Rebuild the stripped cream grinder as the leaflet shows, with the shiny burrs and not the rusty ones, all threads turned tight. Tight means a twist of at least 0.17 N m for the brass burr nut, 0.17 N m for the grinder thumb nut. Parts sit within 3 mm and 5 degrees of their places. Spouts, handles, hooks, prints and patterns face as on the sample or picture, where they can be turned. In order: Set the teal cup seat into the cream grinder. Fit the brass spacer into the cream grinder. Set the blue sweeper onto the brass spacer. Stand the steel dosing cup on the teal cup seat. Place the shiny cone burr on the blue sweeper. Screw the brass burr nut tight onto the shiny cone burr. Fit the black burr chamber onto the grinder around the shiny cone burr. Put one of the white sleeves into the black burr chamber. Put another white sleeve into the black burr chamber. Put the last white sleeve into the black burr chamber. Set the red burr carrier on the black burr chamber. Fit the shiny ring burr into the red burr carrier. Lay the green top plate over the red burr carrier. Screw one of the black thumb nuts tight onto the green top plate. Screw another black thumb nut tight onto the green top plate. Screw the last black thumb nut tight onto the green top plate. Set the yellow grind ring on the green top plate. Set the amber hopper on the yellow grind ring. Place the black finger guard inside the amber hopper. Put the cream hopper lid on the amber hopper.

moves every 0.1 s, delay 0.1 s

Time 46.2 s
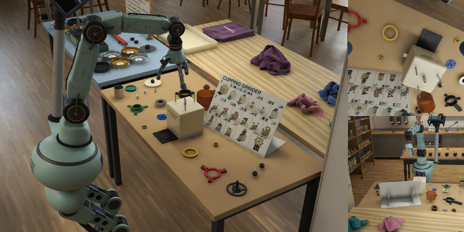C532 R497735714500600500464500593142t500418647i571541647m429541647e413669696

hold
B500501500
B500504501
B501509503
B502514504
B502518505
B502521506
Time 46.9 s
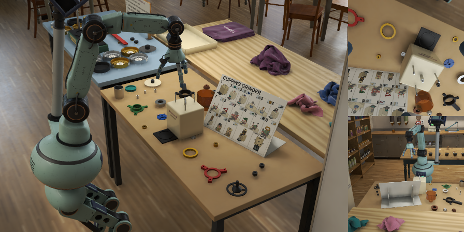C532 R496735718500600500464500593142t500418647i571541647m429541647e412669699

B502525507
B503528508
B503530509
B503533509
B504535509
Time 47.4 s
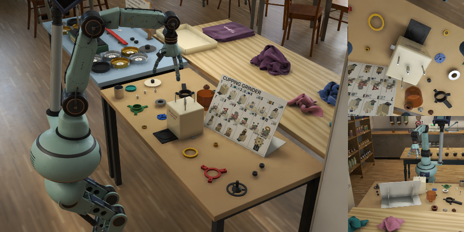C532 R492735735500600500461500592142t500418647i571541647m429541647e408669714

B504536510
B503536511
B503537511
B504537510
B504536510
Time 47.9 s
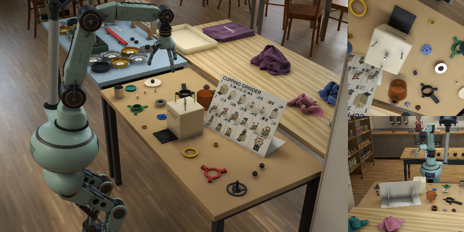C532 R484735758500600500457500591142t500418647i571541647m429541647e401669734

B503535510
B503533509
B503530508
B503528508
B503525508
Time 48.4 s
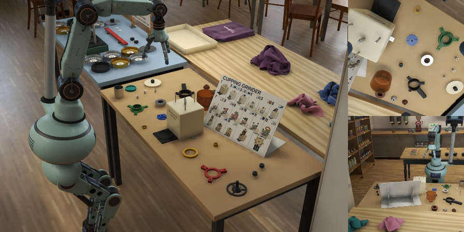C532 R476735780500600500454500589142t500418647i571541647m429541647e395669752

B502521506
B502517505
B501513504
B501509503
B501505501
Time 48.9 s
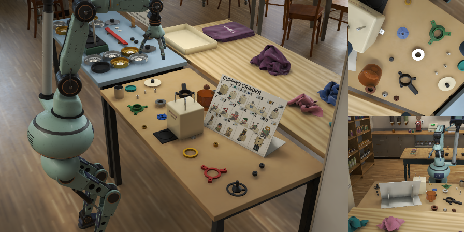C532 R472735793500600500452500588142t500418647i571541647m429541647e390669763

hold
hold
hold
hold
hold
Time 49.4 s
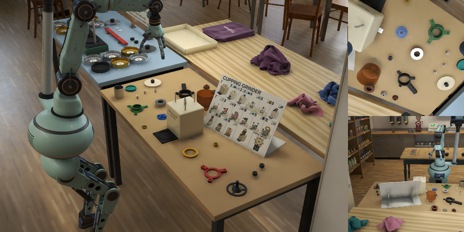C532 R471735794500600500452500588142t500418647i571541647m429541647e390669764

hold
hold
R495506507500502500500t500512500i490494500m510494500
R490514516500505500500
R485522526500507500500t500510499i491495499m509495499
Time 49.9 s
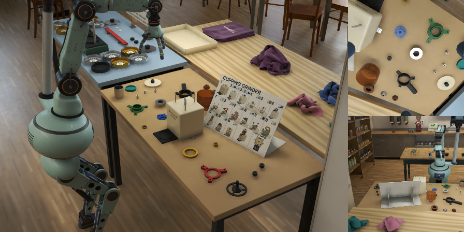C532 R470737796500600500454500589133t500425647i565537647m435537647e390669764

R482527533500509500500t500507499i491495499m509495499
R480530536500510500500t500506500i490495500m510495500
R478532537500511500500t500505500i490494500m510494500
R478531537501511500500t500506500i491494500m509495500
R479531536501510500500t500507500i496497500m504497500
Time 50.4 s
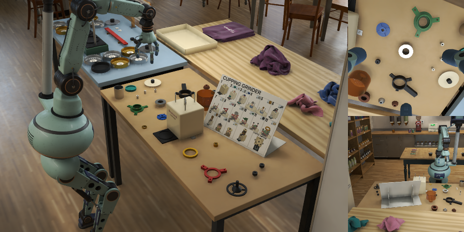C532 R459753815500600499471501596103t500437647i550529647m450529647e389669767

R479531536501510500500t500508500i496498500m504498500
R478531537501511500500t500502500i499500500m501499500
R478531537501511501500t500505500i487493499m513493499
R479532537501511501500t500502500i499500500m501499500
R479531536500510500500t500501500i500500501m500500501
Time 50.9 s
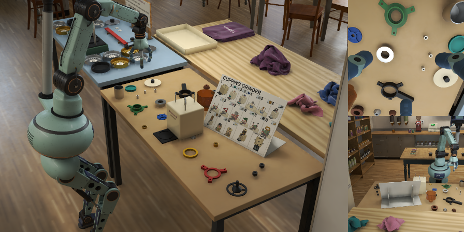C532 R447770835500600500491500600083t500445647i541524646m459524646e393673776

R478531537500510500500t500502500i505503500m495503500
R479531537501510500500
R479531536501511500500
R479531537501511500500
R479531537501510500500
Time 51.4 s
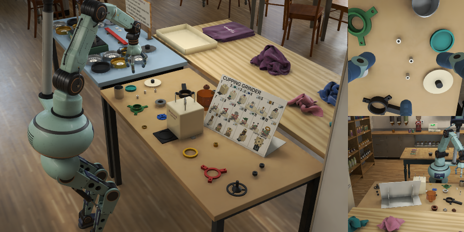C532 R436788855500600499512501599088t500448647i545526646m455526646e397680791

R479533536501510500500
R480534534501511500500
R483536530501510500500
R486539524501510500500
R490541517501509500500
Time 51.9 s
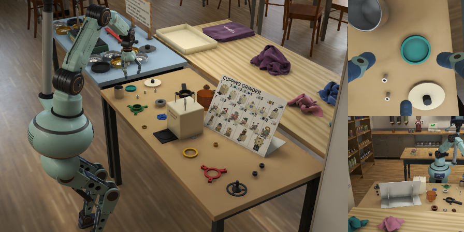C532 R426805873500600499529500596088t500448647i545526646m455526646e399692808

R494541511501508500500
R497534505500505500500
R499525501500502500500
R499513500501501500500
hold
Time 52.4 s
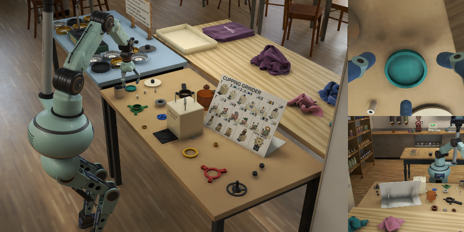C532 R423825878500600499541501591088t500448647i545526646m455526646e401703818

hold
hold
R505505500
R508510500
R508512500
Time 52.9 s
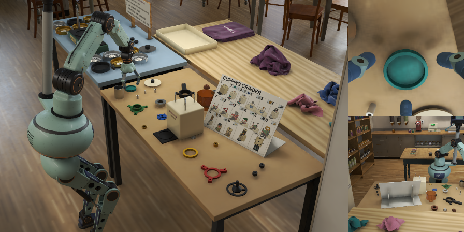C532 R424827878500600500541500591088t500448647i545526646m455526646e401704819

R506511500
R503511500
R501510500500500500500
R500507500
R500502500
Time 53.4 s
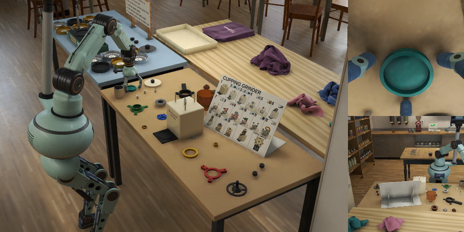C532 R426833878500600500541500591088t500448647i545526646m455526646e404709821

hold
hold
Rt500505500i496497500m504497500
hold
Rt500505500i496497500m505497500
Rt500505500i496498500m505498500
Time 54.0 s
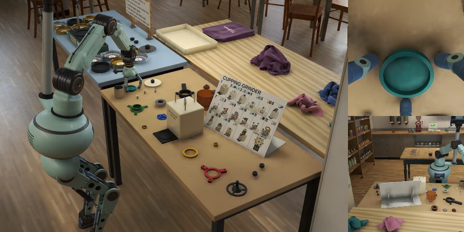C532 R426833878500600500541500591080t500452647i542524646m458524646e404709821

Rt500505500i496498500m504498500
Rt500505500i496498500m504498500
Rt500505500i496498500m504498500
Rt500505500i496498500m504498500
Rt500505500i496498500m504498500
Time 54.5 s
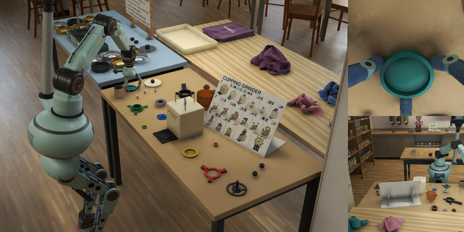C532 R426833878500600500541500591068t500459647i537521646m464521646e404709821

Rt500503499
Rt500508498i489494498m510493498
Rt500513496i483490495m517490495
Rt500513497i482489495m517489495
Ri483490495m517490495
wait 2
R501489498
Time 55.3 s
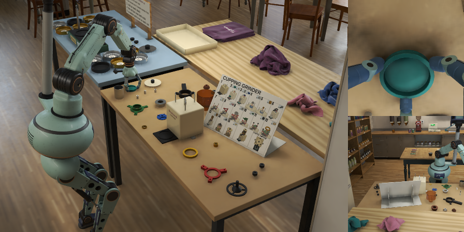C532 R426833878500600500541500591064t500461646i535521646m465520646e404709821

R503477494
R507471481500502500500
R512470468500505500500
R516474459500506499500
R518480454500506499500
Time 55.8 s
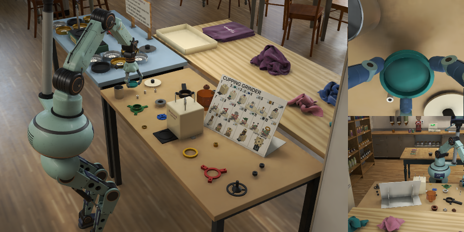C532 R429821870500600501544499590064t500461646i535521646m465520646e403699812

R519484452500506500500
R520484450499506500500
R519485451499506500500
R519485451500506500500
R519485450500506500500
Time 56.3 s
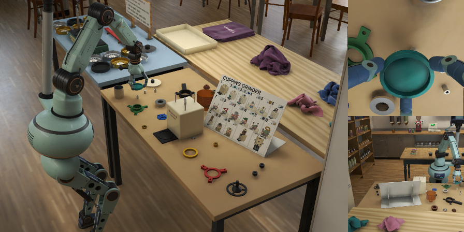C532 R439812844501600501554498584064t500461646i535521646m465520646e404686795

R519485451499507500500
R520485451499507499500
R519485451499506499500
R519485450499506500500
R520484450500506500500
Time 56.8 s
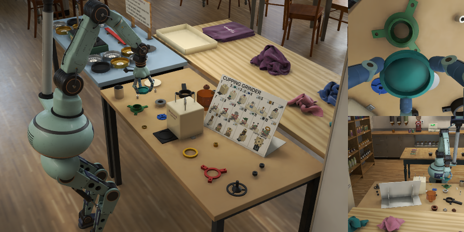C532 R451802813502600501565498576064t500461646i535521646m465520646e402677779

R520485451500506499500
R519485452499506499500
R519485452499506500500
R519485451499506500500
R520487450500506499500
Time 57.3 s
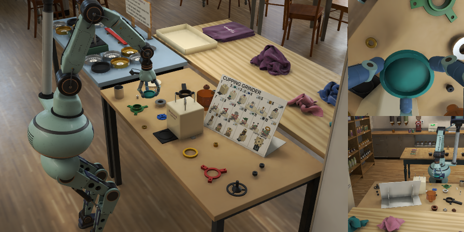C532 R461794786502600502573497568064t500461646i535521646m465520646e399673767

R520489451500506499500
R520495450499506500500
R520503450499506500500
R519516454500507499500
R516529460500507499500
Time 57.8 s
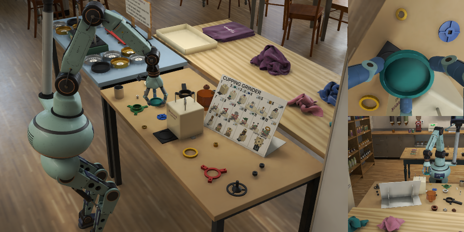C532 R472792759503600503581496559064t500461646i535521646m465520646e402673760

R513541467499506500500
R510547475499506500500
R507547482500506499500
R505544485500505499500
R503535490
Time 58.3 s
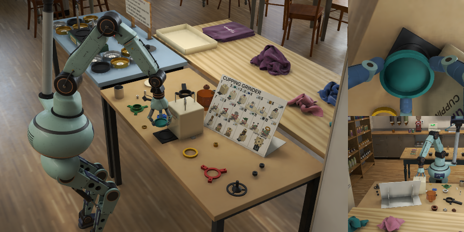C532 R478815743504600503587496549064t500461646i535521646m465520646e420684753

R502526494
R501514498i484489495m517491495
R500504500
hold
hold
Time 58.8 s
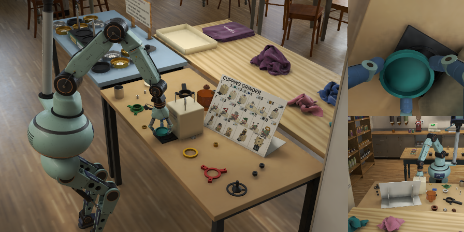C532 R479824741504600502588495548064t500461646i536520646m466520646e428691751

hold
R502501501
R503503502
R504503503
R504503503
R504503502
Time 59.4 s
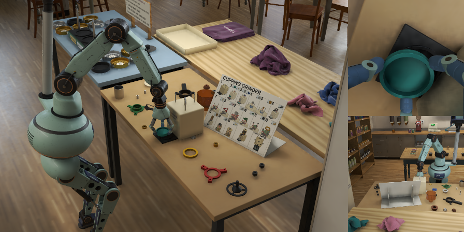C532 R480825742504600502588495548064t500461646i536520646m466520646e429692751

R504504502
R504504503i483491495
R503503503
R503503502
R504503502
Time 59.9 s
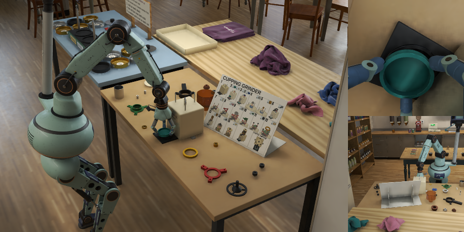C532 R482827743504600502588495548064t500461646i536520646m466520646e431694752

R504503503
R502504502
R501505500
R500506499
R500505500
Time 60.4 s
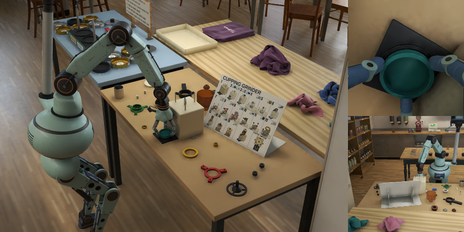C532 R483829744504600502588495548064t500461646i536520646m466520646e433695752

R500503500
R500500500
hold
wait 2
Ri483491495m516489495
hold
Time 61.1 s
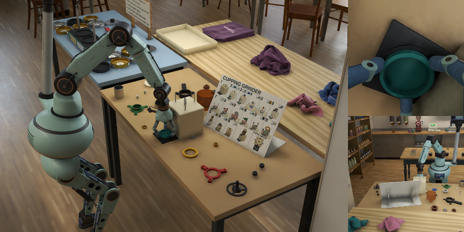C532 R483830744504600502588496548064t500461646i536520646m466520646e433696752

Rt500507499i490495498m509494498
R500500500t500501500i499499500m501500500
R500499500t500498500i502501500m499502500
Rt500496500i504502500m497502500
R500496500t500492500i506503500m494503500
R500490500t500493500
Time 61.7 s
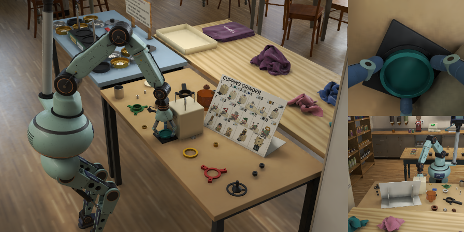C532 R483830744504600502588495548071t500458646i538522646m463522646e433696752

R498487499i503501500
R495488497499500501500
R493489496
R489490494500500501500
R488493494500500501500
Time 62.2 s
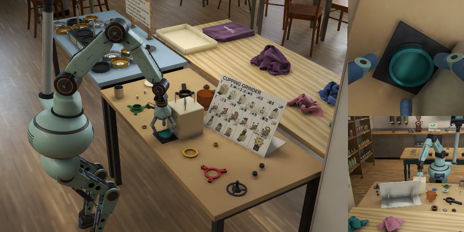C532 R481823743503600501588496548080t500452646i542524646m458524646e429692752

R493497496
hold
hold
hold
Rt500496501i503502501m496502501
Rt500485503i512508503m487507503
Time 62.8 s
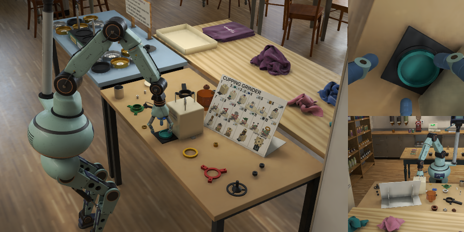C532 R478822741503600501588497548080t500452646i542524646m458524646e427689752

Rt500477502i522513501m478513501
Rt500473499i524514499m476514499
Rt500483498
Rt500489498i508505498
hold
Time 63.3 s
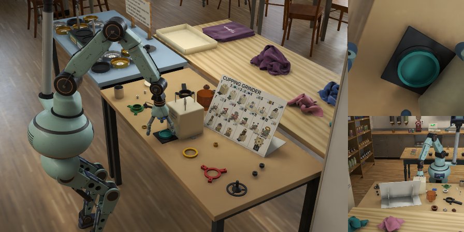C532 R478822741503600501588497548142t500421648i568539648m431540648e427690752

Rt500499499
Rt500505500i496498500m504498500
R499500502t500513500i490494500m510494500
R497500504t500512500i490494500
R495500505t500509499i491495499m508495499
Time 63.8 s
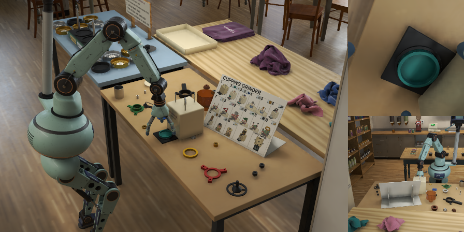C532 R478822742503600501588497548136t500424647i565538647m434538648e427689752

R494501506t500506499i491495499m508495499
R493501507500500501500t500505500i491494500m509495500
R492501508t500506500i490494500m510494500
R491501509499499500500t500507500i489494500m510494500
R490501510t500508500i490494500m510494500
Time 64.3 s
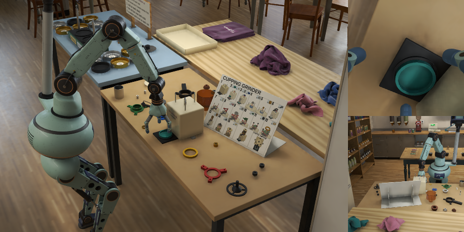C532 R475822745502600501588498548107t500436647i552530647m447530647e425688754

R488501512t500508500i490494498m510494500
R488501512t500508500i490494494m510494496
R487501512t500508500i490494490m510494491
R487501513500499501500t500508500i489494488m512494487
R487501513t500512494i496498494m510495490
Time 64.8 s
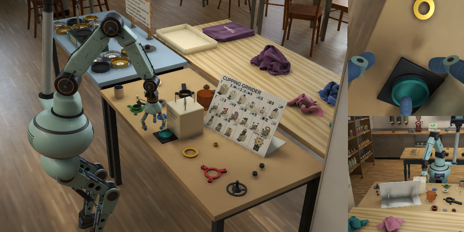C532 R468823751502600500587498549070t500449647i533519641m465520643e423686757

R487501513t500512491i497498496m503498494
R488501512t500512488i497498498m502498498
R488502512t500510494i499500500m502499499
R488502512t500504501i496498498m506497498
R488501511500499501500t500498502i499499500m501500500
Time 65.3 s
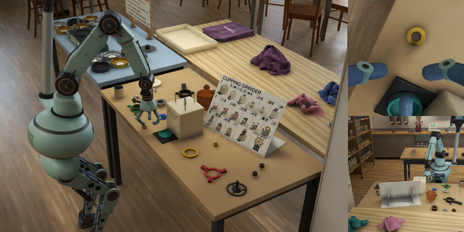C532 R462824758502600500587499550047t500466636i526515633m474515632e420684761

R490501510t500500497
R491502509t500502495
R492503508t500500498i498499499m501499500
R492503507t500503499i494497497m505497498
R493503507t500500499i498499500m501499500
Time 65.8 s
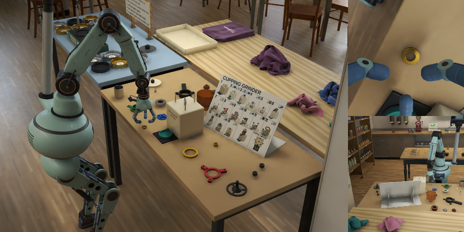C532 R456825764501600500586499550042t500469633i525514633m476514632e419684763

R494503506500499500500t500503497i496498498m503498498
R495503505t500501500i503502502m497502502
R495503505m497502501
R496504504500500501500
R497504502i502501500
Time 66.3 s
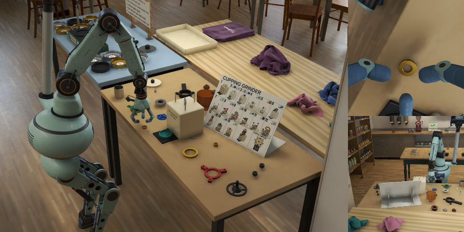C532 R452827767501600500586499551039t500471632i523513632m477514632e419684765

R499504501
R500504501
R500503500
hold
hold
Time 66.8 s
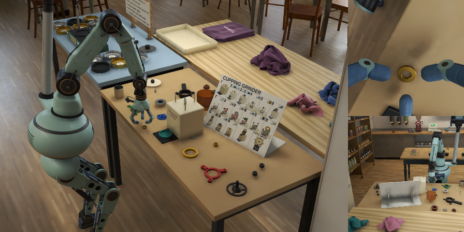C532 R452829768500600500586500551041t500471633i525514632m475514632e420685766

hold
R503506499
R506513498
R507515498
R505514498
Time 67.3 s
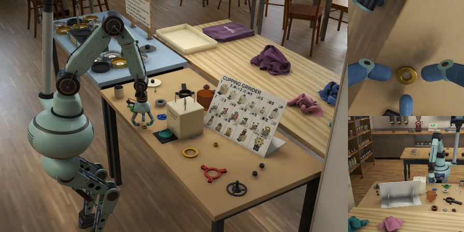C532 R453832767500600500586500551041t500471633i525515632m475514632e423688766

R502512499
R501510499
R500506500
hold
hold
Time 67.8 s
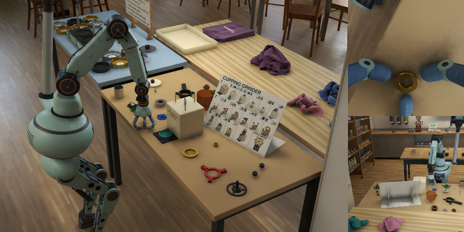C532 R454837767500600500586500551041t500471632i525515632m475514632e428692766

Rt500505500i496498500m504498500
hold
Rt500505500
Ri497498501m503498501
Rt500502501i497498501m503498501
Rt500497501i497498501m503498501
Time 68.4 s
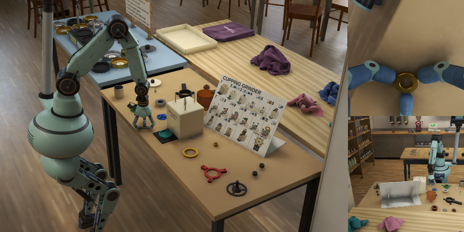C532 R454837767500600500586500551030t500477632i520512632m480512632e428692766

Rt500497500i496498500m504498500
Ri496498500m504497500
Rt500500501i500500501m500500501
Rt500505498i496498497m504498497
Rt500509496i491495494m509495494
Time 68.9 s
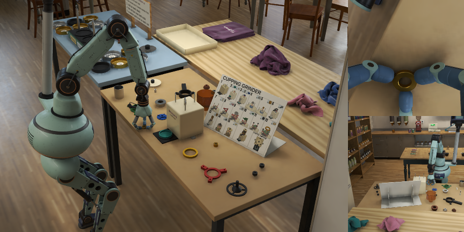C532 R454837767500600500586500551027t500475632i517510632m483510632e428692766

Rt500510495i487493491m513493491
hold
hold
R501490500
R503479500
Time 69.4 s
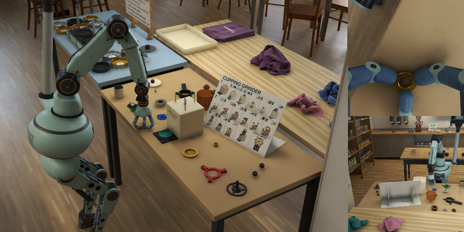C532 R454837767500600500586500551023t500478632i516510631m484509631e428692766

R507468499
R513459498
R519455498500501500500
R523455497
R525456497
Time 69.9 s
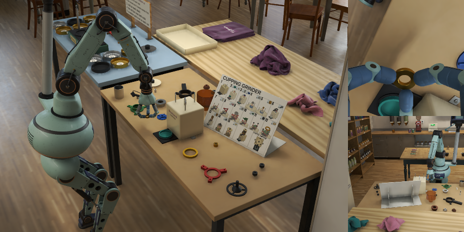C532 R461816766500600500586500550023t500478632i516510631m484509631e416682764

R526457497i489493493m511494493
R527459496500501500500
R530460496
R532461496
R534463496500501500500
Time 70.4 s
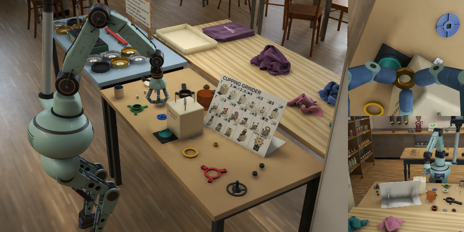C532 R474795764500600500587500550023t500478632i516510631m485509631e408676761

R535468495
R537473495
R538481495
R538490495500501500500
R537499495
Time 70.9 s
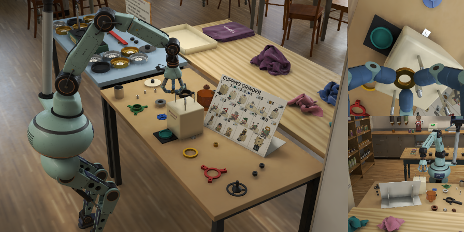C532 R496778761500600500587500549023t500478632i516510631m485509631e415681760

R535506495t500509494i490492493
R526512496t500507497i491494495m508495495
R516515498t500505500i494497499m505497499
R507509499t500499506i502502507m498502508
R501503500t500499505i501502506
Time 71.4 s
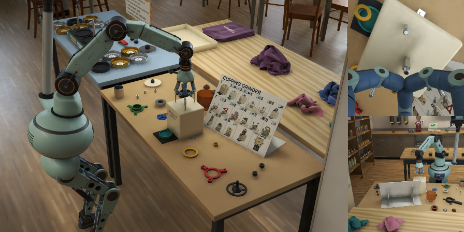C532 R510783759499600500588500548001t500489628i507502627m494502627e428691758

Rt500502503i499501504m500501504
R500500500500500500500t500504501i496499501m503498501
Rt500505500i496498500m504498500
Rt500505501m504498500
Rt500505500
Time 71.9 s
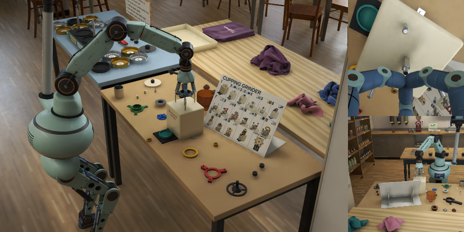C532 R510783759500600500588500548000t500491633i507503634m493504634e429692758

Rt500503498i495497496m505497496
R497496499t500500497i497498496m503498496
R492489496t500491500i505503498m494503498
R483486492t500483500i515509499m485509499
R474489488t500481501i518511500m482511500
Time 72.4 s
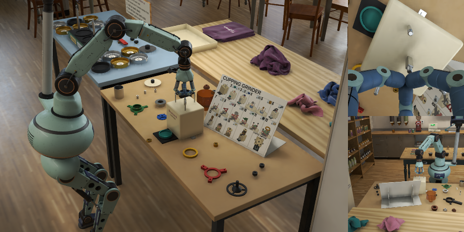C532 R508780758500600500588500548006t500487633i509505632m491505632e427690758

R469496486500499500500
R470505486m493504500
R471515486
R470525486t500500499
R469533486
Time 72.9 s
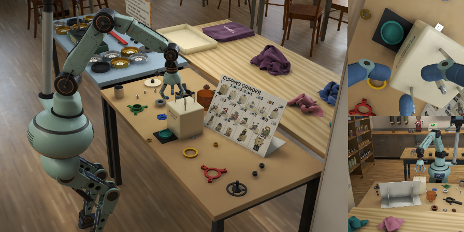C532 R493781751500600500587499549042t500471634i525514633m475514633e415680756

R470539486500499501500
R471543487
R471543487500499500500
R471543487
R470543487499499500500
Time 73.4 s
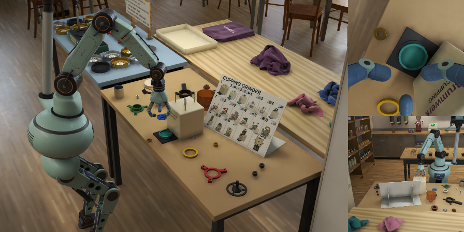C532 R475805743500600501586500550042t500471633i525515633m475514633e415680754

R472542487
R475538488
R478533490
R484525492
R490516495
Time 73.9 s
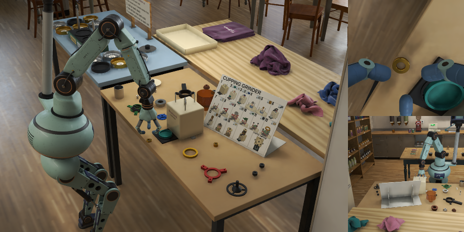C532 R462825737500600500586500551042t500471633i525515633m475514633e423686750

R496507498
hold
hold
hold
R503506499
R506512498
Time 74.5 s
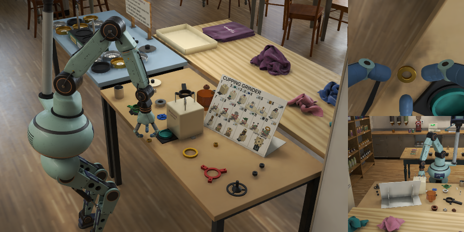C532 R460829735500600500586500551042t500471633i525515633m475514633e425688749

R507514497
R505514498
R502512499
R501510500
R501506500
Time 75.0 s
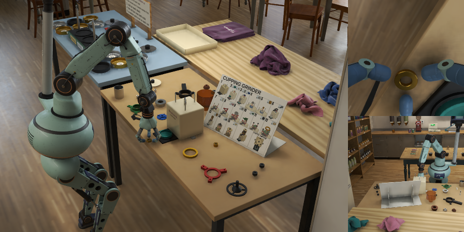C532 R462836734500600500586500551042t500471633i525515633m475514633e431694747

hold
hold
Rt500506500i496498501m504498501
hold
Ri496498500m504498500
Rt500503500i496498500m504498500
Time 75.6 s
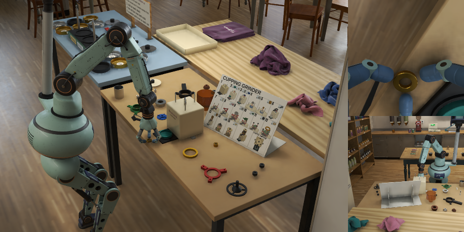C532 R462837734500600500586500551035t500476633i523513632m477513633e432695747

Ri496498500m504498500
Rt500503500i496498500m504498500
Rt500503500i496498501m504498501
Rt500499500i499499501m500500501
Rt500502497i496498497m504497497
Rt500506495i491495493m509495493
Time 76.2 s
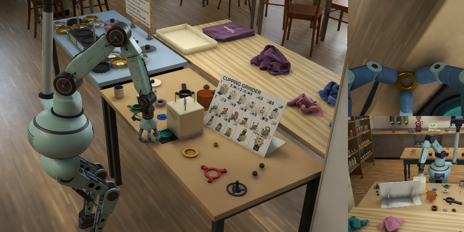C532 R462837734500600500586500551025t500479633i518510633m482510633e432694747

Rt500510494i487493491m513493491
Rt500508496i488494493
hold
hold
R500498500
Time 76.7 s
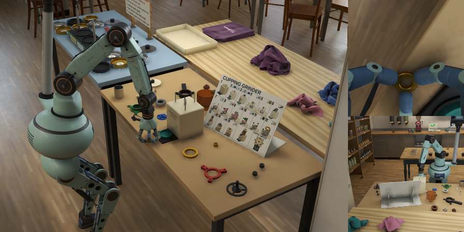C532 R462837734500600500586500551023t500480631i517510631m483510631e432695747

R500497500
R500496500
R500496500
R500496500
R500497500
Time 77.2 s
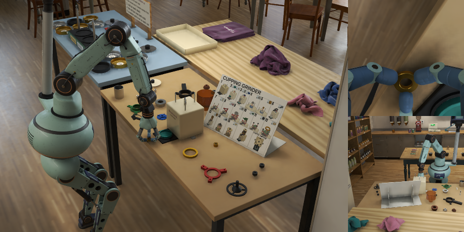C532 R462836734500600500586500551023t500480632i517509632m483510631e431694747

R500498500
hold
hold
R502489501
R505476502
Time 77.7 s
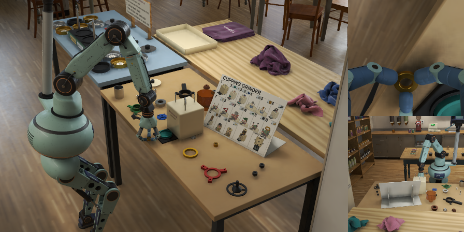C532 R462834734500600500586500551023t500480632i517509632m483510631e430693747

R512466506
R519460510
R525456513
R528455514500501500500i487494491
R528456514
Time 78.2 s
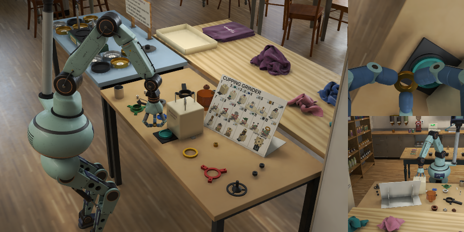C532 R470816738500600500586500551023t500480632i517509632m483510631e420684752

R528457515
R528457514501501500500
R528457514
R527461514
R526465514
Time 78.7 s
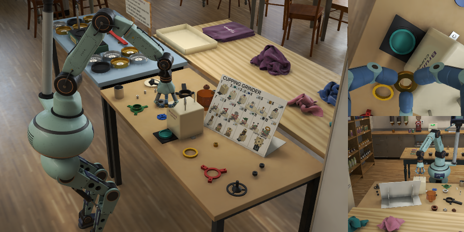C532 R486792746500600500587500549023t500480632i517509632m483510631e415680755

R527475514500501500500
R530484515
R533494516
R533501517
R527508514
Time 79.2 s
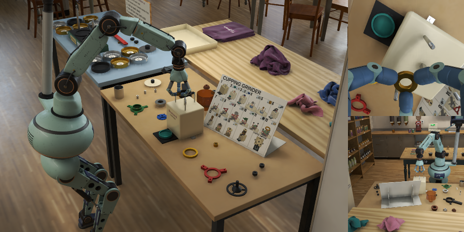C532 R503779755500600500588500548023t500480632i517509632m483510631e421685757

R518511509
R508508504
R502503501
hold
hold
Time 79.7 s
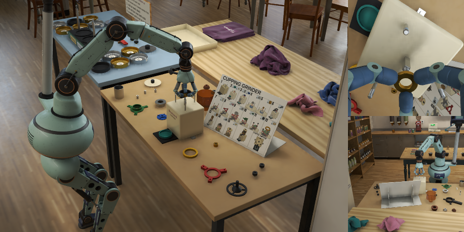C532 R510783759500600500587500548023t500480632i517509632m483510631e428691758

R500501500
R499503501499500501500
R499505502499500502500
R499505501499500502500
R499505500
R500505500
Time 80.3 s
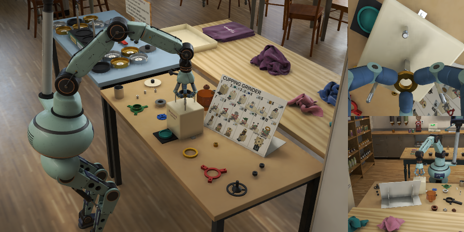C532 R510784759498600499587502548023t500480632i517509632m483510631e430692759

R500506500
R500506500
R500506500
R500505500
R500505500t500507497m512492492
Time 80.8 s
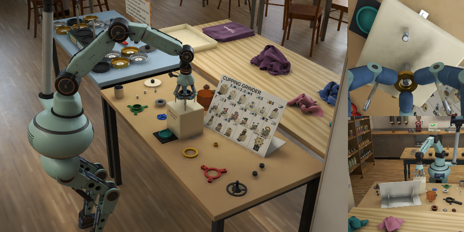C532 R510787759498600499587503548023t500480632i517509632m483510631e430693759

R500506500
R500505500
hold
R499501500
hold
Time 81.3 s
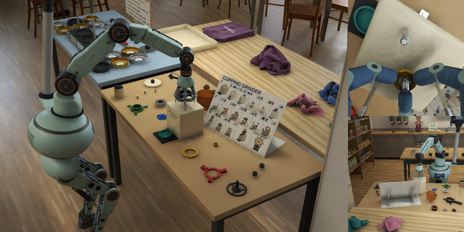C532 R510790759498600499587503548023t500479633i516509631m483509631e431694759

hold
R500505499
R500511499t500509494
R500514499
R500513500
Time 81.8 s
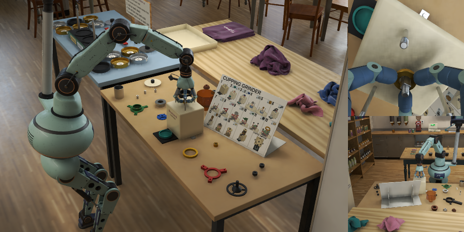C532 R510792759498600499587503548023t500479633i516510631m483509631e432695759

R500510500
R500506499
hold
R500503500
Rt500508495i489493492m512493492
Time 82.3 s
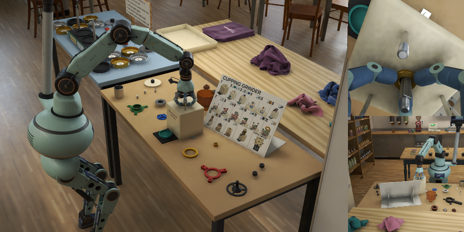C532 R510796759498600499587503548023t500479632i516510631m483509631e433696759

R499503500
hold
Rt500506497i492494495m509495495
Rt500502499i497498498m503498498
R500502500t500499500i500501500m499500500
Rt500496500i502502500m497501500
R500499500t500494500i504503500m495503500
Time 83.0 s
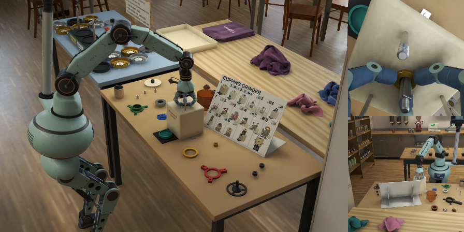C532 R510796759498600499587503548023t500479632i517509631m483509631e433696759

R500491500t500494500i508505501m493505501
R500480500i506503501
R498471502500502500500m497502501
R496466504500505500500i501500501
R494467508500511499500
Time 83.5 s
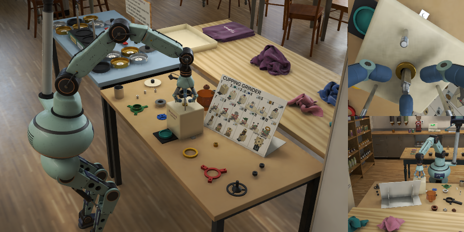C532 R509789760498600499588503547039t500472632i524514632m476514632e431694759

R490472512500517499500
R486479517500519500500
R483485521500519500500
R480492525500520500500
R477497527500521500500
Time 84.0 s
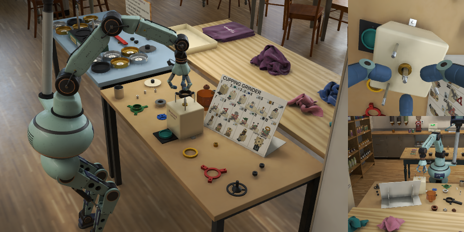C532 R503775767499600499598501520040t500472632i524514633m476514632e422686762

R478505527500521500500
R480511525500521500500
R482519522500521500500
R483526519500521500500
R485533517501524500500
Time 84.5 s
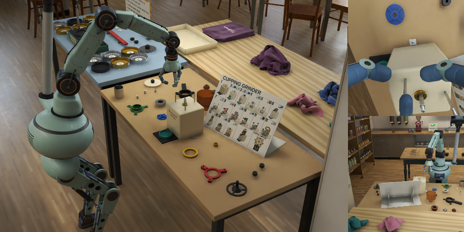C532 R492779781499600499598501479040t500472632i524514633m476514632e415681767

R488539515501526499500
R489545513500529499500
R489548512500530500500
R489548512500530500500
R490548513500530499500
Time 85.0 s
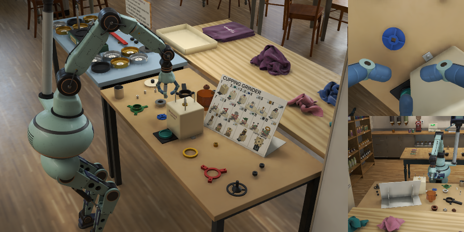C532 R485801789499600499575500434040t500472632i524514633m476514632e419686771

R491544511501528499500
R491539510501524499500
R493531508500516499500
R495522506500508500500
R497512503
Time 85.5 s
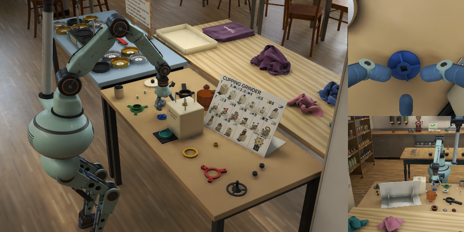C532 R480824795500600500537500407040t500472632i524514633m476514632e427695777

hold
hold
hold
R498506498
R496513496
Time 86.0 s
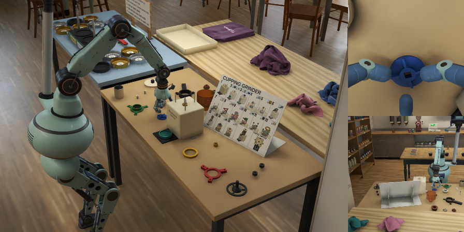C532 R479827796500600500535500406040t500472632i524514633m476514632e429697778

R496515496
R497515497
R498513498
R499510499
R499506500
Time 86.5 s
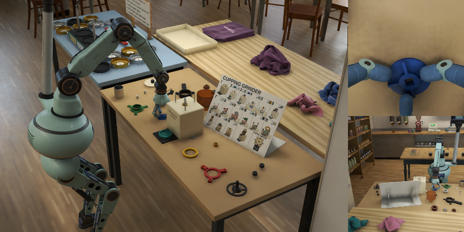C532 R477835794500600500535500406040t500472632i524514633m476514632e432700779

hold
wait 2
Rt500506500i496498500m504498500
hold
Ri496498500m504498500
Rt500503500i496498500m504498500
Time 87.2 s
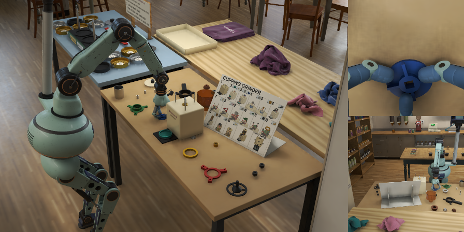C532 R477836795500600500535500406033t500476632i521512632m478513632e432701779

Ri496498500m504498500
Rt500502500i496498500m504498500
Rt500503500i500500501m499500500
Rt500503500i501501500m499500500
Rt500504500i501501500
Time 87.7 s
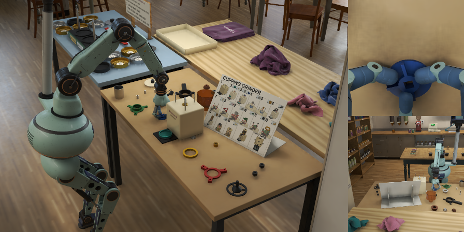C532 R477836794500600500535500406025t500480632i518510633m481511633e432701779

Rt500504500
Rt500504500
Rt500503500
Rt500499500i499500500m501500500
Rt500502497i493496496m507497496
Rt500507495i487493492m513493492
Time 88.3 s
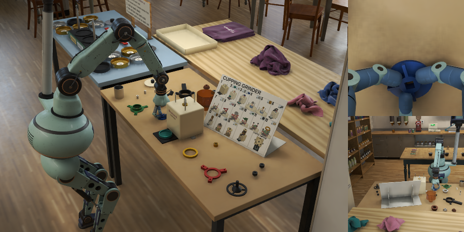C532 R477836795500600500535500406023t500486632i519511632m480511633e432701779

Rt500510493i485491489m516491489
Ri485492490m515492490
Rt500509494
hold
hold
R501489500
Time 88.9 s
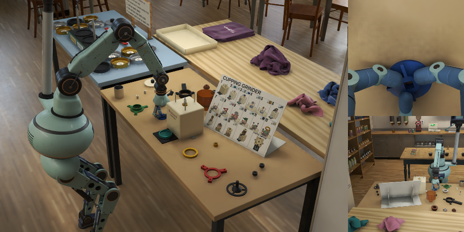C532 R477836795500600500535500406020t500486631i517509632m482510632e432701779

R502476498500501499500
R504463495500505499500
R507455492500510500500
R511451489500512501500
R512451487500511501500
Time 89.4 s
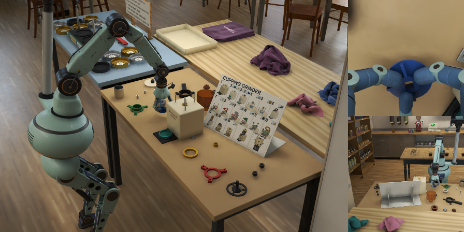C532 R479821792501600500527500404020t500486631i517509632m482510632e425692775

R513450487500511500500
R514450486500512500500
R514450486500512500500
R514452486500511500500
R515457485500510500500
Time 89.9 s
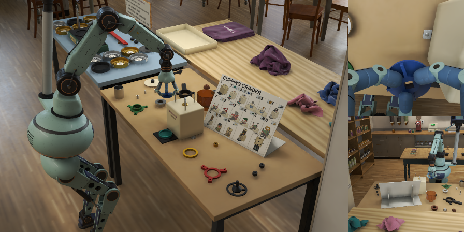C532 R486793785501600500505500400020t500486631i517509632m482510632e416682768

R516465484500510501500
R518473483500509501500
R519482481499507500500
R522491478499507500500
R524498475500508500500
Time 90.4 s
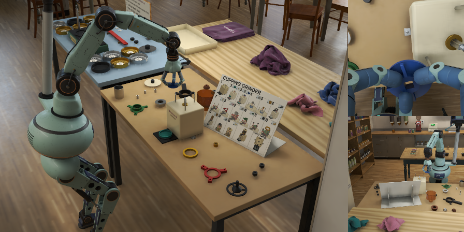C532 R495776776500600500488500401020t500486631i517509632m482510632e415681764

R526506473500508500500i484493489
R526511472500508500500
R521515478500506499500
R513515487500504499500
R506509494
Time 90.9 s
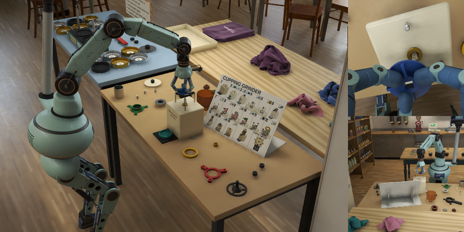C532 R508779762500600501474501403020t500486631i517510632m482510632e426689759

hold
hold
hold
R500501501499500500500
R501504501
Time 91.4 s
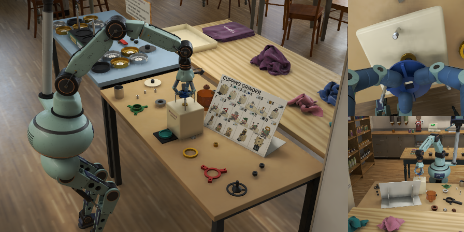C532 R510781760500600501472501404020t500486631i517510632m482510632e428691759

R501506500499500501500
R500506500
R500505500
R500505500
R500505500
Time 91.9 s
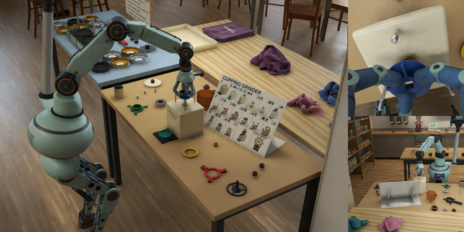C532 R510784760499600499472499404020t500486631i517510632m482510632e429692759

R500505500
R500506500
R500506500
R500506500
R500506500
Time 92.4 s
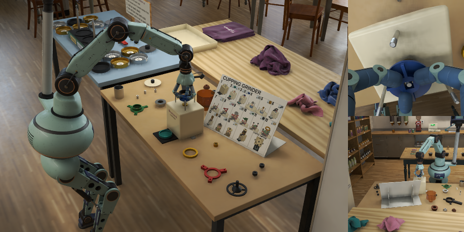C532 R510787760500600499472499404020t500486631i517510632m482510632e430693759

R500505500
R500503500t500508495i484493489
hold
hold
R500504500
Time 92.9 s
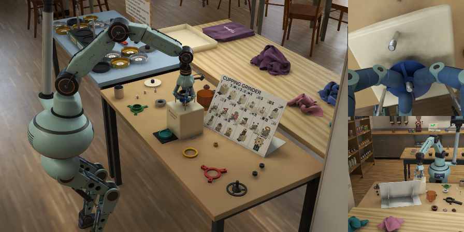C532 R510789760499600499472499404020t500486631i517510632m482510632e430693759

R500509500
R500510500
R500509500
R500507500
R500505500
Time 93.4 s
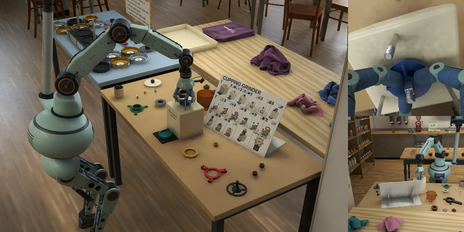C532 R510793760500600499472499404020t500486631i517510632m482510632e432695759

R500503500
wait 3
Rt500504498i492496495m508496495
R500499500t500501500i499500500m501500500
Rt500498500i502501500m498501500
R500497500t500495500i504502500m496502500
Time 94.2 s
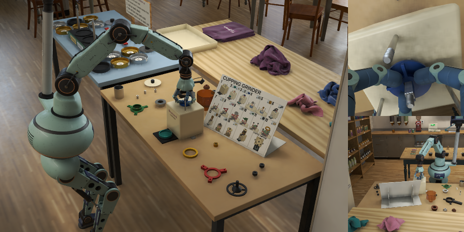C532 R510794760500600499472499404021t500486631i517510632m481510632e432695759

R500489500t500486500i509506500m491506500
R499478500t500483506i519511514m481511515
R496467503500497500500t500478514i516510513m482511514
R492460508500493500500t500481513i514508510m488508510
R486465514500488500500
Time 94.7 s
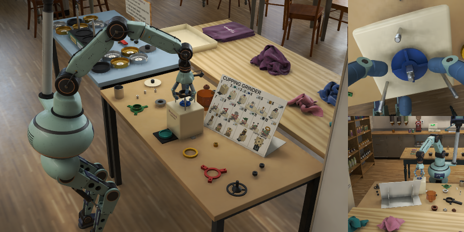C532 R509783761500600499475499403066t500462642i536521644m462521645e429692759

R479474520500484501500
R472486527500480501500
R466496532500478500500t500498500
R462503535500476500500
R461507536501475501500t500499500
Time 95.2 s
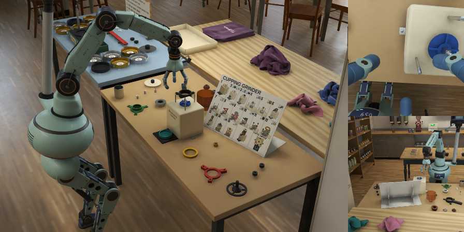C532 R494774775500600499511499401077t500453647i541523646m459524647e416681764

R461511537501475501500
R461514537500475501500
R461516536500475501500
R461517535501474501500
R462518534501475501500
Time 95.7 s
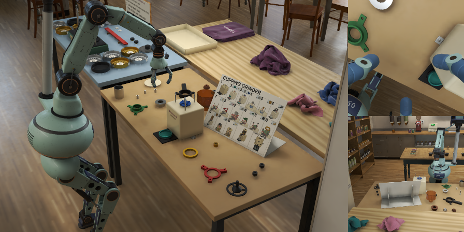C532 R473781795500600499556499417078t500453646i541523646m459524647e404675769

R463518535501475500500
R463518535501475500500
R462518535500475501500
R462518535500475501500
R463518534501475501500
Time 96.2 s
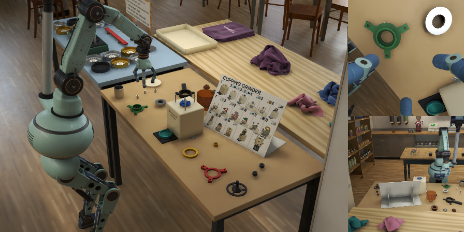C532 R452791815500600499589499454078t500453646i541523646m459524647e398674774

R462518534501475501500
R462519535501475501500
R463518535501475500500
R463518535501475500500
R462518535501475501500
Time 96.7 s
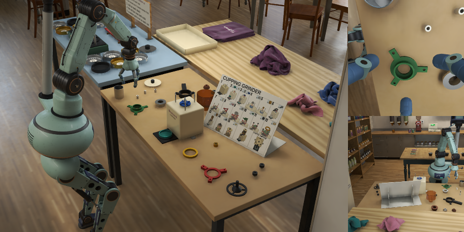C532 R433800832501600499600499496078t500453646i541523646m459524647e396676783

R463518534500476501500
R465518533500477501500
R468516529501480501500
R475514523501487500500
R482511516501495500500
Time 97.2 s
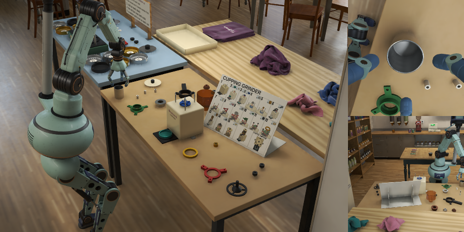C532 R412811852500600499591500542078t500453646i541523646m459524647e394682797

R491506508
hold
hold
hold
R502502496
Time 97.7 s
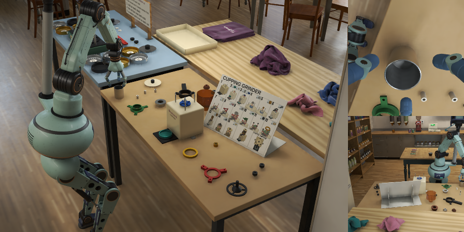C532 R409813855500600500590500544078t500453646i541523646m459524647e393684801

R504505493
R504508493
R503510495
R502512497
R501513499
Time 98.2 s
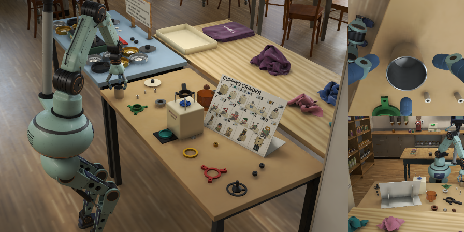C532 R410817852500600500590500543078t500453646i541523646m459524647e394685802

R500512500
R500511500
R500506500
R500502500
hold
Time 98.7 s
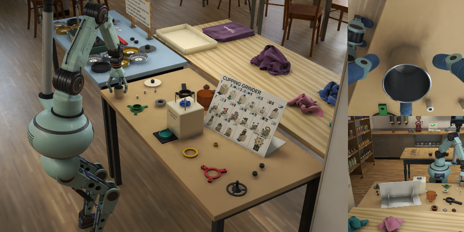C532 R410822852500600500590500543078t500453646i541523646m459524647e396688805

hold
Rt500505498i496498498m504497497
hold
Rt500505497i494497495m505497496
Rt500506494i495497494m505497494
Ri496497494m504498494
Rt500505494i496497494m504498494
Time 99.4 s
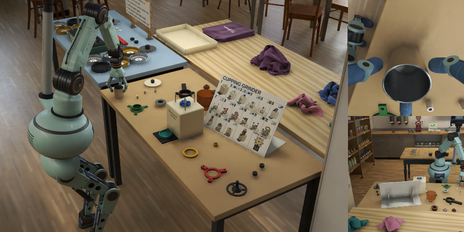C532 R410822852500600500590500543063t500460642i534520641m466519642e396688805

Rt500503496i496498494m504498494
Rt500502497i496498495m504498495
Rt500502501i498499500m502499500
Rt500503503i494496500m506496500
Rt500508501i489494498m511494498
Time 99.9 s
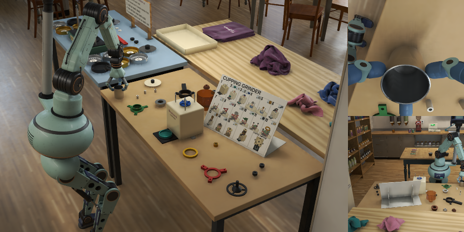C532 R410822852500600500590500543054t500464636i530517634m470517634e396688805

Rt500509499i488493496m512493496
hold
Rt500509497
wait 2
R501490499
R503480496
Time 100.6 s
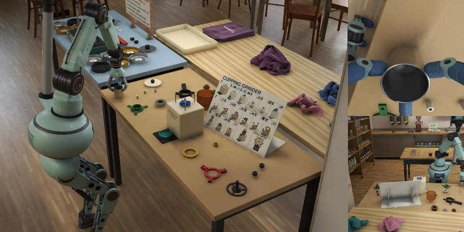C532 R410822852500600500590500543051t500465640i529516636m471516636e396688805

R509476487
R515477477
R521482468500499500500
R526489461
R528493457t500510496
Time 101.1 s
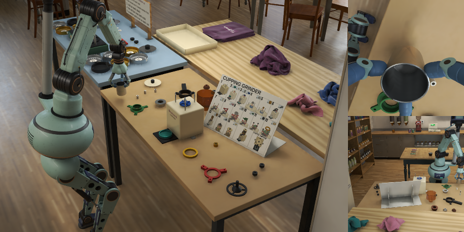C532 R415812845500600500590500544051t500465640i529516636m471516636e395680793

R529495457500500499500
R529496456500499499500
R529496456
R529496457i490494497m510494497
R529497457499499499500
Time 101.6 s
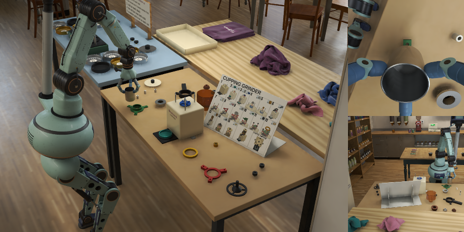C532 R432808818500600501589499545051t500465640i529516636m471516636e397675780

R528497457
R528496457
R530496456
R530496457
R529496457499499499500
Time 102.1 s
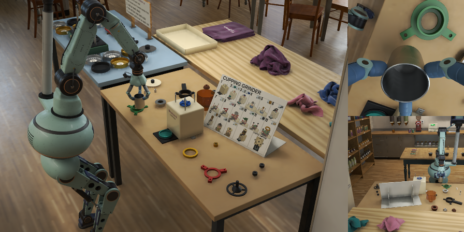C532 R446806797501600501589499546051t500466640i529516636m471516636e401674771

R528497456
R529497456
R529497456
R529496457500499499500
R529497457
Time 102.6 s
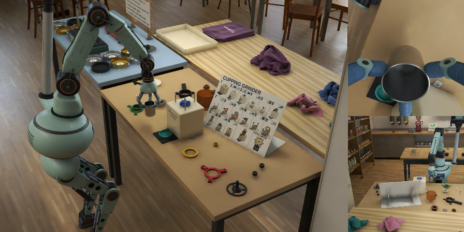C532 R464804770501600501588498547051t500466640i529516636m471516636e407676763

R528499457
R527502460t500510496i491493497
R523509466499499499500
R517516474
R510520484
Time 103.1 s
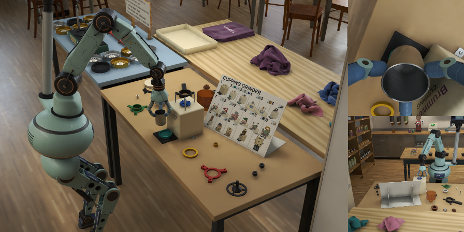C532 R478805748502600502587497548051t500466640i529516637m471516636e416681755

R505520493
R502512499
hold
hold
hold
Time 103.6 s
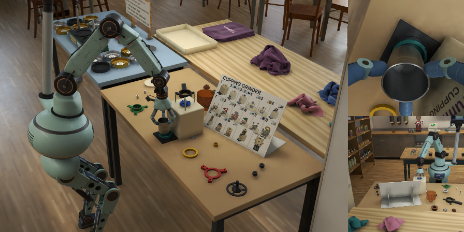C532 R482813743503600501587497549051t500466640i529516637m471516636e423686753

R500500500
R501502500
R502503501
R503504502
R503505502m509494497
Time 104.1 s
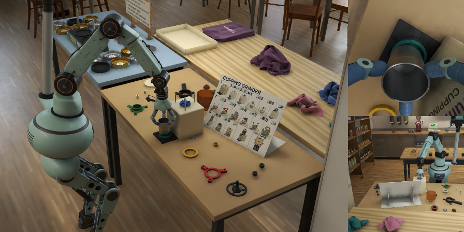C532 R482814744503600501587497549051t500466640i529516637m471516636e423686753

R503505501
R503504501
R502504501
R500505500
R500505500
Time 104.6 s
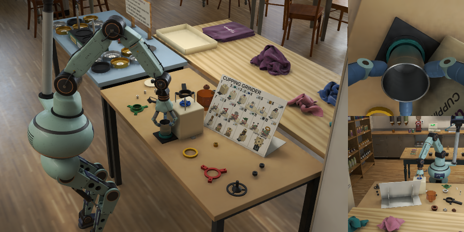C532 R483816744503600501587497549051t500466640i529516637m471516637e426688753

R501505500
R501505500
R501503500
R500501500
hold
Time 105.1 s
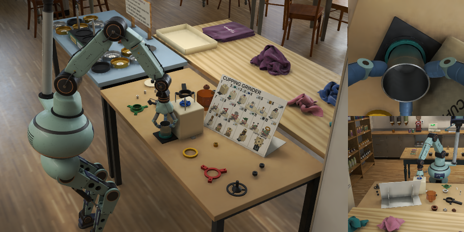C532 R484819744503600501587497549051t500466639i529516637m471517637e427690753

hold
Rt500509496i493495497m507495498
R500500500t500503499i497498499m502498499
R500499500t500499501i501500501m499500501
Rt500496504i503501504m498501504
R500499500t500496506i504502507m496502507
R500498500
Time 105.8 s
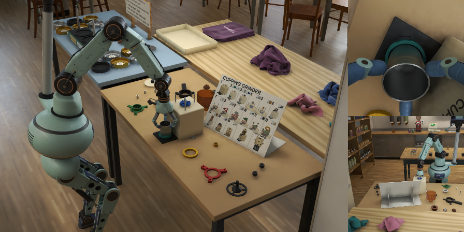C532 R484819744503600501587497549055t500464641i531517639m469518639e427690753

R500492500t500498502i502501503
R500487500t500499499i501501500m499501500
R499484500t500499498i501501500m499501500
R498483499500500501500t500498499i501501500m498501500
R497485498i501501500
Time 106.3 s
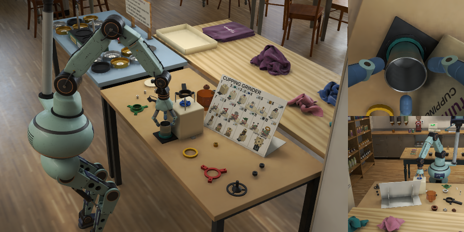C532 R483814744503600501587497549063t500460644i535520644m466520644e424687753

R494489497i501501500
R490491495
R488493493
R492495495
hold
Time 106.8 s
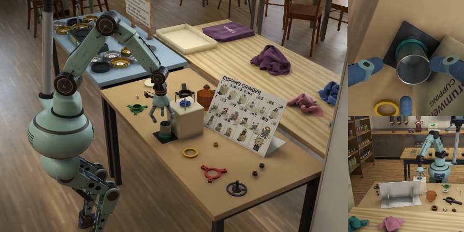C532 R479807742502600501587497549066t500459644i536521644m464520644e419683753

hold
hold
R500490500499500501500t500505495i496498494m504498494
R500479500t500509490
R500473500499500501500t500505494i496498494m504498494
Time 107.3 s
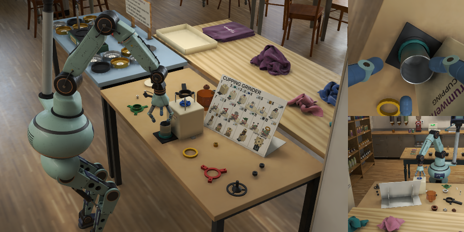C532 R479805742502600501587498549063t500460643i534520642m466520643e417682753

R500474500500500502500t500501496i496498494m504498494
R501484500i497498495m504498495
R500495500t500500499m502499496
Rt500501498
R500500500t500503499i499500500
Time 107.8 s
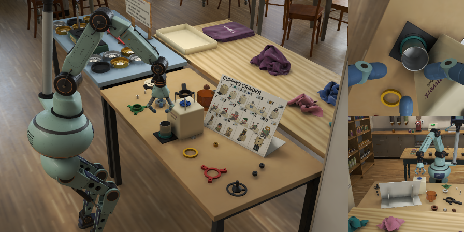C532 R479795742500600500587500549050t500466635i528516633m472516633e412678754

Rt500502501i496497498m504498498
R501495500t500501499i500500499m500500501e500495500
R501487501t500500499i501500500m499500501e500486500
R502479501e500478500
R502474501t500500499e499475500
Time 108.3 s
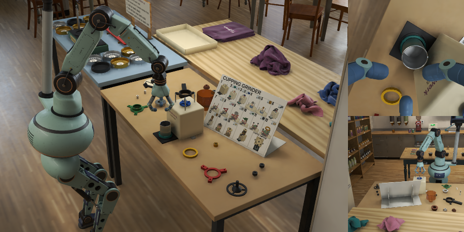C532 R479793742500600500587500549046t500468634i526515632m474515632e412676754

R501474501500500500500e499475500
R500478500e501476499
R500481500e503476499
R500483500e504476498
R499487500e507477498
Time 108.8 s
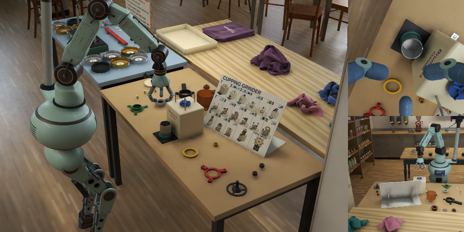C532 R479779742500600500587500549047t500468633i528516633m472516633e412662753

R498496499e507485498
R498502499
hold
hold
hold
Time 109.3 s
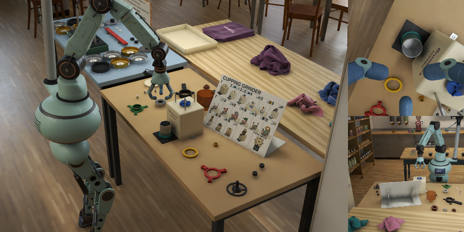C532 R479776742500600500587500549047t500468633i528516633m472516633e415656752

hold
B506501500
B517504500
B530507500
B542510500
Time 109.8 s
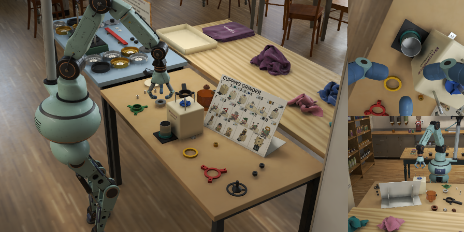C532 R479776742500600500587500549047t500468633i528516633m472516633e417656755

B551512500
B556513500
B559514500
B557514501
B553513501
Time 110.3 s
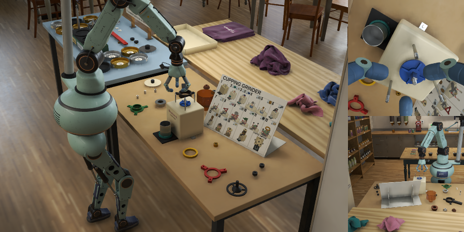C532 R502776763500600500587500549047t500468633i528516633m472516633e438656774

B545511500
B534508500
R499499498500500500500 B521505500
B508502500
hold
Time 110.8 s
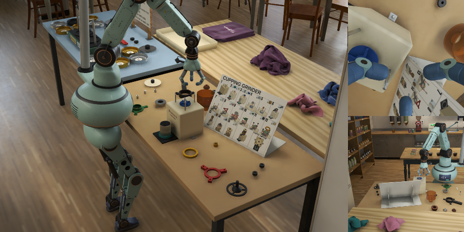C532 R520776779499600500587501549047t500468633i528516633m472516633e455656789

hold
hold
R501500501
hold
hold
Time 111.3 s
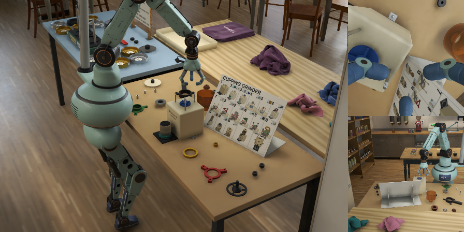C532 R519776779500600500587500549047t500468633i528516633m472516633e455656789

hold
R504505510
R509510521
R514516532500499500500
R517520540
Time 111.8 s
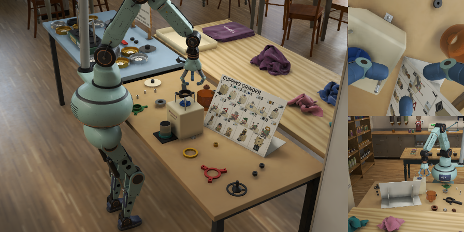C532 R521778783500600500587500549047t500468633i528516633m472516633e458657791

R518523544500499500500
R519523545
R519523545501499499500
R519523545501499499500
R519523546
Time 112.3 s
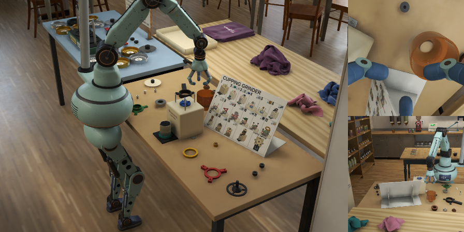C532 R531790807499600499586501550047t500468633i528516633m472516633e470667801

R519523546500499500500
R519523545
R519525545501499499500
R518526544501498499500
R518526543
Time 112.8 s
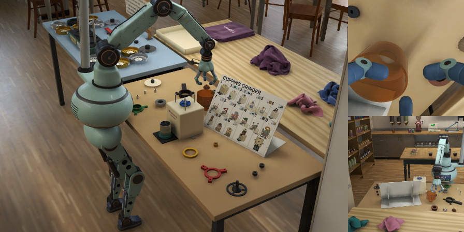C532 R541802830499600499586501552047t500468633i528516633m472516633e481682814

R518528543
R517529542501499499500
R516528539
R515526535
R512521527
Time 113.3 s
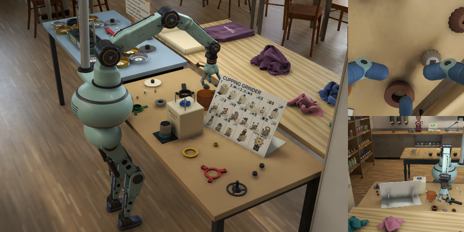C532 R551818855499600499584501554047t500468633i528516633m472516633e489704827

R509515519
R505507511
R501502503500499500500
hold
hold
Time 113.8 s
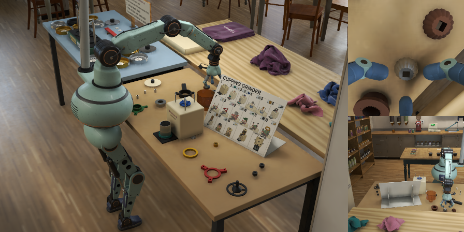C532 R555825865500600499584501554047t500468633i528516633m472516633e490716832

R504508499
R507516498
R505520498501501500500
R503520498
R501518499
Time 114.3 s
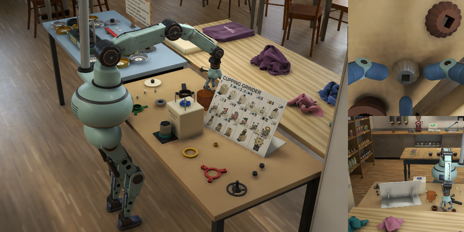C532 R557831864499600500584501554047t500468633i528516633m472516633e492722831

R501514500500500499500
R500508500
hold
hold
hold
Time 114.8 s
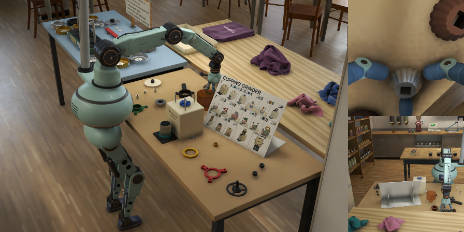C532 R558837864500600500584500554047t500468633i528516632m472516632e493726832

Rt500504500i496498500m504498500
hold
Ri496498500m504498500
Rt500506500i496498500m504498500
Ri496498500m504498500
Rt500502500i499499500m499500500
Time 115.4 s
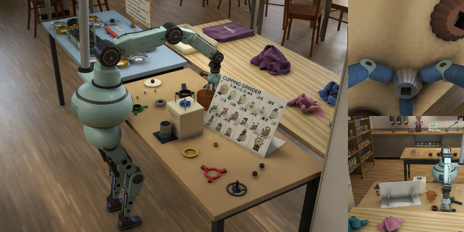C532 R557837864500600500584500554038t500473632i523513632m476514632e493726832

Rt500502498i495497497m505497497
Rt500506496i490494494m510494494
Rt500509495i487492492m514492492
hold
hold
hold
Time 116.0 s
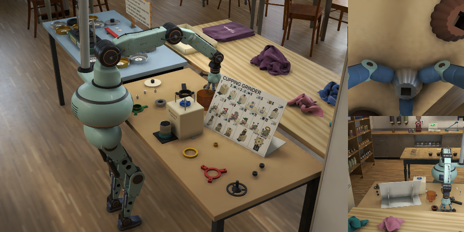C532 R557837864500600500584500554035t500474632i522513632m478513632e493726832

R500490499
R498478496500502500500
R495466488500510500500
R490460478500519500500
R487460470500524500500
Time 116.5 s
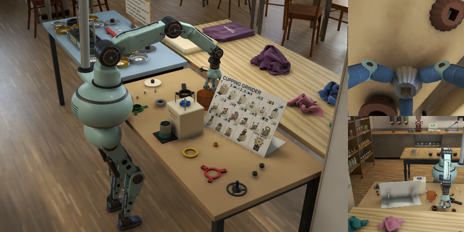C532 R556829861500600500588500548035t500474632i522512632m478513632e492717830

R484463465500525500500
R483468462500525501500
R482469460500526501500
R482472459499525501500
R481473457499525501500
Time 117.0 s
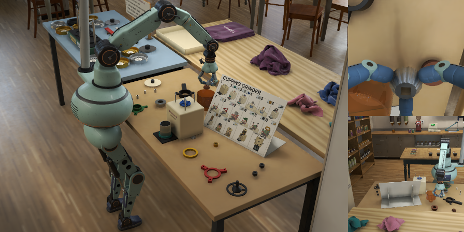C532 R547808840501600501600499498035t500474632i522512632m478513632e485691819

R481476457500525501500
R480478456500526501500
R480479455499526501500
R480478455499525500500
R480478455499525500500
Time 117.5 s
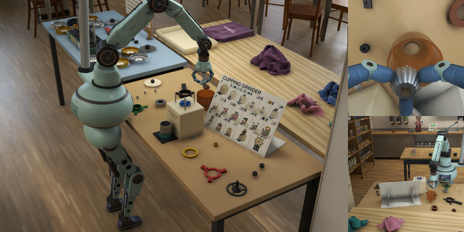C532 R535795815500600500587500451035t500474632i522512632m478513632e475673806

R480479456500525501500
R480479455500525501500
R480480455499525501500
R480481455499525501500
R480483454500525500500
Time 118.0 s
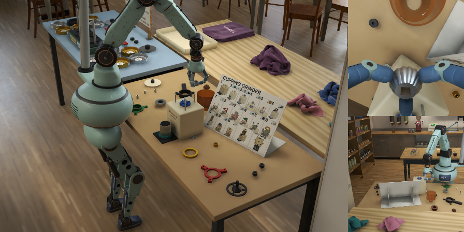C532 R524784791500600500554500416035t500474632i522512632m478513632e463661795

R479487453500525500500
R479491453499525501500
R481496457499523501500
R483502461499520501500
R487508472499513500500
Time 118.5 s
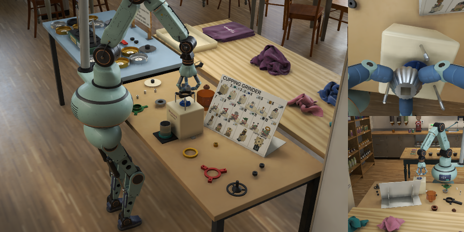C532 R513779766500600501511501401035t500474632i522512632m478513632e454656785

R493512483499505500500
R497508492
R499503498500500500500
Rt500510494i487494493m512492493
hold
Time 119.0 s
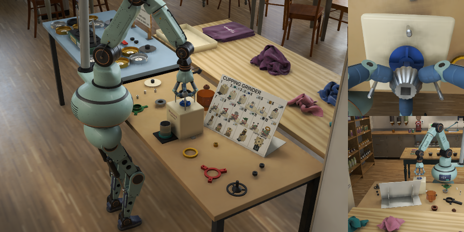C532 R510783759501600500503500400035t500474632i522512632m478513632e455656781

hold
R501502500
R501504499
R501505499
R500505499
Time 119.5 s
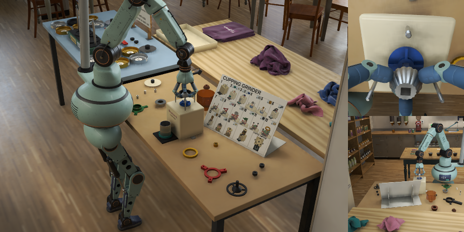C532 R510784759500600500503500400035t500474632i521513632m477513632e456657781

R500505500
R500505500
R500505500
R500506500
R500505500
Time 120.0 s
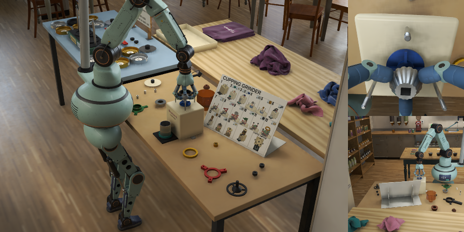C532 R510787759500600500503500400035t500474632i521513632m477513632e458658780

R500505500
R500505500
R500505500
R500506500
R500506500
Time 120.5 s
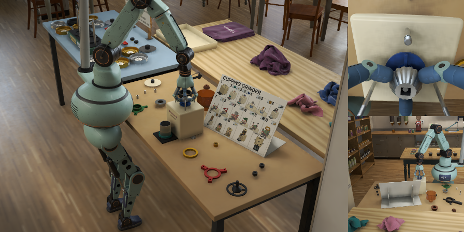C532 R510790759501600500503500400035t500474632i521513632m477513632e460660779

R500505500
R500505500i489493494
R500505500
R500503500
hold
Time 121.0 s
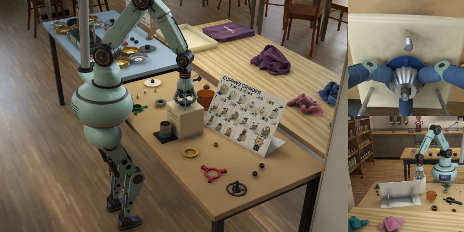C532 R510793759500600500503500400035t500474632i522513632m477513632e462661779

hold
Rt500506497i493495496m508495496
Rt500501500i499499500m502499500
R500499500t500498500i501501500m499501500
R500498500t500496500i503502500m497502500
R500494500t500494501i506504501m494503502
R500490500t500495501m495503502
R500486500i504502501m497502501
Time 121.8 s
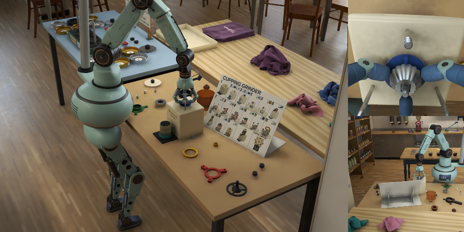C532 R510791759500600500503500400045t500469633i526515633m473515633e461661779

R500485500500500501500
R500490500
hold
hold
hold
Rt500498502i502501502m498501502
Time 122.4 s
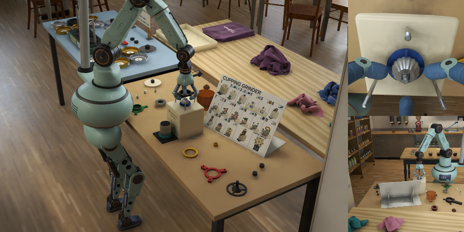C532 R510786759500600500503500400050t500467633i528516633m471517634e458658780

Rt500489509i511506510m489506509
Rt500474513i526515514m474515514
Rt500459510i535520510m465521510
Ri530517503m470517503
Rt500478499
hold
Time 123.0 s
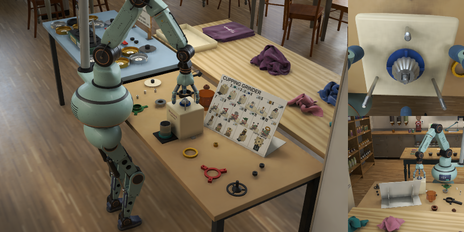C532 R510786759500600500503500400121t500432648i560534648m440535648e458658780

hold
Rm499501500
hold
R500496500t500513500i490494500m510494500
R501488500
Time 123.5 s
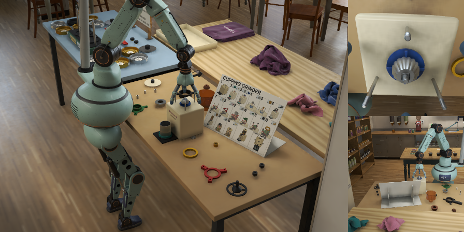C532 R510786759500600500503500400142t500418646i571541647m429541647e458658780

R502481498500498500500t500511499i491495499m509495499
R505479495500496500500t500506499i491495499m508495499
R510480491500492500500t500505500i490495500m510495500
R514483487500487500500t500505500i489494500m510494500
R518486482500483500500t500506500i489494500m510494500
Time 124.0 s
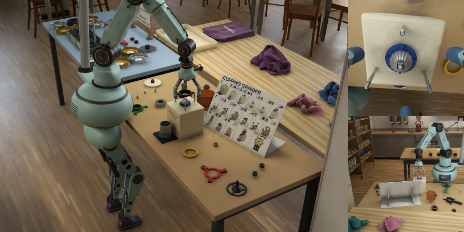C532 R513777757500600500509500400112t500435646i555531646m445532647e454656781

R522491479500481500500t500507500i490494500m510494500
R526495476500479500500t500508500i490494500m510494500
R527499474500477500500t500509500i490494500m510494500
R527503474500478500500t500509500i490494500m510494500
R525507476499480500500t500509500i490494500m511494500
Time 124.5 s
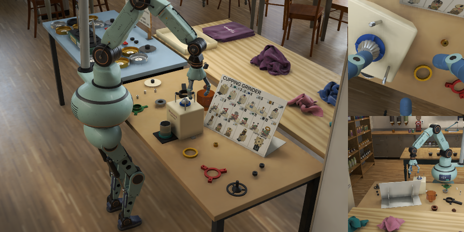C532 R525772745500600500546501411080t500446646i539523647m460523647e460661775

R522512480499481499500t500511500i490494500m511494500
R518516483500482499500t500512500i496497500m505498500
R515521485500481499500t500512500i496498500m504498500
R514528487500480500500i499500500m501499500
R514534488500478500500t500503499i492496498m508495498
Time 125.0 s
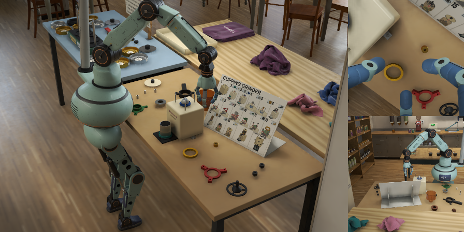C532 R536778734500600500573500431053t500461646i528516647m472516647e471672767

R513538487500475499500t500504500i499499500m501499500
R513539487499474499500t500505499i495497498m505497498
R512540488499474499500t500511497i489493495m511493495
R511540490500474499500t500501501i502501501m498501501
R509540492500475500500
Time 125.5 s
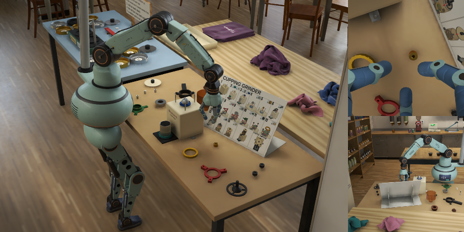C532 R544801727500600500597500476033t500472645i520512644m480511644e482688760

R507538493500477500500
R504534496500479499500
R502528498499485499500
R501522499499492499500
R501514500500497500500
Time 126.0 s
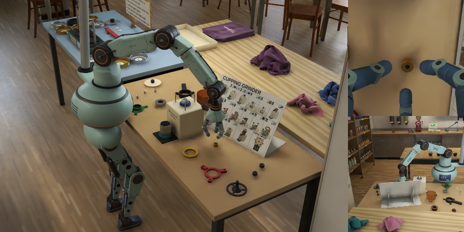C532 R547819724500600500599500514042t500471647i525514647m475514647e488703755

R500506500500499500500
hold
hold
hold
R503506497t500506500i495498500m505498500
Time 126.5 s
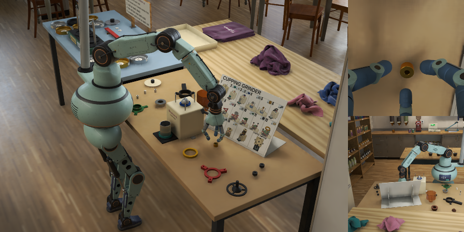C532 R547824724500600500598500519043t500471647i526515647m475514647e489705755

R506511495
R505514496t500506500i495497500m505497500
R503514497t500506500i496497500m505497500
R502514498t500506500i496497500m505497500
R501511499t500506500i495497500m505497500
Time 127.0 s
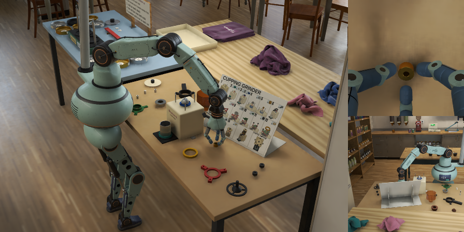C532 R549829722500600500598500519031t500477647i521512647m479512647e490712753

R500507500t500506500i495497500m505497500
Rt500506500i495497500m505497500
Rt500503498i496498498m504497498
Rt500506496i491495495m510494494
Rt500510494i486492492m514491491
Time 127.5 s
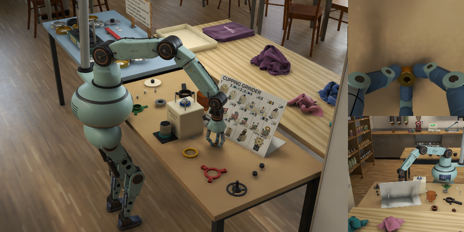C532 R549833722500600500598500519019t500484648i516510648m484509648e491714753

Rt500511494i486492492
Rt500511495
hold
R500498500i487493493m514492492
R500489500
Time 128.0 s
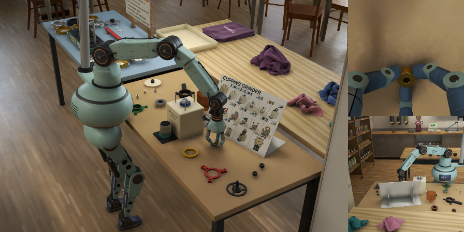C532 R549833722500600500598500519018t500484646i515509646m485509647e491714753

R499478501500499500500
R497467503500492500500
R494460505500483500500
R491458509500474500500
R487461512500467501500
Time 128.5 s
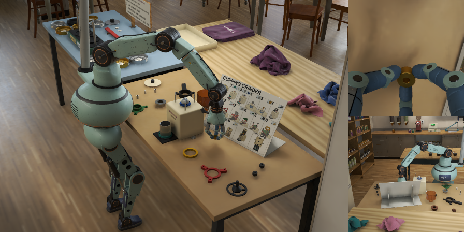C532 R548819723500600500595500532017t500484646i515509646m485509646e488703755

R484463516500464501500
R481465519501463500500
R480466520501464501500
R479467520500464501500
R479468520500463501500
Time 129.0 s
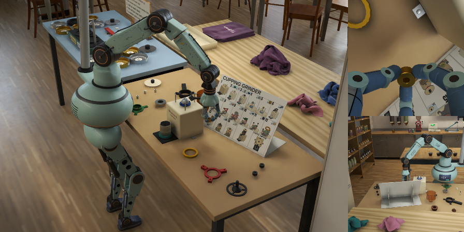C532 R539799732500600500555500584017t500484646i515509646m485509646e479682763

R478468521500463501500
R478468521500463500500
R477470522500463500500
R475475525500464501500
R473481527500464501500
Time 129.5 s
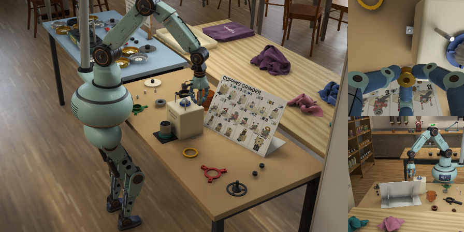C532 R528783742501600499494501600017t500484646i515509646m485509646e465664773

R471488527501464501500
R472494526501468501500
R479501520500478501500
R486506514500488501500
R494505506501495500500
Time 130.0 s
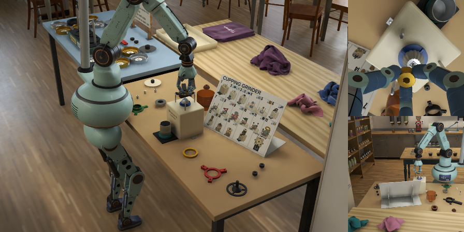C532 R512776757500600499434501575017t500484646i515509646m485509646e453655782

R498502501i488492493
R500500500500500501500
R500500500
hold
hold
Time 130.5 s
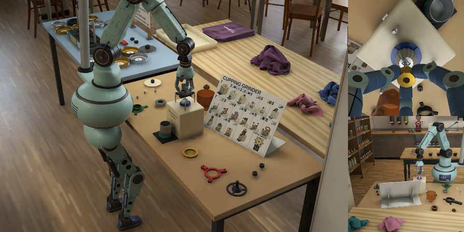C532 R510777759500600500430500572017t500484646i515508646m485509646e452655782

R500502499
R500505499
R500506499
R500505499
R500505500500500499500
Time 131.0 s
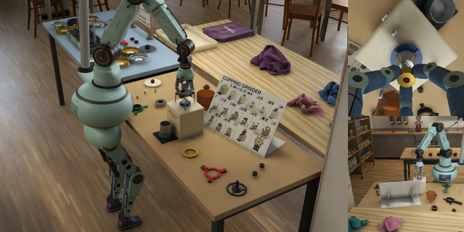C532 R510779759499600500430500572017t500484646i515508646m485509646e453656782

R500506500
R500506500
R500505500
R500505500
R500505500
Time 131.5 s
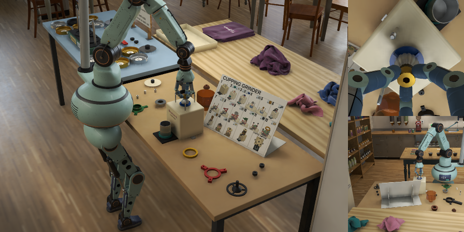C532 R510782759500600500430500572017t500484646i515508646m485509646e455657781

R500505500
R500500500
hold
R500500499
hold
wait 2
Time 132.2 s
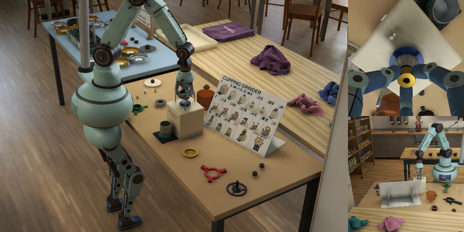C532 R510783759500600500430500572017t500485646i515508646m485509646e456657781

R500500499500511500500t500512494i484491492m516490491
R500500499500524500500t500519490i477487485m524485484
R500500499500538500500t500520489i475486484m525484483
R500500500500549500500i475486483m526484482
R500500500500554500500
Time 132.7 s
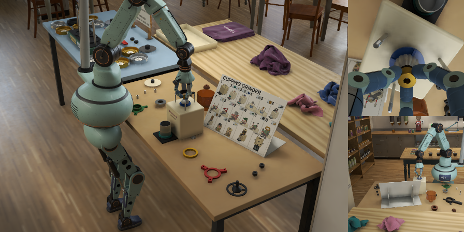C532 R510783759500600500467500594016t500486646i515508646m485509646e456657781

R500500500500555500500
R500500500500556500500
R501500500500555500500
R501499499501554500500
R501499499501555500500
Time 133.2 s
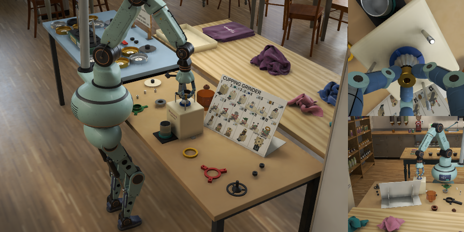C532 R510783759500600500565500576016t500485646i515508646m486509646e456657781

R501500499500555500500
R501500499500555500500i474488483m524483482
R501499499500554500500
R501499499500556500500
R501499499500556500500
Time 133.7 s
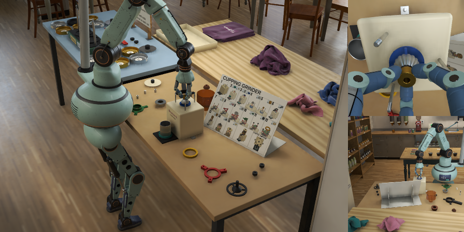C532 R510783759500600500598500482016t500485646i515508646m486509646e456657781

R501499498500555500500
R501499498499554499500
R501499498499555499500
R500499498500555500500
R500499498500554500500
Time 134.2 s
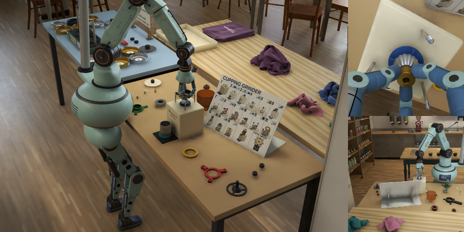C532 R510783759500600500534500406016t500484646i515508646m486508646e456657781

R500499498500554500500
R500499498500554500500
R500499498500556500500
R500499498499555500500
R499499499499555500500t500521488i475489484m525485483
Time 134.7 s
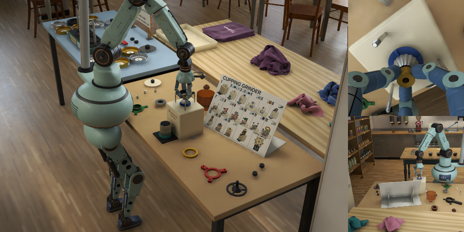C532 R510783759500600501445500417016t500484646i515508646m485508646e456657781

R499499499500554500500
R499499499500555500500
R499499499500551500500
R499499499500531500500
R500499499499512500500
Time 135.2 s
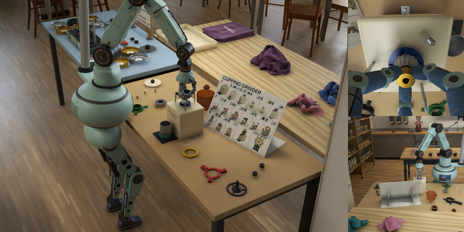C532 R510783759500600501400500509016t500485646i514509646m484508646e456657781

hold
hold
R499499500500496500500t500515492i482490489m521489487
R499499500500489500500t500505498i494496497m508496497
R499499500500471500500t500499500i501500500m499501500
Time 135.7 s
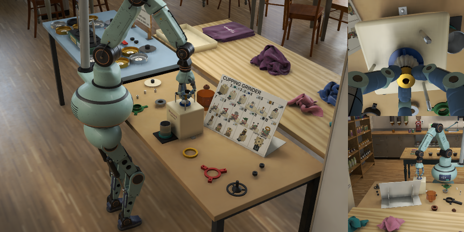C532 R510783759500600500400500510017t500485646i513509646m483507646e456657781

R499499500500453500500t500497500i503502500m498502500
R500500500500444501500t500496500i504503500m497503500
R500500500500443501500t500498499i503502500
R500500500500443500500
R500500500500443499500t500499500m500501500
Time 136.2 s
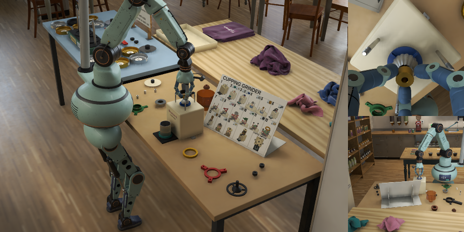C532 R510783759500600500432500426026t500480646i517511646m480510647e456657781

R500500500500443500500t500499500i501500500
R500500500500443500500t500499500
R500500500500443500500t500499500
R500500500500443500500i501500501
R500500500500442500500i501500501m500501500
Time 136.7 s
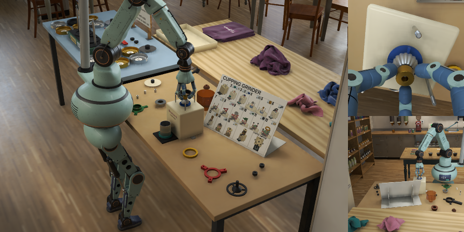C532 R510783759500600500534500406028t500478646i518511646m480511647e456657781

R500500500500442500500
R500500500500443500500i501500500
R500500500500442500500
R499500500500442501500
R499500500500443501500
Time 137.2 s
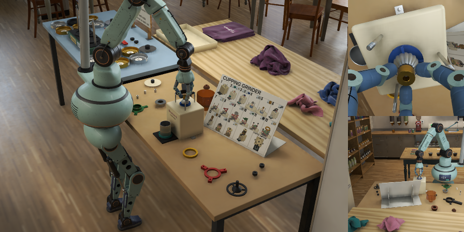C532 R510783759500600500599500487029t500478646i520512647m480511647e455657781

R500500501500442500500
R501500500500442500500
R500500500500443500500
R500500500500443500500
R500500500500444500500
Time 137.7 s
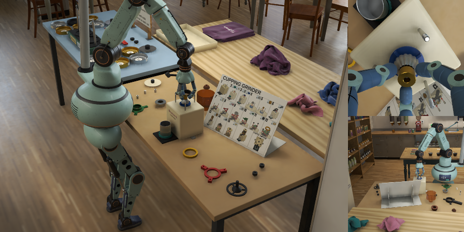C532 R510783759500600500556500583029t500478646i520512647m480511647e456657781

R500500500500443500500
R500500500500442499500
R500500500500443499500
R500500500500442500500
R500500501499446500500
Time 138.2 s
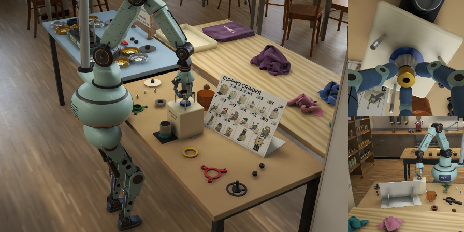C532 R510783759500600500452500588029t500478646i520512647m480511647e455657781

R500500500499468500500
R500500500500489500500
hold
hold
R500500500500502500500t500504501i496497500m505497500
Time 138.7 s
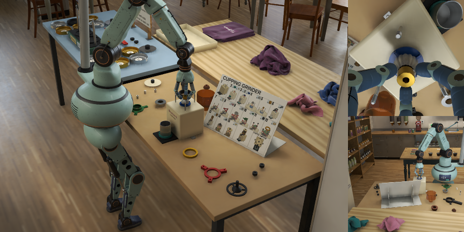C532 R510783759500600500421500562029t500478646i520512647m480511647e456657781

R499500500500503500500
R499500500500503500500t500505500i496497500m505497499
R500500500500503500500t500506500i495498500m506497500
R500500500500506500500t500501499i495498500m501499499
R500500500500512500500t500505498i495497498m506496497
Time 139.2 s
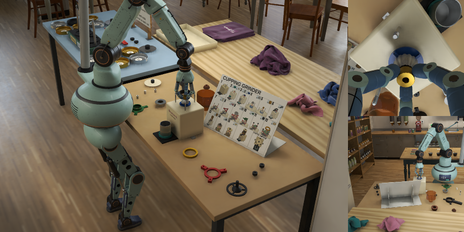C532 R510783759500600500424500565020t500482647i516509647m484509647e455657781

R500500500500528500500t500513493i485492491m516490490
R500500500500544500500t500520489i477488484m524485484
R500500500500551500500t500520489i476488484m524485483
R500499500500552500500t500521488i475487482m526483481
R501499500500553500500t500520489
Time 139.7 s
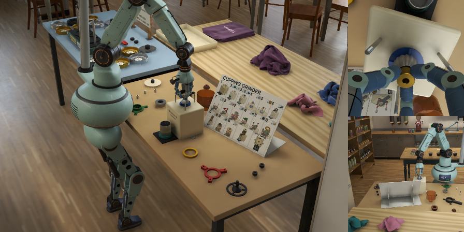C532 R510783759500600500486500599016t500485646i514507646m486510646e455657781

R501499500500553500500i475488483
R501499500500553500500i474489483
R501499499500552500500
R500499499500553500500
R500499499500553499500
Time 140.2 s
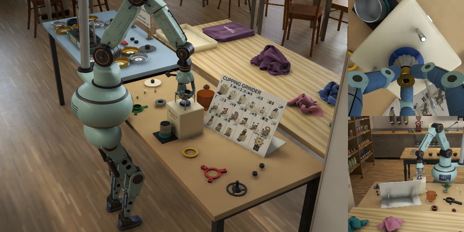C532 R510784759500600500576500565016t500485646i514507646m486510646e456657781

R501499499500553499500m525481481
R501499499500553500500
R500499499500552500500
R500499498500553500500
R500499498500553500500i473490482
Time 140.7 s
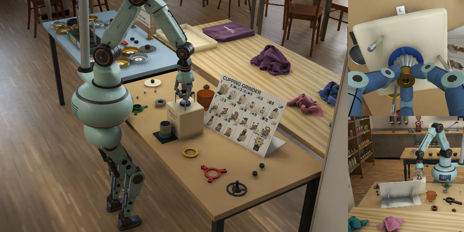C532 R510784759500600500596500471016t500485646i514507646m486509646e456657781

R499498498500553500500
R499498498500553499500
R499499498500553499500
R499498499500552500500
R499498499500553500500
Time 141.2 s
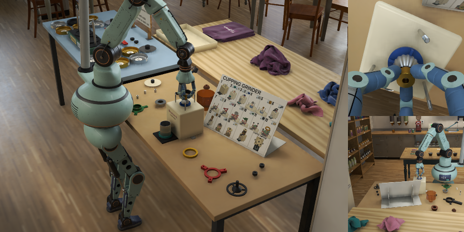C532 R510784759500600500536500407016t500484646i514507646m485509646e456657781

R498499499500553500500
R498498499500553500500
R498498499500553500500
R498498500500553500500
R498498500500553500500
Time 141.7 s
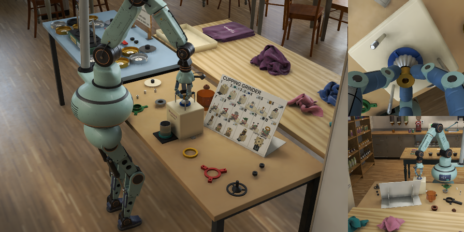C532 R510784759500600500433500426016t500484646i514507646m485509646e456657781

R498498500500553500500
R498498500500553500500
R499498501500549500500i473491482m525482481
R499498501500530500500
R499498501500510500500
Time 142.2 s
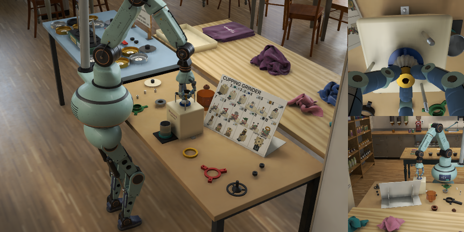C532 R510784759500600500401500510016t500485646i513508646m485509646e456657781

R499498501500502500500
hold
R500500501
hold
hold
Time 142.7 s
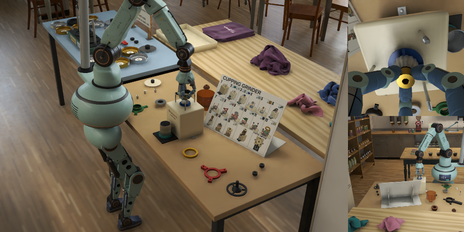C532 R510784758500600500401500515016t500485646i513508646m484508646e456657781

hold
R499499501500496500500t500517491i478490486m523485485
R499498501500489500500t500507497i490496495m510493495
R499498502500471500500t500499500i501500500m500501500
R499498502500452500500t500498500i503501500m498502500
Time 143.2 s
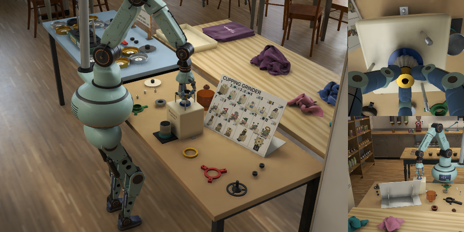C532 R510784758501600500400501502017t500484647i513509646m483508647e456657781

R499499501500443500500t500496500i504502500m497503500
R500500500500441500500t500498499
R500500500499441500500m498501500
R500500500499443500500t500498500i502501500
R500500500500444500500
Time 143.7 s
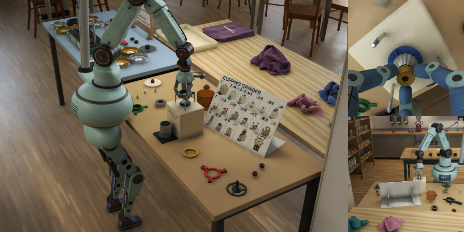C532 R510783759501600500450500413026t500479646i517511646m480511647e455657781

R500500500500443501500i502501500
R500500500500442501500m500501499
R500500500500443500500m500501499
R500500500500443500500m500501500
R500500500500443500500
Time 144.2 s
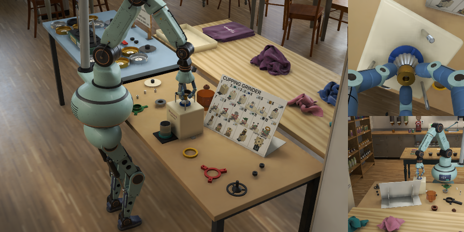C532 R510783759500600500553500415029t500478646i519512646m480511646e456657781

R500500500500442500500
R500500500500443500500
R500500500500442500500
R500500500500442500500
R500500500500443500500
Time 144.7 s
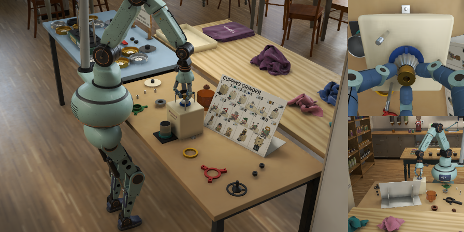C532 R510783759501600500600499509029t500478646i519512646m480512647e455657781

R500501500500442501500
R500501500499442500500
R500500500500443500500
R500499500500444500500
R500500500500443500500
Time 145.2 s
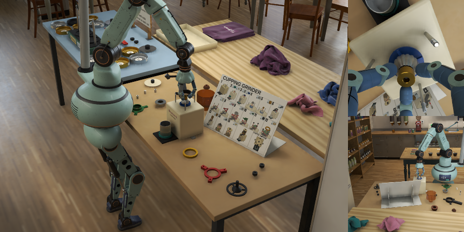C532 R510783759500600500538500592029t500478646i519512646m480512647e456657781

R500500500500442500500
R500500500500442500500
R500500500499443500500
R500500500499447500500
R500500500500468500500
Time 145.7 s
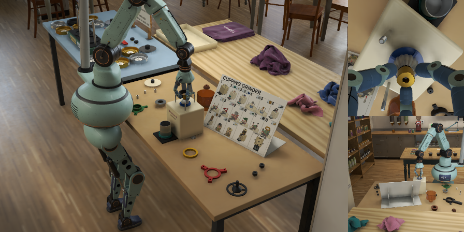C532 R510783759500600500444500583029t500478646i519512646m480512647e456657781

R500500500500489500500
R500500500500498500500
hold
Rt500505500i497498500m504497500
R500500500500501500500
R500500500500502500500t500505500i497498500m504497500
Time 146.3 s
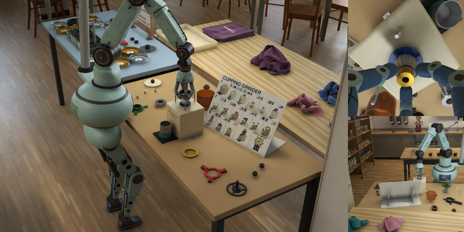C532 R510783759500600500422500563027t500479646i519511646m481511647e456657781

R500500500500503500500t500499500i497498500m505498500
R500500500500504500500t500499500i497498501m501500500
R500500500500506500500i496498501
R500500500500512500500t500506498i495497497m507496497
R500500500500528500500t500513494i486492491m517490491
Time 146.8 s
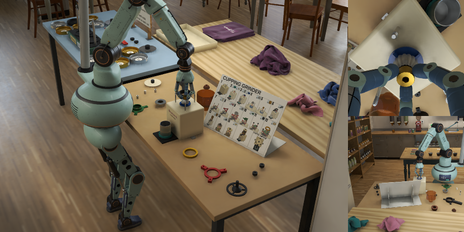C532 R510783759500600500426500567021t500481647i516509647m484509647e456657781

R500500500500544500500t500516493i482490488m520488488
R500500500500551500500t500516492i481490488m520487487
R500500500500552500500t500517491i479489486m522485485
R500500500500552500500t500519490i476488484m524483483
R500500499500553500500t500520489i475487483m524483482
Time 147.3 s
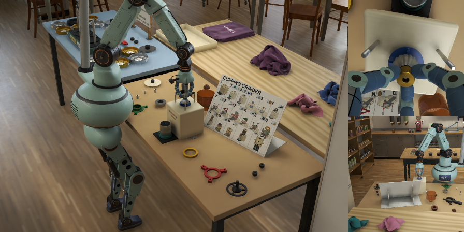C532 R510784759500600500496500600017t500484646i515508646m487510646e456657781

R500499499500552500500
R500499499500552500500m524482482
R500499499500552500500
R500499499500553500500
R500499499500553500500
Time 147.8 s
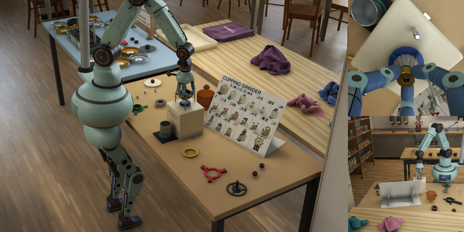C532 R510784759500600500576500565016t500484646i514508646m487510646e456657781

R500499499500553500500
R499499499500552499500
R499499499500552499500i475488484
R499499499500552500500
R499499499500553500500
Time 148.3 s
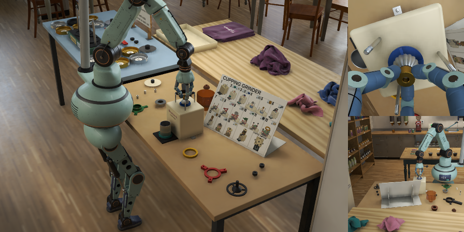C532 R510784759500600500592499462016t500484646i514508646m487510646e456657781

R499499500500553500500
R499499500500552500500
R499499499500552500500i476487484m523481482
R499499500500552500500
R499499500500552500500
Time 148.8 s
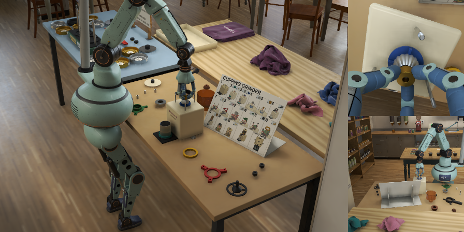C532 R510784759500600500517500401016t500484646i514509646m487510646e456657781

R499499500500553499500
R499499500500553499500
R500499500500552500500
R500499500500552500500
R500499500500553500500
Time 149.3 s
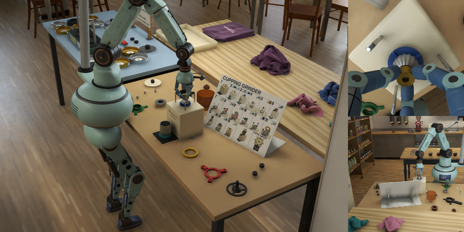C532 R510784759500600500433500426016t500484646i514509646m487509646e456657781

R500499500500553500500
R500499500500548500500
R500499500500530500500
R500499500500511500500
Rt501515492i484491490m516484487
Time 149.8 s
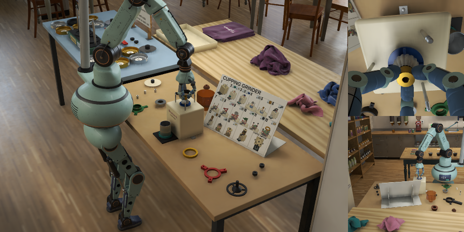C532 R510784759500600500401500512016t500484646i514509646m487509646e456657781

Rt501514493i485491491m516484488
Rt501514493
R500499500t501515493
R500498500
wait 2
R500498500500497500500t501512495i489493494m513489492
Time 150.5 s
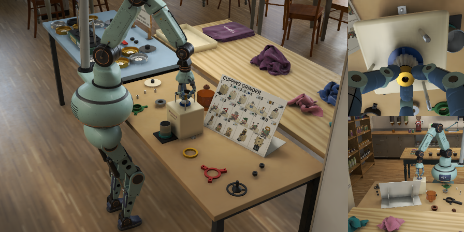C532 R510784759500600500401500513017t500483646i514509646m486509646e456657781

R500498500500490500500t500504498i496498498m504496497
R500498500500471500500t500499500i501500500m499501500
R500499500500453500500t500497500i503501500m498502500
R500499500500445500500t500496500i504501500m497502500
R500500500500443500500
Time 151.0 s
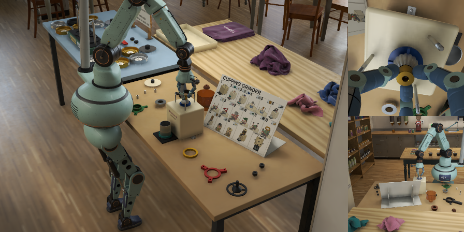C532 R510783759500600500404500472021t500481647i515510646m484510647e456657781

R500500500500443500500
R500501500500442500500m498501500
R500500500500442500500i501500500
R500500500500443500500
R500500500500443500500i501500500m499500500
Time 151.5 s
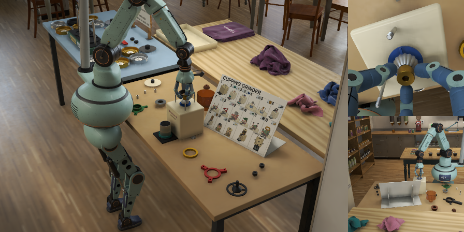C532 R510783759500600500482500402027t500478647i518511646m481512647e455657781

R500500500500443500500
R500500500500443500500t500499500
R500500499500443500500
R500500499500443500500
R500500500500442500500
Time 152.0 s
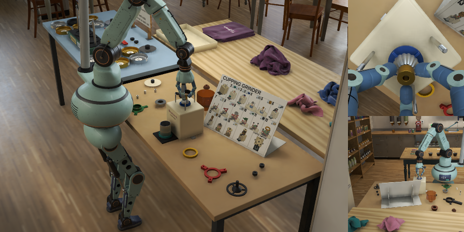C532 R510783759500600500578500438029t500477647i519511646m481512647e455657781

R500501500499442500500
R500501500499443500500
R500500500500443501500
R500500500500442501500
R500500500500443500500
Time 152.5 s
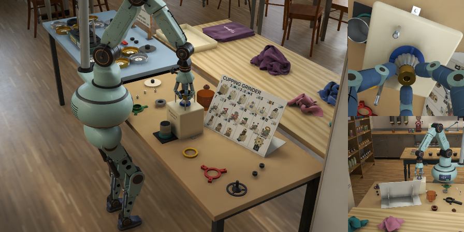C532 R510783759500600500591500541029t500477647i519511646m480512647e456657781

R500500500500443500500
R500500500500443500500
R501500500500443500500
R500500500500443500500
R500500500500443500500
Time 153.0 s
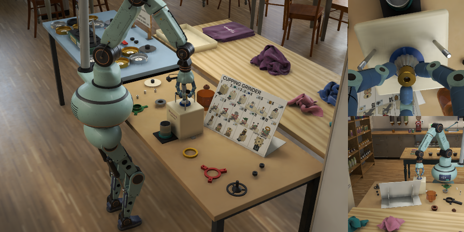C532 R510783759500600500506500600029t500477647i519511646m480512647e456657781

R500500500500442500500
R500500500500446500500
R500500500500467500500
hold
hold
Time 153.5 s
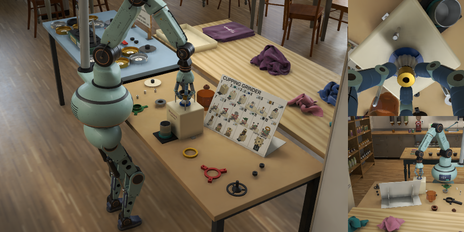C532 R510784759500600500423500564029t500477647i519511646m480512647e456657781

R500500500500500499500
hold
hold
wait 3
R500501500
hold
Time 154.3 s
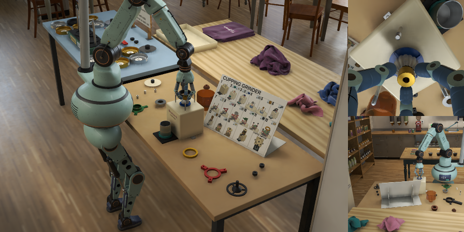C532 R510784759501600500422500563029t500477647i519511646m480512647e456657781

hold
hold
R500500500500501500500t500505500i496498500m504497500
R500500500500502500500
R500500500500503500500t500505500i496498500m505497500
R500500500500503500500t500505500i496498500m501499500
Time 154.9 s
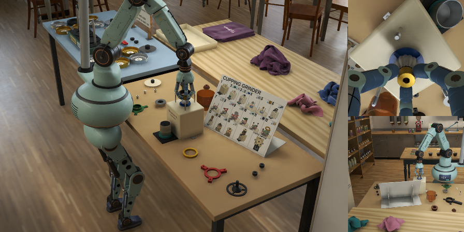C532 R510784759501600500423500564022t500481647i516509647m483510647e456657781

R500500500500506500500t500505500i500500499
R500500500500512500500t500504498i495497497m507496497
R500500500500528500500t500511494i484491492m517490491
R500500500500544500500t500518489i475487485m526484483
R500500500500551500500t500520488i473486482m527483481
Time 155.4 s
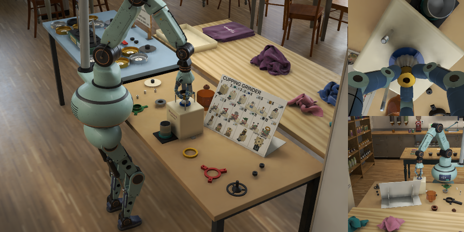C532 R510784759501600500441500581018t500484647i515508646m485510647e456657781

R500500500500552500500
R500499500500553500500
R500499500500553500500
R500499500500553500500
R501499500501552500500
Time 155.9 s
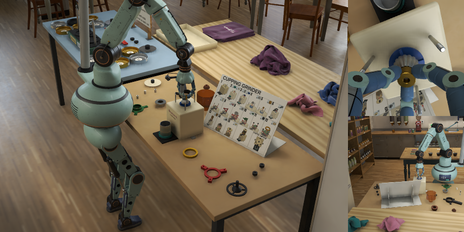C532 R510784759500600500536500593016t500485646i515508646m486510647e456657781

R501499499501552500500
R500499499500553500500i474487483m524483482
R500499499500553500500
R500499499500552500500
R500499499500553500500
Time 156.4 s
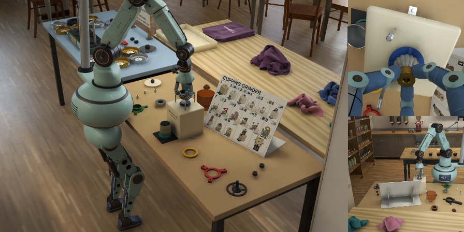C532 R510784759500600500599500511016t500485646i515508646m486510646e456657781

R500499499500553500500
R500499499500553500500
R500499499500553500500i473488482m523482482
R500499499500552500500
R500499499500552500500
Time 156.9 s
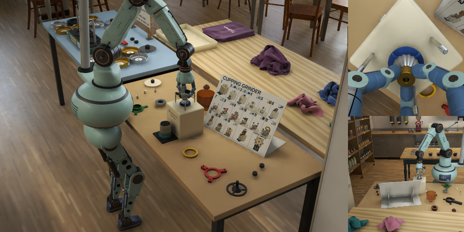C532 R510784759500600500562500422016t500484646i515508646m486509646e456657781

R500499499500553500500
R499499499500553500500
R499499499500552500500
R499499499500553500500
R499499499500553500500i475487484
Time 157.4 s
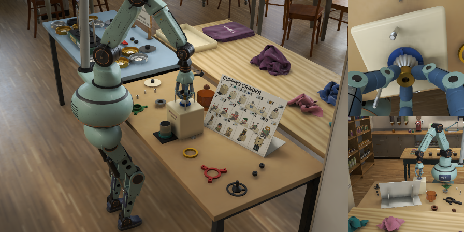C532 R510784759500600500467500406016t500484646i513509646m486508646e456657781

R500499499500552500500
R500499500500553500500
R500499500500553500500i477486484m525484482
R500499500500552500500
R500498500500549500500
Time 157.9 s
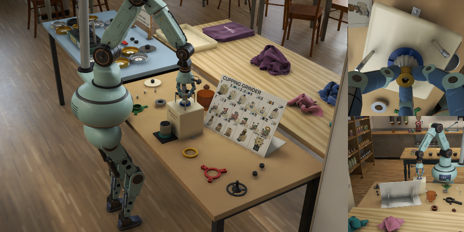C532 R510784759500600500403500477016t500484646i512509645m485508646e456657780

R500498500500531500500
R500499500500511500500t500521488i478485484
hold
hold
R500498500500496500500t500511495i488492494m513491493
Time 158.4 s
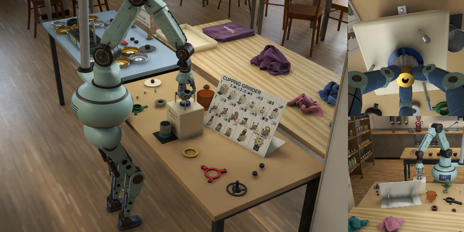C532 R510784759500600500401500514016t500484646i513509646m485508646e456657780

R500498500500490500500t500501500i499500500m501500500
R500499500500472500500t500498500i502501500m498501500
R500499500499453500500t500496499i503501499m497502499
R500500500499444500500t500496499i503501499
R500500500500442500500
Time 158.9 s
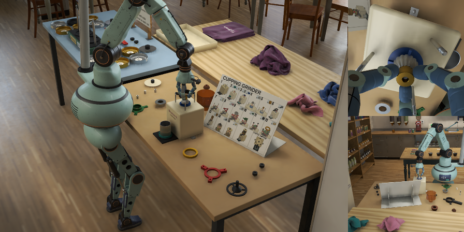C532 R510784759500600500407500463023t500480646i515511646m482509647e456657781

R500500500500442500500m498501500
R500500500500443500500i502500500m499501500
R500501500500443501500i502500501
R500501500500444501500t500499501i502500501
R500500500500443500500
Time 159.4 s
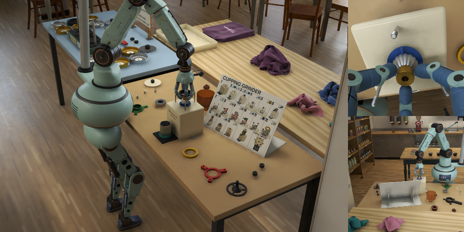C532 R510784759500600500480500402027t500478646i518511646m481511646e456657781

R500500500500443500500
R500500500500443500500i501500500
R500500500500443500500
R500500500500443500500
R500500500500443500500
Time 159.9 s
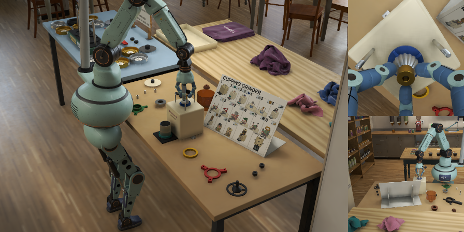C532 R510784759500600500584500446029t500477647i519511646m481511646e456657781

R500500500500443501500
R500500500500442501500
R500500500500442500500
R500500500500443500500
R500500500500442500500
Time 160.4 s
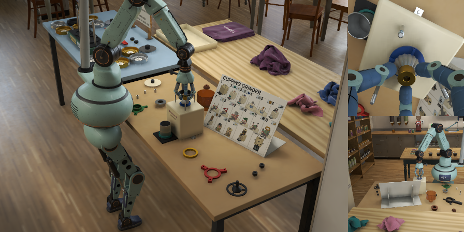C532 R510784759500600500587500550029t500477647i520511646m481511646e456657781

R500500500500443500500
R500500500500443500500
R500500500500442500500
R500500500500442500500
R500500500500442500500
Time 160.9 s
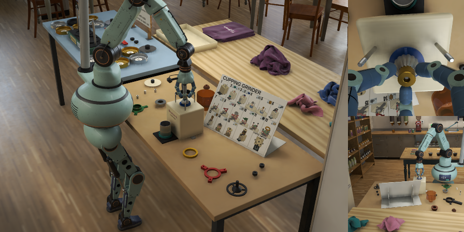C532 R510784759500600500495500600029t500477647i520511646m481511646e456657781

R500500500500444500500
R500500500500447500500
R500500500500467500500
R500500500500489500500
hold
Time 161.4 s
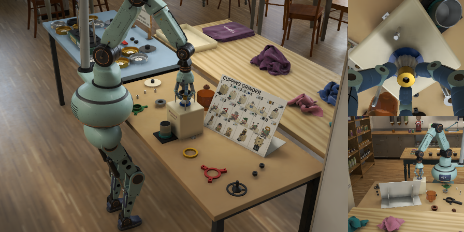C532 R510784759500600500423500564029t500477647i520511646m481511646e456657781

hold
R500500500500501500500t500506500i496498500m504498500
R500500500500502500500
R500500500500503500500t500506499i496498500m504498500
R500500500500504500500t500506500i496497500m504498500
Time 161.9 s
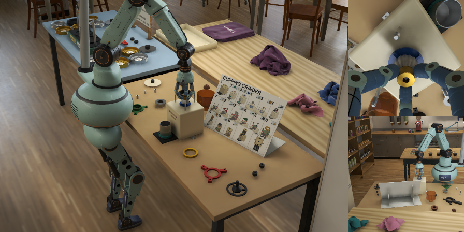C532 R510784759500600500424500565022t500482647i517510647m483510647e456657781

R500500500500506500500t500501500i496497500m500501500
R500500500500511500500t500509495i489494494m511493494
R500501500500527500500t500518490i478488486m522486486
R500501500500543500500t500518490i478488485m522486485
R500500500500550500500t500518490i477488485m523485485
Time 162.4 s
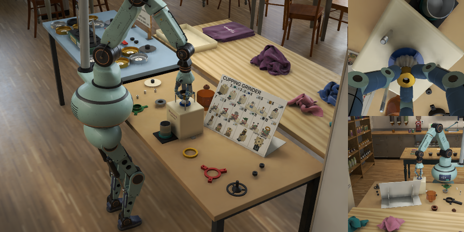C532 R510784759500600500441500581017t500484646i515508646m485509646e456657780

R500500500499550500500t500520488i475487482m525484482
R500499500499551500500t500522487i472486480m527482480
R501499500500551500500t500523486i471486478m528481478
R501499500500550500500i471486479
R501499500500551500500i471487479
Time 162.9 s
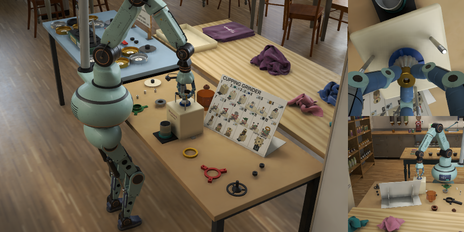C532 R510784759500600500541500591016t500485646i515507646m486509646e456657781

R501499499500550499500
R501499499500551499500
R501499499500551500500
R501499499500551500500
R501499498500551500500i470488478m528480478
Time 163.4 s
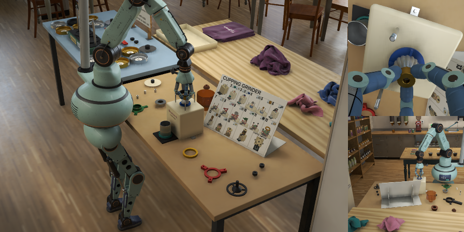C532 R510784759500600500598500518016t500485646i515507646m486509646e456657781

R501499498500551500500
R501499498500551500500
R500499498500550500500
R500499498500550499500
R500499498500550499500
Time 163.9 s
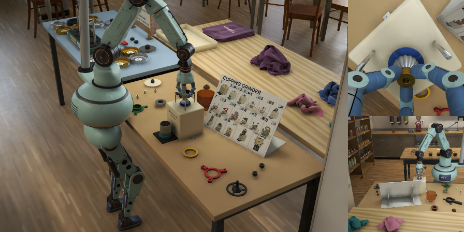C532 R510784759500600500570500429016t500485646i514507645m485509646e456657781

R499499498500550500500i470489479m528481478
R499499498500549500500
R499499498500538500500
R499499498500527500500
R499499499500522500500m526479479
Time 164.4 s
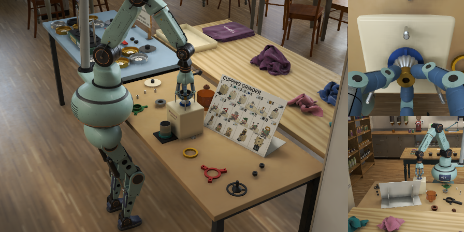C532 R510784759500600500495500400016t500485646i515507646m487510646e456657781

R500500500500493500500
Rm523478480
hold
Ri475483481m525479479
hold
R500500500500503500500
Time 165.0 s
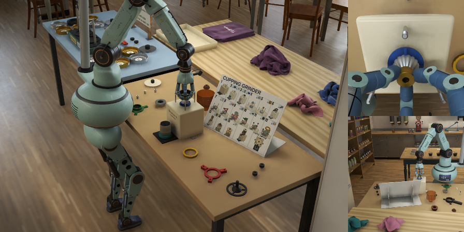C532 R510784759500600500497500400015t500484646i511512645m487509646e456657781

R500500500500508500500i476482481
R500500500500513500500
R500500500500515500500
R500500500500513500500
Ri475483481m523477480
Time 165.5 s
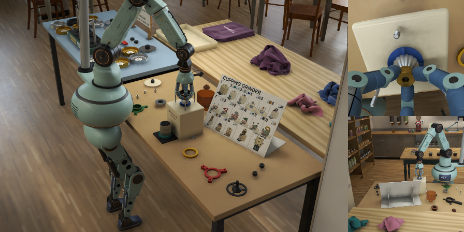C532 R510784759500600500484500401015t500484646i512510645m488510645e456657780

hold
hold
R501500501500506500500
R501500501500510500500t500525485m521476480
R501500500499508500500
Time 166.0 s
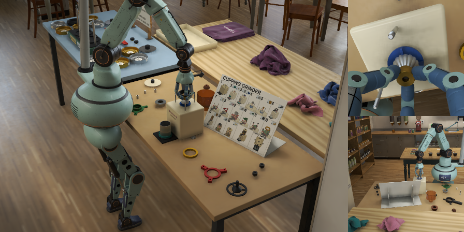C532 R510784759500600501473501404015t500484646i513509645m488510645e456657780

hold
R501500501500501500500
hold
hold
R501499501t500520489i480488487m519483485
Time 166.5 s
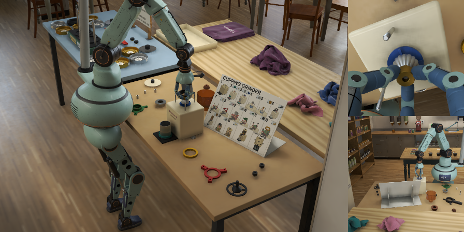C532 R510784759500600500466500406016t500483646i514509645m489510645e456657780

Rt500507497i493495496m506493496
R501498500t500499500i501500500m499500500
R501497500t500497500i502501500m497501500
R501490502t500495500i503502500m496501500
R500482506500499500500t500483500i515508500m483507500
R500478515500496500500t500473500i526514500m471513499
R501480526500492500500t500467500i531517501m467516501
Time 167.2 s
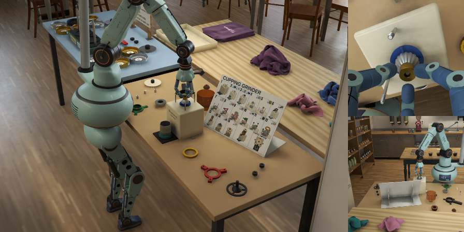C532 R510780760500600500467500406031t500475647i520512646m482513646e453655782

R502488538500488500500m478512500
R502497546500487500500m489506500
R502505550500486500500
R502513550501486500500
R502520548501486500500
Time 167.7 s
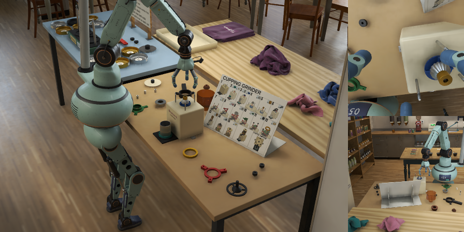C532 R511775781500600499488499401099t500442647i550529647m450529647e449653791

R502523547501486500500
R502526547501485500500
R502527545501485500500
R502528545500486500500
R503528544500486500500
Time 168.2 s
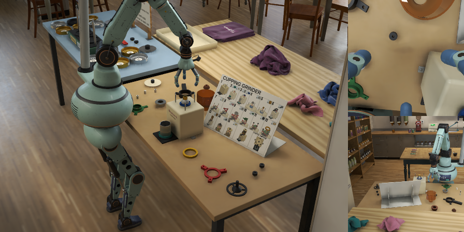C532 R512786805500600500513500401100t500442647i550529647m450529647e458658801

R502527545501486500500
R502527545501486500500
R502527544501486499500
R502529545501485500500
R502529545501485500500
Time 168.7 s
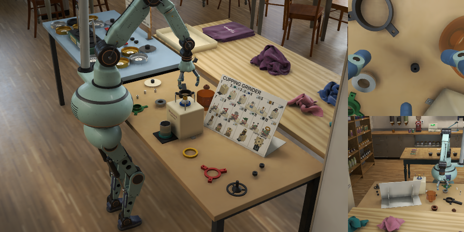C532 R513803832500600499541499409100t500442647i550529647m450529647e468669815

R502527543501486500500
R501525540501487500500
R501523536501489499500
R501519530501492499500
R501513521
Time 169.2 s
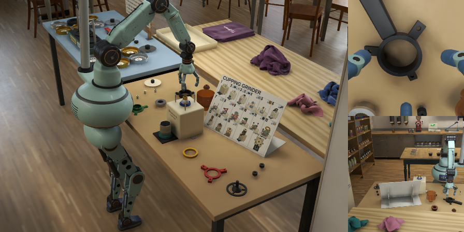C532 R514818855500600499563500423100t500442647i550529647m450529647e474683830

R501506510
R500502503
hold
hold
R498504494
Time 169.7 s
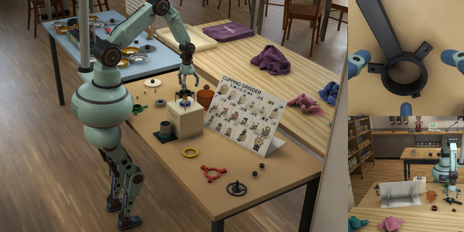C532 R515822861500600500566500424100t500442647i550529647m450529647e475687834

R495508489
R495509489
R496509491
R497510494
R498511496
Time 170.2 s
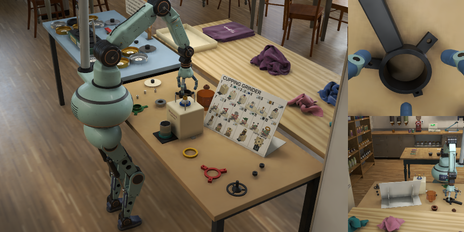C532 R513825857500600500565500424100t500442647i550529647m450529647e476688833

R499512498
R500511500
R500506500
hold
hold
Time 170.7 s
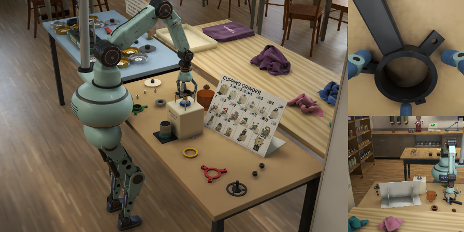C532 R512831856500600500565500424100t500442647i550529647m450529647e478691834

Rt500507500i496498500m504497500
hold
Rt500505500i496498500m504497500
Rt500501500i496498500m505498500
Ri496498500m505498500
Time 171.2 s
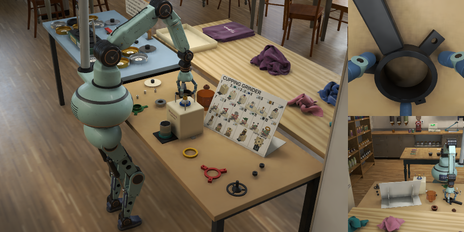C532 R512831856500600500565500424089t500448647i547527647m454526647e478691834

Rt500502500i496498500m505498500
Rt500504500i496498500m504497500
Rt500505500i496498500m504497500
Rt500505500i496497500m504497500
Rt500505500i496497500m499500500
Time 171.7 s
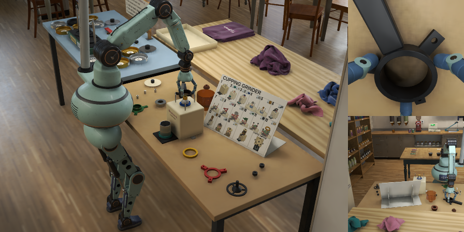C532 R512831855500600500565500424078t500452647i541524647m460523647e478691834

Rt500501500i499499500m501499500
Rt500509499i488493498m513493498
Rt500518496i478487494m524486493
Rt500524494i471483490m530483490
Ri471484490
hold
Rm528483490
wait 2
R500489500
R500476500
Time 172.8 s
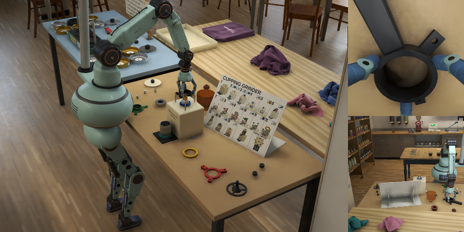C532 R512831856500600500565500424073t500455646i538522646m462522646e478691834

R500462500
R500452500
R500447500500500501500
R500446500
R501447500
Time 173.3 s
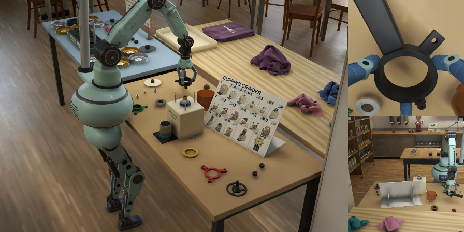C532 R512807855500600500566500424073t500455646i538522646m462522646e469676828

R501447501
R501448501
R500450500
R500459500
R501469500
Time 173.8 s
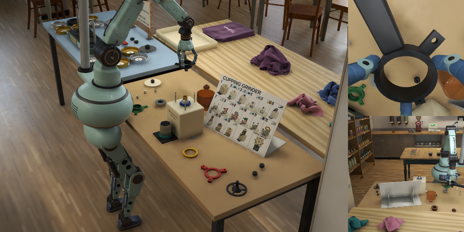C532 R512778855500600500566500424073t500455646i538522646m462522646e456662820

R501483501
R500494500
hold
R500500500i472485491m528482490
hold
hold
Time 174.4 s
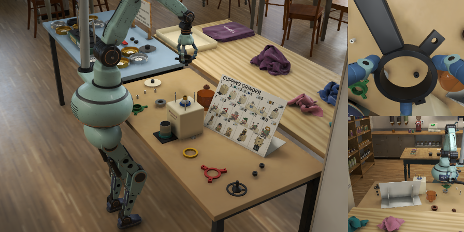C532 R512772855500600500565500424073t500455646i538522646m462522646e453659818

B499499500
B495495500
B490490500
B485484500
B480479500
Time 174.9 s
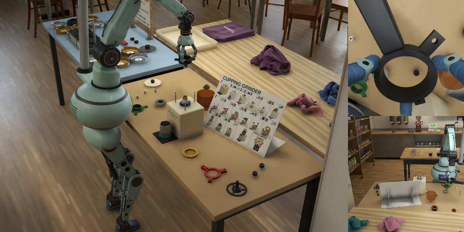C532 R512772853500600500565500424073t500455646i538523646m462522646e452659815

B476475500
B472472500
B470469500
B468466500
B467465500
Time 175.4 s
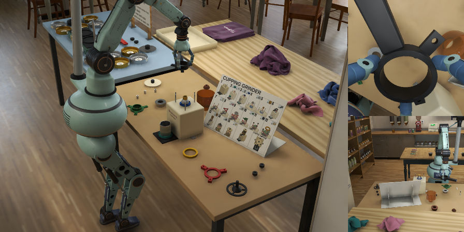C532 R506772831500600500565500424073t500455646i538523646m462522646e447659796

B466465500
B466465500
B466465500
B468467500
B471469500
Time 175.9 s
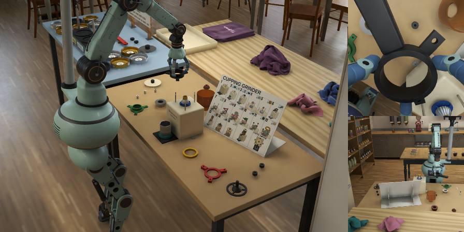C532 R499772807500600500565500424073t500455646i538523646m462522646e440659770

B474473500
B478477500
B482482500
B487486500
B492492500
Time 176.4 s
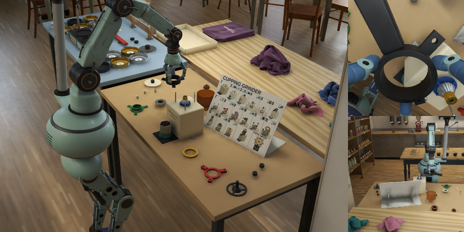C532 R494772787500600500565500424073t500455646i538523646m462522646e435659751

hold
hold
hold
hold
hold
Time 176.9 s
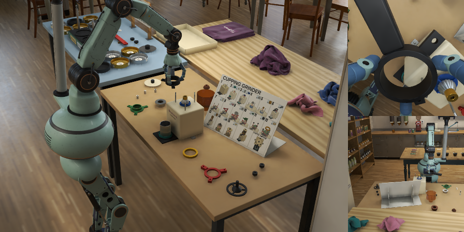C532 R493772786500600500565500424073t500455646i538523646m462522646e434659748

hold
hold
hold
R504499493500486500500
R508498487500472500500
R510497484501467500500
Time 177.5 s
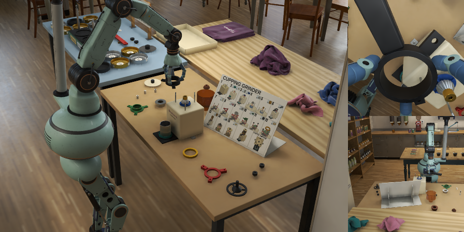C532 R494772785500600500572500430073t500455646i538523646m462522646e434659748

R510497484501465500500
R510498484500464500500
R510498484500465500500
R510498484500465500500
R511497483500464500500
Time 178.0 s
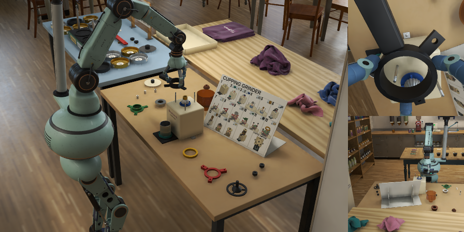C532 R499771776500600500599500488073t500455646i538523646m462522646e436659744

R510498484500464500500
R510498484500465500500
R510498484500465500500
R510499484500465500500
R510500484500464500500
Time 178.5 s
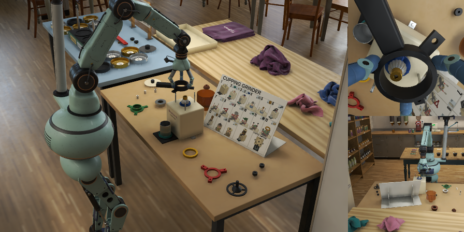C532 R505770768500600500588500548073t500455646i538523646m462522646e438659741

R510500484500466500500
R508503486500471500500
R506506490500478500500
R503504495499488500500
hold
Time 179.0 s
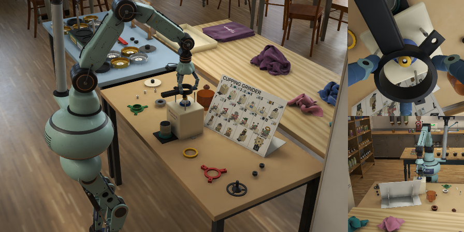C532 R510772759500600500542500591073t500455646i538523646m462522646e441661738

hold
R500500500
hold
R499502500m529484490
R499504501
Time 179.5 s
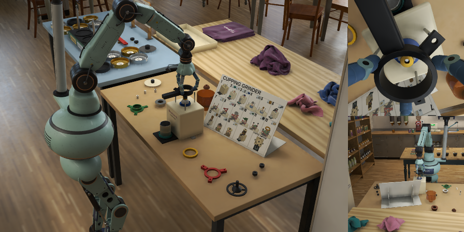C532 R510772759500600500539500592073t500455646i538523646m462522646e441661738

R499505501
R499505501
R499505500500499501500
R499505500
R500505500500500500500
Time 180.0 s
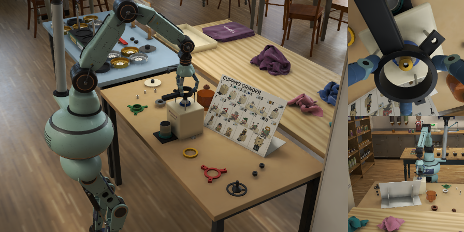C532 R510775759500600500538500592073t500455646i538523646m462522646e442662739

R500505500
R500504500
hold
hold
hold
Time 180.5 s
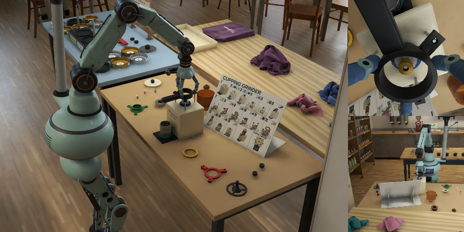C532 R510777759500600500538500592073t500455646i538523646m462522646e443663739

R500505500
R500512500
R500515500
R500516500
R499516499
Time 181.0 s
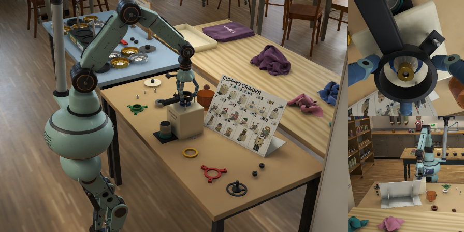C532 R510782759500600500538500592073t500455646i538523646m462522646e445664740

R499515500
R499513500
R500510500
R500507500
R500504500m528482490
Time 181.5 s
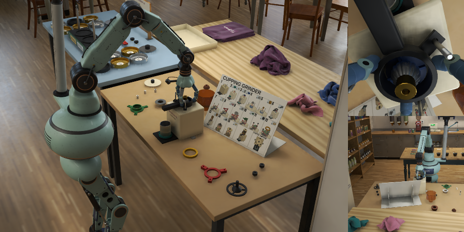C532 R510790759500600500538500592073t500455646i538523646m462522646e449668741

hold
R500500500
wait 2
Rt500517496i478489494m522487493
Rt500506499i492496499m508495499
R500498500t500499500i501500500m499500500
R500497500t500497500i503501500m498501500
R500493500t500495500i504502500m496502500
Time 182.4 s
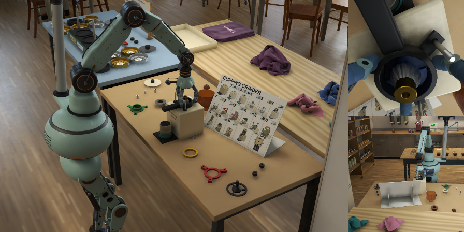C532 R510791759500600500538500592074t500454646i539523647m461522646e450668741

R500488500t500493500i506504500m494504500
R500482500t500496500i505503500
R500477500i503501500m497502500
R499477499
R500481500
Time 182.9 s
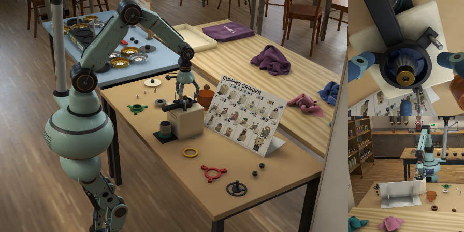C532 R510783759500600500538500592089t500447647i545527647m454526646e446665740

R500489500
hold
hold
hold
R497495507t500512500i490494500m510494500
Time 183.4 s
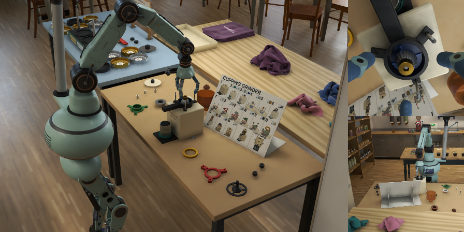C532 R509777759500600500538500592089t500447647i545526647m454526646e443663739

R494491516
R488492527t500512500i490494500m510494500
R484494538500499500500t500512500i489494500m510494500
R481498544t500512500i489494500m510494500
R480503546t500512500i489494500m511494500
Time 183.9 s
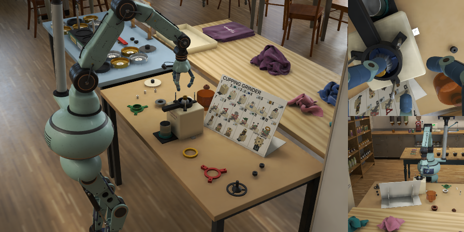C532 R505774770500600499538501593061t500463647i534519647m466519647e440661743

R480509546501499500500t500505500i495497500m509495500
R481514545t500504500i495497500m505498500
R481519544t500503499i497498499m502499499
R482522542t500508498i491495497m507496497
R482524541500499500500t500502499i496498499m504498499
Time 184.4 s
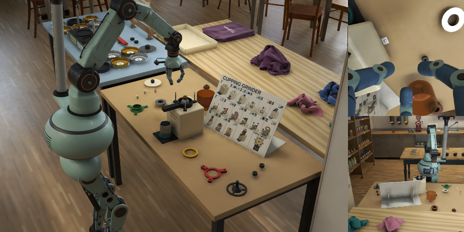C532 R493781798500600500537500593034t500475646i522513646m478513646e438664755

R483524541t500504499i493496498m507496498
R482524542501499500500t500496502i503502502m497501502
R482524541
R482525541501499500500t500497501
R482525541
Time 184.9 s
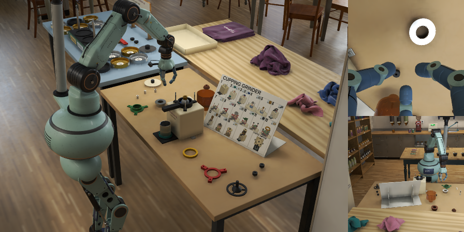C532 R483794821500600499535501594031t500475647i520512647m479512646e439674770

R483524540
R483524540501499500500
R482525541
R482524542
R482524542501499500500
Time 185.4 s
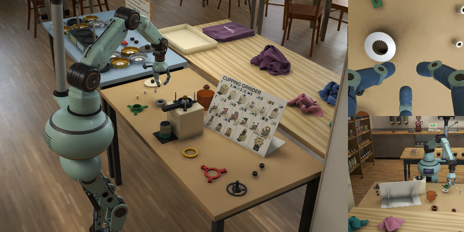C532 R473808843500600500534500594033t500475647i521512647m479512647e438689785

R482524540
R484523537
R486520532
R489516526
R492511519500499500500
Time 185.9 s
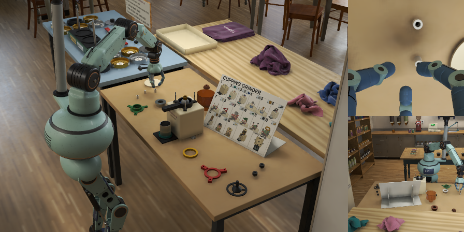C532 R465820864500600500533500594033t500475647i521512647m479512647e434707799

R496506510
hold
R500499500
hold
hold
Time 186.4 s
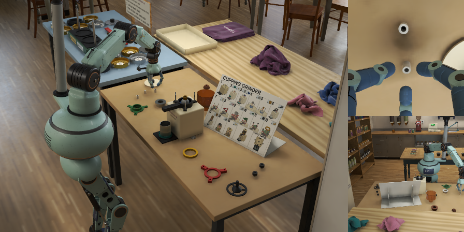C532 R463822867500600500532500595033t500475647i521512647m479512647e432713801

hold
hold
R501500501
hold
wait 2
R502506500t500505500i495497500m505498500
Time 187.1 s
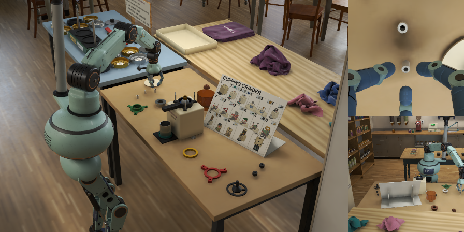C532 R463822868500600500532500595033t500475647i521512647m479512647e433713801

R503512501
R503515501t500505500i495497500m505497500
R503515500t500505500i495497500m505497500
R501514499t500505500i495497500m505497500
R500511500t500505500i495497500m505497500
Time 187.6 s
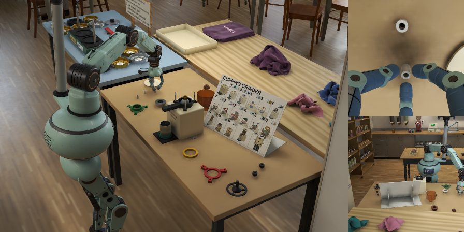C532 R465829868500600499532501595018t500483647i515509647m485509647e434718802

Rt500505500i494497500m505497500
R500502500t500505500i494497500m505497500
Rt500502499i497498498m503498498
Rt500505496i492495494m508495494
Rt500509494i487492491m513492491
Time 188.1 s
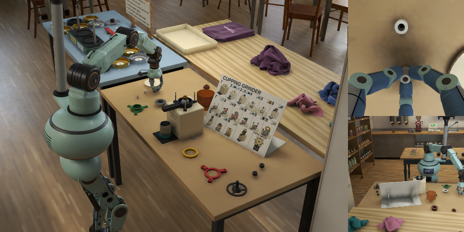C532 R465831868500600500532500595010t500487647i510506648m488507648e434720803

Rt500511494i486492491m514492491
hold
hold
R501489498m513492492
R503478494
R509472485500499500500
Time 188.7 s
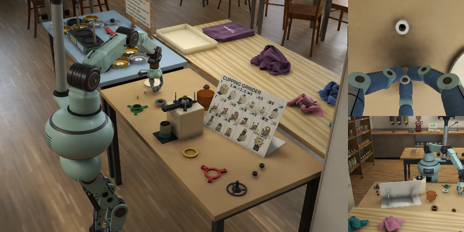C532 R465829868500600500532500595008t500487646i510505646m489506646e434719802

R514471476500497500500
R519471467500496500500
R522475461500496500500
R523477459500496500500
R524478458499496501500
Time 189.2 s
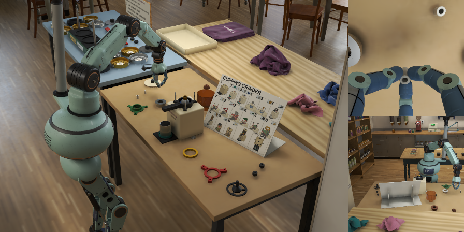C532 R472815855500600500528499596008t500487646i510505646m489506646e438700793

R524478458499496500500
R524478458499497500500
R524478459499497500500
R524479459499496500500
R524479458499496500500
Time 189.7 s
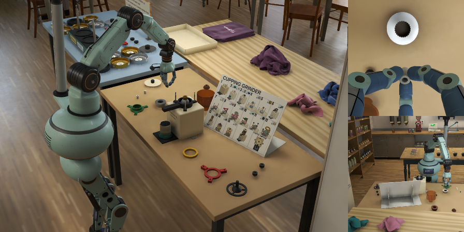C532 R486802830500600500521500598008t500487646i510505646m489506646e443685778

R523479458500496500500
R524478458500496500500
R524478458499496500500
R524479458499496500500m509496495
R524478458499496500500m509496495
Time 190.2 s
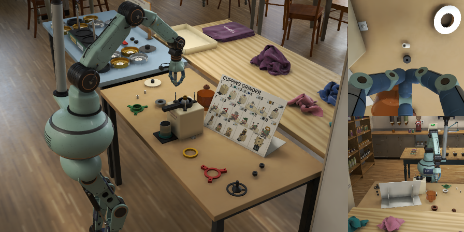C532 R499790806500600501513499599000t500492644i505503644m493503644e446675763

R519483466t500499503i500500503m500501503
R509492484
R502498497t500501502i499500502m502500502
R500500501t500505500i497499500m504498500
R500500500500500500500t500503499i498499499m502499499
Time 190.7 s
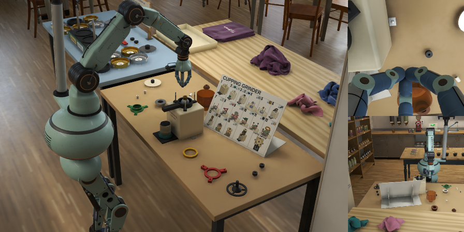C532 R507783793500600500509500600001t500490647i507503647m492504647e447671755

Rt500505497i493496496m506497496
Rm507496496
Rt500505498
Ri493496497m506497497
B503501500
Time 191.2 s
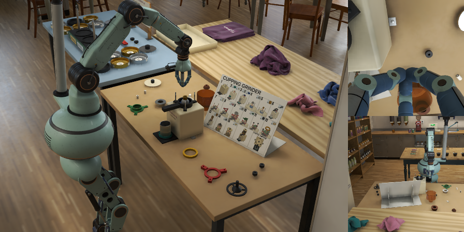C532 R507783793500600500509500600000t500492647i506503647m493503647e447671755

B513506500
B526512500
B537517500
R502503504t500504498i494496496 B538517500
B530513500
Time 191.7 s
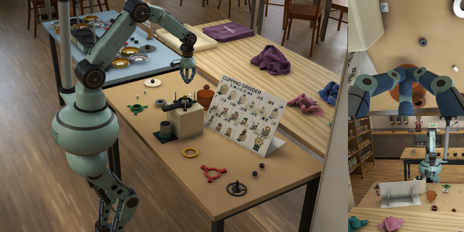C532 R515783804500600500509500600000t500492647i506503648m493503647e453671764

B515507500
Rm505497497
hold
hold
hold
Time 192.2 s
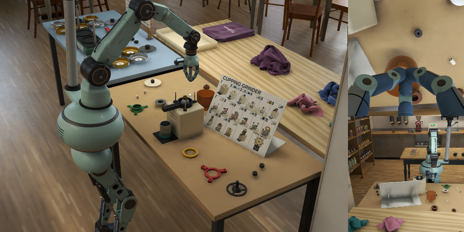C532 R518783808500600500509500600000t500492647i506503647m493503647e458671771

Ri495497497
hold
hold
R499506507500501500500t500503498i496497497m504498497
R499514515500503500500t500496499i503501499m497502499
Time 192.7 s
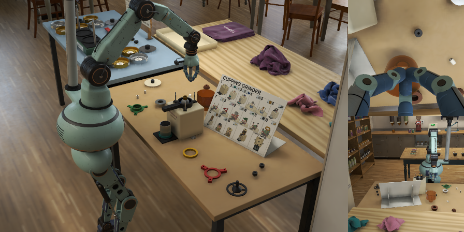C532 R519783809500600500510500600000t500492647i506503647m493503647e458671771

R498523522500505500500t500487500i512507500m489506500
R497528528500506500500t500484500i516509500m485509500
R497532533500506500500i513508500
R497532534500506499500m494504500
R496533534500507499500t500499500
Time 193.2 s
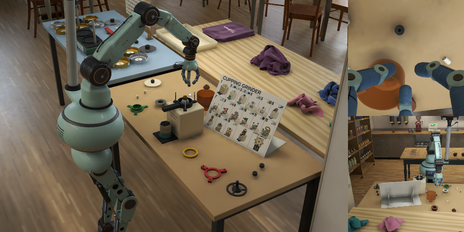C532 R517796822499600500518501598029t500477647i519511647m480511646e463681781

R496534534501507500500i501500500
R497534534501507500500i499500500
R497533534501507500500
R497530530501506500500
R497526526501505499500
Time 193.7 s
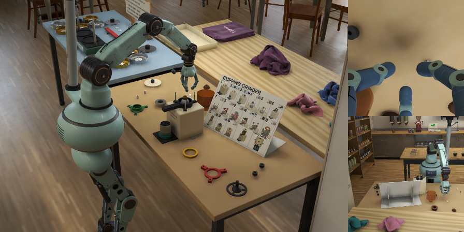C532 R516816842499600500532501595033t500475647i521512646m479512646e466699794

R498521520500504499500
R498516514
R499509507501501500500
hold
hold
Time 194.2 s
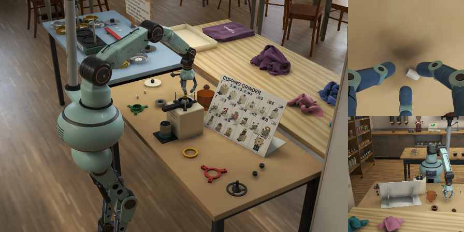C532 R515825850500600500537500593033t500475647i521512646m479512646e466711800

R500500500
R501501501
R504506501
R506510501
R506513501
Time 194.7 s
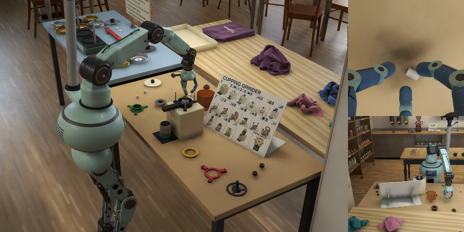C532 R516826851500600500537500593033t500475647i521512646m479512646e467712800

R505513501
R502513500
R501510500
R500506500
hold
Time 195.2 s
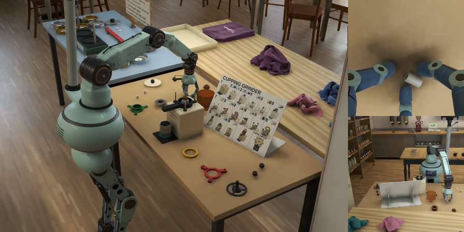C532 R517833851500600500537500593033t500475647i521512646m479512646e468719801

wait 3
Ri496497501m505498501
hold
Ri496497501
Ri496498501m504497501
Ri495498501m504497501
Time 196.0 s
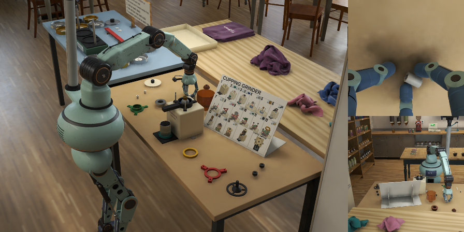C532 R517833851500600500537500593027t500475647i517510648m483510647e468719801

Ri495498500m506497499
Ri494497499m508496498
Rm507497498
Rm505498498
hold
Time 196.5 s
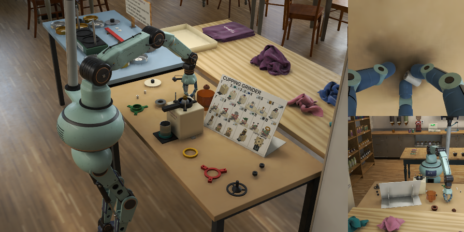C532 R517832851500600500537500593020t500475647i514508649m488506648e468719801

Rm504500499
hold
hold
hold
R500498500
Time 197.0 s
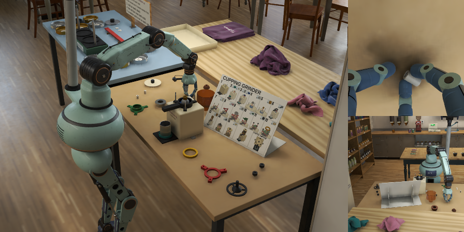C532 R517832851500600500537500593019t500475647i514507649m488506648e468719801

R500494500
R500491500
R500491500
R500492500
R500492500
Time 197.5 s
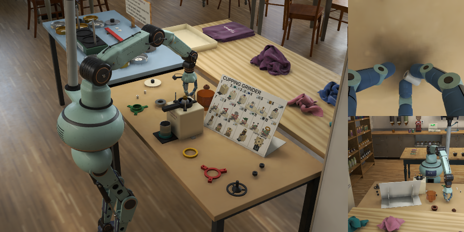C532 R517830851500600500537500593019t500475647i514507649m488506648e468717800

R500494500m504501498
Ri496498499
hold
hold
hold
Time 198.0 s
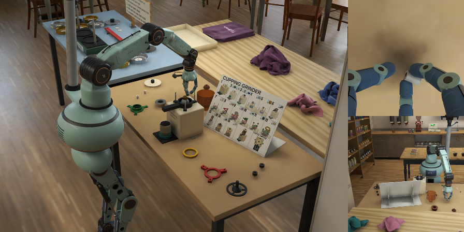C532 R517827851500600500537500593019t500475647i514506649m489507647e467715800

hold
R500501499
hold
hold
hold
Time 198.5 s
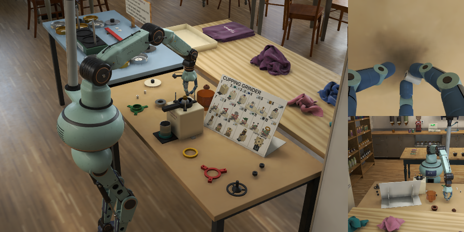C532 R517827851500600500537500593019t500475647i514506649m489507647e468715800

R499497502500485500500
R499494505500469500500
R499494506500464500500
R499494506500463500500
R499494505500463500500
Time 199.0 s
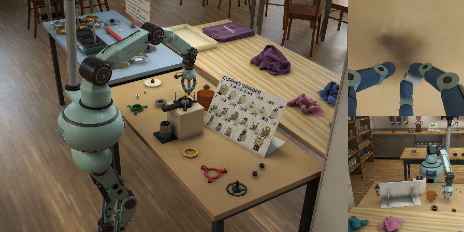C532 R517825853500600500494500600019t500475647i514506649m489507647e467715800

R498494505500463500500
R498494506500463500500
R499493506500463499500
R499493505500463500500
R499493505500463500500
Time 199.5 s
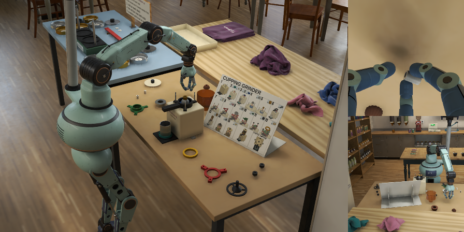C532 R516821856500600500430500572019t500475647i514506649m489507647e466714801

R499494505500463500500
R499494505500464500500
R499494506500466500500
R499494506500470500500
R500496503500482500500
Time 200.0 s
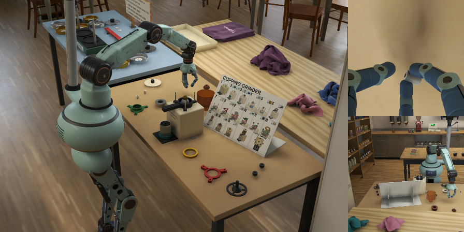C532 R516818859500600500401500513019t500475647i514506649m489507647e465713802

R500499501
R500500500500499500500
hold
R500500500500500499500
R499500500500500493500
R498500500499500487500
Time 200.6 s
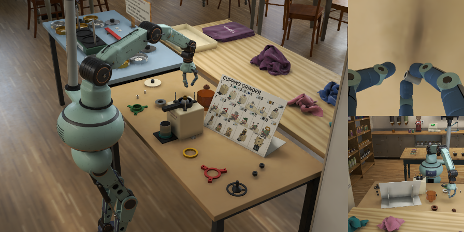C532 R516817859501600500400501502019t500475647i514506649m489507647e464713803

R497500500499500485500
R497501500500500484500
R497501500500500483500
R496502500500500484500
R496503500500500484500
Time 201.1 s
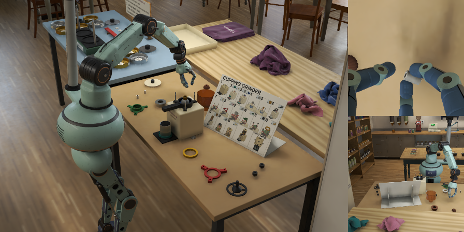C532 R515818859528596499404528502019t500475647i514506649m489507647e457704805

R497504500499500484500
R498505500499500484500
R497506500500500484500
R497506500500500484500
R498506500500500484500
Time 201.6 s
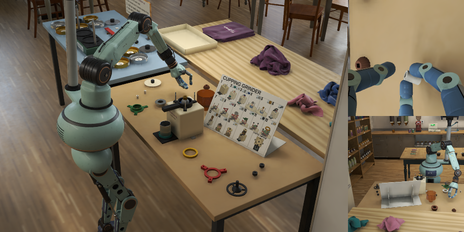C532 R514820859555583499417555501019t500475647i514506649m489507647e451703809

R498508500500500484500
R498508500500500483500
R498509501499500483500
R498509500500500484500
R498510500500500484500
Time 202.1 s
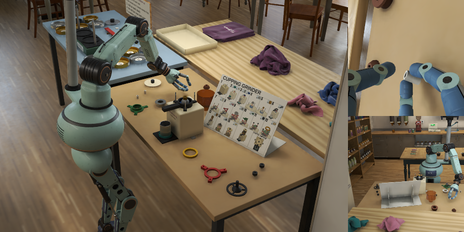C532 R514823859578562498438578500019t500475647i514506649m489507647e446712816

R498511500500500484500
R498512500500500484500
R498511500500500485500
R499509500500500490500
R499507500
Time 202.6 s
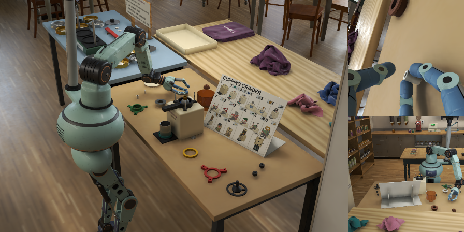C532 R513828859593537498463593501019t500475647i514506649m489507647e442728822

R500505500
R500504500
R499503500
R498502500
R498501500
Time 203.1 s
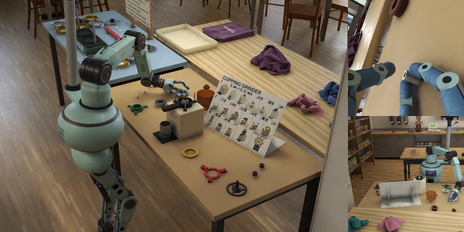C532 R513831859594534498466594501019t500475647i514505649m489506647e441733822

R498500500
R498500500500500501500
R498500500500500502500
hold
hold
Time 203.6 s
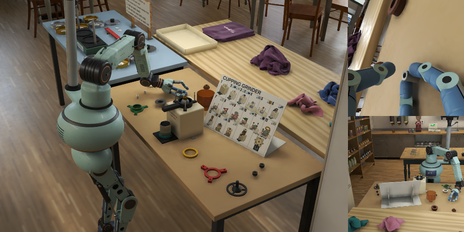C532 R511831859594535499465594501019t500475647i514505649m489507647e441732822

hold
Ri498500499m502500499
Ri499500500m501500500
Rt500498500i502501500m498501500
Rt500495500i504502500m496502500
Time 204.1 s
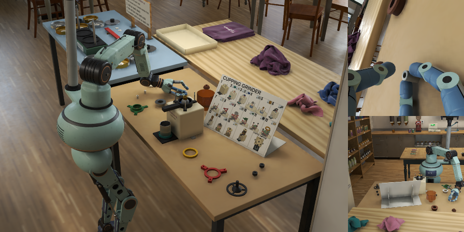C532 R511831859593536498464593501019t500475647i515505649m489507647e441732822

Rt500492500i511508498m487507499
Rt500497500i510508498m489506500
Rt500503500i506506498m493504500
Ri501502499m496504500
Ri499502500
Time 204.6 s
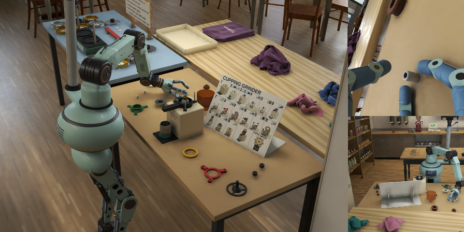C532 R511831859593536499464593501037t500471647i524512647m479511647e441731822

R500500500i499502500m497504500
R498498500
R496496500i499502500m497504501
R496494500
R498493500i500499500m500500501
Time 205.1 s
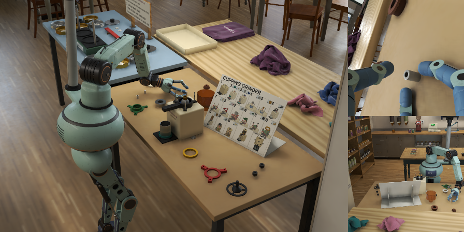C532 R511830859593536499464593501038t500473647i523514647m476514646e440730823

R498493500i500499500m502499500
R498493500m502498500
R498493500500500503500
R499492501500500508500
R500492500500500512500
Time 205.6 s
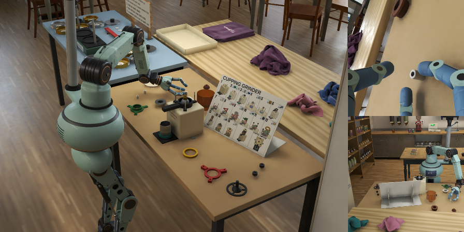C532 R509826859593537499463593501037t500473647i523513647m477514647e440725822

R501492500500500514500
R501492500500500515500
R500492500500501515500
R500492500500501514500
R501492500500500514500
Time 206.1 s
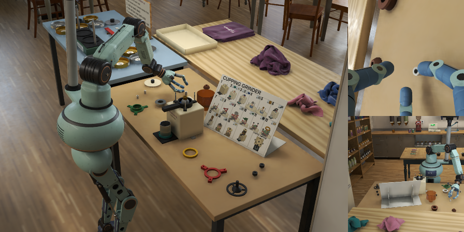C532 R509822859580560498440580501036t500474647i522513647m477513647e443711818

R501492500500500515500
R500492500500500515500
R501493500500500515500
R501493500501500515500
R501494500501500514500
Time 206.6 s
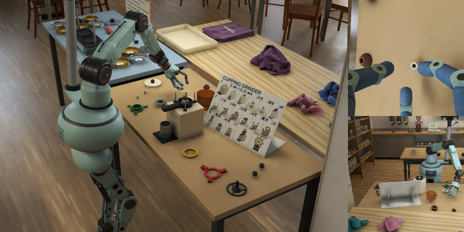C532 R509819859561579498421561501036t500474647i522513647m477513647e447702812

R501496501500500514500
R501498500500500515500
R501499500500500515500
R501500500500500515500
R501501500500500515500
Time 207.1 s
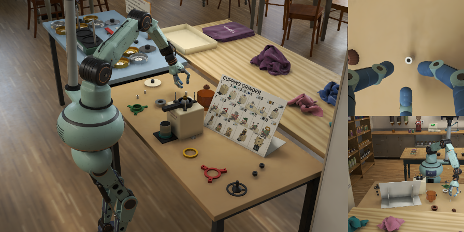C532 R509817859538593499407538502036t500474647i522513647m477513647e452699807

R501500500500500515500
R501501500500500515500
R501501500501500515500
R501501500501500514500
R500501500500500511500
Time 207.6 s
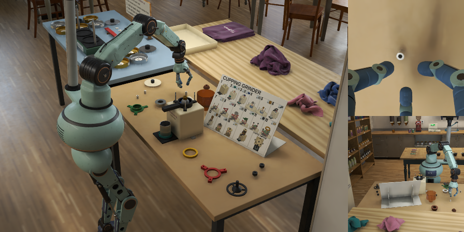C532 R508818859510599499401510502036t500474647i522513647m477513647e459705804

R500500500500500506500
hold
hold
hold
R503503498500511500500t500503499i496498499m504498499
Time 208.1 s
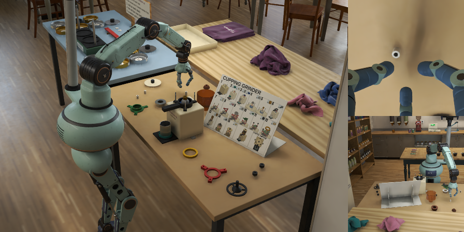C532 R508818859500600500400500502036t500474647i522513647m477513647e461708803

R505506496500522500500t500507498i492495497m508495497
R506507496500526500500t500501500i500499500m501500500
R507507496500526499500i503501501
R507507496500525499500
R507506496500522500500
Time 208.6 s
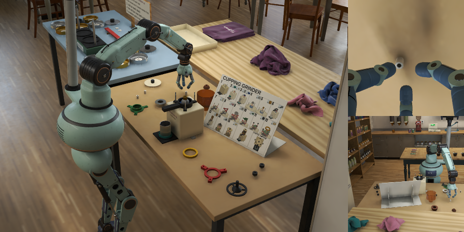C532 R511821858500600500409500542031t500476646i521511646m480512646e463711803

R504504497500514500500
Rm499500500
hold
hold
R501506503t500505500i496498500m504498500
R502511505
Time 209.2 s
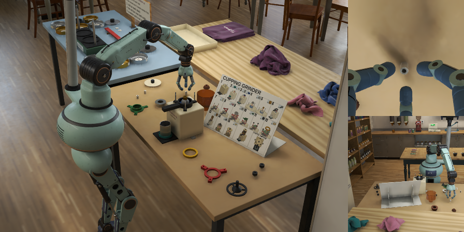C532 R512822857500600500417500556033t500475646i522512647m478512647e464712802

R502514505t500505500i495498500m504498500
R501514504t500505500i495498500m504497500
R500514502t500505500i496498500m504497500
R500512501t500505500i496497500m504497500
R501506500t500505500i496497500m505498500
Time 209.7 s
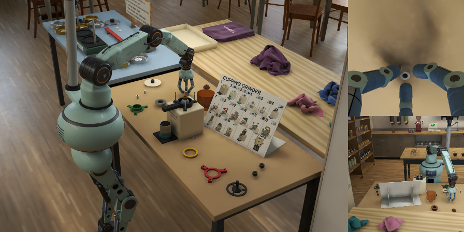C532 R513829859500600500417500556019t500484647i515509647m484509647e465720804

Rt500505500i495497500m505498500
Rt500505500i495497500m505497500
Rt500502499i497498498m503498498
Rt500505497i492495495m508495495
Rt500509494i487493491m513493491
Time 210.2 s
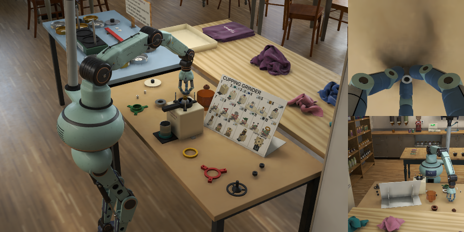C532 R513831859500600500417500556010t500488647i512507648m488507648e465721804

Rt500511494i486492492m513492492
hold
Ri486493492m512493493
Rm512494493
R500499500
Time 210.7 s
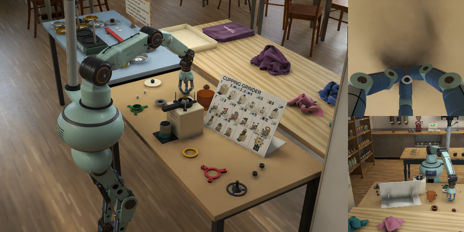C532 R513831859500600500417500556008t500489646i511506646m489506646e465721804

R500492500
R500484500
R500478500
R500478501
R500486501
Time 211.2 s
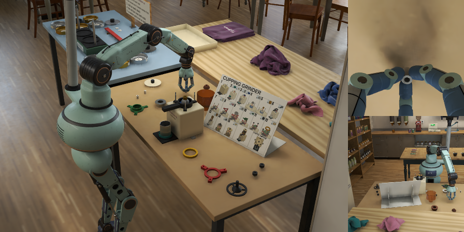C532 R513825859500600500417501556008t500489646i511506646m489506646e464716804

hold
hold
B499499500
B491495500
B478489500
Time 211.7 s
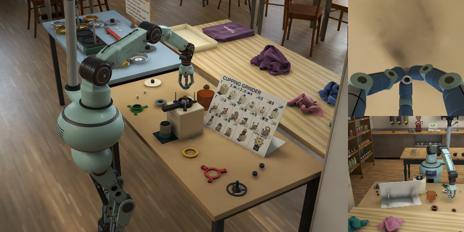C532 R513821859500600500417501556008t500489646i511506646m489506646e464714803

B467483500
B464481500
B470484500
R501500501t500509495i486491491m512495493 B483491500
hold
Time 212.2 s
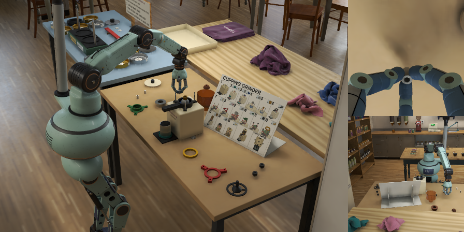C532 R502821842501600500417500556008t500489646i511506646m489506646e454714789

hold
hold
hold
hold
hold
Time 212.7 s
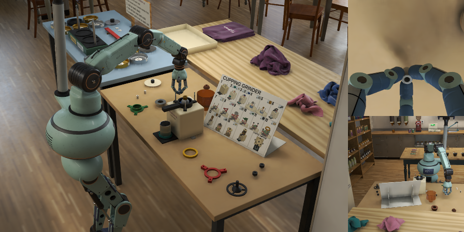C532 R503821843500600500417500556008t500489646i512505646m490506646e454714788

Ri485493491m511494494
hold
hold
R502494492500503500500
R505487482500507500500
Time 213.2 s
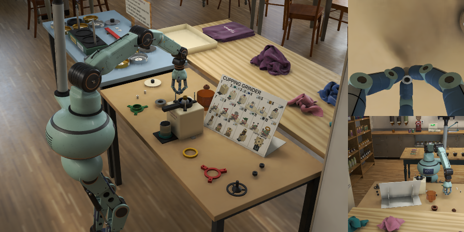C532 R503821843500600500417500556008t500489646i512506646m490506646e454714788

R507480472500510500500
R509476465500513500500
R510472461500515500500
R510472459500516500500
R510471459499516501500
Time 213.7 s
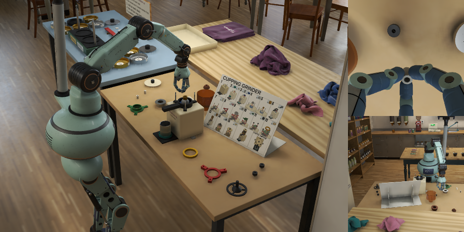C532 R507810827501600500431500572008t500489646i512506646m490506646e455698778

R510471460499515501500
R511471459500515500500
R511472459500516500500
R511471459499516500500
R510472459499515501500i485493491m510493494
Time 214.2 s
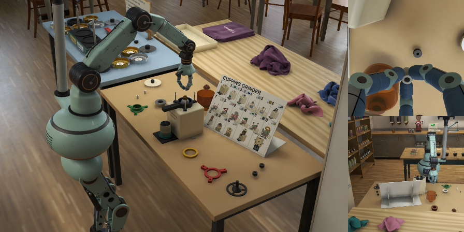C532 R513793802501600501458500591008t500489646i512506646m490506646e454682764

R510472459499515501500
R511472460500516500500
R510472459500516500500
R510473460499515500500
R510477463499513500500
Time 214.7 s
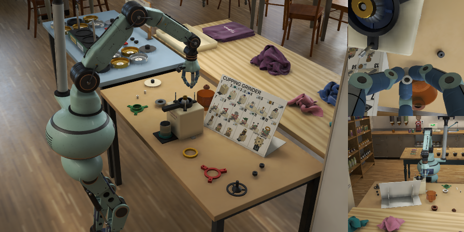C532 R518777780500600501487499599008t500489646i511506646m489506646e451671750

R509483468500511500500
R506493477500507500500
R504502486499503500500
R502503493
Rt501510495m511495494
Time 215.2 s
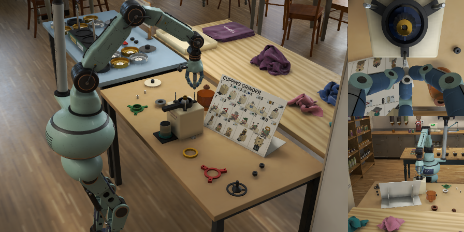C532 R522772767501600500501500600008t500489646i511506646m489506646e450667742

hold
hold
hold
hold
R501500501
hold
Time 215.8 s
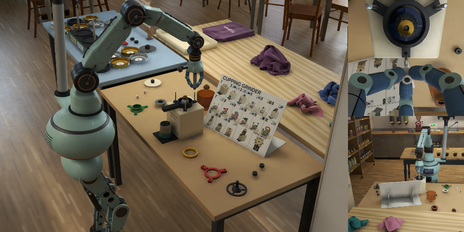C532 R522772766501600500501500600008t500489646i511506646m489506646e450667742

hold
hold
R500502500
R500504500500500501500
R500505499500500502500
R500506499
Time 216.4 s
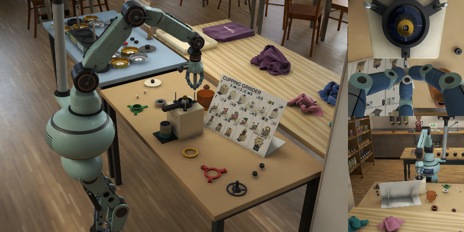C532 R522773766499600500501500600008t500489646i511506646m489506646e451668743

R500506499499500501500
R500505500
R500505500
R500506500
R500506500
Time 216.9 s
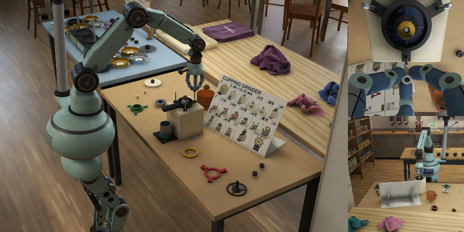C532 R522776766498600499501501600008t500489646i511506646m489506646e452670743

R500505500
R500503500
hold
hold
R500507500
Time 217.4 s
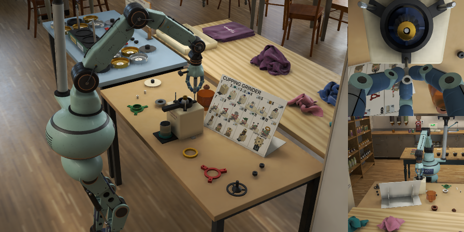C532 R522778766498600499501501600008t500489646i511506646m489506646e453671743

R500514500
R500516500
R500517500
R500516500
R500513500
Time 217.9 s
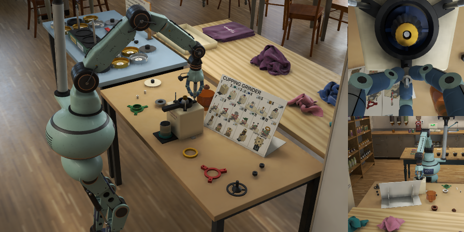C532 R522786766498600499501501600008t500489646i511506646m489506646e456673744

R500510500
R500506500
R500502500
hold
hold
Rt500505498i492496496m505497498
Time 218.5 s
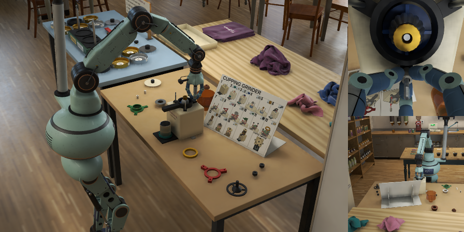C532 R522789766498600499501501600008t500489646i511506646m489506646e457675745

R500500500t500501500i499500500m501500500
R500499500t500498500i502501500m498501500
R500497500t500496500i503502500m497502500
R500489500t500489500i509505500m491505500
R499479500t500488500i509506500m491505500
R497470503t500492500i506504500
R494466508
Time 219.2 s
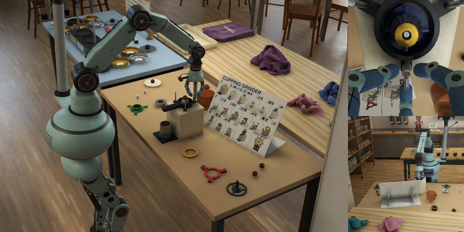C532 R522786766498600499501501600023t500481646i518510647m483510646e455673744

R489473515
R484485522501500500500
R478500529
R474511534
R471518537
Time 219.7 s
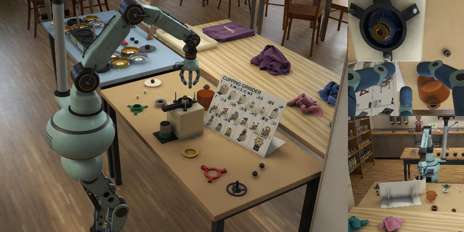C532 R515774776499600500501500600033t500475646i522512647m478512646e447667746

R470521539500499500500
R469523540
R469523539
R469523539
R470522539
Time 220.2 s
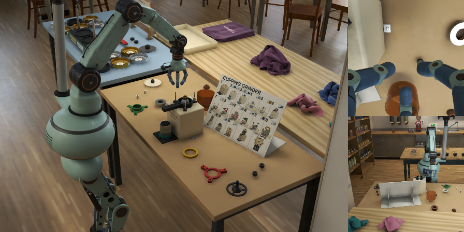C532 R498785797499600499500501600033t500475646i522512647m478512646e444669758

R470522539
R469522540
R469522539501499500500
R469523539
R470522539
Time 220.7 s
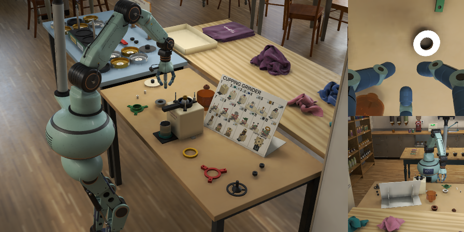C532 R481798819499600499500501600033t500475646i522512647m478512646e440676772

R469522540
R469522539
R469523539
R470523539
R469523539501499499500
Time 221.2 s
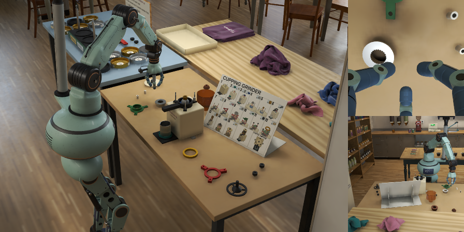C532 R466809839499600499499501600033t500475646i522512647m478512646e435687787

R472520536
R474518533
R480515526
R485511519
R492506510
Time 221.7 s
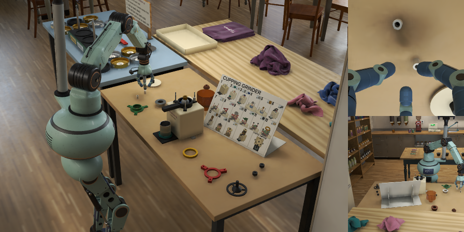C532 R449821860500600499499501600033t500475646i522512647m478512646e427700800

hold
hold
hold
hold
R503505502t500504500i496498500m504498500
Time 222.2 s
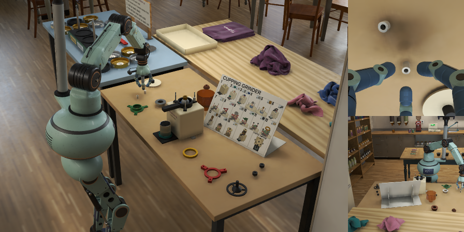C532 R447822862500600500498500600033t500475646i522512647m478512646e426702801

R504511503
R504515502t500504500i496497500m504498500
R503514502t500504500i496497500m504498500
R501513501t500504500i496497500m504498500
R500511500t500504500i495498500m504498500
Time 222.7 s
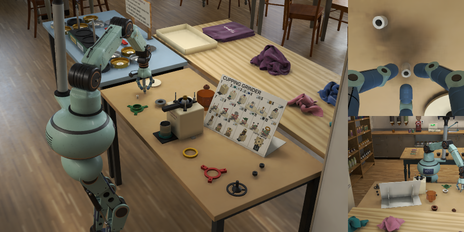C532 R449827863500600500499500600024t500480646i518510647m482510646e428707803

Rt500504500i495498500m504498500
R500502500t500504500i495498500m504497500
Rt500504500i495497500m504497500
Rt500504500i495497500m504497500
Rt500502499i496498498m503498498
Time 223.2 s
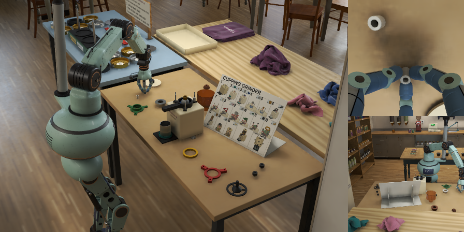C532 R449831864500600500498500600010t500487647i511506648m488507647e428710803

Rt500506496i491495494m509495494
Rt500510494i487492490m513493491
Rm514493492
Ri488493492
Ri488494493m513493493
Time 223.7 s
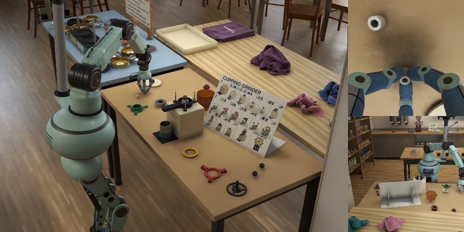C532 R449831864500600500498500600008t500487646i509505646m489506646e428710803

R500498500
R501489498
R503479494
R508472484
R514469473
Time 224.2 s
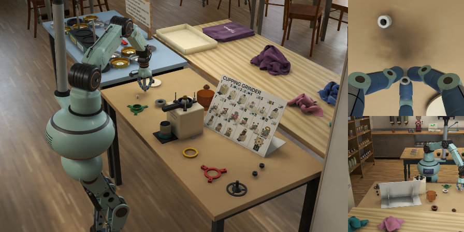C532 R450825862500600500498500600008t500488646i509505646m489506646e428705802

R518470464
R521473459
R522475457499501500500
R522476456
R522476456
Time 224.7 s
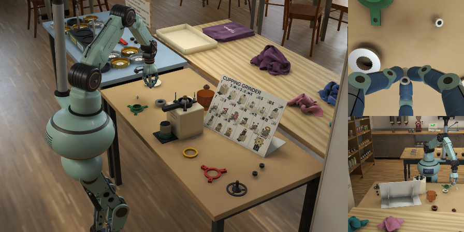C532 R461809840500600501499499600008t500488646i509505646m489506646e432686788

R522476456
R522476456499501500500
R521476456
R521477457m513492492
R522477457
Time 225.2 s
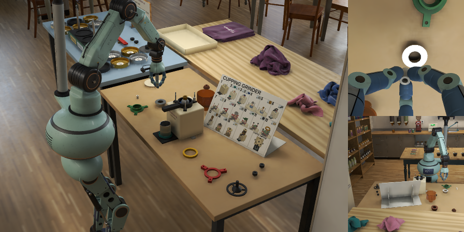C532 R472796816500600501500499600008t500488646i509505646m489506646e435671771

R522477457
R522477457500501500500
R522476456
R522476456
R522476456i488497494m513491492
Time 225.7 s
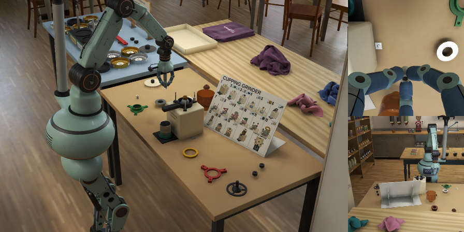C532 R484783792500600501501499600007t500488646i510503645m489507646e435661754

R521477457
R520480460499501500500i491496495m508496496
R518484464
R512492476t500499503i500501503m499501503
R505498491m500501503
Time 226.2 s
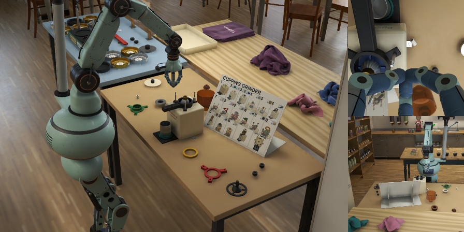C532 R495772770500600501502499600000t500491644i506502644m494503644e433656742

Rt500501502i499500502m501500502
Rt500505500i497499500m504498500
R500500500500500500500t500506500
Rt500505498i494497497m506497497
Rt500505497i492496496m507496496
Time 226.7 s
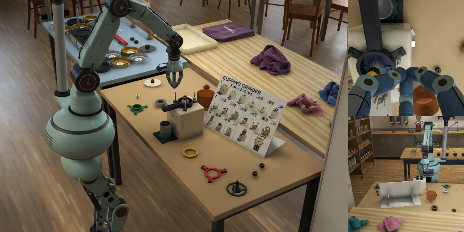C532 R496772769500600501502499600000t500492648i507504648m493504648e433656741

Rt500505497i492495496
R497501505500504500500t500502498i495497497m504497497
R493502512500511500500t500494499i504502499m496502499
R491503518500515500500t500486499i512507499m488507499
R490503521500517500500t500485500i514508500m487508500
R490505521500518500500
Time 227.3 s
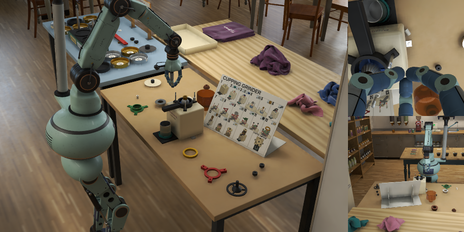C532 R494773772500600501513499599003t500489646i508504646m492505646e433656743

R490507520500517500500
R490510519500517500500
R491512518501518500500i501501500
R492515516501518501500
R493517514500517501500
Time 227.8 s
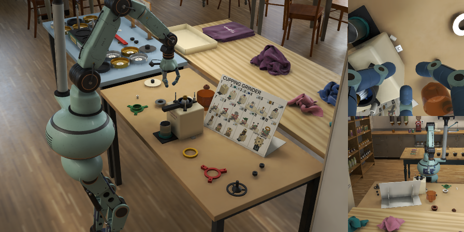C532 R488778784500600500548500588031t500476647i520512647m480512647e433658748

R494519511500517500500
R495521510500518500500
R496522507500518500500
R498523506500517500500
R498523504500517500500
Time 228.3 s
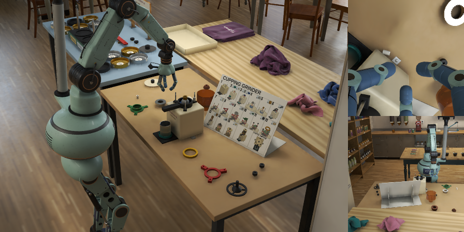C532 R485789790500600500574500567031t500476647i521512647m480512647e438663755

R498523504501518500500
R498523503501518499500
R498523503500517499500
R498523503500517500500
R499523503500517500500
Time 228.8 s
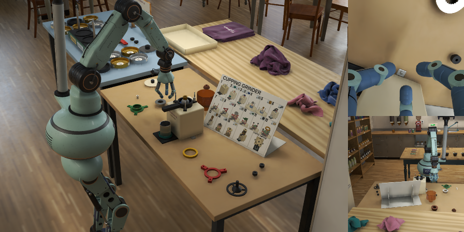C532 R484802793500600500592500539031t500476647i521512647m480512647e443670760

R499523503500518500500
R498523503500518500500
R498524504500516500500
R498525504500513500500
R498524503500509500500
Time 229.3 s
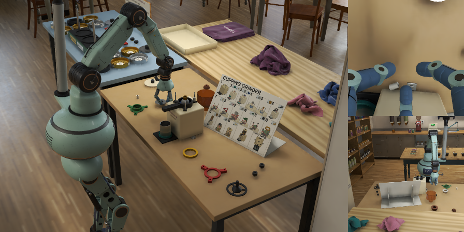C532 R483815795500600500600500506031t500476647i521512647m480512647e449678766

R499521503
R499515502
hold
hold
hold
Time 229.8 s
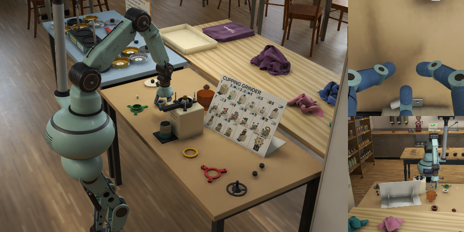C532 R482824796500600500600500498031t500476647i521512647m480512647e452685769

hold
Rm497502499
Rm493504502
Rm493504502
Rm493504502
Rm493504502
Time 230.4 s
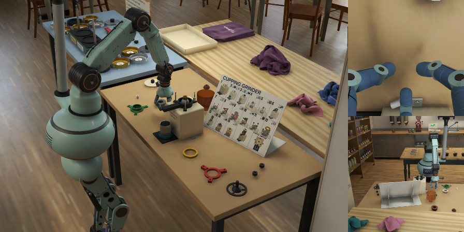C532 R482824796500600500600500498035t500476647i521512647m475514647e452685769

Rm493504502
Rm493504501
Rm492504501
Rm492504501
Rm492504501
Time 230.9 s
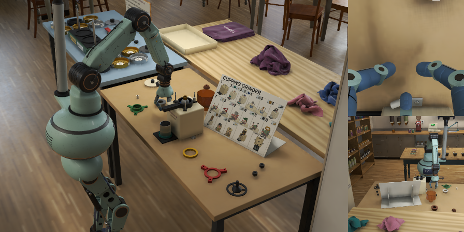C532 R482824796500600500600500498043t500476647i521512647m464521650e452685769

Rm493505500
Rm493505500
Rm497502499
Rm492504499
Rm492504499
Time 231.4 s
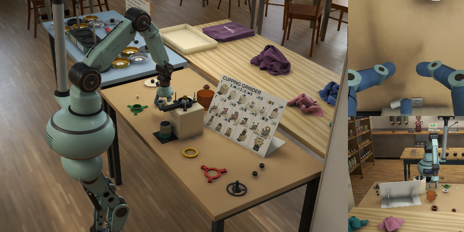C532 R482824796500600500600500498052t500476647i521512647m454527651e452685769

Rm492504499
Rm492504499
Rm492505499
Rm493504499
Rm494504499
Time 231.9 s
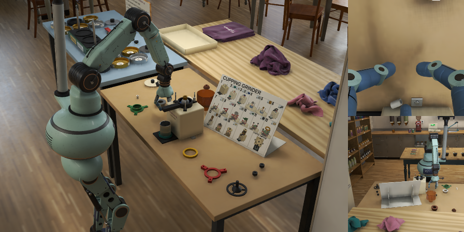C532 R482824796500600500600500498060t500476647i521512647m442533649e452685769

Rm495503499
Rm496503499
Rm496503499
Rm496502499
Rm496502499
R500501500m497502499
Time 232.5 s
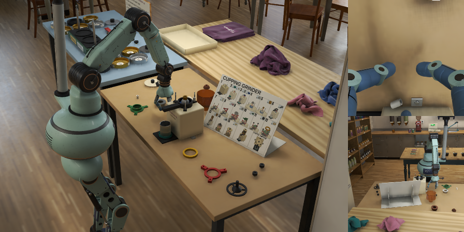C532 R482824796500600500600500498068t500476647i521512647m432539648e452685769

R501502499m497502499
R502504499
R502505498
R502505498
R502505498
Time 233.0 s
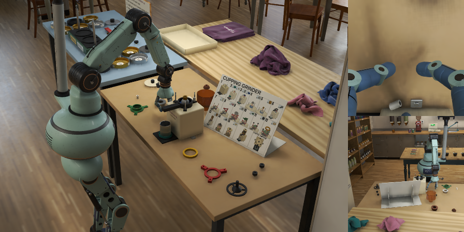C532 R483826795500600500600500498070t500476647i521512647m429541647e453686769

R502506498
R502505499
R502505499
R502505499
R501505499
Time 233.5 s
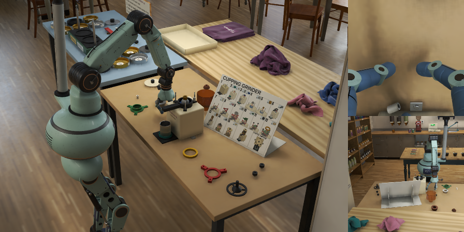C532 R484829794500600500600500498070t500476647i521512647m429541647e455688770

R501505499
R501506499
R500506499
R500505499
R500504499
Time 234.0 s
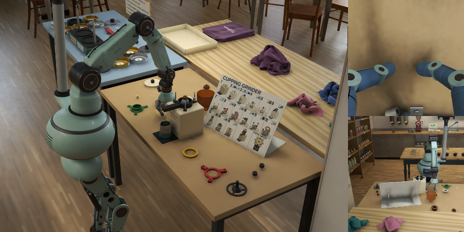C532 R485832794500600500600500498070t500476647i521512647m429541647e456690770

hold
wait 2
R499500500
R498501499
R497501498
R496501497
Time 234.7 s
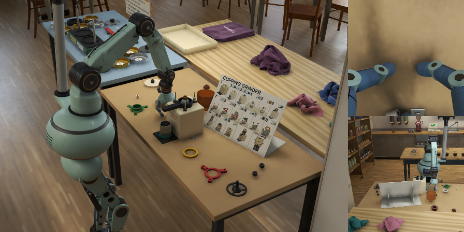C532 R484832793500600500600500498070t500476647i521512647m429541647e456691770

R496500498501500499500
R496500498
R496500498500500500500
R497500498
R497500498
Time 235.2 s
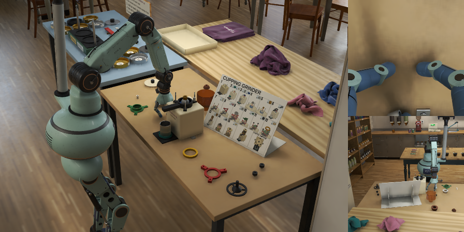C532 R482833792501600500600499498070t500476647i521512647m429541647e456690770

R496500498
R495500498
R496500499
R496500499
R496500499
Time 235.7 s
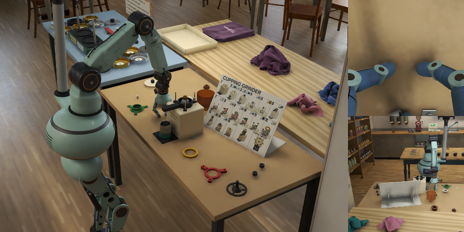C532 R480833791500600500600500498070t500476647i521512647m429541647e455690770

hold
R499500500
hold
hold
R499500499
R499500498
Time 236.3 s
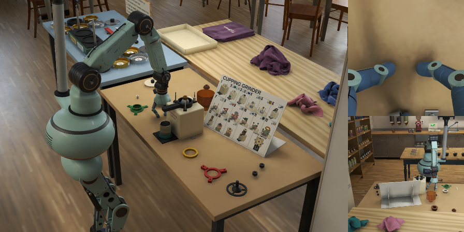C532 R479833791500600500600500498070t500476647i521512647m429541647e455689770

R498500497
R497500496
R496500496
R496500497
R496500498
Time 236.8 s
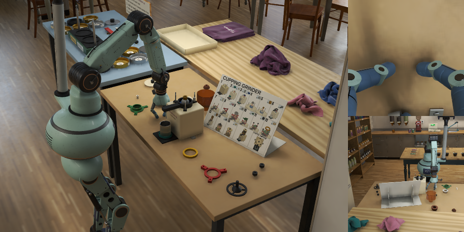C532 R477833789500600500600500498070t500476647i521512647m429541647e455689770

R496500498
R495500497
R495500497
R496500497
R496500498
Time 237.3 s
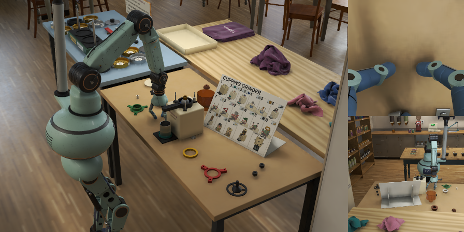C532 R475833788500600500600500498070t500476647i521512647m429541647e454688770

R496500498
R496500497
R496500497
hold
hold
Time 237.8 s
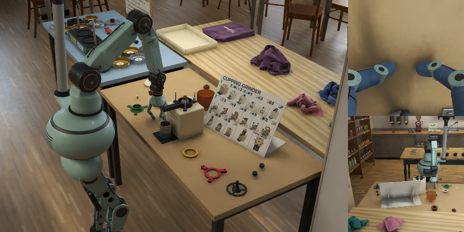C532 R472833786500600500600500498070t500476647i521512647m429541647e454687770

hold
R499500500
R496500499
R495500498
R495500498
R495500498
R495500499
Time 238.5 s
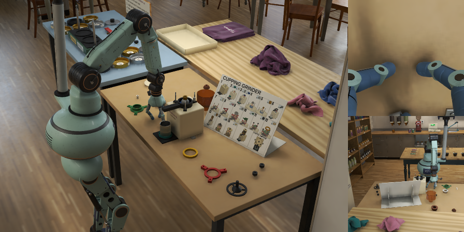C532 R471833786500600500600500499070t500476647i521512647m429541647e453687770

R495500499
R495500499
R494500499
R494500499
R495500499
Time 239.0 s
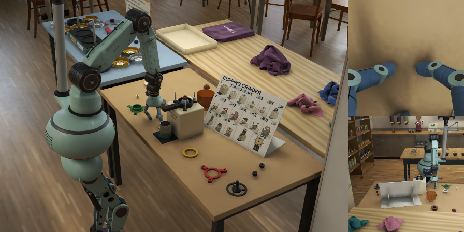C532 R468833785500600500600500498070t500476647i521512647m429541647e453686770

R495500500
R494500500
R494500499
R495500499
R495500500
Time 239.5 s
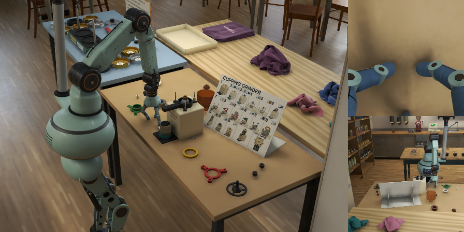C532 R465833785500600500600500498070t500476647i521512647m429541647e452685771

R495500500
R495500499
R496500499
hold
hold
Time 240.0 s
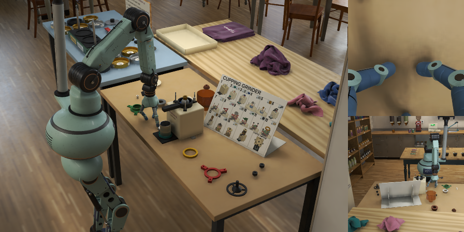C532 R462833785500600500600500498070t500476647i521512647m429541647e451685772

R500499500
R499495500
R499490500
R501489499
R504491497
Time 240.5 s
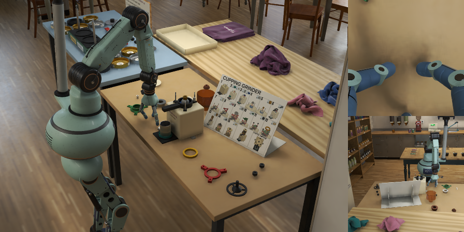C532 R462830785500600500600500498070t500476647i521512647m429541647e449683771

R507495494
R509498492
R509500491
R509501491
R508503492
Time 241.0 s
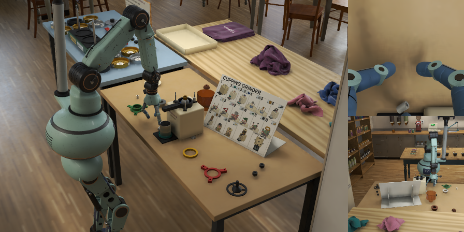C532 R465828781500600500600500498070t500476647i521512647m429541647e450681767

R507504494
hold
hold
R500500500
hold
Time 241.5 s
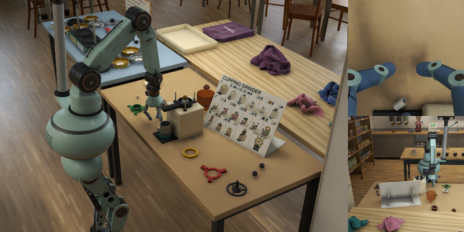C532 R468829779500600500600500498070t500476647i521512647m429541647e453682765

hold
R500502500
R501504499
R501505499
R500506499
R500506500
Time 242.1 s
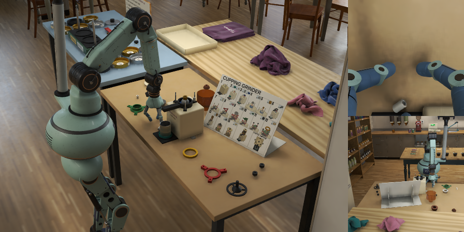C532 R469831778500600500600500498070t500476647i521512647m429541647e454683766

R499505500
R498503501
R496501501
R495501502
R495500502
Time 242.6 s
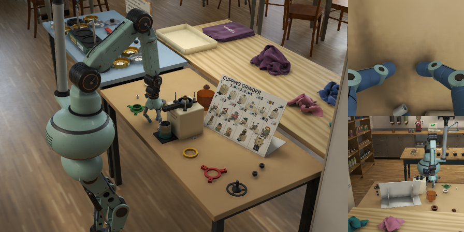C532 R467833779500600500600500498071t500476647i521512647m429541647e454685767

R495500501
R495500501500500501500
R495500502
R495500502
R495500502
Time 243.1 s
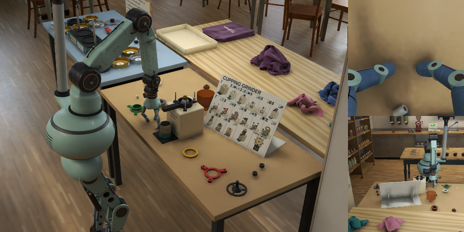C532 R465833780499600500600501498071t500476647i521512647m429541647e453685768

R495500502
R495500502
R494500502
R494500501
R495500501
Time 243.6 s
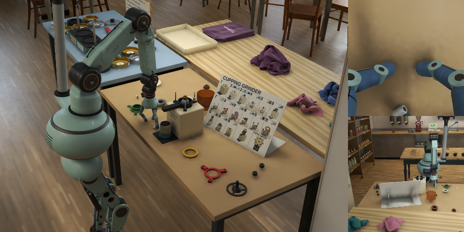C532 R462833781499600500600501499071t500476647i521512647m429541647e452685770

R495500502
R495500502
R495500502
R495500501
hold
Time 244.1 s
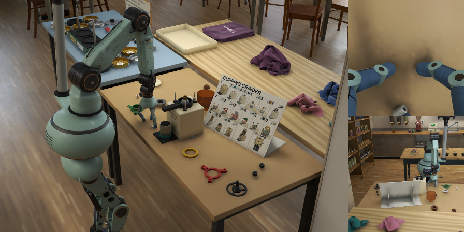C532 R459833781499600500600501498071t500476647i521512647m429541647e451685771

R499500500
hold
hold
hold
hold
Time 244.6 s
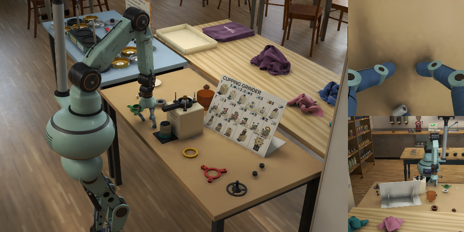C532 R458833782499600500600501498071t500476647i521512647m429541647e450684771

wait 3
R501495499
R502489499
R501485500
R500485501
R499490501
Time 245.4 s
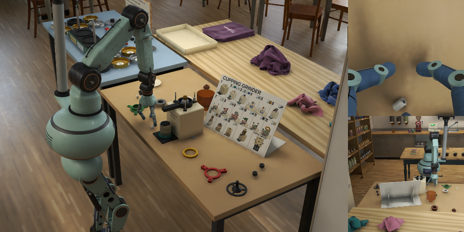C532 R459829781500600500600500499071t500476647i521512647m429541647e449681769

hold
R500500500
hold
Rm498501498
Rm505497502
Rm507496503
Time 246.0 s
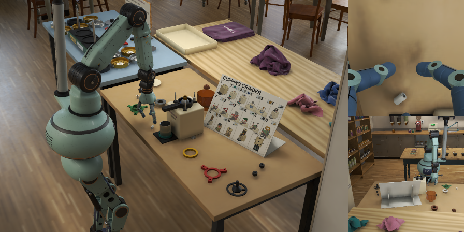C532 R459826782499600500600501498071t500476647i521512647m429541646e447679768

Rm507496503
Rm508496503
Rm508495503
Rm508495502
Rm508495502
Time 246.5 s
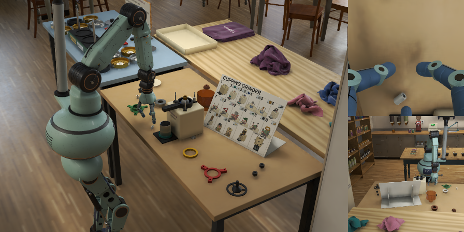C532 R459826782499600500600501499063t500476647i521512647m439536650e447679768

Rm508495502
Rm508495501
Rm508495501
Rm508496501
Rm508496501
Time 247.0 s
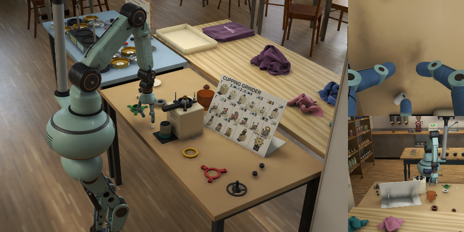C532 R459826782499600500600501498053t500476647i521512647m452527653e447679768

R500498500m489506496
R500490500m486508493
R500480500m489506494
R500468500m499501496
R500459500m506496499
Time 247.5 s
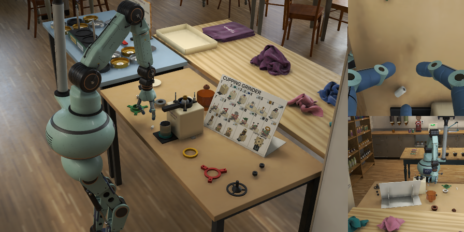C532 R459822782500600500600500498058t500476647i521512647m445532648e445675766

R500453500m509495500
R500452500499500500500m510494500
R500453500m510495500
R500458500m510495500
R500464501m510494500
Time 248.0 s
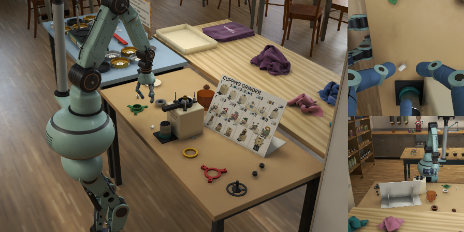C532 R459794781500600500600500499049t500476647i521512647m458525647e429658753

R500472501m510494500
R500485500m511493500
R501496500m511493500
Rm511494500
Rt500503499i496498498m503498498
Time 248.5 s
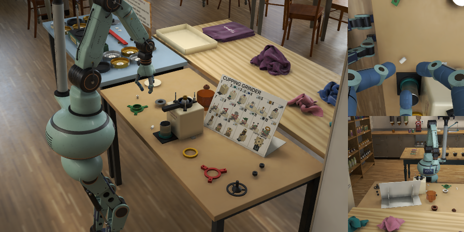C532 R459784781500600500600500499036t500476647i521512647m473515647e421652746

Rt500500499i501500500m504498500
Rt500499500i501501500m502499500 B500498500
B500494500
B500489500
B500484500
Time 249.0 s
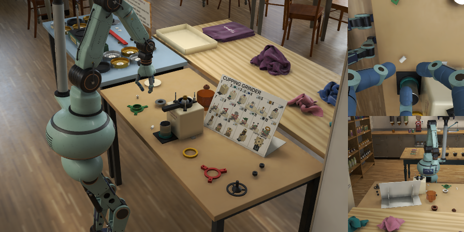C532 R459785780500600499600500499033t500476646i521512646m478513647e422652745

B500480500
B500476500
B500473500
B500470501
B500468501
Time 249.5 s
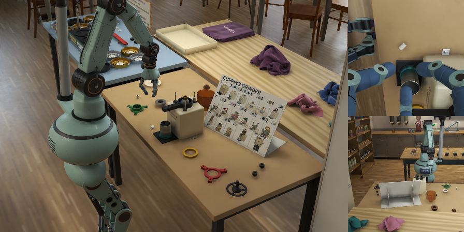C532 R465785771500600499600500499033t500476646i521512646m478512647e428652735

B499467500
B499464500
B500464500
B500463500
B500463500
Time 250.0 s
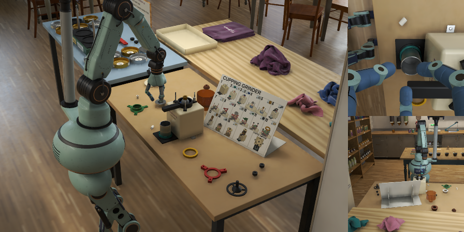C532 R475784752500600500600500499033t500476646i521512646m478512647e437652719

B500464501
B500466501
B500467500
B500470500
B499473500
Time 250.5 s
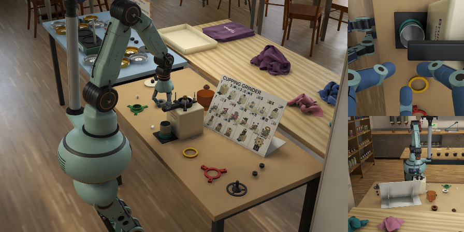C532 R484784735500600500600500499033t500476646i521512646m478512647e446652702

B499476500
B500479500
B500483500
B500488500
B500492500
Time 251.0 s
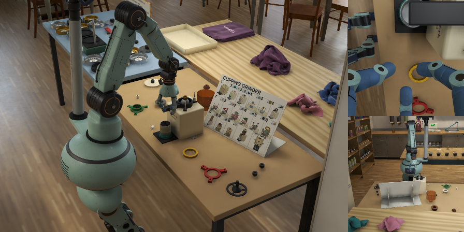C532 R490784725500600500600500499033t500476646i521512646m478512647e452652690

hold
hold
hold
hold
hold
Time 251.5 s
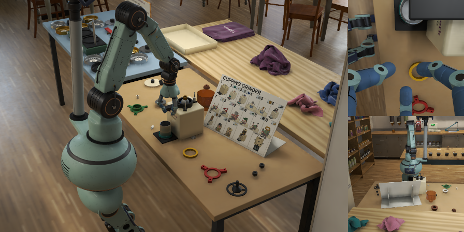C532 R490784724500600500600500499033t500476646i521512646m478512647e453652689

R495499509500499500500
R489498520500498500500
R483497530500497500500
R478495538500496500500
R476494541500496500500
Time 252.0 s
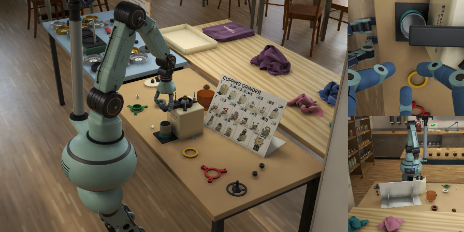C532 R484783734500600499600500503033t500476646i521512646m478512647e451653692

R477496540501496501500
R480499536501496501500
R483503530501496500500
R485508525500497500500
R487513522500498501500
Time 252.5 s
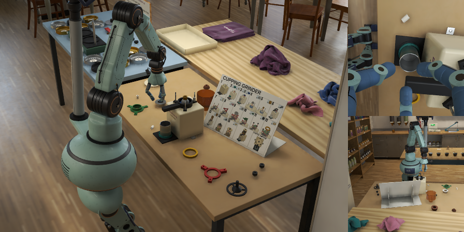C532 R473783753500600499599500510033t500476646i521512647m478512647e448655701

R489520519501497501500
R491525516501497500500
R492531514501497500500
R493537512501496500500
R494543510500496500500
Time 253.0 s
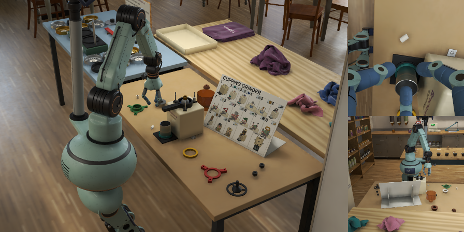C532 R468796763500600500599500515033t500476646i521512647m478512647e450663714

R494548510500496500500
R494545510501496500500
R494541508501496500500
R496532506501497500500
R497523504
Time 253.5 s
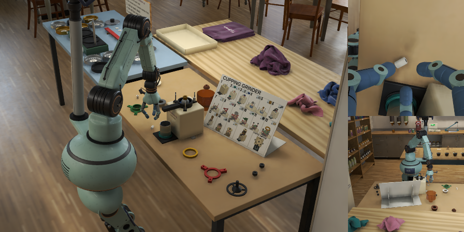C532 R465820768499600499597501523033t500476646i521512647m478512647e454679730

R499512503
hold
hold
hold
R501506497500499500500
R503512495
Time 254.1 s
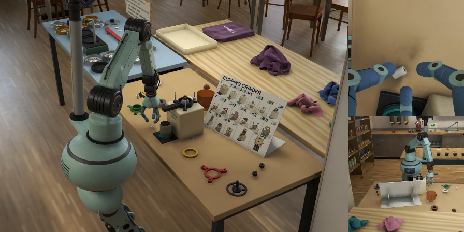C532 R464825769499600500597501523033t500476646i521512647m478512647e455684734

R503514495500499500500
R502513497
R501512498
R501510499
R500505500
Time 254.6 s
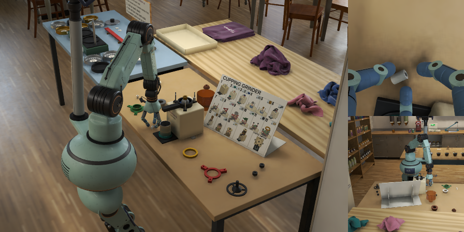C532 R465832767499600500597501525033t500476646i521512647m478512647e457689736

hold
hold
hold
Rt500503501m499501500
Rt500504501m503498501
Rt500504501
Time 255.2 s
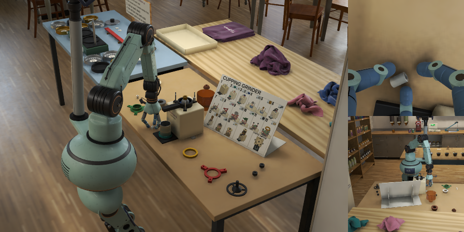C532 R465833767500600500597500525033t500476647i521512646m478513647e457690737

Rt500505500
Rt500505500
Rt500505500
Rt500505500
R500501500t500506499
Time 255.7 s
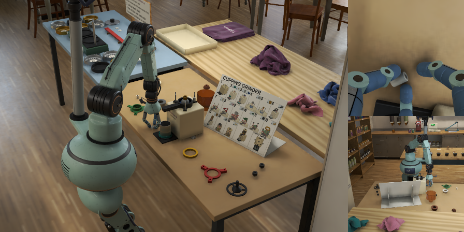C532 R465833767500600500597500525026t500484648i521512646m481511648e457690737

Rt500507498
Rt500507498
Rt500506498
Rt500506498
Rt500507498
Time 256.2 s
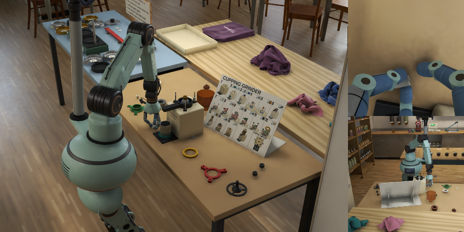C532 R465833767500600500597500525019t500493646i521512646m481511648e457690737

Rt500506498
hold
R500499500t500501499
R500498500t500498500
R500497500t500496500
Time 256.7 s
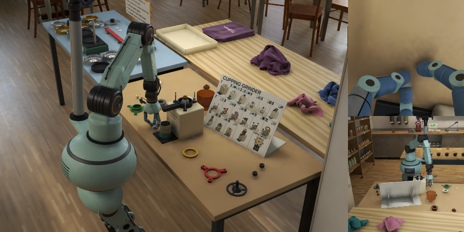C532 R465833767500600500597500525017t500498644i521512646m480512648e457689736

R500496499t500495501
R500495499t500495501
R500495500t500499501
R500496501t500502500
R500497500t500503499
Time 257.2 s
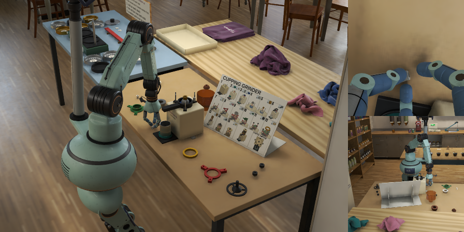C532 R465830767500600500597500525020t500492645i521512646m481511648e457688735

hold
R500500500500500499500t500501500
Rt500501500
R500500500500500500500
hold
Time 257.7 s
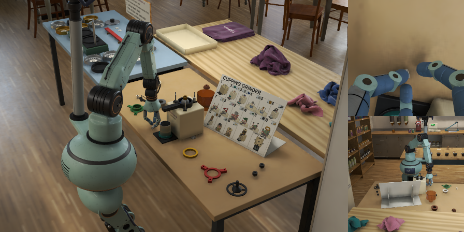C532 R465830767500600500597500525018t500495645i521512646m481511648e457687735

hold
R500495500t500483502i499499500m498501499
R499490499500498500500t500480502i500499500
R499489498500486500500
R499492497500473500500i501500500
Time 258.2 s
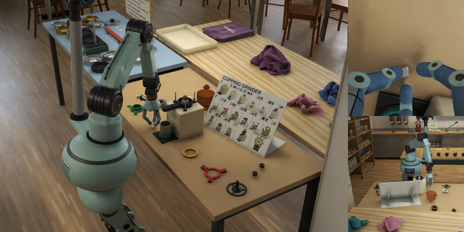C532 R465828767500600500597500525024t500486646i521512646m481511647e456685734

R498494496500468500500
R498495495500468500500
R497497494500468500500
R497499493500467500500
R497500493500467500500
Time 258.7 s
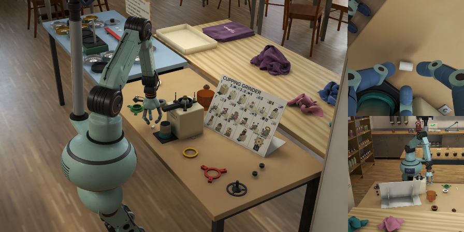C532 R464824764500600500567500574032t500476647i521512646m479512647e455682732

R497501493499468500500
R496502493499469500500
R497502495500474500500
R498501497500485500500
R499500498500494500500
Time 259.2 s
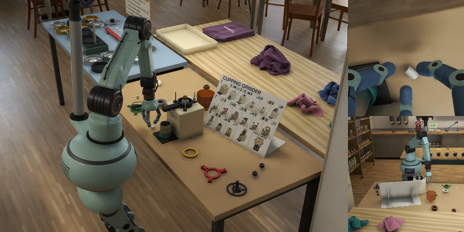C532 R462825761500600500515500599032t500476647i521512646m479512647e455681731

R500500500
hold
hold
hold
R501503500500507500500
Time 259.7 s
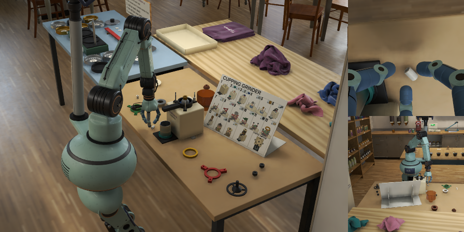C532 R462825760500600500510500600032t500476647i521512646m479512647e455681731

R503507501500514500500
R504508502500516501500
R503508502500516501500
R502508502500514500500
R502509501500512500500
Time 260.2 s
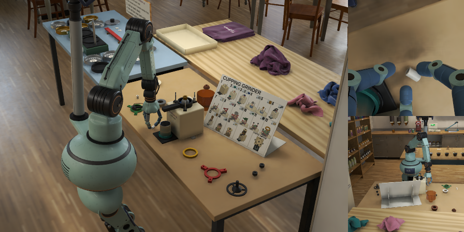C532 R464829761499600500534500594032t500476647i521512646m479512647e457684733

R501511500500507500500
R501511500
hold
R500502500
hold
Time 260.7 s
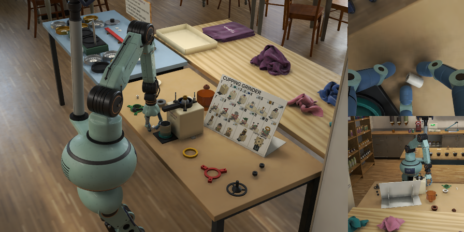C532 R464833761500600500542500591032t500476647i521512646m479512647e458688735

hold
Ri495498501m505497500
Rm504497501
Rm504497501
Ri496497501m504498501
Ri496497501m505498501
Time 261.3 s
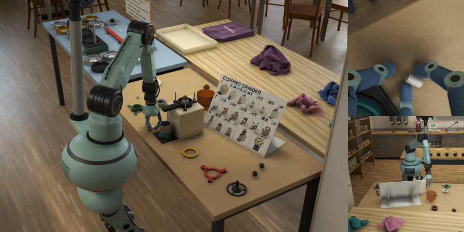C532 R464833761500600500542500591026t500476647i517510648m483509648e458688735

Ri494496499
Ri492496498m506497499
Ri493497498
Ri495498498
hold
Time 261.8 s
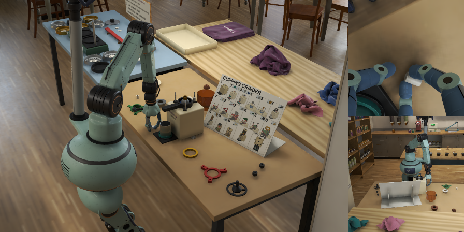C532 R464833761500600500542500591019t500476647i512506648m486507649e458688735

Ri496500498
hold
R500501500
R500498500m504498499
R500494500
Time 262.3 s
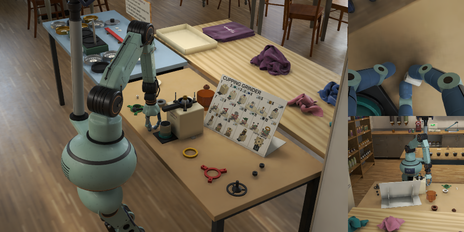C532 R464833761500600500542500591019t500476647i512506647m486507649e458688735

R500491500
R500491500m505499499
R500491500m505498499
R500492500
R500495500
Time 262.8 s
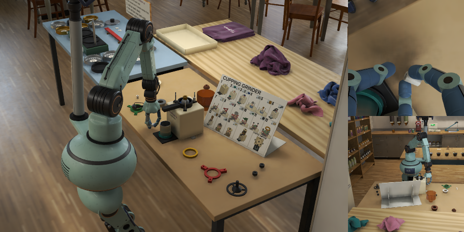C532 R464828762500600500542500591019t500476647i512506647m486506650e457684733

hold
hold
hold
R498498503500484500500
R496496507500468500500
R496495508500463500500
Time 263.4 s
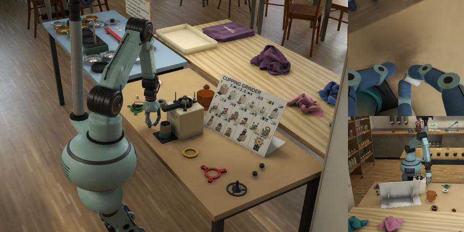C532 R464827762500600500533500595018t500476647i512506647m486505650e456683732

R496495509500462500500
R496494509500463500500
R496494508500462500500
R496495508500463500500
R496495508500463500500
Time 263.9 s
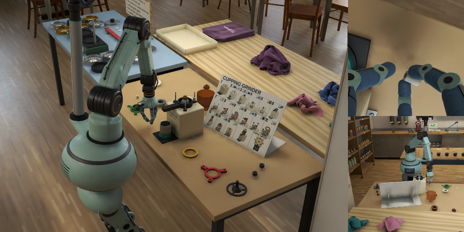C532 R462824766500600500470500595018t500476647i512506647m486505650e454682733

R496495508500462500500
R495495508500462500500
R495495508500462500500
R496495508500463500500
R496494509500463500500
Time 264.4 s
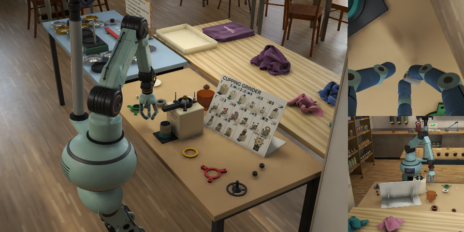C532 R459821771500600499414500552018t500476647i512506647m486505650e451681733

R496494508500463501500
R496495508500465501500
R497495508500471500500
R498497505500483500500
R499499501501494500500
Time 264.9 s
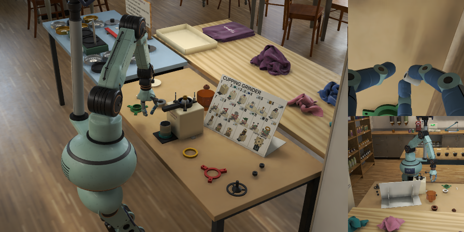C532 R457818776500600499402500481018t500476647i512506647m486505650e449680733

hold
R500500500
R500500500500500499500
R499500499501500493500
R497500499502500487500
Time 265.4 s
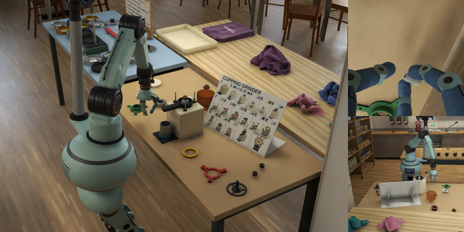C532 R457817776501600500403501476018t500476647i512506647m486505650e448680733

R496501499503500485500
R496502499504500485500
R497502499504500485500
R497502500504500485500
R497503500504500484500
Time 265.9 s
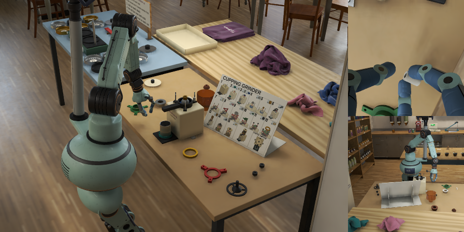C532 R456818775527596506407527476018t500476647i512506647m486505650e439679735

R498504500504500484500
R498505500505500484500
R498505500505500484500
R497506499504500484500
R497507499504500484500
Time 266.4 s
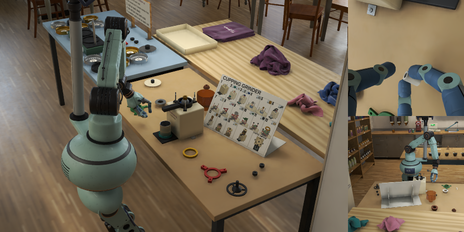C532 R456820776554583513419555480018t500476647i512506647m486505650e428685742

R497507500504500484500
R498508500504500485500
R498509499504500485500
R498509499504500484500
R498510499504500484500
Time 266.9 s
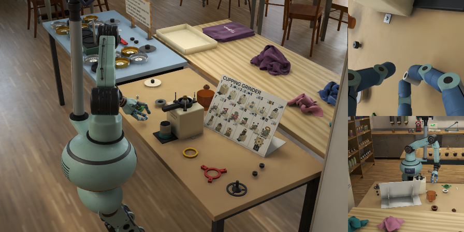C532 R455823775575563519439578485018t500476647i512506647m486505650e417699749

R498511499504500485500
R498512499504500485500
R498512499503500485500
R499509499502500491500
R500507500
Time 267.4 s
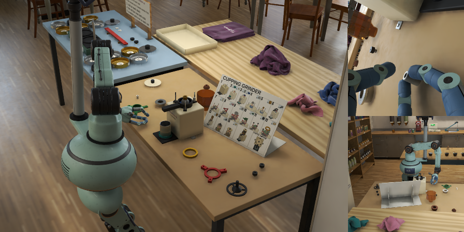C532 R454828775589540522462592490018t500476647i512506647m486505650e407720755

R500505500
R500504500
R499502500
R498501499
R498501499
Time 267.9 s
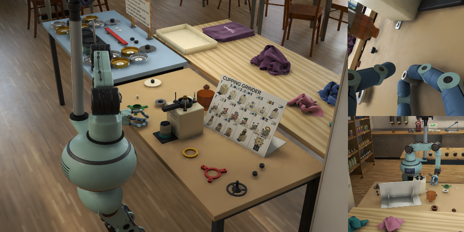C532 R454831775591535522466594492018t500476647i512505647m486504649e406723755

R498501500
R498501500
R498501500500500501500
R499500500
hold
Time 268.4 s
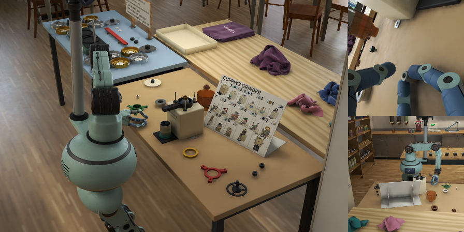C532 R453831775591535522466594491018t500476647i512505647m486504649e405723755

hold
Ri497501499m503500499
Ri499500500m501500500
Rt500499500i501501500m499501500
Rt500496500i503502500m497502500
Rt500494500i505503500m496503499
Rt500494500i511507500m488509498
Rt500499500m491508498
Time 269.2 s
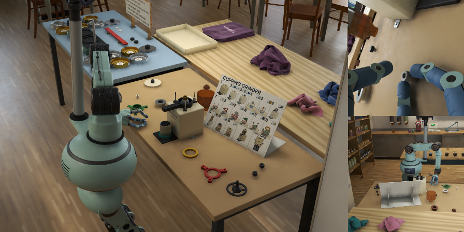C532 R453831775591536522466593492027t500471647i516507647m483506649e405723755

Rt500504500i506505500m495506499
Rm498504499
R500500500i501503500m499504500
R499499499i501503500m499505500
R498497499i501503500m499505500
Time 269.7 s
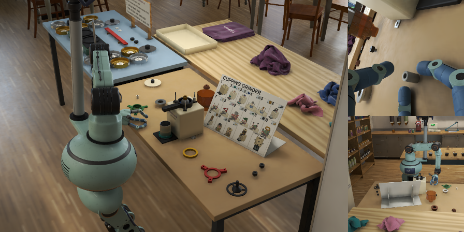C532 R453831775591536522465593492035t500474647i522512647m477511646e405723755

R496494499
R497493499m500502500
R498493499i500499500m500499500
R498494500
R498494500499500501500m500498500
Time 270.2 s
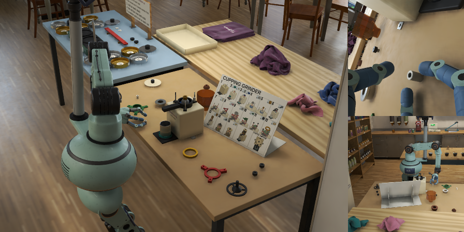C532 R451828774591536523465593492038t500474647i523514647m477515646e404720754

R499493500498500506500
R499492500497500510500
R500491500497500513500
R500492500497500514500
R500492500497500514500
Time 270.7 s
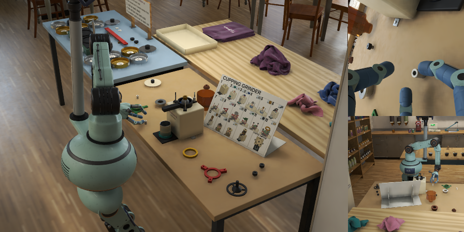C532 R450824774584551521451586488037t500474647i523513647m477513646e407708752

R500492500496500514500
R501492500496500514500
R501492500496501514500
R501493500496501514500
R501493501496500514500
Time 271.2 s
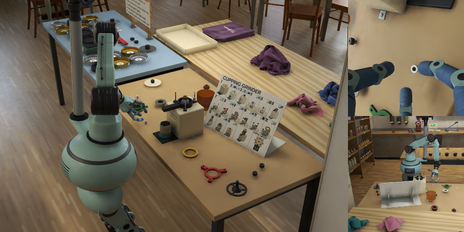C532 R450820774567572516430569482037t500474647i523513647m477513646e416692746

R501493501497500514500
R501493500497500514500
R500495500496500515500
R500498500496500514500
R501499501496501514500
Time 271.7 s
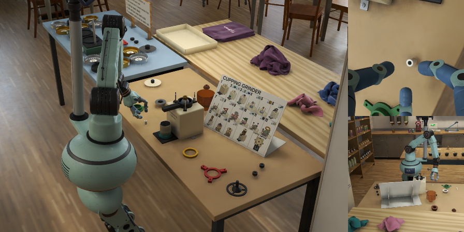C532 R450818774546588511414547478037t500474647i523513647m477513646e427681739

R501499501496501514500
R501500501497500514500
R501500500497500514500
R502500500496500514500
R502500500496500514500
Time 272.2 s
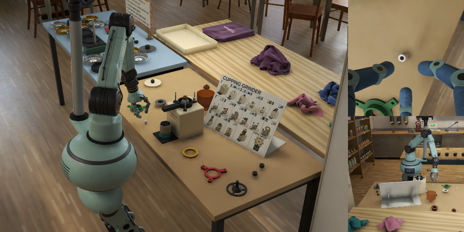C532 R450818774521598504405521477037t500474647i523513647m477513646e436678735

R501501500497500514500
R500501500497500514500
R500500500498499509500
R499500500
hold
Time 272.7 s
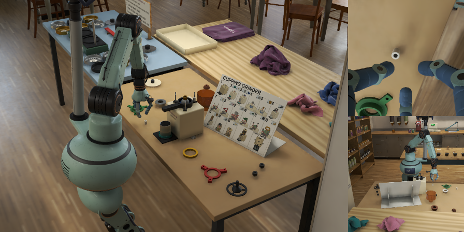C532 R450818774500600500403500476037t500474647i523513647m477513646e445679734

hold
R503503500500511500500t500501500i499500500
R507506499500522500500t500504498i495497498m505498498
R508507499500526500500t500501500i499500500m500501500
R507507499500526500500t500503499i496498499m504498499
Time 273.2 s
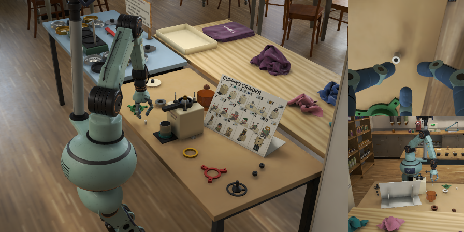C532 R451820774500600500400500497032t500476646i521512646m479512645e446680734

R507507498500525500500t500505499i493496498m506496498
R507506498500523500500t500499501i501500501m500500501
R504504499500514500500
R501501500t500496501m496502502
hold
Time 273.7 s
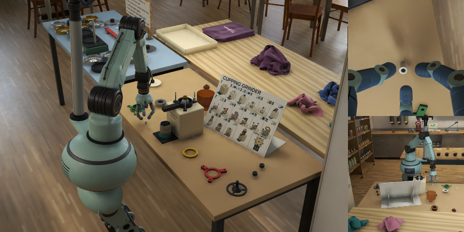C532 R454823773499600500406500533031t500476647i520511647m480512646e448682735

Ri501501500
R500501500t500505500i495497500m504497500
R501506503i495497500
R502511505t500505500i495497500m505497500
R502514504t500505500i495497500m505498500
R501514503t500505500i495497500m505498500
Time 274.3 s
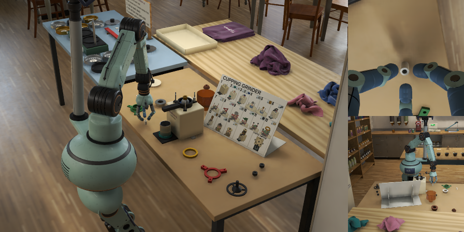C532 R455826775499600500406500533022t500481647i516509647m483509647e449685737

R500513502t500505500i495497500m505497500
R500511500500500499500t500505500i495497500m505497500
R500506500t500505500i495497500m505497500
Rt500501500i498499499m502499499
Rt500504498i493496496m507496496
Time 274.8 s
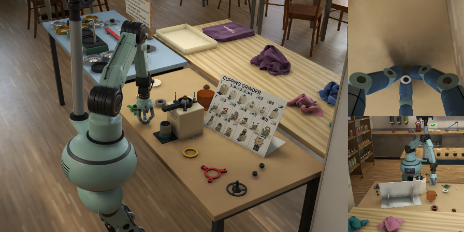C532 R455831775500600500406500533010t500487647i511506648m488507648e449689740

Rt500508495i488493492m512493492
Rt500511494i485492491m515492491
hold
Rm514492492
Rt500509495
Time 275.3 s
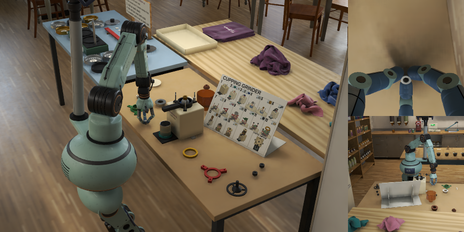C532 R455831775500600500406500533008t500488646i510505647m489506646e449690740

R500498500
R501489499500501500500
R503479498500502500500
R508470496500508500500
R513465493500515500500
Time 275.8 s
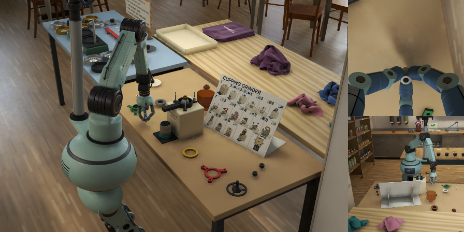C532 R456825774500600500407501536008t500488646i510505647m489506646e449686737

R517463491500518500500
R520465489500518500500
R521467488500517500500i485494492
R522468488500517500500
R523468487499518500500
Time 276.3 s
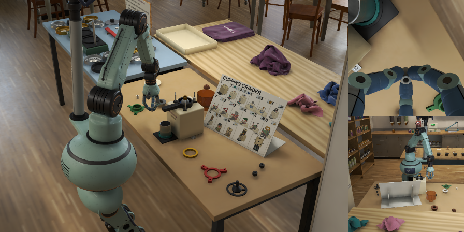C532 R466805769500600501423500564008t500488646i510505647m489506646e451672724

R523468487499518500500
R524469487500517500500
R524470487500517500500
R524469487500518500500
R525469487499518500500
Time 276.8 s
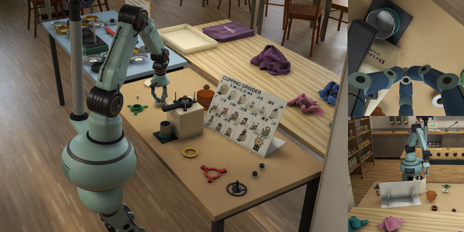C532 R479788761500600501450500586008t500488646i510505647m489506646e453662710

R527473486499517500500
R530477484500517500500
R532482482500517500500
R534485481500517500500
R533488481499517500500
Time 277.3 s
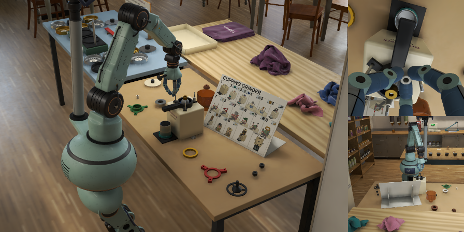C532 R495775752500600500481499598008t500488646i510505647m489506646e454657700

R532491483499516499500
R525498487500511499500
R517503491500506500500
R508503495t500509496i485494491
hold
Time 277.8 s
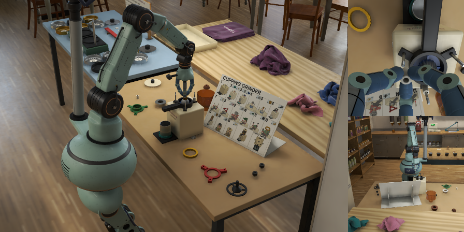C532 R509772745500600500502500600008t500488646i510505647m489506646e459657696

R500500500
hold
R500501500
R500503500
R500504500
R500505499
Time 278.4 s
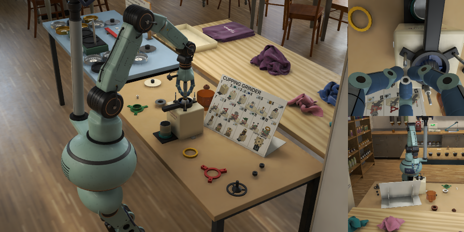C532 R509773744500600500502500600008t500488646i510505646m489506647e460658696

R500506499
R500506500
R500506500
R500506500
R500505500
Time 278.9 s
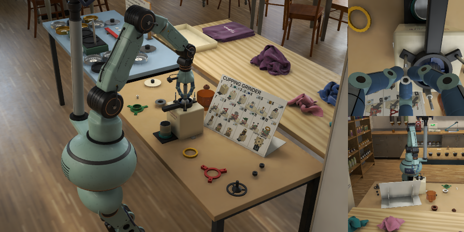C532 R509776744500600500502500600008t500488646i510505646m489506647e461659697

R500504500
hold
R500501500
Ri485495492
hold
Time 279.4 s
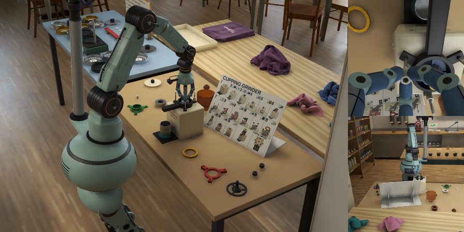C532 R509778744500600500502500600008t500488646i510505646m489506647e462659698

R500502500
R500508500
R500514500
R500517500
R500517500
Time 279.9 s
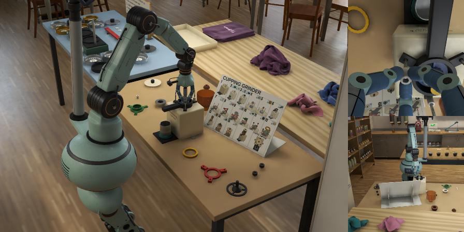C532 R509781744500600500502500600008t500488646i509506646m489506647e463661699

R500515500
R500513500
R500509500
R500505500
hold
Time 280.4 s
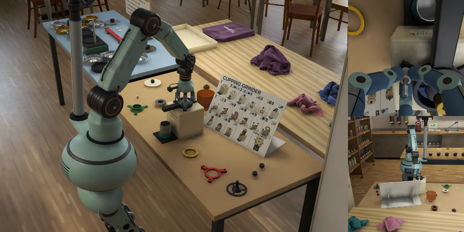C532 R509789744500600500502500600008t500488646i509506646m489506647e466664702

hold
Rt500508496i488495493m513494493
R500499500t500503498i495498497m506497497
Rt500499500i501500500m499500500
R500498500t500497500i502501500m497501500
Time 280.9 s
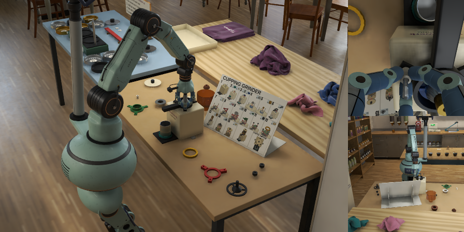C532 R509789744500600500502500600009t500487646i510506647m488506647e466664702

R500493500t500496500i503502500m496502500
R500487500t500488500i511507500m490506500
R500480500t500490500i510506500m492505500
R500474500t500494500
R500475500
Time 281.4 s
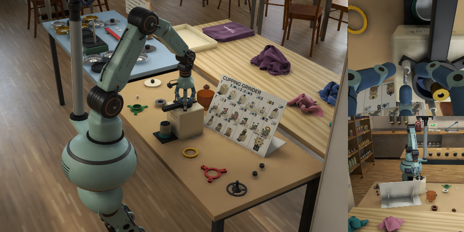C532 R509782744500600500502500600031t500476646i520512647m479511647e464661700

R500480501
R500489501
R500496500
hold
hold
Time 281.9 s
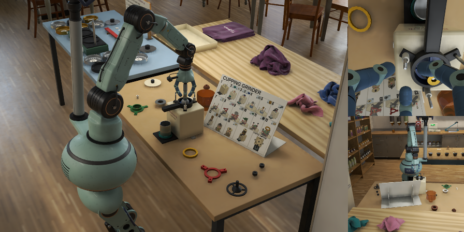C532 R509775744500600500502500600034t500475646i522513647m478512647e460658697

hold
B500503500
B500508500
B500514500
B500519500
B500524501
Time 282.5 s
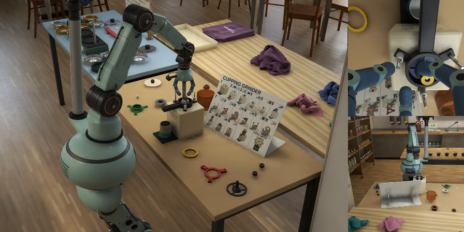C532 R508775747500600500502500600034t500475646i522513647m478512647e459658700

B499528501
B499531500
B500533500
B500534501
B500535501
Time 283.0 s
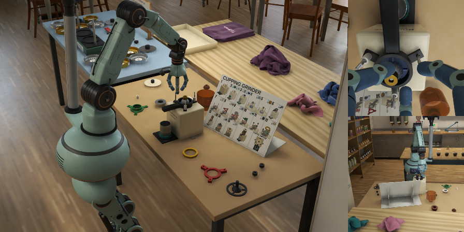C532 R499775761500600500501500600034t500475646i522513647m478512647e451658713

B500535500
B499534500
B499532500
B500529501
B500525501
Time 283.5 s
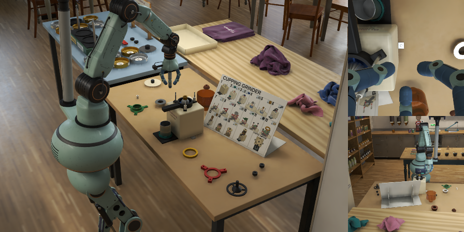C532 R489775779500600500501500600034t500475646i522513647m478512647e442658730

B500521500
B500516500
B500510500
B500504500
hold
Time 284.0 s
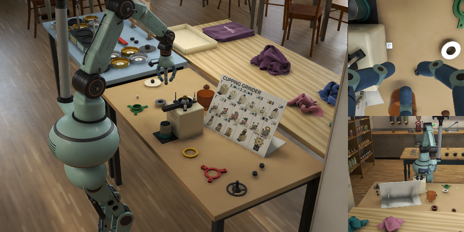C532 R484775787500600500501500600034t500475646i522513647m478512647e436658739

hold
hold
hold
R494506507
R487512515
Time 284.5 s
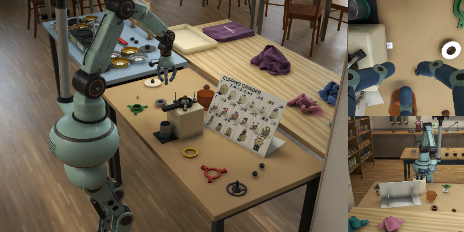C532 R484775787500600500501500600034t500475646i522513647m478512647e436658739

R480519524
R476524531
R473527534500499500500
R472528535
R471528535
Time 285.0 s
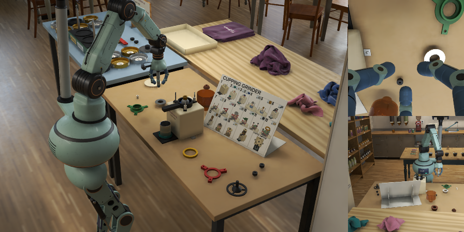C532 R472787803500600499500501600034t500475646i522513647m478512647e437664750

R472528535
R472528536501499500500
R471528535
R471527534
R472527535
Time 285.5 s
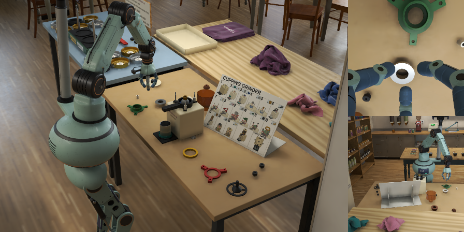C532 R456803822500600499499501600034t500475646i522513647m478512647e434675767

R472528536
R472528535
R474526532501499500500
R477523528
R482518522
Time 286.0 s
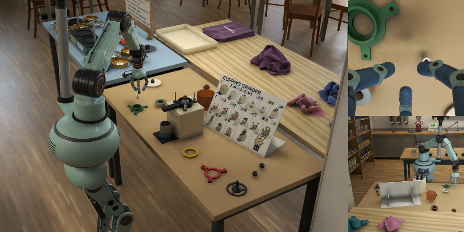C532 R441818841500600500499500600034t500475646i522513647m478512647e428691782

R487513516
R493506509
hold
hold
hold
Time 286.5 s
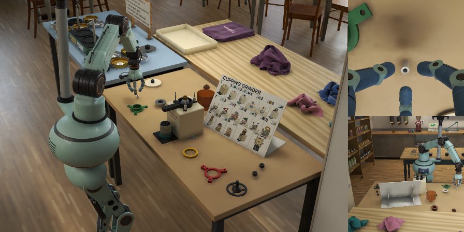C532 R436822847500600500499500600034t500475646i522513647m478512647e424698787

R503506501t500504500i495497500m505498500
R505512502
R504515502t500504500i495497500m505497500
R502515501t500504501i495497500m505497500
R501513500t500504501i495497500m505497500
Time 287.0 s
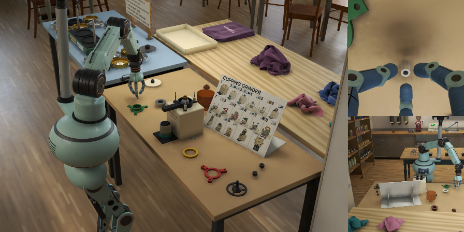C532 R438827848500600500498500600024t500480646i517510647m483510647e425702788

R501511499t500505500i495497500m505497500
R501506500500500500500t500506500i495497500m505497500
Rt500506500i495497500m505497500
Rt500506500i495497500m505497500
Rt500503498i495497497m505497497
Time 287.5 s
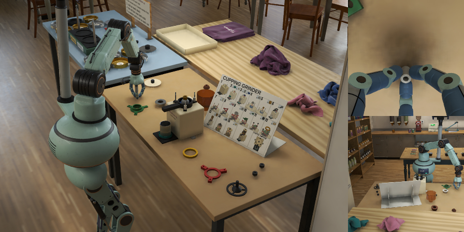C532 R438831848500600500498500600010t500486648i511507648m489506648e426705790

Rt500507495i490494493m510494493
Rt500511493i485491490m515492490
Ri486492491
Rm513493492
hold
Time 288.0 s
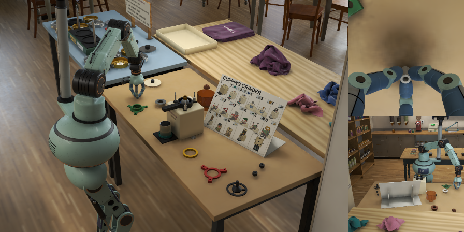C532 R438831848500600500498500600008t500487646i510506647m490506647e426705790

hold
R501490498
R503479495
R509472487
R516470478
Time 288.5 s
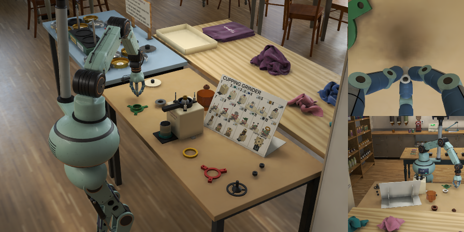C532 R439825846500600500498500600008t500487646i510506646m490506646e426701788

R522470471
R525472466
R526474464499501500500
R526476463
R527476463
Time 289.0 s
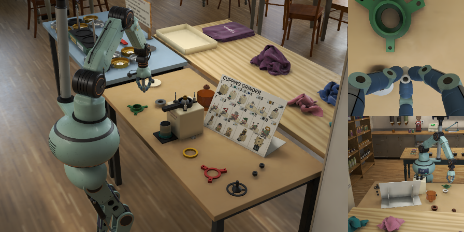C532 R451811831500600501499499600008t500487646i510506646m490506646e432684775

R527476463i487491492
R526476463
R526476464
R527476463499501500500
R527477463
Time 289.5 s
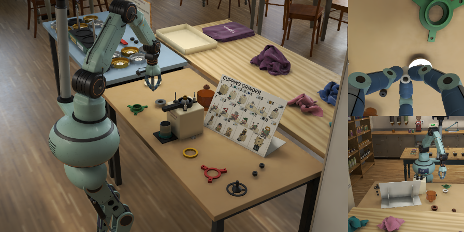C532 R467796808500600500499500600008t500487646i510506647m490506646e437670759

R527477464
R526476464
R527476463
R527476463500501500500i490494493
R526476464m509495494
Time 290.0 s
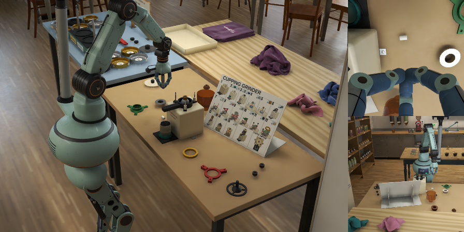C532 R482783787500600500500500600000t500492644i506502644m494503644e438661743

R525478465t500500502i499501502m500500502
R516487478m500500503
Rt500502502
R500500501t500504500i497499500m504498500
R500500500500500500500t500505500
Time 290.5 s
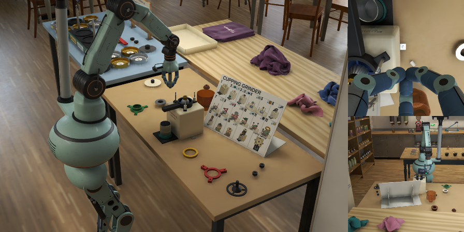C532 R490776775500600501501499600001t500491647i507504647m493504647e438657734

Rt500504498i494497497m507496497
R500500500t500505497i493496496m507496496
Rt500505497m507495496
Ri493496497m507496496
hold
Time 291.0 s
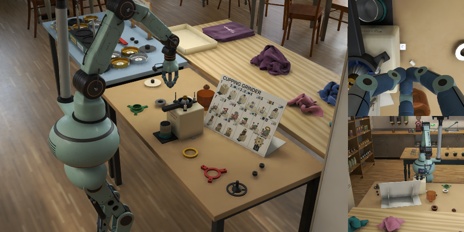C532 R490775775500600501501499600000t500492647i506503647m494504648e438657734

R501501501500502500500
R506502507500514500500t500500499i499499498m502499498
R511504513500527500500t500490500i508505499m492504499
R513508516500534500500t500485499i514508499m486508499
R514511516500536500500t500486500i513508500m486508500
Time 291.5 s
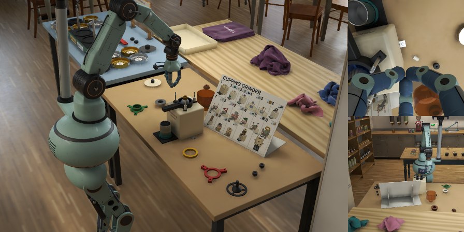C532 R492776778500600501522499598002t500489647i508504647m493504647e440659736

R514512516500537500500
R514513516500538500500
R513513516500538500500
R513514516500538500500
R513515515500538500500
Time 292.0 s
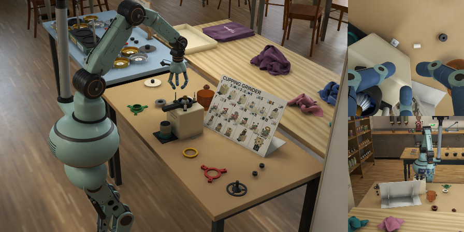C532 R500783787499600500580500559032t500476647i521512647m479512647e448667744

R512517514500538500500
R511518512500538499500
R510519511500538499500
R509521510500538499500
R507523508501538500500
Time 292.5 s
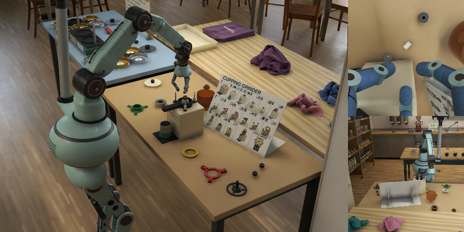C532 R507794795500600500599500484032t500476647i521512647m479512647e455677750

R505523506501538500500
R504523504500537499500
R502524502500537499500
R501525501500538500500
R501525501500538500500
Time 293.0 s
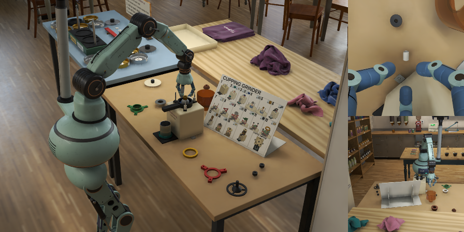C532 R509805798500600500569500428032t500476647i521512647m479512647e460686755

R501525501500538499500
R500525501500538499500
R500524501500536500500
R500523500500530500500
R501521500500522500500
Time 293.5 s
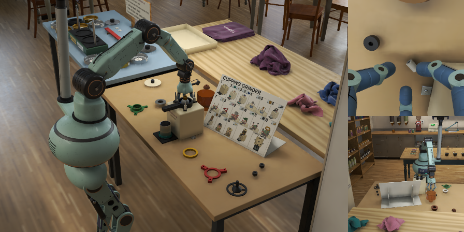C532 R510821798500600500498500400032t500476647i521512647m479512647e464695758

R500512500500511500500
hold
hold
hold
hold
R500502499500502500500
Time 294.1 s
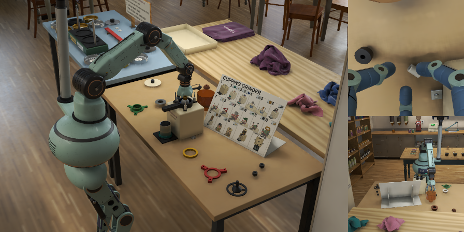C532 R510825798500600500484500401032t500476647i521512647m479512647e465699760

R499504498500504500500
R499506497500504499500
R499505498501504499500
R499505498501503500500
R500505499500502500500
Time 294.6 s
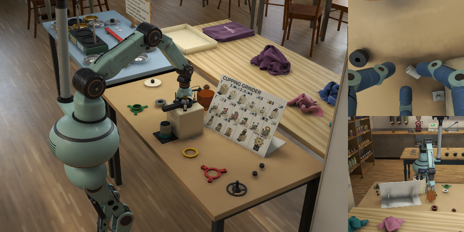C532 R510827797500600500479500402032t500476647i521512647m479512647e466700760

R500506499500502500500
R500505499
R500505499500501500500
R499506499
R499506500
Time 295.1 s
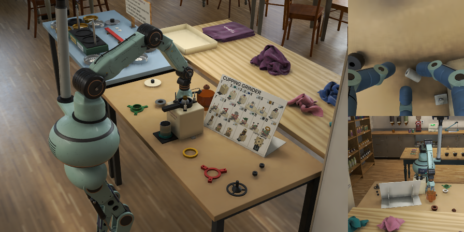C532 R509830797500600500475500403032t500476647i521512647m479512647e466702760

R500506500
R501504500
hold
hold
Ri495498501m506497500
Rm504498501
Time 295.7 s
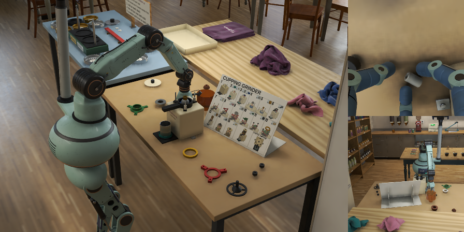C532 R509832797500600500475500403032t500476647i521512647m479512647e467703760

Ri496498501m504498501
Ri495496500m505497500
Ri494496499m506497499
Ri493496498m507496499
Ri492496498m507496498
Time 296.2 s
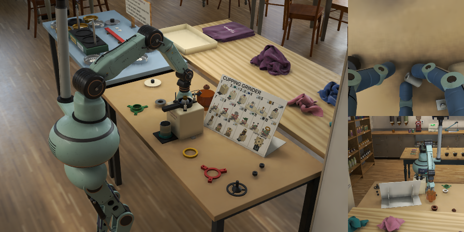C532 R509832797500600500475500403022t500476647i514508648m486508647e467703760

Ri492496497m507496498
Rm508497497
Ri493499497
Rm508499497
R500501500
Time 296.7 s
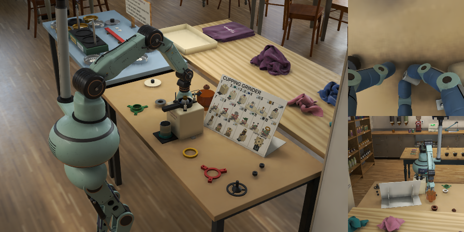C532 R509832797500600500475500403017t500476647i512504647m488505648e467703760

hold
hold
R499496500
R499492501
R499491501
R498492501
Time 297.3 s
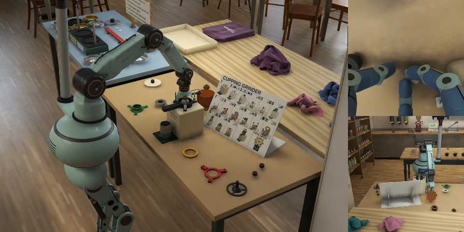C532 R509831797500600500475500403015t500476647i510504647m490505647e466702760

R498495501
hold
hold
hold
R499502500
R499504500
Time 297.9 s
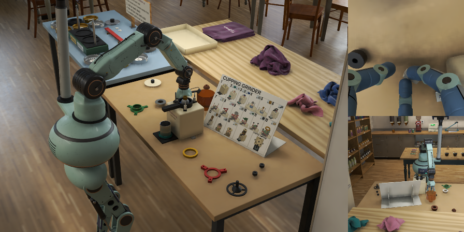C532 R508828797500600500475500403015t500476647i510504647m490505647e466700760

R499505500
R499506500
R499506500
R499506500
R500505501
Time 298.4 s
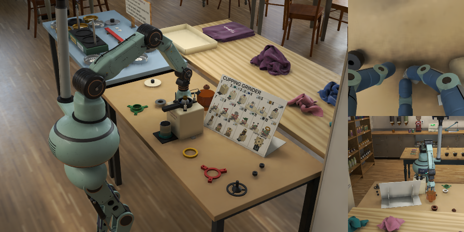C532 R508831797500600500475500403015t500476647i510504647m490505647e466702760

R500505500
R500505500
R500500500
Rm504501499
hold
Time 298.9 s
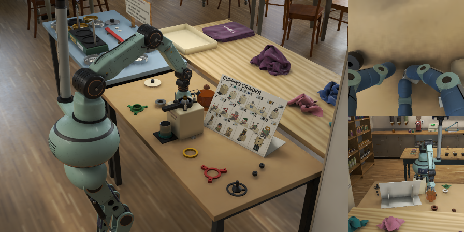C532 R508832797500600500475500403014t500476647i510503646m490504646e466702761

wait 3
R500500500i497500499m502500499
Ri499500500m501500500
R500501501t500498500i502501500m498501500
R500503501t500495500i504502500m496502500
R501503501t500495500i510506500m490506500
R501502501t500499500i512509500m488508500
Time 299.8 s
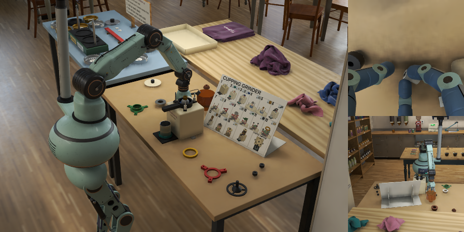C532 R508832798500600500475500403018t500473647i512504646m488505646e466703761

R501502502t500504500
Ri503503500m497503500
hold
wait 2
Ri495498501m504498501
hold
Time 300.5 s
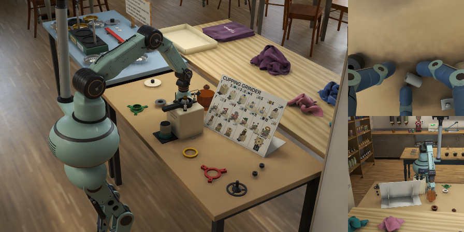C532 R508833798500600500475500403033t500475647i521512646m478512646e466704761

Rm504498501
Ri495497501m504497501
Ri495497500m504497501
R500501500i494496499m504497501
Ri493496498m505497500
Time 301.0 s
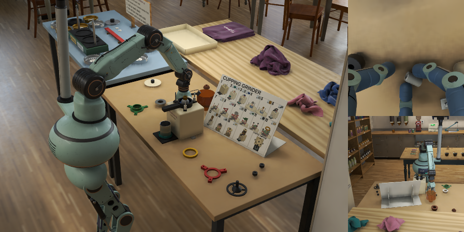C532 R508833798500600500475500403024t500475647i515509648m483509648e466704761

Ri493496498m506497499
Ri492496497
Ri492497497
Rm505498499
Ri495500498
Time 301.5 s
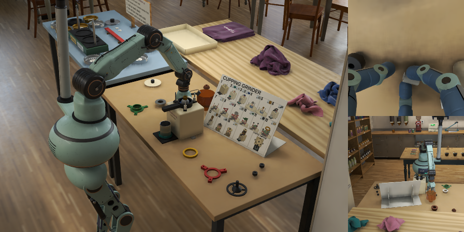C532 R508832798500600500475500403018t500475647i509503646m485508649e466703761

Ri496501499m504498499
Ri496502499
hold
R500501500i497502499
R500498500m504497498
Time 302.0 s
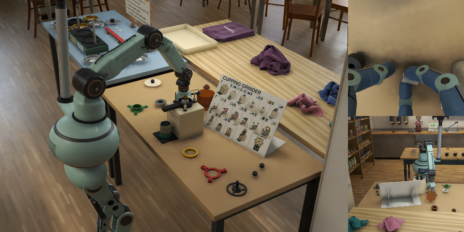C532 R508832798500600500475500403018t500475647i508503646m485508650e466703761

R499494500
R498491501
R497490501m504499499
R497491501
R498493500
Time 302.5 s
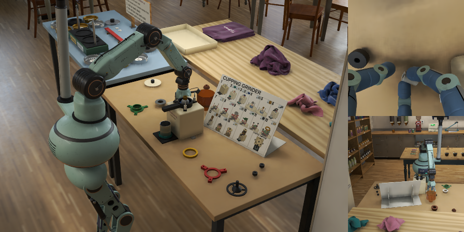C532 R507829798500600500474501403018t500475647i509505646m485506649e465700760

R499496500
hold
hold
R500489500
R500477500
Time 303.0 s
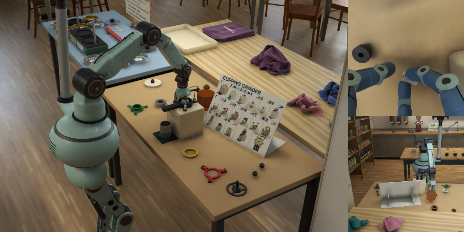C532 R507827798500600500475500403018t500475647i508505646m485506650e464699760

R500464500
R500455500499500501500
R502448498
R504448494
R507451488
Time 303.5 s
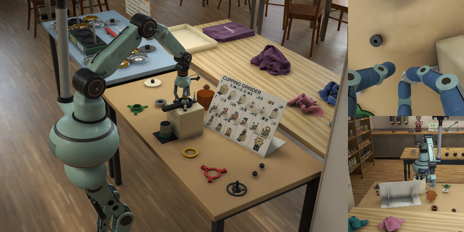C532 R507809798500600500475500403018t500475647i508505646m485506650e459685755

R510454482
R515458475500501500500
R518462469
R520466466
R521470465
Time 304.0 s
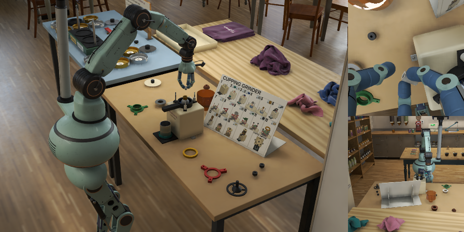C532 R513782787500600500474500404018t500475647i508505646m485506650e454672744

R521479465
R521488465
R521497464
R521507464
R521518464
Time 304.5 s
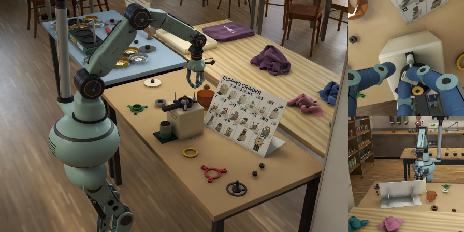C532 R525772767500600500474500404018t500475647i508505646m485506650e456668733

R521527463
R521532464
R520534465
R519536467500501500500
R519537468
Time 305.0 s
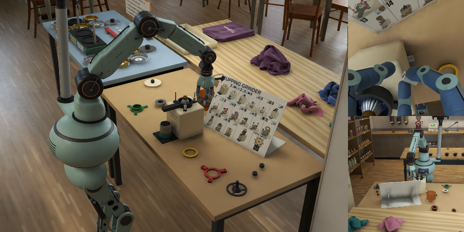C532 R536786747499600500474500404018t500475647i508505646m485506650e467676727

R518540469
R517540470499500499500
R515537472
R513532476
R511527481
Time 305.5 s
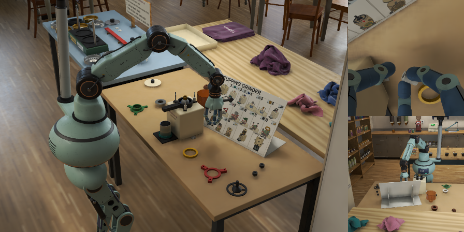C532 R546807730499600500473500404018t500475647i508505646m485506650e479691720

R508520486
R504511493
hold
hold
hold
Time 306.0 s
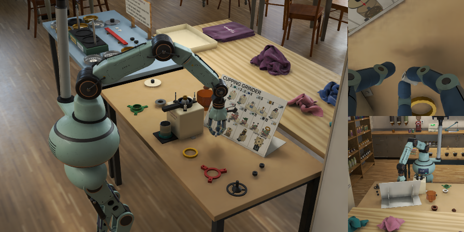C532 R550816724500600500473500404018t500475647i508505646m485506650e483699717

hold
R500500499507500498500
R499500497513500496500
R499500495515500496500
R499501496516500496500
R500502497516500496500
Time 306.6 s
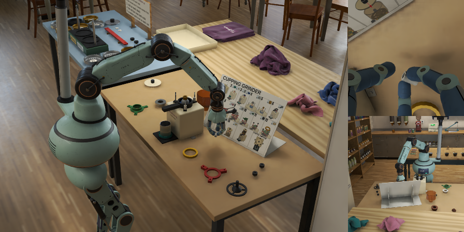C532 R549816723504599515473515405018t500475647i508505646m485506650e483696712

R499503497515500496500
R499504496516500495500
R499504496516500495500
R499505497515500496500
R499506497516500496500
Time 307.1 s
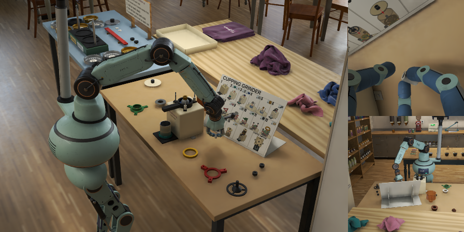C532 R549818722512589543476545414018t500475647i508505646m485506650e483698702

R499506497516500496500
R499507497516500496500
R499509497516500495500
R500509498515500495500
R500509497515501496500
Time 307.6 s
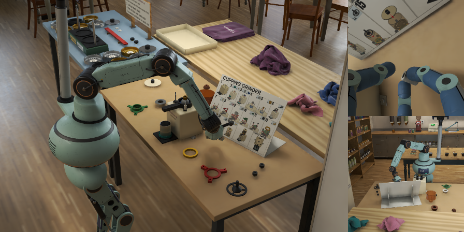C532 R549820722518574565480567429018t500475647i508505646m485506650e486707691

R499510498516500496500
R499511498516500495500
R499512498515500495500
R499513498515500496500
R499512498515501496500
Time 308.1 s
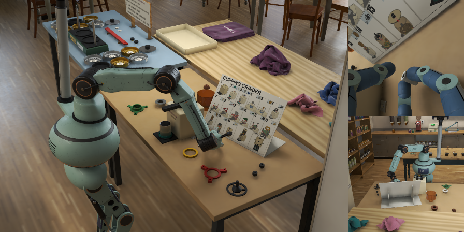C532 R549825721524550583486586452018t500475647i508505646m485506650e488724683

R499509498509501497500
R500507500503500499500
R500506501
R500504500
R500502499
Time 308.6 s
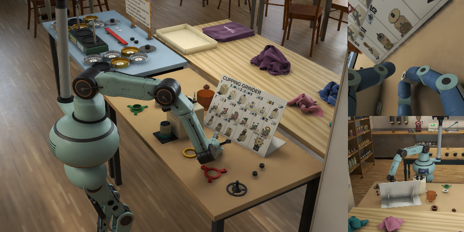C532 R549830720526534590491594467018t500475647i508505646m485506650e489736680

R499501498
R499501498
R499500498
R499500498499500500500
R500500498498500501500
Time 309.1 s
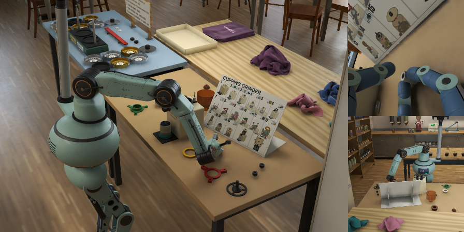C532 R549831720526534590491594467017t500475647i508505646m485506649e488736679

R500500499
hold
hold
Ri498500499m503500499
Ri499500500m501500500
Rt500499500i501501500m499501500
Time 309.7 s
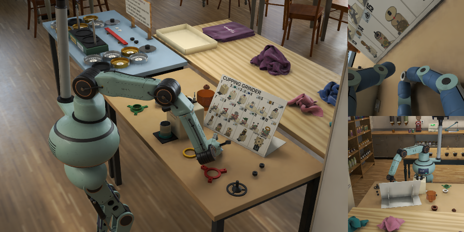C532 R548831719525536590490593465017t500475647i508505646m485506649e488735679

Rt500496500i503502500m497502500
Rt500494500i505503500m495503500
Rt500494500i514508500m489507498
Rt500499500i512507500m493506498
Rt500504500m496504498
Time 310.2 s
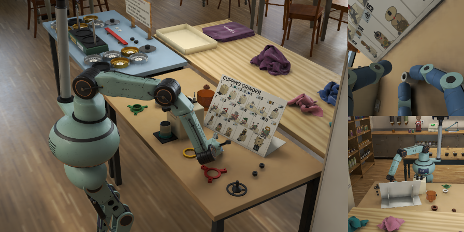C532 R548831719525536590490593465026t500471647i512507646m481508649e488735679

Rm500502499
R500500499
R500499499i502502501m501502500
R500496497
R499494496
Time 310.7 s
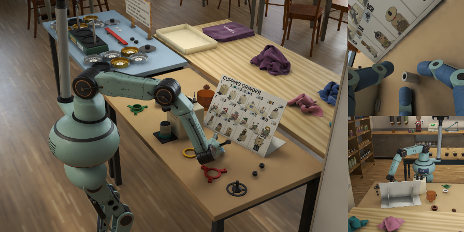C532 R548831719525536590490593465036t500474647i523512646m477512647e488735679

R499493497
R500493498i499500500
R500494498
R500494498499500500500
R500492499495500501500
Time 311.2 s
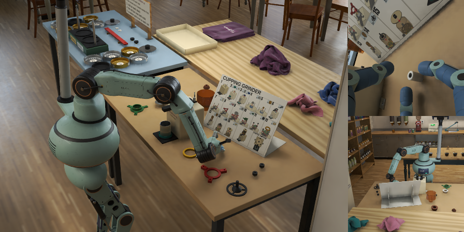C532 R548827717525536590490593465036t500474647i523513647m478513647e488732678

R500491500490500503500
R499491500487500504500
R500492500487500504500
R500491500486499504500
R500491501486499504500
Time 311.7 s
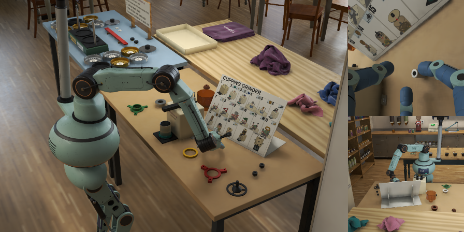C532 R548823717524552582485585450036t500474647i522513647m478514647e487719682

R500491501486500504500
R500492501486500504500
R500492501486500504500
R501492501486500504500
R501492501486500504500
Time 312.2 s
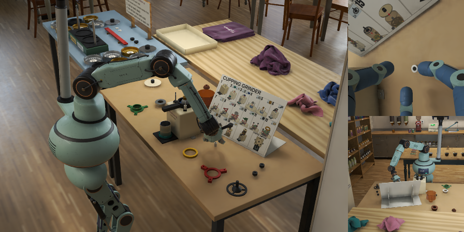C532 R548819716519572567480570431036t500474647i522513647m478514647e485704689

R500493501485499504500
R500495502485499504500
R500497501486500504500
R501499501486500504500
R501499502486500504500
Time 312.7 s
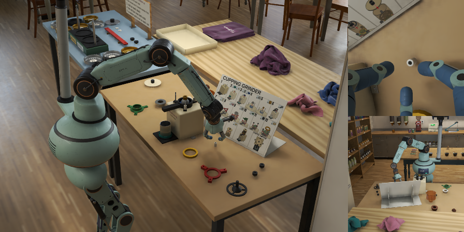C532 R548816716512590543476544414036t500474647i522513647m478514647e482696698

R501499502486500504500
R500499501486500504500
R500500501486500504500
R500500502486500504500
R500501502486500504500
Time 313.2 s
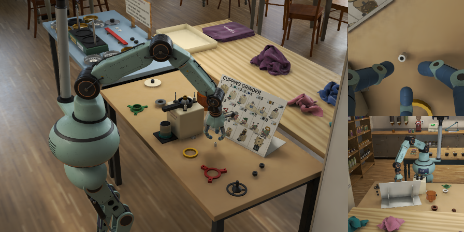C532 R548816716505598518474519405036t500474647i522513647m478514647e482695707

R500501501487500504500
R500500500492500503500
R501500500497500501500
hold
hold
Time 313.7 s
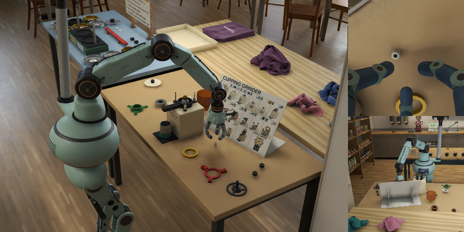C532 R548816716500600500473500404036t500474647i522513647m478514647e483697713

R501503505500489500500t500502499i499499499m502498499
R502507509500477500500t500501500i499499500m501499500
R503509511500471500500t500501500
R504509511500470500500
R504508511500472500500
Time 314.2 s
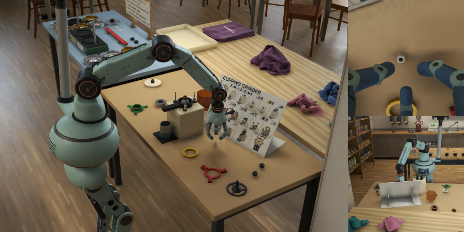C532 R549819719500600500502500400034t500475647i522513647m479513647e484699715

R503508510500476500500
R501505506500486500500
R501501502
hold
hold
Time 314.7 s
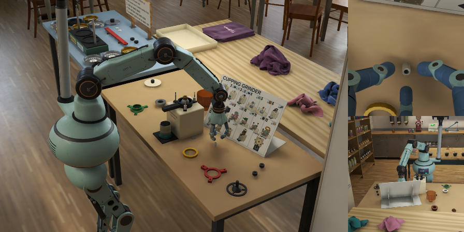C532 R550822724500600500535500407034t500475647i522513647m479513647e485703717

R498506497t500505500i495497500m505497500
R496511495
R496514495t500505500i495497500m505497500
R497515496t500505500i495497500m505497500
R498514498t500505500i495497500m505497500
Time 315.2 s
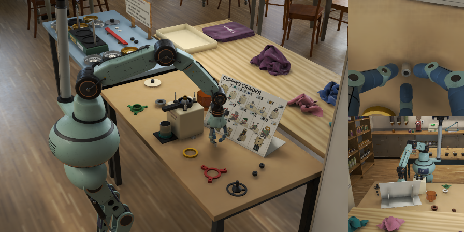C532 R549827722500600500535500406022t500481647i517510647m484510647e486705716

R499511500t500505500i495497500m505497500
R500507500t500505500i495497500m505497500
Rt500505500i495497500m505497500
R500500500t500501500i498499499m502498499
Rt500504497i493496495m507496495
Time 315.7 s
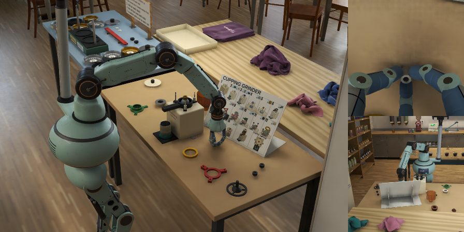C532 R548831721500600500535500406010t500487647i511507648m489507648e487708716

Rt500509495i488493492m512493492
Rt500511494i486492491m515492491
hold
hold
R499489501
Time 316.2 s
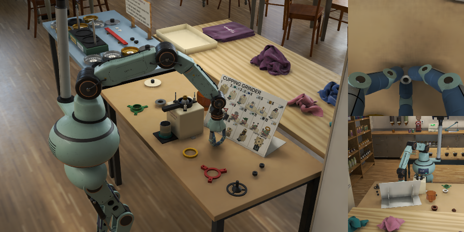C532 R548831721500600500535500406008t500488646i510506646m490506646e487708716

R497477502500499500500
R492467507500495500500
R487460512500491500500
R481457516500489500500
R478457519500489500500
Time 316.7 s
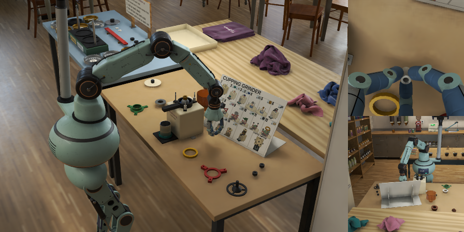C532 R544815725500600500544500410008t500488646i510506646m490506646e482696718

R477458521500489500500
R476459521500489501500
R475460522500489501500
R474460523500489501500
R473462523500489501500
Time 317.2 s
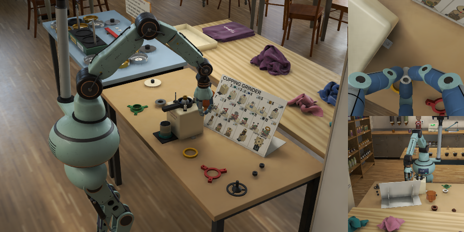C532 R530792737501600500562499421008t500488646i510506646m490506646e467675722

R472464524500489501500
R470468526500490501500
R468472527500489501500
R466478530500489501500
R464485532500490501500
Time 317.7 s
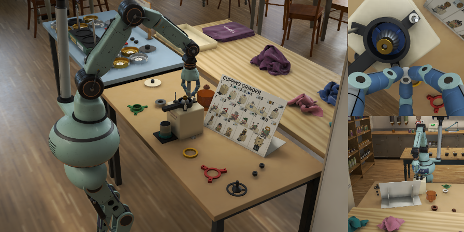C532 R514774751501600500577499436008t500488646i510506646m490506646e450661726

R466491530500490501500
R469496527501491501500
R477503520501494501500i487494493
R485506513
R493505506500499500500
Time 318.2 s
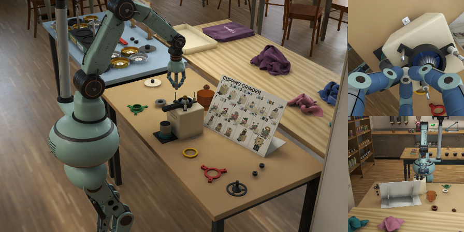C532 R498772765500600500586500448008t500488646i510506646m490506646e439656729

hold
R500500500
hold
hold
R501503500
R501505500499500501500
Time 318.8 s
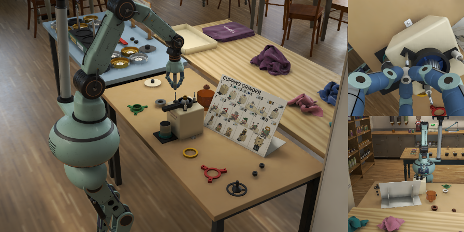C532 R496773766500600500586500449008t500488646i510506646m490506646e439656730

R501505500
R501505500499500500500
R501506500
R500506500
R500506500
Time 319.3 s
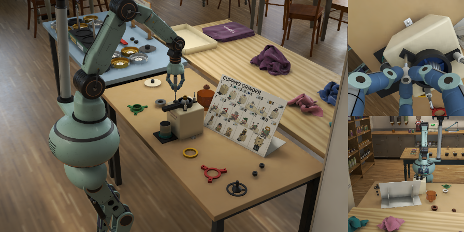C532 R497776766500600498586499449008t500488646i510506646m490506646e441658731

R500505500
R500505500
R500503500
hold
hold
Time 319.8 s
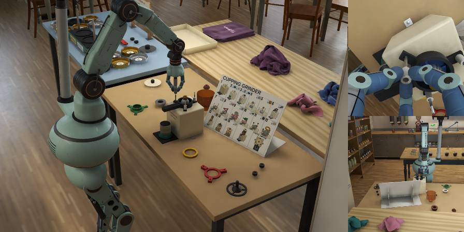C532 R497778766500600498586499449008t500488646i510506646m490506646e442659732

R500507500
R500514500
R500517500
R500516500
R500516500
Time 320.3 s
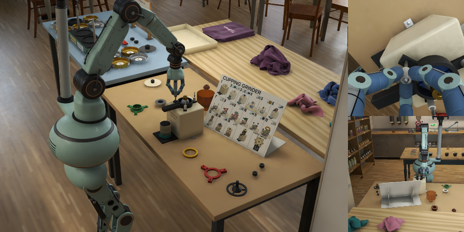C532 R497784766500600498586499449008t500488646i510506646m490506646e444660734

R500513500
R500509500
R500506500
R500503500
hold
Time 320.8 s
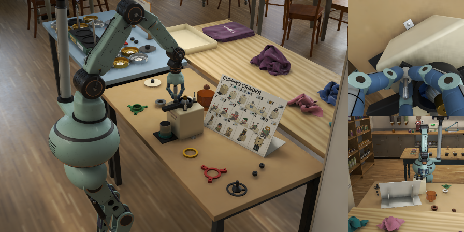C532 R497790766500600498586499449008t500488646i510506646m490506646e448663736

hold
R500500500t500505498i493497497m508496496
Rt500499500i499500500m501500500
R500499500t500498500i502501500m498501500
R500498500t500496500i503502500m496502500
R500494500t500490499i509505499m490506499
R500488500t500478500i519511499m480511499
R500480499t500470501i527516500m473516500
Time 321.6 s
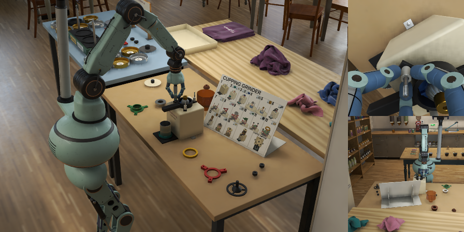C532 R497788766500600498586499449019t500482646i514508646m485509647e447663735

R501475498t500465500i532518500m469518500
R503473495t500464500i533519500m468519500
R505475491500501500500t500465500i531518500m469518500
R506480487t500478500i522513499m479512499
R508485484500501500500m489506499
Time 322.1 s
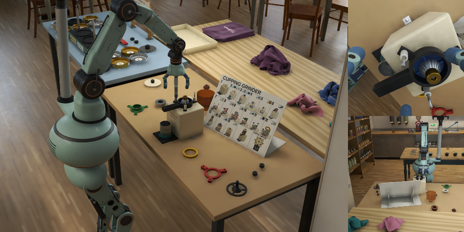C532 R498776765500600499586499449112t500434647i555532647m445532648e441657730

R510490480500502500500t500498499
R511495476500502500500
R513500472500502500500
R514504469500502500500
R515507468500502500500
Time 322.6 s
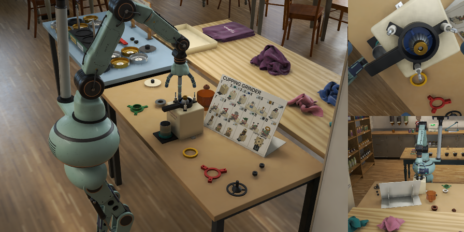C532 R504770752500600499584500446142t500418646i571541646m429541647e440656725

R515509467499502500500
R515511467499502500500
R516514468500503500500
R515517469
R514518470500502499500
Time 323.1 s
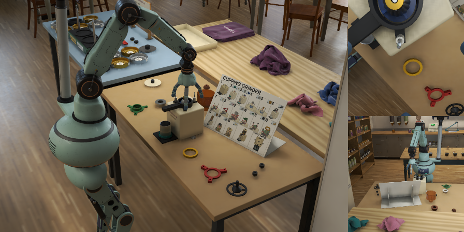C532 R512776734499600500582500442142t500418646i571541646m429541647e447658719

R513520471499503499500
R513521472499503500500
R513522472500502500500
R513522472500502499500
R513522472500502499500
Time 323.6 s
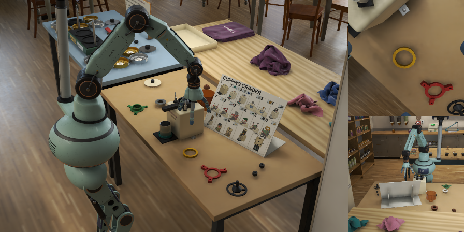C532 R520787718499600500579500439142t500418646i571541646m429541647e458665714

R513522472500502500500
R513522472500502500500
R513521472499503499500
R513522471499503499500
R513522472500502500500
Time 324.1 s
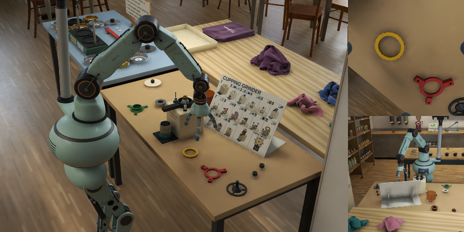C532 R527800702500600500576500435142t500418646i571541646m429541647e468674706

R513522472500502500500
R513521471500502499500
R513521472500502499500
R513521472500502500500
R513521473500503500500
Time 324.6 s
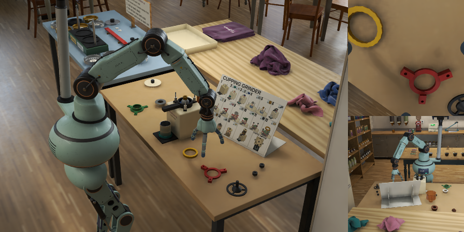C532 R534812686500600500573500432142t500418646i571541646m429541647e476686697

R512520474
R510518477499502499500
R509515480
R507512486
R505509489500500500500
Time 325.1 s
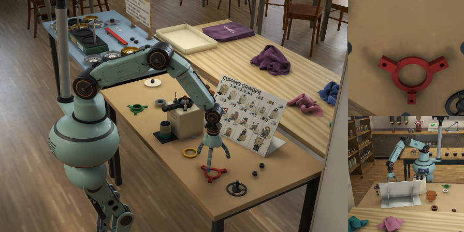C532 R540821674500600500571500429142t500418646i571541646m429541647e482698689

R503505494
hold
hold
hold
hold
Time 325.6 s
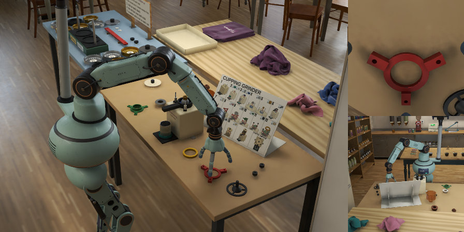C532 R542825670500600500571500429142t500418646i571541646m429541647e483701687

R498505493
R497510487500501500500
R497513488
R498513492
R499513496
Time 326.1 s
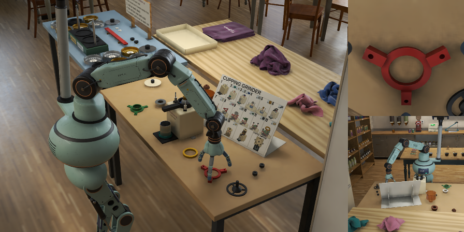C532 R541828666500600500570500429142t500418646i571541646m429541647e483704684

R499513498
R500508499
R500502500
hold
hold
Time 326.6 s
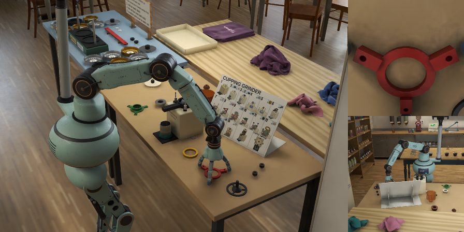C532 R541833664500600500570500428142t500418646i571541646m429541647e484707683

Rt500506500i495497500m505498500
hold
Rt500505500i495497500m504498500
Rt500503500i496497500m503498499
Rt500503500i495497500m503498499
Ri499500500m499500500
Rt500504502i492496503m508496503
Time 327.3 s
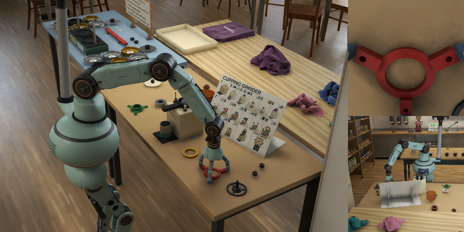C532 R541833665500600500570500429133t500425646i564537646m435538646e484707683

Rt500511503i482490504m518490504
Rt500518503i474484503m527485503
Rm525486503
Ri475486502
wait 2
R500490502
R499478505
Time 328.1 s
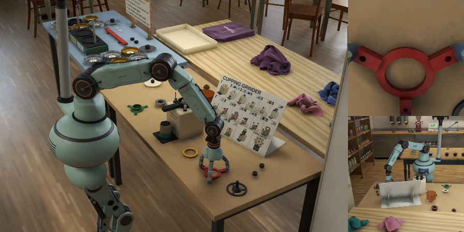C532 R541833665500600500570500429130t500426647i563536647m436536647e484707683

R496468513500499499500
R492463522500498500500
R490461531500497500500
R488464537500496501500
R487466539500496501500
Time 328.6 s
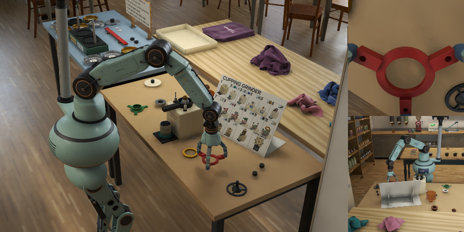C532 R538818672501600500571499430130t500426647i563536647m436536647e479691690

R487467539501497501500
R487467540501497500500
R487468540500496500500
R487468540500496501500
R487468539501497501500
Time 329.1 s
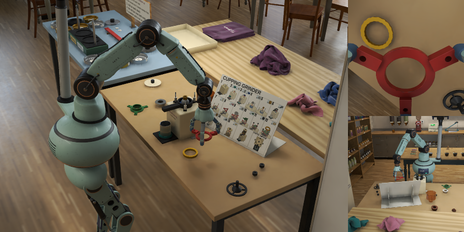C532 R530798696501600500577499436130t500426647i563536647m436536647e468675703

R487468540501497501500
R487468540500497500500
R487470541500496500500
R486473542500496501500
R486478545501497501500
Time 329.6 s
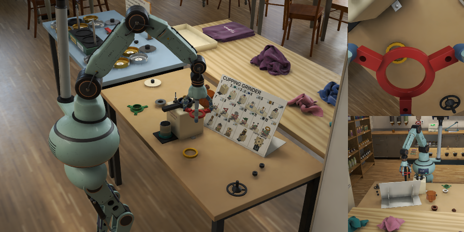C532 R523780718501600500581499441130t500426647i563536647m436536647e455663714

R485482547501497500500
R484488549500496500500
R484493549500496501500
R485498546501497501500
R487501541501497500500
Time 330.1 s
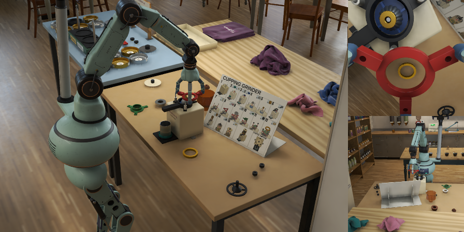C532 R514772744500600499585499447130t500426647i563536647m436536647e447659723

R490505530
R493508519
R497506510
hold
hold
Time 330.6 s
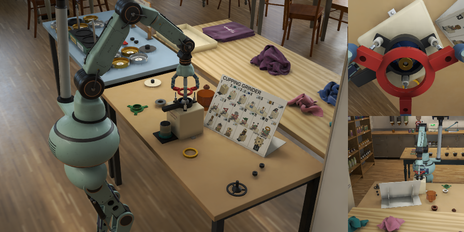C532 R510774759500600500586499449130t500426647i563536647m436536647e446660729

hold
R500501500
R500503500501500501500
R501505499
R501506499500499501500
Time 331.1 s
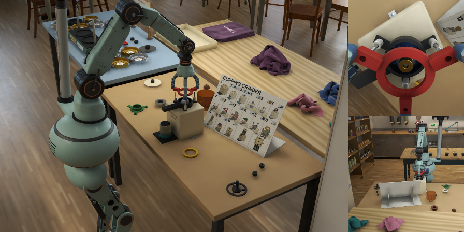C532 R510775759500600501586501449130t500426647i563536647m436536647e447660729

R500506500
R500505500
R500505500
R500505500
R500504500i476486502m525486503
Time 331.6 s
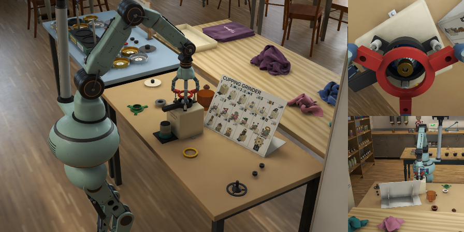C532 R510778759499600501586501450130t500426647i563536647m436536647e449662730

hold
hold
hold
R500505500
R500509500
R500511500
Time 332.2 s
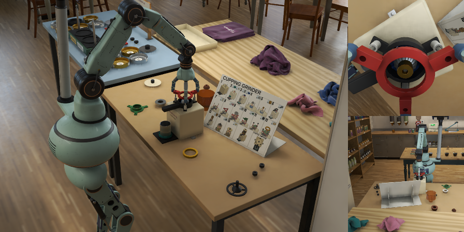C532 R510779759499600501586501450130t500426647i563536647m436536647e450663730

R500510500
R499510500
R500508499
R500505499
hold
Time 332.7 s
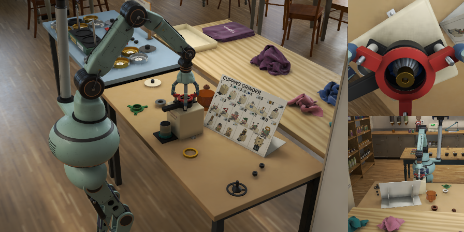C532 R510784759499600500586501450130t500426647i563535647m436537647e452665731

hold
Rt500509502i488493502m512493503
R500499500t500499500i500500501m500499500
Rt500498500i502501500m498501500
R500497500t500496500i503502500m497502500
R500493500t500495500i505503500m495503500
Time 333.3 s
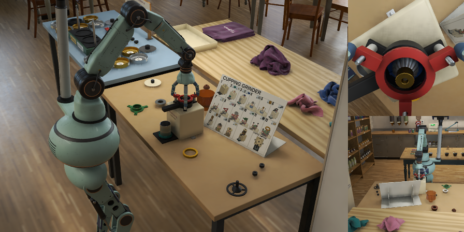C532 R510785759499600501586501450135t500424647i565537647m434538647e452665731

R500488500m497502500
R500484500500500499500i502502500
R500483500
R499489500t500501500
R500497500499500500500
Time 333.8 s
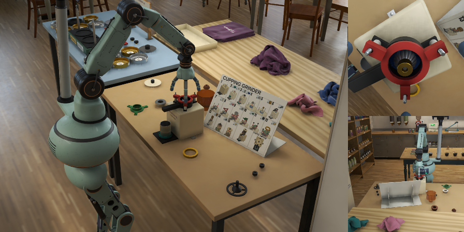C532 R510777759500600501586500450142t500419647i570540647m430540647e448662729

hold
hold
R496495507500498500500t500506500i495497500m505497500
R491490515500496500500t500512500i490494500m510494500
R485490527500492500500t500511500i491495500m510495500
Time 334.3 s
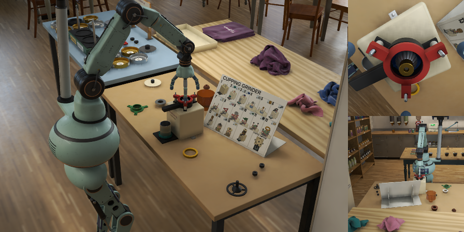C532 R509776761500600500587500451136t500424647i566538647m434538647e447661730

R481492536500488500500t500508499i491495499m509495499
R478494542500486500500t500505499i491495499m509495499
R477496542500486500500t500505500i491495500m509495500
R478500540501487501500t500506500i490494500m511494500
R480505537501488501500t500507500i495497500m505497500
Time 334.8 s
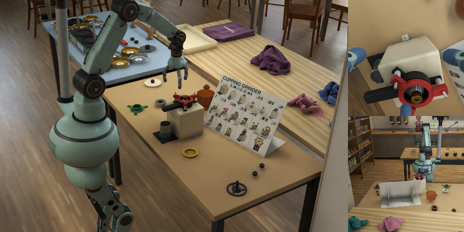C532 R498772781501600500596499473105t500437647i551530647m449529647e442660737

R482511535500488500500t500508500i496498500m504498500
R483516533500488500500t500508500i497498500m503498500
R484521530501488500500t500499500i495497500m505497500
R485527528501488500500t500504500i487493499m513493499
R485534527501487500500t500503500i499500500m499500500
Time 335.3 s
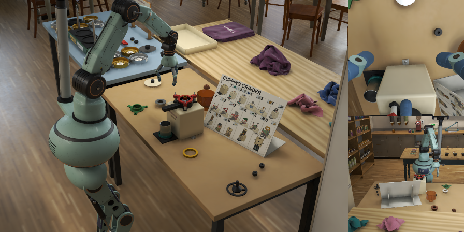C532 R489779798500600500600500493088t500446647i545526647m456525647e441665747

R485538527501486500500t500500501i502501500m497501500
R485539528500485500500t500501500i506503500m494503500
R485539528500485500500
R485540528501485500500m499501500
R485540527501485500500
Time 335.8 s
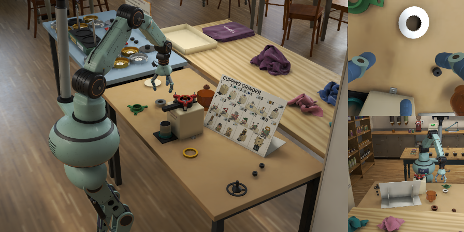C532 R480802815500600499597500523086t500448647i544525646m456525646e444678762

R487536525501487500500
R488533523501489500500
R490526518500492500500
R492519513500496500500
R496510506
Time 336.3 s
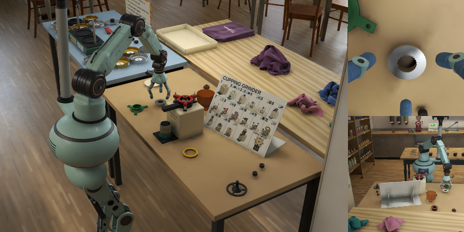C532 R473820828500600499590500543086t500449647i544525646m456525646e444693775

R499502502501499500500
hold
hold
R502506497t500505500i495497500m505497500
R504511496
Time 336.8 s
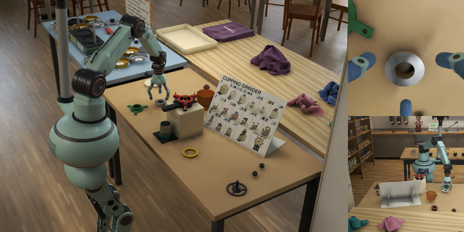C532 R473821829500600500590500544086t500449647i544525646m456525646e444695776

R504513496t500505500
R503513497t500505500i496498500m504498500
R502513498t500505500i496498500m504498500
R501510499t500505500i496498500m504498500
R500506500t500505500i496498500m504498500
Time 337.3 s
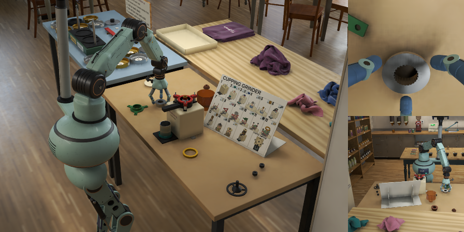C532 R474828827500600500590500544071t500457647i538522646m462522646e447700777

Rt500505500i496498500m504498500
Rt500505500i496498500m504497500
Rt500499500i496498500m500499500
Rt500504499i496497499m505497499
Rt500511497i488493497m513493497
Rt500518495i481489493m521488493
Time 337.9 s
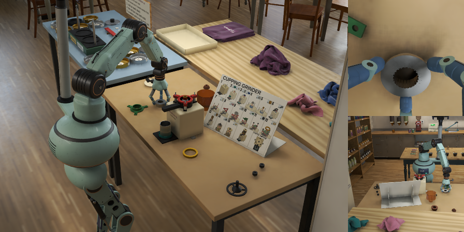C532 R474829827500600500590500544062t500461647i533519646m466519647e447701778

Rt500518495i479488493m521488493
hold
hold
R501490498m520487492
R502478496
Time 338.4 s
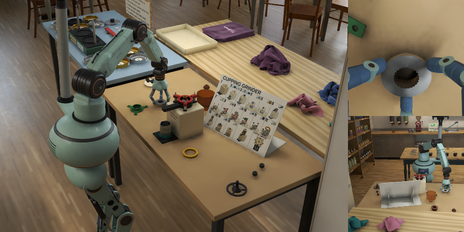C532 R474829827500600500590500544059t500463646i533519646m468519646e447701778

R506468490
R510462483
R513461476500499500500
R515462471
R517463468499499500500
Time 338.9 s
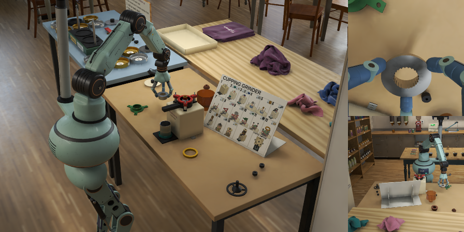C532 R479811818500600501589499545059t500463646i533519646m468519646e446687769

R517464468
R517464468
R517465468500499500500
R517465468
R517465468499499500500
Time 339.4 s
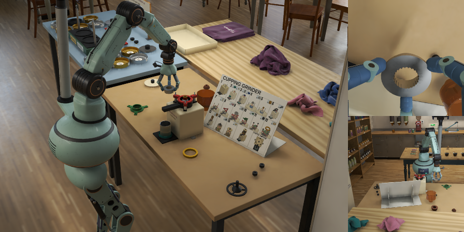C532 R487793802500600501589499546059t500463646i533519646m468519646e445671753

R517465467
R517466467499499501500
R518469466
R519475464500499500500
R519482463
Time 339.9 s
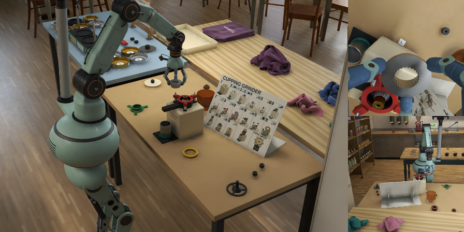C532 R498773781500600501588500547059t500463646i533519646m468519646e442661739

R519490464
R519497465499499500500
R517503467
R513508474
R509510483
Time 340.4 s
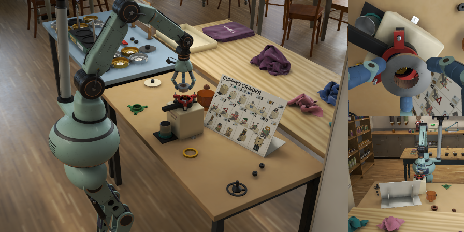C532 R508770762499600501587500549059t500463646i533519646m468519646e444659730

R504507492
hold
hold
hold
hold
hold
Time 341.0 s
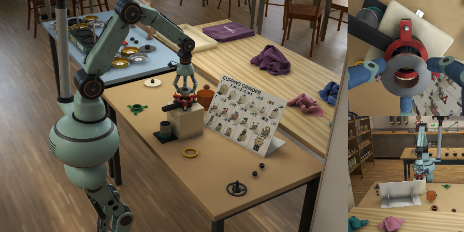C532 R509773759500600500587500549059t500463646i533519646m468519646e446660729

R500502500
R500504500
R500505500
R500505501
R500505501
R500505500m519486493
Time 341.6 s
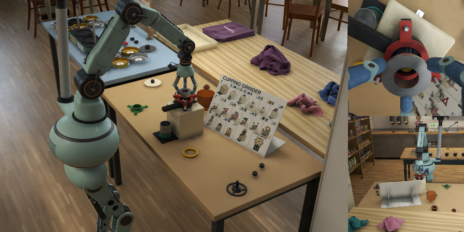C532 R509775759500600500587500549059t500463646i533519646m468519646e447661729

R500505499
R500505500
R500505500
R500505500
R500505500
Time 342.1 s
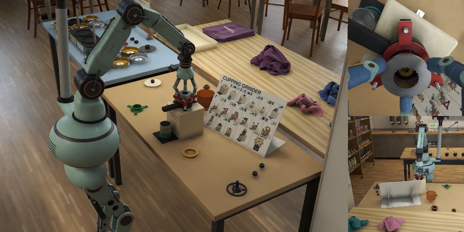C532 R510778759500600500587500549059t500463646i532519646m467519646e449662730

R499505500
R499505500
R500505500
R500505500
R500505500
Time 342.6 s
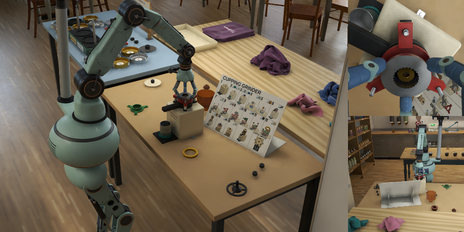C532 R509782759500600500587500549059t500463646i532519646m467519646e450663730

R500505500
R500505500
R500505500
hold
R500500500500500500500
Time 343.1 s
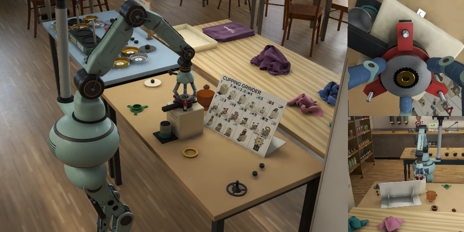C532 R510784759500600500587500549059t500463646i532519646m467518646e451664731

hold
hold
Rm520488493
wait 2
R500499500t500515496i482489494m518489494
Rt500507498i492495498m508495498
Rt500499500i500501500m499500500
R500497500t500498500i502501500m498501500
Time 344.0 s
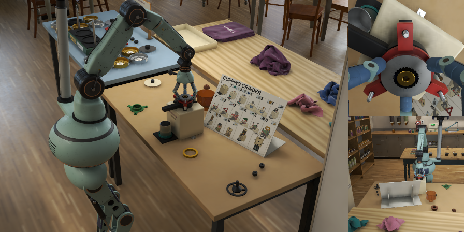C532 R510784759500600500587500549059t500462646i533519646m467519646e451664731

R498490501t500496500i503502500m496502500
R495483504t500492500i507504500m493504500
R487481510
R479482517
R470486524m499501500
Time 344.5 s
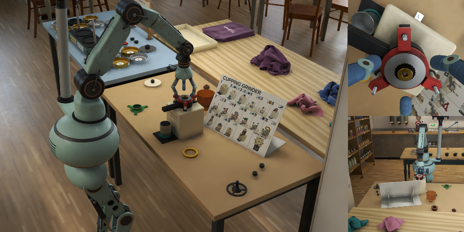C532 R507778761500600500587500549074t500455646i539523646m461522646e446661730

R464492529500501501500
R462499531
R463505530
R463512530
R465518529
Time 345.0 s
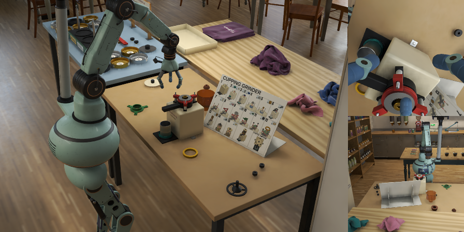C532 R488775776500600500588500548077t500453646i540523646m460523646e436656734

R466525527500501500500
R468529526
R468531525
R468532525
R469532525
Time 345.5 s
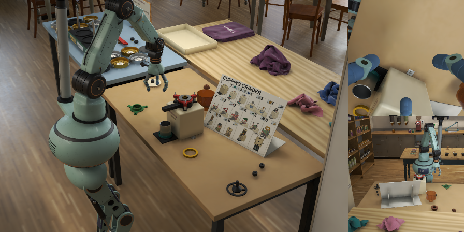C532 R469788792501600499588500547077t500453646i540523646m460523646e435661746

R469532525501501501500
R468532524
R469531524
R470531525
R470531525
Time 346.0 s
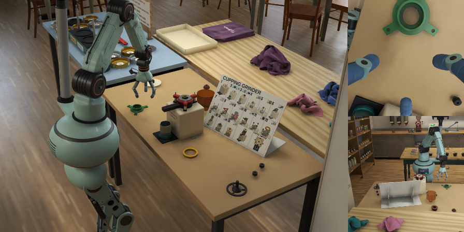C532 R452806805500600499589500546077t500453646i540523646m460523646e433671762

R471529522501501500500
R474526520
R480520516
R486515511
R493508506
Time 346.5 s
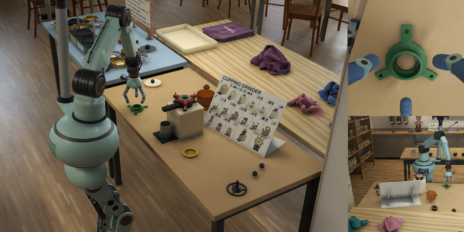C532 R437821817500600500589500545077t500453646i540523646m460523646e428683776

hold
R500500500500500500500
hold
hold
R505505496t500505500i496497500m504498500
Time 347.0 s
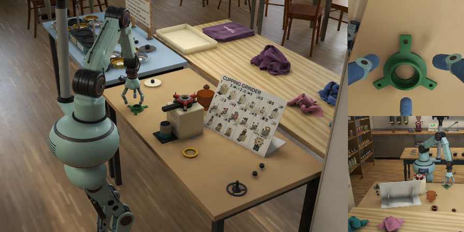C532 R436823819500600500589500545077t500453646i540523646m460523646e427685778

R510510492500501500500
R510513492t500505500i496497500m504498500
R507513494500501500500t500505500i496498500m504497500
R504513497t500505500i496498500m504497500
R502512499t500505500i496498500m504498500
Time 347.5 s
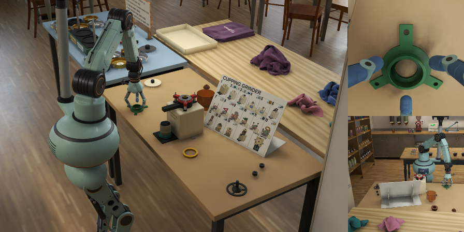C532 R439827816500600500590500544068t500458647i537521646m463521646e430688779

R500507500t500505500i496498500m504498500
R500503500t500505500i496498500m504498500
Rt500505500i496498500m504498500
R500500500t500499500i496498500m504498500
Rt500504499i496497499m504497499
Rt500511497i488493496m512493496
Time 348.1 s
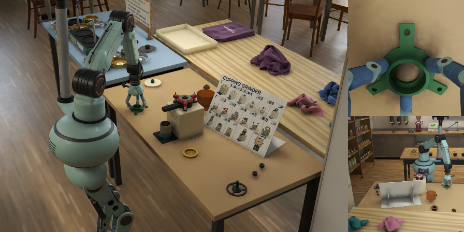C532 R440832816500600500590500544055t500465647i531518647m469518647e431690780

Rt500517494i481489492m519489492
Rt500518494i479488492m521488492
Rt500517494i480488492m520488492
hold
R500498500
R500491500
R500483500
R500478500
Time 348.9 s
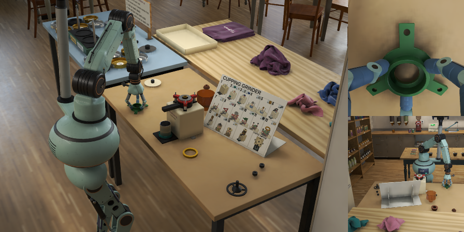C532 R440829816500600500590500544051t500467646i530517646m470518646e431689779

R500477500
R499486500
hold
hold
hold
B503498500
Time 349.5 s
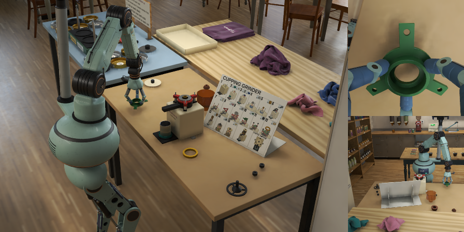C532 R440822816500600500590500544051t500467646i530517646m470518646e429683776

B513492500
B525484500
R504500500 B537477500
B545473500
B548471499
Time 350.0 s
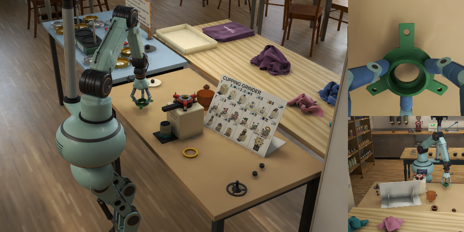C532 R451822815500600500590500544051t500467646i530517646m470518646e441683775

B545472499
B539476500
B529482500
B517489500
hold
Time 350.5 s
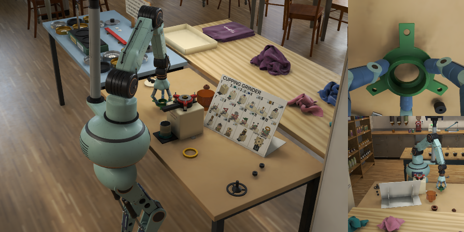C532 R479822814500600500590500544051t500467646i530517646m470518646e468683774

hold
hold
hold
hold
hold
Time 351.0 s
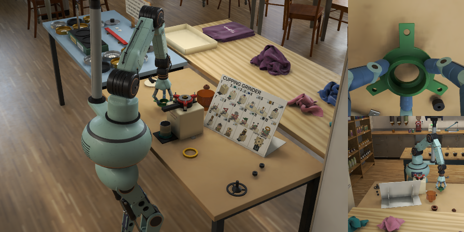C532 R479822814500600500590500544051t500467646i530517646m470518646e469683774

hold
R502490495
R506479490
R509469484500499500500
R511460480m519487492
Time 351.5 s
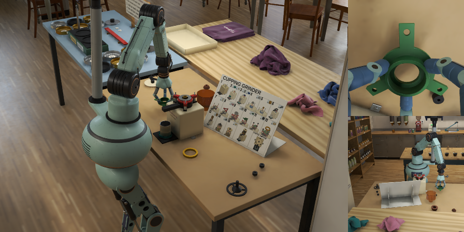C532 R481817812500600500590500544051t500467646i530517646m470518646e469679771

R512456478500499500500
R512455477
R513454477499499500500
R513454477499499500500
R512457478499499500500
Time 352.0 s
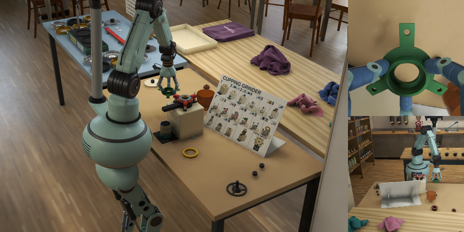C532 R488793799500600501589500546051t500467646i529518646m470517646e467661751

R512461479
R513468477499499500500
R514472475
R515479473
R516485470500499500500
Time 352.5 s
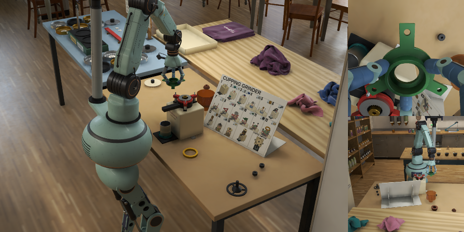C532 R495773786500600500588500547051t500467646i529518646m470517646e462651733

R518492467
R520497463499499500500i481487492
R521501463
R520504464
R515507473
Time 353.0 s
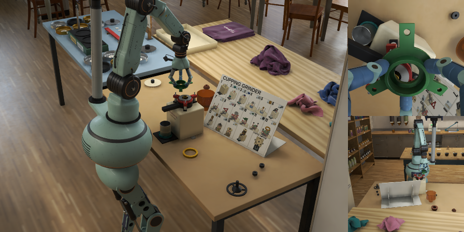C532 R505770768500600500587500549051t500467646i530517646m470517646e460648722

R509509482
R505507491
hold
hold
R500500500500499500500
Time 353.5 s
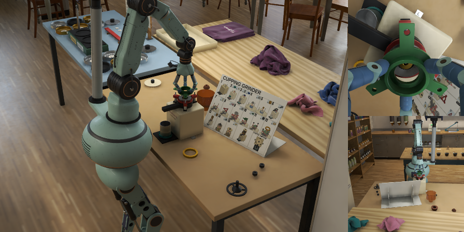C532 R509773759500600500587500549051t500467646i530517646m470517646e462648721

hold
hold
hold
R499502500
R499504500
R499505500
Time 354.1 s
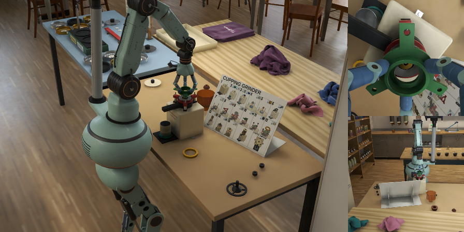C532 R509773759500600500587500549051t500467646i530517646m470517646e462648721

R499505499
R500506499
R500506500
R500505500
R500505500
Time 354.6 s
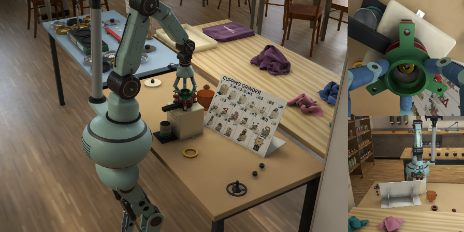C532 R509776759500600500587500549051t500467646i530517646m470517646e464649722

R500505500
R500505500
R500505500
R500506500
R500505500
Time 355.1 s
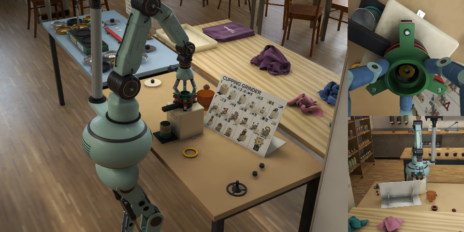C532 R509779759500600500587500549051t500467646i530517646m470517646e466650724

hold
hold
Rt500515495i483488493m518489493
R500499500t500507498i492494498m508495498
Rt500499500i500501500m499500500
R500497500t500498500i502501500m498501500
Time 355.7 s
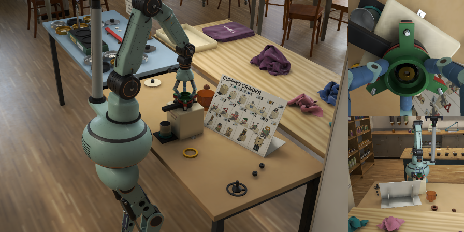C532 R509780759500600500587500549052t500467646i530517646m470517646e467650724

R500490500t500496500i504502500m496502500
R500485500t500493500i505503500m495503500
R500489500i504502500m496502500
Rm498501500
Rt500499500
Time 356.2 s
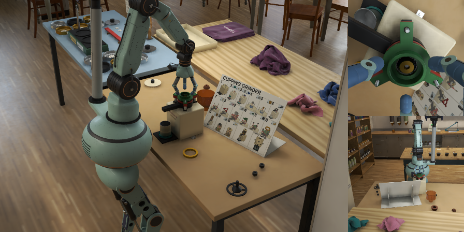C532 R509776758500600500587500549065t500459646i535520646m465520646e464649722

hold
R499499501t500506500i495497500m505497500
R499495508500497500500t500501500i498499500m502499500
R499492517500494500500t500507498i491495498m509495498
R499492529500489500500t500505500i496498500m504498500
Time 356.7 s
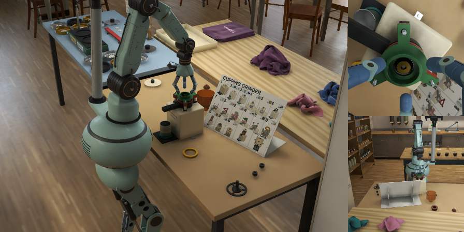C532 R509774761500600500585500552060t500461646i533519646m467519646e464649722

R499493539500485500500i497498501m503498501
R498497541500485500500t500503501i498499501m502499501
R498502538500485500500i499499500m501500500
R498509533500486500500t500507498i491495497m509495497
R498516529501487500500t500502500i498499500m502499500
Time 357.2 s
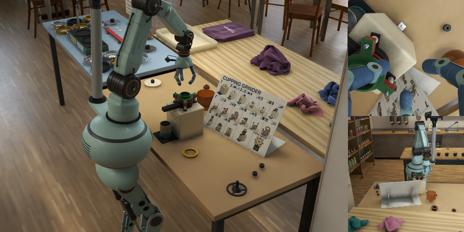C532 R508773781500600499568501573048t500468646i528516646m472516646e466652731

R498524526501486500500t500505498i494496498m507496498
R499530523501485500500t500498501i502501501m498501501
R499535522501484500500t500499501i502501501m498501501
R499539521500483500500
R499540521500483500500
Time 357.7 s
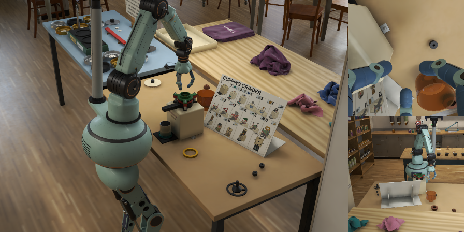C532 R507789795500600499545501589042t500470646i525514646m475514646e474661745

R499540522501483500500
R499539521501483500500
R498540521501483500500
R498539520501483500500
R499535518500484500500
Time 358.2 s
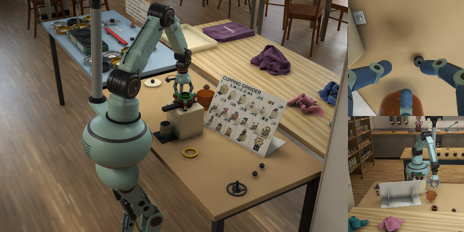C532 R507811807500600499513501599043t500471646i526515646m475515646e481676762

R499528515500489500500
R499522511501494499500
R500512506
hold
hold
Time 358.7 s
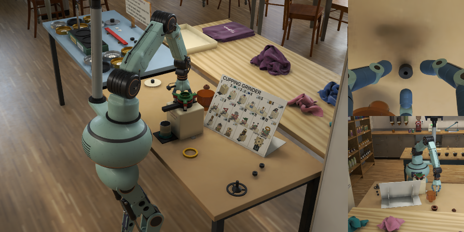C532 R506823813500600500499500600043t500471646i526515646m475515646e483688770

hold
R503505502t500505500i496498500m504498500
R507510504
R507513503t500505500m504498500
R504513502t500505500i496498500m504498500
R502512501t500505500i496498500m504498500
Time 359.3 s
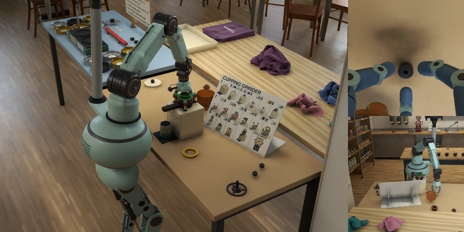C532 R508825814500600500499500600035t500475646i523513646m478513646e485692772

R501511500t500505500i496498500m504498500
R500506500t500505500i496498500m504497500
R500502500500500501500t500505500i496498500m504497500
Rt500505500i496498500m504497500
R500500499500500500500t500499500i499499500m500499500
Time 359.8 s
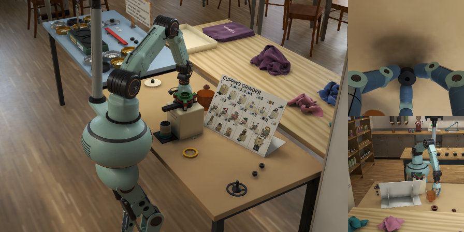C532 R509831814500600500499500600021t500483647i517510646m483510647e486695773

Rt500504498i495497497m505497497
Rt500508496i490494495m510494495
Rt500512494i487492493m514492492
hold
Rt500510495i488493494
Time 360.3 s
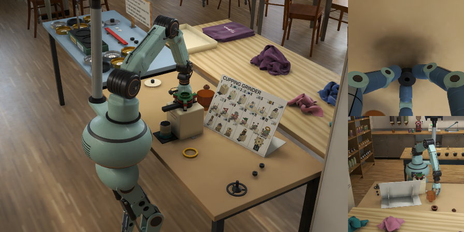C532 R509831814500600500499500600018t500485646i515509646m484509646e486695773

hold
R500499500
R500490499
R499479498500497500500
R498468493500486500500
R496461486500474500500
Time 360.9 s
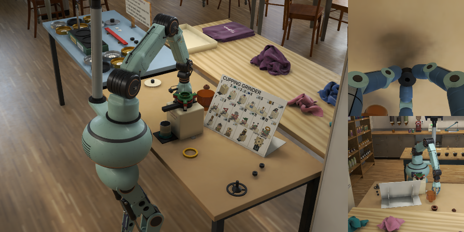C532 R509826814500600500497500600017t500485646i515509646m485509646e485692771

R495456481500467500500
R494456477500464500500
R494457474499464500500
R494459473499465500500
R493461471499465501500
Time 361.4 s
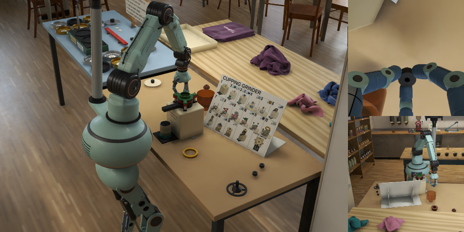C532 R506803803500600501441500581017t500485646i515509646m485509646e479672757

R493461469499464501500
R492463467499464500500
R491465466500464500500i487494494m513492493
R491466465500464501500
R491468464499465500500
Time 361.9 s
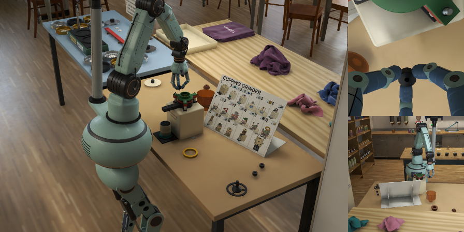C532 R502782785500600501403500526017t500485646i515509646m485509646e468655738

R492475466499469500500
R493483469499473500500
R495494476499482500500
R496503485499491500500
R499505494
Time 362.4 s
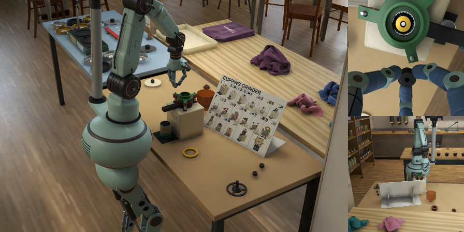C532 R497771768500600500404500473017t500485646i515509646m485509646e457647721

hold
R500500500
hold
hold
hold
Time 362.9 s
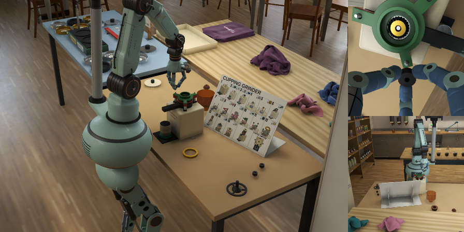C532 R497772766500600500404500471017t500485646i515509646m485509646e457647721

R500501500
R501504500500500501500
R501505500
R501505500
R501506499
R501506499
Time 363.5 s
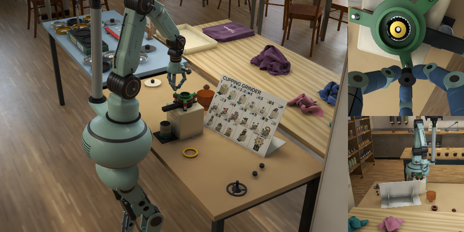C532 R497774766499600500404499471017t500485646i515509646m485509646e459648722

R500506500
R500505500
R500505500
R500506500
R500506500
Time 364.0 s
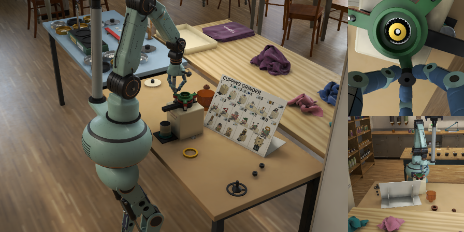C532 R498777766499600500404499471017t500485646i515509646m485509646e461648724

R500500500
hold
hold
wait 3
R500500500500502500500
R500500500500511500500t500514493i481490488m520488488
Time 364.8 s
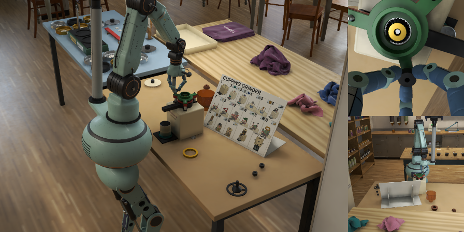C532 R497778766499600500404499471017t500485646i515509646m485509646e461649724

R500500500500523500500t500518490i476487484m525485483
R500500500500537500500
R500500500500548500500t499518490i475488484m525485483
R500500501500552500500
R500500501500552500500
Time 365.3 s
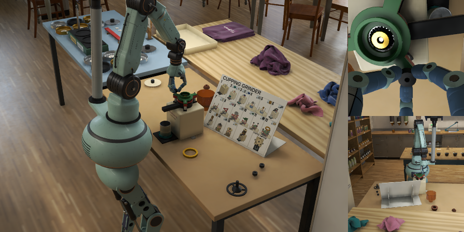C532 R497778766499600500403499524016t500486646i515508645m485509646e461648724

R500500501499552500500
R500500501499553500500
R501500501500554500500
R501500502500553500500
R501500502500553500500
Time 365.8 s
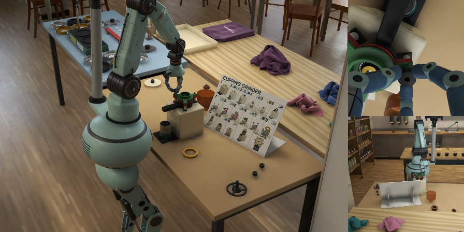C532 R497778766499600500468500595016t500485646i515507646m486509646e461648724

R501500502500553500500i474490484
R502500502500553500500t500519490m523484484
R502500502500552500500
R502500501500553500500
R502500501500553500500
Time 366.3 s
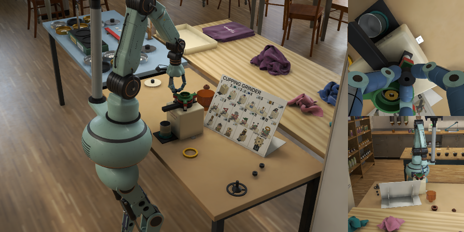C532 R497778766499600500563501577016t500485646i515507645m486508646e461648724

R502500501500553500500i474491484
R502500501500553500500
R502500500499553500500
R502500500499553500500
R502500500500553500500
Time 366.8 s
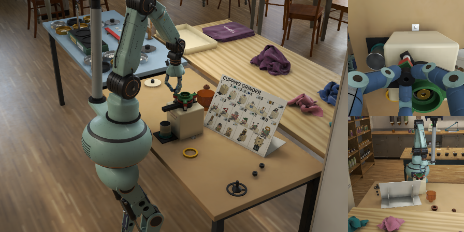C532 R497778766499600500599501487016t500484646i514507645m485507646e461649724

R502500499500554500500
R502500499499554500500
R502500499499553500500
R501500499499552499500t499520488i476491485m525486482
R501500499499554499500
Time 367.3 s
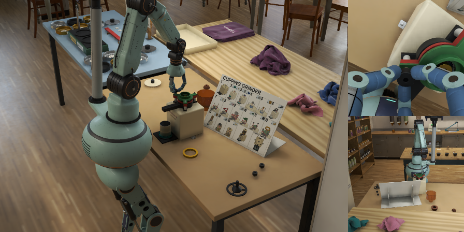C532 R497778766498600500542501409016t500485646i513508645m484507646e461649725

R500500499499554500500i478490485m526487482
R500499499500549500500
R500499499500531500500
hold
hold
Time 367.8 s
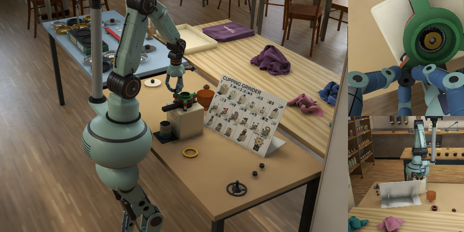C532 R497778766499600501457500409016t500485645i513509645m483507646e461649724

Rt499519489i478488485m527487482
Rt499514493i483491490m521490488
R500499499500497500500t500505498i494497497m508496497
R500499500500490500500t500499500i501501500m499500500
R500498500500471500500t500497500i503502500m498502500
R500498500500453500500t500497500i503502500m497502500
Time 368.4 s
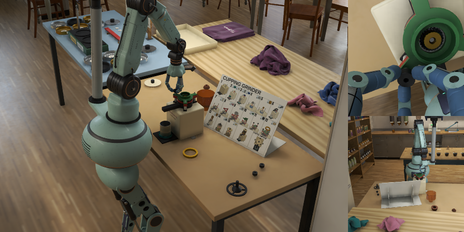C532 R497778766499600500463500407019t500484646i514510646m482508647e461649724

R499498500501445500500i502501500
R500499500501443500500t500499499
R500500500501443499500t500498500i502500501m501501500
R500500500501443500500t500498500
R500500500500443500500t500498500
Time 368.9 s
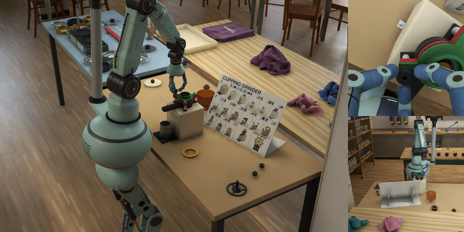C532 R497777766499600500558501419026t500480646i517511646m480510647e461648724

R500500500500443500500i501500500m500501500
R500500500501442500500i502500500
R500500500501443500500t500499501
R499500500500443500500
R499500500500443500500
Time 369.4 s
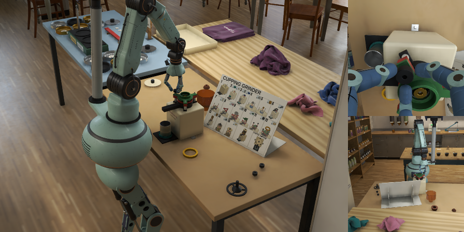C532 R497777766499600500599501514028t500478646i519511646m480511647e461648724

R500500500500443500500
R500500500500444500500
R500500500501444500500
R500500500501443500500
R500500500500442500500
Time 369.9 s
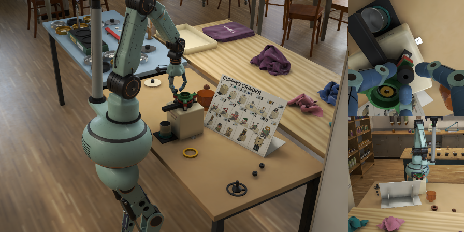C532 R497777766499600500534500594029t500477647i520511646m480511647e460648724

R500500500500443500500
R500500500500443500500
R499500500500443500500
R499500500500443500500
R500500500501443500500
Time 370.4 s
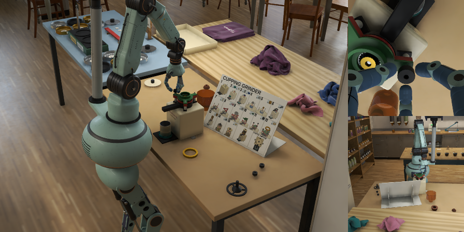C532 R497777766499600500432500574029t500477647i520511646m480511647e460648724

R500500500501443500500
R500500500500442499500
R500502500500443499500
R500503500500448500500
R500502500500467500500
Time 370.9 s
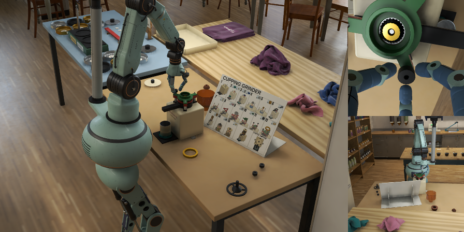C532 R497777766500600500401500484029t500477647i520511646m480511647e460648724

hold
hold
R500500500500500500500
hold
Rt500506500i496498500m505498500
R500500500500501500500
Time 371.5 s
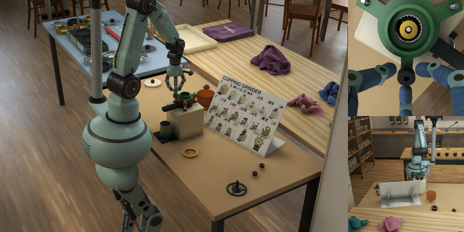C532 R497778766500600500415500447029t500477647i520511646m480511647e461648724

R500500500500502500500t500506500i496498500m505498500
R500500500500503500500t500501500i496498500m505497500
R500500500500504500500t500502499i499499499m501499499
R500500500500506500500t500510495i489494494m511493494
R500500500500512500500t500518491i480489488m520488487
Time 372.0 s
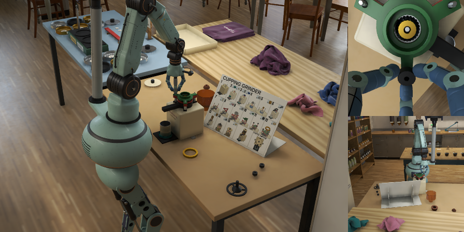C532 R497778766500600500413500451020t500482647i516509647m485509647e461648724

R500500500500528500500t500523487i474486482m526485481
R499499499500543500500m525485482
R499499499500551500500m524486483
R499499499500553500500t500521488
R499499500500552500500i475485483
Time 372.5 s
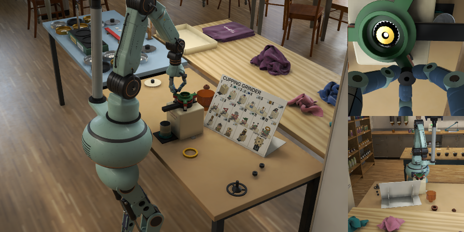C532 R497778766500600500400500499016t500484646i515509646m486507646e461648724

R499499500500552500500
R499499500500552500500
R499499500500552501500
R499499500500552501500
R499499501500553500500
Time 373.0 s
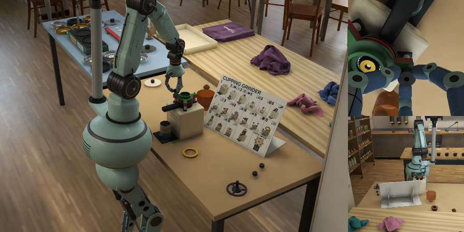C532 R497778766500600500453500588016t500484646i515509646m486507646e461648724

R499499501500553500500m525488483
R499499501500553500500
R499499501500553500500
R499499501500552500500
R500499501500552500500
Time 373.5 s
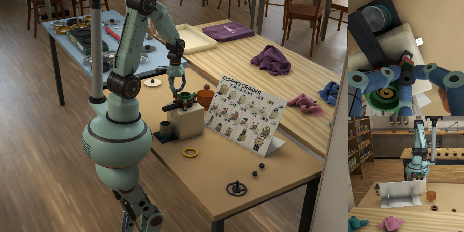C532 R497778766500600500550500587016t500484646i514509646m486507646e461649724

R500498501500552500500
R500498502500552500500
R500499501500552500500i476484483m526489483
R500499501500553499500
R500498501500553499500
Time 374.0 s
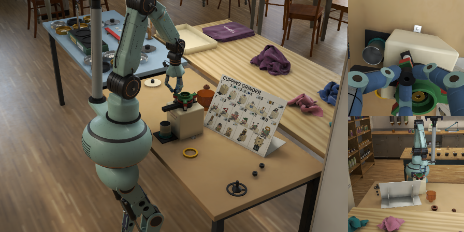C532 R497778766499600500600501506016t500484646i515509646m486507646e461649724

R501498501500552500500
R501499501500552500500
R501499501500552499500
R501498501500552499500
R501498500500552500500
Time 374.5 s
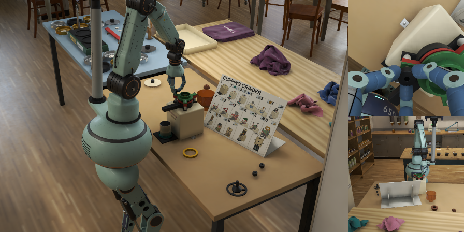C532 R497778766500600500567500425016t500484646i515508646m487508646e461649724

R501499500500552500500
R501498500500552500500
R501498500500549500500
R501499499500531500500
hold
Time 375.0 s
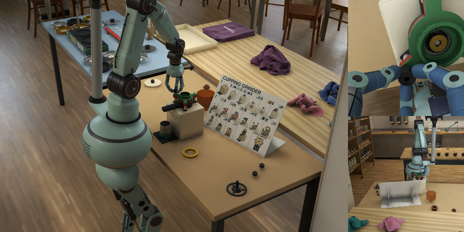C532 R497778766499600500475500403016t500484646i515508646m487508646e461649724

hold
R500498499500500500500
hold
Rt500516492i480489488m519490488
R501498499500496500500t500506498i493496497m507497497
R501498499500489500500t500499500i501500500m499501500
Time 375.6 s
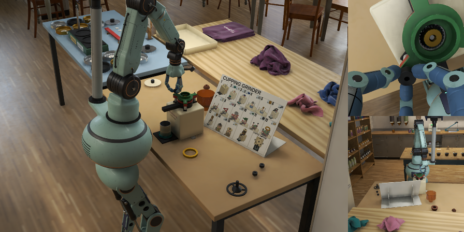C532 R497778766500600500457500410016t500484646i515508646m487508646e461648724

R500497499500471500500t500497500i503501500m498502500
R500497500500452500500t500496499i504501499m498503499
R500498500500444500500m499502499
R500499500500443500500i502501500
R500500500500442500500t500498500i500500501m498501500
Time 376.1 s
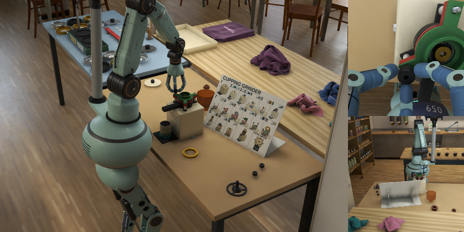C532 R497777766500600500519500402025t500480646i519510646m483511646e460648724

R500500500500443500500i500501501
R500500500500443500500
R500500500500442500500
R500500500500443500500
R500500500500443500500
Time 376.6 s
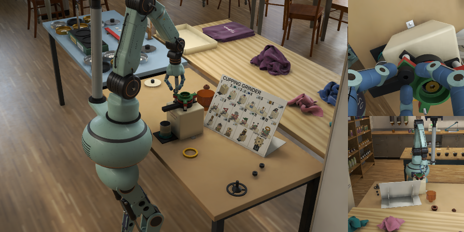C532 R497777766500600500596500473028t500478646i519511646m481512646e460648724

R500500500500443500500
R500500500500443501500
R500500500500443501500
R500500500500442500500
R500500500500443500500
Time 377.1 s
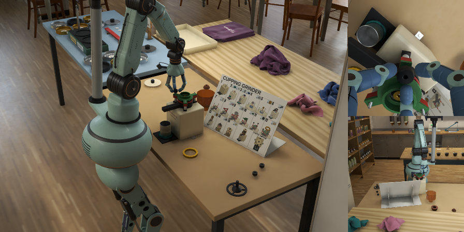C532 R497777766500600500577500564028t500478646i519511646m481512646e460648724

R500500500500443500500
R500500500500443500500
R500500500500443500500
R500500500500443500500
R500500500500443500500
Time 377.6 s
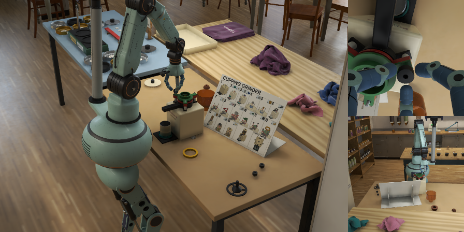C532 R497777766500600500467500594028t500478646i519511646m481512646e460648724

R500500500500443500500
R500500500500443500500
R500500500500444500500
R500500500500443500500
R500501500500443500500
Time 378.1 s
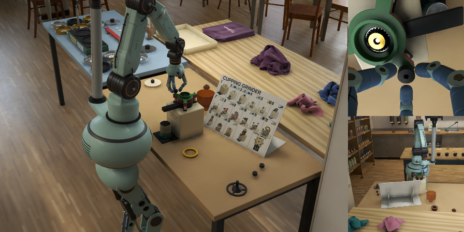C532 R497777766500600500401500515028t500478646i519511646m481512646e460648724

R500503500500446500500
R500502499500467500500
hold
R500500500501498500500
hold
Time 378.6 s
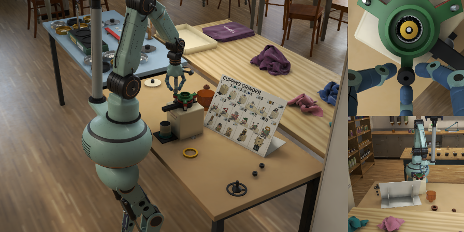C532 R497778766500600500416500445028t500478646i519511646m481512646e461648724

hold
R500500500500502500500t500504500i496498500m503498500
R500500500500503500500
R500500500500503500500t500504501i496497500m503498501
R500500500500503500500t500504501i496497500m503498501
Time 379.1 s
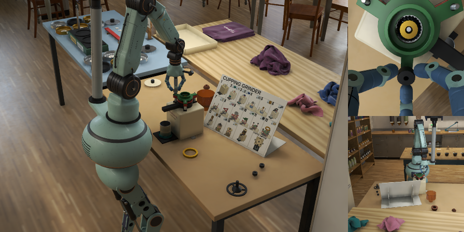C532 R497778766500600500415500447023t500481646i517510647m483510646e461648724

R500500500500506500500t500502500i500499500m503497500
R500500500500512500500t500504498i494497497m505497497
R500500500500528500500t500512494i484491491m515491491
R500500500499544500500t500516492i480489488m518489489
R500500500499551500500t500516491i479489487m518489488
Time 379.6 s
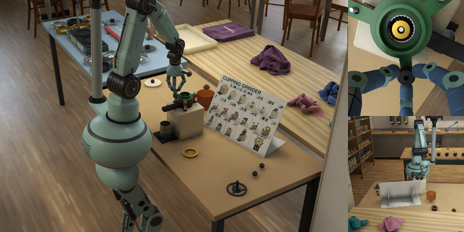C532 R497778766500600500405500469018t500483647i515508647m485509646e461648724

R500500500500552500500t500517490i477488485m521488486
R500499500500552500500t500519490i475486483m523487485
R500499500500553500500t500520489i474486482m523486484
R499499500500553500500
R499499500500553500500m523487484
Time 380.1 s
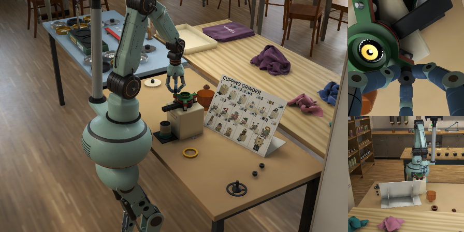C532 R497778766500600500416500554016t500484646i515508646m486508646e461649724

R499499500500552500500
R499499500500553500500
R499499500500553500500
R499499500500553500500
R499499501500552500500
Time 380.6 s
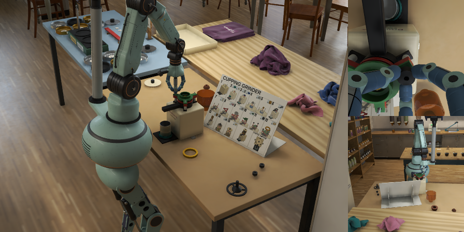C532 R497778766500600500511500599016t500484646i514508646m486508646e461648724

R499499501500553500500
R500499501500552500500
R500499501500552500500
R500499501500553500500
R500499501500553500500
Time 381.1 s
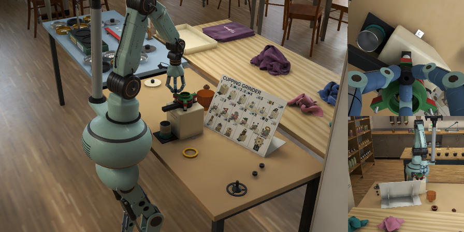C532 R497778766500600500589501545016t500484646i514508646m486508646e461649724

R500499501500553499500m524488484
R500499501500553499500
R500499501500553500500
R500499501500553500500
R501499501500552500500
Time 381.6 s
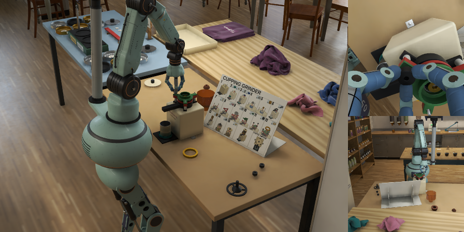C532 R497778766500600500585500448016t500484646i514508646m486508646e461649724

R501499501500553500500
R500499501500553500500
R500499500500553500500
R501498500500553500500
R501498500500550500500
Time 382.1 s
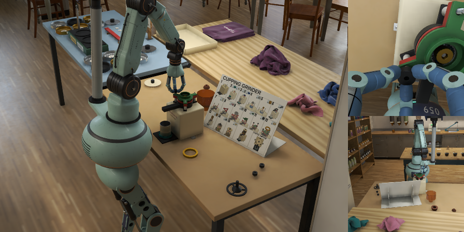C532 R497778766499600500513500401016t500484646i515508646m486508646e461649724

R500499500500531500500
hold
Rt500517491i477487485m521490487
R500498500500500500500t500513494i481489489m517493491
hold
Rt500510495i485492492m513494493
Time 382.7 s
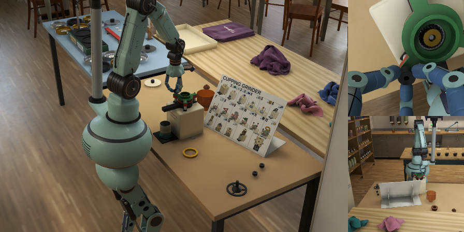C532 R497778766500600500457500410017t500484646i515508646m486509646e461648724

R500499500500497500500t500504499i495497498m505498498
R500499500500490500500t500499500i501500500m499500500
R500498500500471500500t500497500i502501500m498501500
R500497500500453500500t500496499i503501499m497502499
R500498500500444500500
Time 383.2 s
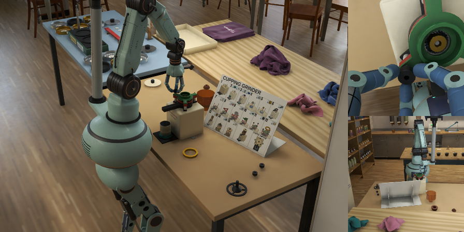C532 R497778766500600500477500403021t500482646i517510647m484509647e461648724

R500499500500443500500t500499500m499501500
R500500500500443500500t500499500i501501500m499500500
R500500499500443500500t500499501m499500501
R500501499500442500500t500498501m499500501
R500500500500442500500
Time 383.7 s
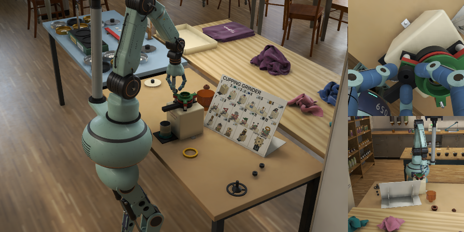C532 R497777766500600500582500442027t500478646i519511646m481511646e460648724

R500500500500443500500m499500500
R500500500500443500500
R500500500500443500500
R500500500500443501500
R500500500500442501500
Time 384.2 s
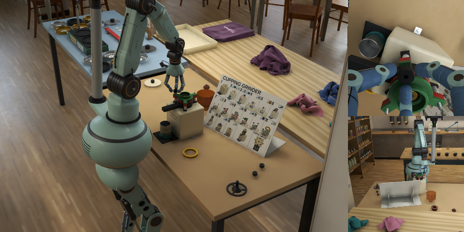C532 R497777766500600500589500545028t500477647i519511646m480511647e460648724

R500500500500442500500
R500500500500443500500
R500500500500443500500
R500500500500443500500
R500500500500442500500
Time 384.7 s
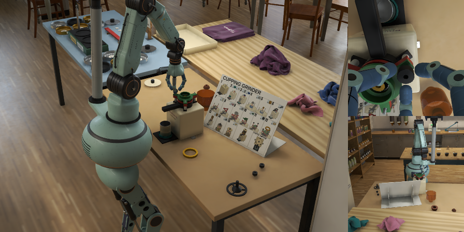C532 R497777766500600500501500600028t500477647i519511646m480511647e460648724

R500500500500442500500
R500501500500443500500
R500501500500443500500
R500500500500443500500
R500500500500443500500
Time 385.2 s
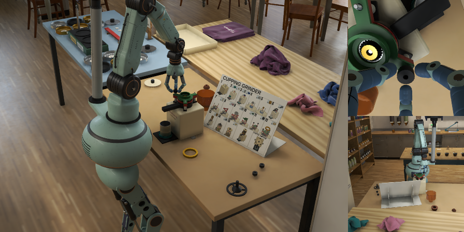C532 R497777766500600500411500546028t500477647i519511646m480511647e460648724

R500500500500443500500
R500501500500442500500
R500502500500447500500
R500502500500467500500
R500501500500489500500
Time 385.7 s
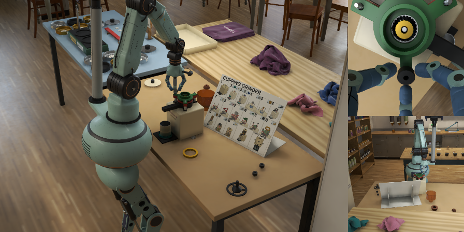C532 R497778766500600500414500449028t500477647i519511646m480511647e461648724

hold
hold
R500500500500501500500t500506500i497498501m504498500
R500500500500502500500
R500500500500503500500t500506500i496498500m504498500
R500500500500503500500t500501500i495497500m504498500
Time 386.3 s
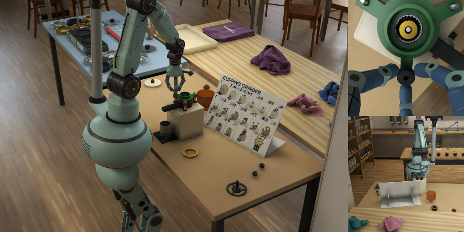C532 R497778766500600500415500447023t500482647i517510647m483510647e461648724

R500500500500506500500t500502499i498499499m501500499
R500500500500512500500t500510495i489494494m510494494
R500500500500528500500t500518491i480489487m519488488
R500500500500544500500t500523488i473485482m525484483
R500499500500551500500
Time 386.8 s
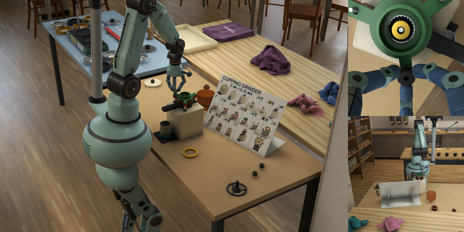C532 R497778766500600500405500469017t500484646i515508646m485509646e461649725

R500499500500553500500t500521488
R500499500500553500500
R500499500500553500500i475485482m523485484
R500499500500552500500
R499499500500552500500
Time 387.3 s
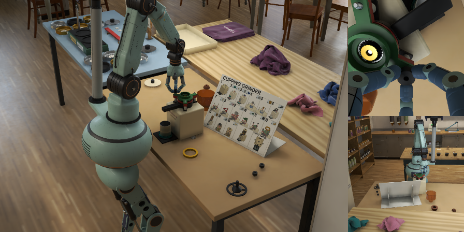C532 R497778766500600500422500562016t500484646i514508646m486509646e461649725

R499499500500553500500
R500499500500552500500
R500499500500552500500
R499499500500553500500
R499499501500553500500
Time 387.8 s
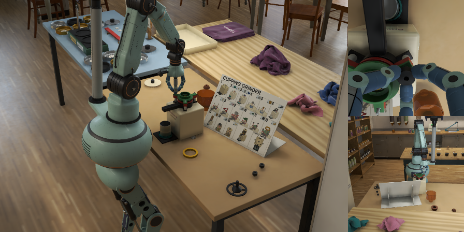C532 R497778766500600500510500600016t500484646i514508646m486509646e461649725

R500499501500553500500
R500499501500552500500
R500499501500552500500
R500499501500552500500
R500499501500553500500
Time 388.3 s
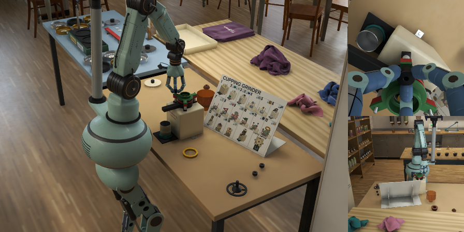C532 R497778766500600500589501546016t500484646i514508646m486509646e461649725

R500499501500553499500
R500499501500552499500
R500499501500552500500i476485483m523484484
R500499501500553500500
R500499501500552499500
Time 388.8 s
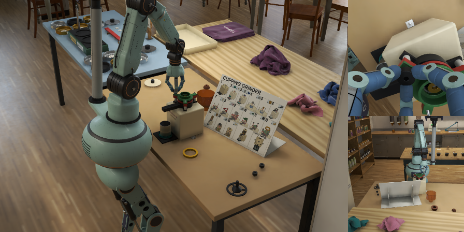C532 R497778766500600500586500449016t500484646i514508646m486509646e461649725

R500499500500552499500
R500499500500553500500
R500499500500552500500
R500499500500553500500
R500499500500549500500
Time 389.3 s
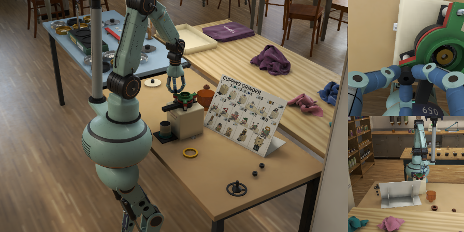C532 R497778766500600500514500401016t500484646i514508646m486508646e461649725

R500499500500530500500
hold
hold
hold
hold
R500498500
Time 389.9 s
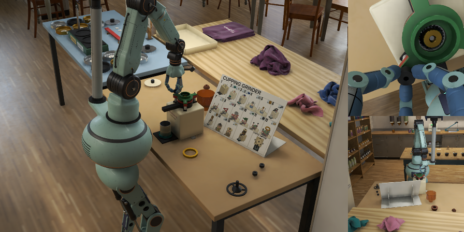C532 R497778766500600500459500409016t500484646i514508646m486508646e461649725

hold
R500498500
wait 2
R500498500500497500500t500511495i487492493m512491493
R500497500500491500500t500499500i499500500m501500500
R500496500500472500500t500498500i502501500m498501500
R500496500500453500500t500496499i504501499m497502499
R500497500500444500500i503500499m497502499
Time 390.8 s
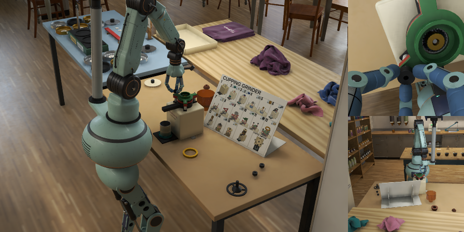C532 R497778766500600500478500402021t500482647i516510647m484509647e461648724

R499500500500443500500m498501500
R500501500500443500500t500498501
R500500500500443500500i501501501m499501501
R500500500500443500500
R500500500500444500500t500499500
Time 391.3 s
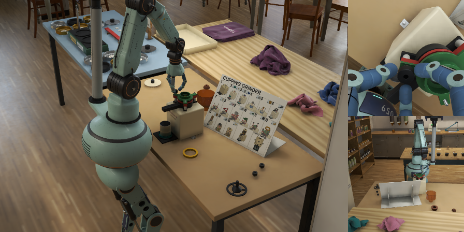C532 R497777766500600500576500435027t500478647i519511646m481511646e460648724

R500500500500443501500
R500500500500443501500
R500500500500443500500
R500500500500443500500
R500500500500443500500
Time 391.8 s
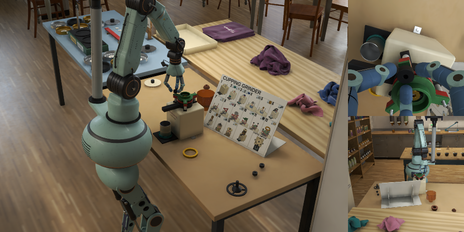C532 R497777766500600500596500526029t500477647i519511647m481511647e460648724

R500501500500443500500
R500500500500443500500
R500500500500443500500
R500500500500442500500
R500500500500442500500
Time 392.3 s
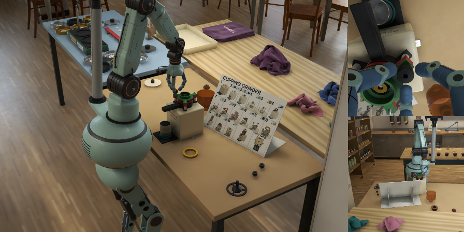C532 R497777766500600500522500598029t500477647i519511647m481511647e460648724

R500500500500442500500
R500500500500443500500
R500500500500443500500
R500500500500443500500
R500500500500442500500
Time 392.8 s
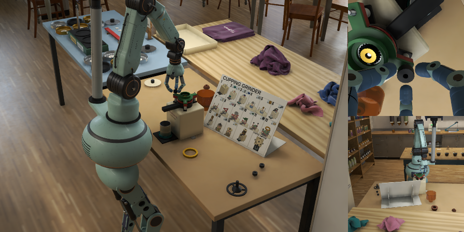C532 R497777766500600500417500556029t500477647i519511647m481511647e460648724

R500501500500443500500
R500502500500443500500
R500502500500447500500
R500502500500468500500
R500501500500488500500
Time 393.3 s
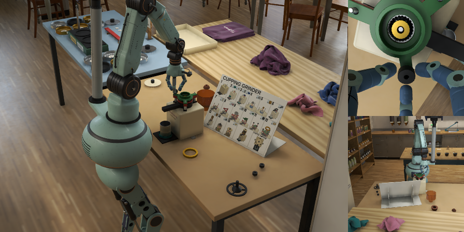C532 R497778766500600500411500454029t500477647i519511647m481511647e461648724

hold
hold
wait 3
R500501500
hold
hold
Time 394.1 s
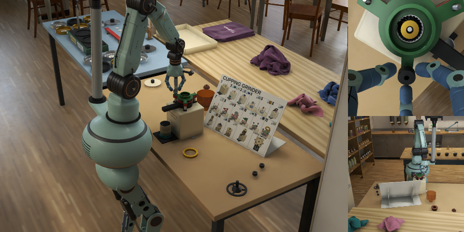C532 R497778766500600500416500445029t500477647i519511647m481511647e461649725

hold
R500500500500501500500t500505500i495497500m504498500
R500500500500503500500
R500500500500503500500t500505500i495497500m504497500
R500500500500503500500t500505500i499499499m504497500
R500500500500506500500t500501500m504497500
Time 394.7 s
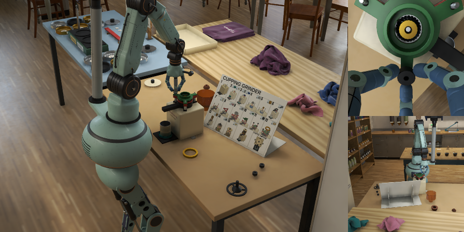C532 R497778766500600500415500448021t500482647i517510648m484509647e461649725

R500500500500512500500t500506497i490495495m507496496
R500500500500528500500t500514492i479488488m517490489
R500500500500544500500t500519490i475486485m521487485
R500500500500551500500t500519490i475486484m522486485
R500499500500552500500t500521488i473485481m524484482
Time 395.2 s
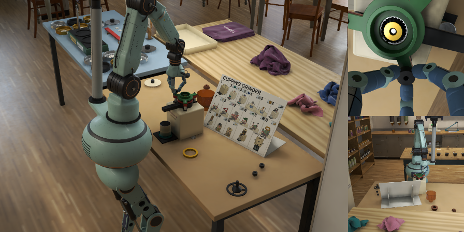C532 R497778766500600500401500487017t500484646i515508646m487509646e461649725

R500499500500553500500t500523486i471483479m526483480
R500499500500553500500t500525485i470482477m527482478
R500499500500553500500
R500499500500552500500
R500499500500553500500
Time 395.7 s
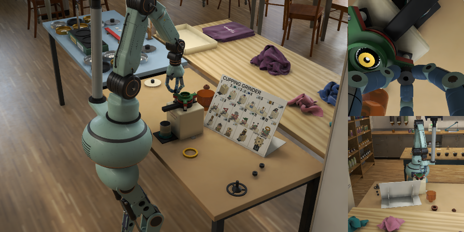C532 R497779766500600500436500577016t500484646i514509646m487509646e461649725

R500499500500553500500
R499499500500553500500
R499499501500552500500
R500499501500553500500
R500499500500553500500
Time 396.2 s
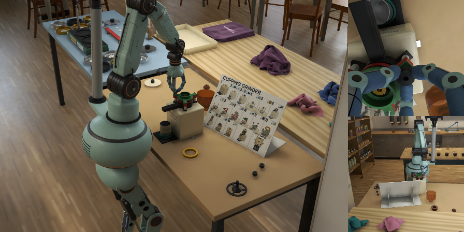C532 R497779766500600500520500598016t500484646i514508646m487509646e461649725

R499499500500552500500i471482478m527481478
R499499501500552500500
R499499501500553500500
R499499501500553500500
R499499501500553500500
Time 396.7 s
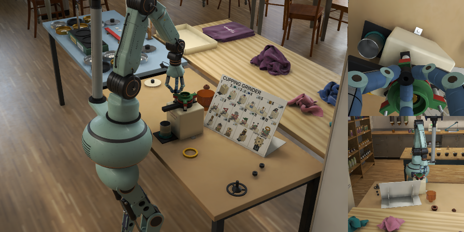C532 R497779766500600500593500536016t500484646i513509646m487508646e461649725

R499499501500553500500
R500499501500552500500
R500499501500553500500
R500499501500554499500
R500499502500552499500m525478478
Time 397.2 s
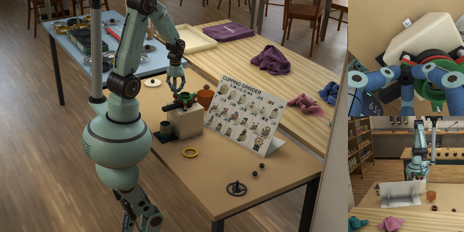C532 R497779766499600500574500433016t500484646i515507646m488510646e461649725

R500498502500552500500
R501499502500551500500
R500500500500498500500i467488478m522475479
R501500500i464491477m521476479
hold
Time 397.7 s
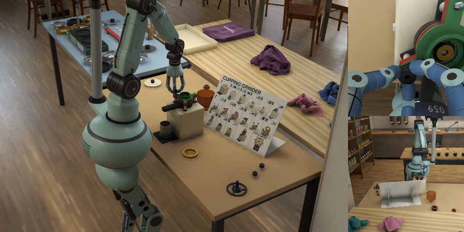C532 R496779766500600500517500401016t500484646i518504647m489509645e461649725

Rm524483480
hold
hold
R501500500500504500500
R501500500500510500500t501524485m525485480
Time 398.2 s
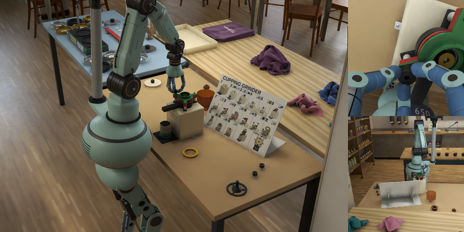C532 R496779766500600500525500403015t500485646i517506647m487505645e461649725

R501500500500513500500
R501500500500514500500
R501500499500510500500
Rt501524486i463490477m524482481
hold
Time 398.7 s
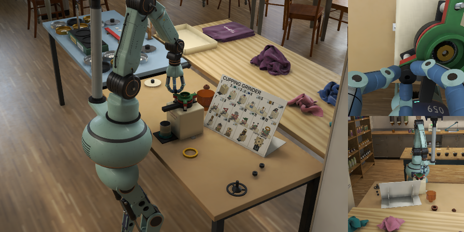C532 R496779766500600500507500400015t500485646i518504647m488507645e461649725

Rt501524485i462492476m523482481
Rt501522488i465489478m521485484
Rt500510495i484495493m510492494
R502499499t500499500i500500501m499500500
Rt500498500i502502500m498501500
R502498500t500497500i503503500m496502500
R503493498t500489499i510509499m489506500
R505485496t500487499i507508499m487508500
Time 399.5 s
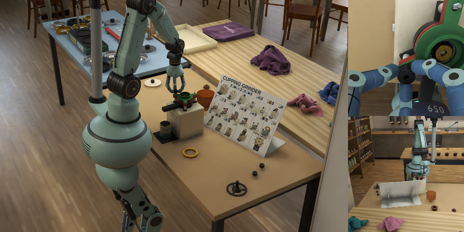C532 R497778766500600500506500400022t500481647i520506647m485509646e461648724

R513484487500496500500t500492500i504507500m491506501
R525486477500490500500m496502501
R535492471500486500500
R540499468500485500500i500501500
R542504465499484500500
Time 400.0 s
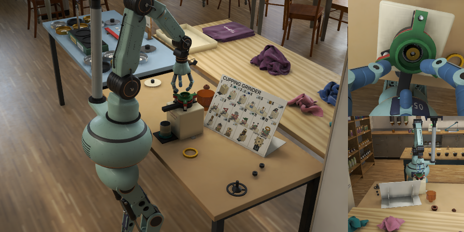C532 R507771757500600500519500402044t500470646i527514647m474515646e459647719

R541507465499484500500
R540512465500484499500
R540516465500484499500
R539519467499484499500
R538522468499484499500
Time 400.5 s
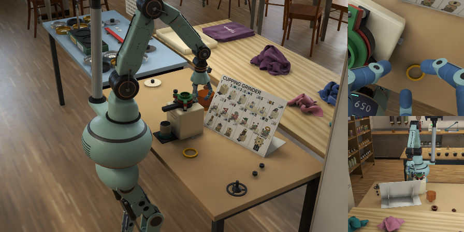C532 R529776738499600501547501412044t500470646i526515647m474515647e473651717

R537524469499484500500
R537525469500484499500
R537526469500484499500
R537526469499484499500
R537526469499484499500
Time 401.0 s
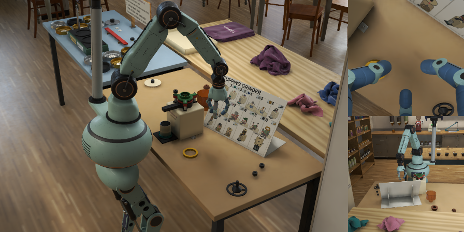C532 R550789720499600501572501430044t500470646i526515647m474515647e493662714

R536525469500484499500
R537525469500484499500
R537526469500484499500
R536526469500484499500
R537526469499484499500
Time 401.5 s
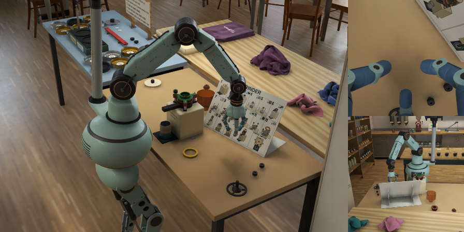C532 R570803703499600501589501455044t500470646i526515647m474515647e511678705

R537525469499484499500
R537525469500484499500
R535524470500485499500
R532523473500486500500
R527519478500490499500
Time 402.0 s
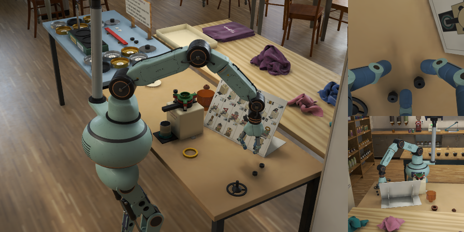C532 R590816685499600500599501484044t500470646i526515647m474515647e524699695

R520514483
R512507491499499499500
R504503497
hold
hold
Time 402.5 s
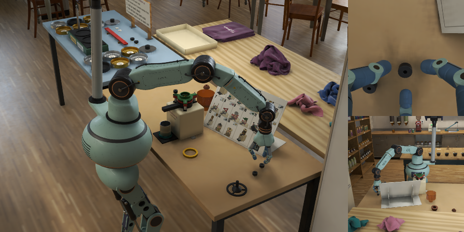C532 R600823678500600500600500493044t500470646i526515647m474515647e528713691

R501505497t500501500i497499500m502499500
R502510495t500504500i495497500m504498500
R502513495i495497500m504498500
R502512496t500504500i495497499m504498500
R501512497t500504500i495497499m504498500
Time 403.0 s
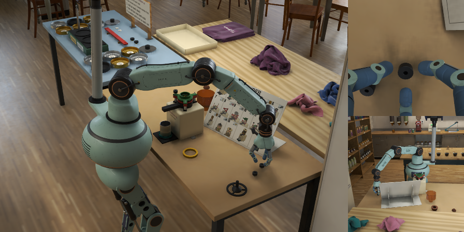C532 R600826676500600500600500493039t500472646i523513647m476514647e529716690

R500511499t500504500i495498500m504498500
R500507500t500504500i496498500m504498500
Rt500504500i496498500m504498500
Rt500504500i496497500m504498500
Rt500504500i496498500m504497500
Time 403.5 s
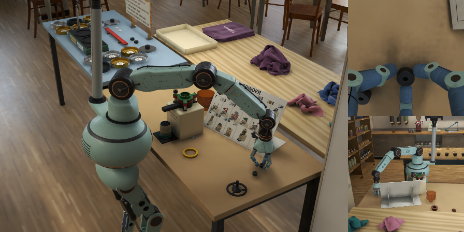C532 R601831675500600500600500493024t500479646i516509646m482510647e530720689

Rt500504500i496497500m505497500
Rt500502499i496498498m504498498
R500500500t500506497i491495495m509495495
Rt500510495i486493492m514492492
hold
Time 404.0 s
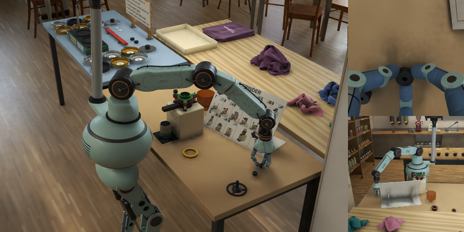C532 R601831675500600500600500493019t500481646i514508647m484509647e530720689

hold
R499490502
R496479505500497500500
R490472512500486500500
R483469520500473500500
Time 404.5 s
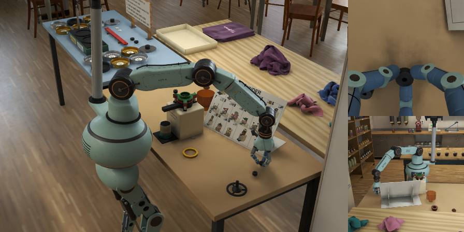C532 R600826676500600500600500495017t500482646i513507646m485509647e529716690

R476471527500466500500
R472476532500464501500
R471478533500463501500
R471479534500463501500
R470480534500463501500
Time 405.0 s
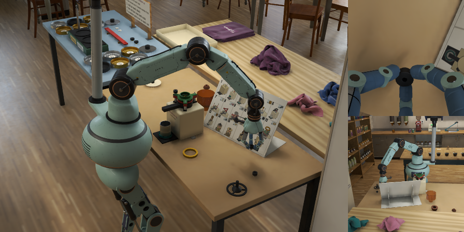C532 R587812691501600500585500553017t500482646i513507646m485509647e521693699

R470480534500463501500
R471480534500463501500
R471480534500463501500
R471480534501463501500
R470480534501464501500
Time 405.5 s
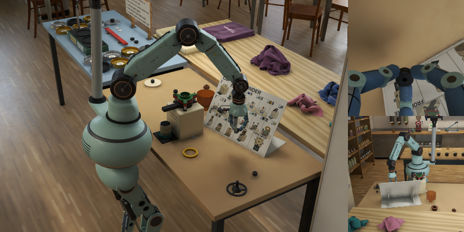C532 R570801710501600499529500596017t500482646i513507646m485509647e509676709

R470481534500463500500
R470480535500463500500
R471480534500463501500
R471481533500463501500
R470480534500463501500
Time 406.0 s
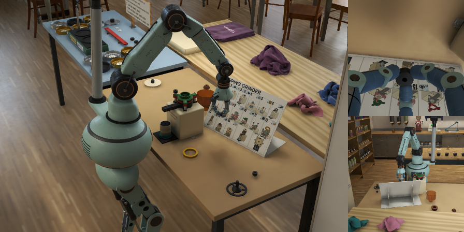C532 R554790729501600500460501592017t500482646i513507646m485509647e495664718

R471480534500464501500
R470480534500463501500
R470480534501463501500i488496494m514492492
R471481534501464501500
R471481534500464500500
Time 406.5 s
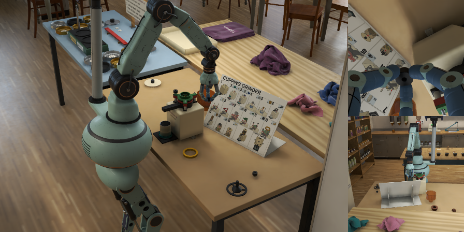C532 R537779748501600500410501543017t500482646i513506646m485509647e480655723

R473483531500467500500
R475486528500471501500i488498494m513491492
R482495521501482501500
R489503513501494501500t500507497i490499496m511492494
R495504506t500506497i492500497m511493494
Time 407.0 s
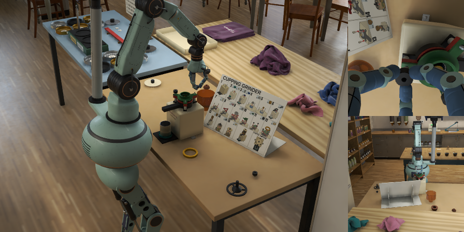C532 R523771764501600500401501489017t500483646i512506645m484509647e470652725

Rt500505497i493500497
Rt500505498
hold
hold
R500502499501500501500
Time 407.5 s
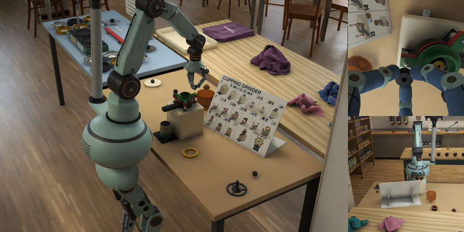C532 R522772765500600500401500488018t500482646i512507646m483509647e470652726

R500505498502500501500
R500506498502500501500
R500505498502500501500
R500505499
R500505500
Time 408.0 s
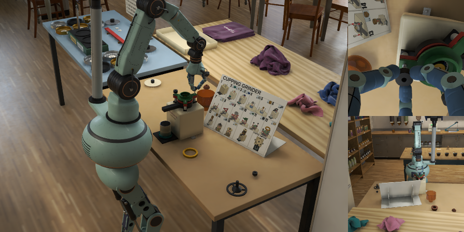C532 R522774765498600503401499488018t500482646i512507646m483509647e472652726

R500506500
R500506500i494499498m513493494
R500506500
R500506500
R500499500i493499497m514492492
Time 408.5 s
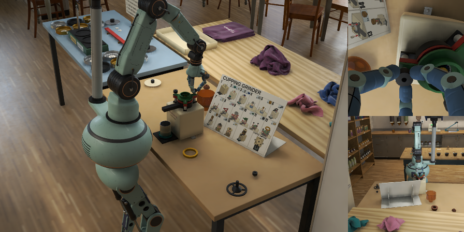C532 R522777765498600504401499488017t500483646i512507646m483509647e473653727

Rt499506498i492499497
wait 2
R500500499
hold
R500500499500501500500t499508496i490497495m516490490
R500500499500510501500t499514492i482493489m523486485
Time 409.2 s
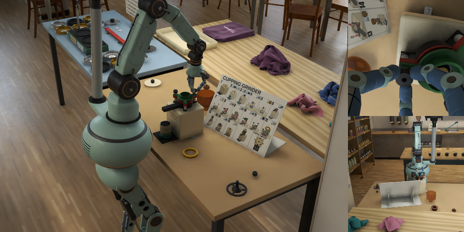C532 R522777765498600503401499488017t500483646i512507646m483509646e473653727

R500500499499522501500t499518490i477490486m528483481
R500499499499536501500t499518490m528483480
R500499500499547502500t499517491i478491486
R501499499499553502500t499517491m527483481
R501499499499555502500t499516491
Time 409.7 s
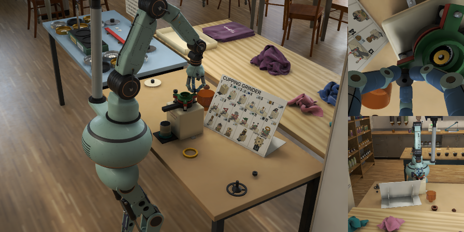C532 R522777765497600503412496547016t500485645i511507645m484510646e473653727

R501499499499555502500
R501499499499555502500
R502499499498556502500
R502499498498555502500
R502499498499555501500t499514492i476490485m526480480
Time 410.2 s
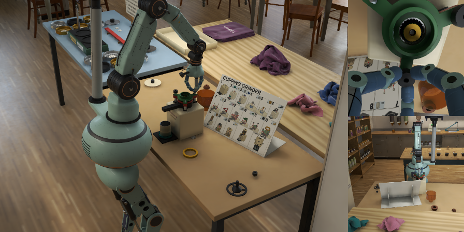C532 R521777765497600503485496599016t500486644i512508646m485511646e474653727

R502499498499554501500
R502499497498554502500
R502499497498555502500t499514492i474492484
R502499497499555502500
R501499496499555502500t499515492m524479480
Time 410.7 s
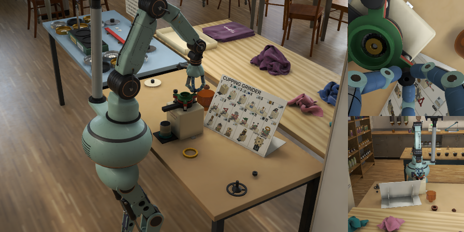C532 R522777766498600503577500564016t500485645i515506646m487512645e473653727

R501499496499555502500
R501499496498555502500t499515492i472494484m523478480
R500499496498555502500
R500499496499554502500i471496484
R499499496499554502500t500517491m522480481
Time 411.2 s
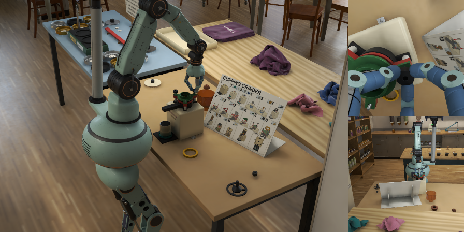C532 R522777766498600504590503457016t500483645i515505646m487510645e474654727

R499499496498555502500
R498499496498555502500
R498499497499555502500
R498499497499555502500i473497485m522482482
R498499497498555502500
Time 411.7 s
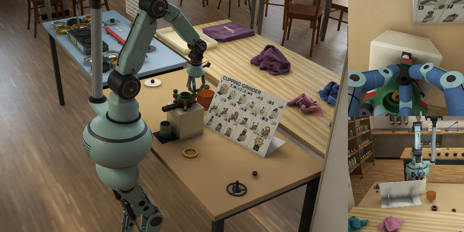C532 R523777765498600504510504401016t500482646i513505645m485508645e474653727

R498499498498555503500
R497499498499552502500i476496486
R498498499499534501500
R498498500500514501500i479495487m527485482
hold
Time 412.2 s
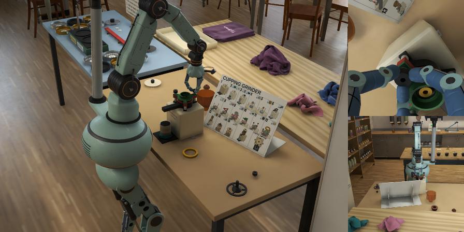C532 R522778765498600503434501425016t500483646i509508645m482506646e474653727

hold
R499500500t499518490i479494488m528486481
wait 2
Rt499518491i480493488
R500500500
Rt499517491m529487481
Rt499517491i480492488
Rt499517491
Rt499517491i481492488
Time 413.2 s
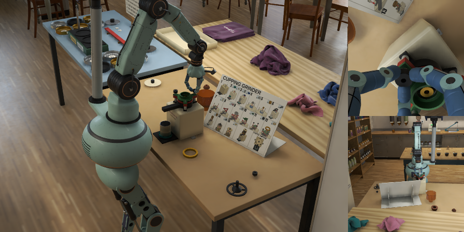C532 R523778765498600504433501426016t500483645i510508645m482507646e474654727

R499499500500498500500t499509496i490496495m516493492
R498499499500495500500t500499500i499500500m500499500
R498498499500481499500t500498500i501501500m498501500
R498497500500461499500t500498500i502502500m497502500
R498497500501447498500t500499499
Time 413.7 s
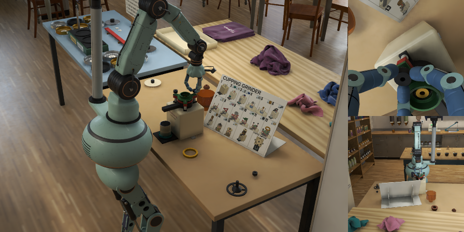C532 R522777765498600503451502413021t500480646i511508646m480508646e474653727

R499498500501443498500m500501500
R499499500501442498500
R500500500501442498500
R500500500501443498500t500502500
R500501501500443499500t500501500
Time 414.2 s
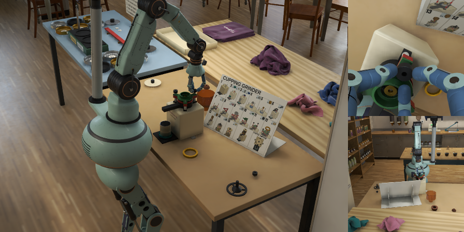C532 R522776765499600503553503415024t500479645i513511646m480509646e473653727

R500501501500442499500i500498499
R500500501501442499500
R499500501501442499500i501496499
R499500501500443498500t500501500
R499500500500444498500i501495499
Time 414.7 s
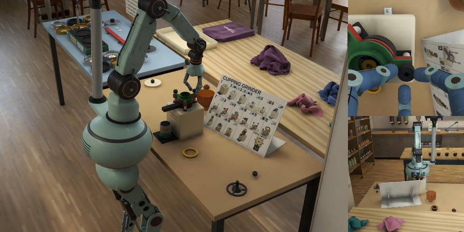C532 R522776765499600502600501509024t500480645i513513645m480509646e473653727

R499500500500443499500i501494499
R499501500500443500500
R499501500500443499500i500493499
R500500499500443499500
R500500499500442499500
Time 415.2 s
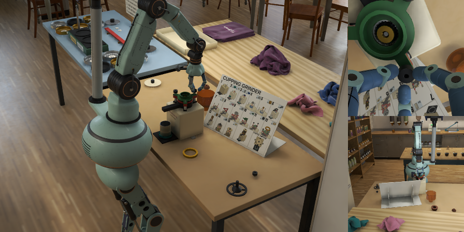C532 R522776766500600502539499592023t500481645i514510645m480509646e473653727

R500501499500442499500
R500501499499442499500
R500500499499443499500i499495500
R500500500500443500500
R501501500500443500500
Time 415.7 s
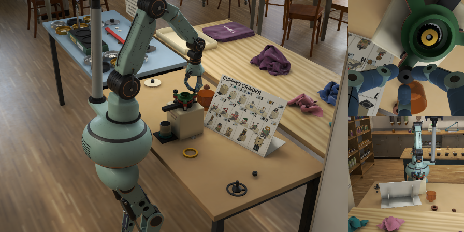C532 R522776766500600501436499577022t500480645i513509645m480509646e473653728

R501501500500443499500
R501501500500443499500i498498499
R501502501500442499500
R501503501500456500500i498498499
R501502500500479500500i498498499
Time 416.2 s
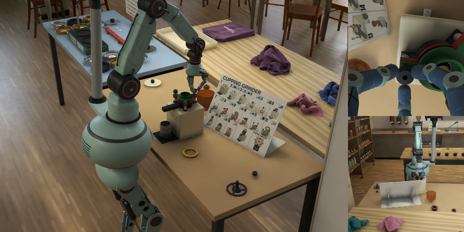C532 R522777766500600500402500481022t500480645i514509646m480509646e473653728

Ri497498499
Ri497498498
Ri497498498
Rt500502501i501500500m505500500
R500500501500501500500i502500501
R500500501500502500500t500503501i502500501m505499500
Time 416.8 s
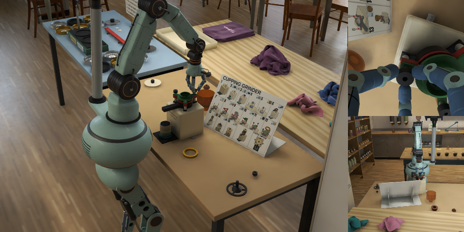C532 R522777765500600500404500472021t500481646i515509646m482509646e473654728

R500500500500503500500t500499500m502499500
R500500500500505500500t500507497i490494495m509495495
R500500500500508500500t500514493i481489489m518489489
R500500500500519500500t500514493
R500500500500536500500
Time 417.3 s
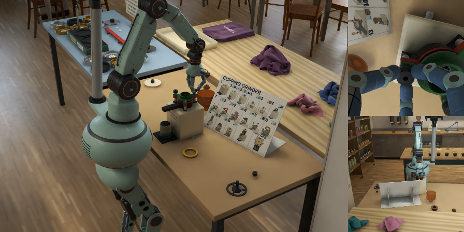C532 R522777766500600500401500484017t500483646i514508646m485509646e473654728

R500500500500548500500i483491490
R500499500500552500500t500514493i481490489m517488489
R501499500500552500500t500516492i479489487m520487487
R501500500500551500500t500518491i477488485m522485485
R501499500500552500500t500518490i476487484m523484484
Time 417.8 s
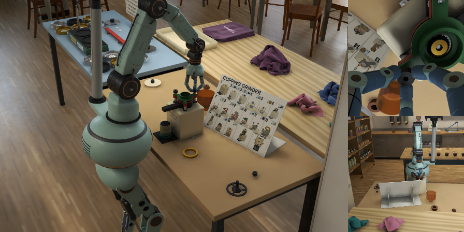C532 R522777766500600500427500568017t500484645i514509646m486509646e473654728

R501499500500552500500i476486483
R501499500500552500500
R501499500500551500500
R501499500500552500500
R501499499500552500500
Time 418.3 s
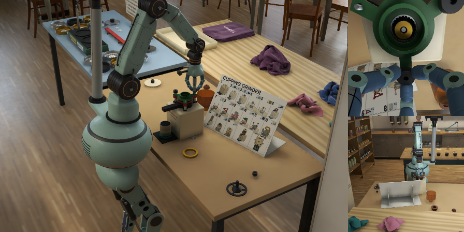C532 R522777766500600500506500600016t500484646i514509645m486509646e473654728

R501499499500552500500
R500499499500552500500
R500499499500553500500
R500499499500551500500
R500499499500551500500i475487483m521483484
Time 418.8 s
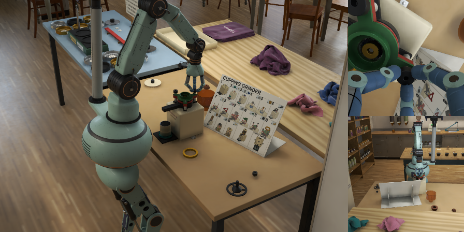C532 R522777766500600500591500540016t500484646i514508645m487509646e473654728

R500499499500552500500
R500499499500552500500
R500499499500552500500
R500499499500552500500
R500499499500551500500
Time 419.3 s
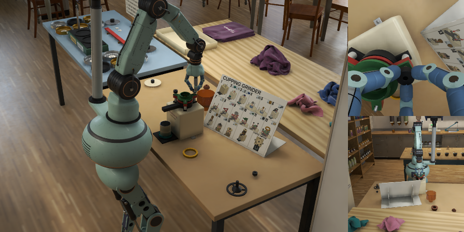C532 R522777766500600500584500445016t500484646i513509645m486509646e473654728

R500499499500551500500
R499499499500552500500
R499499500500553500500
R500499500500552500500
R500499500500552500500
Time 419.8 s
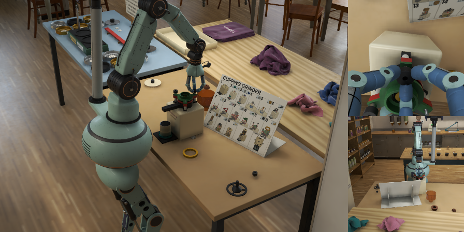C532 R522777766500600500501500400016t500483646i513509645m486508646e473654728

R500499500499552500500
R500499500499540500500
R500499500500519500500
hold
Ri477486484m521484485
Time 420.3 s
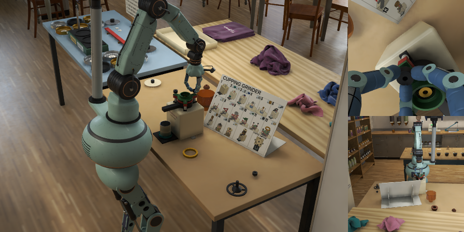C532 R522777766500600500439500421016t500483646i513509645m486508646e473654728

R500499500500500500500
R500499500500499500500t500510495i488493493m511491493
R500499500500495500500t500501500i499500500m501500500
R500498500500481500500t500498500i501501500m499501500
R500497500500461500500t500497500i502502500m498502500
R500497500500447500500i502501499
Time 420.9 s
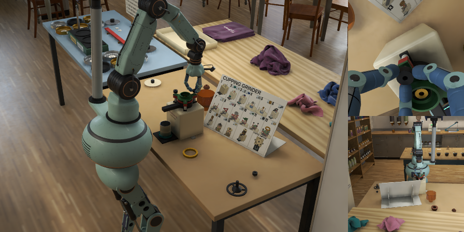C532 R522777766500600500458500409021t500481646i515510646m483509647e473654728

R499499500500444500500
R499500500500443500500m499500500
R500500500500443500500t500499500i502501501m499501500
R500500500500443500500t500498500i503501501m498501500
R500500500500443500500
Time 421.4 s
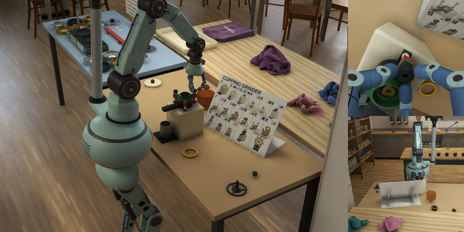C532 R522776766500600500560500420025t500479646i517511646m482510646e473653728

R500500500500443500500
R500500500500443500500
R500500500500444500500
R500500500500443500500
R500501500500443500500
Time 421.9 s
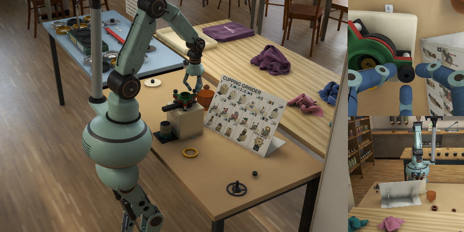C532 R522776766500600500599500516028t500478646i519512646m481511646e473653728

R501501501500442500500
R501500501500442500500
R500500500500443500500
R500500500500444500500
R500500500499443500500
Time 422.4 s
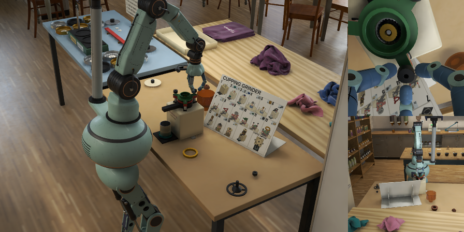C532 R522777766500600500531500595028t500478646i519512646m481511646e473653728

R500500500499443500500
R500500500500442500500
R500500500500442500500
R500500500500442500500
R500500500500442500500
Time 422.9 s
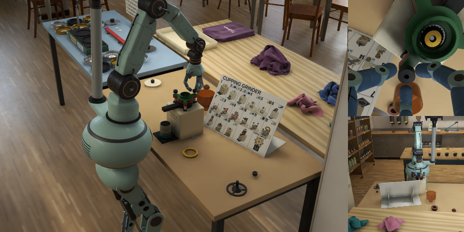C532 R522777766500600500430500572028t500478646i519512646m481511646e473653728

R500500500500443500500
R500501500500444500500
R500502500500443500500
R500502500500456500500
R500501500500478500500
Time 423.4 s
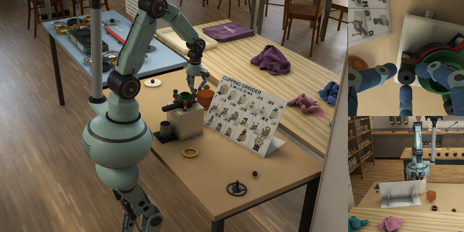C532 R522777766500600500403500474028t500478646i519512646m481511646e473654728

hold
hold
R500500500500502500500t500504500i497498500m504498500
R500500500500503500500
R500500500500503500500t500504500i497498500m504498500
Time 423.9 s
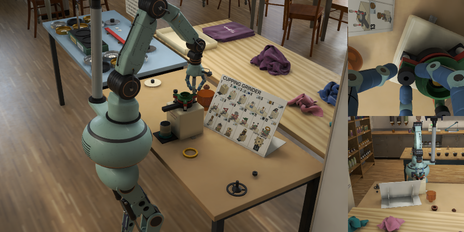C532 R522777766500600500406500465025t500480646i518511646m482510646e473654728

R500500500500503500500t500504500i497498500m504498500
R500500500500506500500t500504500i497498500m499500500
R500500500500512500500t500503499i496497498m505497498
R500500500500528500500t500510495i486492492m515491492
R500500500500544500500t500514492i481490488m520488488
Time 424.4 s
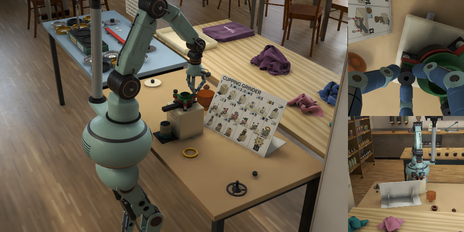C532 R522777766500600500403500476020t500483647i516509647m484510647e473654728

R500500500500551500500i480491489m519488488
R500500500500552500500t500515492i478490487m521486486
R500499501500552500500t500517491i476489485m523485484
R500499501500553500500t500518490i475489484m524484483
R500499501500553500500
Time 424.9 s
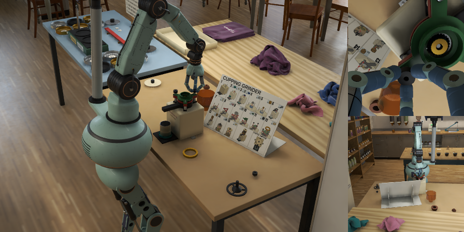C532 R522778766500600500429500570016t500484646i515507645m486509646e473654728

R500499501500552500500i475490484
R501499501500553500500
R501499501500553500500
R501499501500552500500
R501499501500553500500
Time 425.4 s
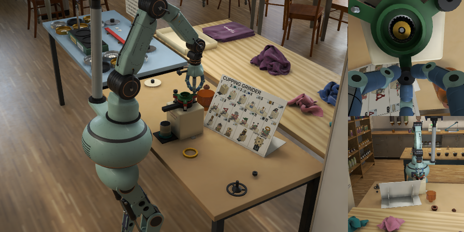C532 R522778766500600500511500599016t500484646i515507645m486509646e473654728

R501499501500553500500i474491485
R501499500500553500500
R501499500500552500500
R501499500500553500500
R501499500500552499500
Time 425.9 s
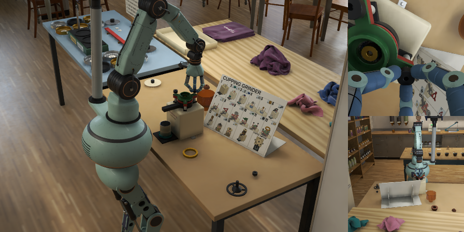C532 R522778766500600500594500535016t500484646i514507645m486508646e473654729

R501499500500552499500
R501499500500553500500
R501499500500553500500i475492485
R501499499500552500500
R500499499501552500500
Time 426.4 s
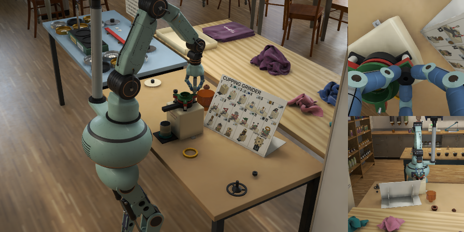C532 R522778766500600500579500439016t500484646i514508645m485508646e474654729

R500499499500552500500
R500499499500553500500
R500499500500552500500
R500499500500553500500
R500499500500552500500
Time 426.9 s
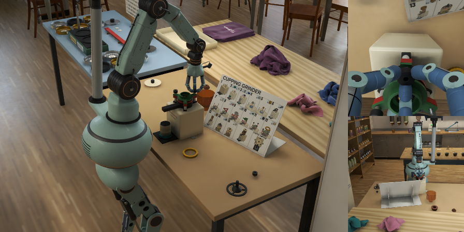C532 R522778766500600500492500400016t500484645i514508645m485508646e474654729

R499499500500549500500
R499499500500530500500
R499499500500511500500
hold
hold
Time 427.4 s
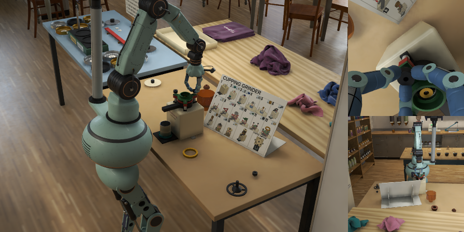C532 R522778766500600500439500421016t500484645i514508645m485508646e474654728

R499499500499496500500t500514493i481492490m520489488
R499498500500489500500t500505498i493497497m507496497
R499497500500470500500t500499500i501500500m499501500
R499497500500452499500t500497500i503501500m498502500
R499497500500444500500t500497499i503502499m498502499
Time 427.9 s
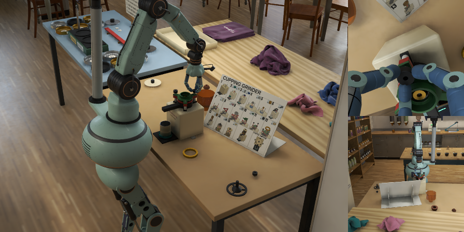C532 R522777766500600500467500406020t500482646i515509646m483508647e473654728

R500498500500442500500
R501500500500442500500i501501500m498501500
R500501500500443500500t500498501i502501501
R500501500500443500500m499501501
R500500500500443500500t500498501
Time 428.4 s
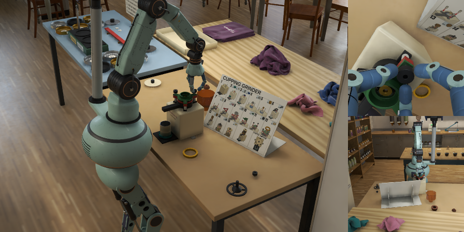C532 R522777766500600500568500427026t500479646i518511646m481510646e473653728

R500500500500443500500
R500500500500443500500i501500500
R500500500500443500500
R500500500500442500500
R500500500500443500500
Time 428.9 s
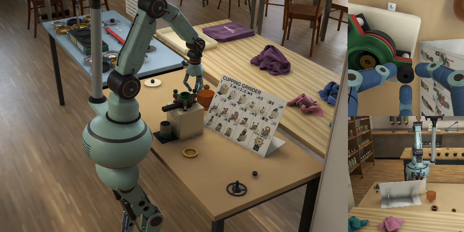C532 R522777766500600500596500527028t500478646i519511646m480511647e473653728

R500500500499443500500
R500500500499443500500
R500500500500443500500
R500500500500442500500
R500500500500442500500
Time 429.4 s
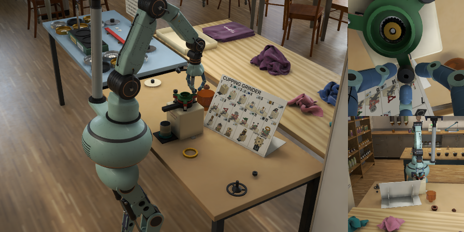C532 R522777766500600500520500598028t500478646i519511646m480511647e473653728

R500500500500444500500
R500500500500442500500
R500500500500442500500
R500500500500443500500
R500500500500443500500
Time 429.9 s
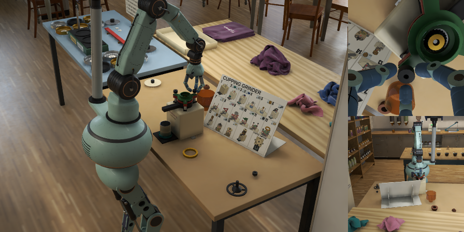C532 R522777766500600500423500563028t500478646i519511646m480511647e473653728

R500501500500442500500
R500502500500443500500
R500502500500447499500
R500501500500467499500
R500501500500488500500
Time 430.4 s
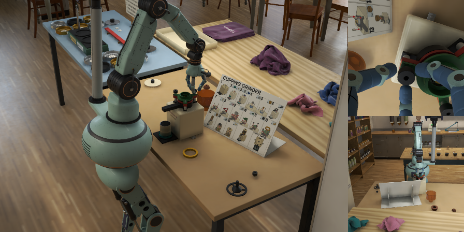C532 R522778766500600500406500467028t500478646i519511646m480511647e473654728

hold
R500500500
Rt500505500i497498500m505497499
R500500500500501500500
R500500500500502500500t500505500i496498500m505498500
R500500500500503500500t500501500i496498500m504498500
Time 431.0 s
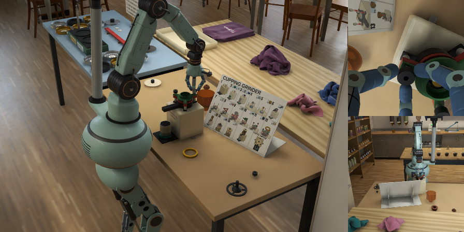C532 R522778766500600500407500464022t500481647i517510646m484509646e473654729

R500500500500503500500t500499500i499499500m499501500
R500500500500506500500t500508496i491495495m509494494
R500500500500512500500t500517492i482490489m519489488
R500500500500528500500i481490488m519489488
R500499500500544500500t500514493i482491490m518489490
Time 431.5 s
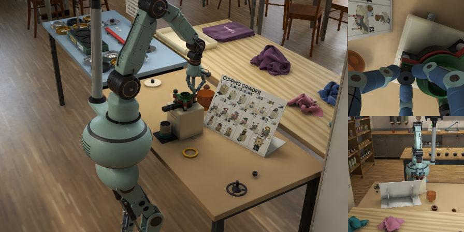C532 R522778766500600500403500475017t500484646i515508646m486509646e473654729

R500499500500551500500t500514493i481491489m518488489
R500499500500552500500t500516491i478490487m521486486
R500499501500553500500t500518490i476489485m523485484
R500499501500553500500t500519489i475488484m524484483
R500499501500552500500i475489484
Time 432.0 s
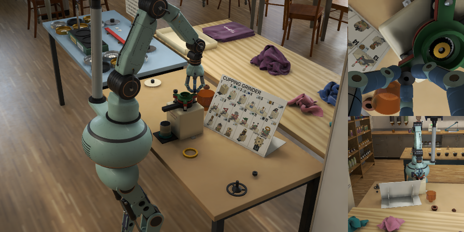C532 R522778766500600500422500563016t500484646i515507645m486509646e473654729

R500499501500552500500
R500499501500553500500
R500499501500553500500
R500499501500553500500
R500499501500552500500
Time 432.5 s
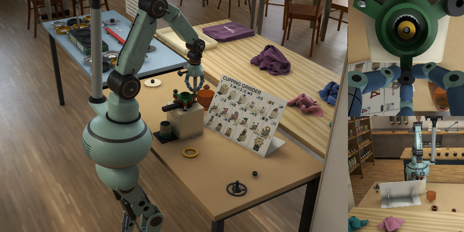C532 R522778766500600500511500599016t500484646i515507645m486509646e473654729

R501499501501553500500
R501499500501553500500
R501499500500553500500t500520489i475490484
R501499500500553500500
R500499500500553500500
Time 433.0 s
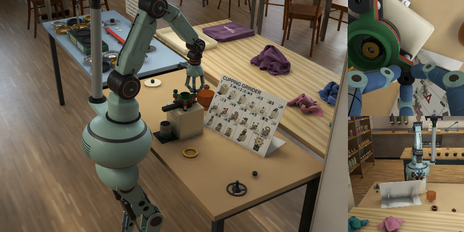C532 R522778766500600500590500544016t500484646i515507645m486508646e474654729

R500499500500552500500
R501499500500552500500
R501499500500553500500
R500499500500553499500
R500499500500552499500i475491485
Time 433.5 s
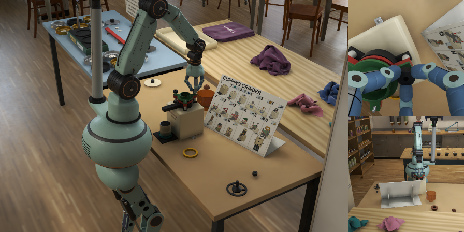C532 R522778766500600500585500448016t500484646i515507645m486508646e474654729

R500499500500553500500
R500499500500553500500
R500499499500553500500
R500499499500552500500
R500499500500553500500
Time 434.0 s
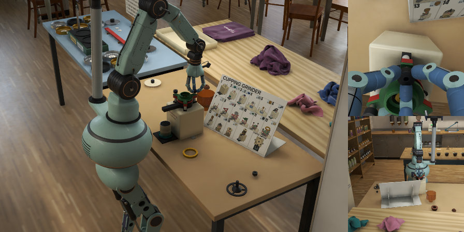C532 R522778766500600500502500400016t500484646i514508645m486508646e474654729

R500499500500549500500
R499499500500531499500
hold
R499499500500501500500
hold
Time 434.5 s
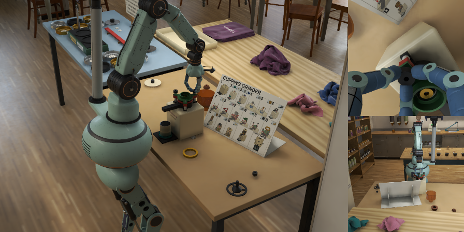C532 R522778766500600500439500420016t500485646i514508645m486509646e474654729

Rt500515493i480492489m520488488
R499498500500496500500t500505498i493497497m507496497
R500498500500490500500t500499500i501500500m499500500
R500498500500471500500t500497500i503501500m498502500
R499497500500452500500t500497499i503502499m498502499
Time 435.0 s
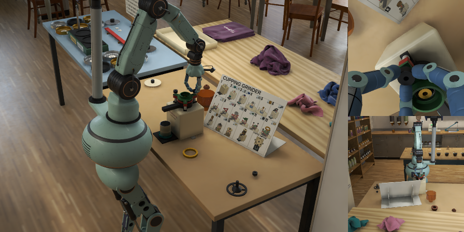C532 R522778766500600500445500416019t500483646i515509646m484509647e474654729

R499497500500445500500
R500499500500443500500i501501500m499501500
R501500500500443500500t500498501m498501501
R500500500500443500500t500498501i501500501
R500500500500443500500t500498501i501501501
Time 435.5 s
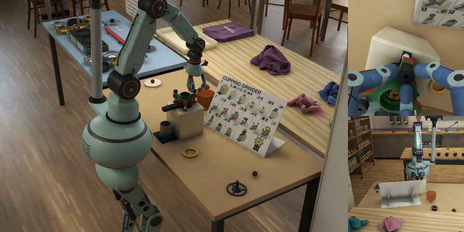C532 R522777766500600500542500409025t500480646i518511646m482511646e473654728

R500500500500443500500m499500500
R500500500500443500500t500499500
R500500500500442500500
R500500500500442500500i501500500
R500500500500443500500
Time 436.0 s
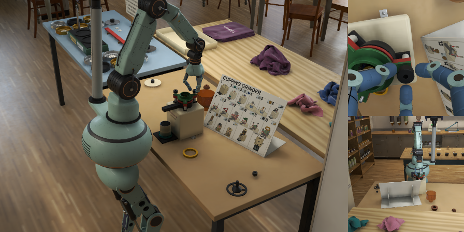C532 R522777766500600500599500485028t500478646i519511646m481511646e473653728

R500500500500443500500
R500500500500443500500
R500500500500442500500
R500500500500442500500
R500500500499442500500
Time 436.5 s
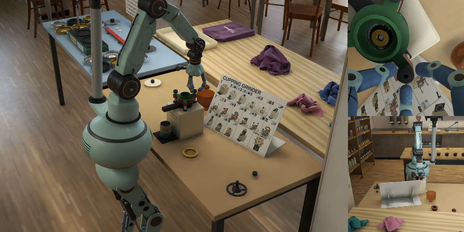C532 R522777766500600500560500580029t500478646i520511646m481511646e473653728

R500500500499443500500
R500500500500443500500
R500500500500443500500
R500500500500442500500
R500500500500442500500
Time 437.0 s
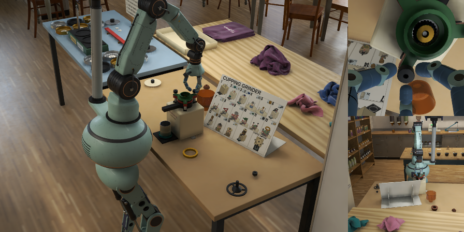C532 R522777766500600500447500585029t500478646i520511646m481511646e473654728

R500500500500443500500
R500500500500443500500
R500501500500442500500
R500503500500446500500
R500502500500467500500
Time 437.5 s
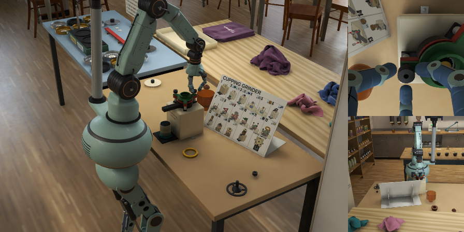C532 R522777766500600500400500491029t500478646i520511646m481511646e473654728

hold
hold
hold
R500500500500501500500t500505500i496498500m504498500
R500500500500502500500
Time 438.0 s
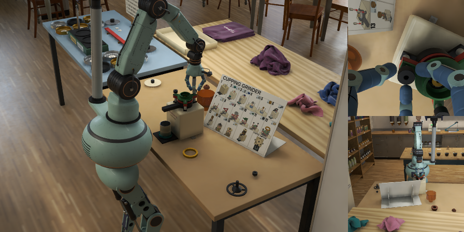C532 R522778766500600500407500462029t500478646i520511646m481511646e473654729

R500500500500503500500t500505500i496498500m504498500
R500500500500503500500t500500501i496498500m504497500
R500500500500506500500t500499500i496497500m504497500
R500500500500512500500t500506497i494497497m506497497
R500501500500528500500t500516492i483491489m517490489
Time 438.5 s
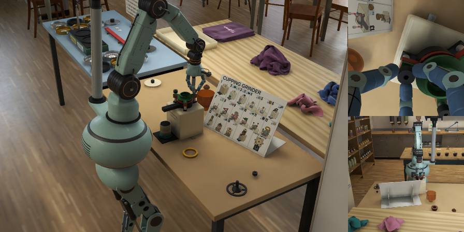C532 R522778766500600500405500469020t500481647i516509647m485509647e473654729

R500501500500544500500t500524487i472485480m527484480
R500500500500551500500t500524486i470485478m529482477
R500499500500552500500
R500499500500552500500i470487479
R500499500500553500500m527481478
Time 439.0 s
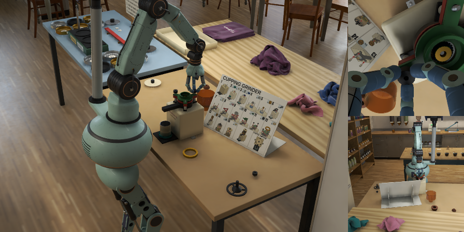C532 R522778766500600500415500553016t500484646i515506646m487509646e474654729

R500499500500553500500
R500499501500553500500
R500499501500553500500i469488479
R500499501500552500500
R500499501500552500500
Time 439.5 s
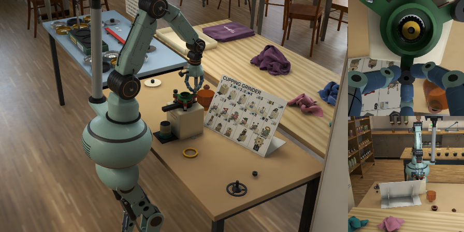C532 R522778766500600500500500600016t500484646i515506646m487509646e474654729

R500499501500552500500
R500499501500553500500
R501499500500553500500
R501499500500553500500i469489479m528481478
R500499500500553500500
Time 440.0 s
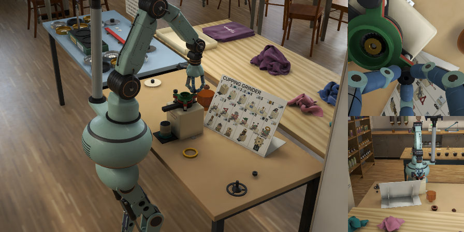C532 R522778766500600500584500554016t500484646i515507646m487509646e474654729

R500499500500553500500
R501499500500552500500
R501499500500552499500
R500499500500553499500
R500499500500553500500
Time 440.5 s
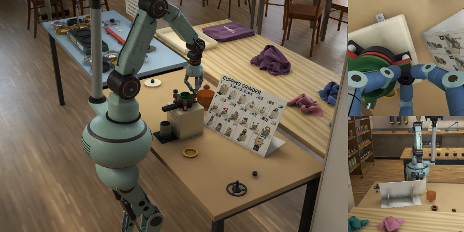C532 R522778766500600500591500458016t500484646i514507646m486509646e474654729

R500499500500553500500
R500499500500553500500
R500499500500553500500
R500499500500553500500i469489479
R500499500500553499500
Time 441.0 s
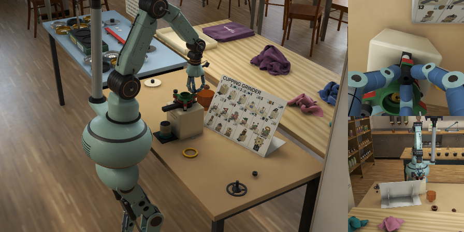C532 R522778766500600500513500401016t500484645i514507646m486509646e474654729

R500499500500552499500
R499499500500549500500
R499499500500531500500
hold
hold
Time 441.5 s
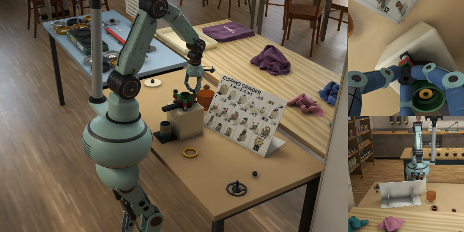C532 R522778766500600500440500420016t500484645i514508646m486509646e474654729

hold
R499498500500496500500t500512494i483494491m516490490
R499498500500490500500t500501500i499500500m501500500
R499497500500474500500t500498500i502501500m499501500
R499497500500457500500t500496500i503502500m497502500
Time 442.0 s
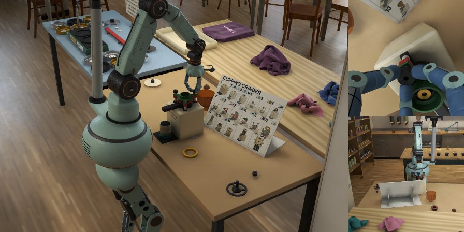C532 R522778766500600500450500413019t500483646i515509646m484509647e474654729

R500498500500450500500i502501499
R500499500500449500500
R500500500500449500500i502500500m498501500
R500500500500449500500t500499500i502501501
R500500500500448500500t500498501
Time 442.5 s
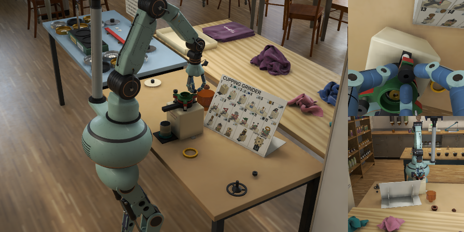C532 R522777766500600500541500409026t500479646i518510646m481511647e473653728

R500501500500449501500
R500501500500449501500
R501501500500449500500
R500501500500449500500
R500502500500452500500i501500500
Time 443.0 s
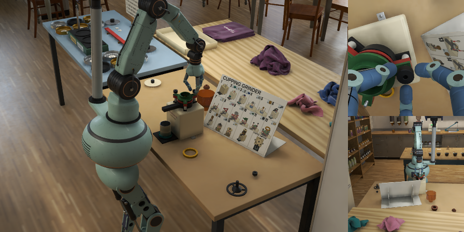C532 R522777766500600500596500473028t500478647i519511647m481511647e473654728

R500502500500470500500
R500501500500490500500
hold
hold
R500500500500502500500t500506500i496498500m504497500
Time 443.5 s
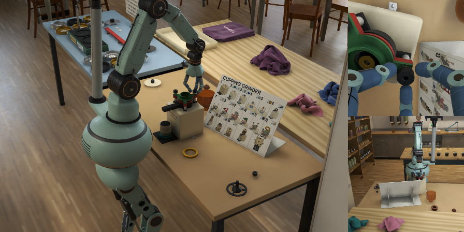C532 R522778766500600500598500519029t500478647i520511647m481511647e474654729

R500500500500503500500
R500500500500503500500t500506500i495498500m504497500
R500500500500503500500t500501500i495498500m505498500
R500500500500506500500t500502499i499500500m501500500
R501500500500512500500t500512494i488493493m512493493
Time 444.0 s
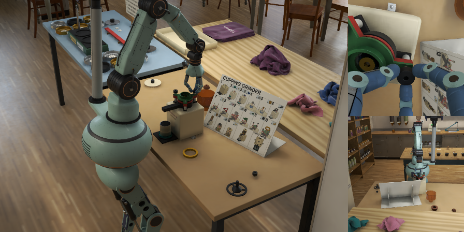C532 R522778766500600500599500513020t500482648i516509647m484509648e474654729

R500500500500527500500t500521489i477487484m523486484
R500500500500542500500t500527484i469483476m530482476
R500499500500548500500t500525485i470484478m529481477
R501499500500549500500
R501499500500551500500i470486479
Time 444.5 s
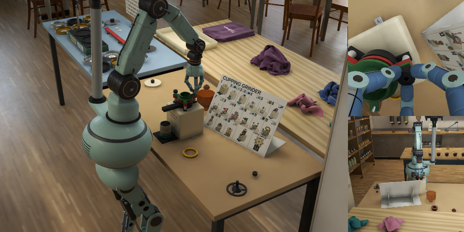C532 R522778766500600500591500458016t500485646i515507646m486510646e474654729

R500499500500550499500
R500499499500550499500
R500499499500550500500
R500499500500549500500
R500499500500550500500
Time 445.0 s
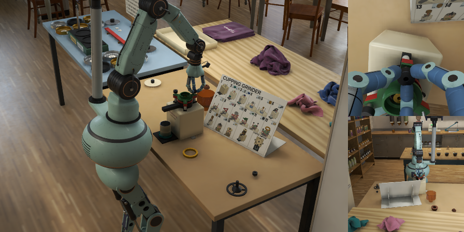C532 R522778766500600500508500400016t500485646i515507646m486509646e474654729

R500499500500550500500i470487479m528479478
R500499500500547500500
R499499500500529500500i469488479
hold
Ri468489478m526478477
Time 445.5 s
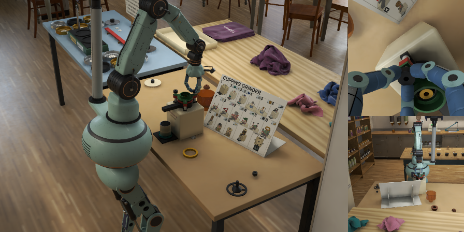C532 R522778766500600500440500420016t500485646i515506646m487510646e474654729

R500500500
hold
Ri468490478m526477477
hold
hold
Rt500518490i476490485m520481484
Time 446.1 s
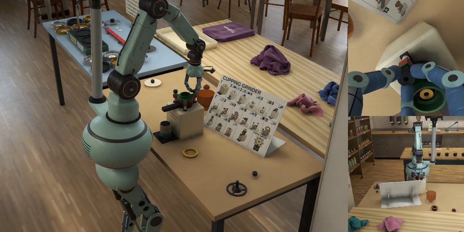C532 R522778766500600500440500420016t500485646i515506646m486510646e474654729

Rt500506497i491497496m507493496
Rt500499500i501500500m499501500
Rt500497500i502501500m498502500
Rt500496500i503502500m496502500
hold
Rm498500500
Rt500498500i501501500m499500500
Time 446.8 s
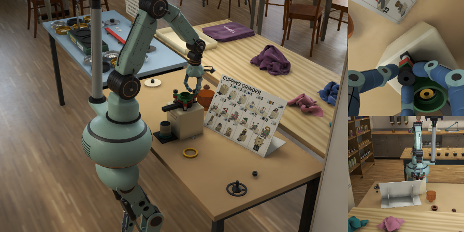C532 R522778766500600500440500420025t500480646i519509646m482512646e474654729

Ri500502500m499499500
Ri500502500
Rt500499500m499500500
Rm499500500
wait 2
R500500500500497500500
R500500500500490500500i500501500
R500498500500473500500
R500497500500455500500
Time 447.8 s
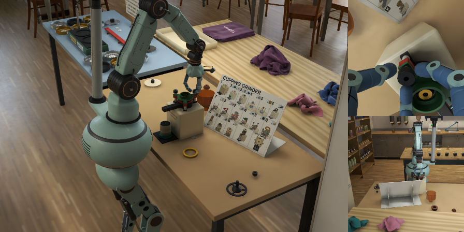C532 R522778766500600500445500416028t500478646i519511646m481511646e474654729

R500498500500447500500
R500500500500447500500
R500501500500447500500
R499502500500450500500
R499502500500468500500
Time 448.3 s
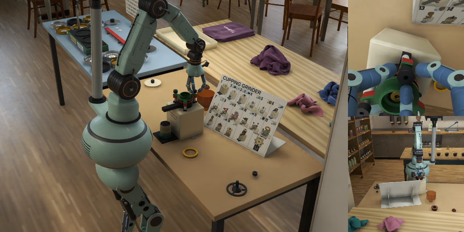C532 R522778766500600500526500403029t500478646i519512646m481511646e474654729

R500501500500489500500
hold
hold
Rt500504500i496498500m504498500
hold
Rt500504500i496497500m504497500
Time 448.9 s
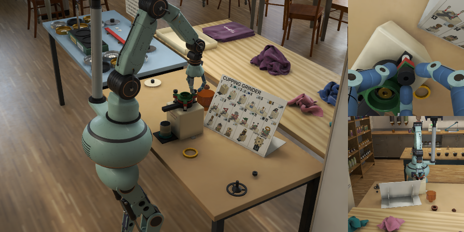C532 R522778766500600500561500420027t500478646i519511646m481511646e474654729

Rt500504500i496497500m504497500
Rt500505500i496497500m499500500
Rt500507497i491495495m510494495
Rt500514492i481489488m520489488
Rt500517490i478487485m523487485
R500500500501501500500t500516491i479488486m522488486
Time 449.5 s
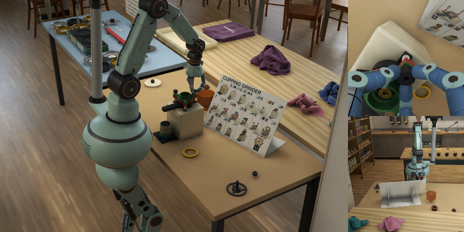C532 R522778766500600500560500420017t500484646i514509646m485508646e474654729

R500500500501508500500
R500499500500516500500m521489487
R501499500500519500500t500517491i477488485m522488486
R501500500500519500500t500519489i474487482m523485483
R501499500500519500500t500522487i471487479m525482480
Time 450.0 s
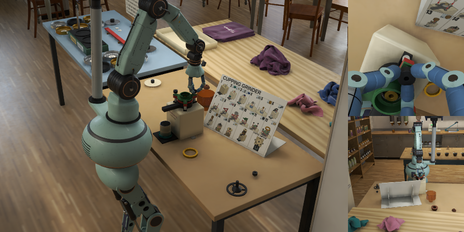C532 R522778766500600501540501409017t500484646i515506646m487510646e474654729

R501499500500518500500i469487478m526481479
R500499500500511500500t500517491i475493485m519483486
Rt500515492i477496487m517483487
Rt500516491i475496486m518481486
Rt500518489i472495483m520479483
Rt500521488i469493481m523477481
Rt500522487i468493479m524476479
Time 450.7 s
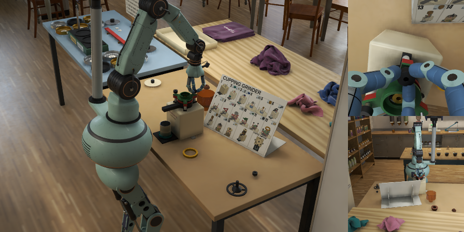C532 R522779766500600501521500402015t500485645i515504645m488511645e474654729

hold
R499498499i467494479m523475479
R499498499500501500500
hold
Ri467495479m523475479
hold
R499498499500504500500t501521487i466496478m523474478
R499498499500510500500
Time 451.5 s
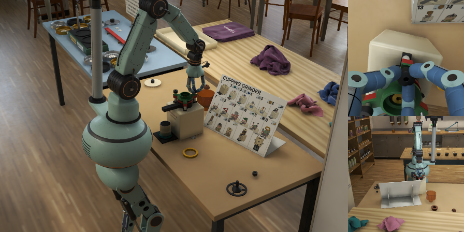C532 R522778766500600501521500402015t500485645i515505645m488511645e474654729

R499498499500515500500
R499498499500517500500i466496479m522474479
R499498499500517500500
R499498499500516500500t501521487i466497478m522473478
R499498499500513500500
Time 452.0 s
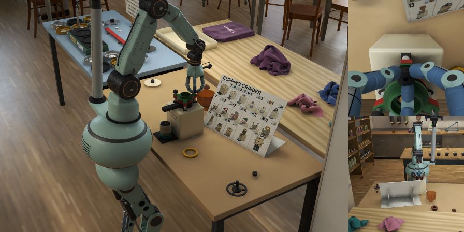C532 R522778766500600501496501400015t500485645i514505645m487511645e474654729

hold
Rt501521487i466498479m522472478
hold
hold
Rt501511494i481499491m514486490
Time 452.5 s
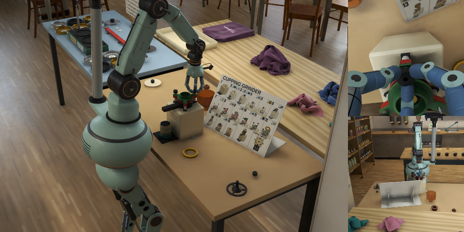C532 R522778766500600501485501401015t500485645i514505645m487510646e474654729

R499497500t500501500i500499500m501500500
Rt500498500i502501500m499501500
R499495500t500496500i503502500m497502500
R500488499t500490500i508507500m490504500
R502481497t500488500i510509500m489504500
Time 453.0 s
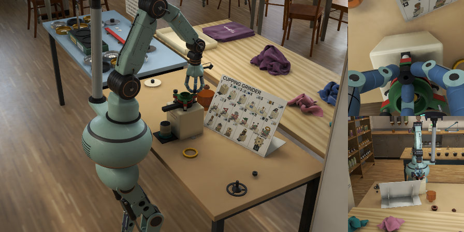C532 R522777766500600500485501401021t500481646i518506646m485512646e473654728

R505479491500497500500t500492500i507507500
R510481484500493500500t500497500m496501500
R516492475499489500500t500499501i501501501
R520504469499484500500i500501501
R524514464500481500500
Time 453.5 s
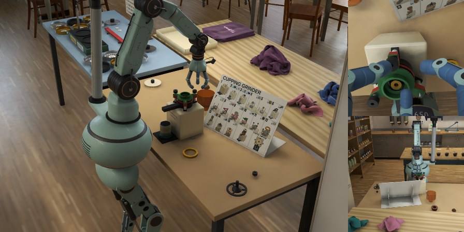C532 R526768759500600500495500400043t500470646i526514646m475515646e470651723

R526520461500479500500
R525523459499477500500
R525523460499477500500
R526523460500477499500
R526523460500477499500
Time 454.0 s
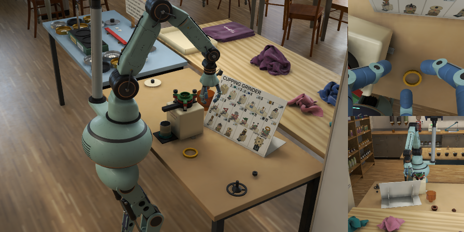C532 R540779737499600500535501406044t500470647i526515647m474515646e482655719

R525523459499477499500
R525523460499478499500
R526523460500478499500
R526523460500477500500
R525523460499477500500
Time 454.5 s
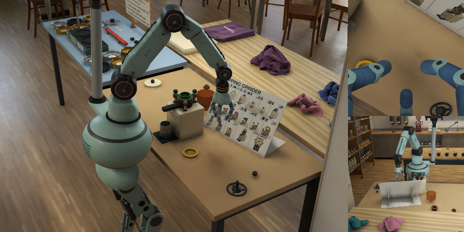C532 R554792715500600501571501429044t500470647i526515647m474515646e497664711

R525523460499477499500
R525522460500477499500
R525523460500477499500
R525523460499478499500
R526523460499478499500
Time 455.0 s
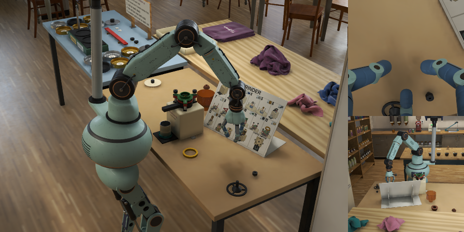C532 R568805692500600501594501466044t500470647i526515647m474515646e511678700

R526523460500477499500
R525522461500478499500
R524521463499479499500
R521519467499481500500
R516515474500489500500
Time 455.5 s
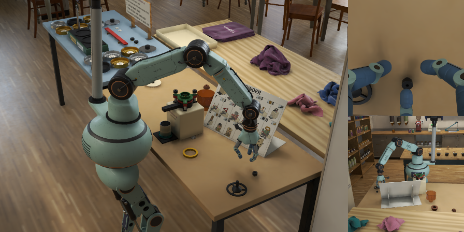C532 R582817671500600501600500508044t500470647i526515647m474515646e521696687

R512511481500496499500
R507506490
hold
hold
hold
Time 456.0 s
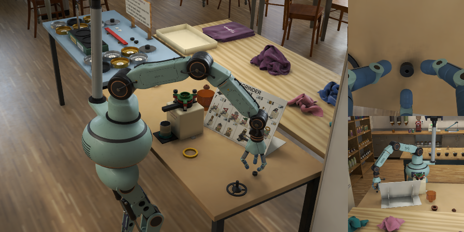C532 R588822662500600501598500518044t500470647i526515647m474515646e524705682

hold
hold
hold
R500501500
hold
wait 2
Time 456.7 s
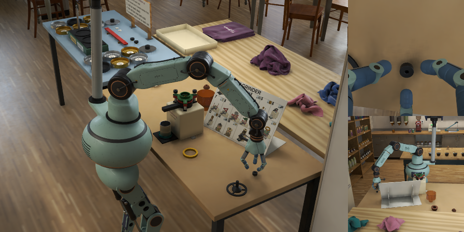C532 R588822662500600500598500518044t500470647i526515647m474515646e524705682

R503505498t500505500i495497500m503498501
R505511496
R505513496t500505500i495497500m504497500
R504513497t500505500i495497500m505497500
R502512498t500505500i495497500m505497500
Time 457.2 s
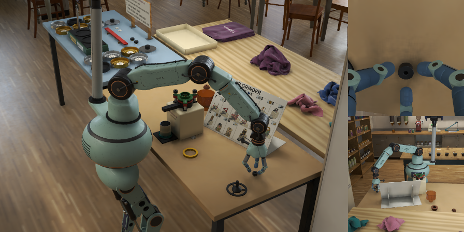C532 R589826661500600501598500518035t500475647i522513647m477513647e525709681

R500511499499500500500t500505500i495497500m505497500
R500507500t500505500i495497500m505497500
Rt500505500i495497500m505497500
Rt500505500i495497500m505497500
Rt500503498i495497497m505497497
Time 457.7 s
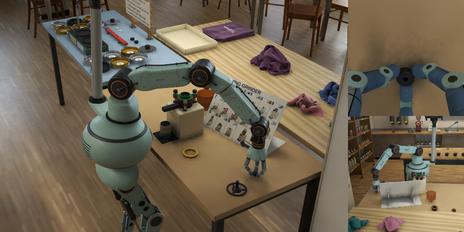C532 R590831660500600500598500518020t500482647i515509647m484510647e526713681

Rt500507496i490494494m510494494
Rt500511494i486492491m514492491
hold
hold
R500491500
R500482500
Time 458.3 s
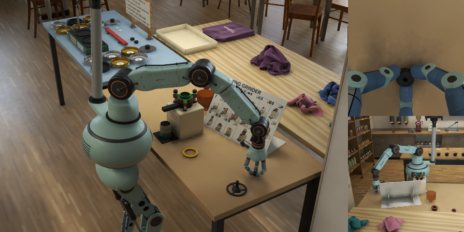C532 R590831660500600500598500518017t500483646i514508646m485509646e526713681

R500477500
R500478500
R501486500
R500495500
hold
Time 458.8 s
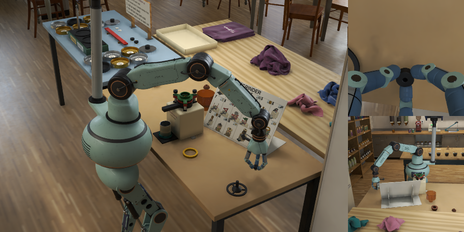C532 R590821660500600500598500518017t500483646i514508646m485509646e524706681

hold
hold
B497504500
B491512500
B485520500
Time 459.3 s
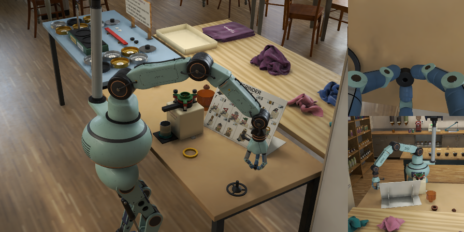C532 R589821661500600500598500518017t500483646i514508646m485509646e523706682

B481526500
B478530500
B477530500
B479528500
B483524500
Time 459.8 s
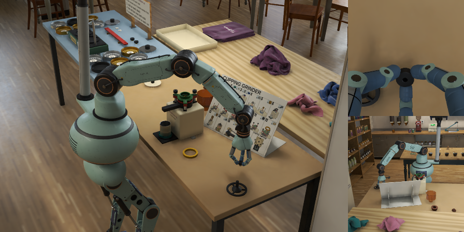C532 R571821669500600500598500518017t500483646i514508646m485509646e507706689

R501501500 B487517500
B493509500
hold
hold
hold
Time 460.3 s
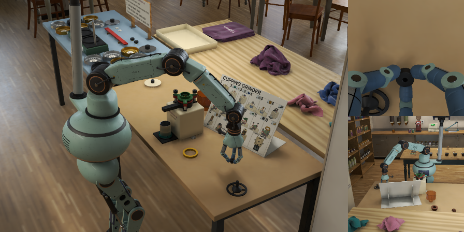C532 R564821672500600500598500518017t500483646i514508646m485509646e498706693

hold
hold
hold
hold
R494495508500492500500
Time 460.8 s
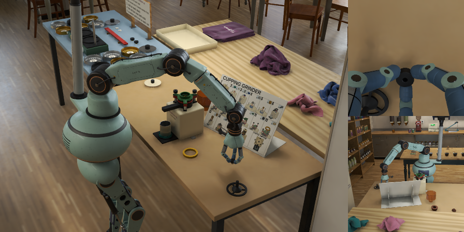C532 R564821672500600500598500518017t500483646i514508646m485509646e499706693

R487488516500482500500
R482481524500473500500
R477478530500466500500
R475476533500463501500
R475476533500463501500
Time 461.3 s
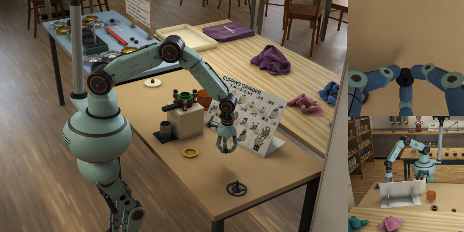C532 R555812684501600499580500560017t500483646i514508646m485509646e494693699

R475476534500462501500
R474476533500463501500
R474475533500463501500i487494493m513491493
R475475534501462501500
R475476534501462501500
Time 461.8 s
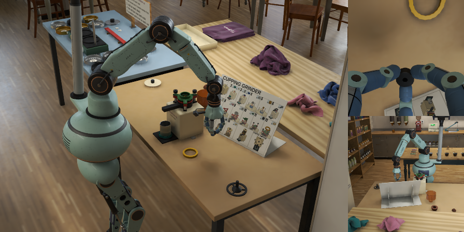C532 R541799702501600499521501598017t500483646i513508646m484508646e483675710

R475476533500463501500
R475476533500463501500
R475476534500462501500
R474476534500462501500
R474476533501463501500
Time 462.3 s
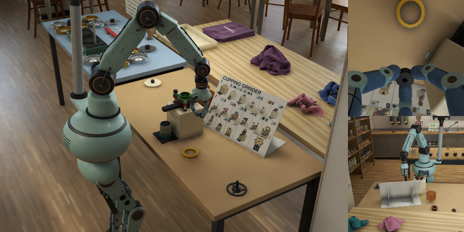C532 R527785721500600499450501587017t500483646i513508646m484508646e468662720

R475476532501463501500m514493493
R475476533500463501500
R476479532500465501500
R478483529501469500500
R483492522501480501500
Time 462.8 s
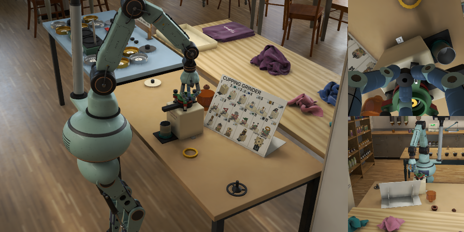C532 R513773739500600499407501536017t500483646i513508646m484508646e452653726

R490500514501492501500
R496503507500498500500
R499501502500500500500i488493494
hold
hold
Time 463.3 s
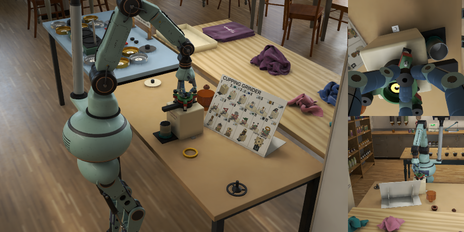C532 R509772744500600500403500523017t500483646i513508646m484509646e448651727

hold
R500503499
R500505499
R500505499501500500500
R500505499501500499500
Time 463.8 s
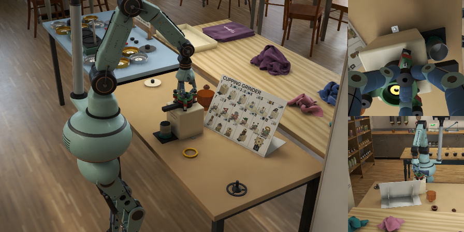C532 R509773744500600500403500523017t500483646i513508647m484509646e449651727

R500506499
R499506500
R500506500
R500506500
R500506500
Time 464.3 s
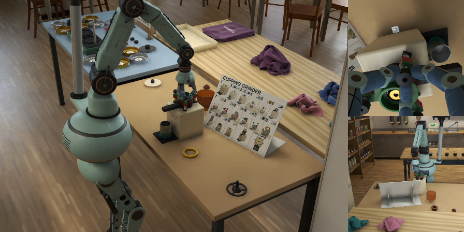C532 R509777744501600501403501523017t500483646i513508647m484509646e450652728

R500505500t499510495i489493493m513493493
R500500500t499507497i492495496m511495495
Rt499508496i491494495
Rt499508496m512494494
Rt499508496
Rt499508496
hold
Rt499509496i490494495
R500500499500508500500t499514493i483490490m519490489
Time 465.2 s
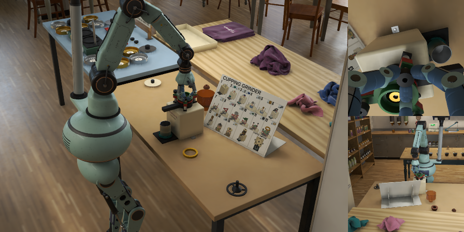C532 R509778744501600501403501523017t500483646i514508646m484509646e451652728

R500500499500519500500t499518491i479488487m523487486
R500500499500533500500t499518490i478488485m524486484
R500500499500545500500t499519490i476487484m526485483
R500500500500552500500m526484482
R500500500500554500500t499519490
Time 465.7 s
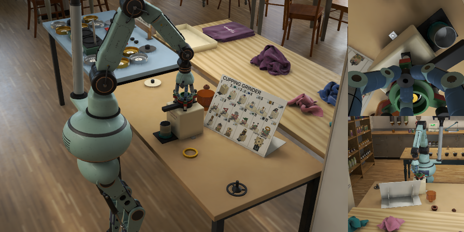C532 R509778744501600500424500565016t500485645i513507646m485510646e451652728

R501500499501554500500t499519490
R501500499501554500500
R501499499500554501500t499518490i475487483m526483482
R501499499500554501500
R501500499500554500500
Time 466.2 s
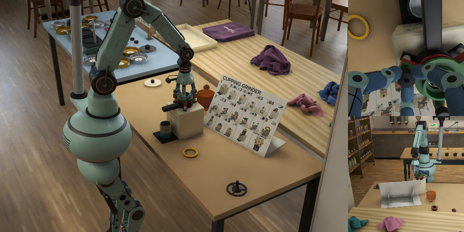C532 R509778744500600500526500597016t500486645i514507646m486511646e451653728

R501500499500553500500t499518490i473488482m525482482
R501499498500554500500
R501499498500554500500
R501500498501553500500
R501500497501554500500t499518490i472489482m524481482
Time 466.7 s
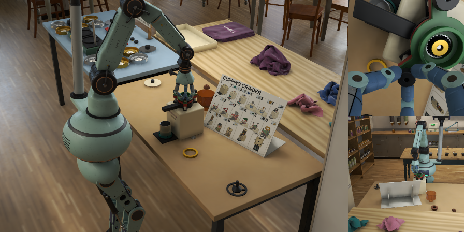C532 R509778744500600500596500528016t500485645i515507646m486510646e451653728

R501499497500554500500
R500499497500554500500
R500500497500554500500
R500500497500554500500
R499499497500554500500
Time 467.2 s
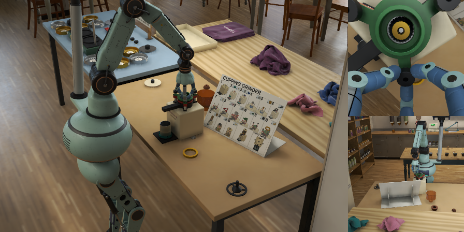C532 R510778744501600500573500432016t500484646i515507646m486509646e451653728

R499499497500553501500
R499500497501554501500i472491483m523483483
R499500498500554500500
R498499498500554500500
R498499498500554500500
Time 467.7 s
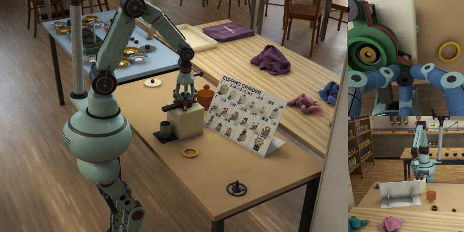C532 R510778744501600500480501402016t500483646i513507646m485508646e451653728

R498499499500554501500
R498499499500553501500
R499499499500537500500
R499499500500516500500
Rt499520489i476490484m527486482
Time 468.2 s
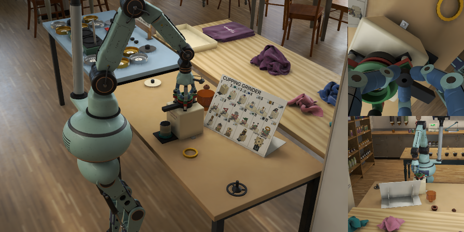C532 R510778744501600501415501447016t500484646i512508646m483507646e451653728

hold
Rt499518490i478490486m525487484
R499499500500497500500t500509496i490495495m512494494
R499499500500493500500t500499500i500501500m499500500
R499498500500477500500t500497500i502501500m498501500
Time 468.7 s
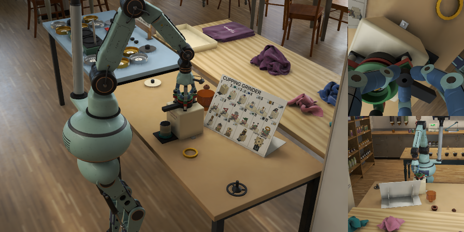C532 R510778744501600501414501448017t500483646i512508646m483507647e451653728

R499497500499456500500t500496500i503502500m497502500
R499498500499445500500i503502500m497502500
R499499500500443500500m498501500
R500500500500443500500i501501500
R500500500500442500500
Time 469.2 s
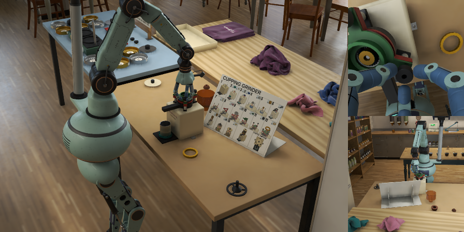C532 R509777744501600500486500401026t500478646i516511647m479509647e451652728

R500500500500443500500
R500500500500443500500i503501500m500501500
R500500500500443500500m501501500
R500500501500443500500
R500500501500443500500t500499500m501501500
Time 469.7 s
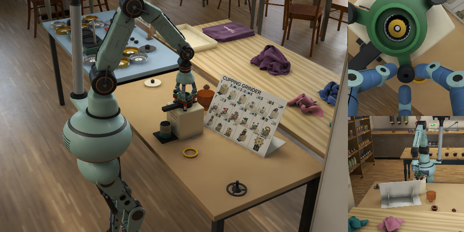C532 R509777744500600500581500442028t500478646i518512646m479510647e451652728

R500500500500443500500i501500500
R500500500500443500500
R500500500499443500500
R500500500499442500500
R500500500500442500500
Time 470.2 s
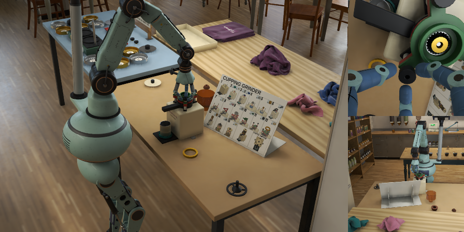C532 R509777744500600500589500545029t500477646i519512647m480511647e451652728

R500500500500443500500
R500500500500444500500
R500500501500442500500
R500500501500442500500
R500500500500443500500
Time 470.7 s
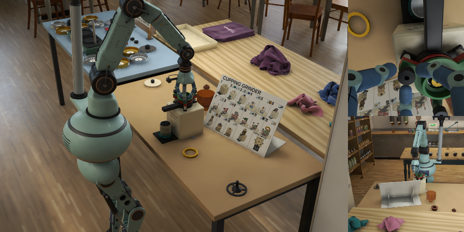C532 R509777744500600500501500600029t500477646i519512647m480511647e451652728

R500500500500443500500
R500500500500443500500
R500500500500443500500
R500501500500443500500
R500502500500443500500
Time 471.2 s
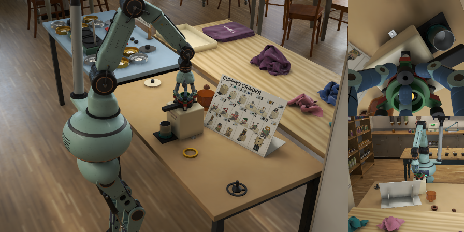C532 R509777744500600500412500547029t500477646i519512647m480511647e451652728

R500502500500459499500
R500501500500483499500
R500500500500497500500
hold
Rt500502500i498498500m503499500
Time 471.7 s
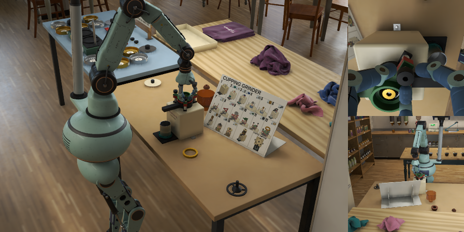C532 R509778744500600500400500502029t500477646i519512647m480511647e451653728

R500500500500501500500t500505500i496497500m505498500
R500500500500502500500m505498500
R500500500500503500500t500505500i496497500m505497500
R500501500500503500500t500499500i496497500m501499499
R500501500500505500500t500501500i499499500m503498499
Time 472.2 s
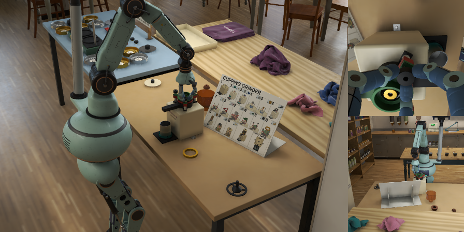C532 R509778744500600500400500504021t500481647i516509647m484510647e451653728

R500500500500509500500t500510496i489494494m513492493
R500500500500522500500t500517492i481490488m521488488
R500500500500540500500m520488488
R500500500500550500500i481492489m518487488
R500500500500552500500t500516492i479492488m520485487
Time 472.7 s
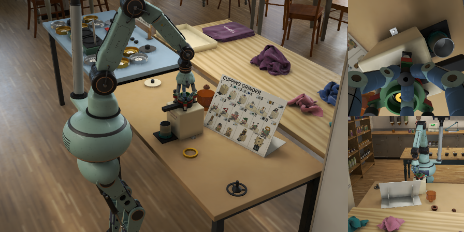C532 R509778744500600500409500540017t500483646i515506646m486510647e451653728

R500500500500553500500t500518490i476490485m522483484
R500499500500552500500t500520489i474489483m524482482
R500499500500552500500i473489483
R500499500500553500500
R500499500500553500500i473490483m524481482
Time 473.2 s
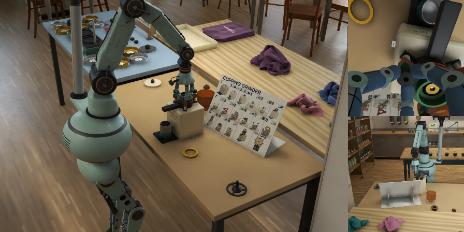C532 R509778744500600500494500600016t500484646i515506646m487510646e451653728

R500499499500553500500
R500499499500553500500
R500499499500553500500
R500499499500552500500
R500499499500552500500
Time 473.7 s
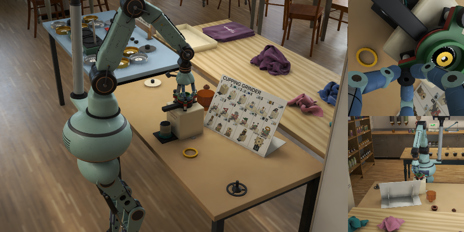C532 R509778744500600500581500559016t500484646i514506646m486510646e451653728

R500499499500553500500i473491482
R500499499501553500500
R500499499501553500500
R500499499500553500500
R500499499500553500500
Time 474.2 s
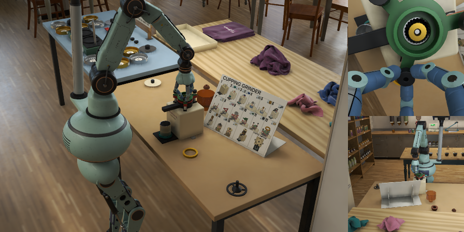C532 R509778744500600500596500473016t500484646i514507646m486509646e451653728

R500499498500553500500i472491482m524480481
R499499498500552500500
R499499499500553500500
R499499499500553500500
R499499499500552500500
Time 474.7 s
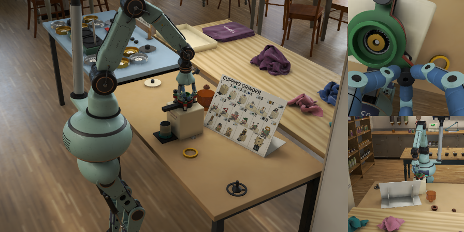C532 R510778744500600500528500404016t500484646i514507646m486509647e452653728

R499499499500552500500
R499499499500552500500
R499499499500553500500
R499499500500553500500i473492483m524481482
R499499500500537500500
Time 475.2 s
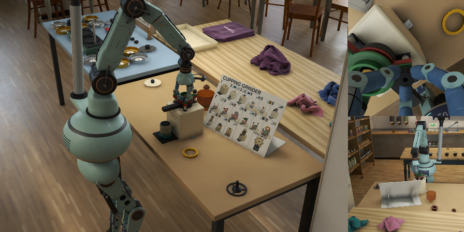C532 R510778744500600500435500424016t500484646i513507646m485508647e452653728

R499499500500515500500
hold
hold
R499499500500496500500t500513493i482493490m517488489
R499498500500489500500t500503499i495498498m504497498
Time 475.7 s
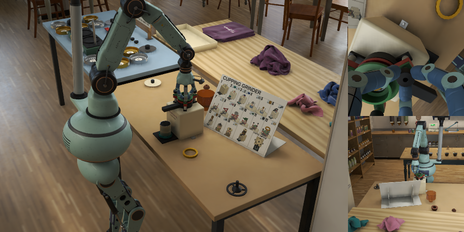C532 R510778744500600500414500449016t500484646i513508646m485508647e452653728

R499497500500471500500t500499500i501501500m499501500
R499497500500452500500t500497500i503502500m498502500
R499497500500444500500t500497499i504502499m497502499
R500499500500443500500m498502500
R500500500500442500500
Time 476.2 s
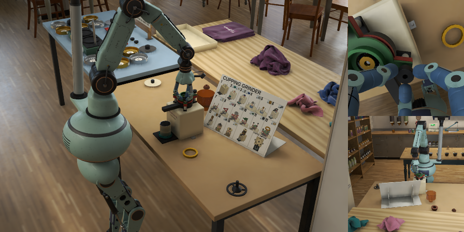C532 R509777744500600500470500405024t500479646i516510646m481510647e451652728

R500500500500442500500m499501500
R500500500500443500500i502501501
R500500500500442500500t500499501
R500500500500443500500m500501500
R500500500500442500500
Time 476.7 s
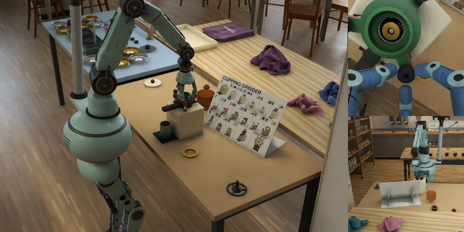C532 R509777744500600500572500430028t500478646i519511646m480511647e451652728

R500500500500443500500
R500500500500443500500
R500500500500443500500
R500500500500442501500
R500500500500443501500
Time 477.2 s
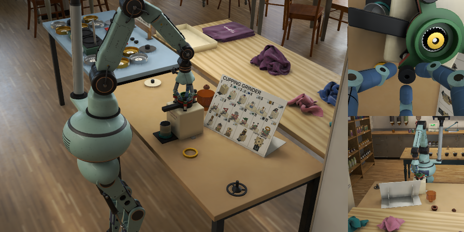C532 R509777744500600500595500531029t500478647i519511646m481511647e451652728

R501501500500443500500
R500500500500443500500
R500500500500443500500
R500500501500442500500
R500500500500443500500
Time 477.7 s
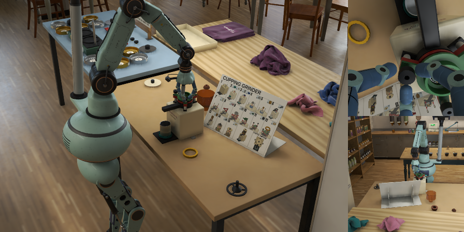C532 R509777744500600500516500599029t500478647i519511646m481511647e451652728

R500500500500443500500
R500500500500443500500
R500500500500443500500
R500501500500442500500
R500502500500443500500
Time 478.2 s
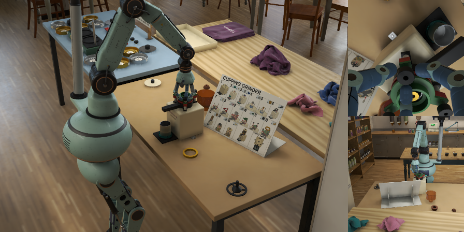C532 R509777744500600500419500559029t500478647i519511646m481511647e451653728

R500502500500447500500
R500502500500467500500
hold
hold
hold
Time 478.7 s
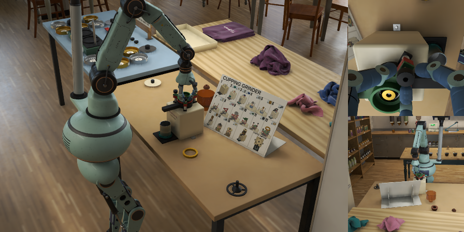C532 R509778744500600500400500501029t500478647i519511646m481511647e452653728

R500500500500501500500t500506500i496498500m504497500
R500500500500502500500
R500500500500503500500t500506500i496497500m505497500
R500500500500503500500t500500499i496497500m505497500
R499500500500506500500t500500499i496497500m500500499
R499500500500512500500t500507498i495497498m506496497
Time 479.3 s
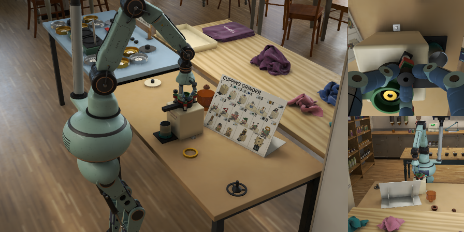C532 R510778744500600500400500505020t500482647i515509647m484509648e452653728

R500500500500528500500t500516494i486493492m516491491
R500500500500544500500t500519491i482491488m520488488
R500500500500551500500t500518491i480491488m520487488
R500500500500552500500t500519490i478490486m522485485
R500499500500553500500t500520489i476489484m524483483
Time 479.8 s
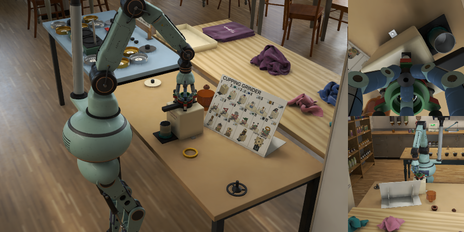C532 R509778744500600500421500561016t500484647i514507646m486510646e452653728

R500499500500553500500t500521488i474488483m525482482
R500499500500553500500
R500499500500552500500i474489483
R500499500500553500500
R500499500500553500500
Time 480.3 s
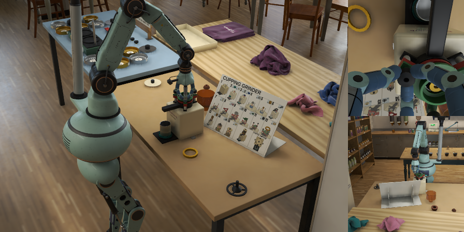C532 R509778744500600500499500600016t500485646i514507646m486510646e452653728

R501499500500553500500m524481482
R501499500500553500500
R501499499500553500500i473490482
R501499499500553500500
R501499499500553500500
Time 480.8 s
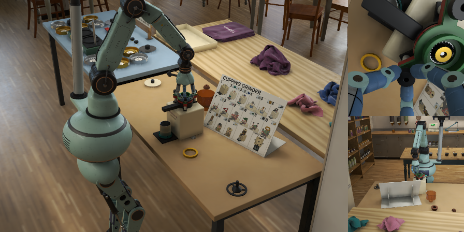C532 R509778744500600500584500554016t500485646i514507646m486510646e452653728

R500499499500552500500
R500499499500553500500
R500499498500552500500
R500499498500552500500i473491482m523480482
R500499498500552500500
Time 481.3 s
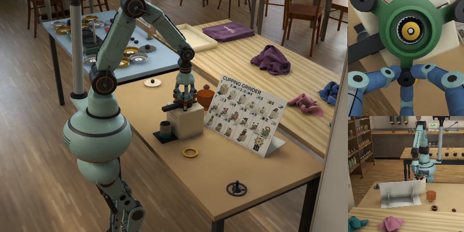C532 R509778745500600500586500449016t500484646i514507646m486509646e452653728

R500499498500552500500
R499499498500553500500
R499499498500553500500
R499499499499553500500
R498499499499553500500
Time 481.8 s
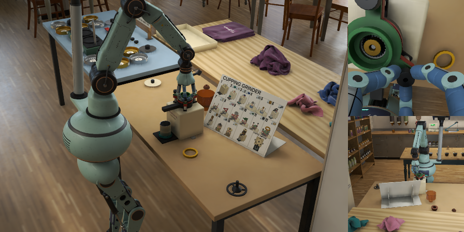C532 R510778744500600501514501401016t500484646i513507646m485508646e452653728

R498499499500552500500
R498499499500552500500
R498499499500549500500
R498499500500530500500
R499498500500511500500
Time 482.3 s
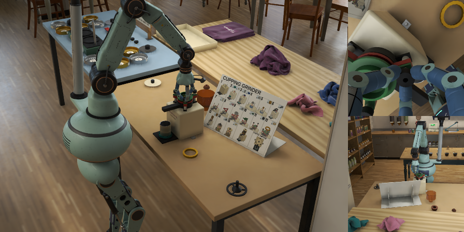C532 R510778744500600500419500441016t500484646i513507646m485508646e452653728

hold
hold
R499499500500496500500t500511495i486495493m513490493
R498498500500490500500t500499500i500499500m501500500
R498497500500471500500t500498500i502501500m499501500
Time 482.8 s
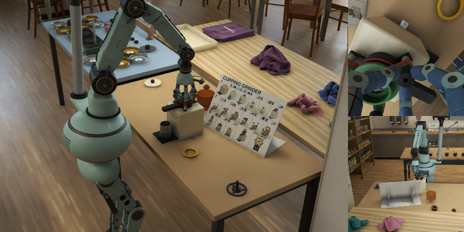C532 R510778744500600500415500448016t500484647i513508646m484508647e452653728

R499497500499452500500t500497499i503502499m497502499
R500497500499444500500t500496499i504503499m496503499
R500499500500443500500i505502500
R500500500500443501500i503501501m499502500
R500500500500443501500
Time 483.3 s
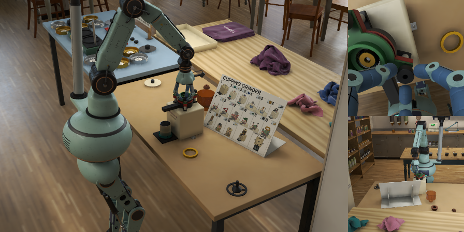C532 R509777744500600500482500402028t500478646i518511646m480511646e451652728

R500500500500442500500
R500500500501443500500
R500500500500443500500
R500500500500443500500
R500500500500442500500
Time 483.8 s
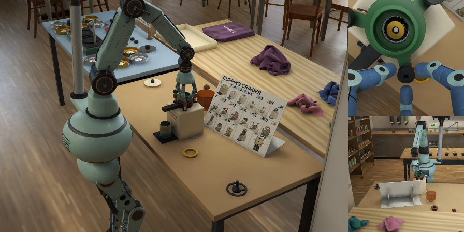C532 R509777744500600500579500438029t500477646i519511646m480512646e451653728

R500500500500443500500
R500500500500442500500
R500500500500443500500
R500500500500443500500
R500500500500443500500
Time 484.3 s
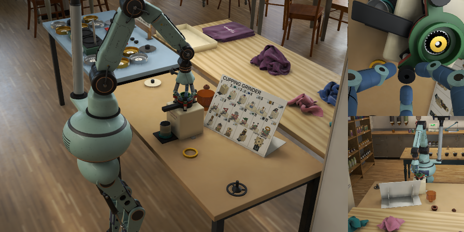C532 R509777744500600500591500542029t500477646i519511646m480512646e451652728

R500500500500443500500
R500500500500442500500
R500500500499442500500
R500500500499443500500
R500500500500443500500
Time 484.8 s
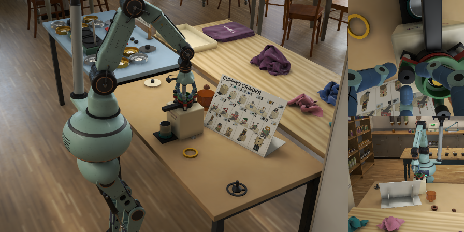C532 R509777744500600500505500600029t500477646i519511646m480512646e451652728

R500500500500443500500
R500500500500444500500
R500500500500443500500
R500501500500443500500
R500503500500447500500
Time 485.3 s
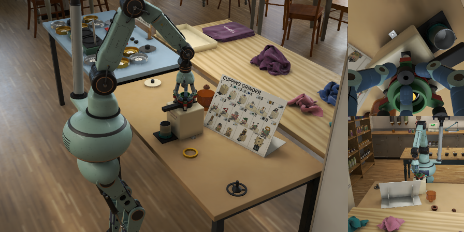C532 R509777744500600500414500550029t500477646i519511646m480512646e451653728

R500502500500467500500
R500501500500489500500
hold
hold
R500500500500501500500t500504500i496498500m503498500
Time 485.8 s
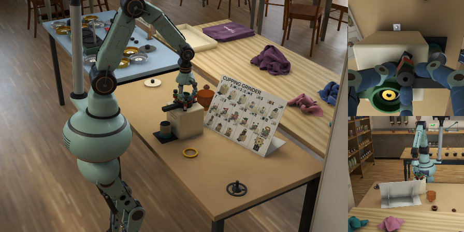C532 R509778744500600500400500501029t500477646i519511646m480512646e452653728

R500500500500502500500
R500500500500503500500t500504500i496498500m504498500
R500500500500504500500t500504500i496498500m504498500
R500500500500506500500t500500501i496498500m504497500
R500500500500512500500t500501500i499500500m500499500
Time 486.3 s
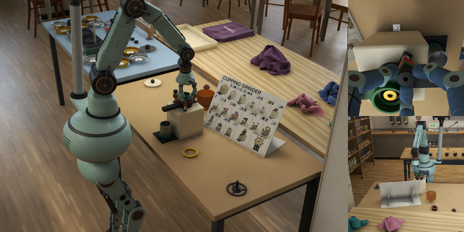C532 R509778744500600500400500506021t500481647i515509647m484510647e452653728

R500500500500528500500t500509496i490494495m510494495
R500500500500544500500t500517492i480489488m519488488
R500500500500551500500t500519490i476488484m523485484
R500499500500553500500t500519489i474488482m524484482
R500499500500553500500
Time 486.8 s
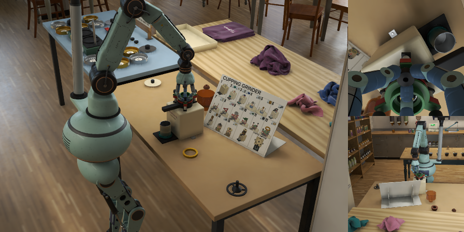C532 R509778744500600500416500553017t500484646i514506646m486510646e452653728

R500499500500553500500
R500499500500552500500i474489483m524483483
R501499500500553500500
R501499500500553500500
R501499500500553500500i473490482m523483483
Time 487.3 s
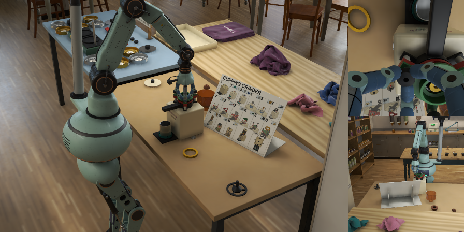C532 R509778744500600500510500600016t500485646i514506646m486510646e452653728

R501499500500552500500
R501499499500552500500
R501499499500553500500
R501499499500553500500
R501499499500553500500
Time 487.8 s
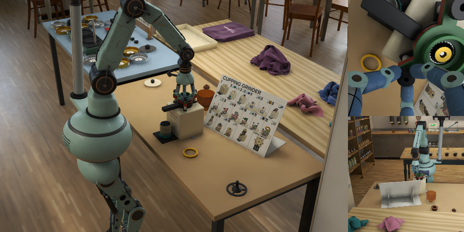C532 R509778744500600500584500554016t500485646i514506646m486510646e452653728

R500499498500552500500i472491482m523482483
R500499498500552500500
R500499498500552500500
R500499498500552500500
R499499498500553500500
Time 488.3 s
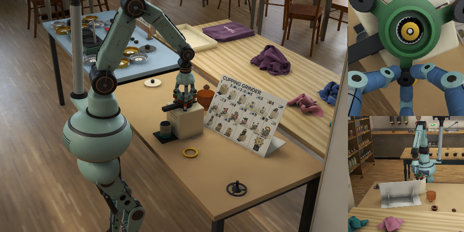C532 R510778745500600500591500458016t500484646i514506646m485509646e452653728

R499498498500553500500
R499498498500552500500i472492482
R499499498500552500500
R498499499500553500500
R498498499500553501500
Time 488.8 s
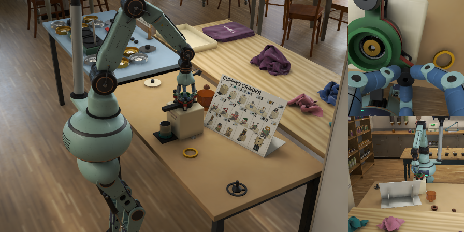C532 R510778744500600500513500401016t500484646i513507646m485509646e452653728

R498498499500553501500
R498499499500553500500
R498498500499549500500
R498498500500530500500
R498499500500511500500
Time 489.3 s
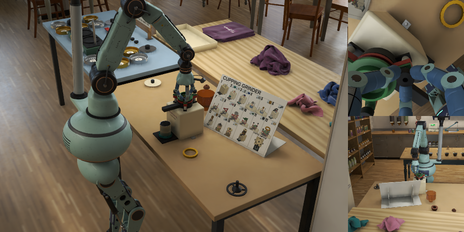C532 R510778744500600500419500442016t500484646i513507646m485508646e452653728

hold
R499498501
R499500500500500500500i474492483m525485482
R499500500
hold
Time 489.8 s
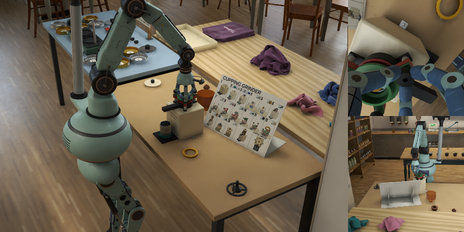C532 R510778744500600500413500450016t500484646i513507646m484508646e452653728

hold
R500500500500500500500
hold
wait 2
R499500500500499500500t500517491i476490484m525486483
R499499500500496500500t500508496i487496493m513493493
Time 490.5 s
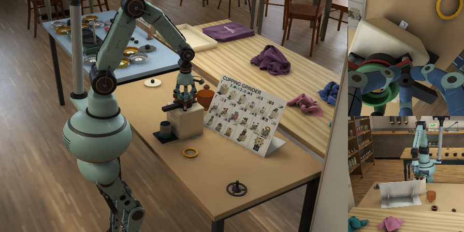C532 R510779744500600500413500451016t500485645i512508646m484509646e452653728

R498498501500490500500t500499500i500501500m500500501
R498497501500471500500t500498500i502501500m498501500
R499496501500452500500t500497500i503502500m497502500
R499497500500444500500
R499499500500443500500
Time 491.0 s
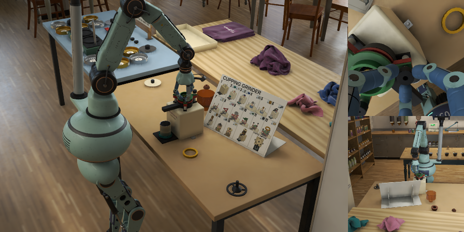C532 R510778744500600500433500426021t500481646i515509646m482509647e451653728

R500500500500442500500
R500500500500443500500
R500500500500443500500i501500500
R500500500500442500500t500499500i502501500
R500500500500442500500
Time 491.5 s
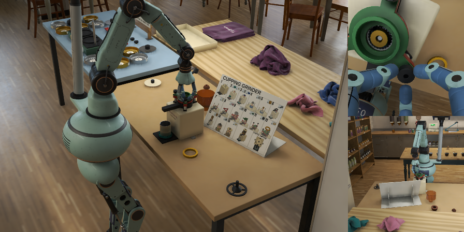C532 R509777744500600500545500411025t500480646i517511646m481511646e451652728

R500500500500443500500
R501500500500443500500t500499500i501500500
R501500500500443500500i501500500
R500500500500443500500t500499500
R500500500500443500500
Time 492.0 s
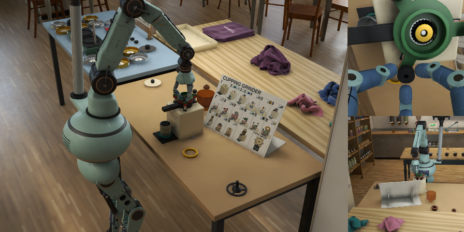C532 R510777744500600500600500499027t500479646i518511646m481511646e451653728

R500500500500443500500
R500500500500442500500i501500500
R500500500500443500500
R500501500500443500500
R500501500500443500500
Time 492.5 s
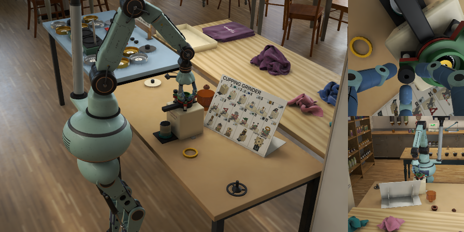C532 R509777744500600500546500589028t500478646i519511646m481511646e451653728

R500500500500442500500
R500500500500443500500
R500500500500443500500
R500500500500443499500
R500500500500442499500
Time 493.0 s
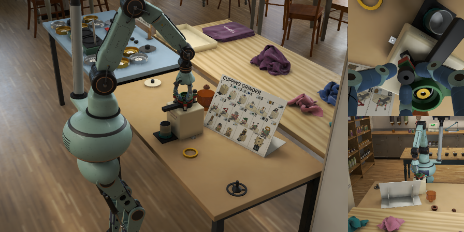C532 R509778744499600500443499582028t500478646i520511646m481511646e452653728

R500501500500442500500
R500503500500447500500
R500502500500467500500
hold
hold
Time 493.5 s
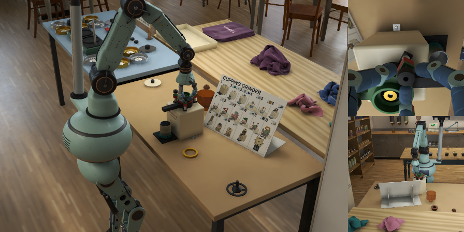C532 R510778744500600500400500502028t500478646i520511646m481511646e452653728

hold
R500500500500501500500t500503500i497498500m504498500
R500500500500502500500
R500500500500503500500t500503500i497498500m504498500
R500500500500504500500t500503501i496498501m504498500
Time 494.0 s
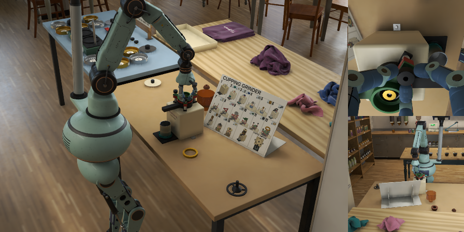C532 R509778744500600500400500503023t500480646i517510646m483509647e452653728

R500500500500506500500t500504501m501500500
R500500500500512500500t500499500i496498500
R500501500500528500500t500505497i493496496m508495496
R500501500500544500500t500514493i482490489m519488489
R500500500500551500500t500520490i476487483m525485483
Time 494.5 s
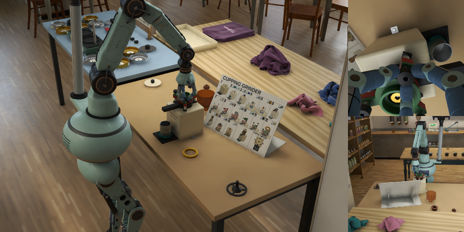C532 R509778744500600500407500536018t500483646i515507647m485509647e452653728

R500500500500552500500t500520489i473487482m527484481
R500500500500552500500t500522487i471487479m528482478
R500499500500553500500t500522487i469487478m529480477
R500499500500553500500
R501499500500552500500i469488478
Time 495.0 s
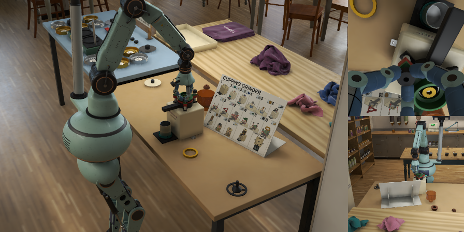C532 R509778744500600500480500598016t500485645i515505646m487510646e452653728

R501499500500552500500
R501499500500553500500
R501499500500553500500
R501499500500553500500
R501499500500553500500i468489478m528479477
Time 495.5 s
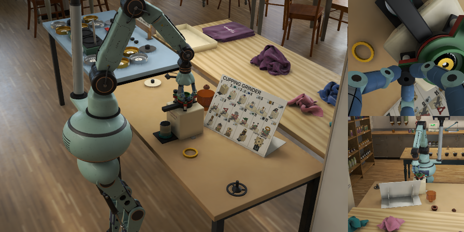C532 R509779744500600500564500577016t500485645i515505646m487510646e452653728

R501499499500553500500
R501499499500552500500
R501499499500553500500
R500499499500553500500
R500499499500553500500i468490478m528479477
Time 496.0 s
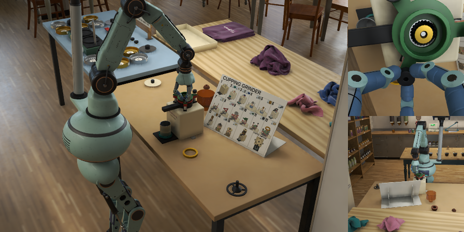C532 R509779744500600500597500477016t500484645i515505646m487510646e452653729

R500499499500553500500
R500499499500552500500
R500499499500553500500
R500499499500553499500
R500499499500553499500i468491479
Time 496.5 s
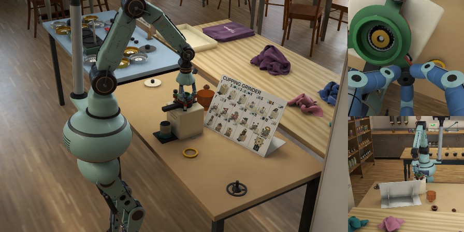C532 R510779744500600500542500409016t500484645i514506646m487510646e452653728

R499499499500552500500
R499499499500553500500t500520489i470493482m526479480
R499499499500554500500t500521488i468493480m526478478
R499499499500553500500t501522487i467493478m527477476
R500499499500549500500i466494478
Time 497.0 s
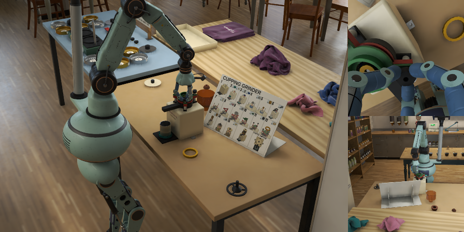C532 R510779744500600500438500422016t500485645i515504646m488511646e452653728

R500500500500482500500m526475476
Rt501522487i465497478m525473476
hold
Rt501522487i469493479m529477476
hold
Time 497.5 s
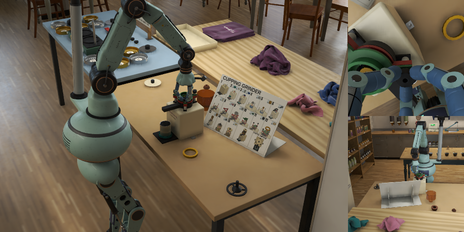C532 R510779744500600500443500418015t500485645i513507645m485509646e452653728

R498500500500503500500
R498500500500508500500
R498500501500512500500
R498500501500514500500
R498500500500514500500
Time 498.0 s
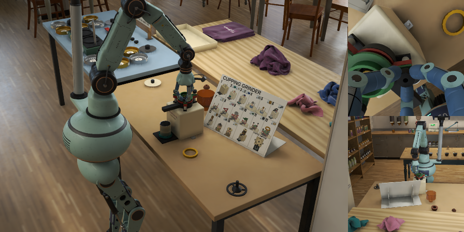C532 R510779744500600500433500425015t500485645i514506645m486510646e452653728

R498499500500514500500i467495480
R499499501500512500500
R499500500
Rt501521488i465498479m526472476
hold
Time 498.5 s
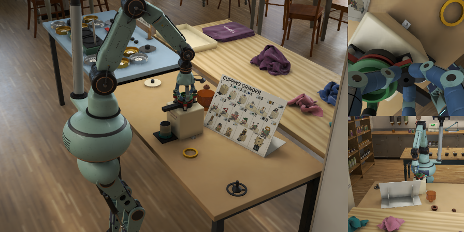C532 R510779744500600500422500438016t500485645i515504646m488512646e452653728

hold
R499499500t500512494i479495489m516483488
Rt500501499i498500499m502498499
R499498500t500498500i501501500m498501500
R499496500t500497500i502503500m496502500
R500490498500500500500t500491500i507507500m491503500
R501482494500498500500t500476500i519516499m480508500
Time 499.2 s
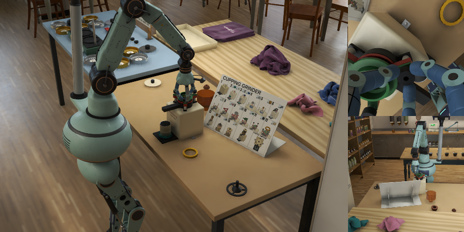C532 R510778744500600500421500438022t500482646i518505646m486514646e451653728

R503480485500494500500t500468500i527519500m473512500
R504484476500491500500t500472500i525517500m473512500
R505493473500490500500t500484500
R506504474499490500500i507505500
R506517475499489500500
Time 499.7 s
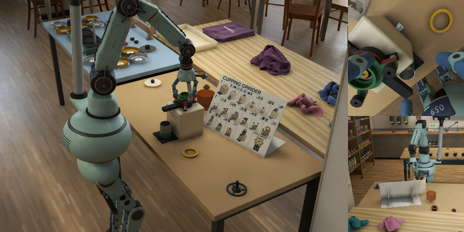C532 R511770736500600501428501431087t500447646i545525646m457526647e447650724

R505528476500488500500
R504539476500485500500
R504545477499483500500
R504549478499482500500
R504550479500482499500
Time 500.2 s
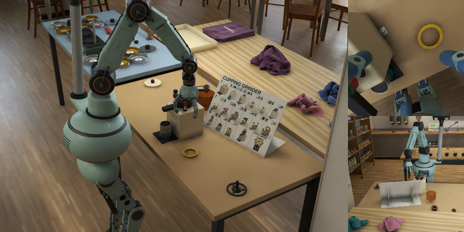C532 R514787722500600500450500413096t500444646i549528647m451528646e460656721

R504549479500483499500
R504548478500483500500
R504545480500483500500
R503541483499485499500
R502532486499490499500
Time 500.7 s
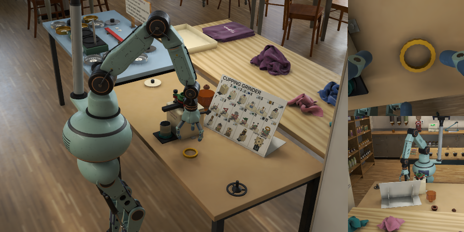C532 R516814710499600500482500402096t500444646i549528647m451528646e481673715

R501524490500494499500
R501513495
hold
hold
hold
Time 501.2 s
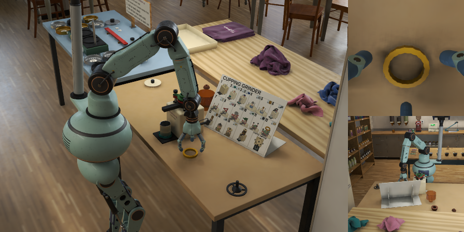C532 R517825705500600500492500400096t500444646i549528647m451528646e488681711

R498505499t500506500i495498500m505497500
R496511498
R496514498i496497500
R497514498t500505500i496497500m504497500
R499513499i496497500m504497500
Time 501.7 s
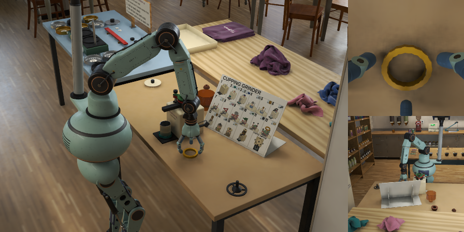C532 R516829705500600500492500400086t500449646i545526647m455526646e490684711

R500510500t500505500i495498500m504497500
R500505500t500505500i496498500m504498500
Rt500505500i496498500m504498500
Rt500505500i496497500m504498500
Rt500505500i496497500m504498500
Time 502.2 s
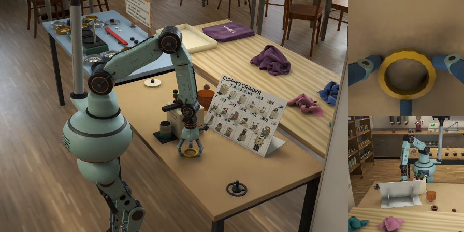C532 R515833705500600500492500400073t500457646i539523647m461522646e492687710

Rt500502500
Rt500507499i490494498m510494498
Rt500512497i483491496m517490496
Rt500514496i482490495m518490495
R500499500t500513497
R500490501
R500478502i483491496m517489496
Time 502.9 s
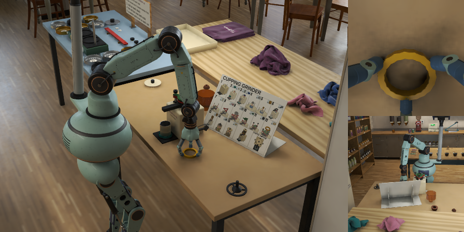C532 R515832705500600500492500400068t500459646i537521646m463522646e492687710

R499465506
R499456510500499501500
R498452514
R498451516500499500500
R498451517500499500500
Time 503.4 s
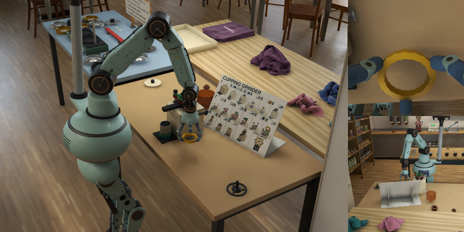C532 R515810710500600500493500400068t500459646i537521646m463521646e480671714

R499451518500499501500
R499451518500499501500
R499452519
R498455519500499500500
R498460519
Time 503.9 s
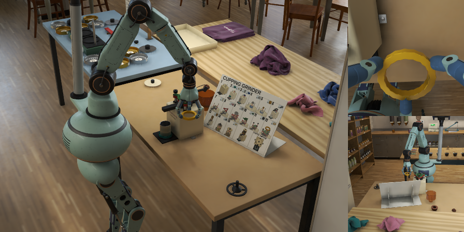C532 R514786719500600499495499400068t500459646i537521646m463521646e459656720

R498468521501499501500
R498475524501499501500
R498482529
R497488532500499500500
R496495537
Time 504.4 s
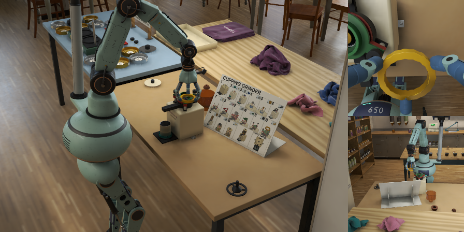C532 R512769733500600500497500400068t500459646i537521646m463521646e447650723

R496501541501499500500
R496506543
R496509540500499501500
R496511530
R498511521
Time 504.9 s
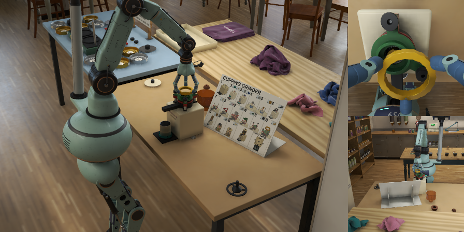C532 R510770753500600499498499400068t500459646i537521646m463521646e448652730

R499506510
hold
Ri483492496
R500500499501500500500
R500501500
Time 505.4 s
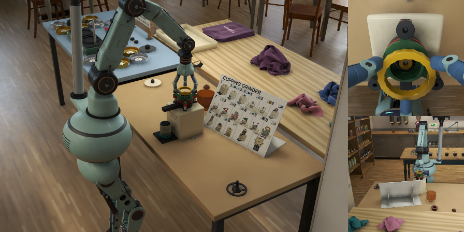C532 R510773759500600499499499400068t500459646i536521646m463521646e450653733

hold
hold
R500502500
R500504501
R500505501m518490495
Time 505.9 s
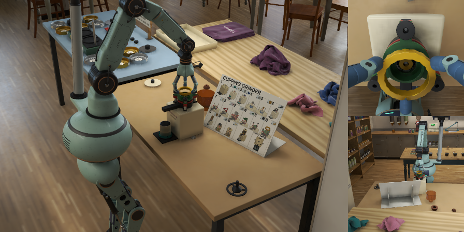C532 R510774759499600500499500400068t500459646i536522646m462521646e451653733

R500506501
R500506500
R500505500
R500505500
R500505500
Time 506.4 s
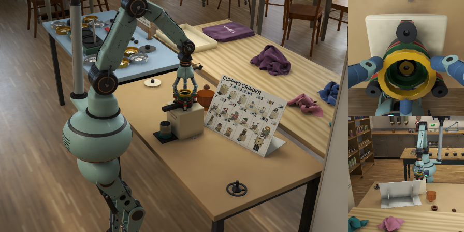C532 R510777759499600500499500400068t500459646i536522646m462521646e453654734

R500505500
R500506500
R500506500
R500505500
R500505500
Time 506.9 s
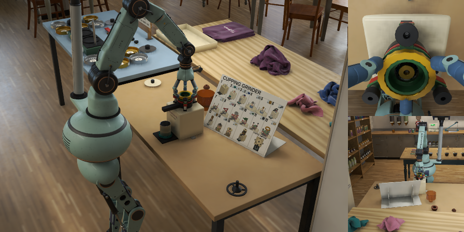C532 R510780759499600500499500400068t500459646i536522646m462521646e454655734

hold
R500501500
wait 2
Rt500508498i488494497m513494497
R500500500t500502500i496498500m504498500
Rt500499500i501501500m499501500
R500498500t500497500i503502500m497501500
R501491502t500494500i504502500m496502500
R502484505t500481500i515508500m485509500
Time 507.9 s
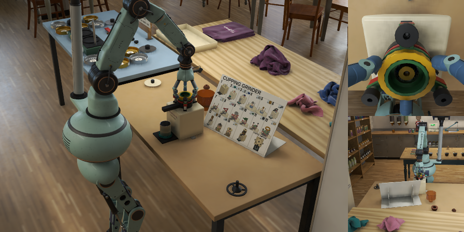C532 R510780759499600500499500400073t500457646i539523646m460523647e455656735

R506481512500497500500t500474500i522512500m479513500
R510484519500494500500m483510500
R516490528500492500500
R520496536500490500500t500497500
R523500541500489500500
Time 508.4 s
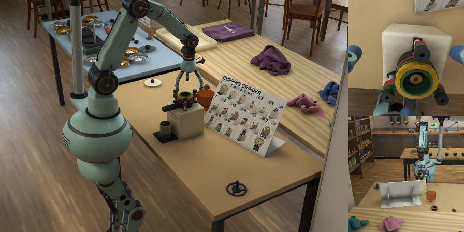C532 R515772770500600500508500400124t500430646i560535647m439535647e454656737

R524503544500489500500
R523505544500489500500
R522506542501489499500
R520509537501490499500
R518514532501491500500
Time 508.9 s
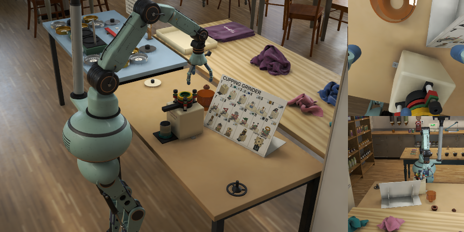C532 R527774791500600499527499404125t500429647i561535647m439535647e465667749

R517521530501490500500
R516527528500490499500
R516534527500490499500
R515539527501489499500
R513539524501489499500
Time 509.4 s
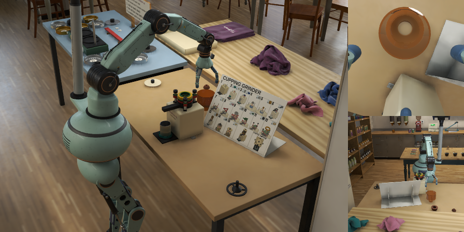C532 R537789809500600499547499412125t500429647i561535647m439535647e476684761

R511536520501490500500
R509529515501493500500
R506521511501496499500
R503511506
hold
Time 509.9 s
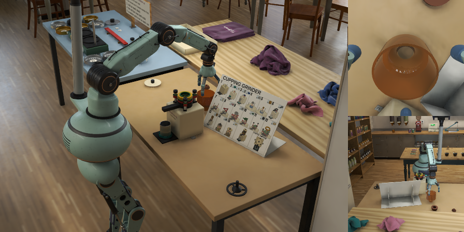C532 R542804818500600500558500419125t500429647i561535647m439535647e482703769

hold
hold
R498503496t500508500i495497500m503498500
R495506492
R496509492m503498500
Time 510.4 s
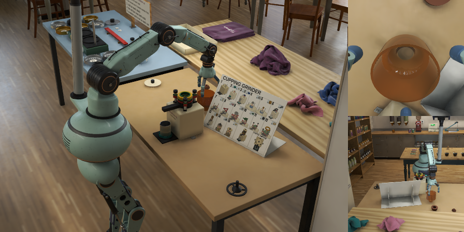C532 R542806817500600500559500419119t500434647i558534647m440534647e482703769

R498512495t500501500i495497500m504498500
R499516498i495497500
R500515500t500501500i495497500m504498500
R500509500t500502500i495497500m504498500
Rt500503500i495497500m504498500
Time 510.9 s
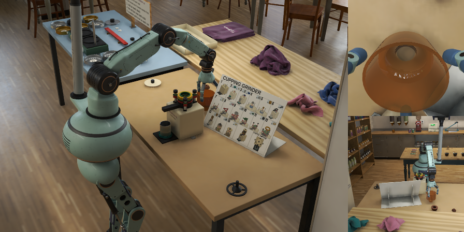C532 R541813815500600500559500419107t500437647i551530646m445531647e483704769

Rt500503500i499500500m504498500
Rt500503500m504498500
Rt500503500i501501500m499500500
Rt500499500i499499500m500499500
Rt500503500i493496500m506496500
Rt500508500i487492500m513493500
Rt500512500i484491499m517491499
hold
Rm515492500
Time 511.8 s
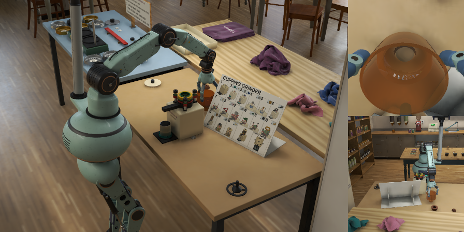C532 R541813815500600500559500419099t500441647i548527646m449529647e483705769

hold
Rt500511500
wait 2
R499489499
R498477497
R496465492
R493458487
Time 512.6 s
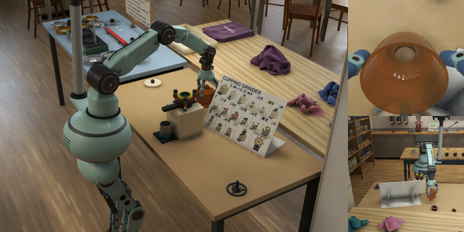C532 R540808815500600500559500419099t500442647i548527646m449529647e482701768

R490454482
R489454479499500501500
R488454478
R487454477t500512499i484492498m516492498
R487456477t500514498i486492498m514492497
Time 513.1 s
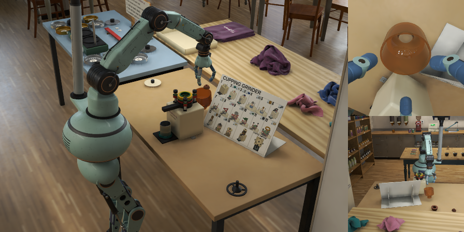C532 R534781804500600500559500419072t500452647i535520646m462522647e473680759

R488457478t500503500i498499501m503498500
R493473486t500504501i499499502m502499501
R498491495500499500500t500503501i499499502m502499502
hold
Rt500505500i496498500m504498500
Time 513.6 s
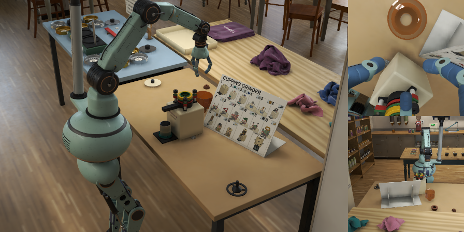C532 R530766796501600500559500419055t500461647i529517646m470518646e465668750

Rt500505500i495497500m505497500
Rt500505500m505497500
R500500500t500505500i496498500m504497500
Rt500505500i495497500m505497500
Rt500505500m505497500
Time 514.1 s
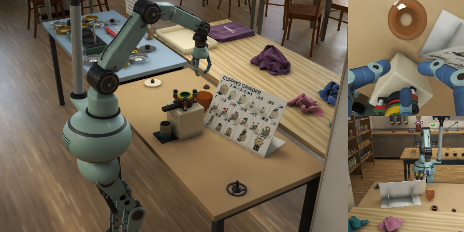C532 R530767796500600500559500420039t500470647i522513647m477513647e465668751

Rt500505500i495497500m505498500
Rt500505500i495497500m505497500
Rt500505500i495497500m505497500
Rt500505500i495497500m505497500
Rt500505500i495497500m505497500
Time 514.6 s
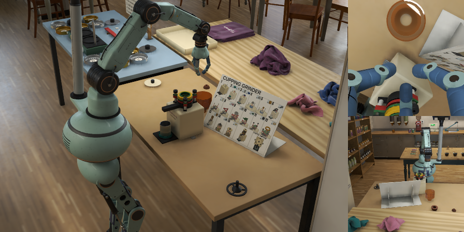C532 R530767796500600500559500420023t500478647i515509647m484509647e465668751

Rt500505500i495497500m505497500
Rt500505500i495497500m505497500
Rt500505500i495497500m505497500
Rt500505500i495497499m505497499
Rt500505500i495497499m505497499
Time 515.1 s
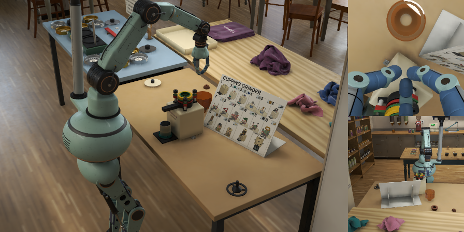C532 R530767796500600500559500420006t500486647i508505647m491505647e465668751

Rt500505500m505497500
Rt500493500i509506500m491506500
Rt500484501i520512500m482511500
Rt500475500i529518500m473516500
Rt500466500i531518500m471517500
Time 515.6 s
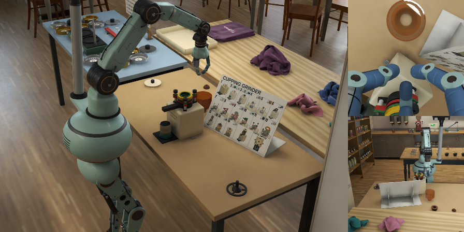C532 R530767796500600500559500420026t500478647i518510647m482510647e465668751

Rt500462499i534520499m468519500
Rt500461499i535520499m464521499
Rt500469499i525514500m473515499
Rt500484500
Rt500493500i507504499m492505499
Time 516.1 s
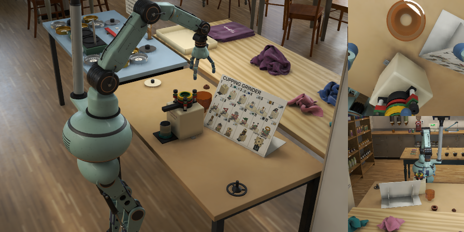C532 R530767796500600500559500420137t500422647i566538648m435537648e465668751

Rt500498500
hold
R500503501t500508500i493496500m507496500
R502511505500499500500t500506501i497498501m503498501
R504521509t500500499i500500499m499500499
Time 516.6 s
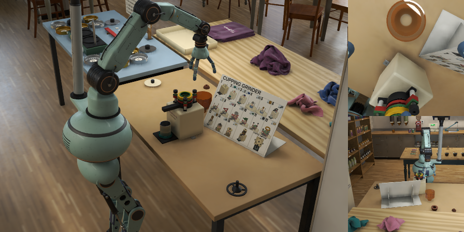C532 R530768797500600500560500420138t500423648i567538647m433539648e466668751

R507533514500498500500t500502499i497499499m502499499
R508541517500497500500t500502499i497498499m503498499
R509545519500497500500t500504500i496498500m503498500
R509545519t500504500i497498500m504498500
R508543518501498499500
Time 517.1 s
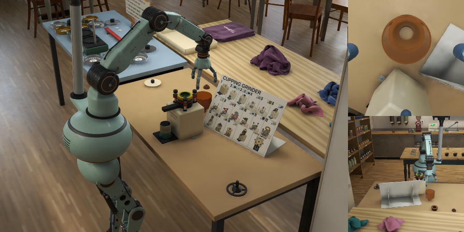C532 R534788805500600500563500422131t500426647i563537647m436537647e474680759

R506536515501497499500i499500500m501500500
R505528511t500503501i493496501m506497501
R504520507500499500500t500499500i499499500m501499500
R502510504t500503501i493496501m507496501
Rt500500499i503501499m498501499
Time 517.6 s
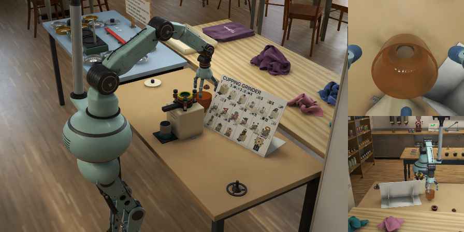C532 R537804812500600500565500424121t500430647i559534647m441534647e480695766

hold
hold
R498503495t500505500i496498500m503498500
R496507492t500506500
R496510493i495498500m504497500
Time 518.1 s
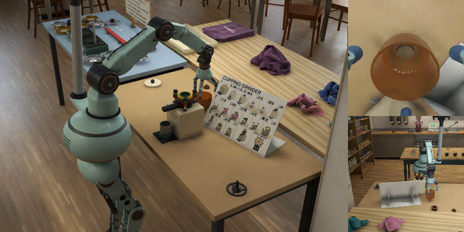C532 R537805811500600500565500424121t500431646i560534646m440535647e480695766

R498513496t500503500i495498500m504498500
R499515498i495497500m504498500
R500514499i495497500m504498500
R500509500t500502500i495497500m504497500
R500503500t500503500i495497500m504497500
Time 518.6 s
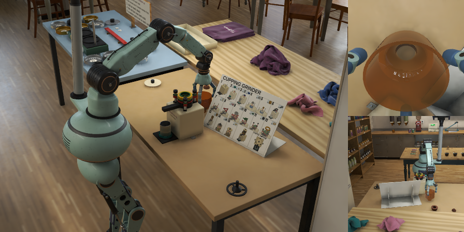C532 R536812809500600500565500424106t500437647i551530646m447531647e481697766

Rt500504500i500500501m504497500
Rt500504500i501500500m500501500
Rt500504500m500501500
Rt500503500i493496500m506497500
Rt500506501i487493500m513492500
Rt500510500i482490499m517489499
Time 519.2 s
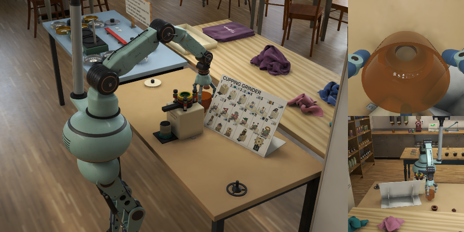C532 R536813809500600500565500424102t500442646i551529646m448530646e481698766

Rt500512500i482491499m518490499
Rt500513500i481491499m519490499
hold
Rm520490499
Ri481490498
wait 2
R500490499
R499479498
R497467494
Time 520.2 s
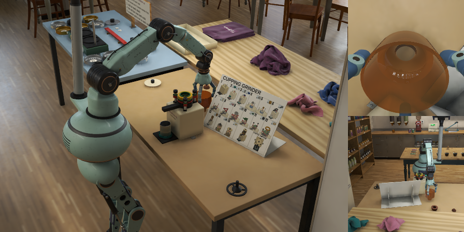C532 R536810809500600500565500424098t500442647i549527647m450528647e481697766

R495458490
R493454487
R491453484
R490453482
R491454482500499500500
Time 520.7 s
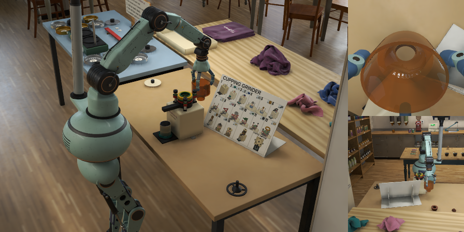C532 R532786802500600500565500424098t500442647i549527647m450528647e474680758

R491454481
R490455481t500513499i481492498m520491498
R490456481
R490458481
R490465480
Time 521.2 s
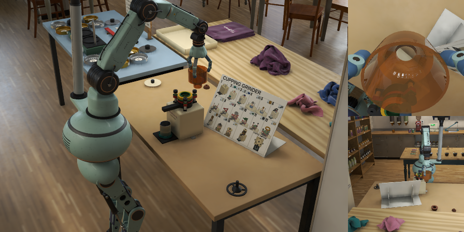C532 R527761791501600501566500425098t500442647i549528647m450528647e462664748

R489471478
R487479475
R485485471
R482493466
R480499463
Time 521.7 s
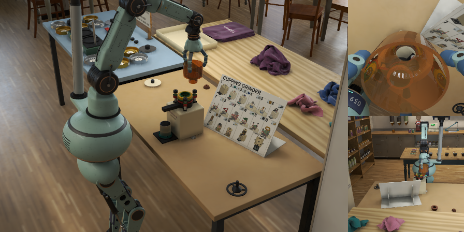C532 R519749777501600501566500425098t500442647i549528647m450528647e451654737

R481503463
R483505466
R487508475
R491509483
R496506492499499501500
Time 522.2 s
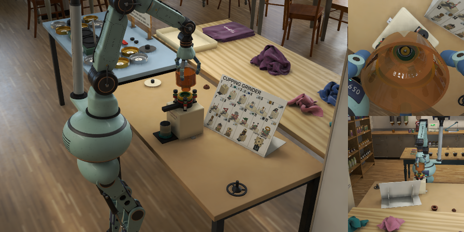C532 R510752760501600501566500425098t500442647i549528647m450528647e440648729

R499502498
hold
hold
R500501500501500499500i480492499
R499503499502500497500
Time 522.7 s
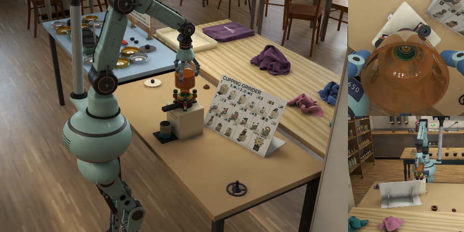C532 R509753759500600500567500426098t500442647i549528647m450528647e440648728

R497504498502500496500
R496504499502500496500
R497504499502500496500
R498504499502500496500
R499504499
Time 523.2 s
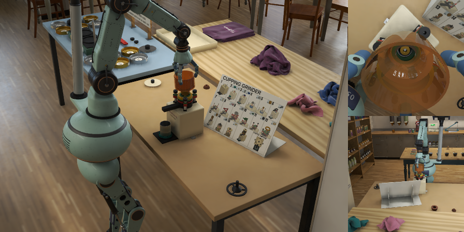C532 R508756758507600504567498426098t500443647i549528647m450528647e437647727

R499504499
R498503499
R498501499
R500501500499500502500
R503503502498500504500
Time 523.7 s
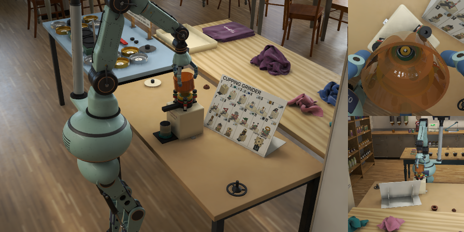C532 R507757758508600505567498426098t500443647i549528647m450528647e436647726

R505504503498500504500
R504504502498500503500
R502504501498500503500
R502505501
R503504502499500502500
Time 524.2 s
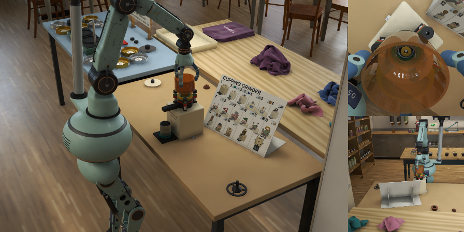C532 R509760758501600501567500425098t500443647i549528647m450528647e442649729

hold
hold
hold
Rt500508500i485494499m514494500
Rt500502500i496498500m504498500
R500499500t500499500i501501500m499501500
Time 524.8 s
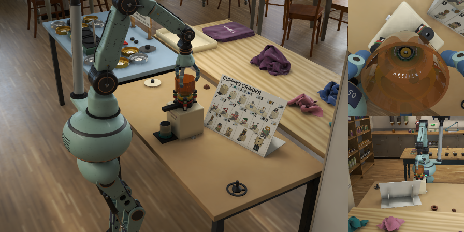C532 R510760759500600500567500425098t500442647i549529647m450529647e444650730

R500498500t500497500i503502500m497502500
R500493500t500494500i504502500m496502500
R500488500t500493500i506503500m494504500
R500485500t500496500m497502500
R500484500
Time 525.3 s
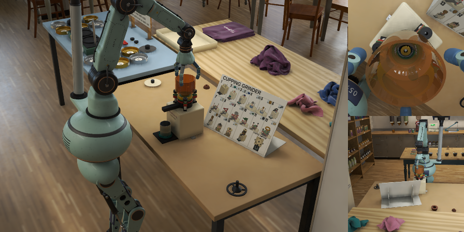C532 R510757759500600500567500425112t500435647i555532647m444532647e442649729

R500489500
hold
hold
hold
R504496492t500515500i490494500m510494500
R509493481
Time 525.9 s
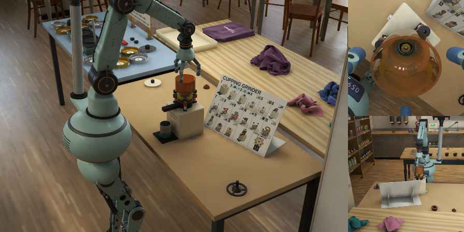C532 R510753759500600500567500425114t500435647i556533647m444532647e440648728

R515493468i490494500m510494500
R520494458t500503500i490494500m510494500
R523497453t500501500i490494500m510494500
R524501451t500503500i490494500m510494500
R524508452t500507500i489494500m511494500
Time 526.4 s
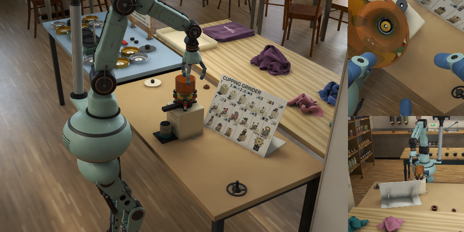C532 R518750741500600501567501425080t500449647i541523647m459523647e442649724

R523514453t500511500i489494500m511494500
R522521455t500512500i489494500m511494500
R521526457t500512500i490494500m510494500
R520530458t500512500i495497500m505497500
R519531460t500504499i498499499m502499499
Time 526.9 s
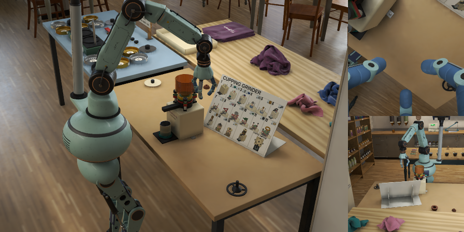C532 R531758715500600501567501426046t500464647i525515647m475514647e456654718

R520532461t500505498i492496497m507496497
R520532461t500505500i498499500m502499500
R519532460t500504500i496497499m504498499
R519532459t500508498i491495496m509495496
R520532459t500501500i499500500m501500500
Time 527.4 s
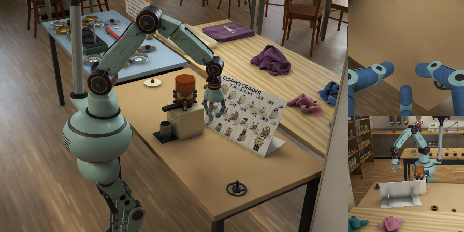C532 R542776693499600501567501425031t500474646i520511646m480511646e472665708

R520532460i505503502m496503502
R520532460t500498502
R519532460
R519532460
R520532461
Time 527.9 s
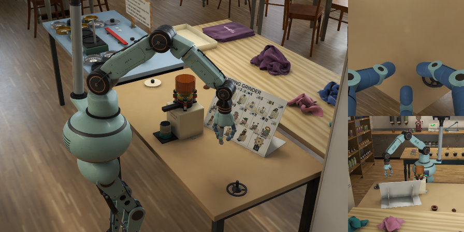C532 R552794670499600501567501426032t500475647i521512646m480512646e486682695

R520532460
R520531460
R519529463
R517527468
R513523475
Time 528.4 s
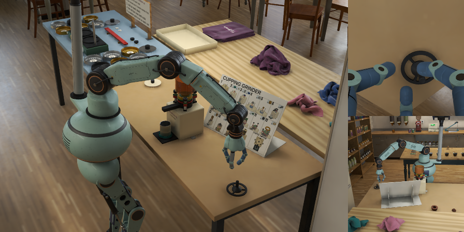C532 R563811648499600501567501426033t500476647i521513647m479513646e495707681

R509517482
R504509491
R501502498
hold
R500500500
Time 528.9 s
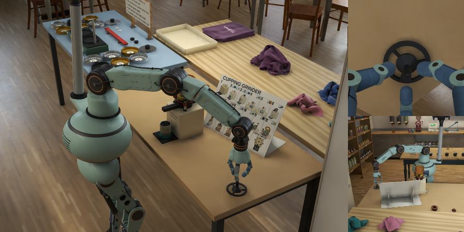C532 R567818640500600500567500426033t500476647i521513647m479513646e496721676

R500501499t500506500i496497500m504497500
R499502495500501500500
R498505491t500506500i496497500
R499508492500501500500t500506500i495498500m504498500
R500510495t500506500i495498500m504498500
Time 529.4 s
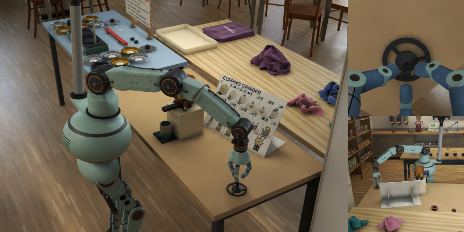C532 R567819638500600500566500425023t500481647i518510647m483510646e496722675

R500511497t500506500i495498500m504498500
R499511499t500506500i495497500m504497500
R500507500t500506500i495497500m504497500
Rt500502499i499499499m501499499
Rt500505497i493496496m507496496
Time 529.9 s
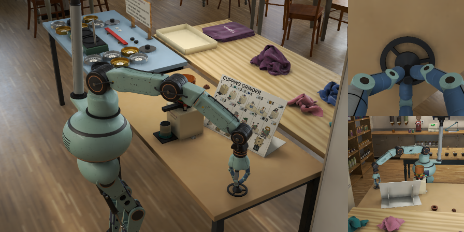C532 R566824636500600500566500425010t500490648i512507647m487507647e496727673

Rt500510494i487492492m514493492
Rt500513493i483490490m517491490
Rt500512493i484491490
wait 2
R500491500t500511494
R500482500
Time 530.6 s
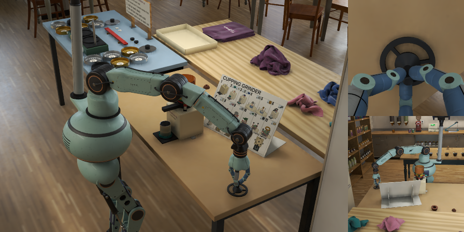C532 R566824636500600500566500425007t500491646i511507646m488507646e496727673

R500478500
R500478500
R500486500
hold
hold
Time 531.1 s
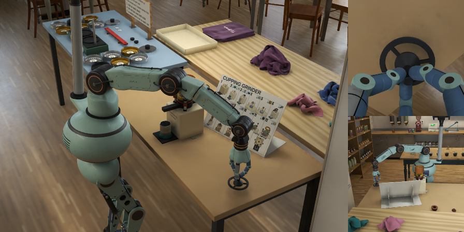C532 R566815636500600500566500425007t500491646i511507646m488507646e495720674

hold
B500503500
B500509500
Ri483492490m517493490 B500516500
B500522500
B500528500
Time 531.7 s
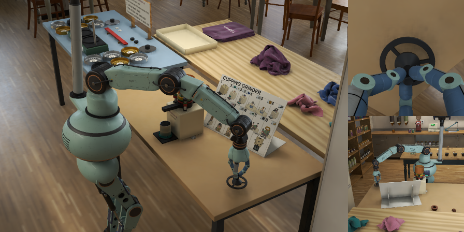C532 R565815639500600500566500425007t500491646i511507646m488507646e494720677

B500531500
B500533500
B500533500
B500532500
B500531500
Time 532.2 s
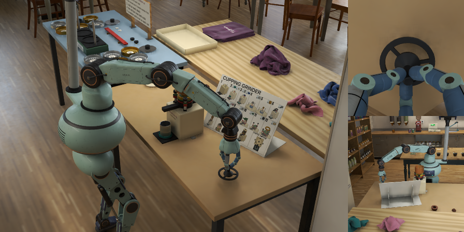C532 R556815654500600500566500425007t500491646i511507646m488507646e485720692

B500529500
B500524500
B500519499
B500513499
hold
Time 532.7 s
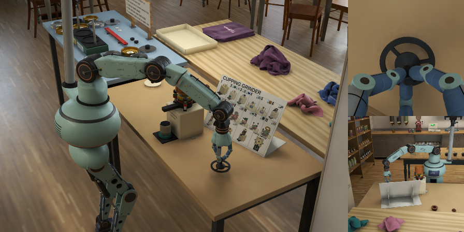C532 R549815667500600500566500424007t500491646i511507646m488507646e478720705

hold
hold
hold
hold
hold
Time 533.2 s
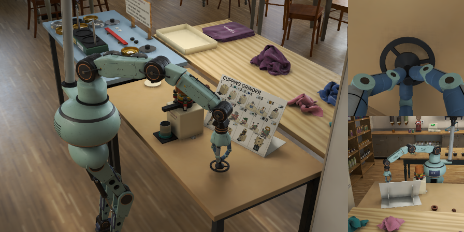C532 R549815668500600500565500424007t500491646i511507646m488507646e478720706

hold
R497493506500499500500
R494484514500497500500
R491474522500495500500t500510495i482493490m518493490
R488467528500493500500
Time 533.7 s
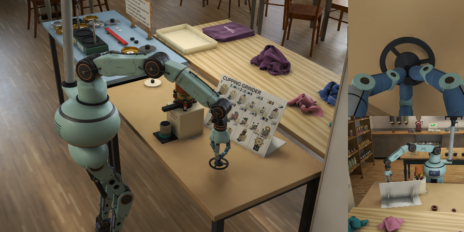C532 R547811671500600500567500426007t500491646i511507646m488507646e477714708

R487464531500493500500
R486463532500493501500
R486463532501493501500
R486462532501493501500
R487463532500493501500
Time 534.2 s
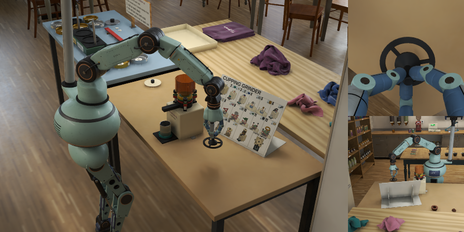C532 R540792688501600500576500435007t500491646i511507646m488507646e470688719

R487462532500493501500
R486462532501493501500
R486463532501492500500
R487463532500492500500
R487463531500493501500
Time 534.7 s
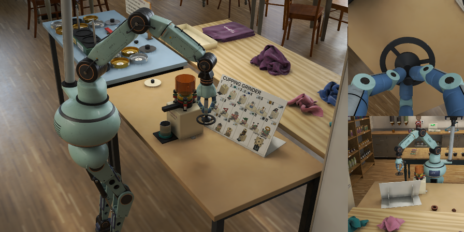C532 R532771706501600500585499447007t500491646i511507646m488507646e459670731

R487462532500493501500
R486463532501493501500
R486464533501493501500
R486466535500493500500
R484470537500493500500
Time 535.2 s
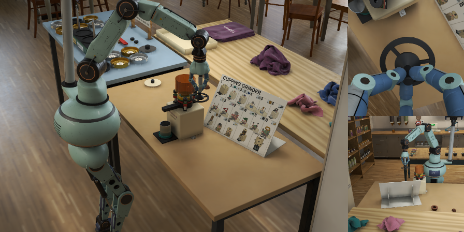C532 R525751723500600500591500459007t500491646i511507646m488507646e445658741

R483476539501493501500
R482484542501493501500
R482491544500493501500
R482497541500493500500t500509495i482493489m518494490
R484501536501494500500
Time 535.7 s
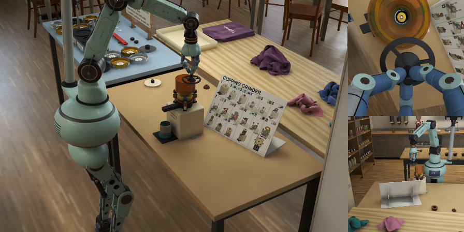C532 R515739746500600499596500472007t500491646i511507646m488507646e433651750

R488505527
R493508517501499501500
R497506509
hold
hold
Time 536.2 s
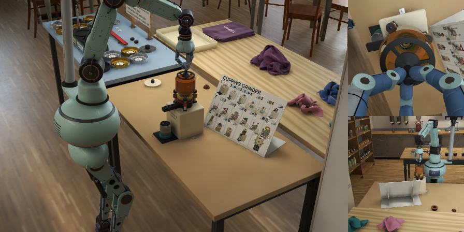C532 R510742759500600500597500477008t500492646i511507646m488507646e429650753

hold
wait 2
R499502500500499500500
R499505500500498500500
R499506500500498499500
R499505501500498499500
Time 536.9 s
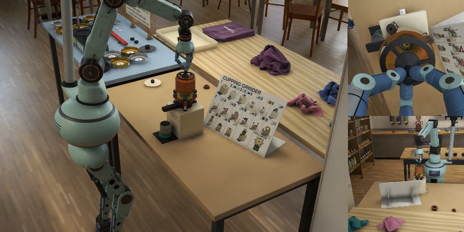C532 R509743759500600500598500479008t500492646i511507646m488507646e429650753

R499505501500498500500
R499506500
R500506500
R500505500
R500505500
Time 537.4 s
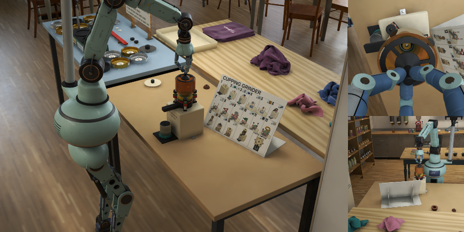C532 R509746759500600500598500481008t500492646i511507646m488507646e429650753

R500505500
hold
R500501500
hold
hold
R500506500t500508496
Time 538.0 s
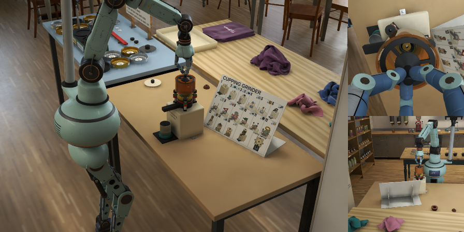C532 R509748759500600500598500481008t500492646i511507646m488507646e430650753

R500512500
R500515500
R500516500
R500515500
R500515500
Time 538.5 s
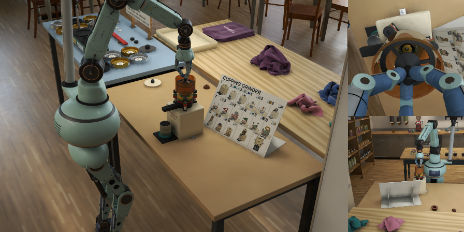C532 R509754759500600500598500481008t500491646i511507646m488507646e432651753

R500513500
R500510500
R500507500
R500505500
hold
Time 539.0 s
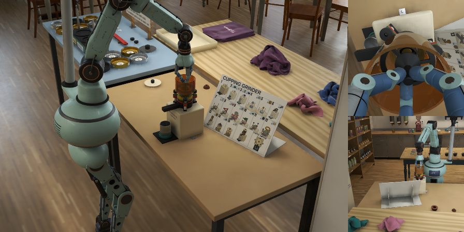C532 R509761759500600500598500481008t500491646i511507646m488507646e435653754

hold
Rt500506497i486495492m514495492
R500499500t500502499i495498498m505498498
Rt500499500i501500500m499500500
R500497500t500497500i502501500m497502500
R499489501t500495500i504502500m496503500
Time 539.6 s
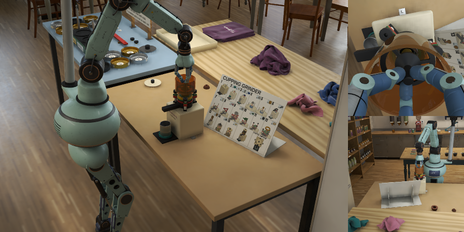C532 R509761759500600500598500481010t500490646i512508647m487508646e436653754

R498479503t500481500i515508500m485509500
R496474512t500482500i513507500m488507500
R492474523i509505500m493504500
R487484536
R484497546
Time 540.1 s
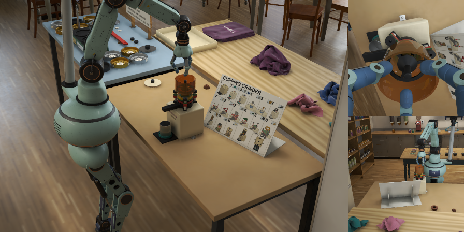C532 R506749767500600500598500481043t500471646i526515647m474515646e429650755

R483508549500499500500
R482514549
R482519549
R483523547
R484526546
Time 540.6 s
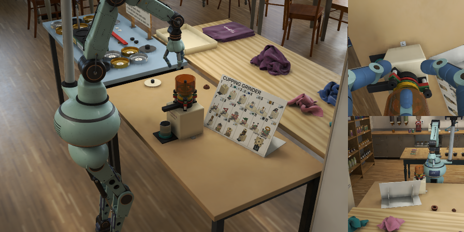C532 R497756793501600499598499482044t500470646i526515647m474515646e427650762

R484527545
R483528544
R484528544
R484528545501499500500
R484528545
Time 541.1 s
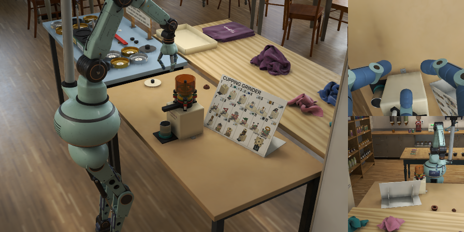C532 R488771818500600499598499482044t500470646i526515647m474515646e433656774

R484528545
R484527544
R483527545
R484528545
R484528545
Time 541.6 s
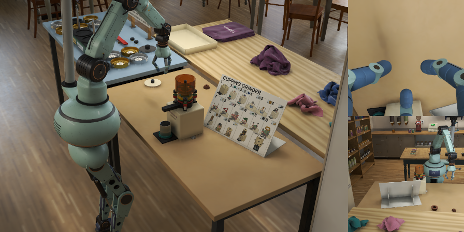C532 R479786843500600500598499483044t500470646i526515647m474515646e437665791

R484527544501499500500
R484528544
R484528544
R484528545
R484528545
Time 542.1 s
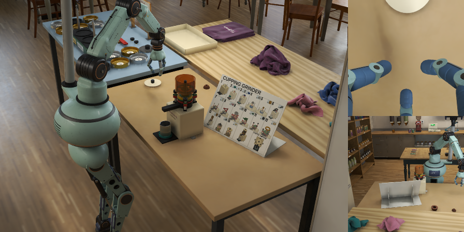C532 R470802868500600500599500483044t500470646i526515647m474515646e438681809

R484527544
R484527543500499500500
R485525541
R487523537
R490519530
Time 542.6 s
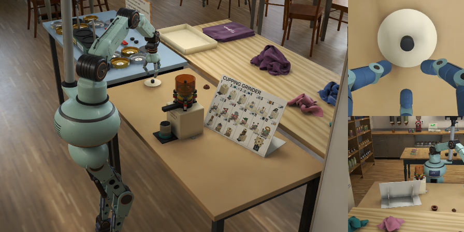C532 R462815890500600499599500484044t500470646i526515647m474515646e434702825

R492513521
R496506511
hold
R500500500501500500500
hold
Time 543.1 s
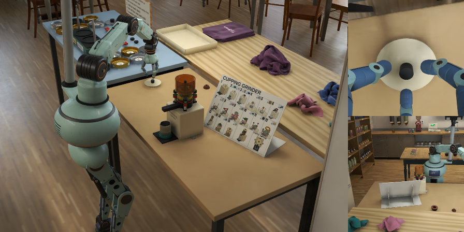C532 R458821899500600499599500484044t500470646i526515647m474515646e432714830

hold
R503505496t500504500i495497500m504497500
R504510492
R503513492t500504500i495497500
R502513495t500504500i495497500m504498500
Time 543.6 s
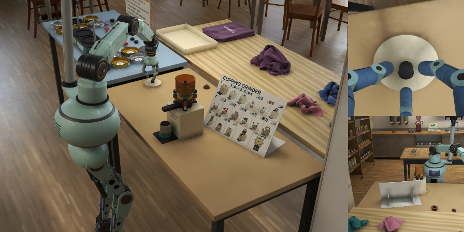C532 R459824897500600500599500484036t500473646i522513647m478513646e433713830

R502514498t500504500i495497500m504498500
R501513499t500504500i495497500m504498500
R500507500t500504500i495497500m504498500
R500502500t500504500i495497500m504498500
Rt500504500i495497499m504498500
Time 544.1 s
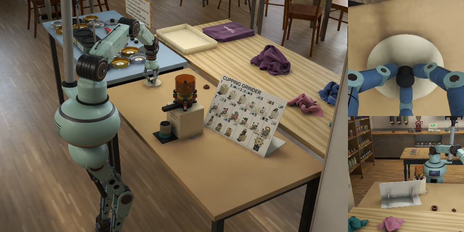C532 R460830896500600500599500484024t500479646i516509647m482510646e434717830

Rt500501500i498499499m501499500
Rt500505498i493496496m507496497
Rt500509495i487492492m513492492
Rt500513494i483490490m517490490
Rt500512494m516491491
Rm515491492
Ri484492491
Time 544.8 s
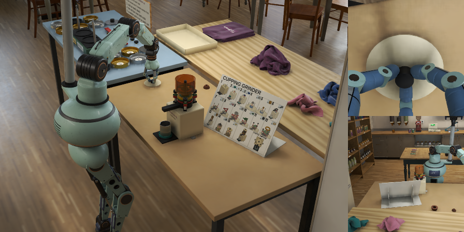C532 R460830896500600500599500484018t500482646i513507646m485509646e434717831

R500498499
R501489498
R502478495
R506468484
R510463472
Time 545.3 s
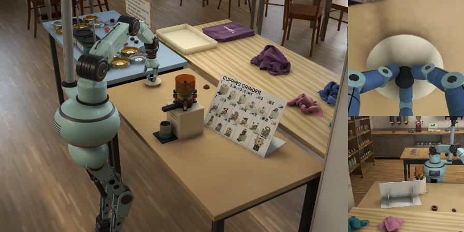C532 R460825895500600500599500484018t500482646i513508646m484509646e434713829

R513464464500501500500
R515468460
R516470459
R516470458499501501500
R516469457
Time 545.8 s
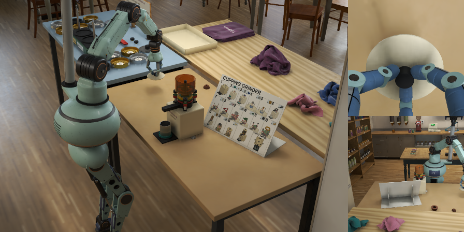C532 R467807876501600501599500483018t500482646i513508646m484509646e437689816

R515470457
R515471458499501500500
R516471458
R516471458
R516471458
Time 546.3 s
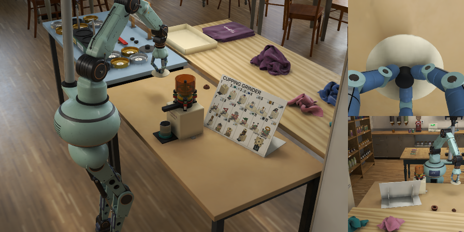C532 R476790852500600501598500482018t500482646i513508646m484509646e438671798

R516471458499501500500
R515471458
R515470458
R516470458499501500500
R517470458
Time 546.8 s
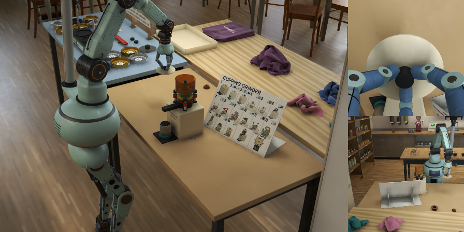C532 R483776831500600500598500481018t500482646i513508646m484509646e434659781

R516471458i485491492m516491491
R516471458500501500500
R516471457
R516472457
R516473457
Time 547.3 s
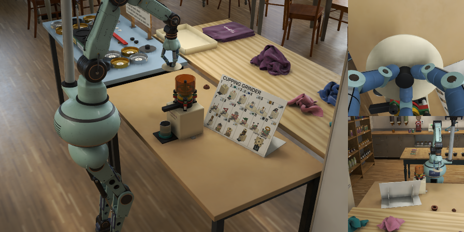C532 R492759807500600501598500479018t500482646i513507646m485509646e428652766

R517476455499501500500
R518481454i487493492m514488491
R519486452499501500500
R518491451i489495494m513485491
R518496453
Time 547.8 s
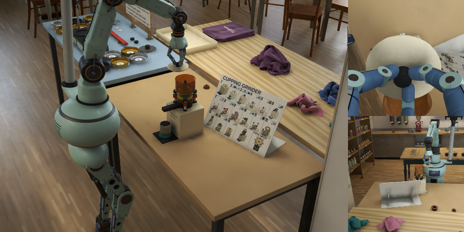C532 R502746780500600501598500478017t500481646i511506645m486512646e426649758

R515501458499501500500m512485491
R512505469
R508507480
R504506491i490496495m512484491
Rt500511495i492497496m510485492
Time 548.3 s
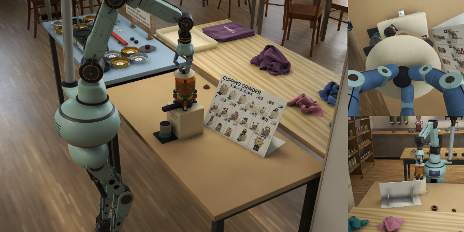C532 R509746760500600501597500477017t500481646i511506645m485511646e430650753

R499500500t500509496i495499498m507487494
Ri496499498m508487494
R500500500t500511495m509487493
hold
R501501501499500500500
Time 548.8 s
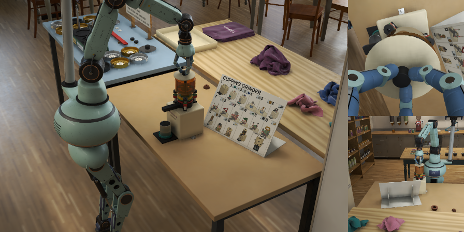C532 R510747759500600500597500477018t500480646i510506645m483509646e430650753

R502502502498500501500i497498499
R503504503497500502500
R503504503497500501500
R502504502498500501500
R501505501
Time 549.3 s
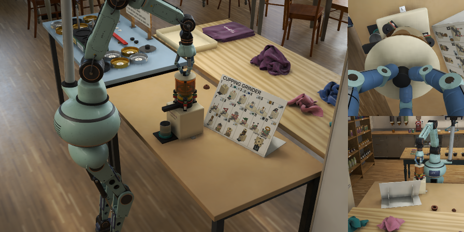C532 R511749760498600496597501477018t500480646i510506646m483509646e433652754

R500506500i498498499m511488493
R500505500
R500505500
R500505500
hold
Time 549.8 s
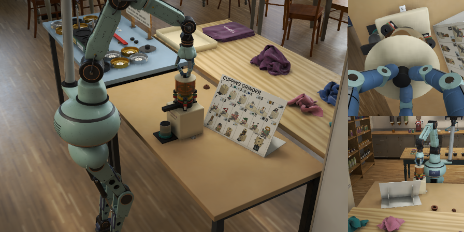C532 R511752760498600496597501477018t500480646i511506646m484510646e435652755

hold
Rt499511495i499499499m511490493
Rt500505498m505494497
R500499500t500499500i501500500m499500500
Rt500497500i502501500m498501500
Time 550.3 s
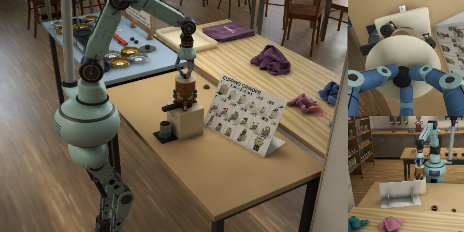C532 R511752760498600496597501477018t500480646i511506646m484510646e435653755

R500497500t500496500i504502500m496501500
R500490500t500489500i514508501m490505500
R500482500501500499500t500487500i517510501m488506500
R499477500t500491500
R498476499501500500500
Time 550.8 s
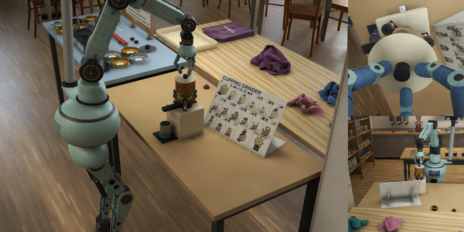C532 R511748760498600496597501477042t500468646i522513647m475515647e433652754

R496478497501500500500
R493481495i502501500
R488484493501500500500
R485485492502500499500
R485487492
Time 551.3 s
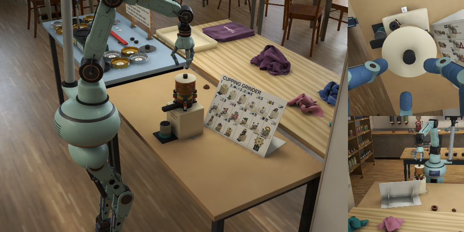C532 R508737758499600498597501477054t500465646i530517647m470517646e426649753

R487491493
R493495496
hold
hold
hold
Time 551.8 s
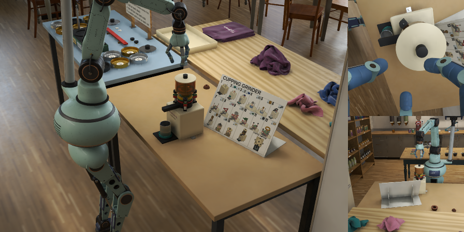C532 R502732755500600500597500477054t500465646i530517647m470517646e419647752

hold
hold
hold
hold
hold
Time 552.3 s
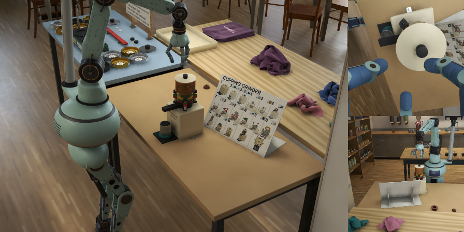C532 R502732755500600499597500477054t500465646i530518647m470517646e419647752

hold
hold
hold
hold
hold
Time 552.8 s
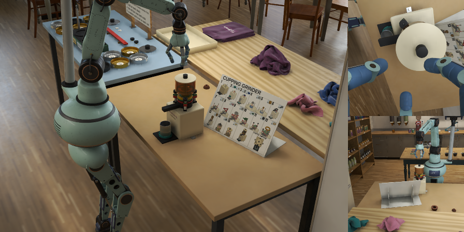C532 R502732755500600499597500477054t500465646i530518647m470517646e419647752

done
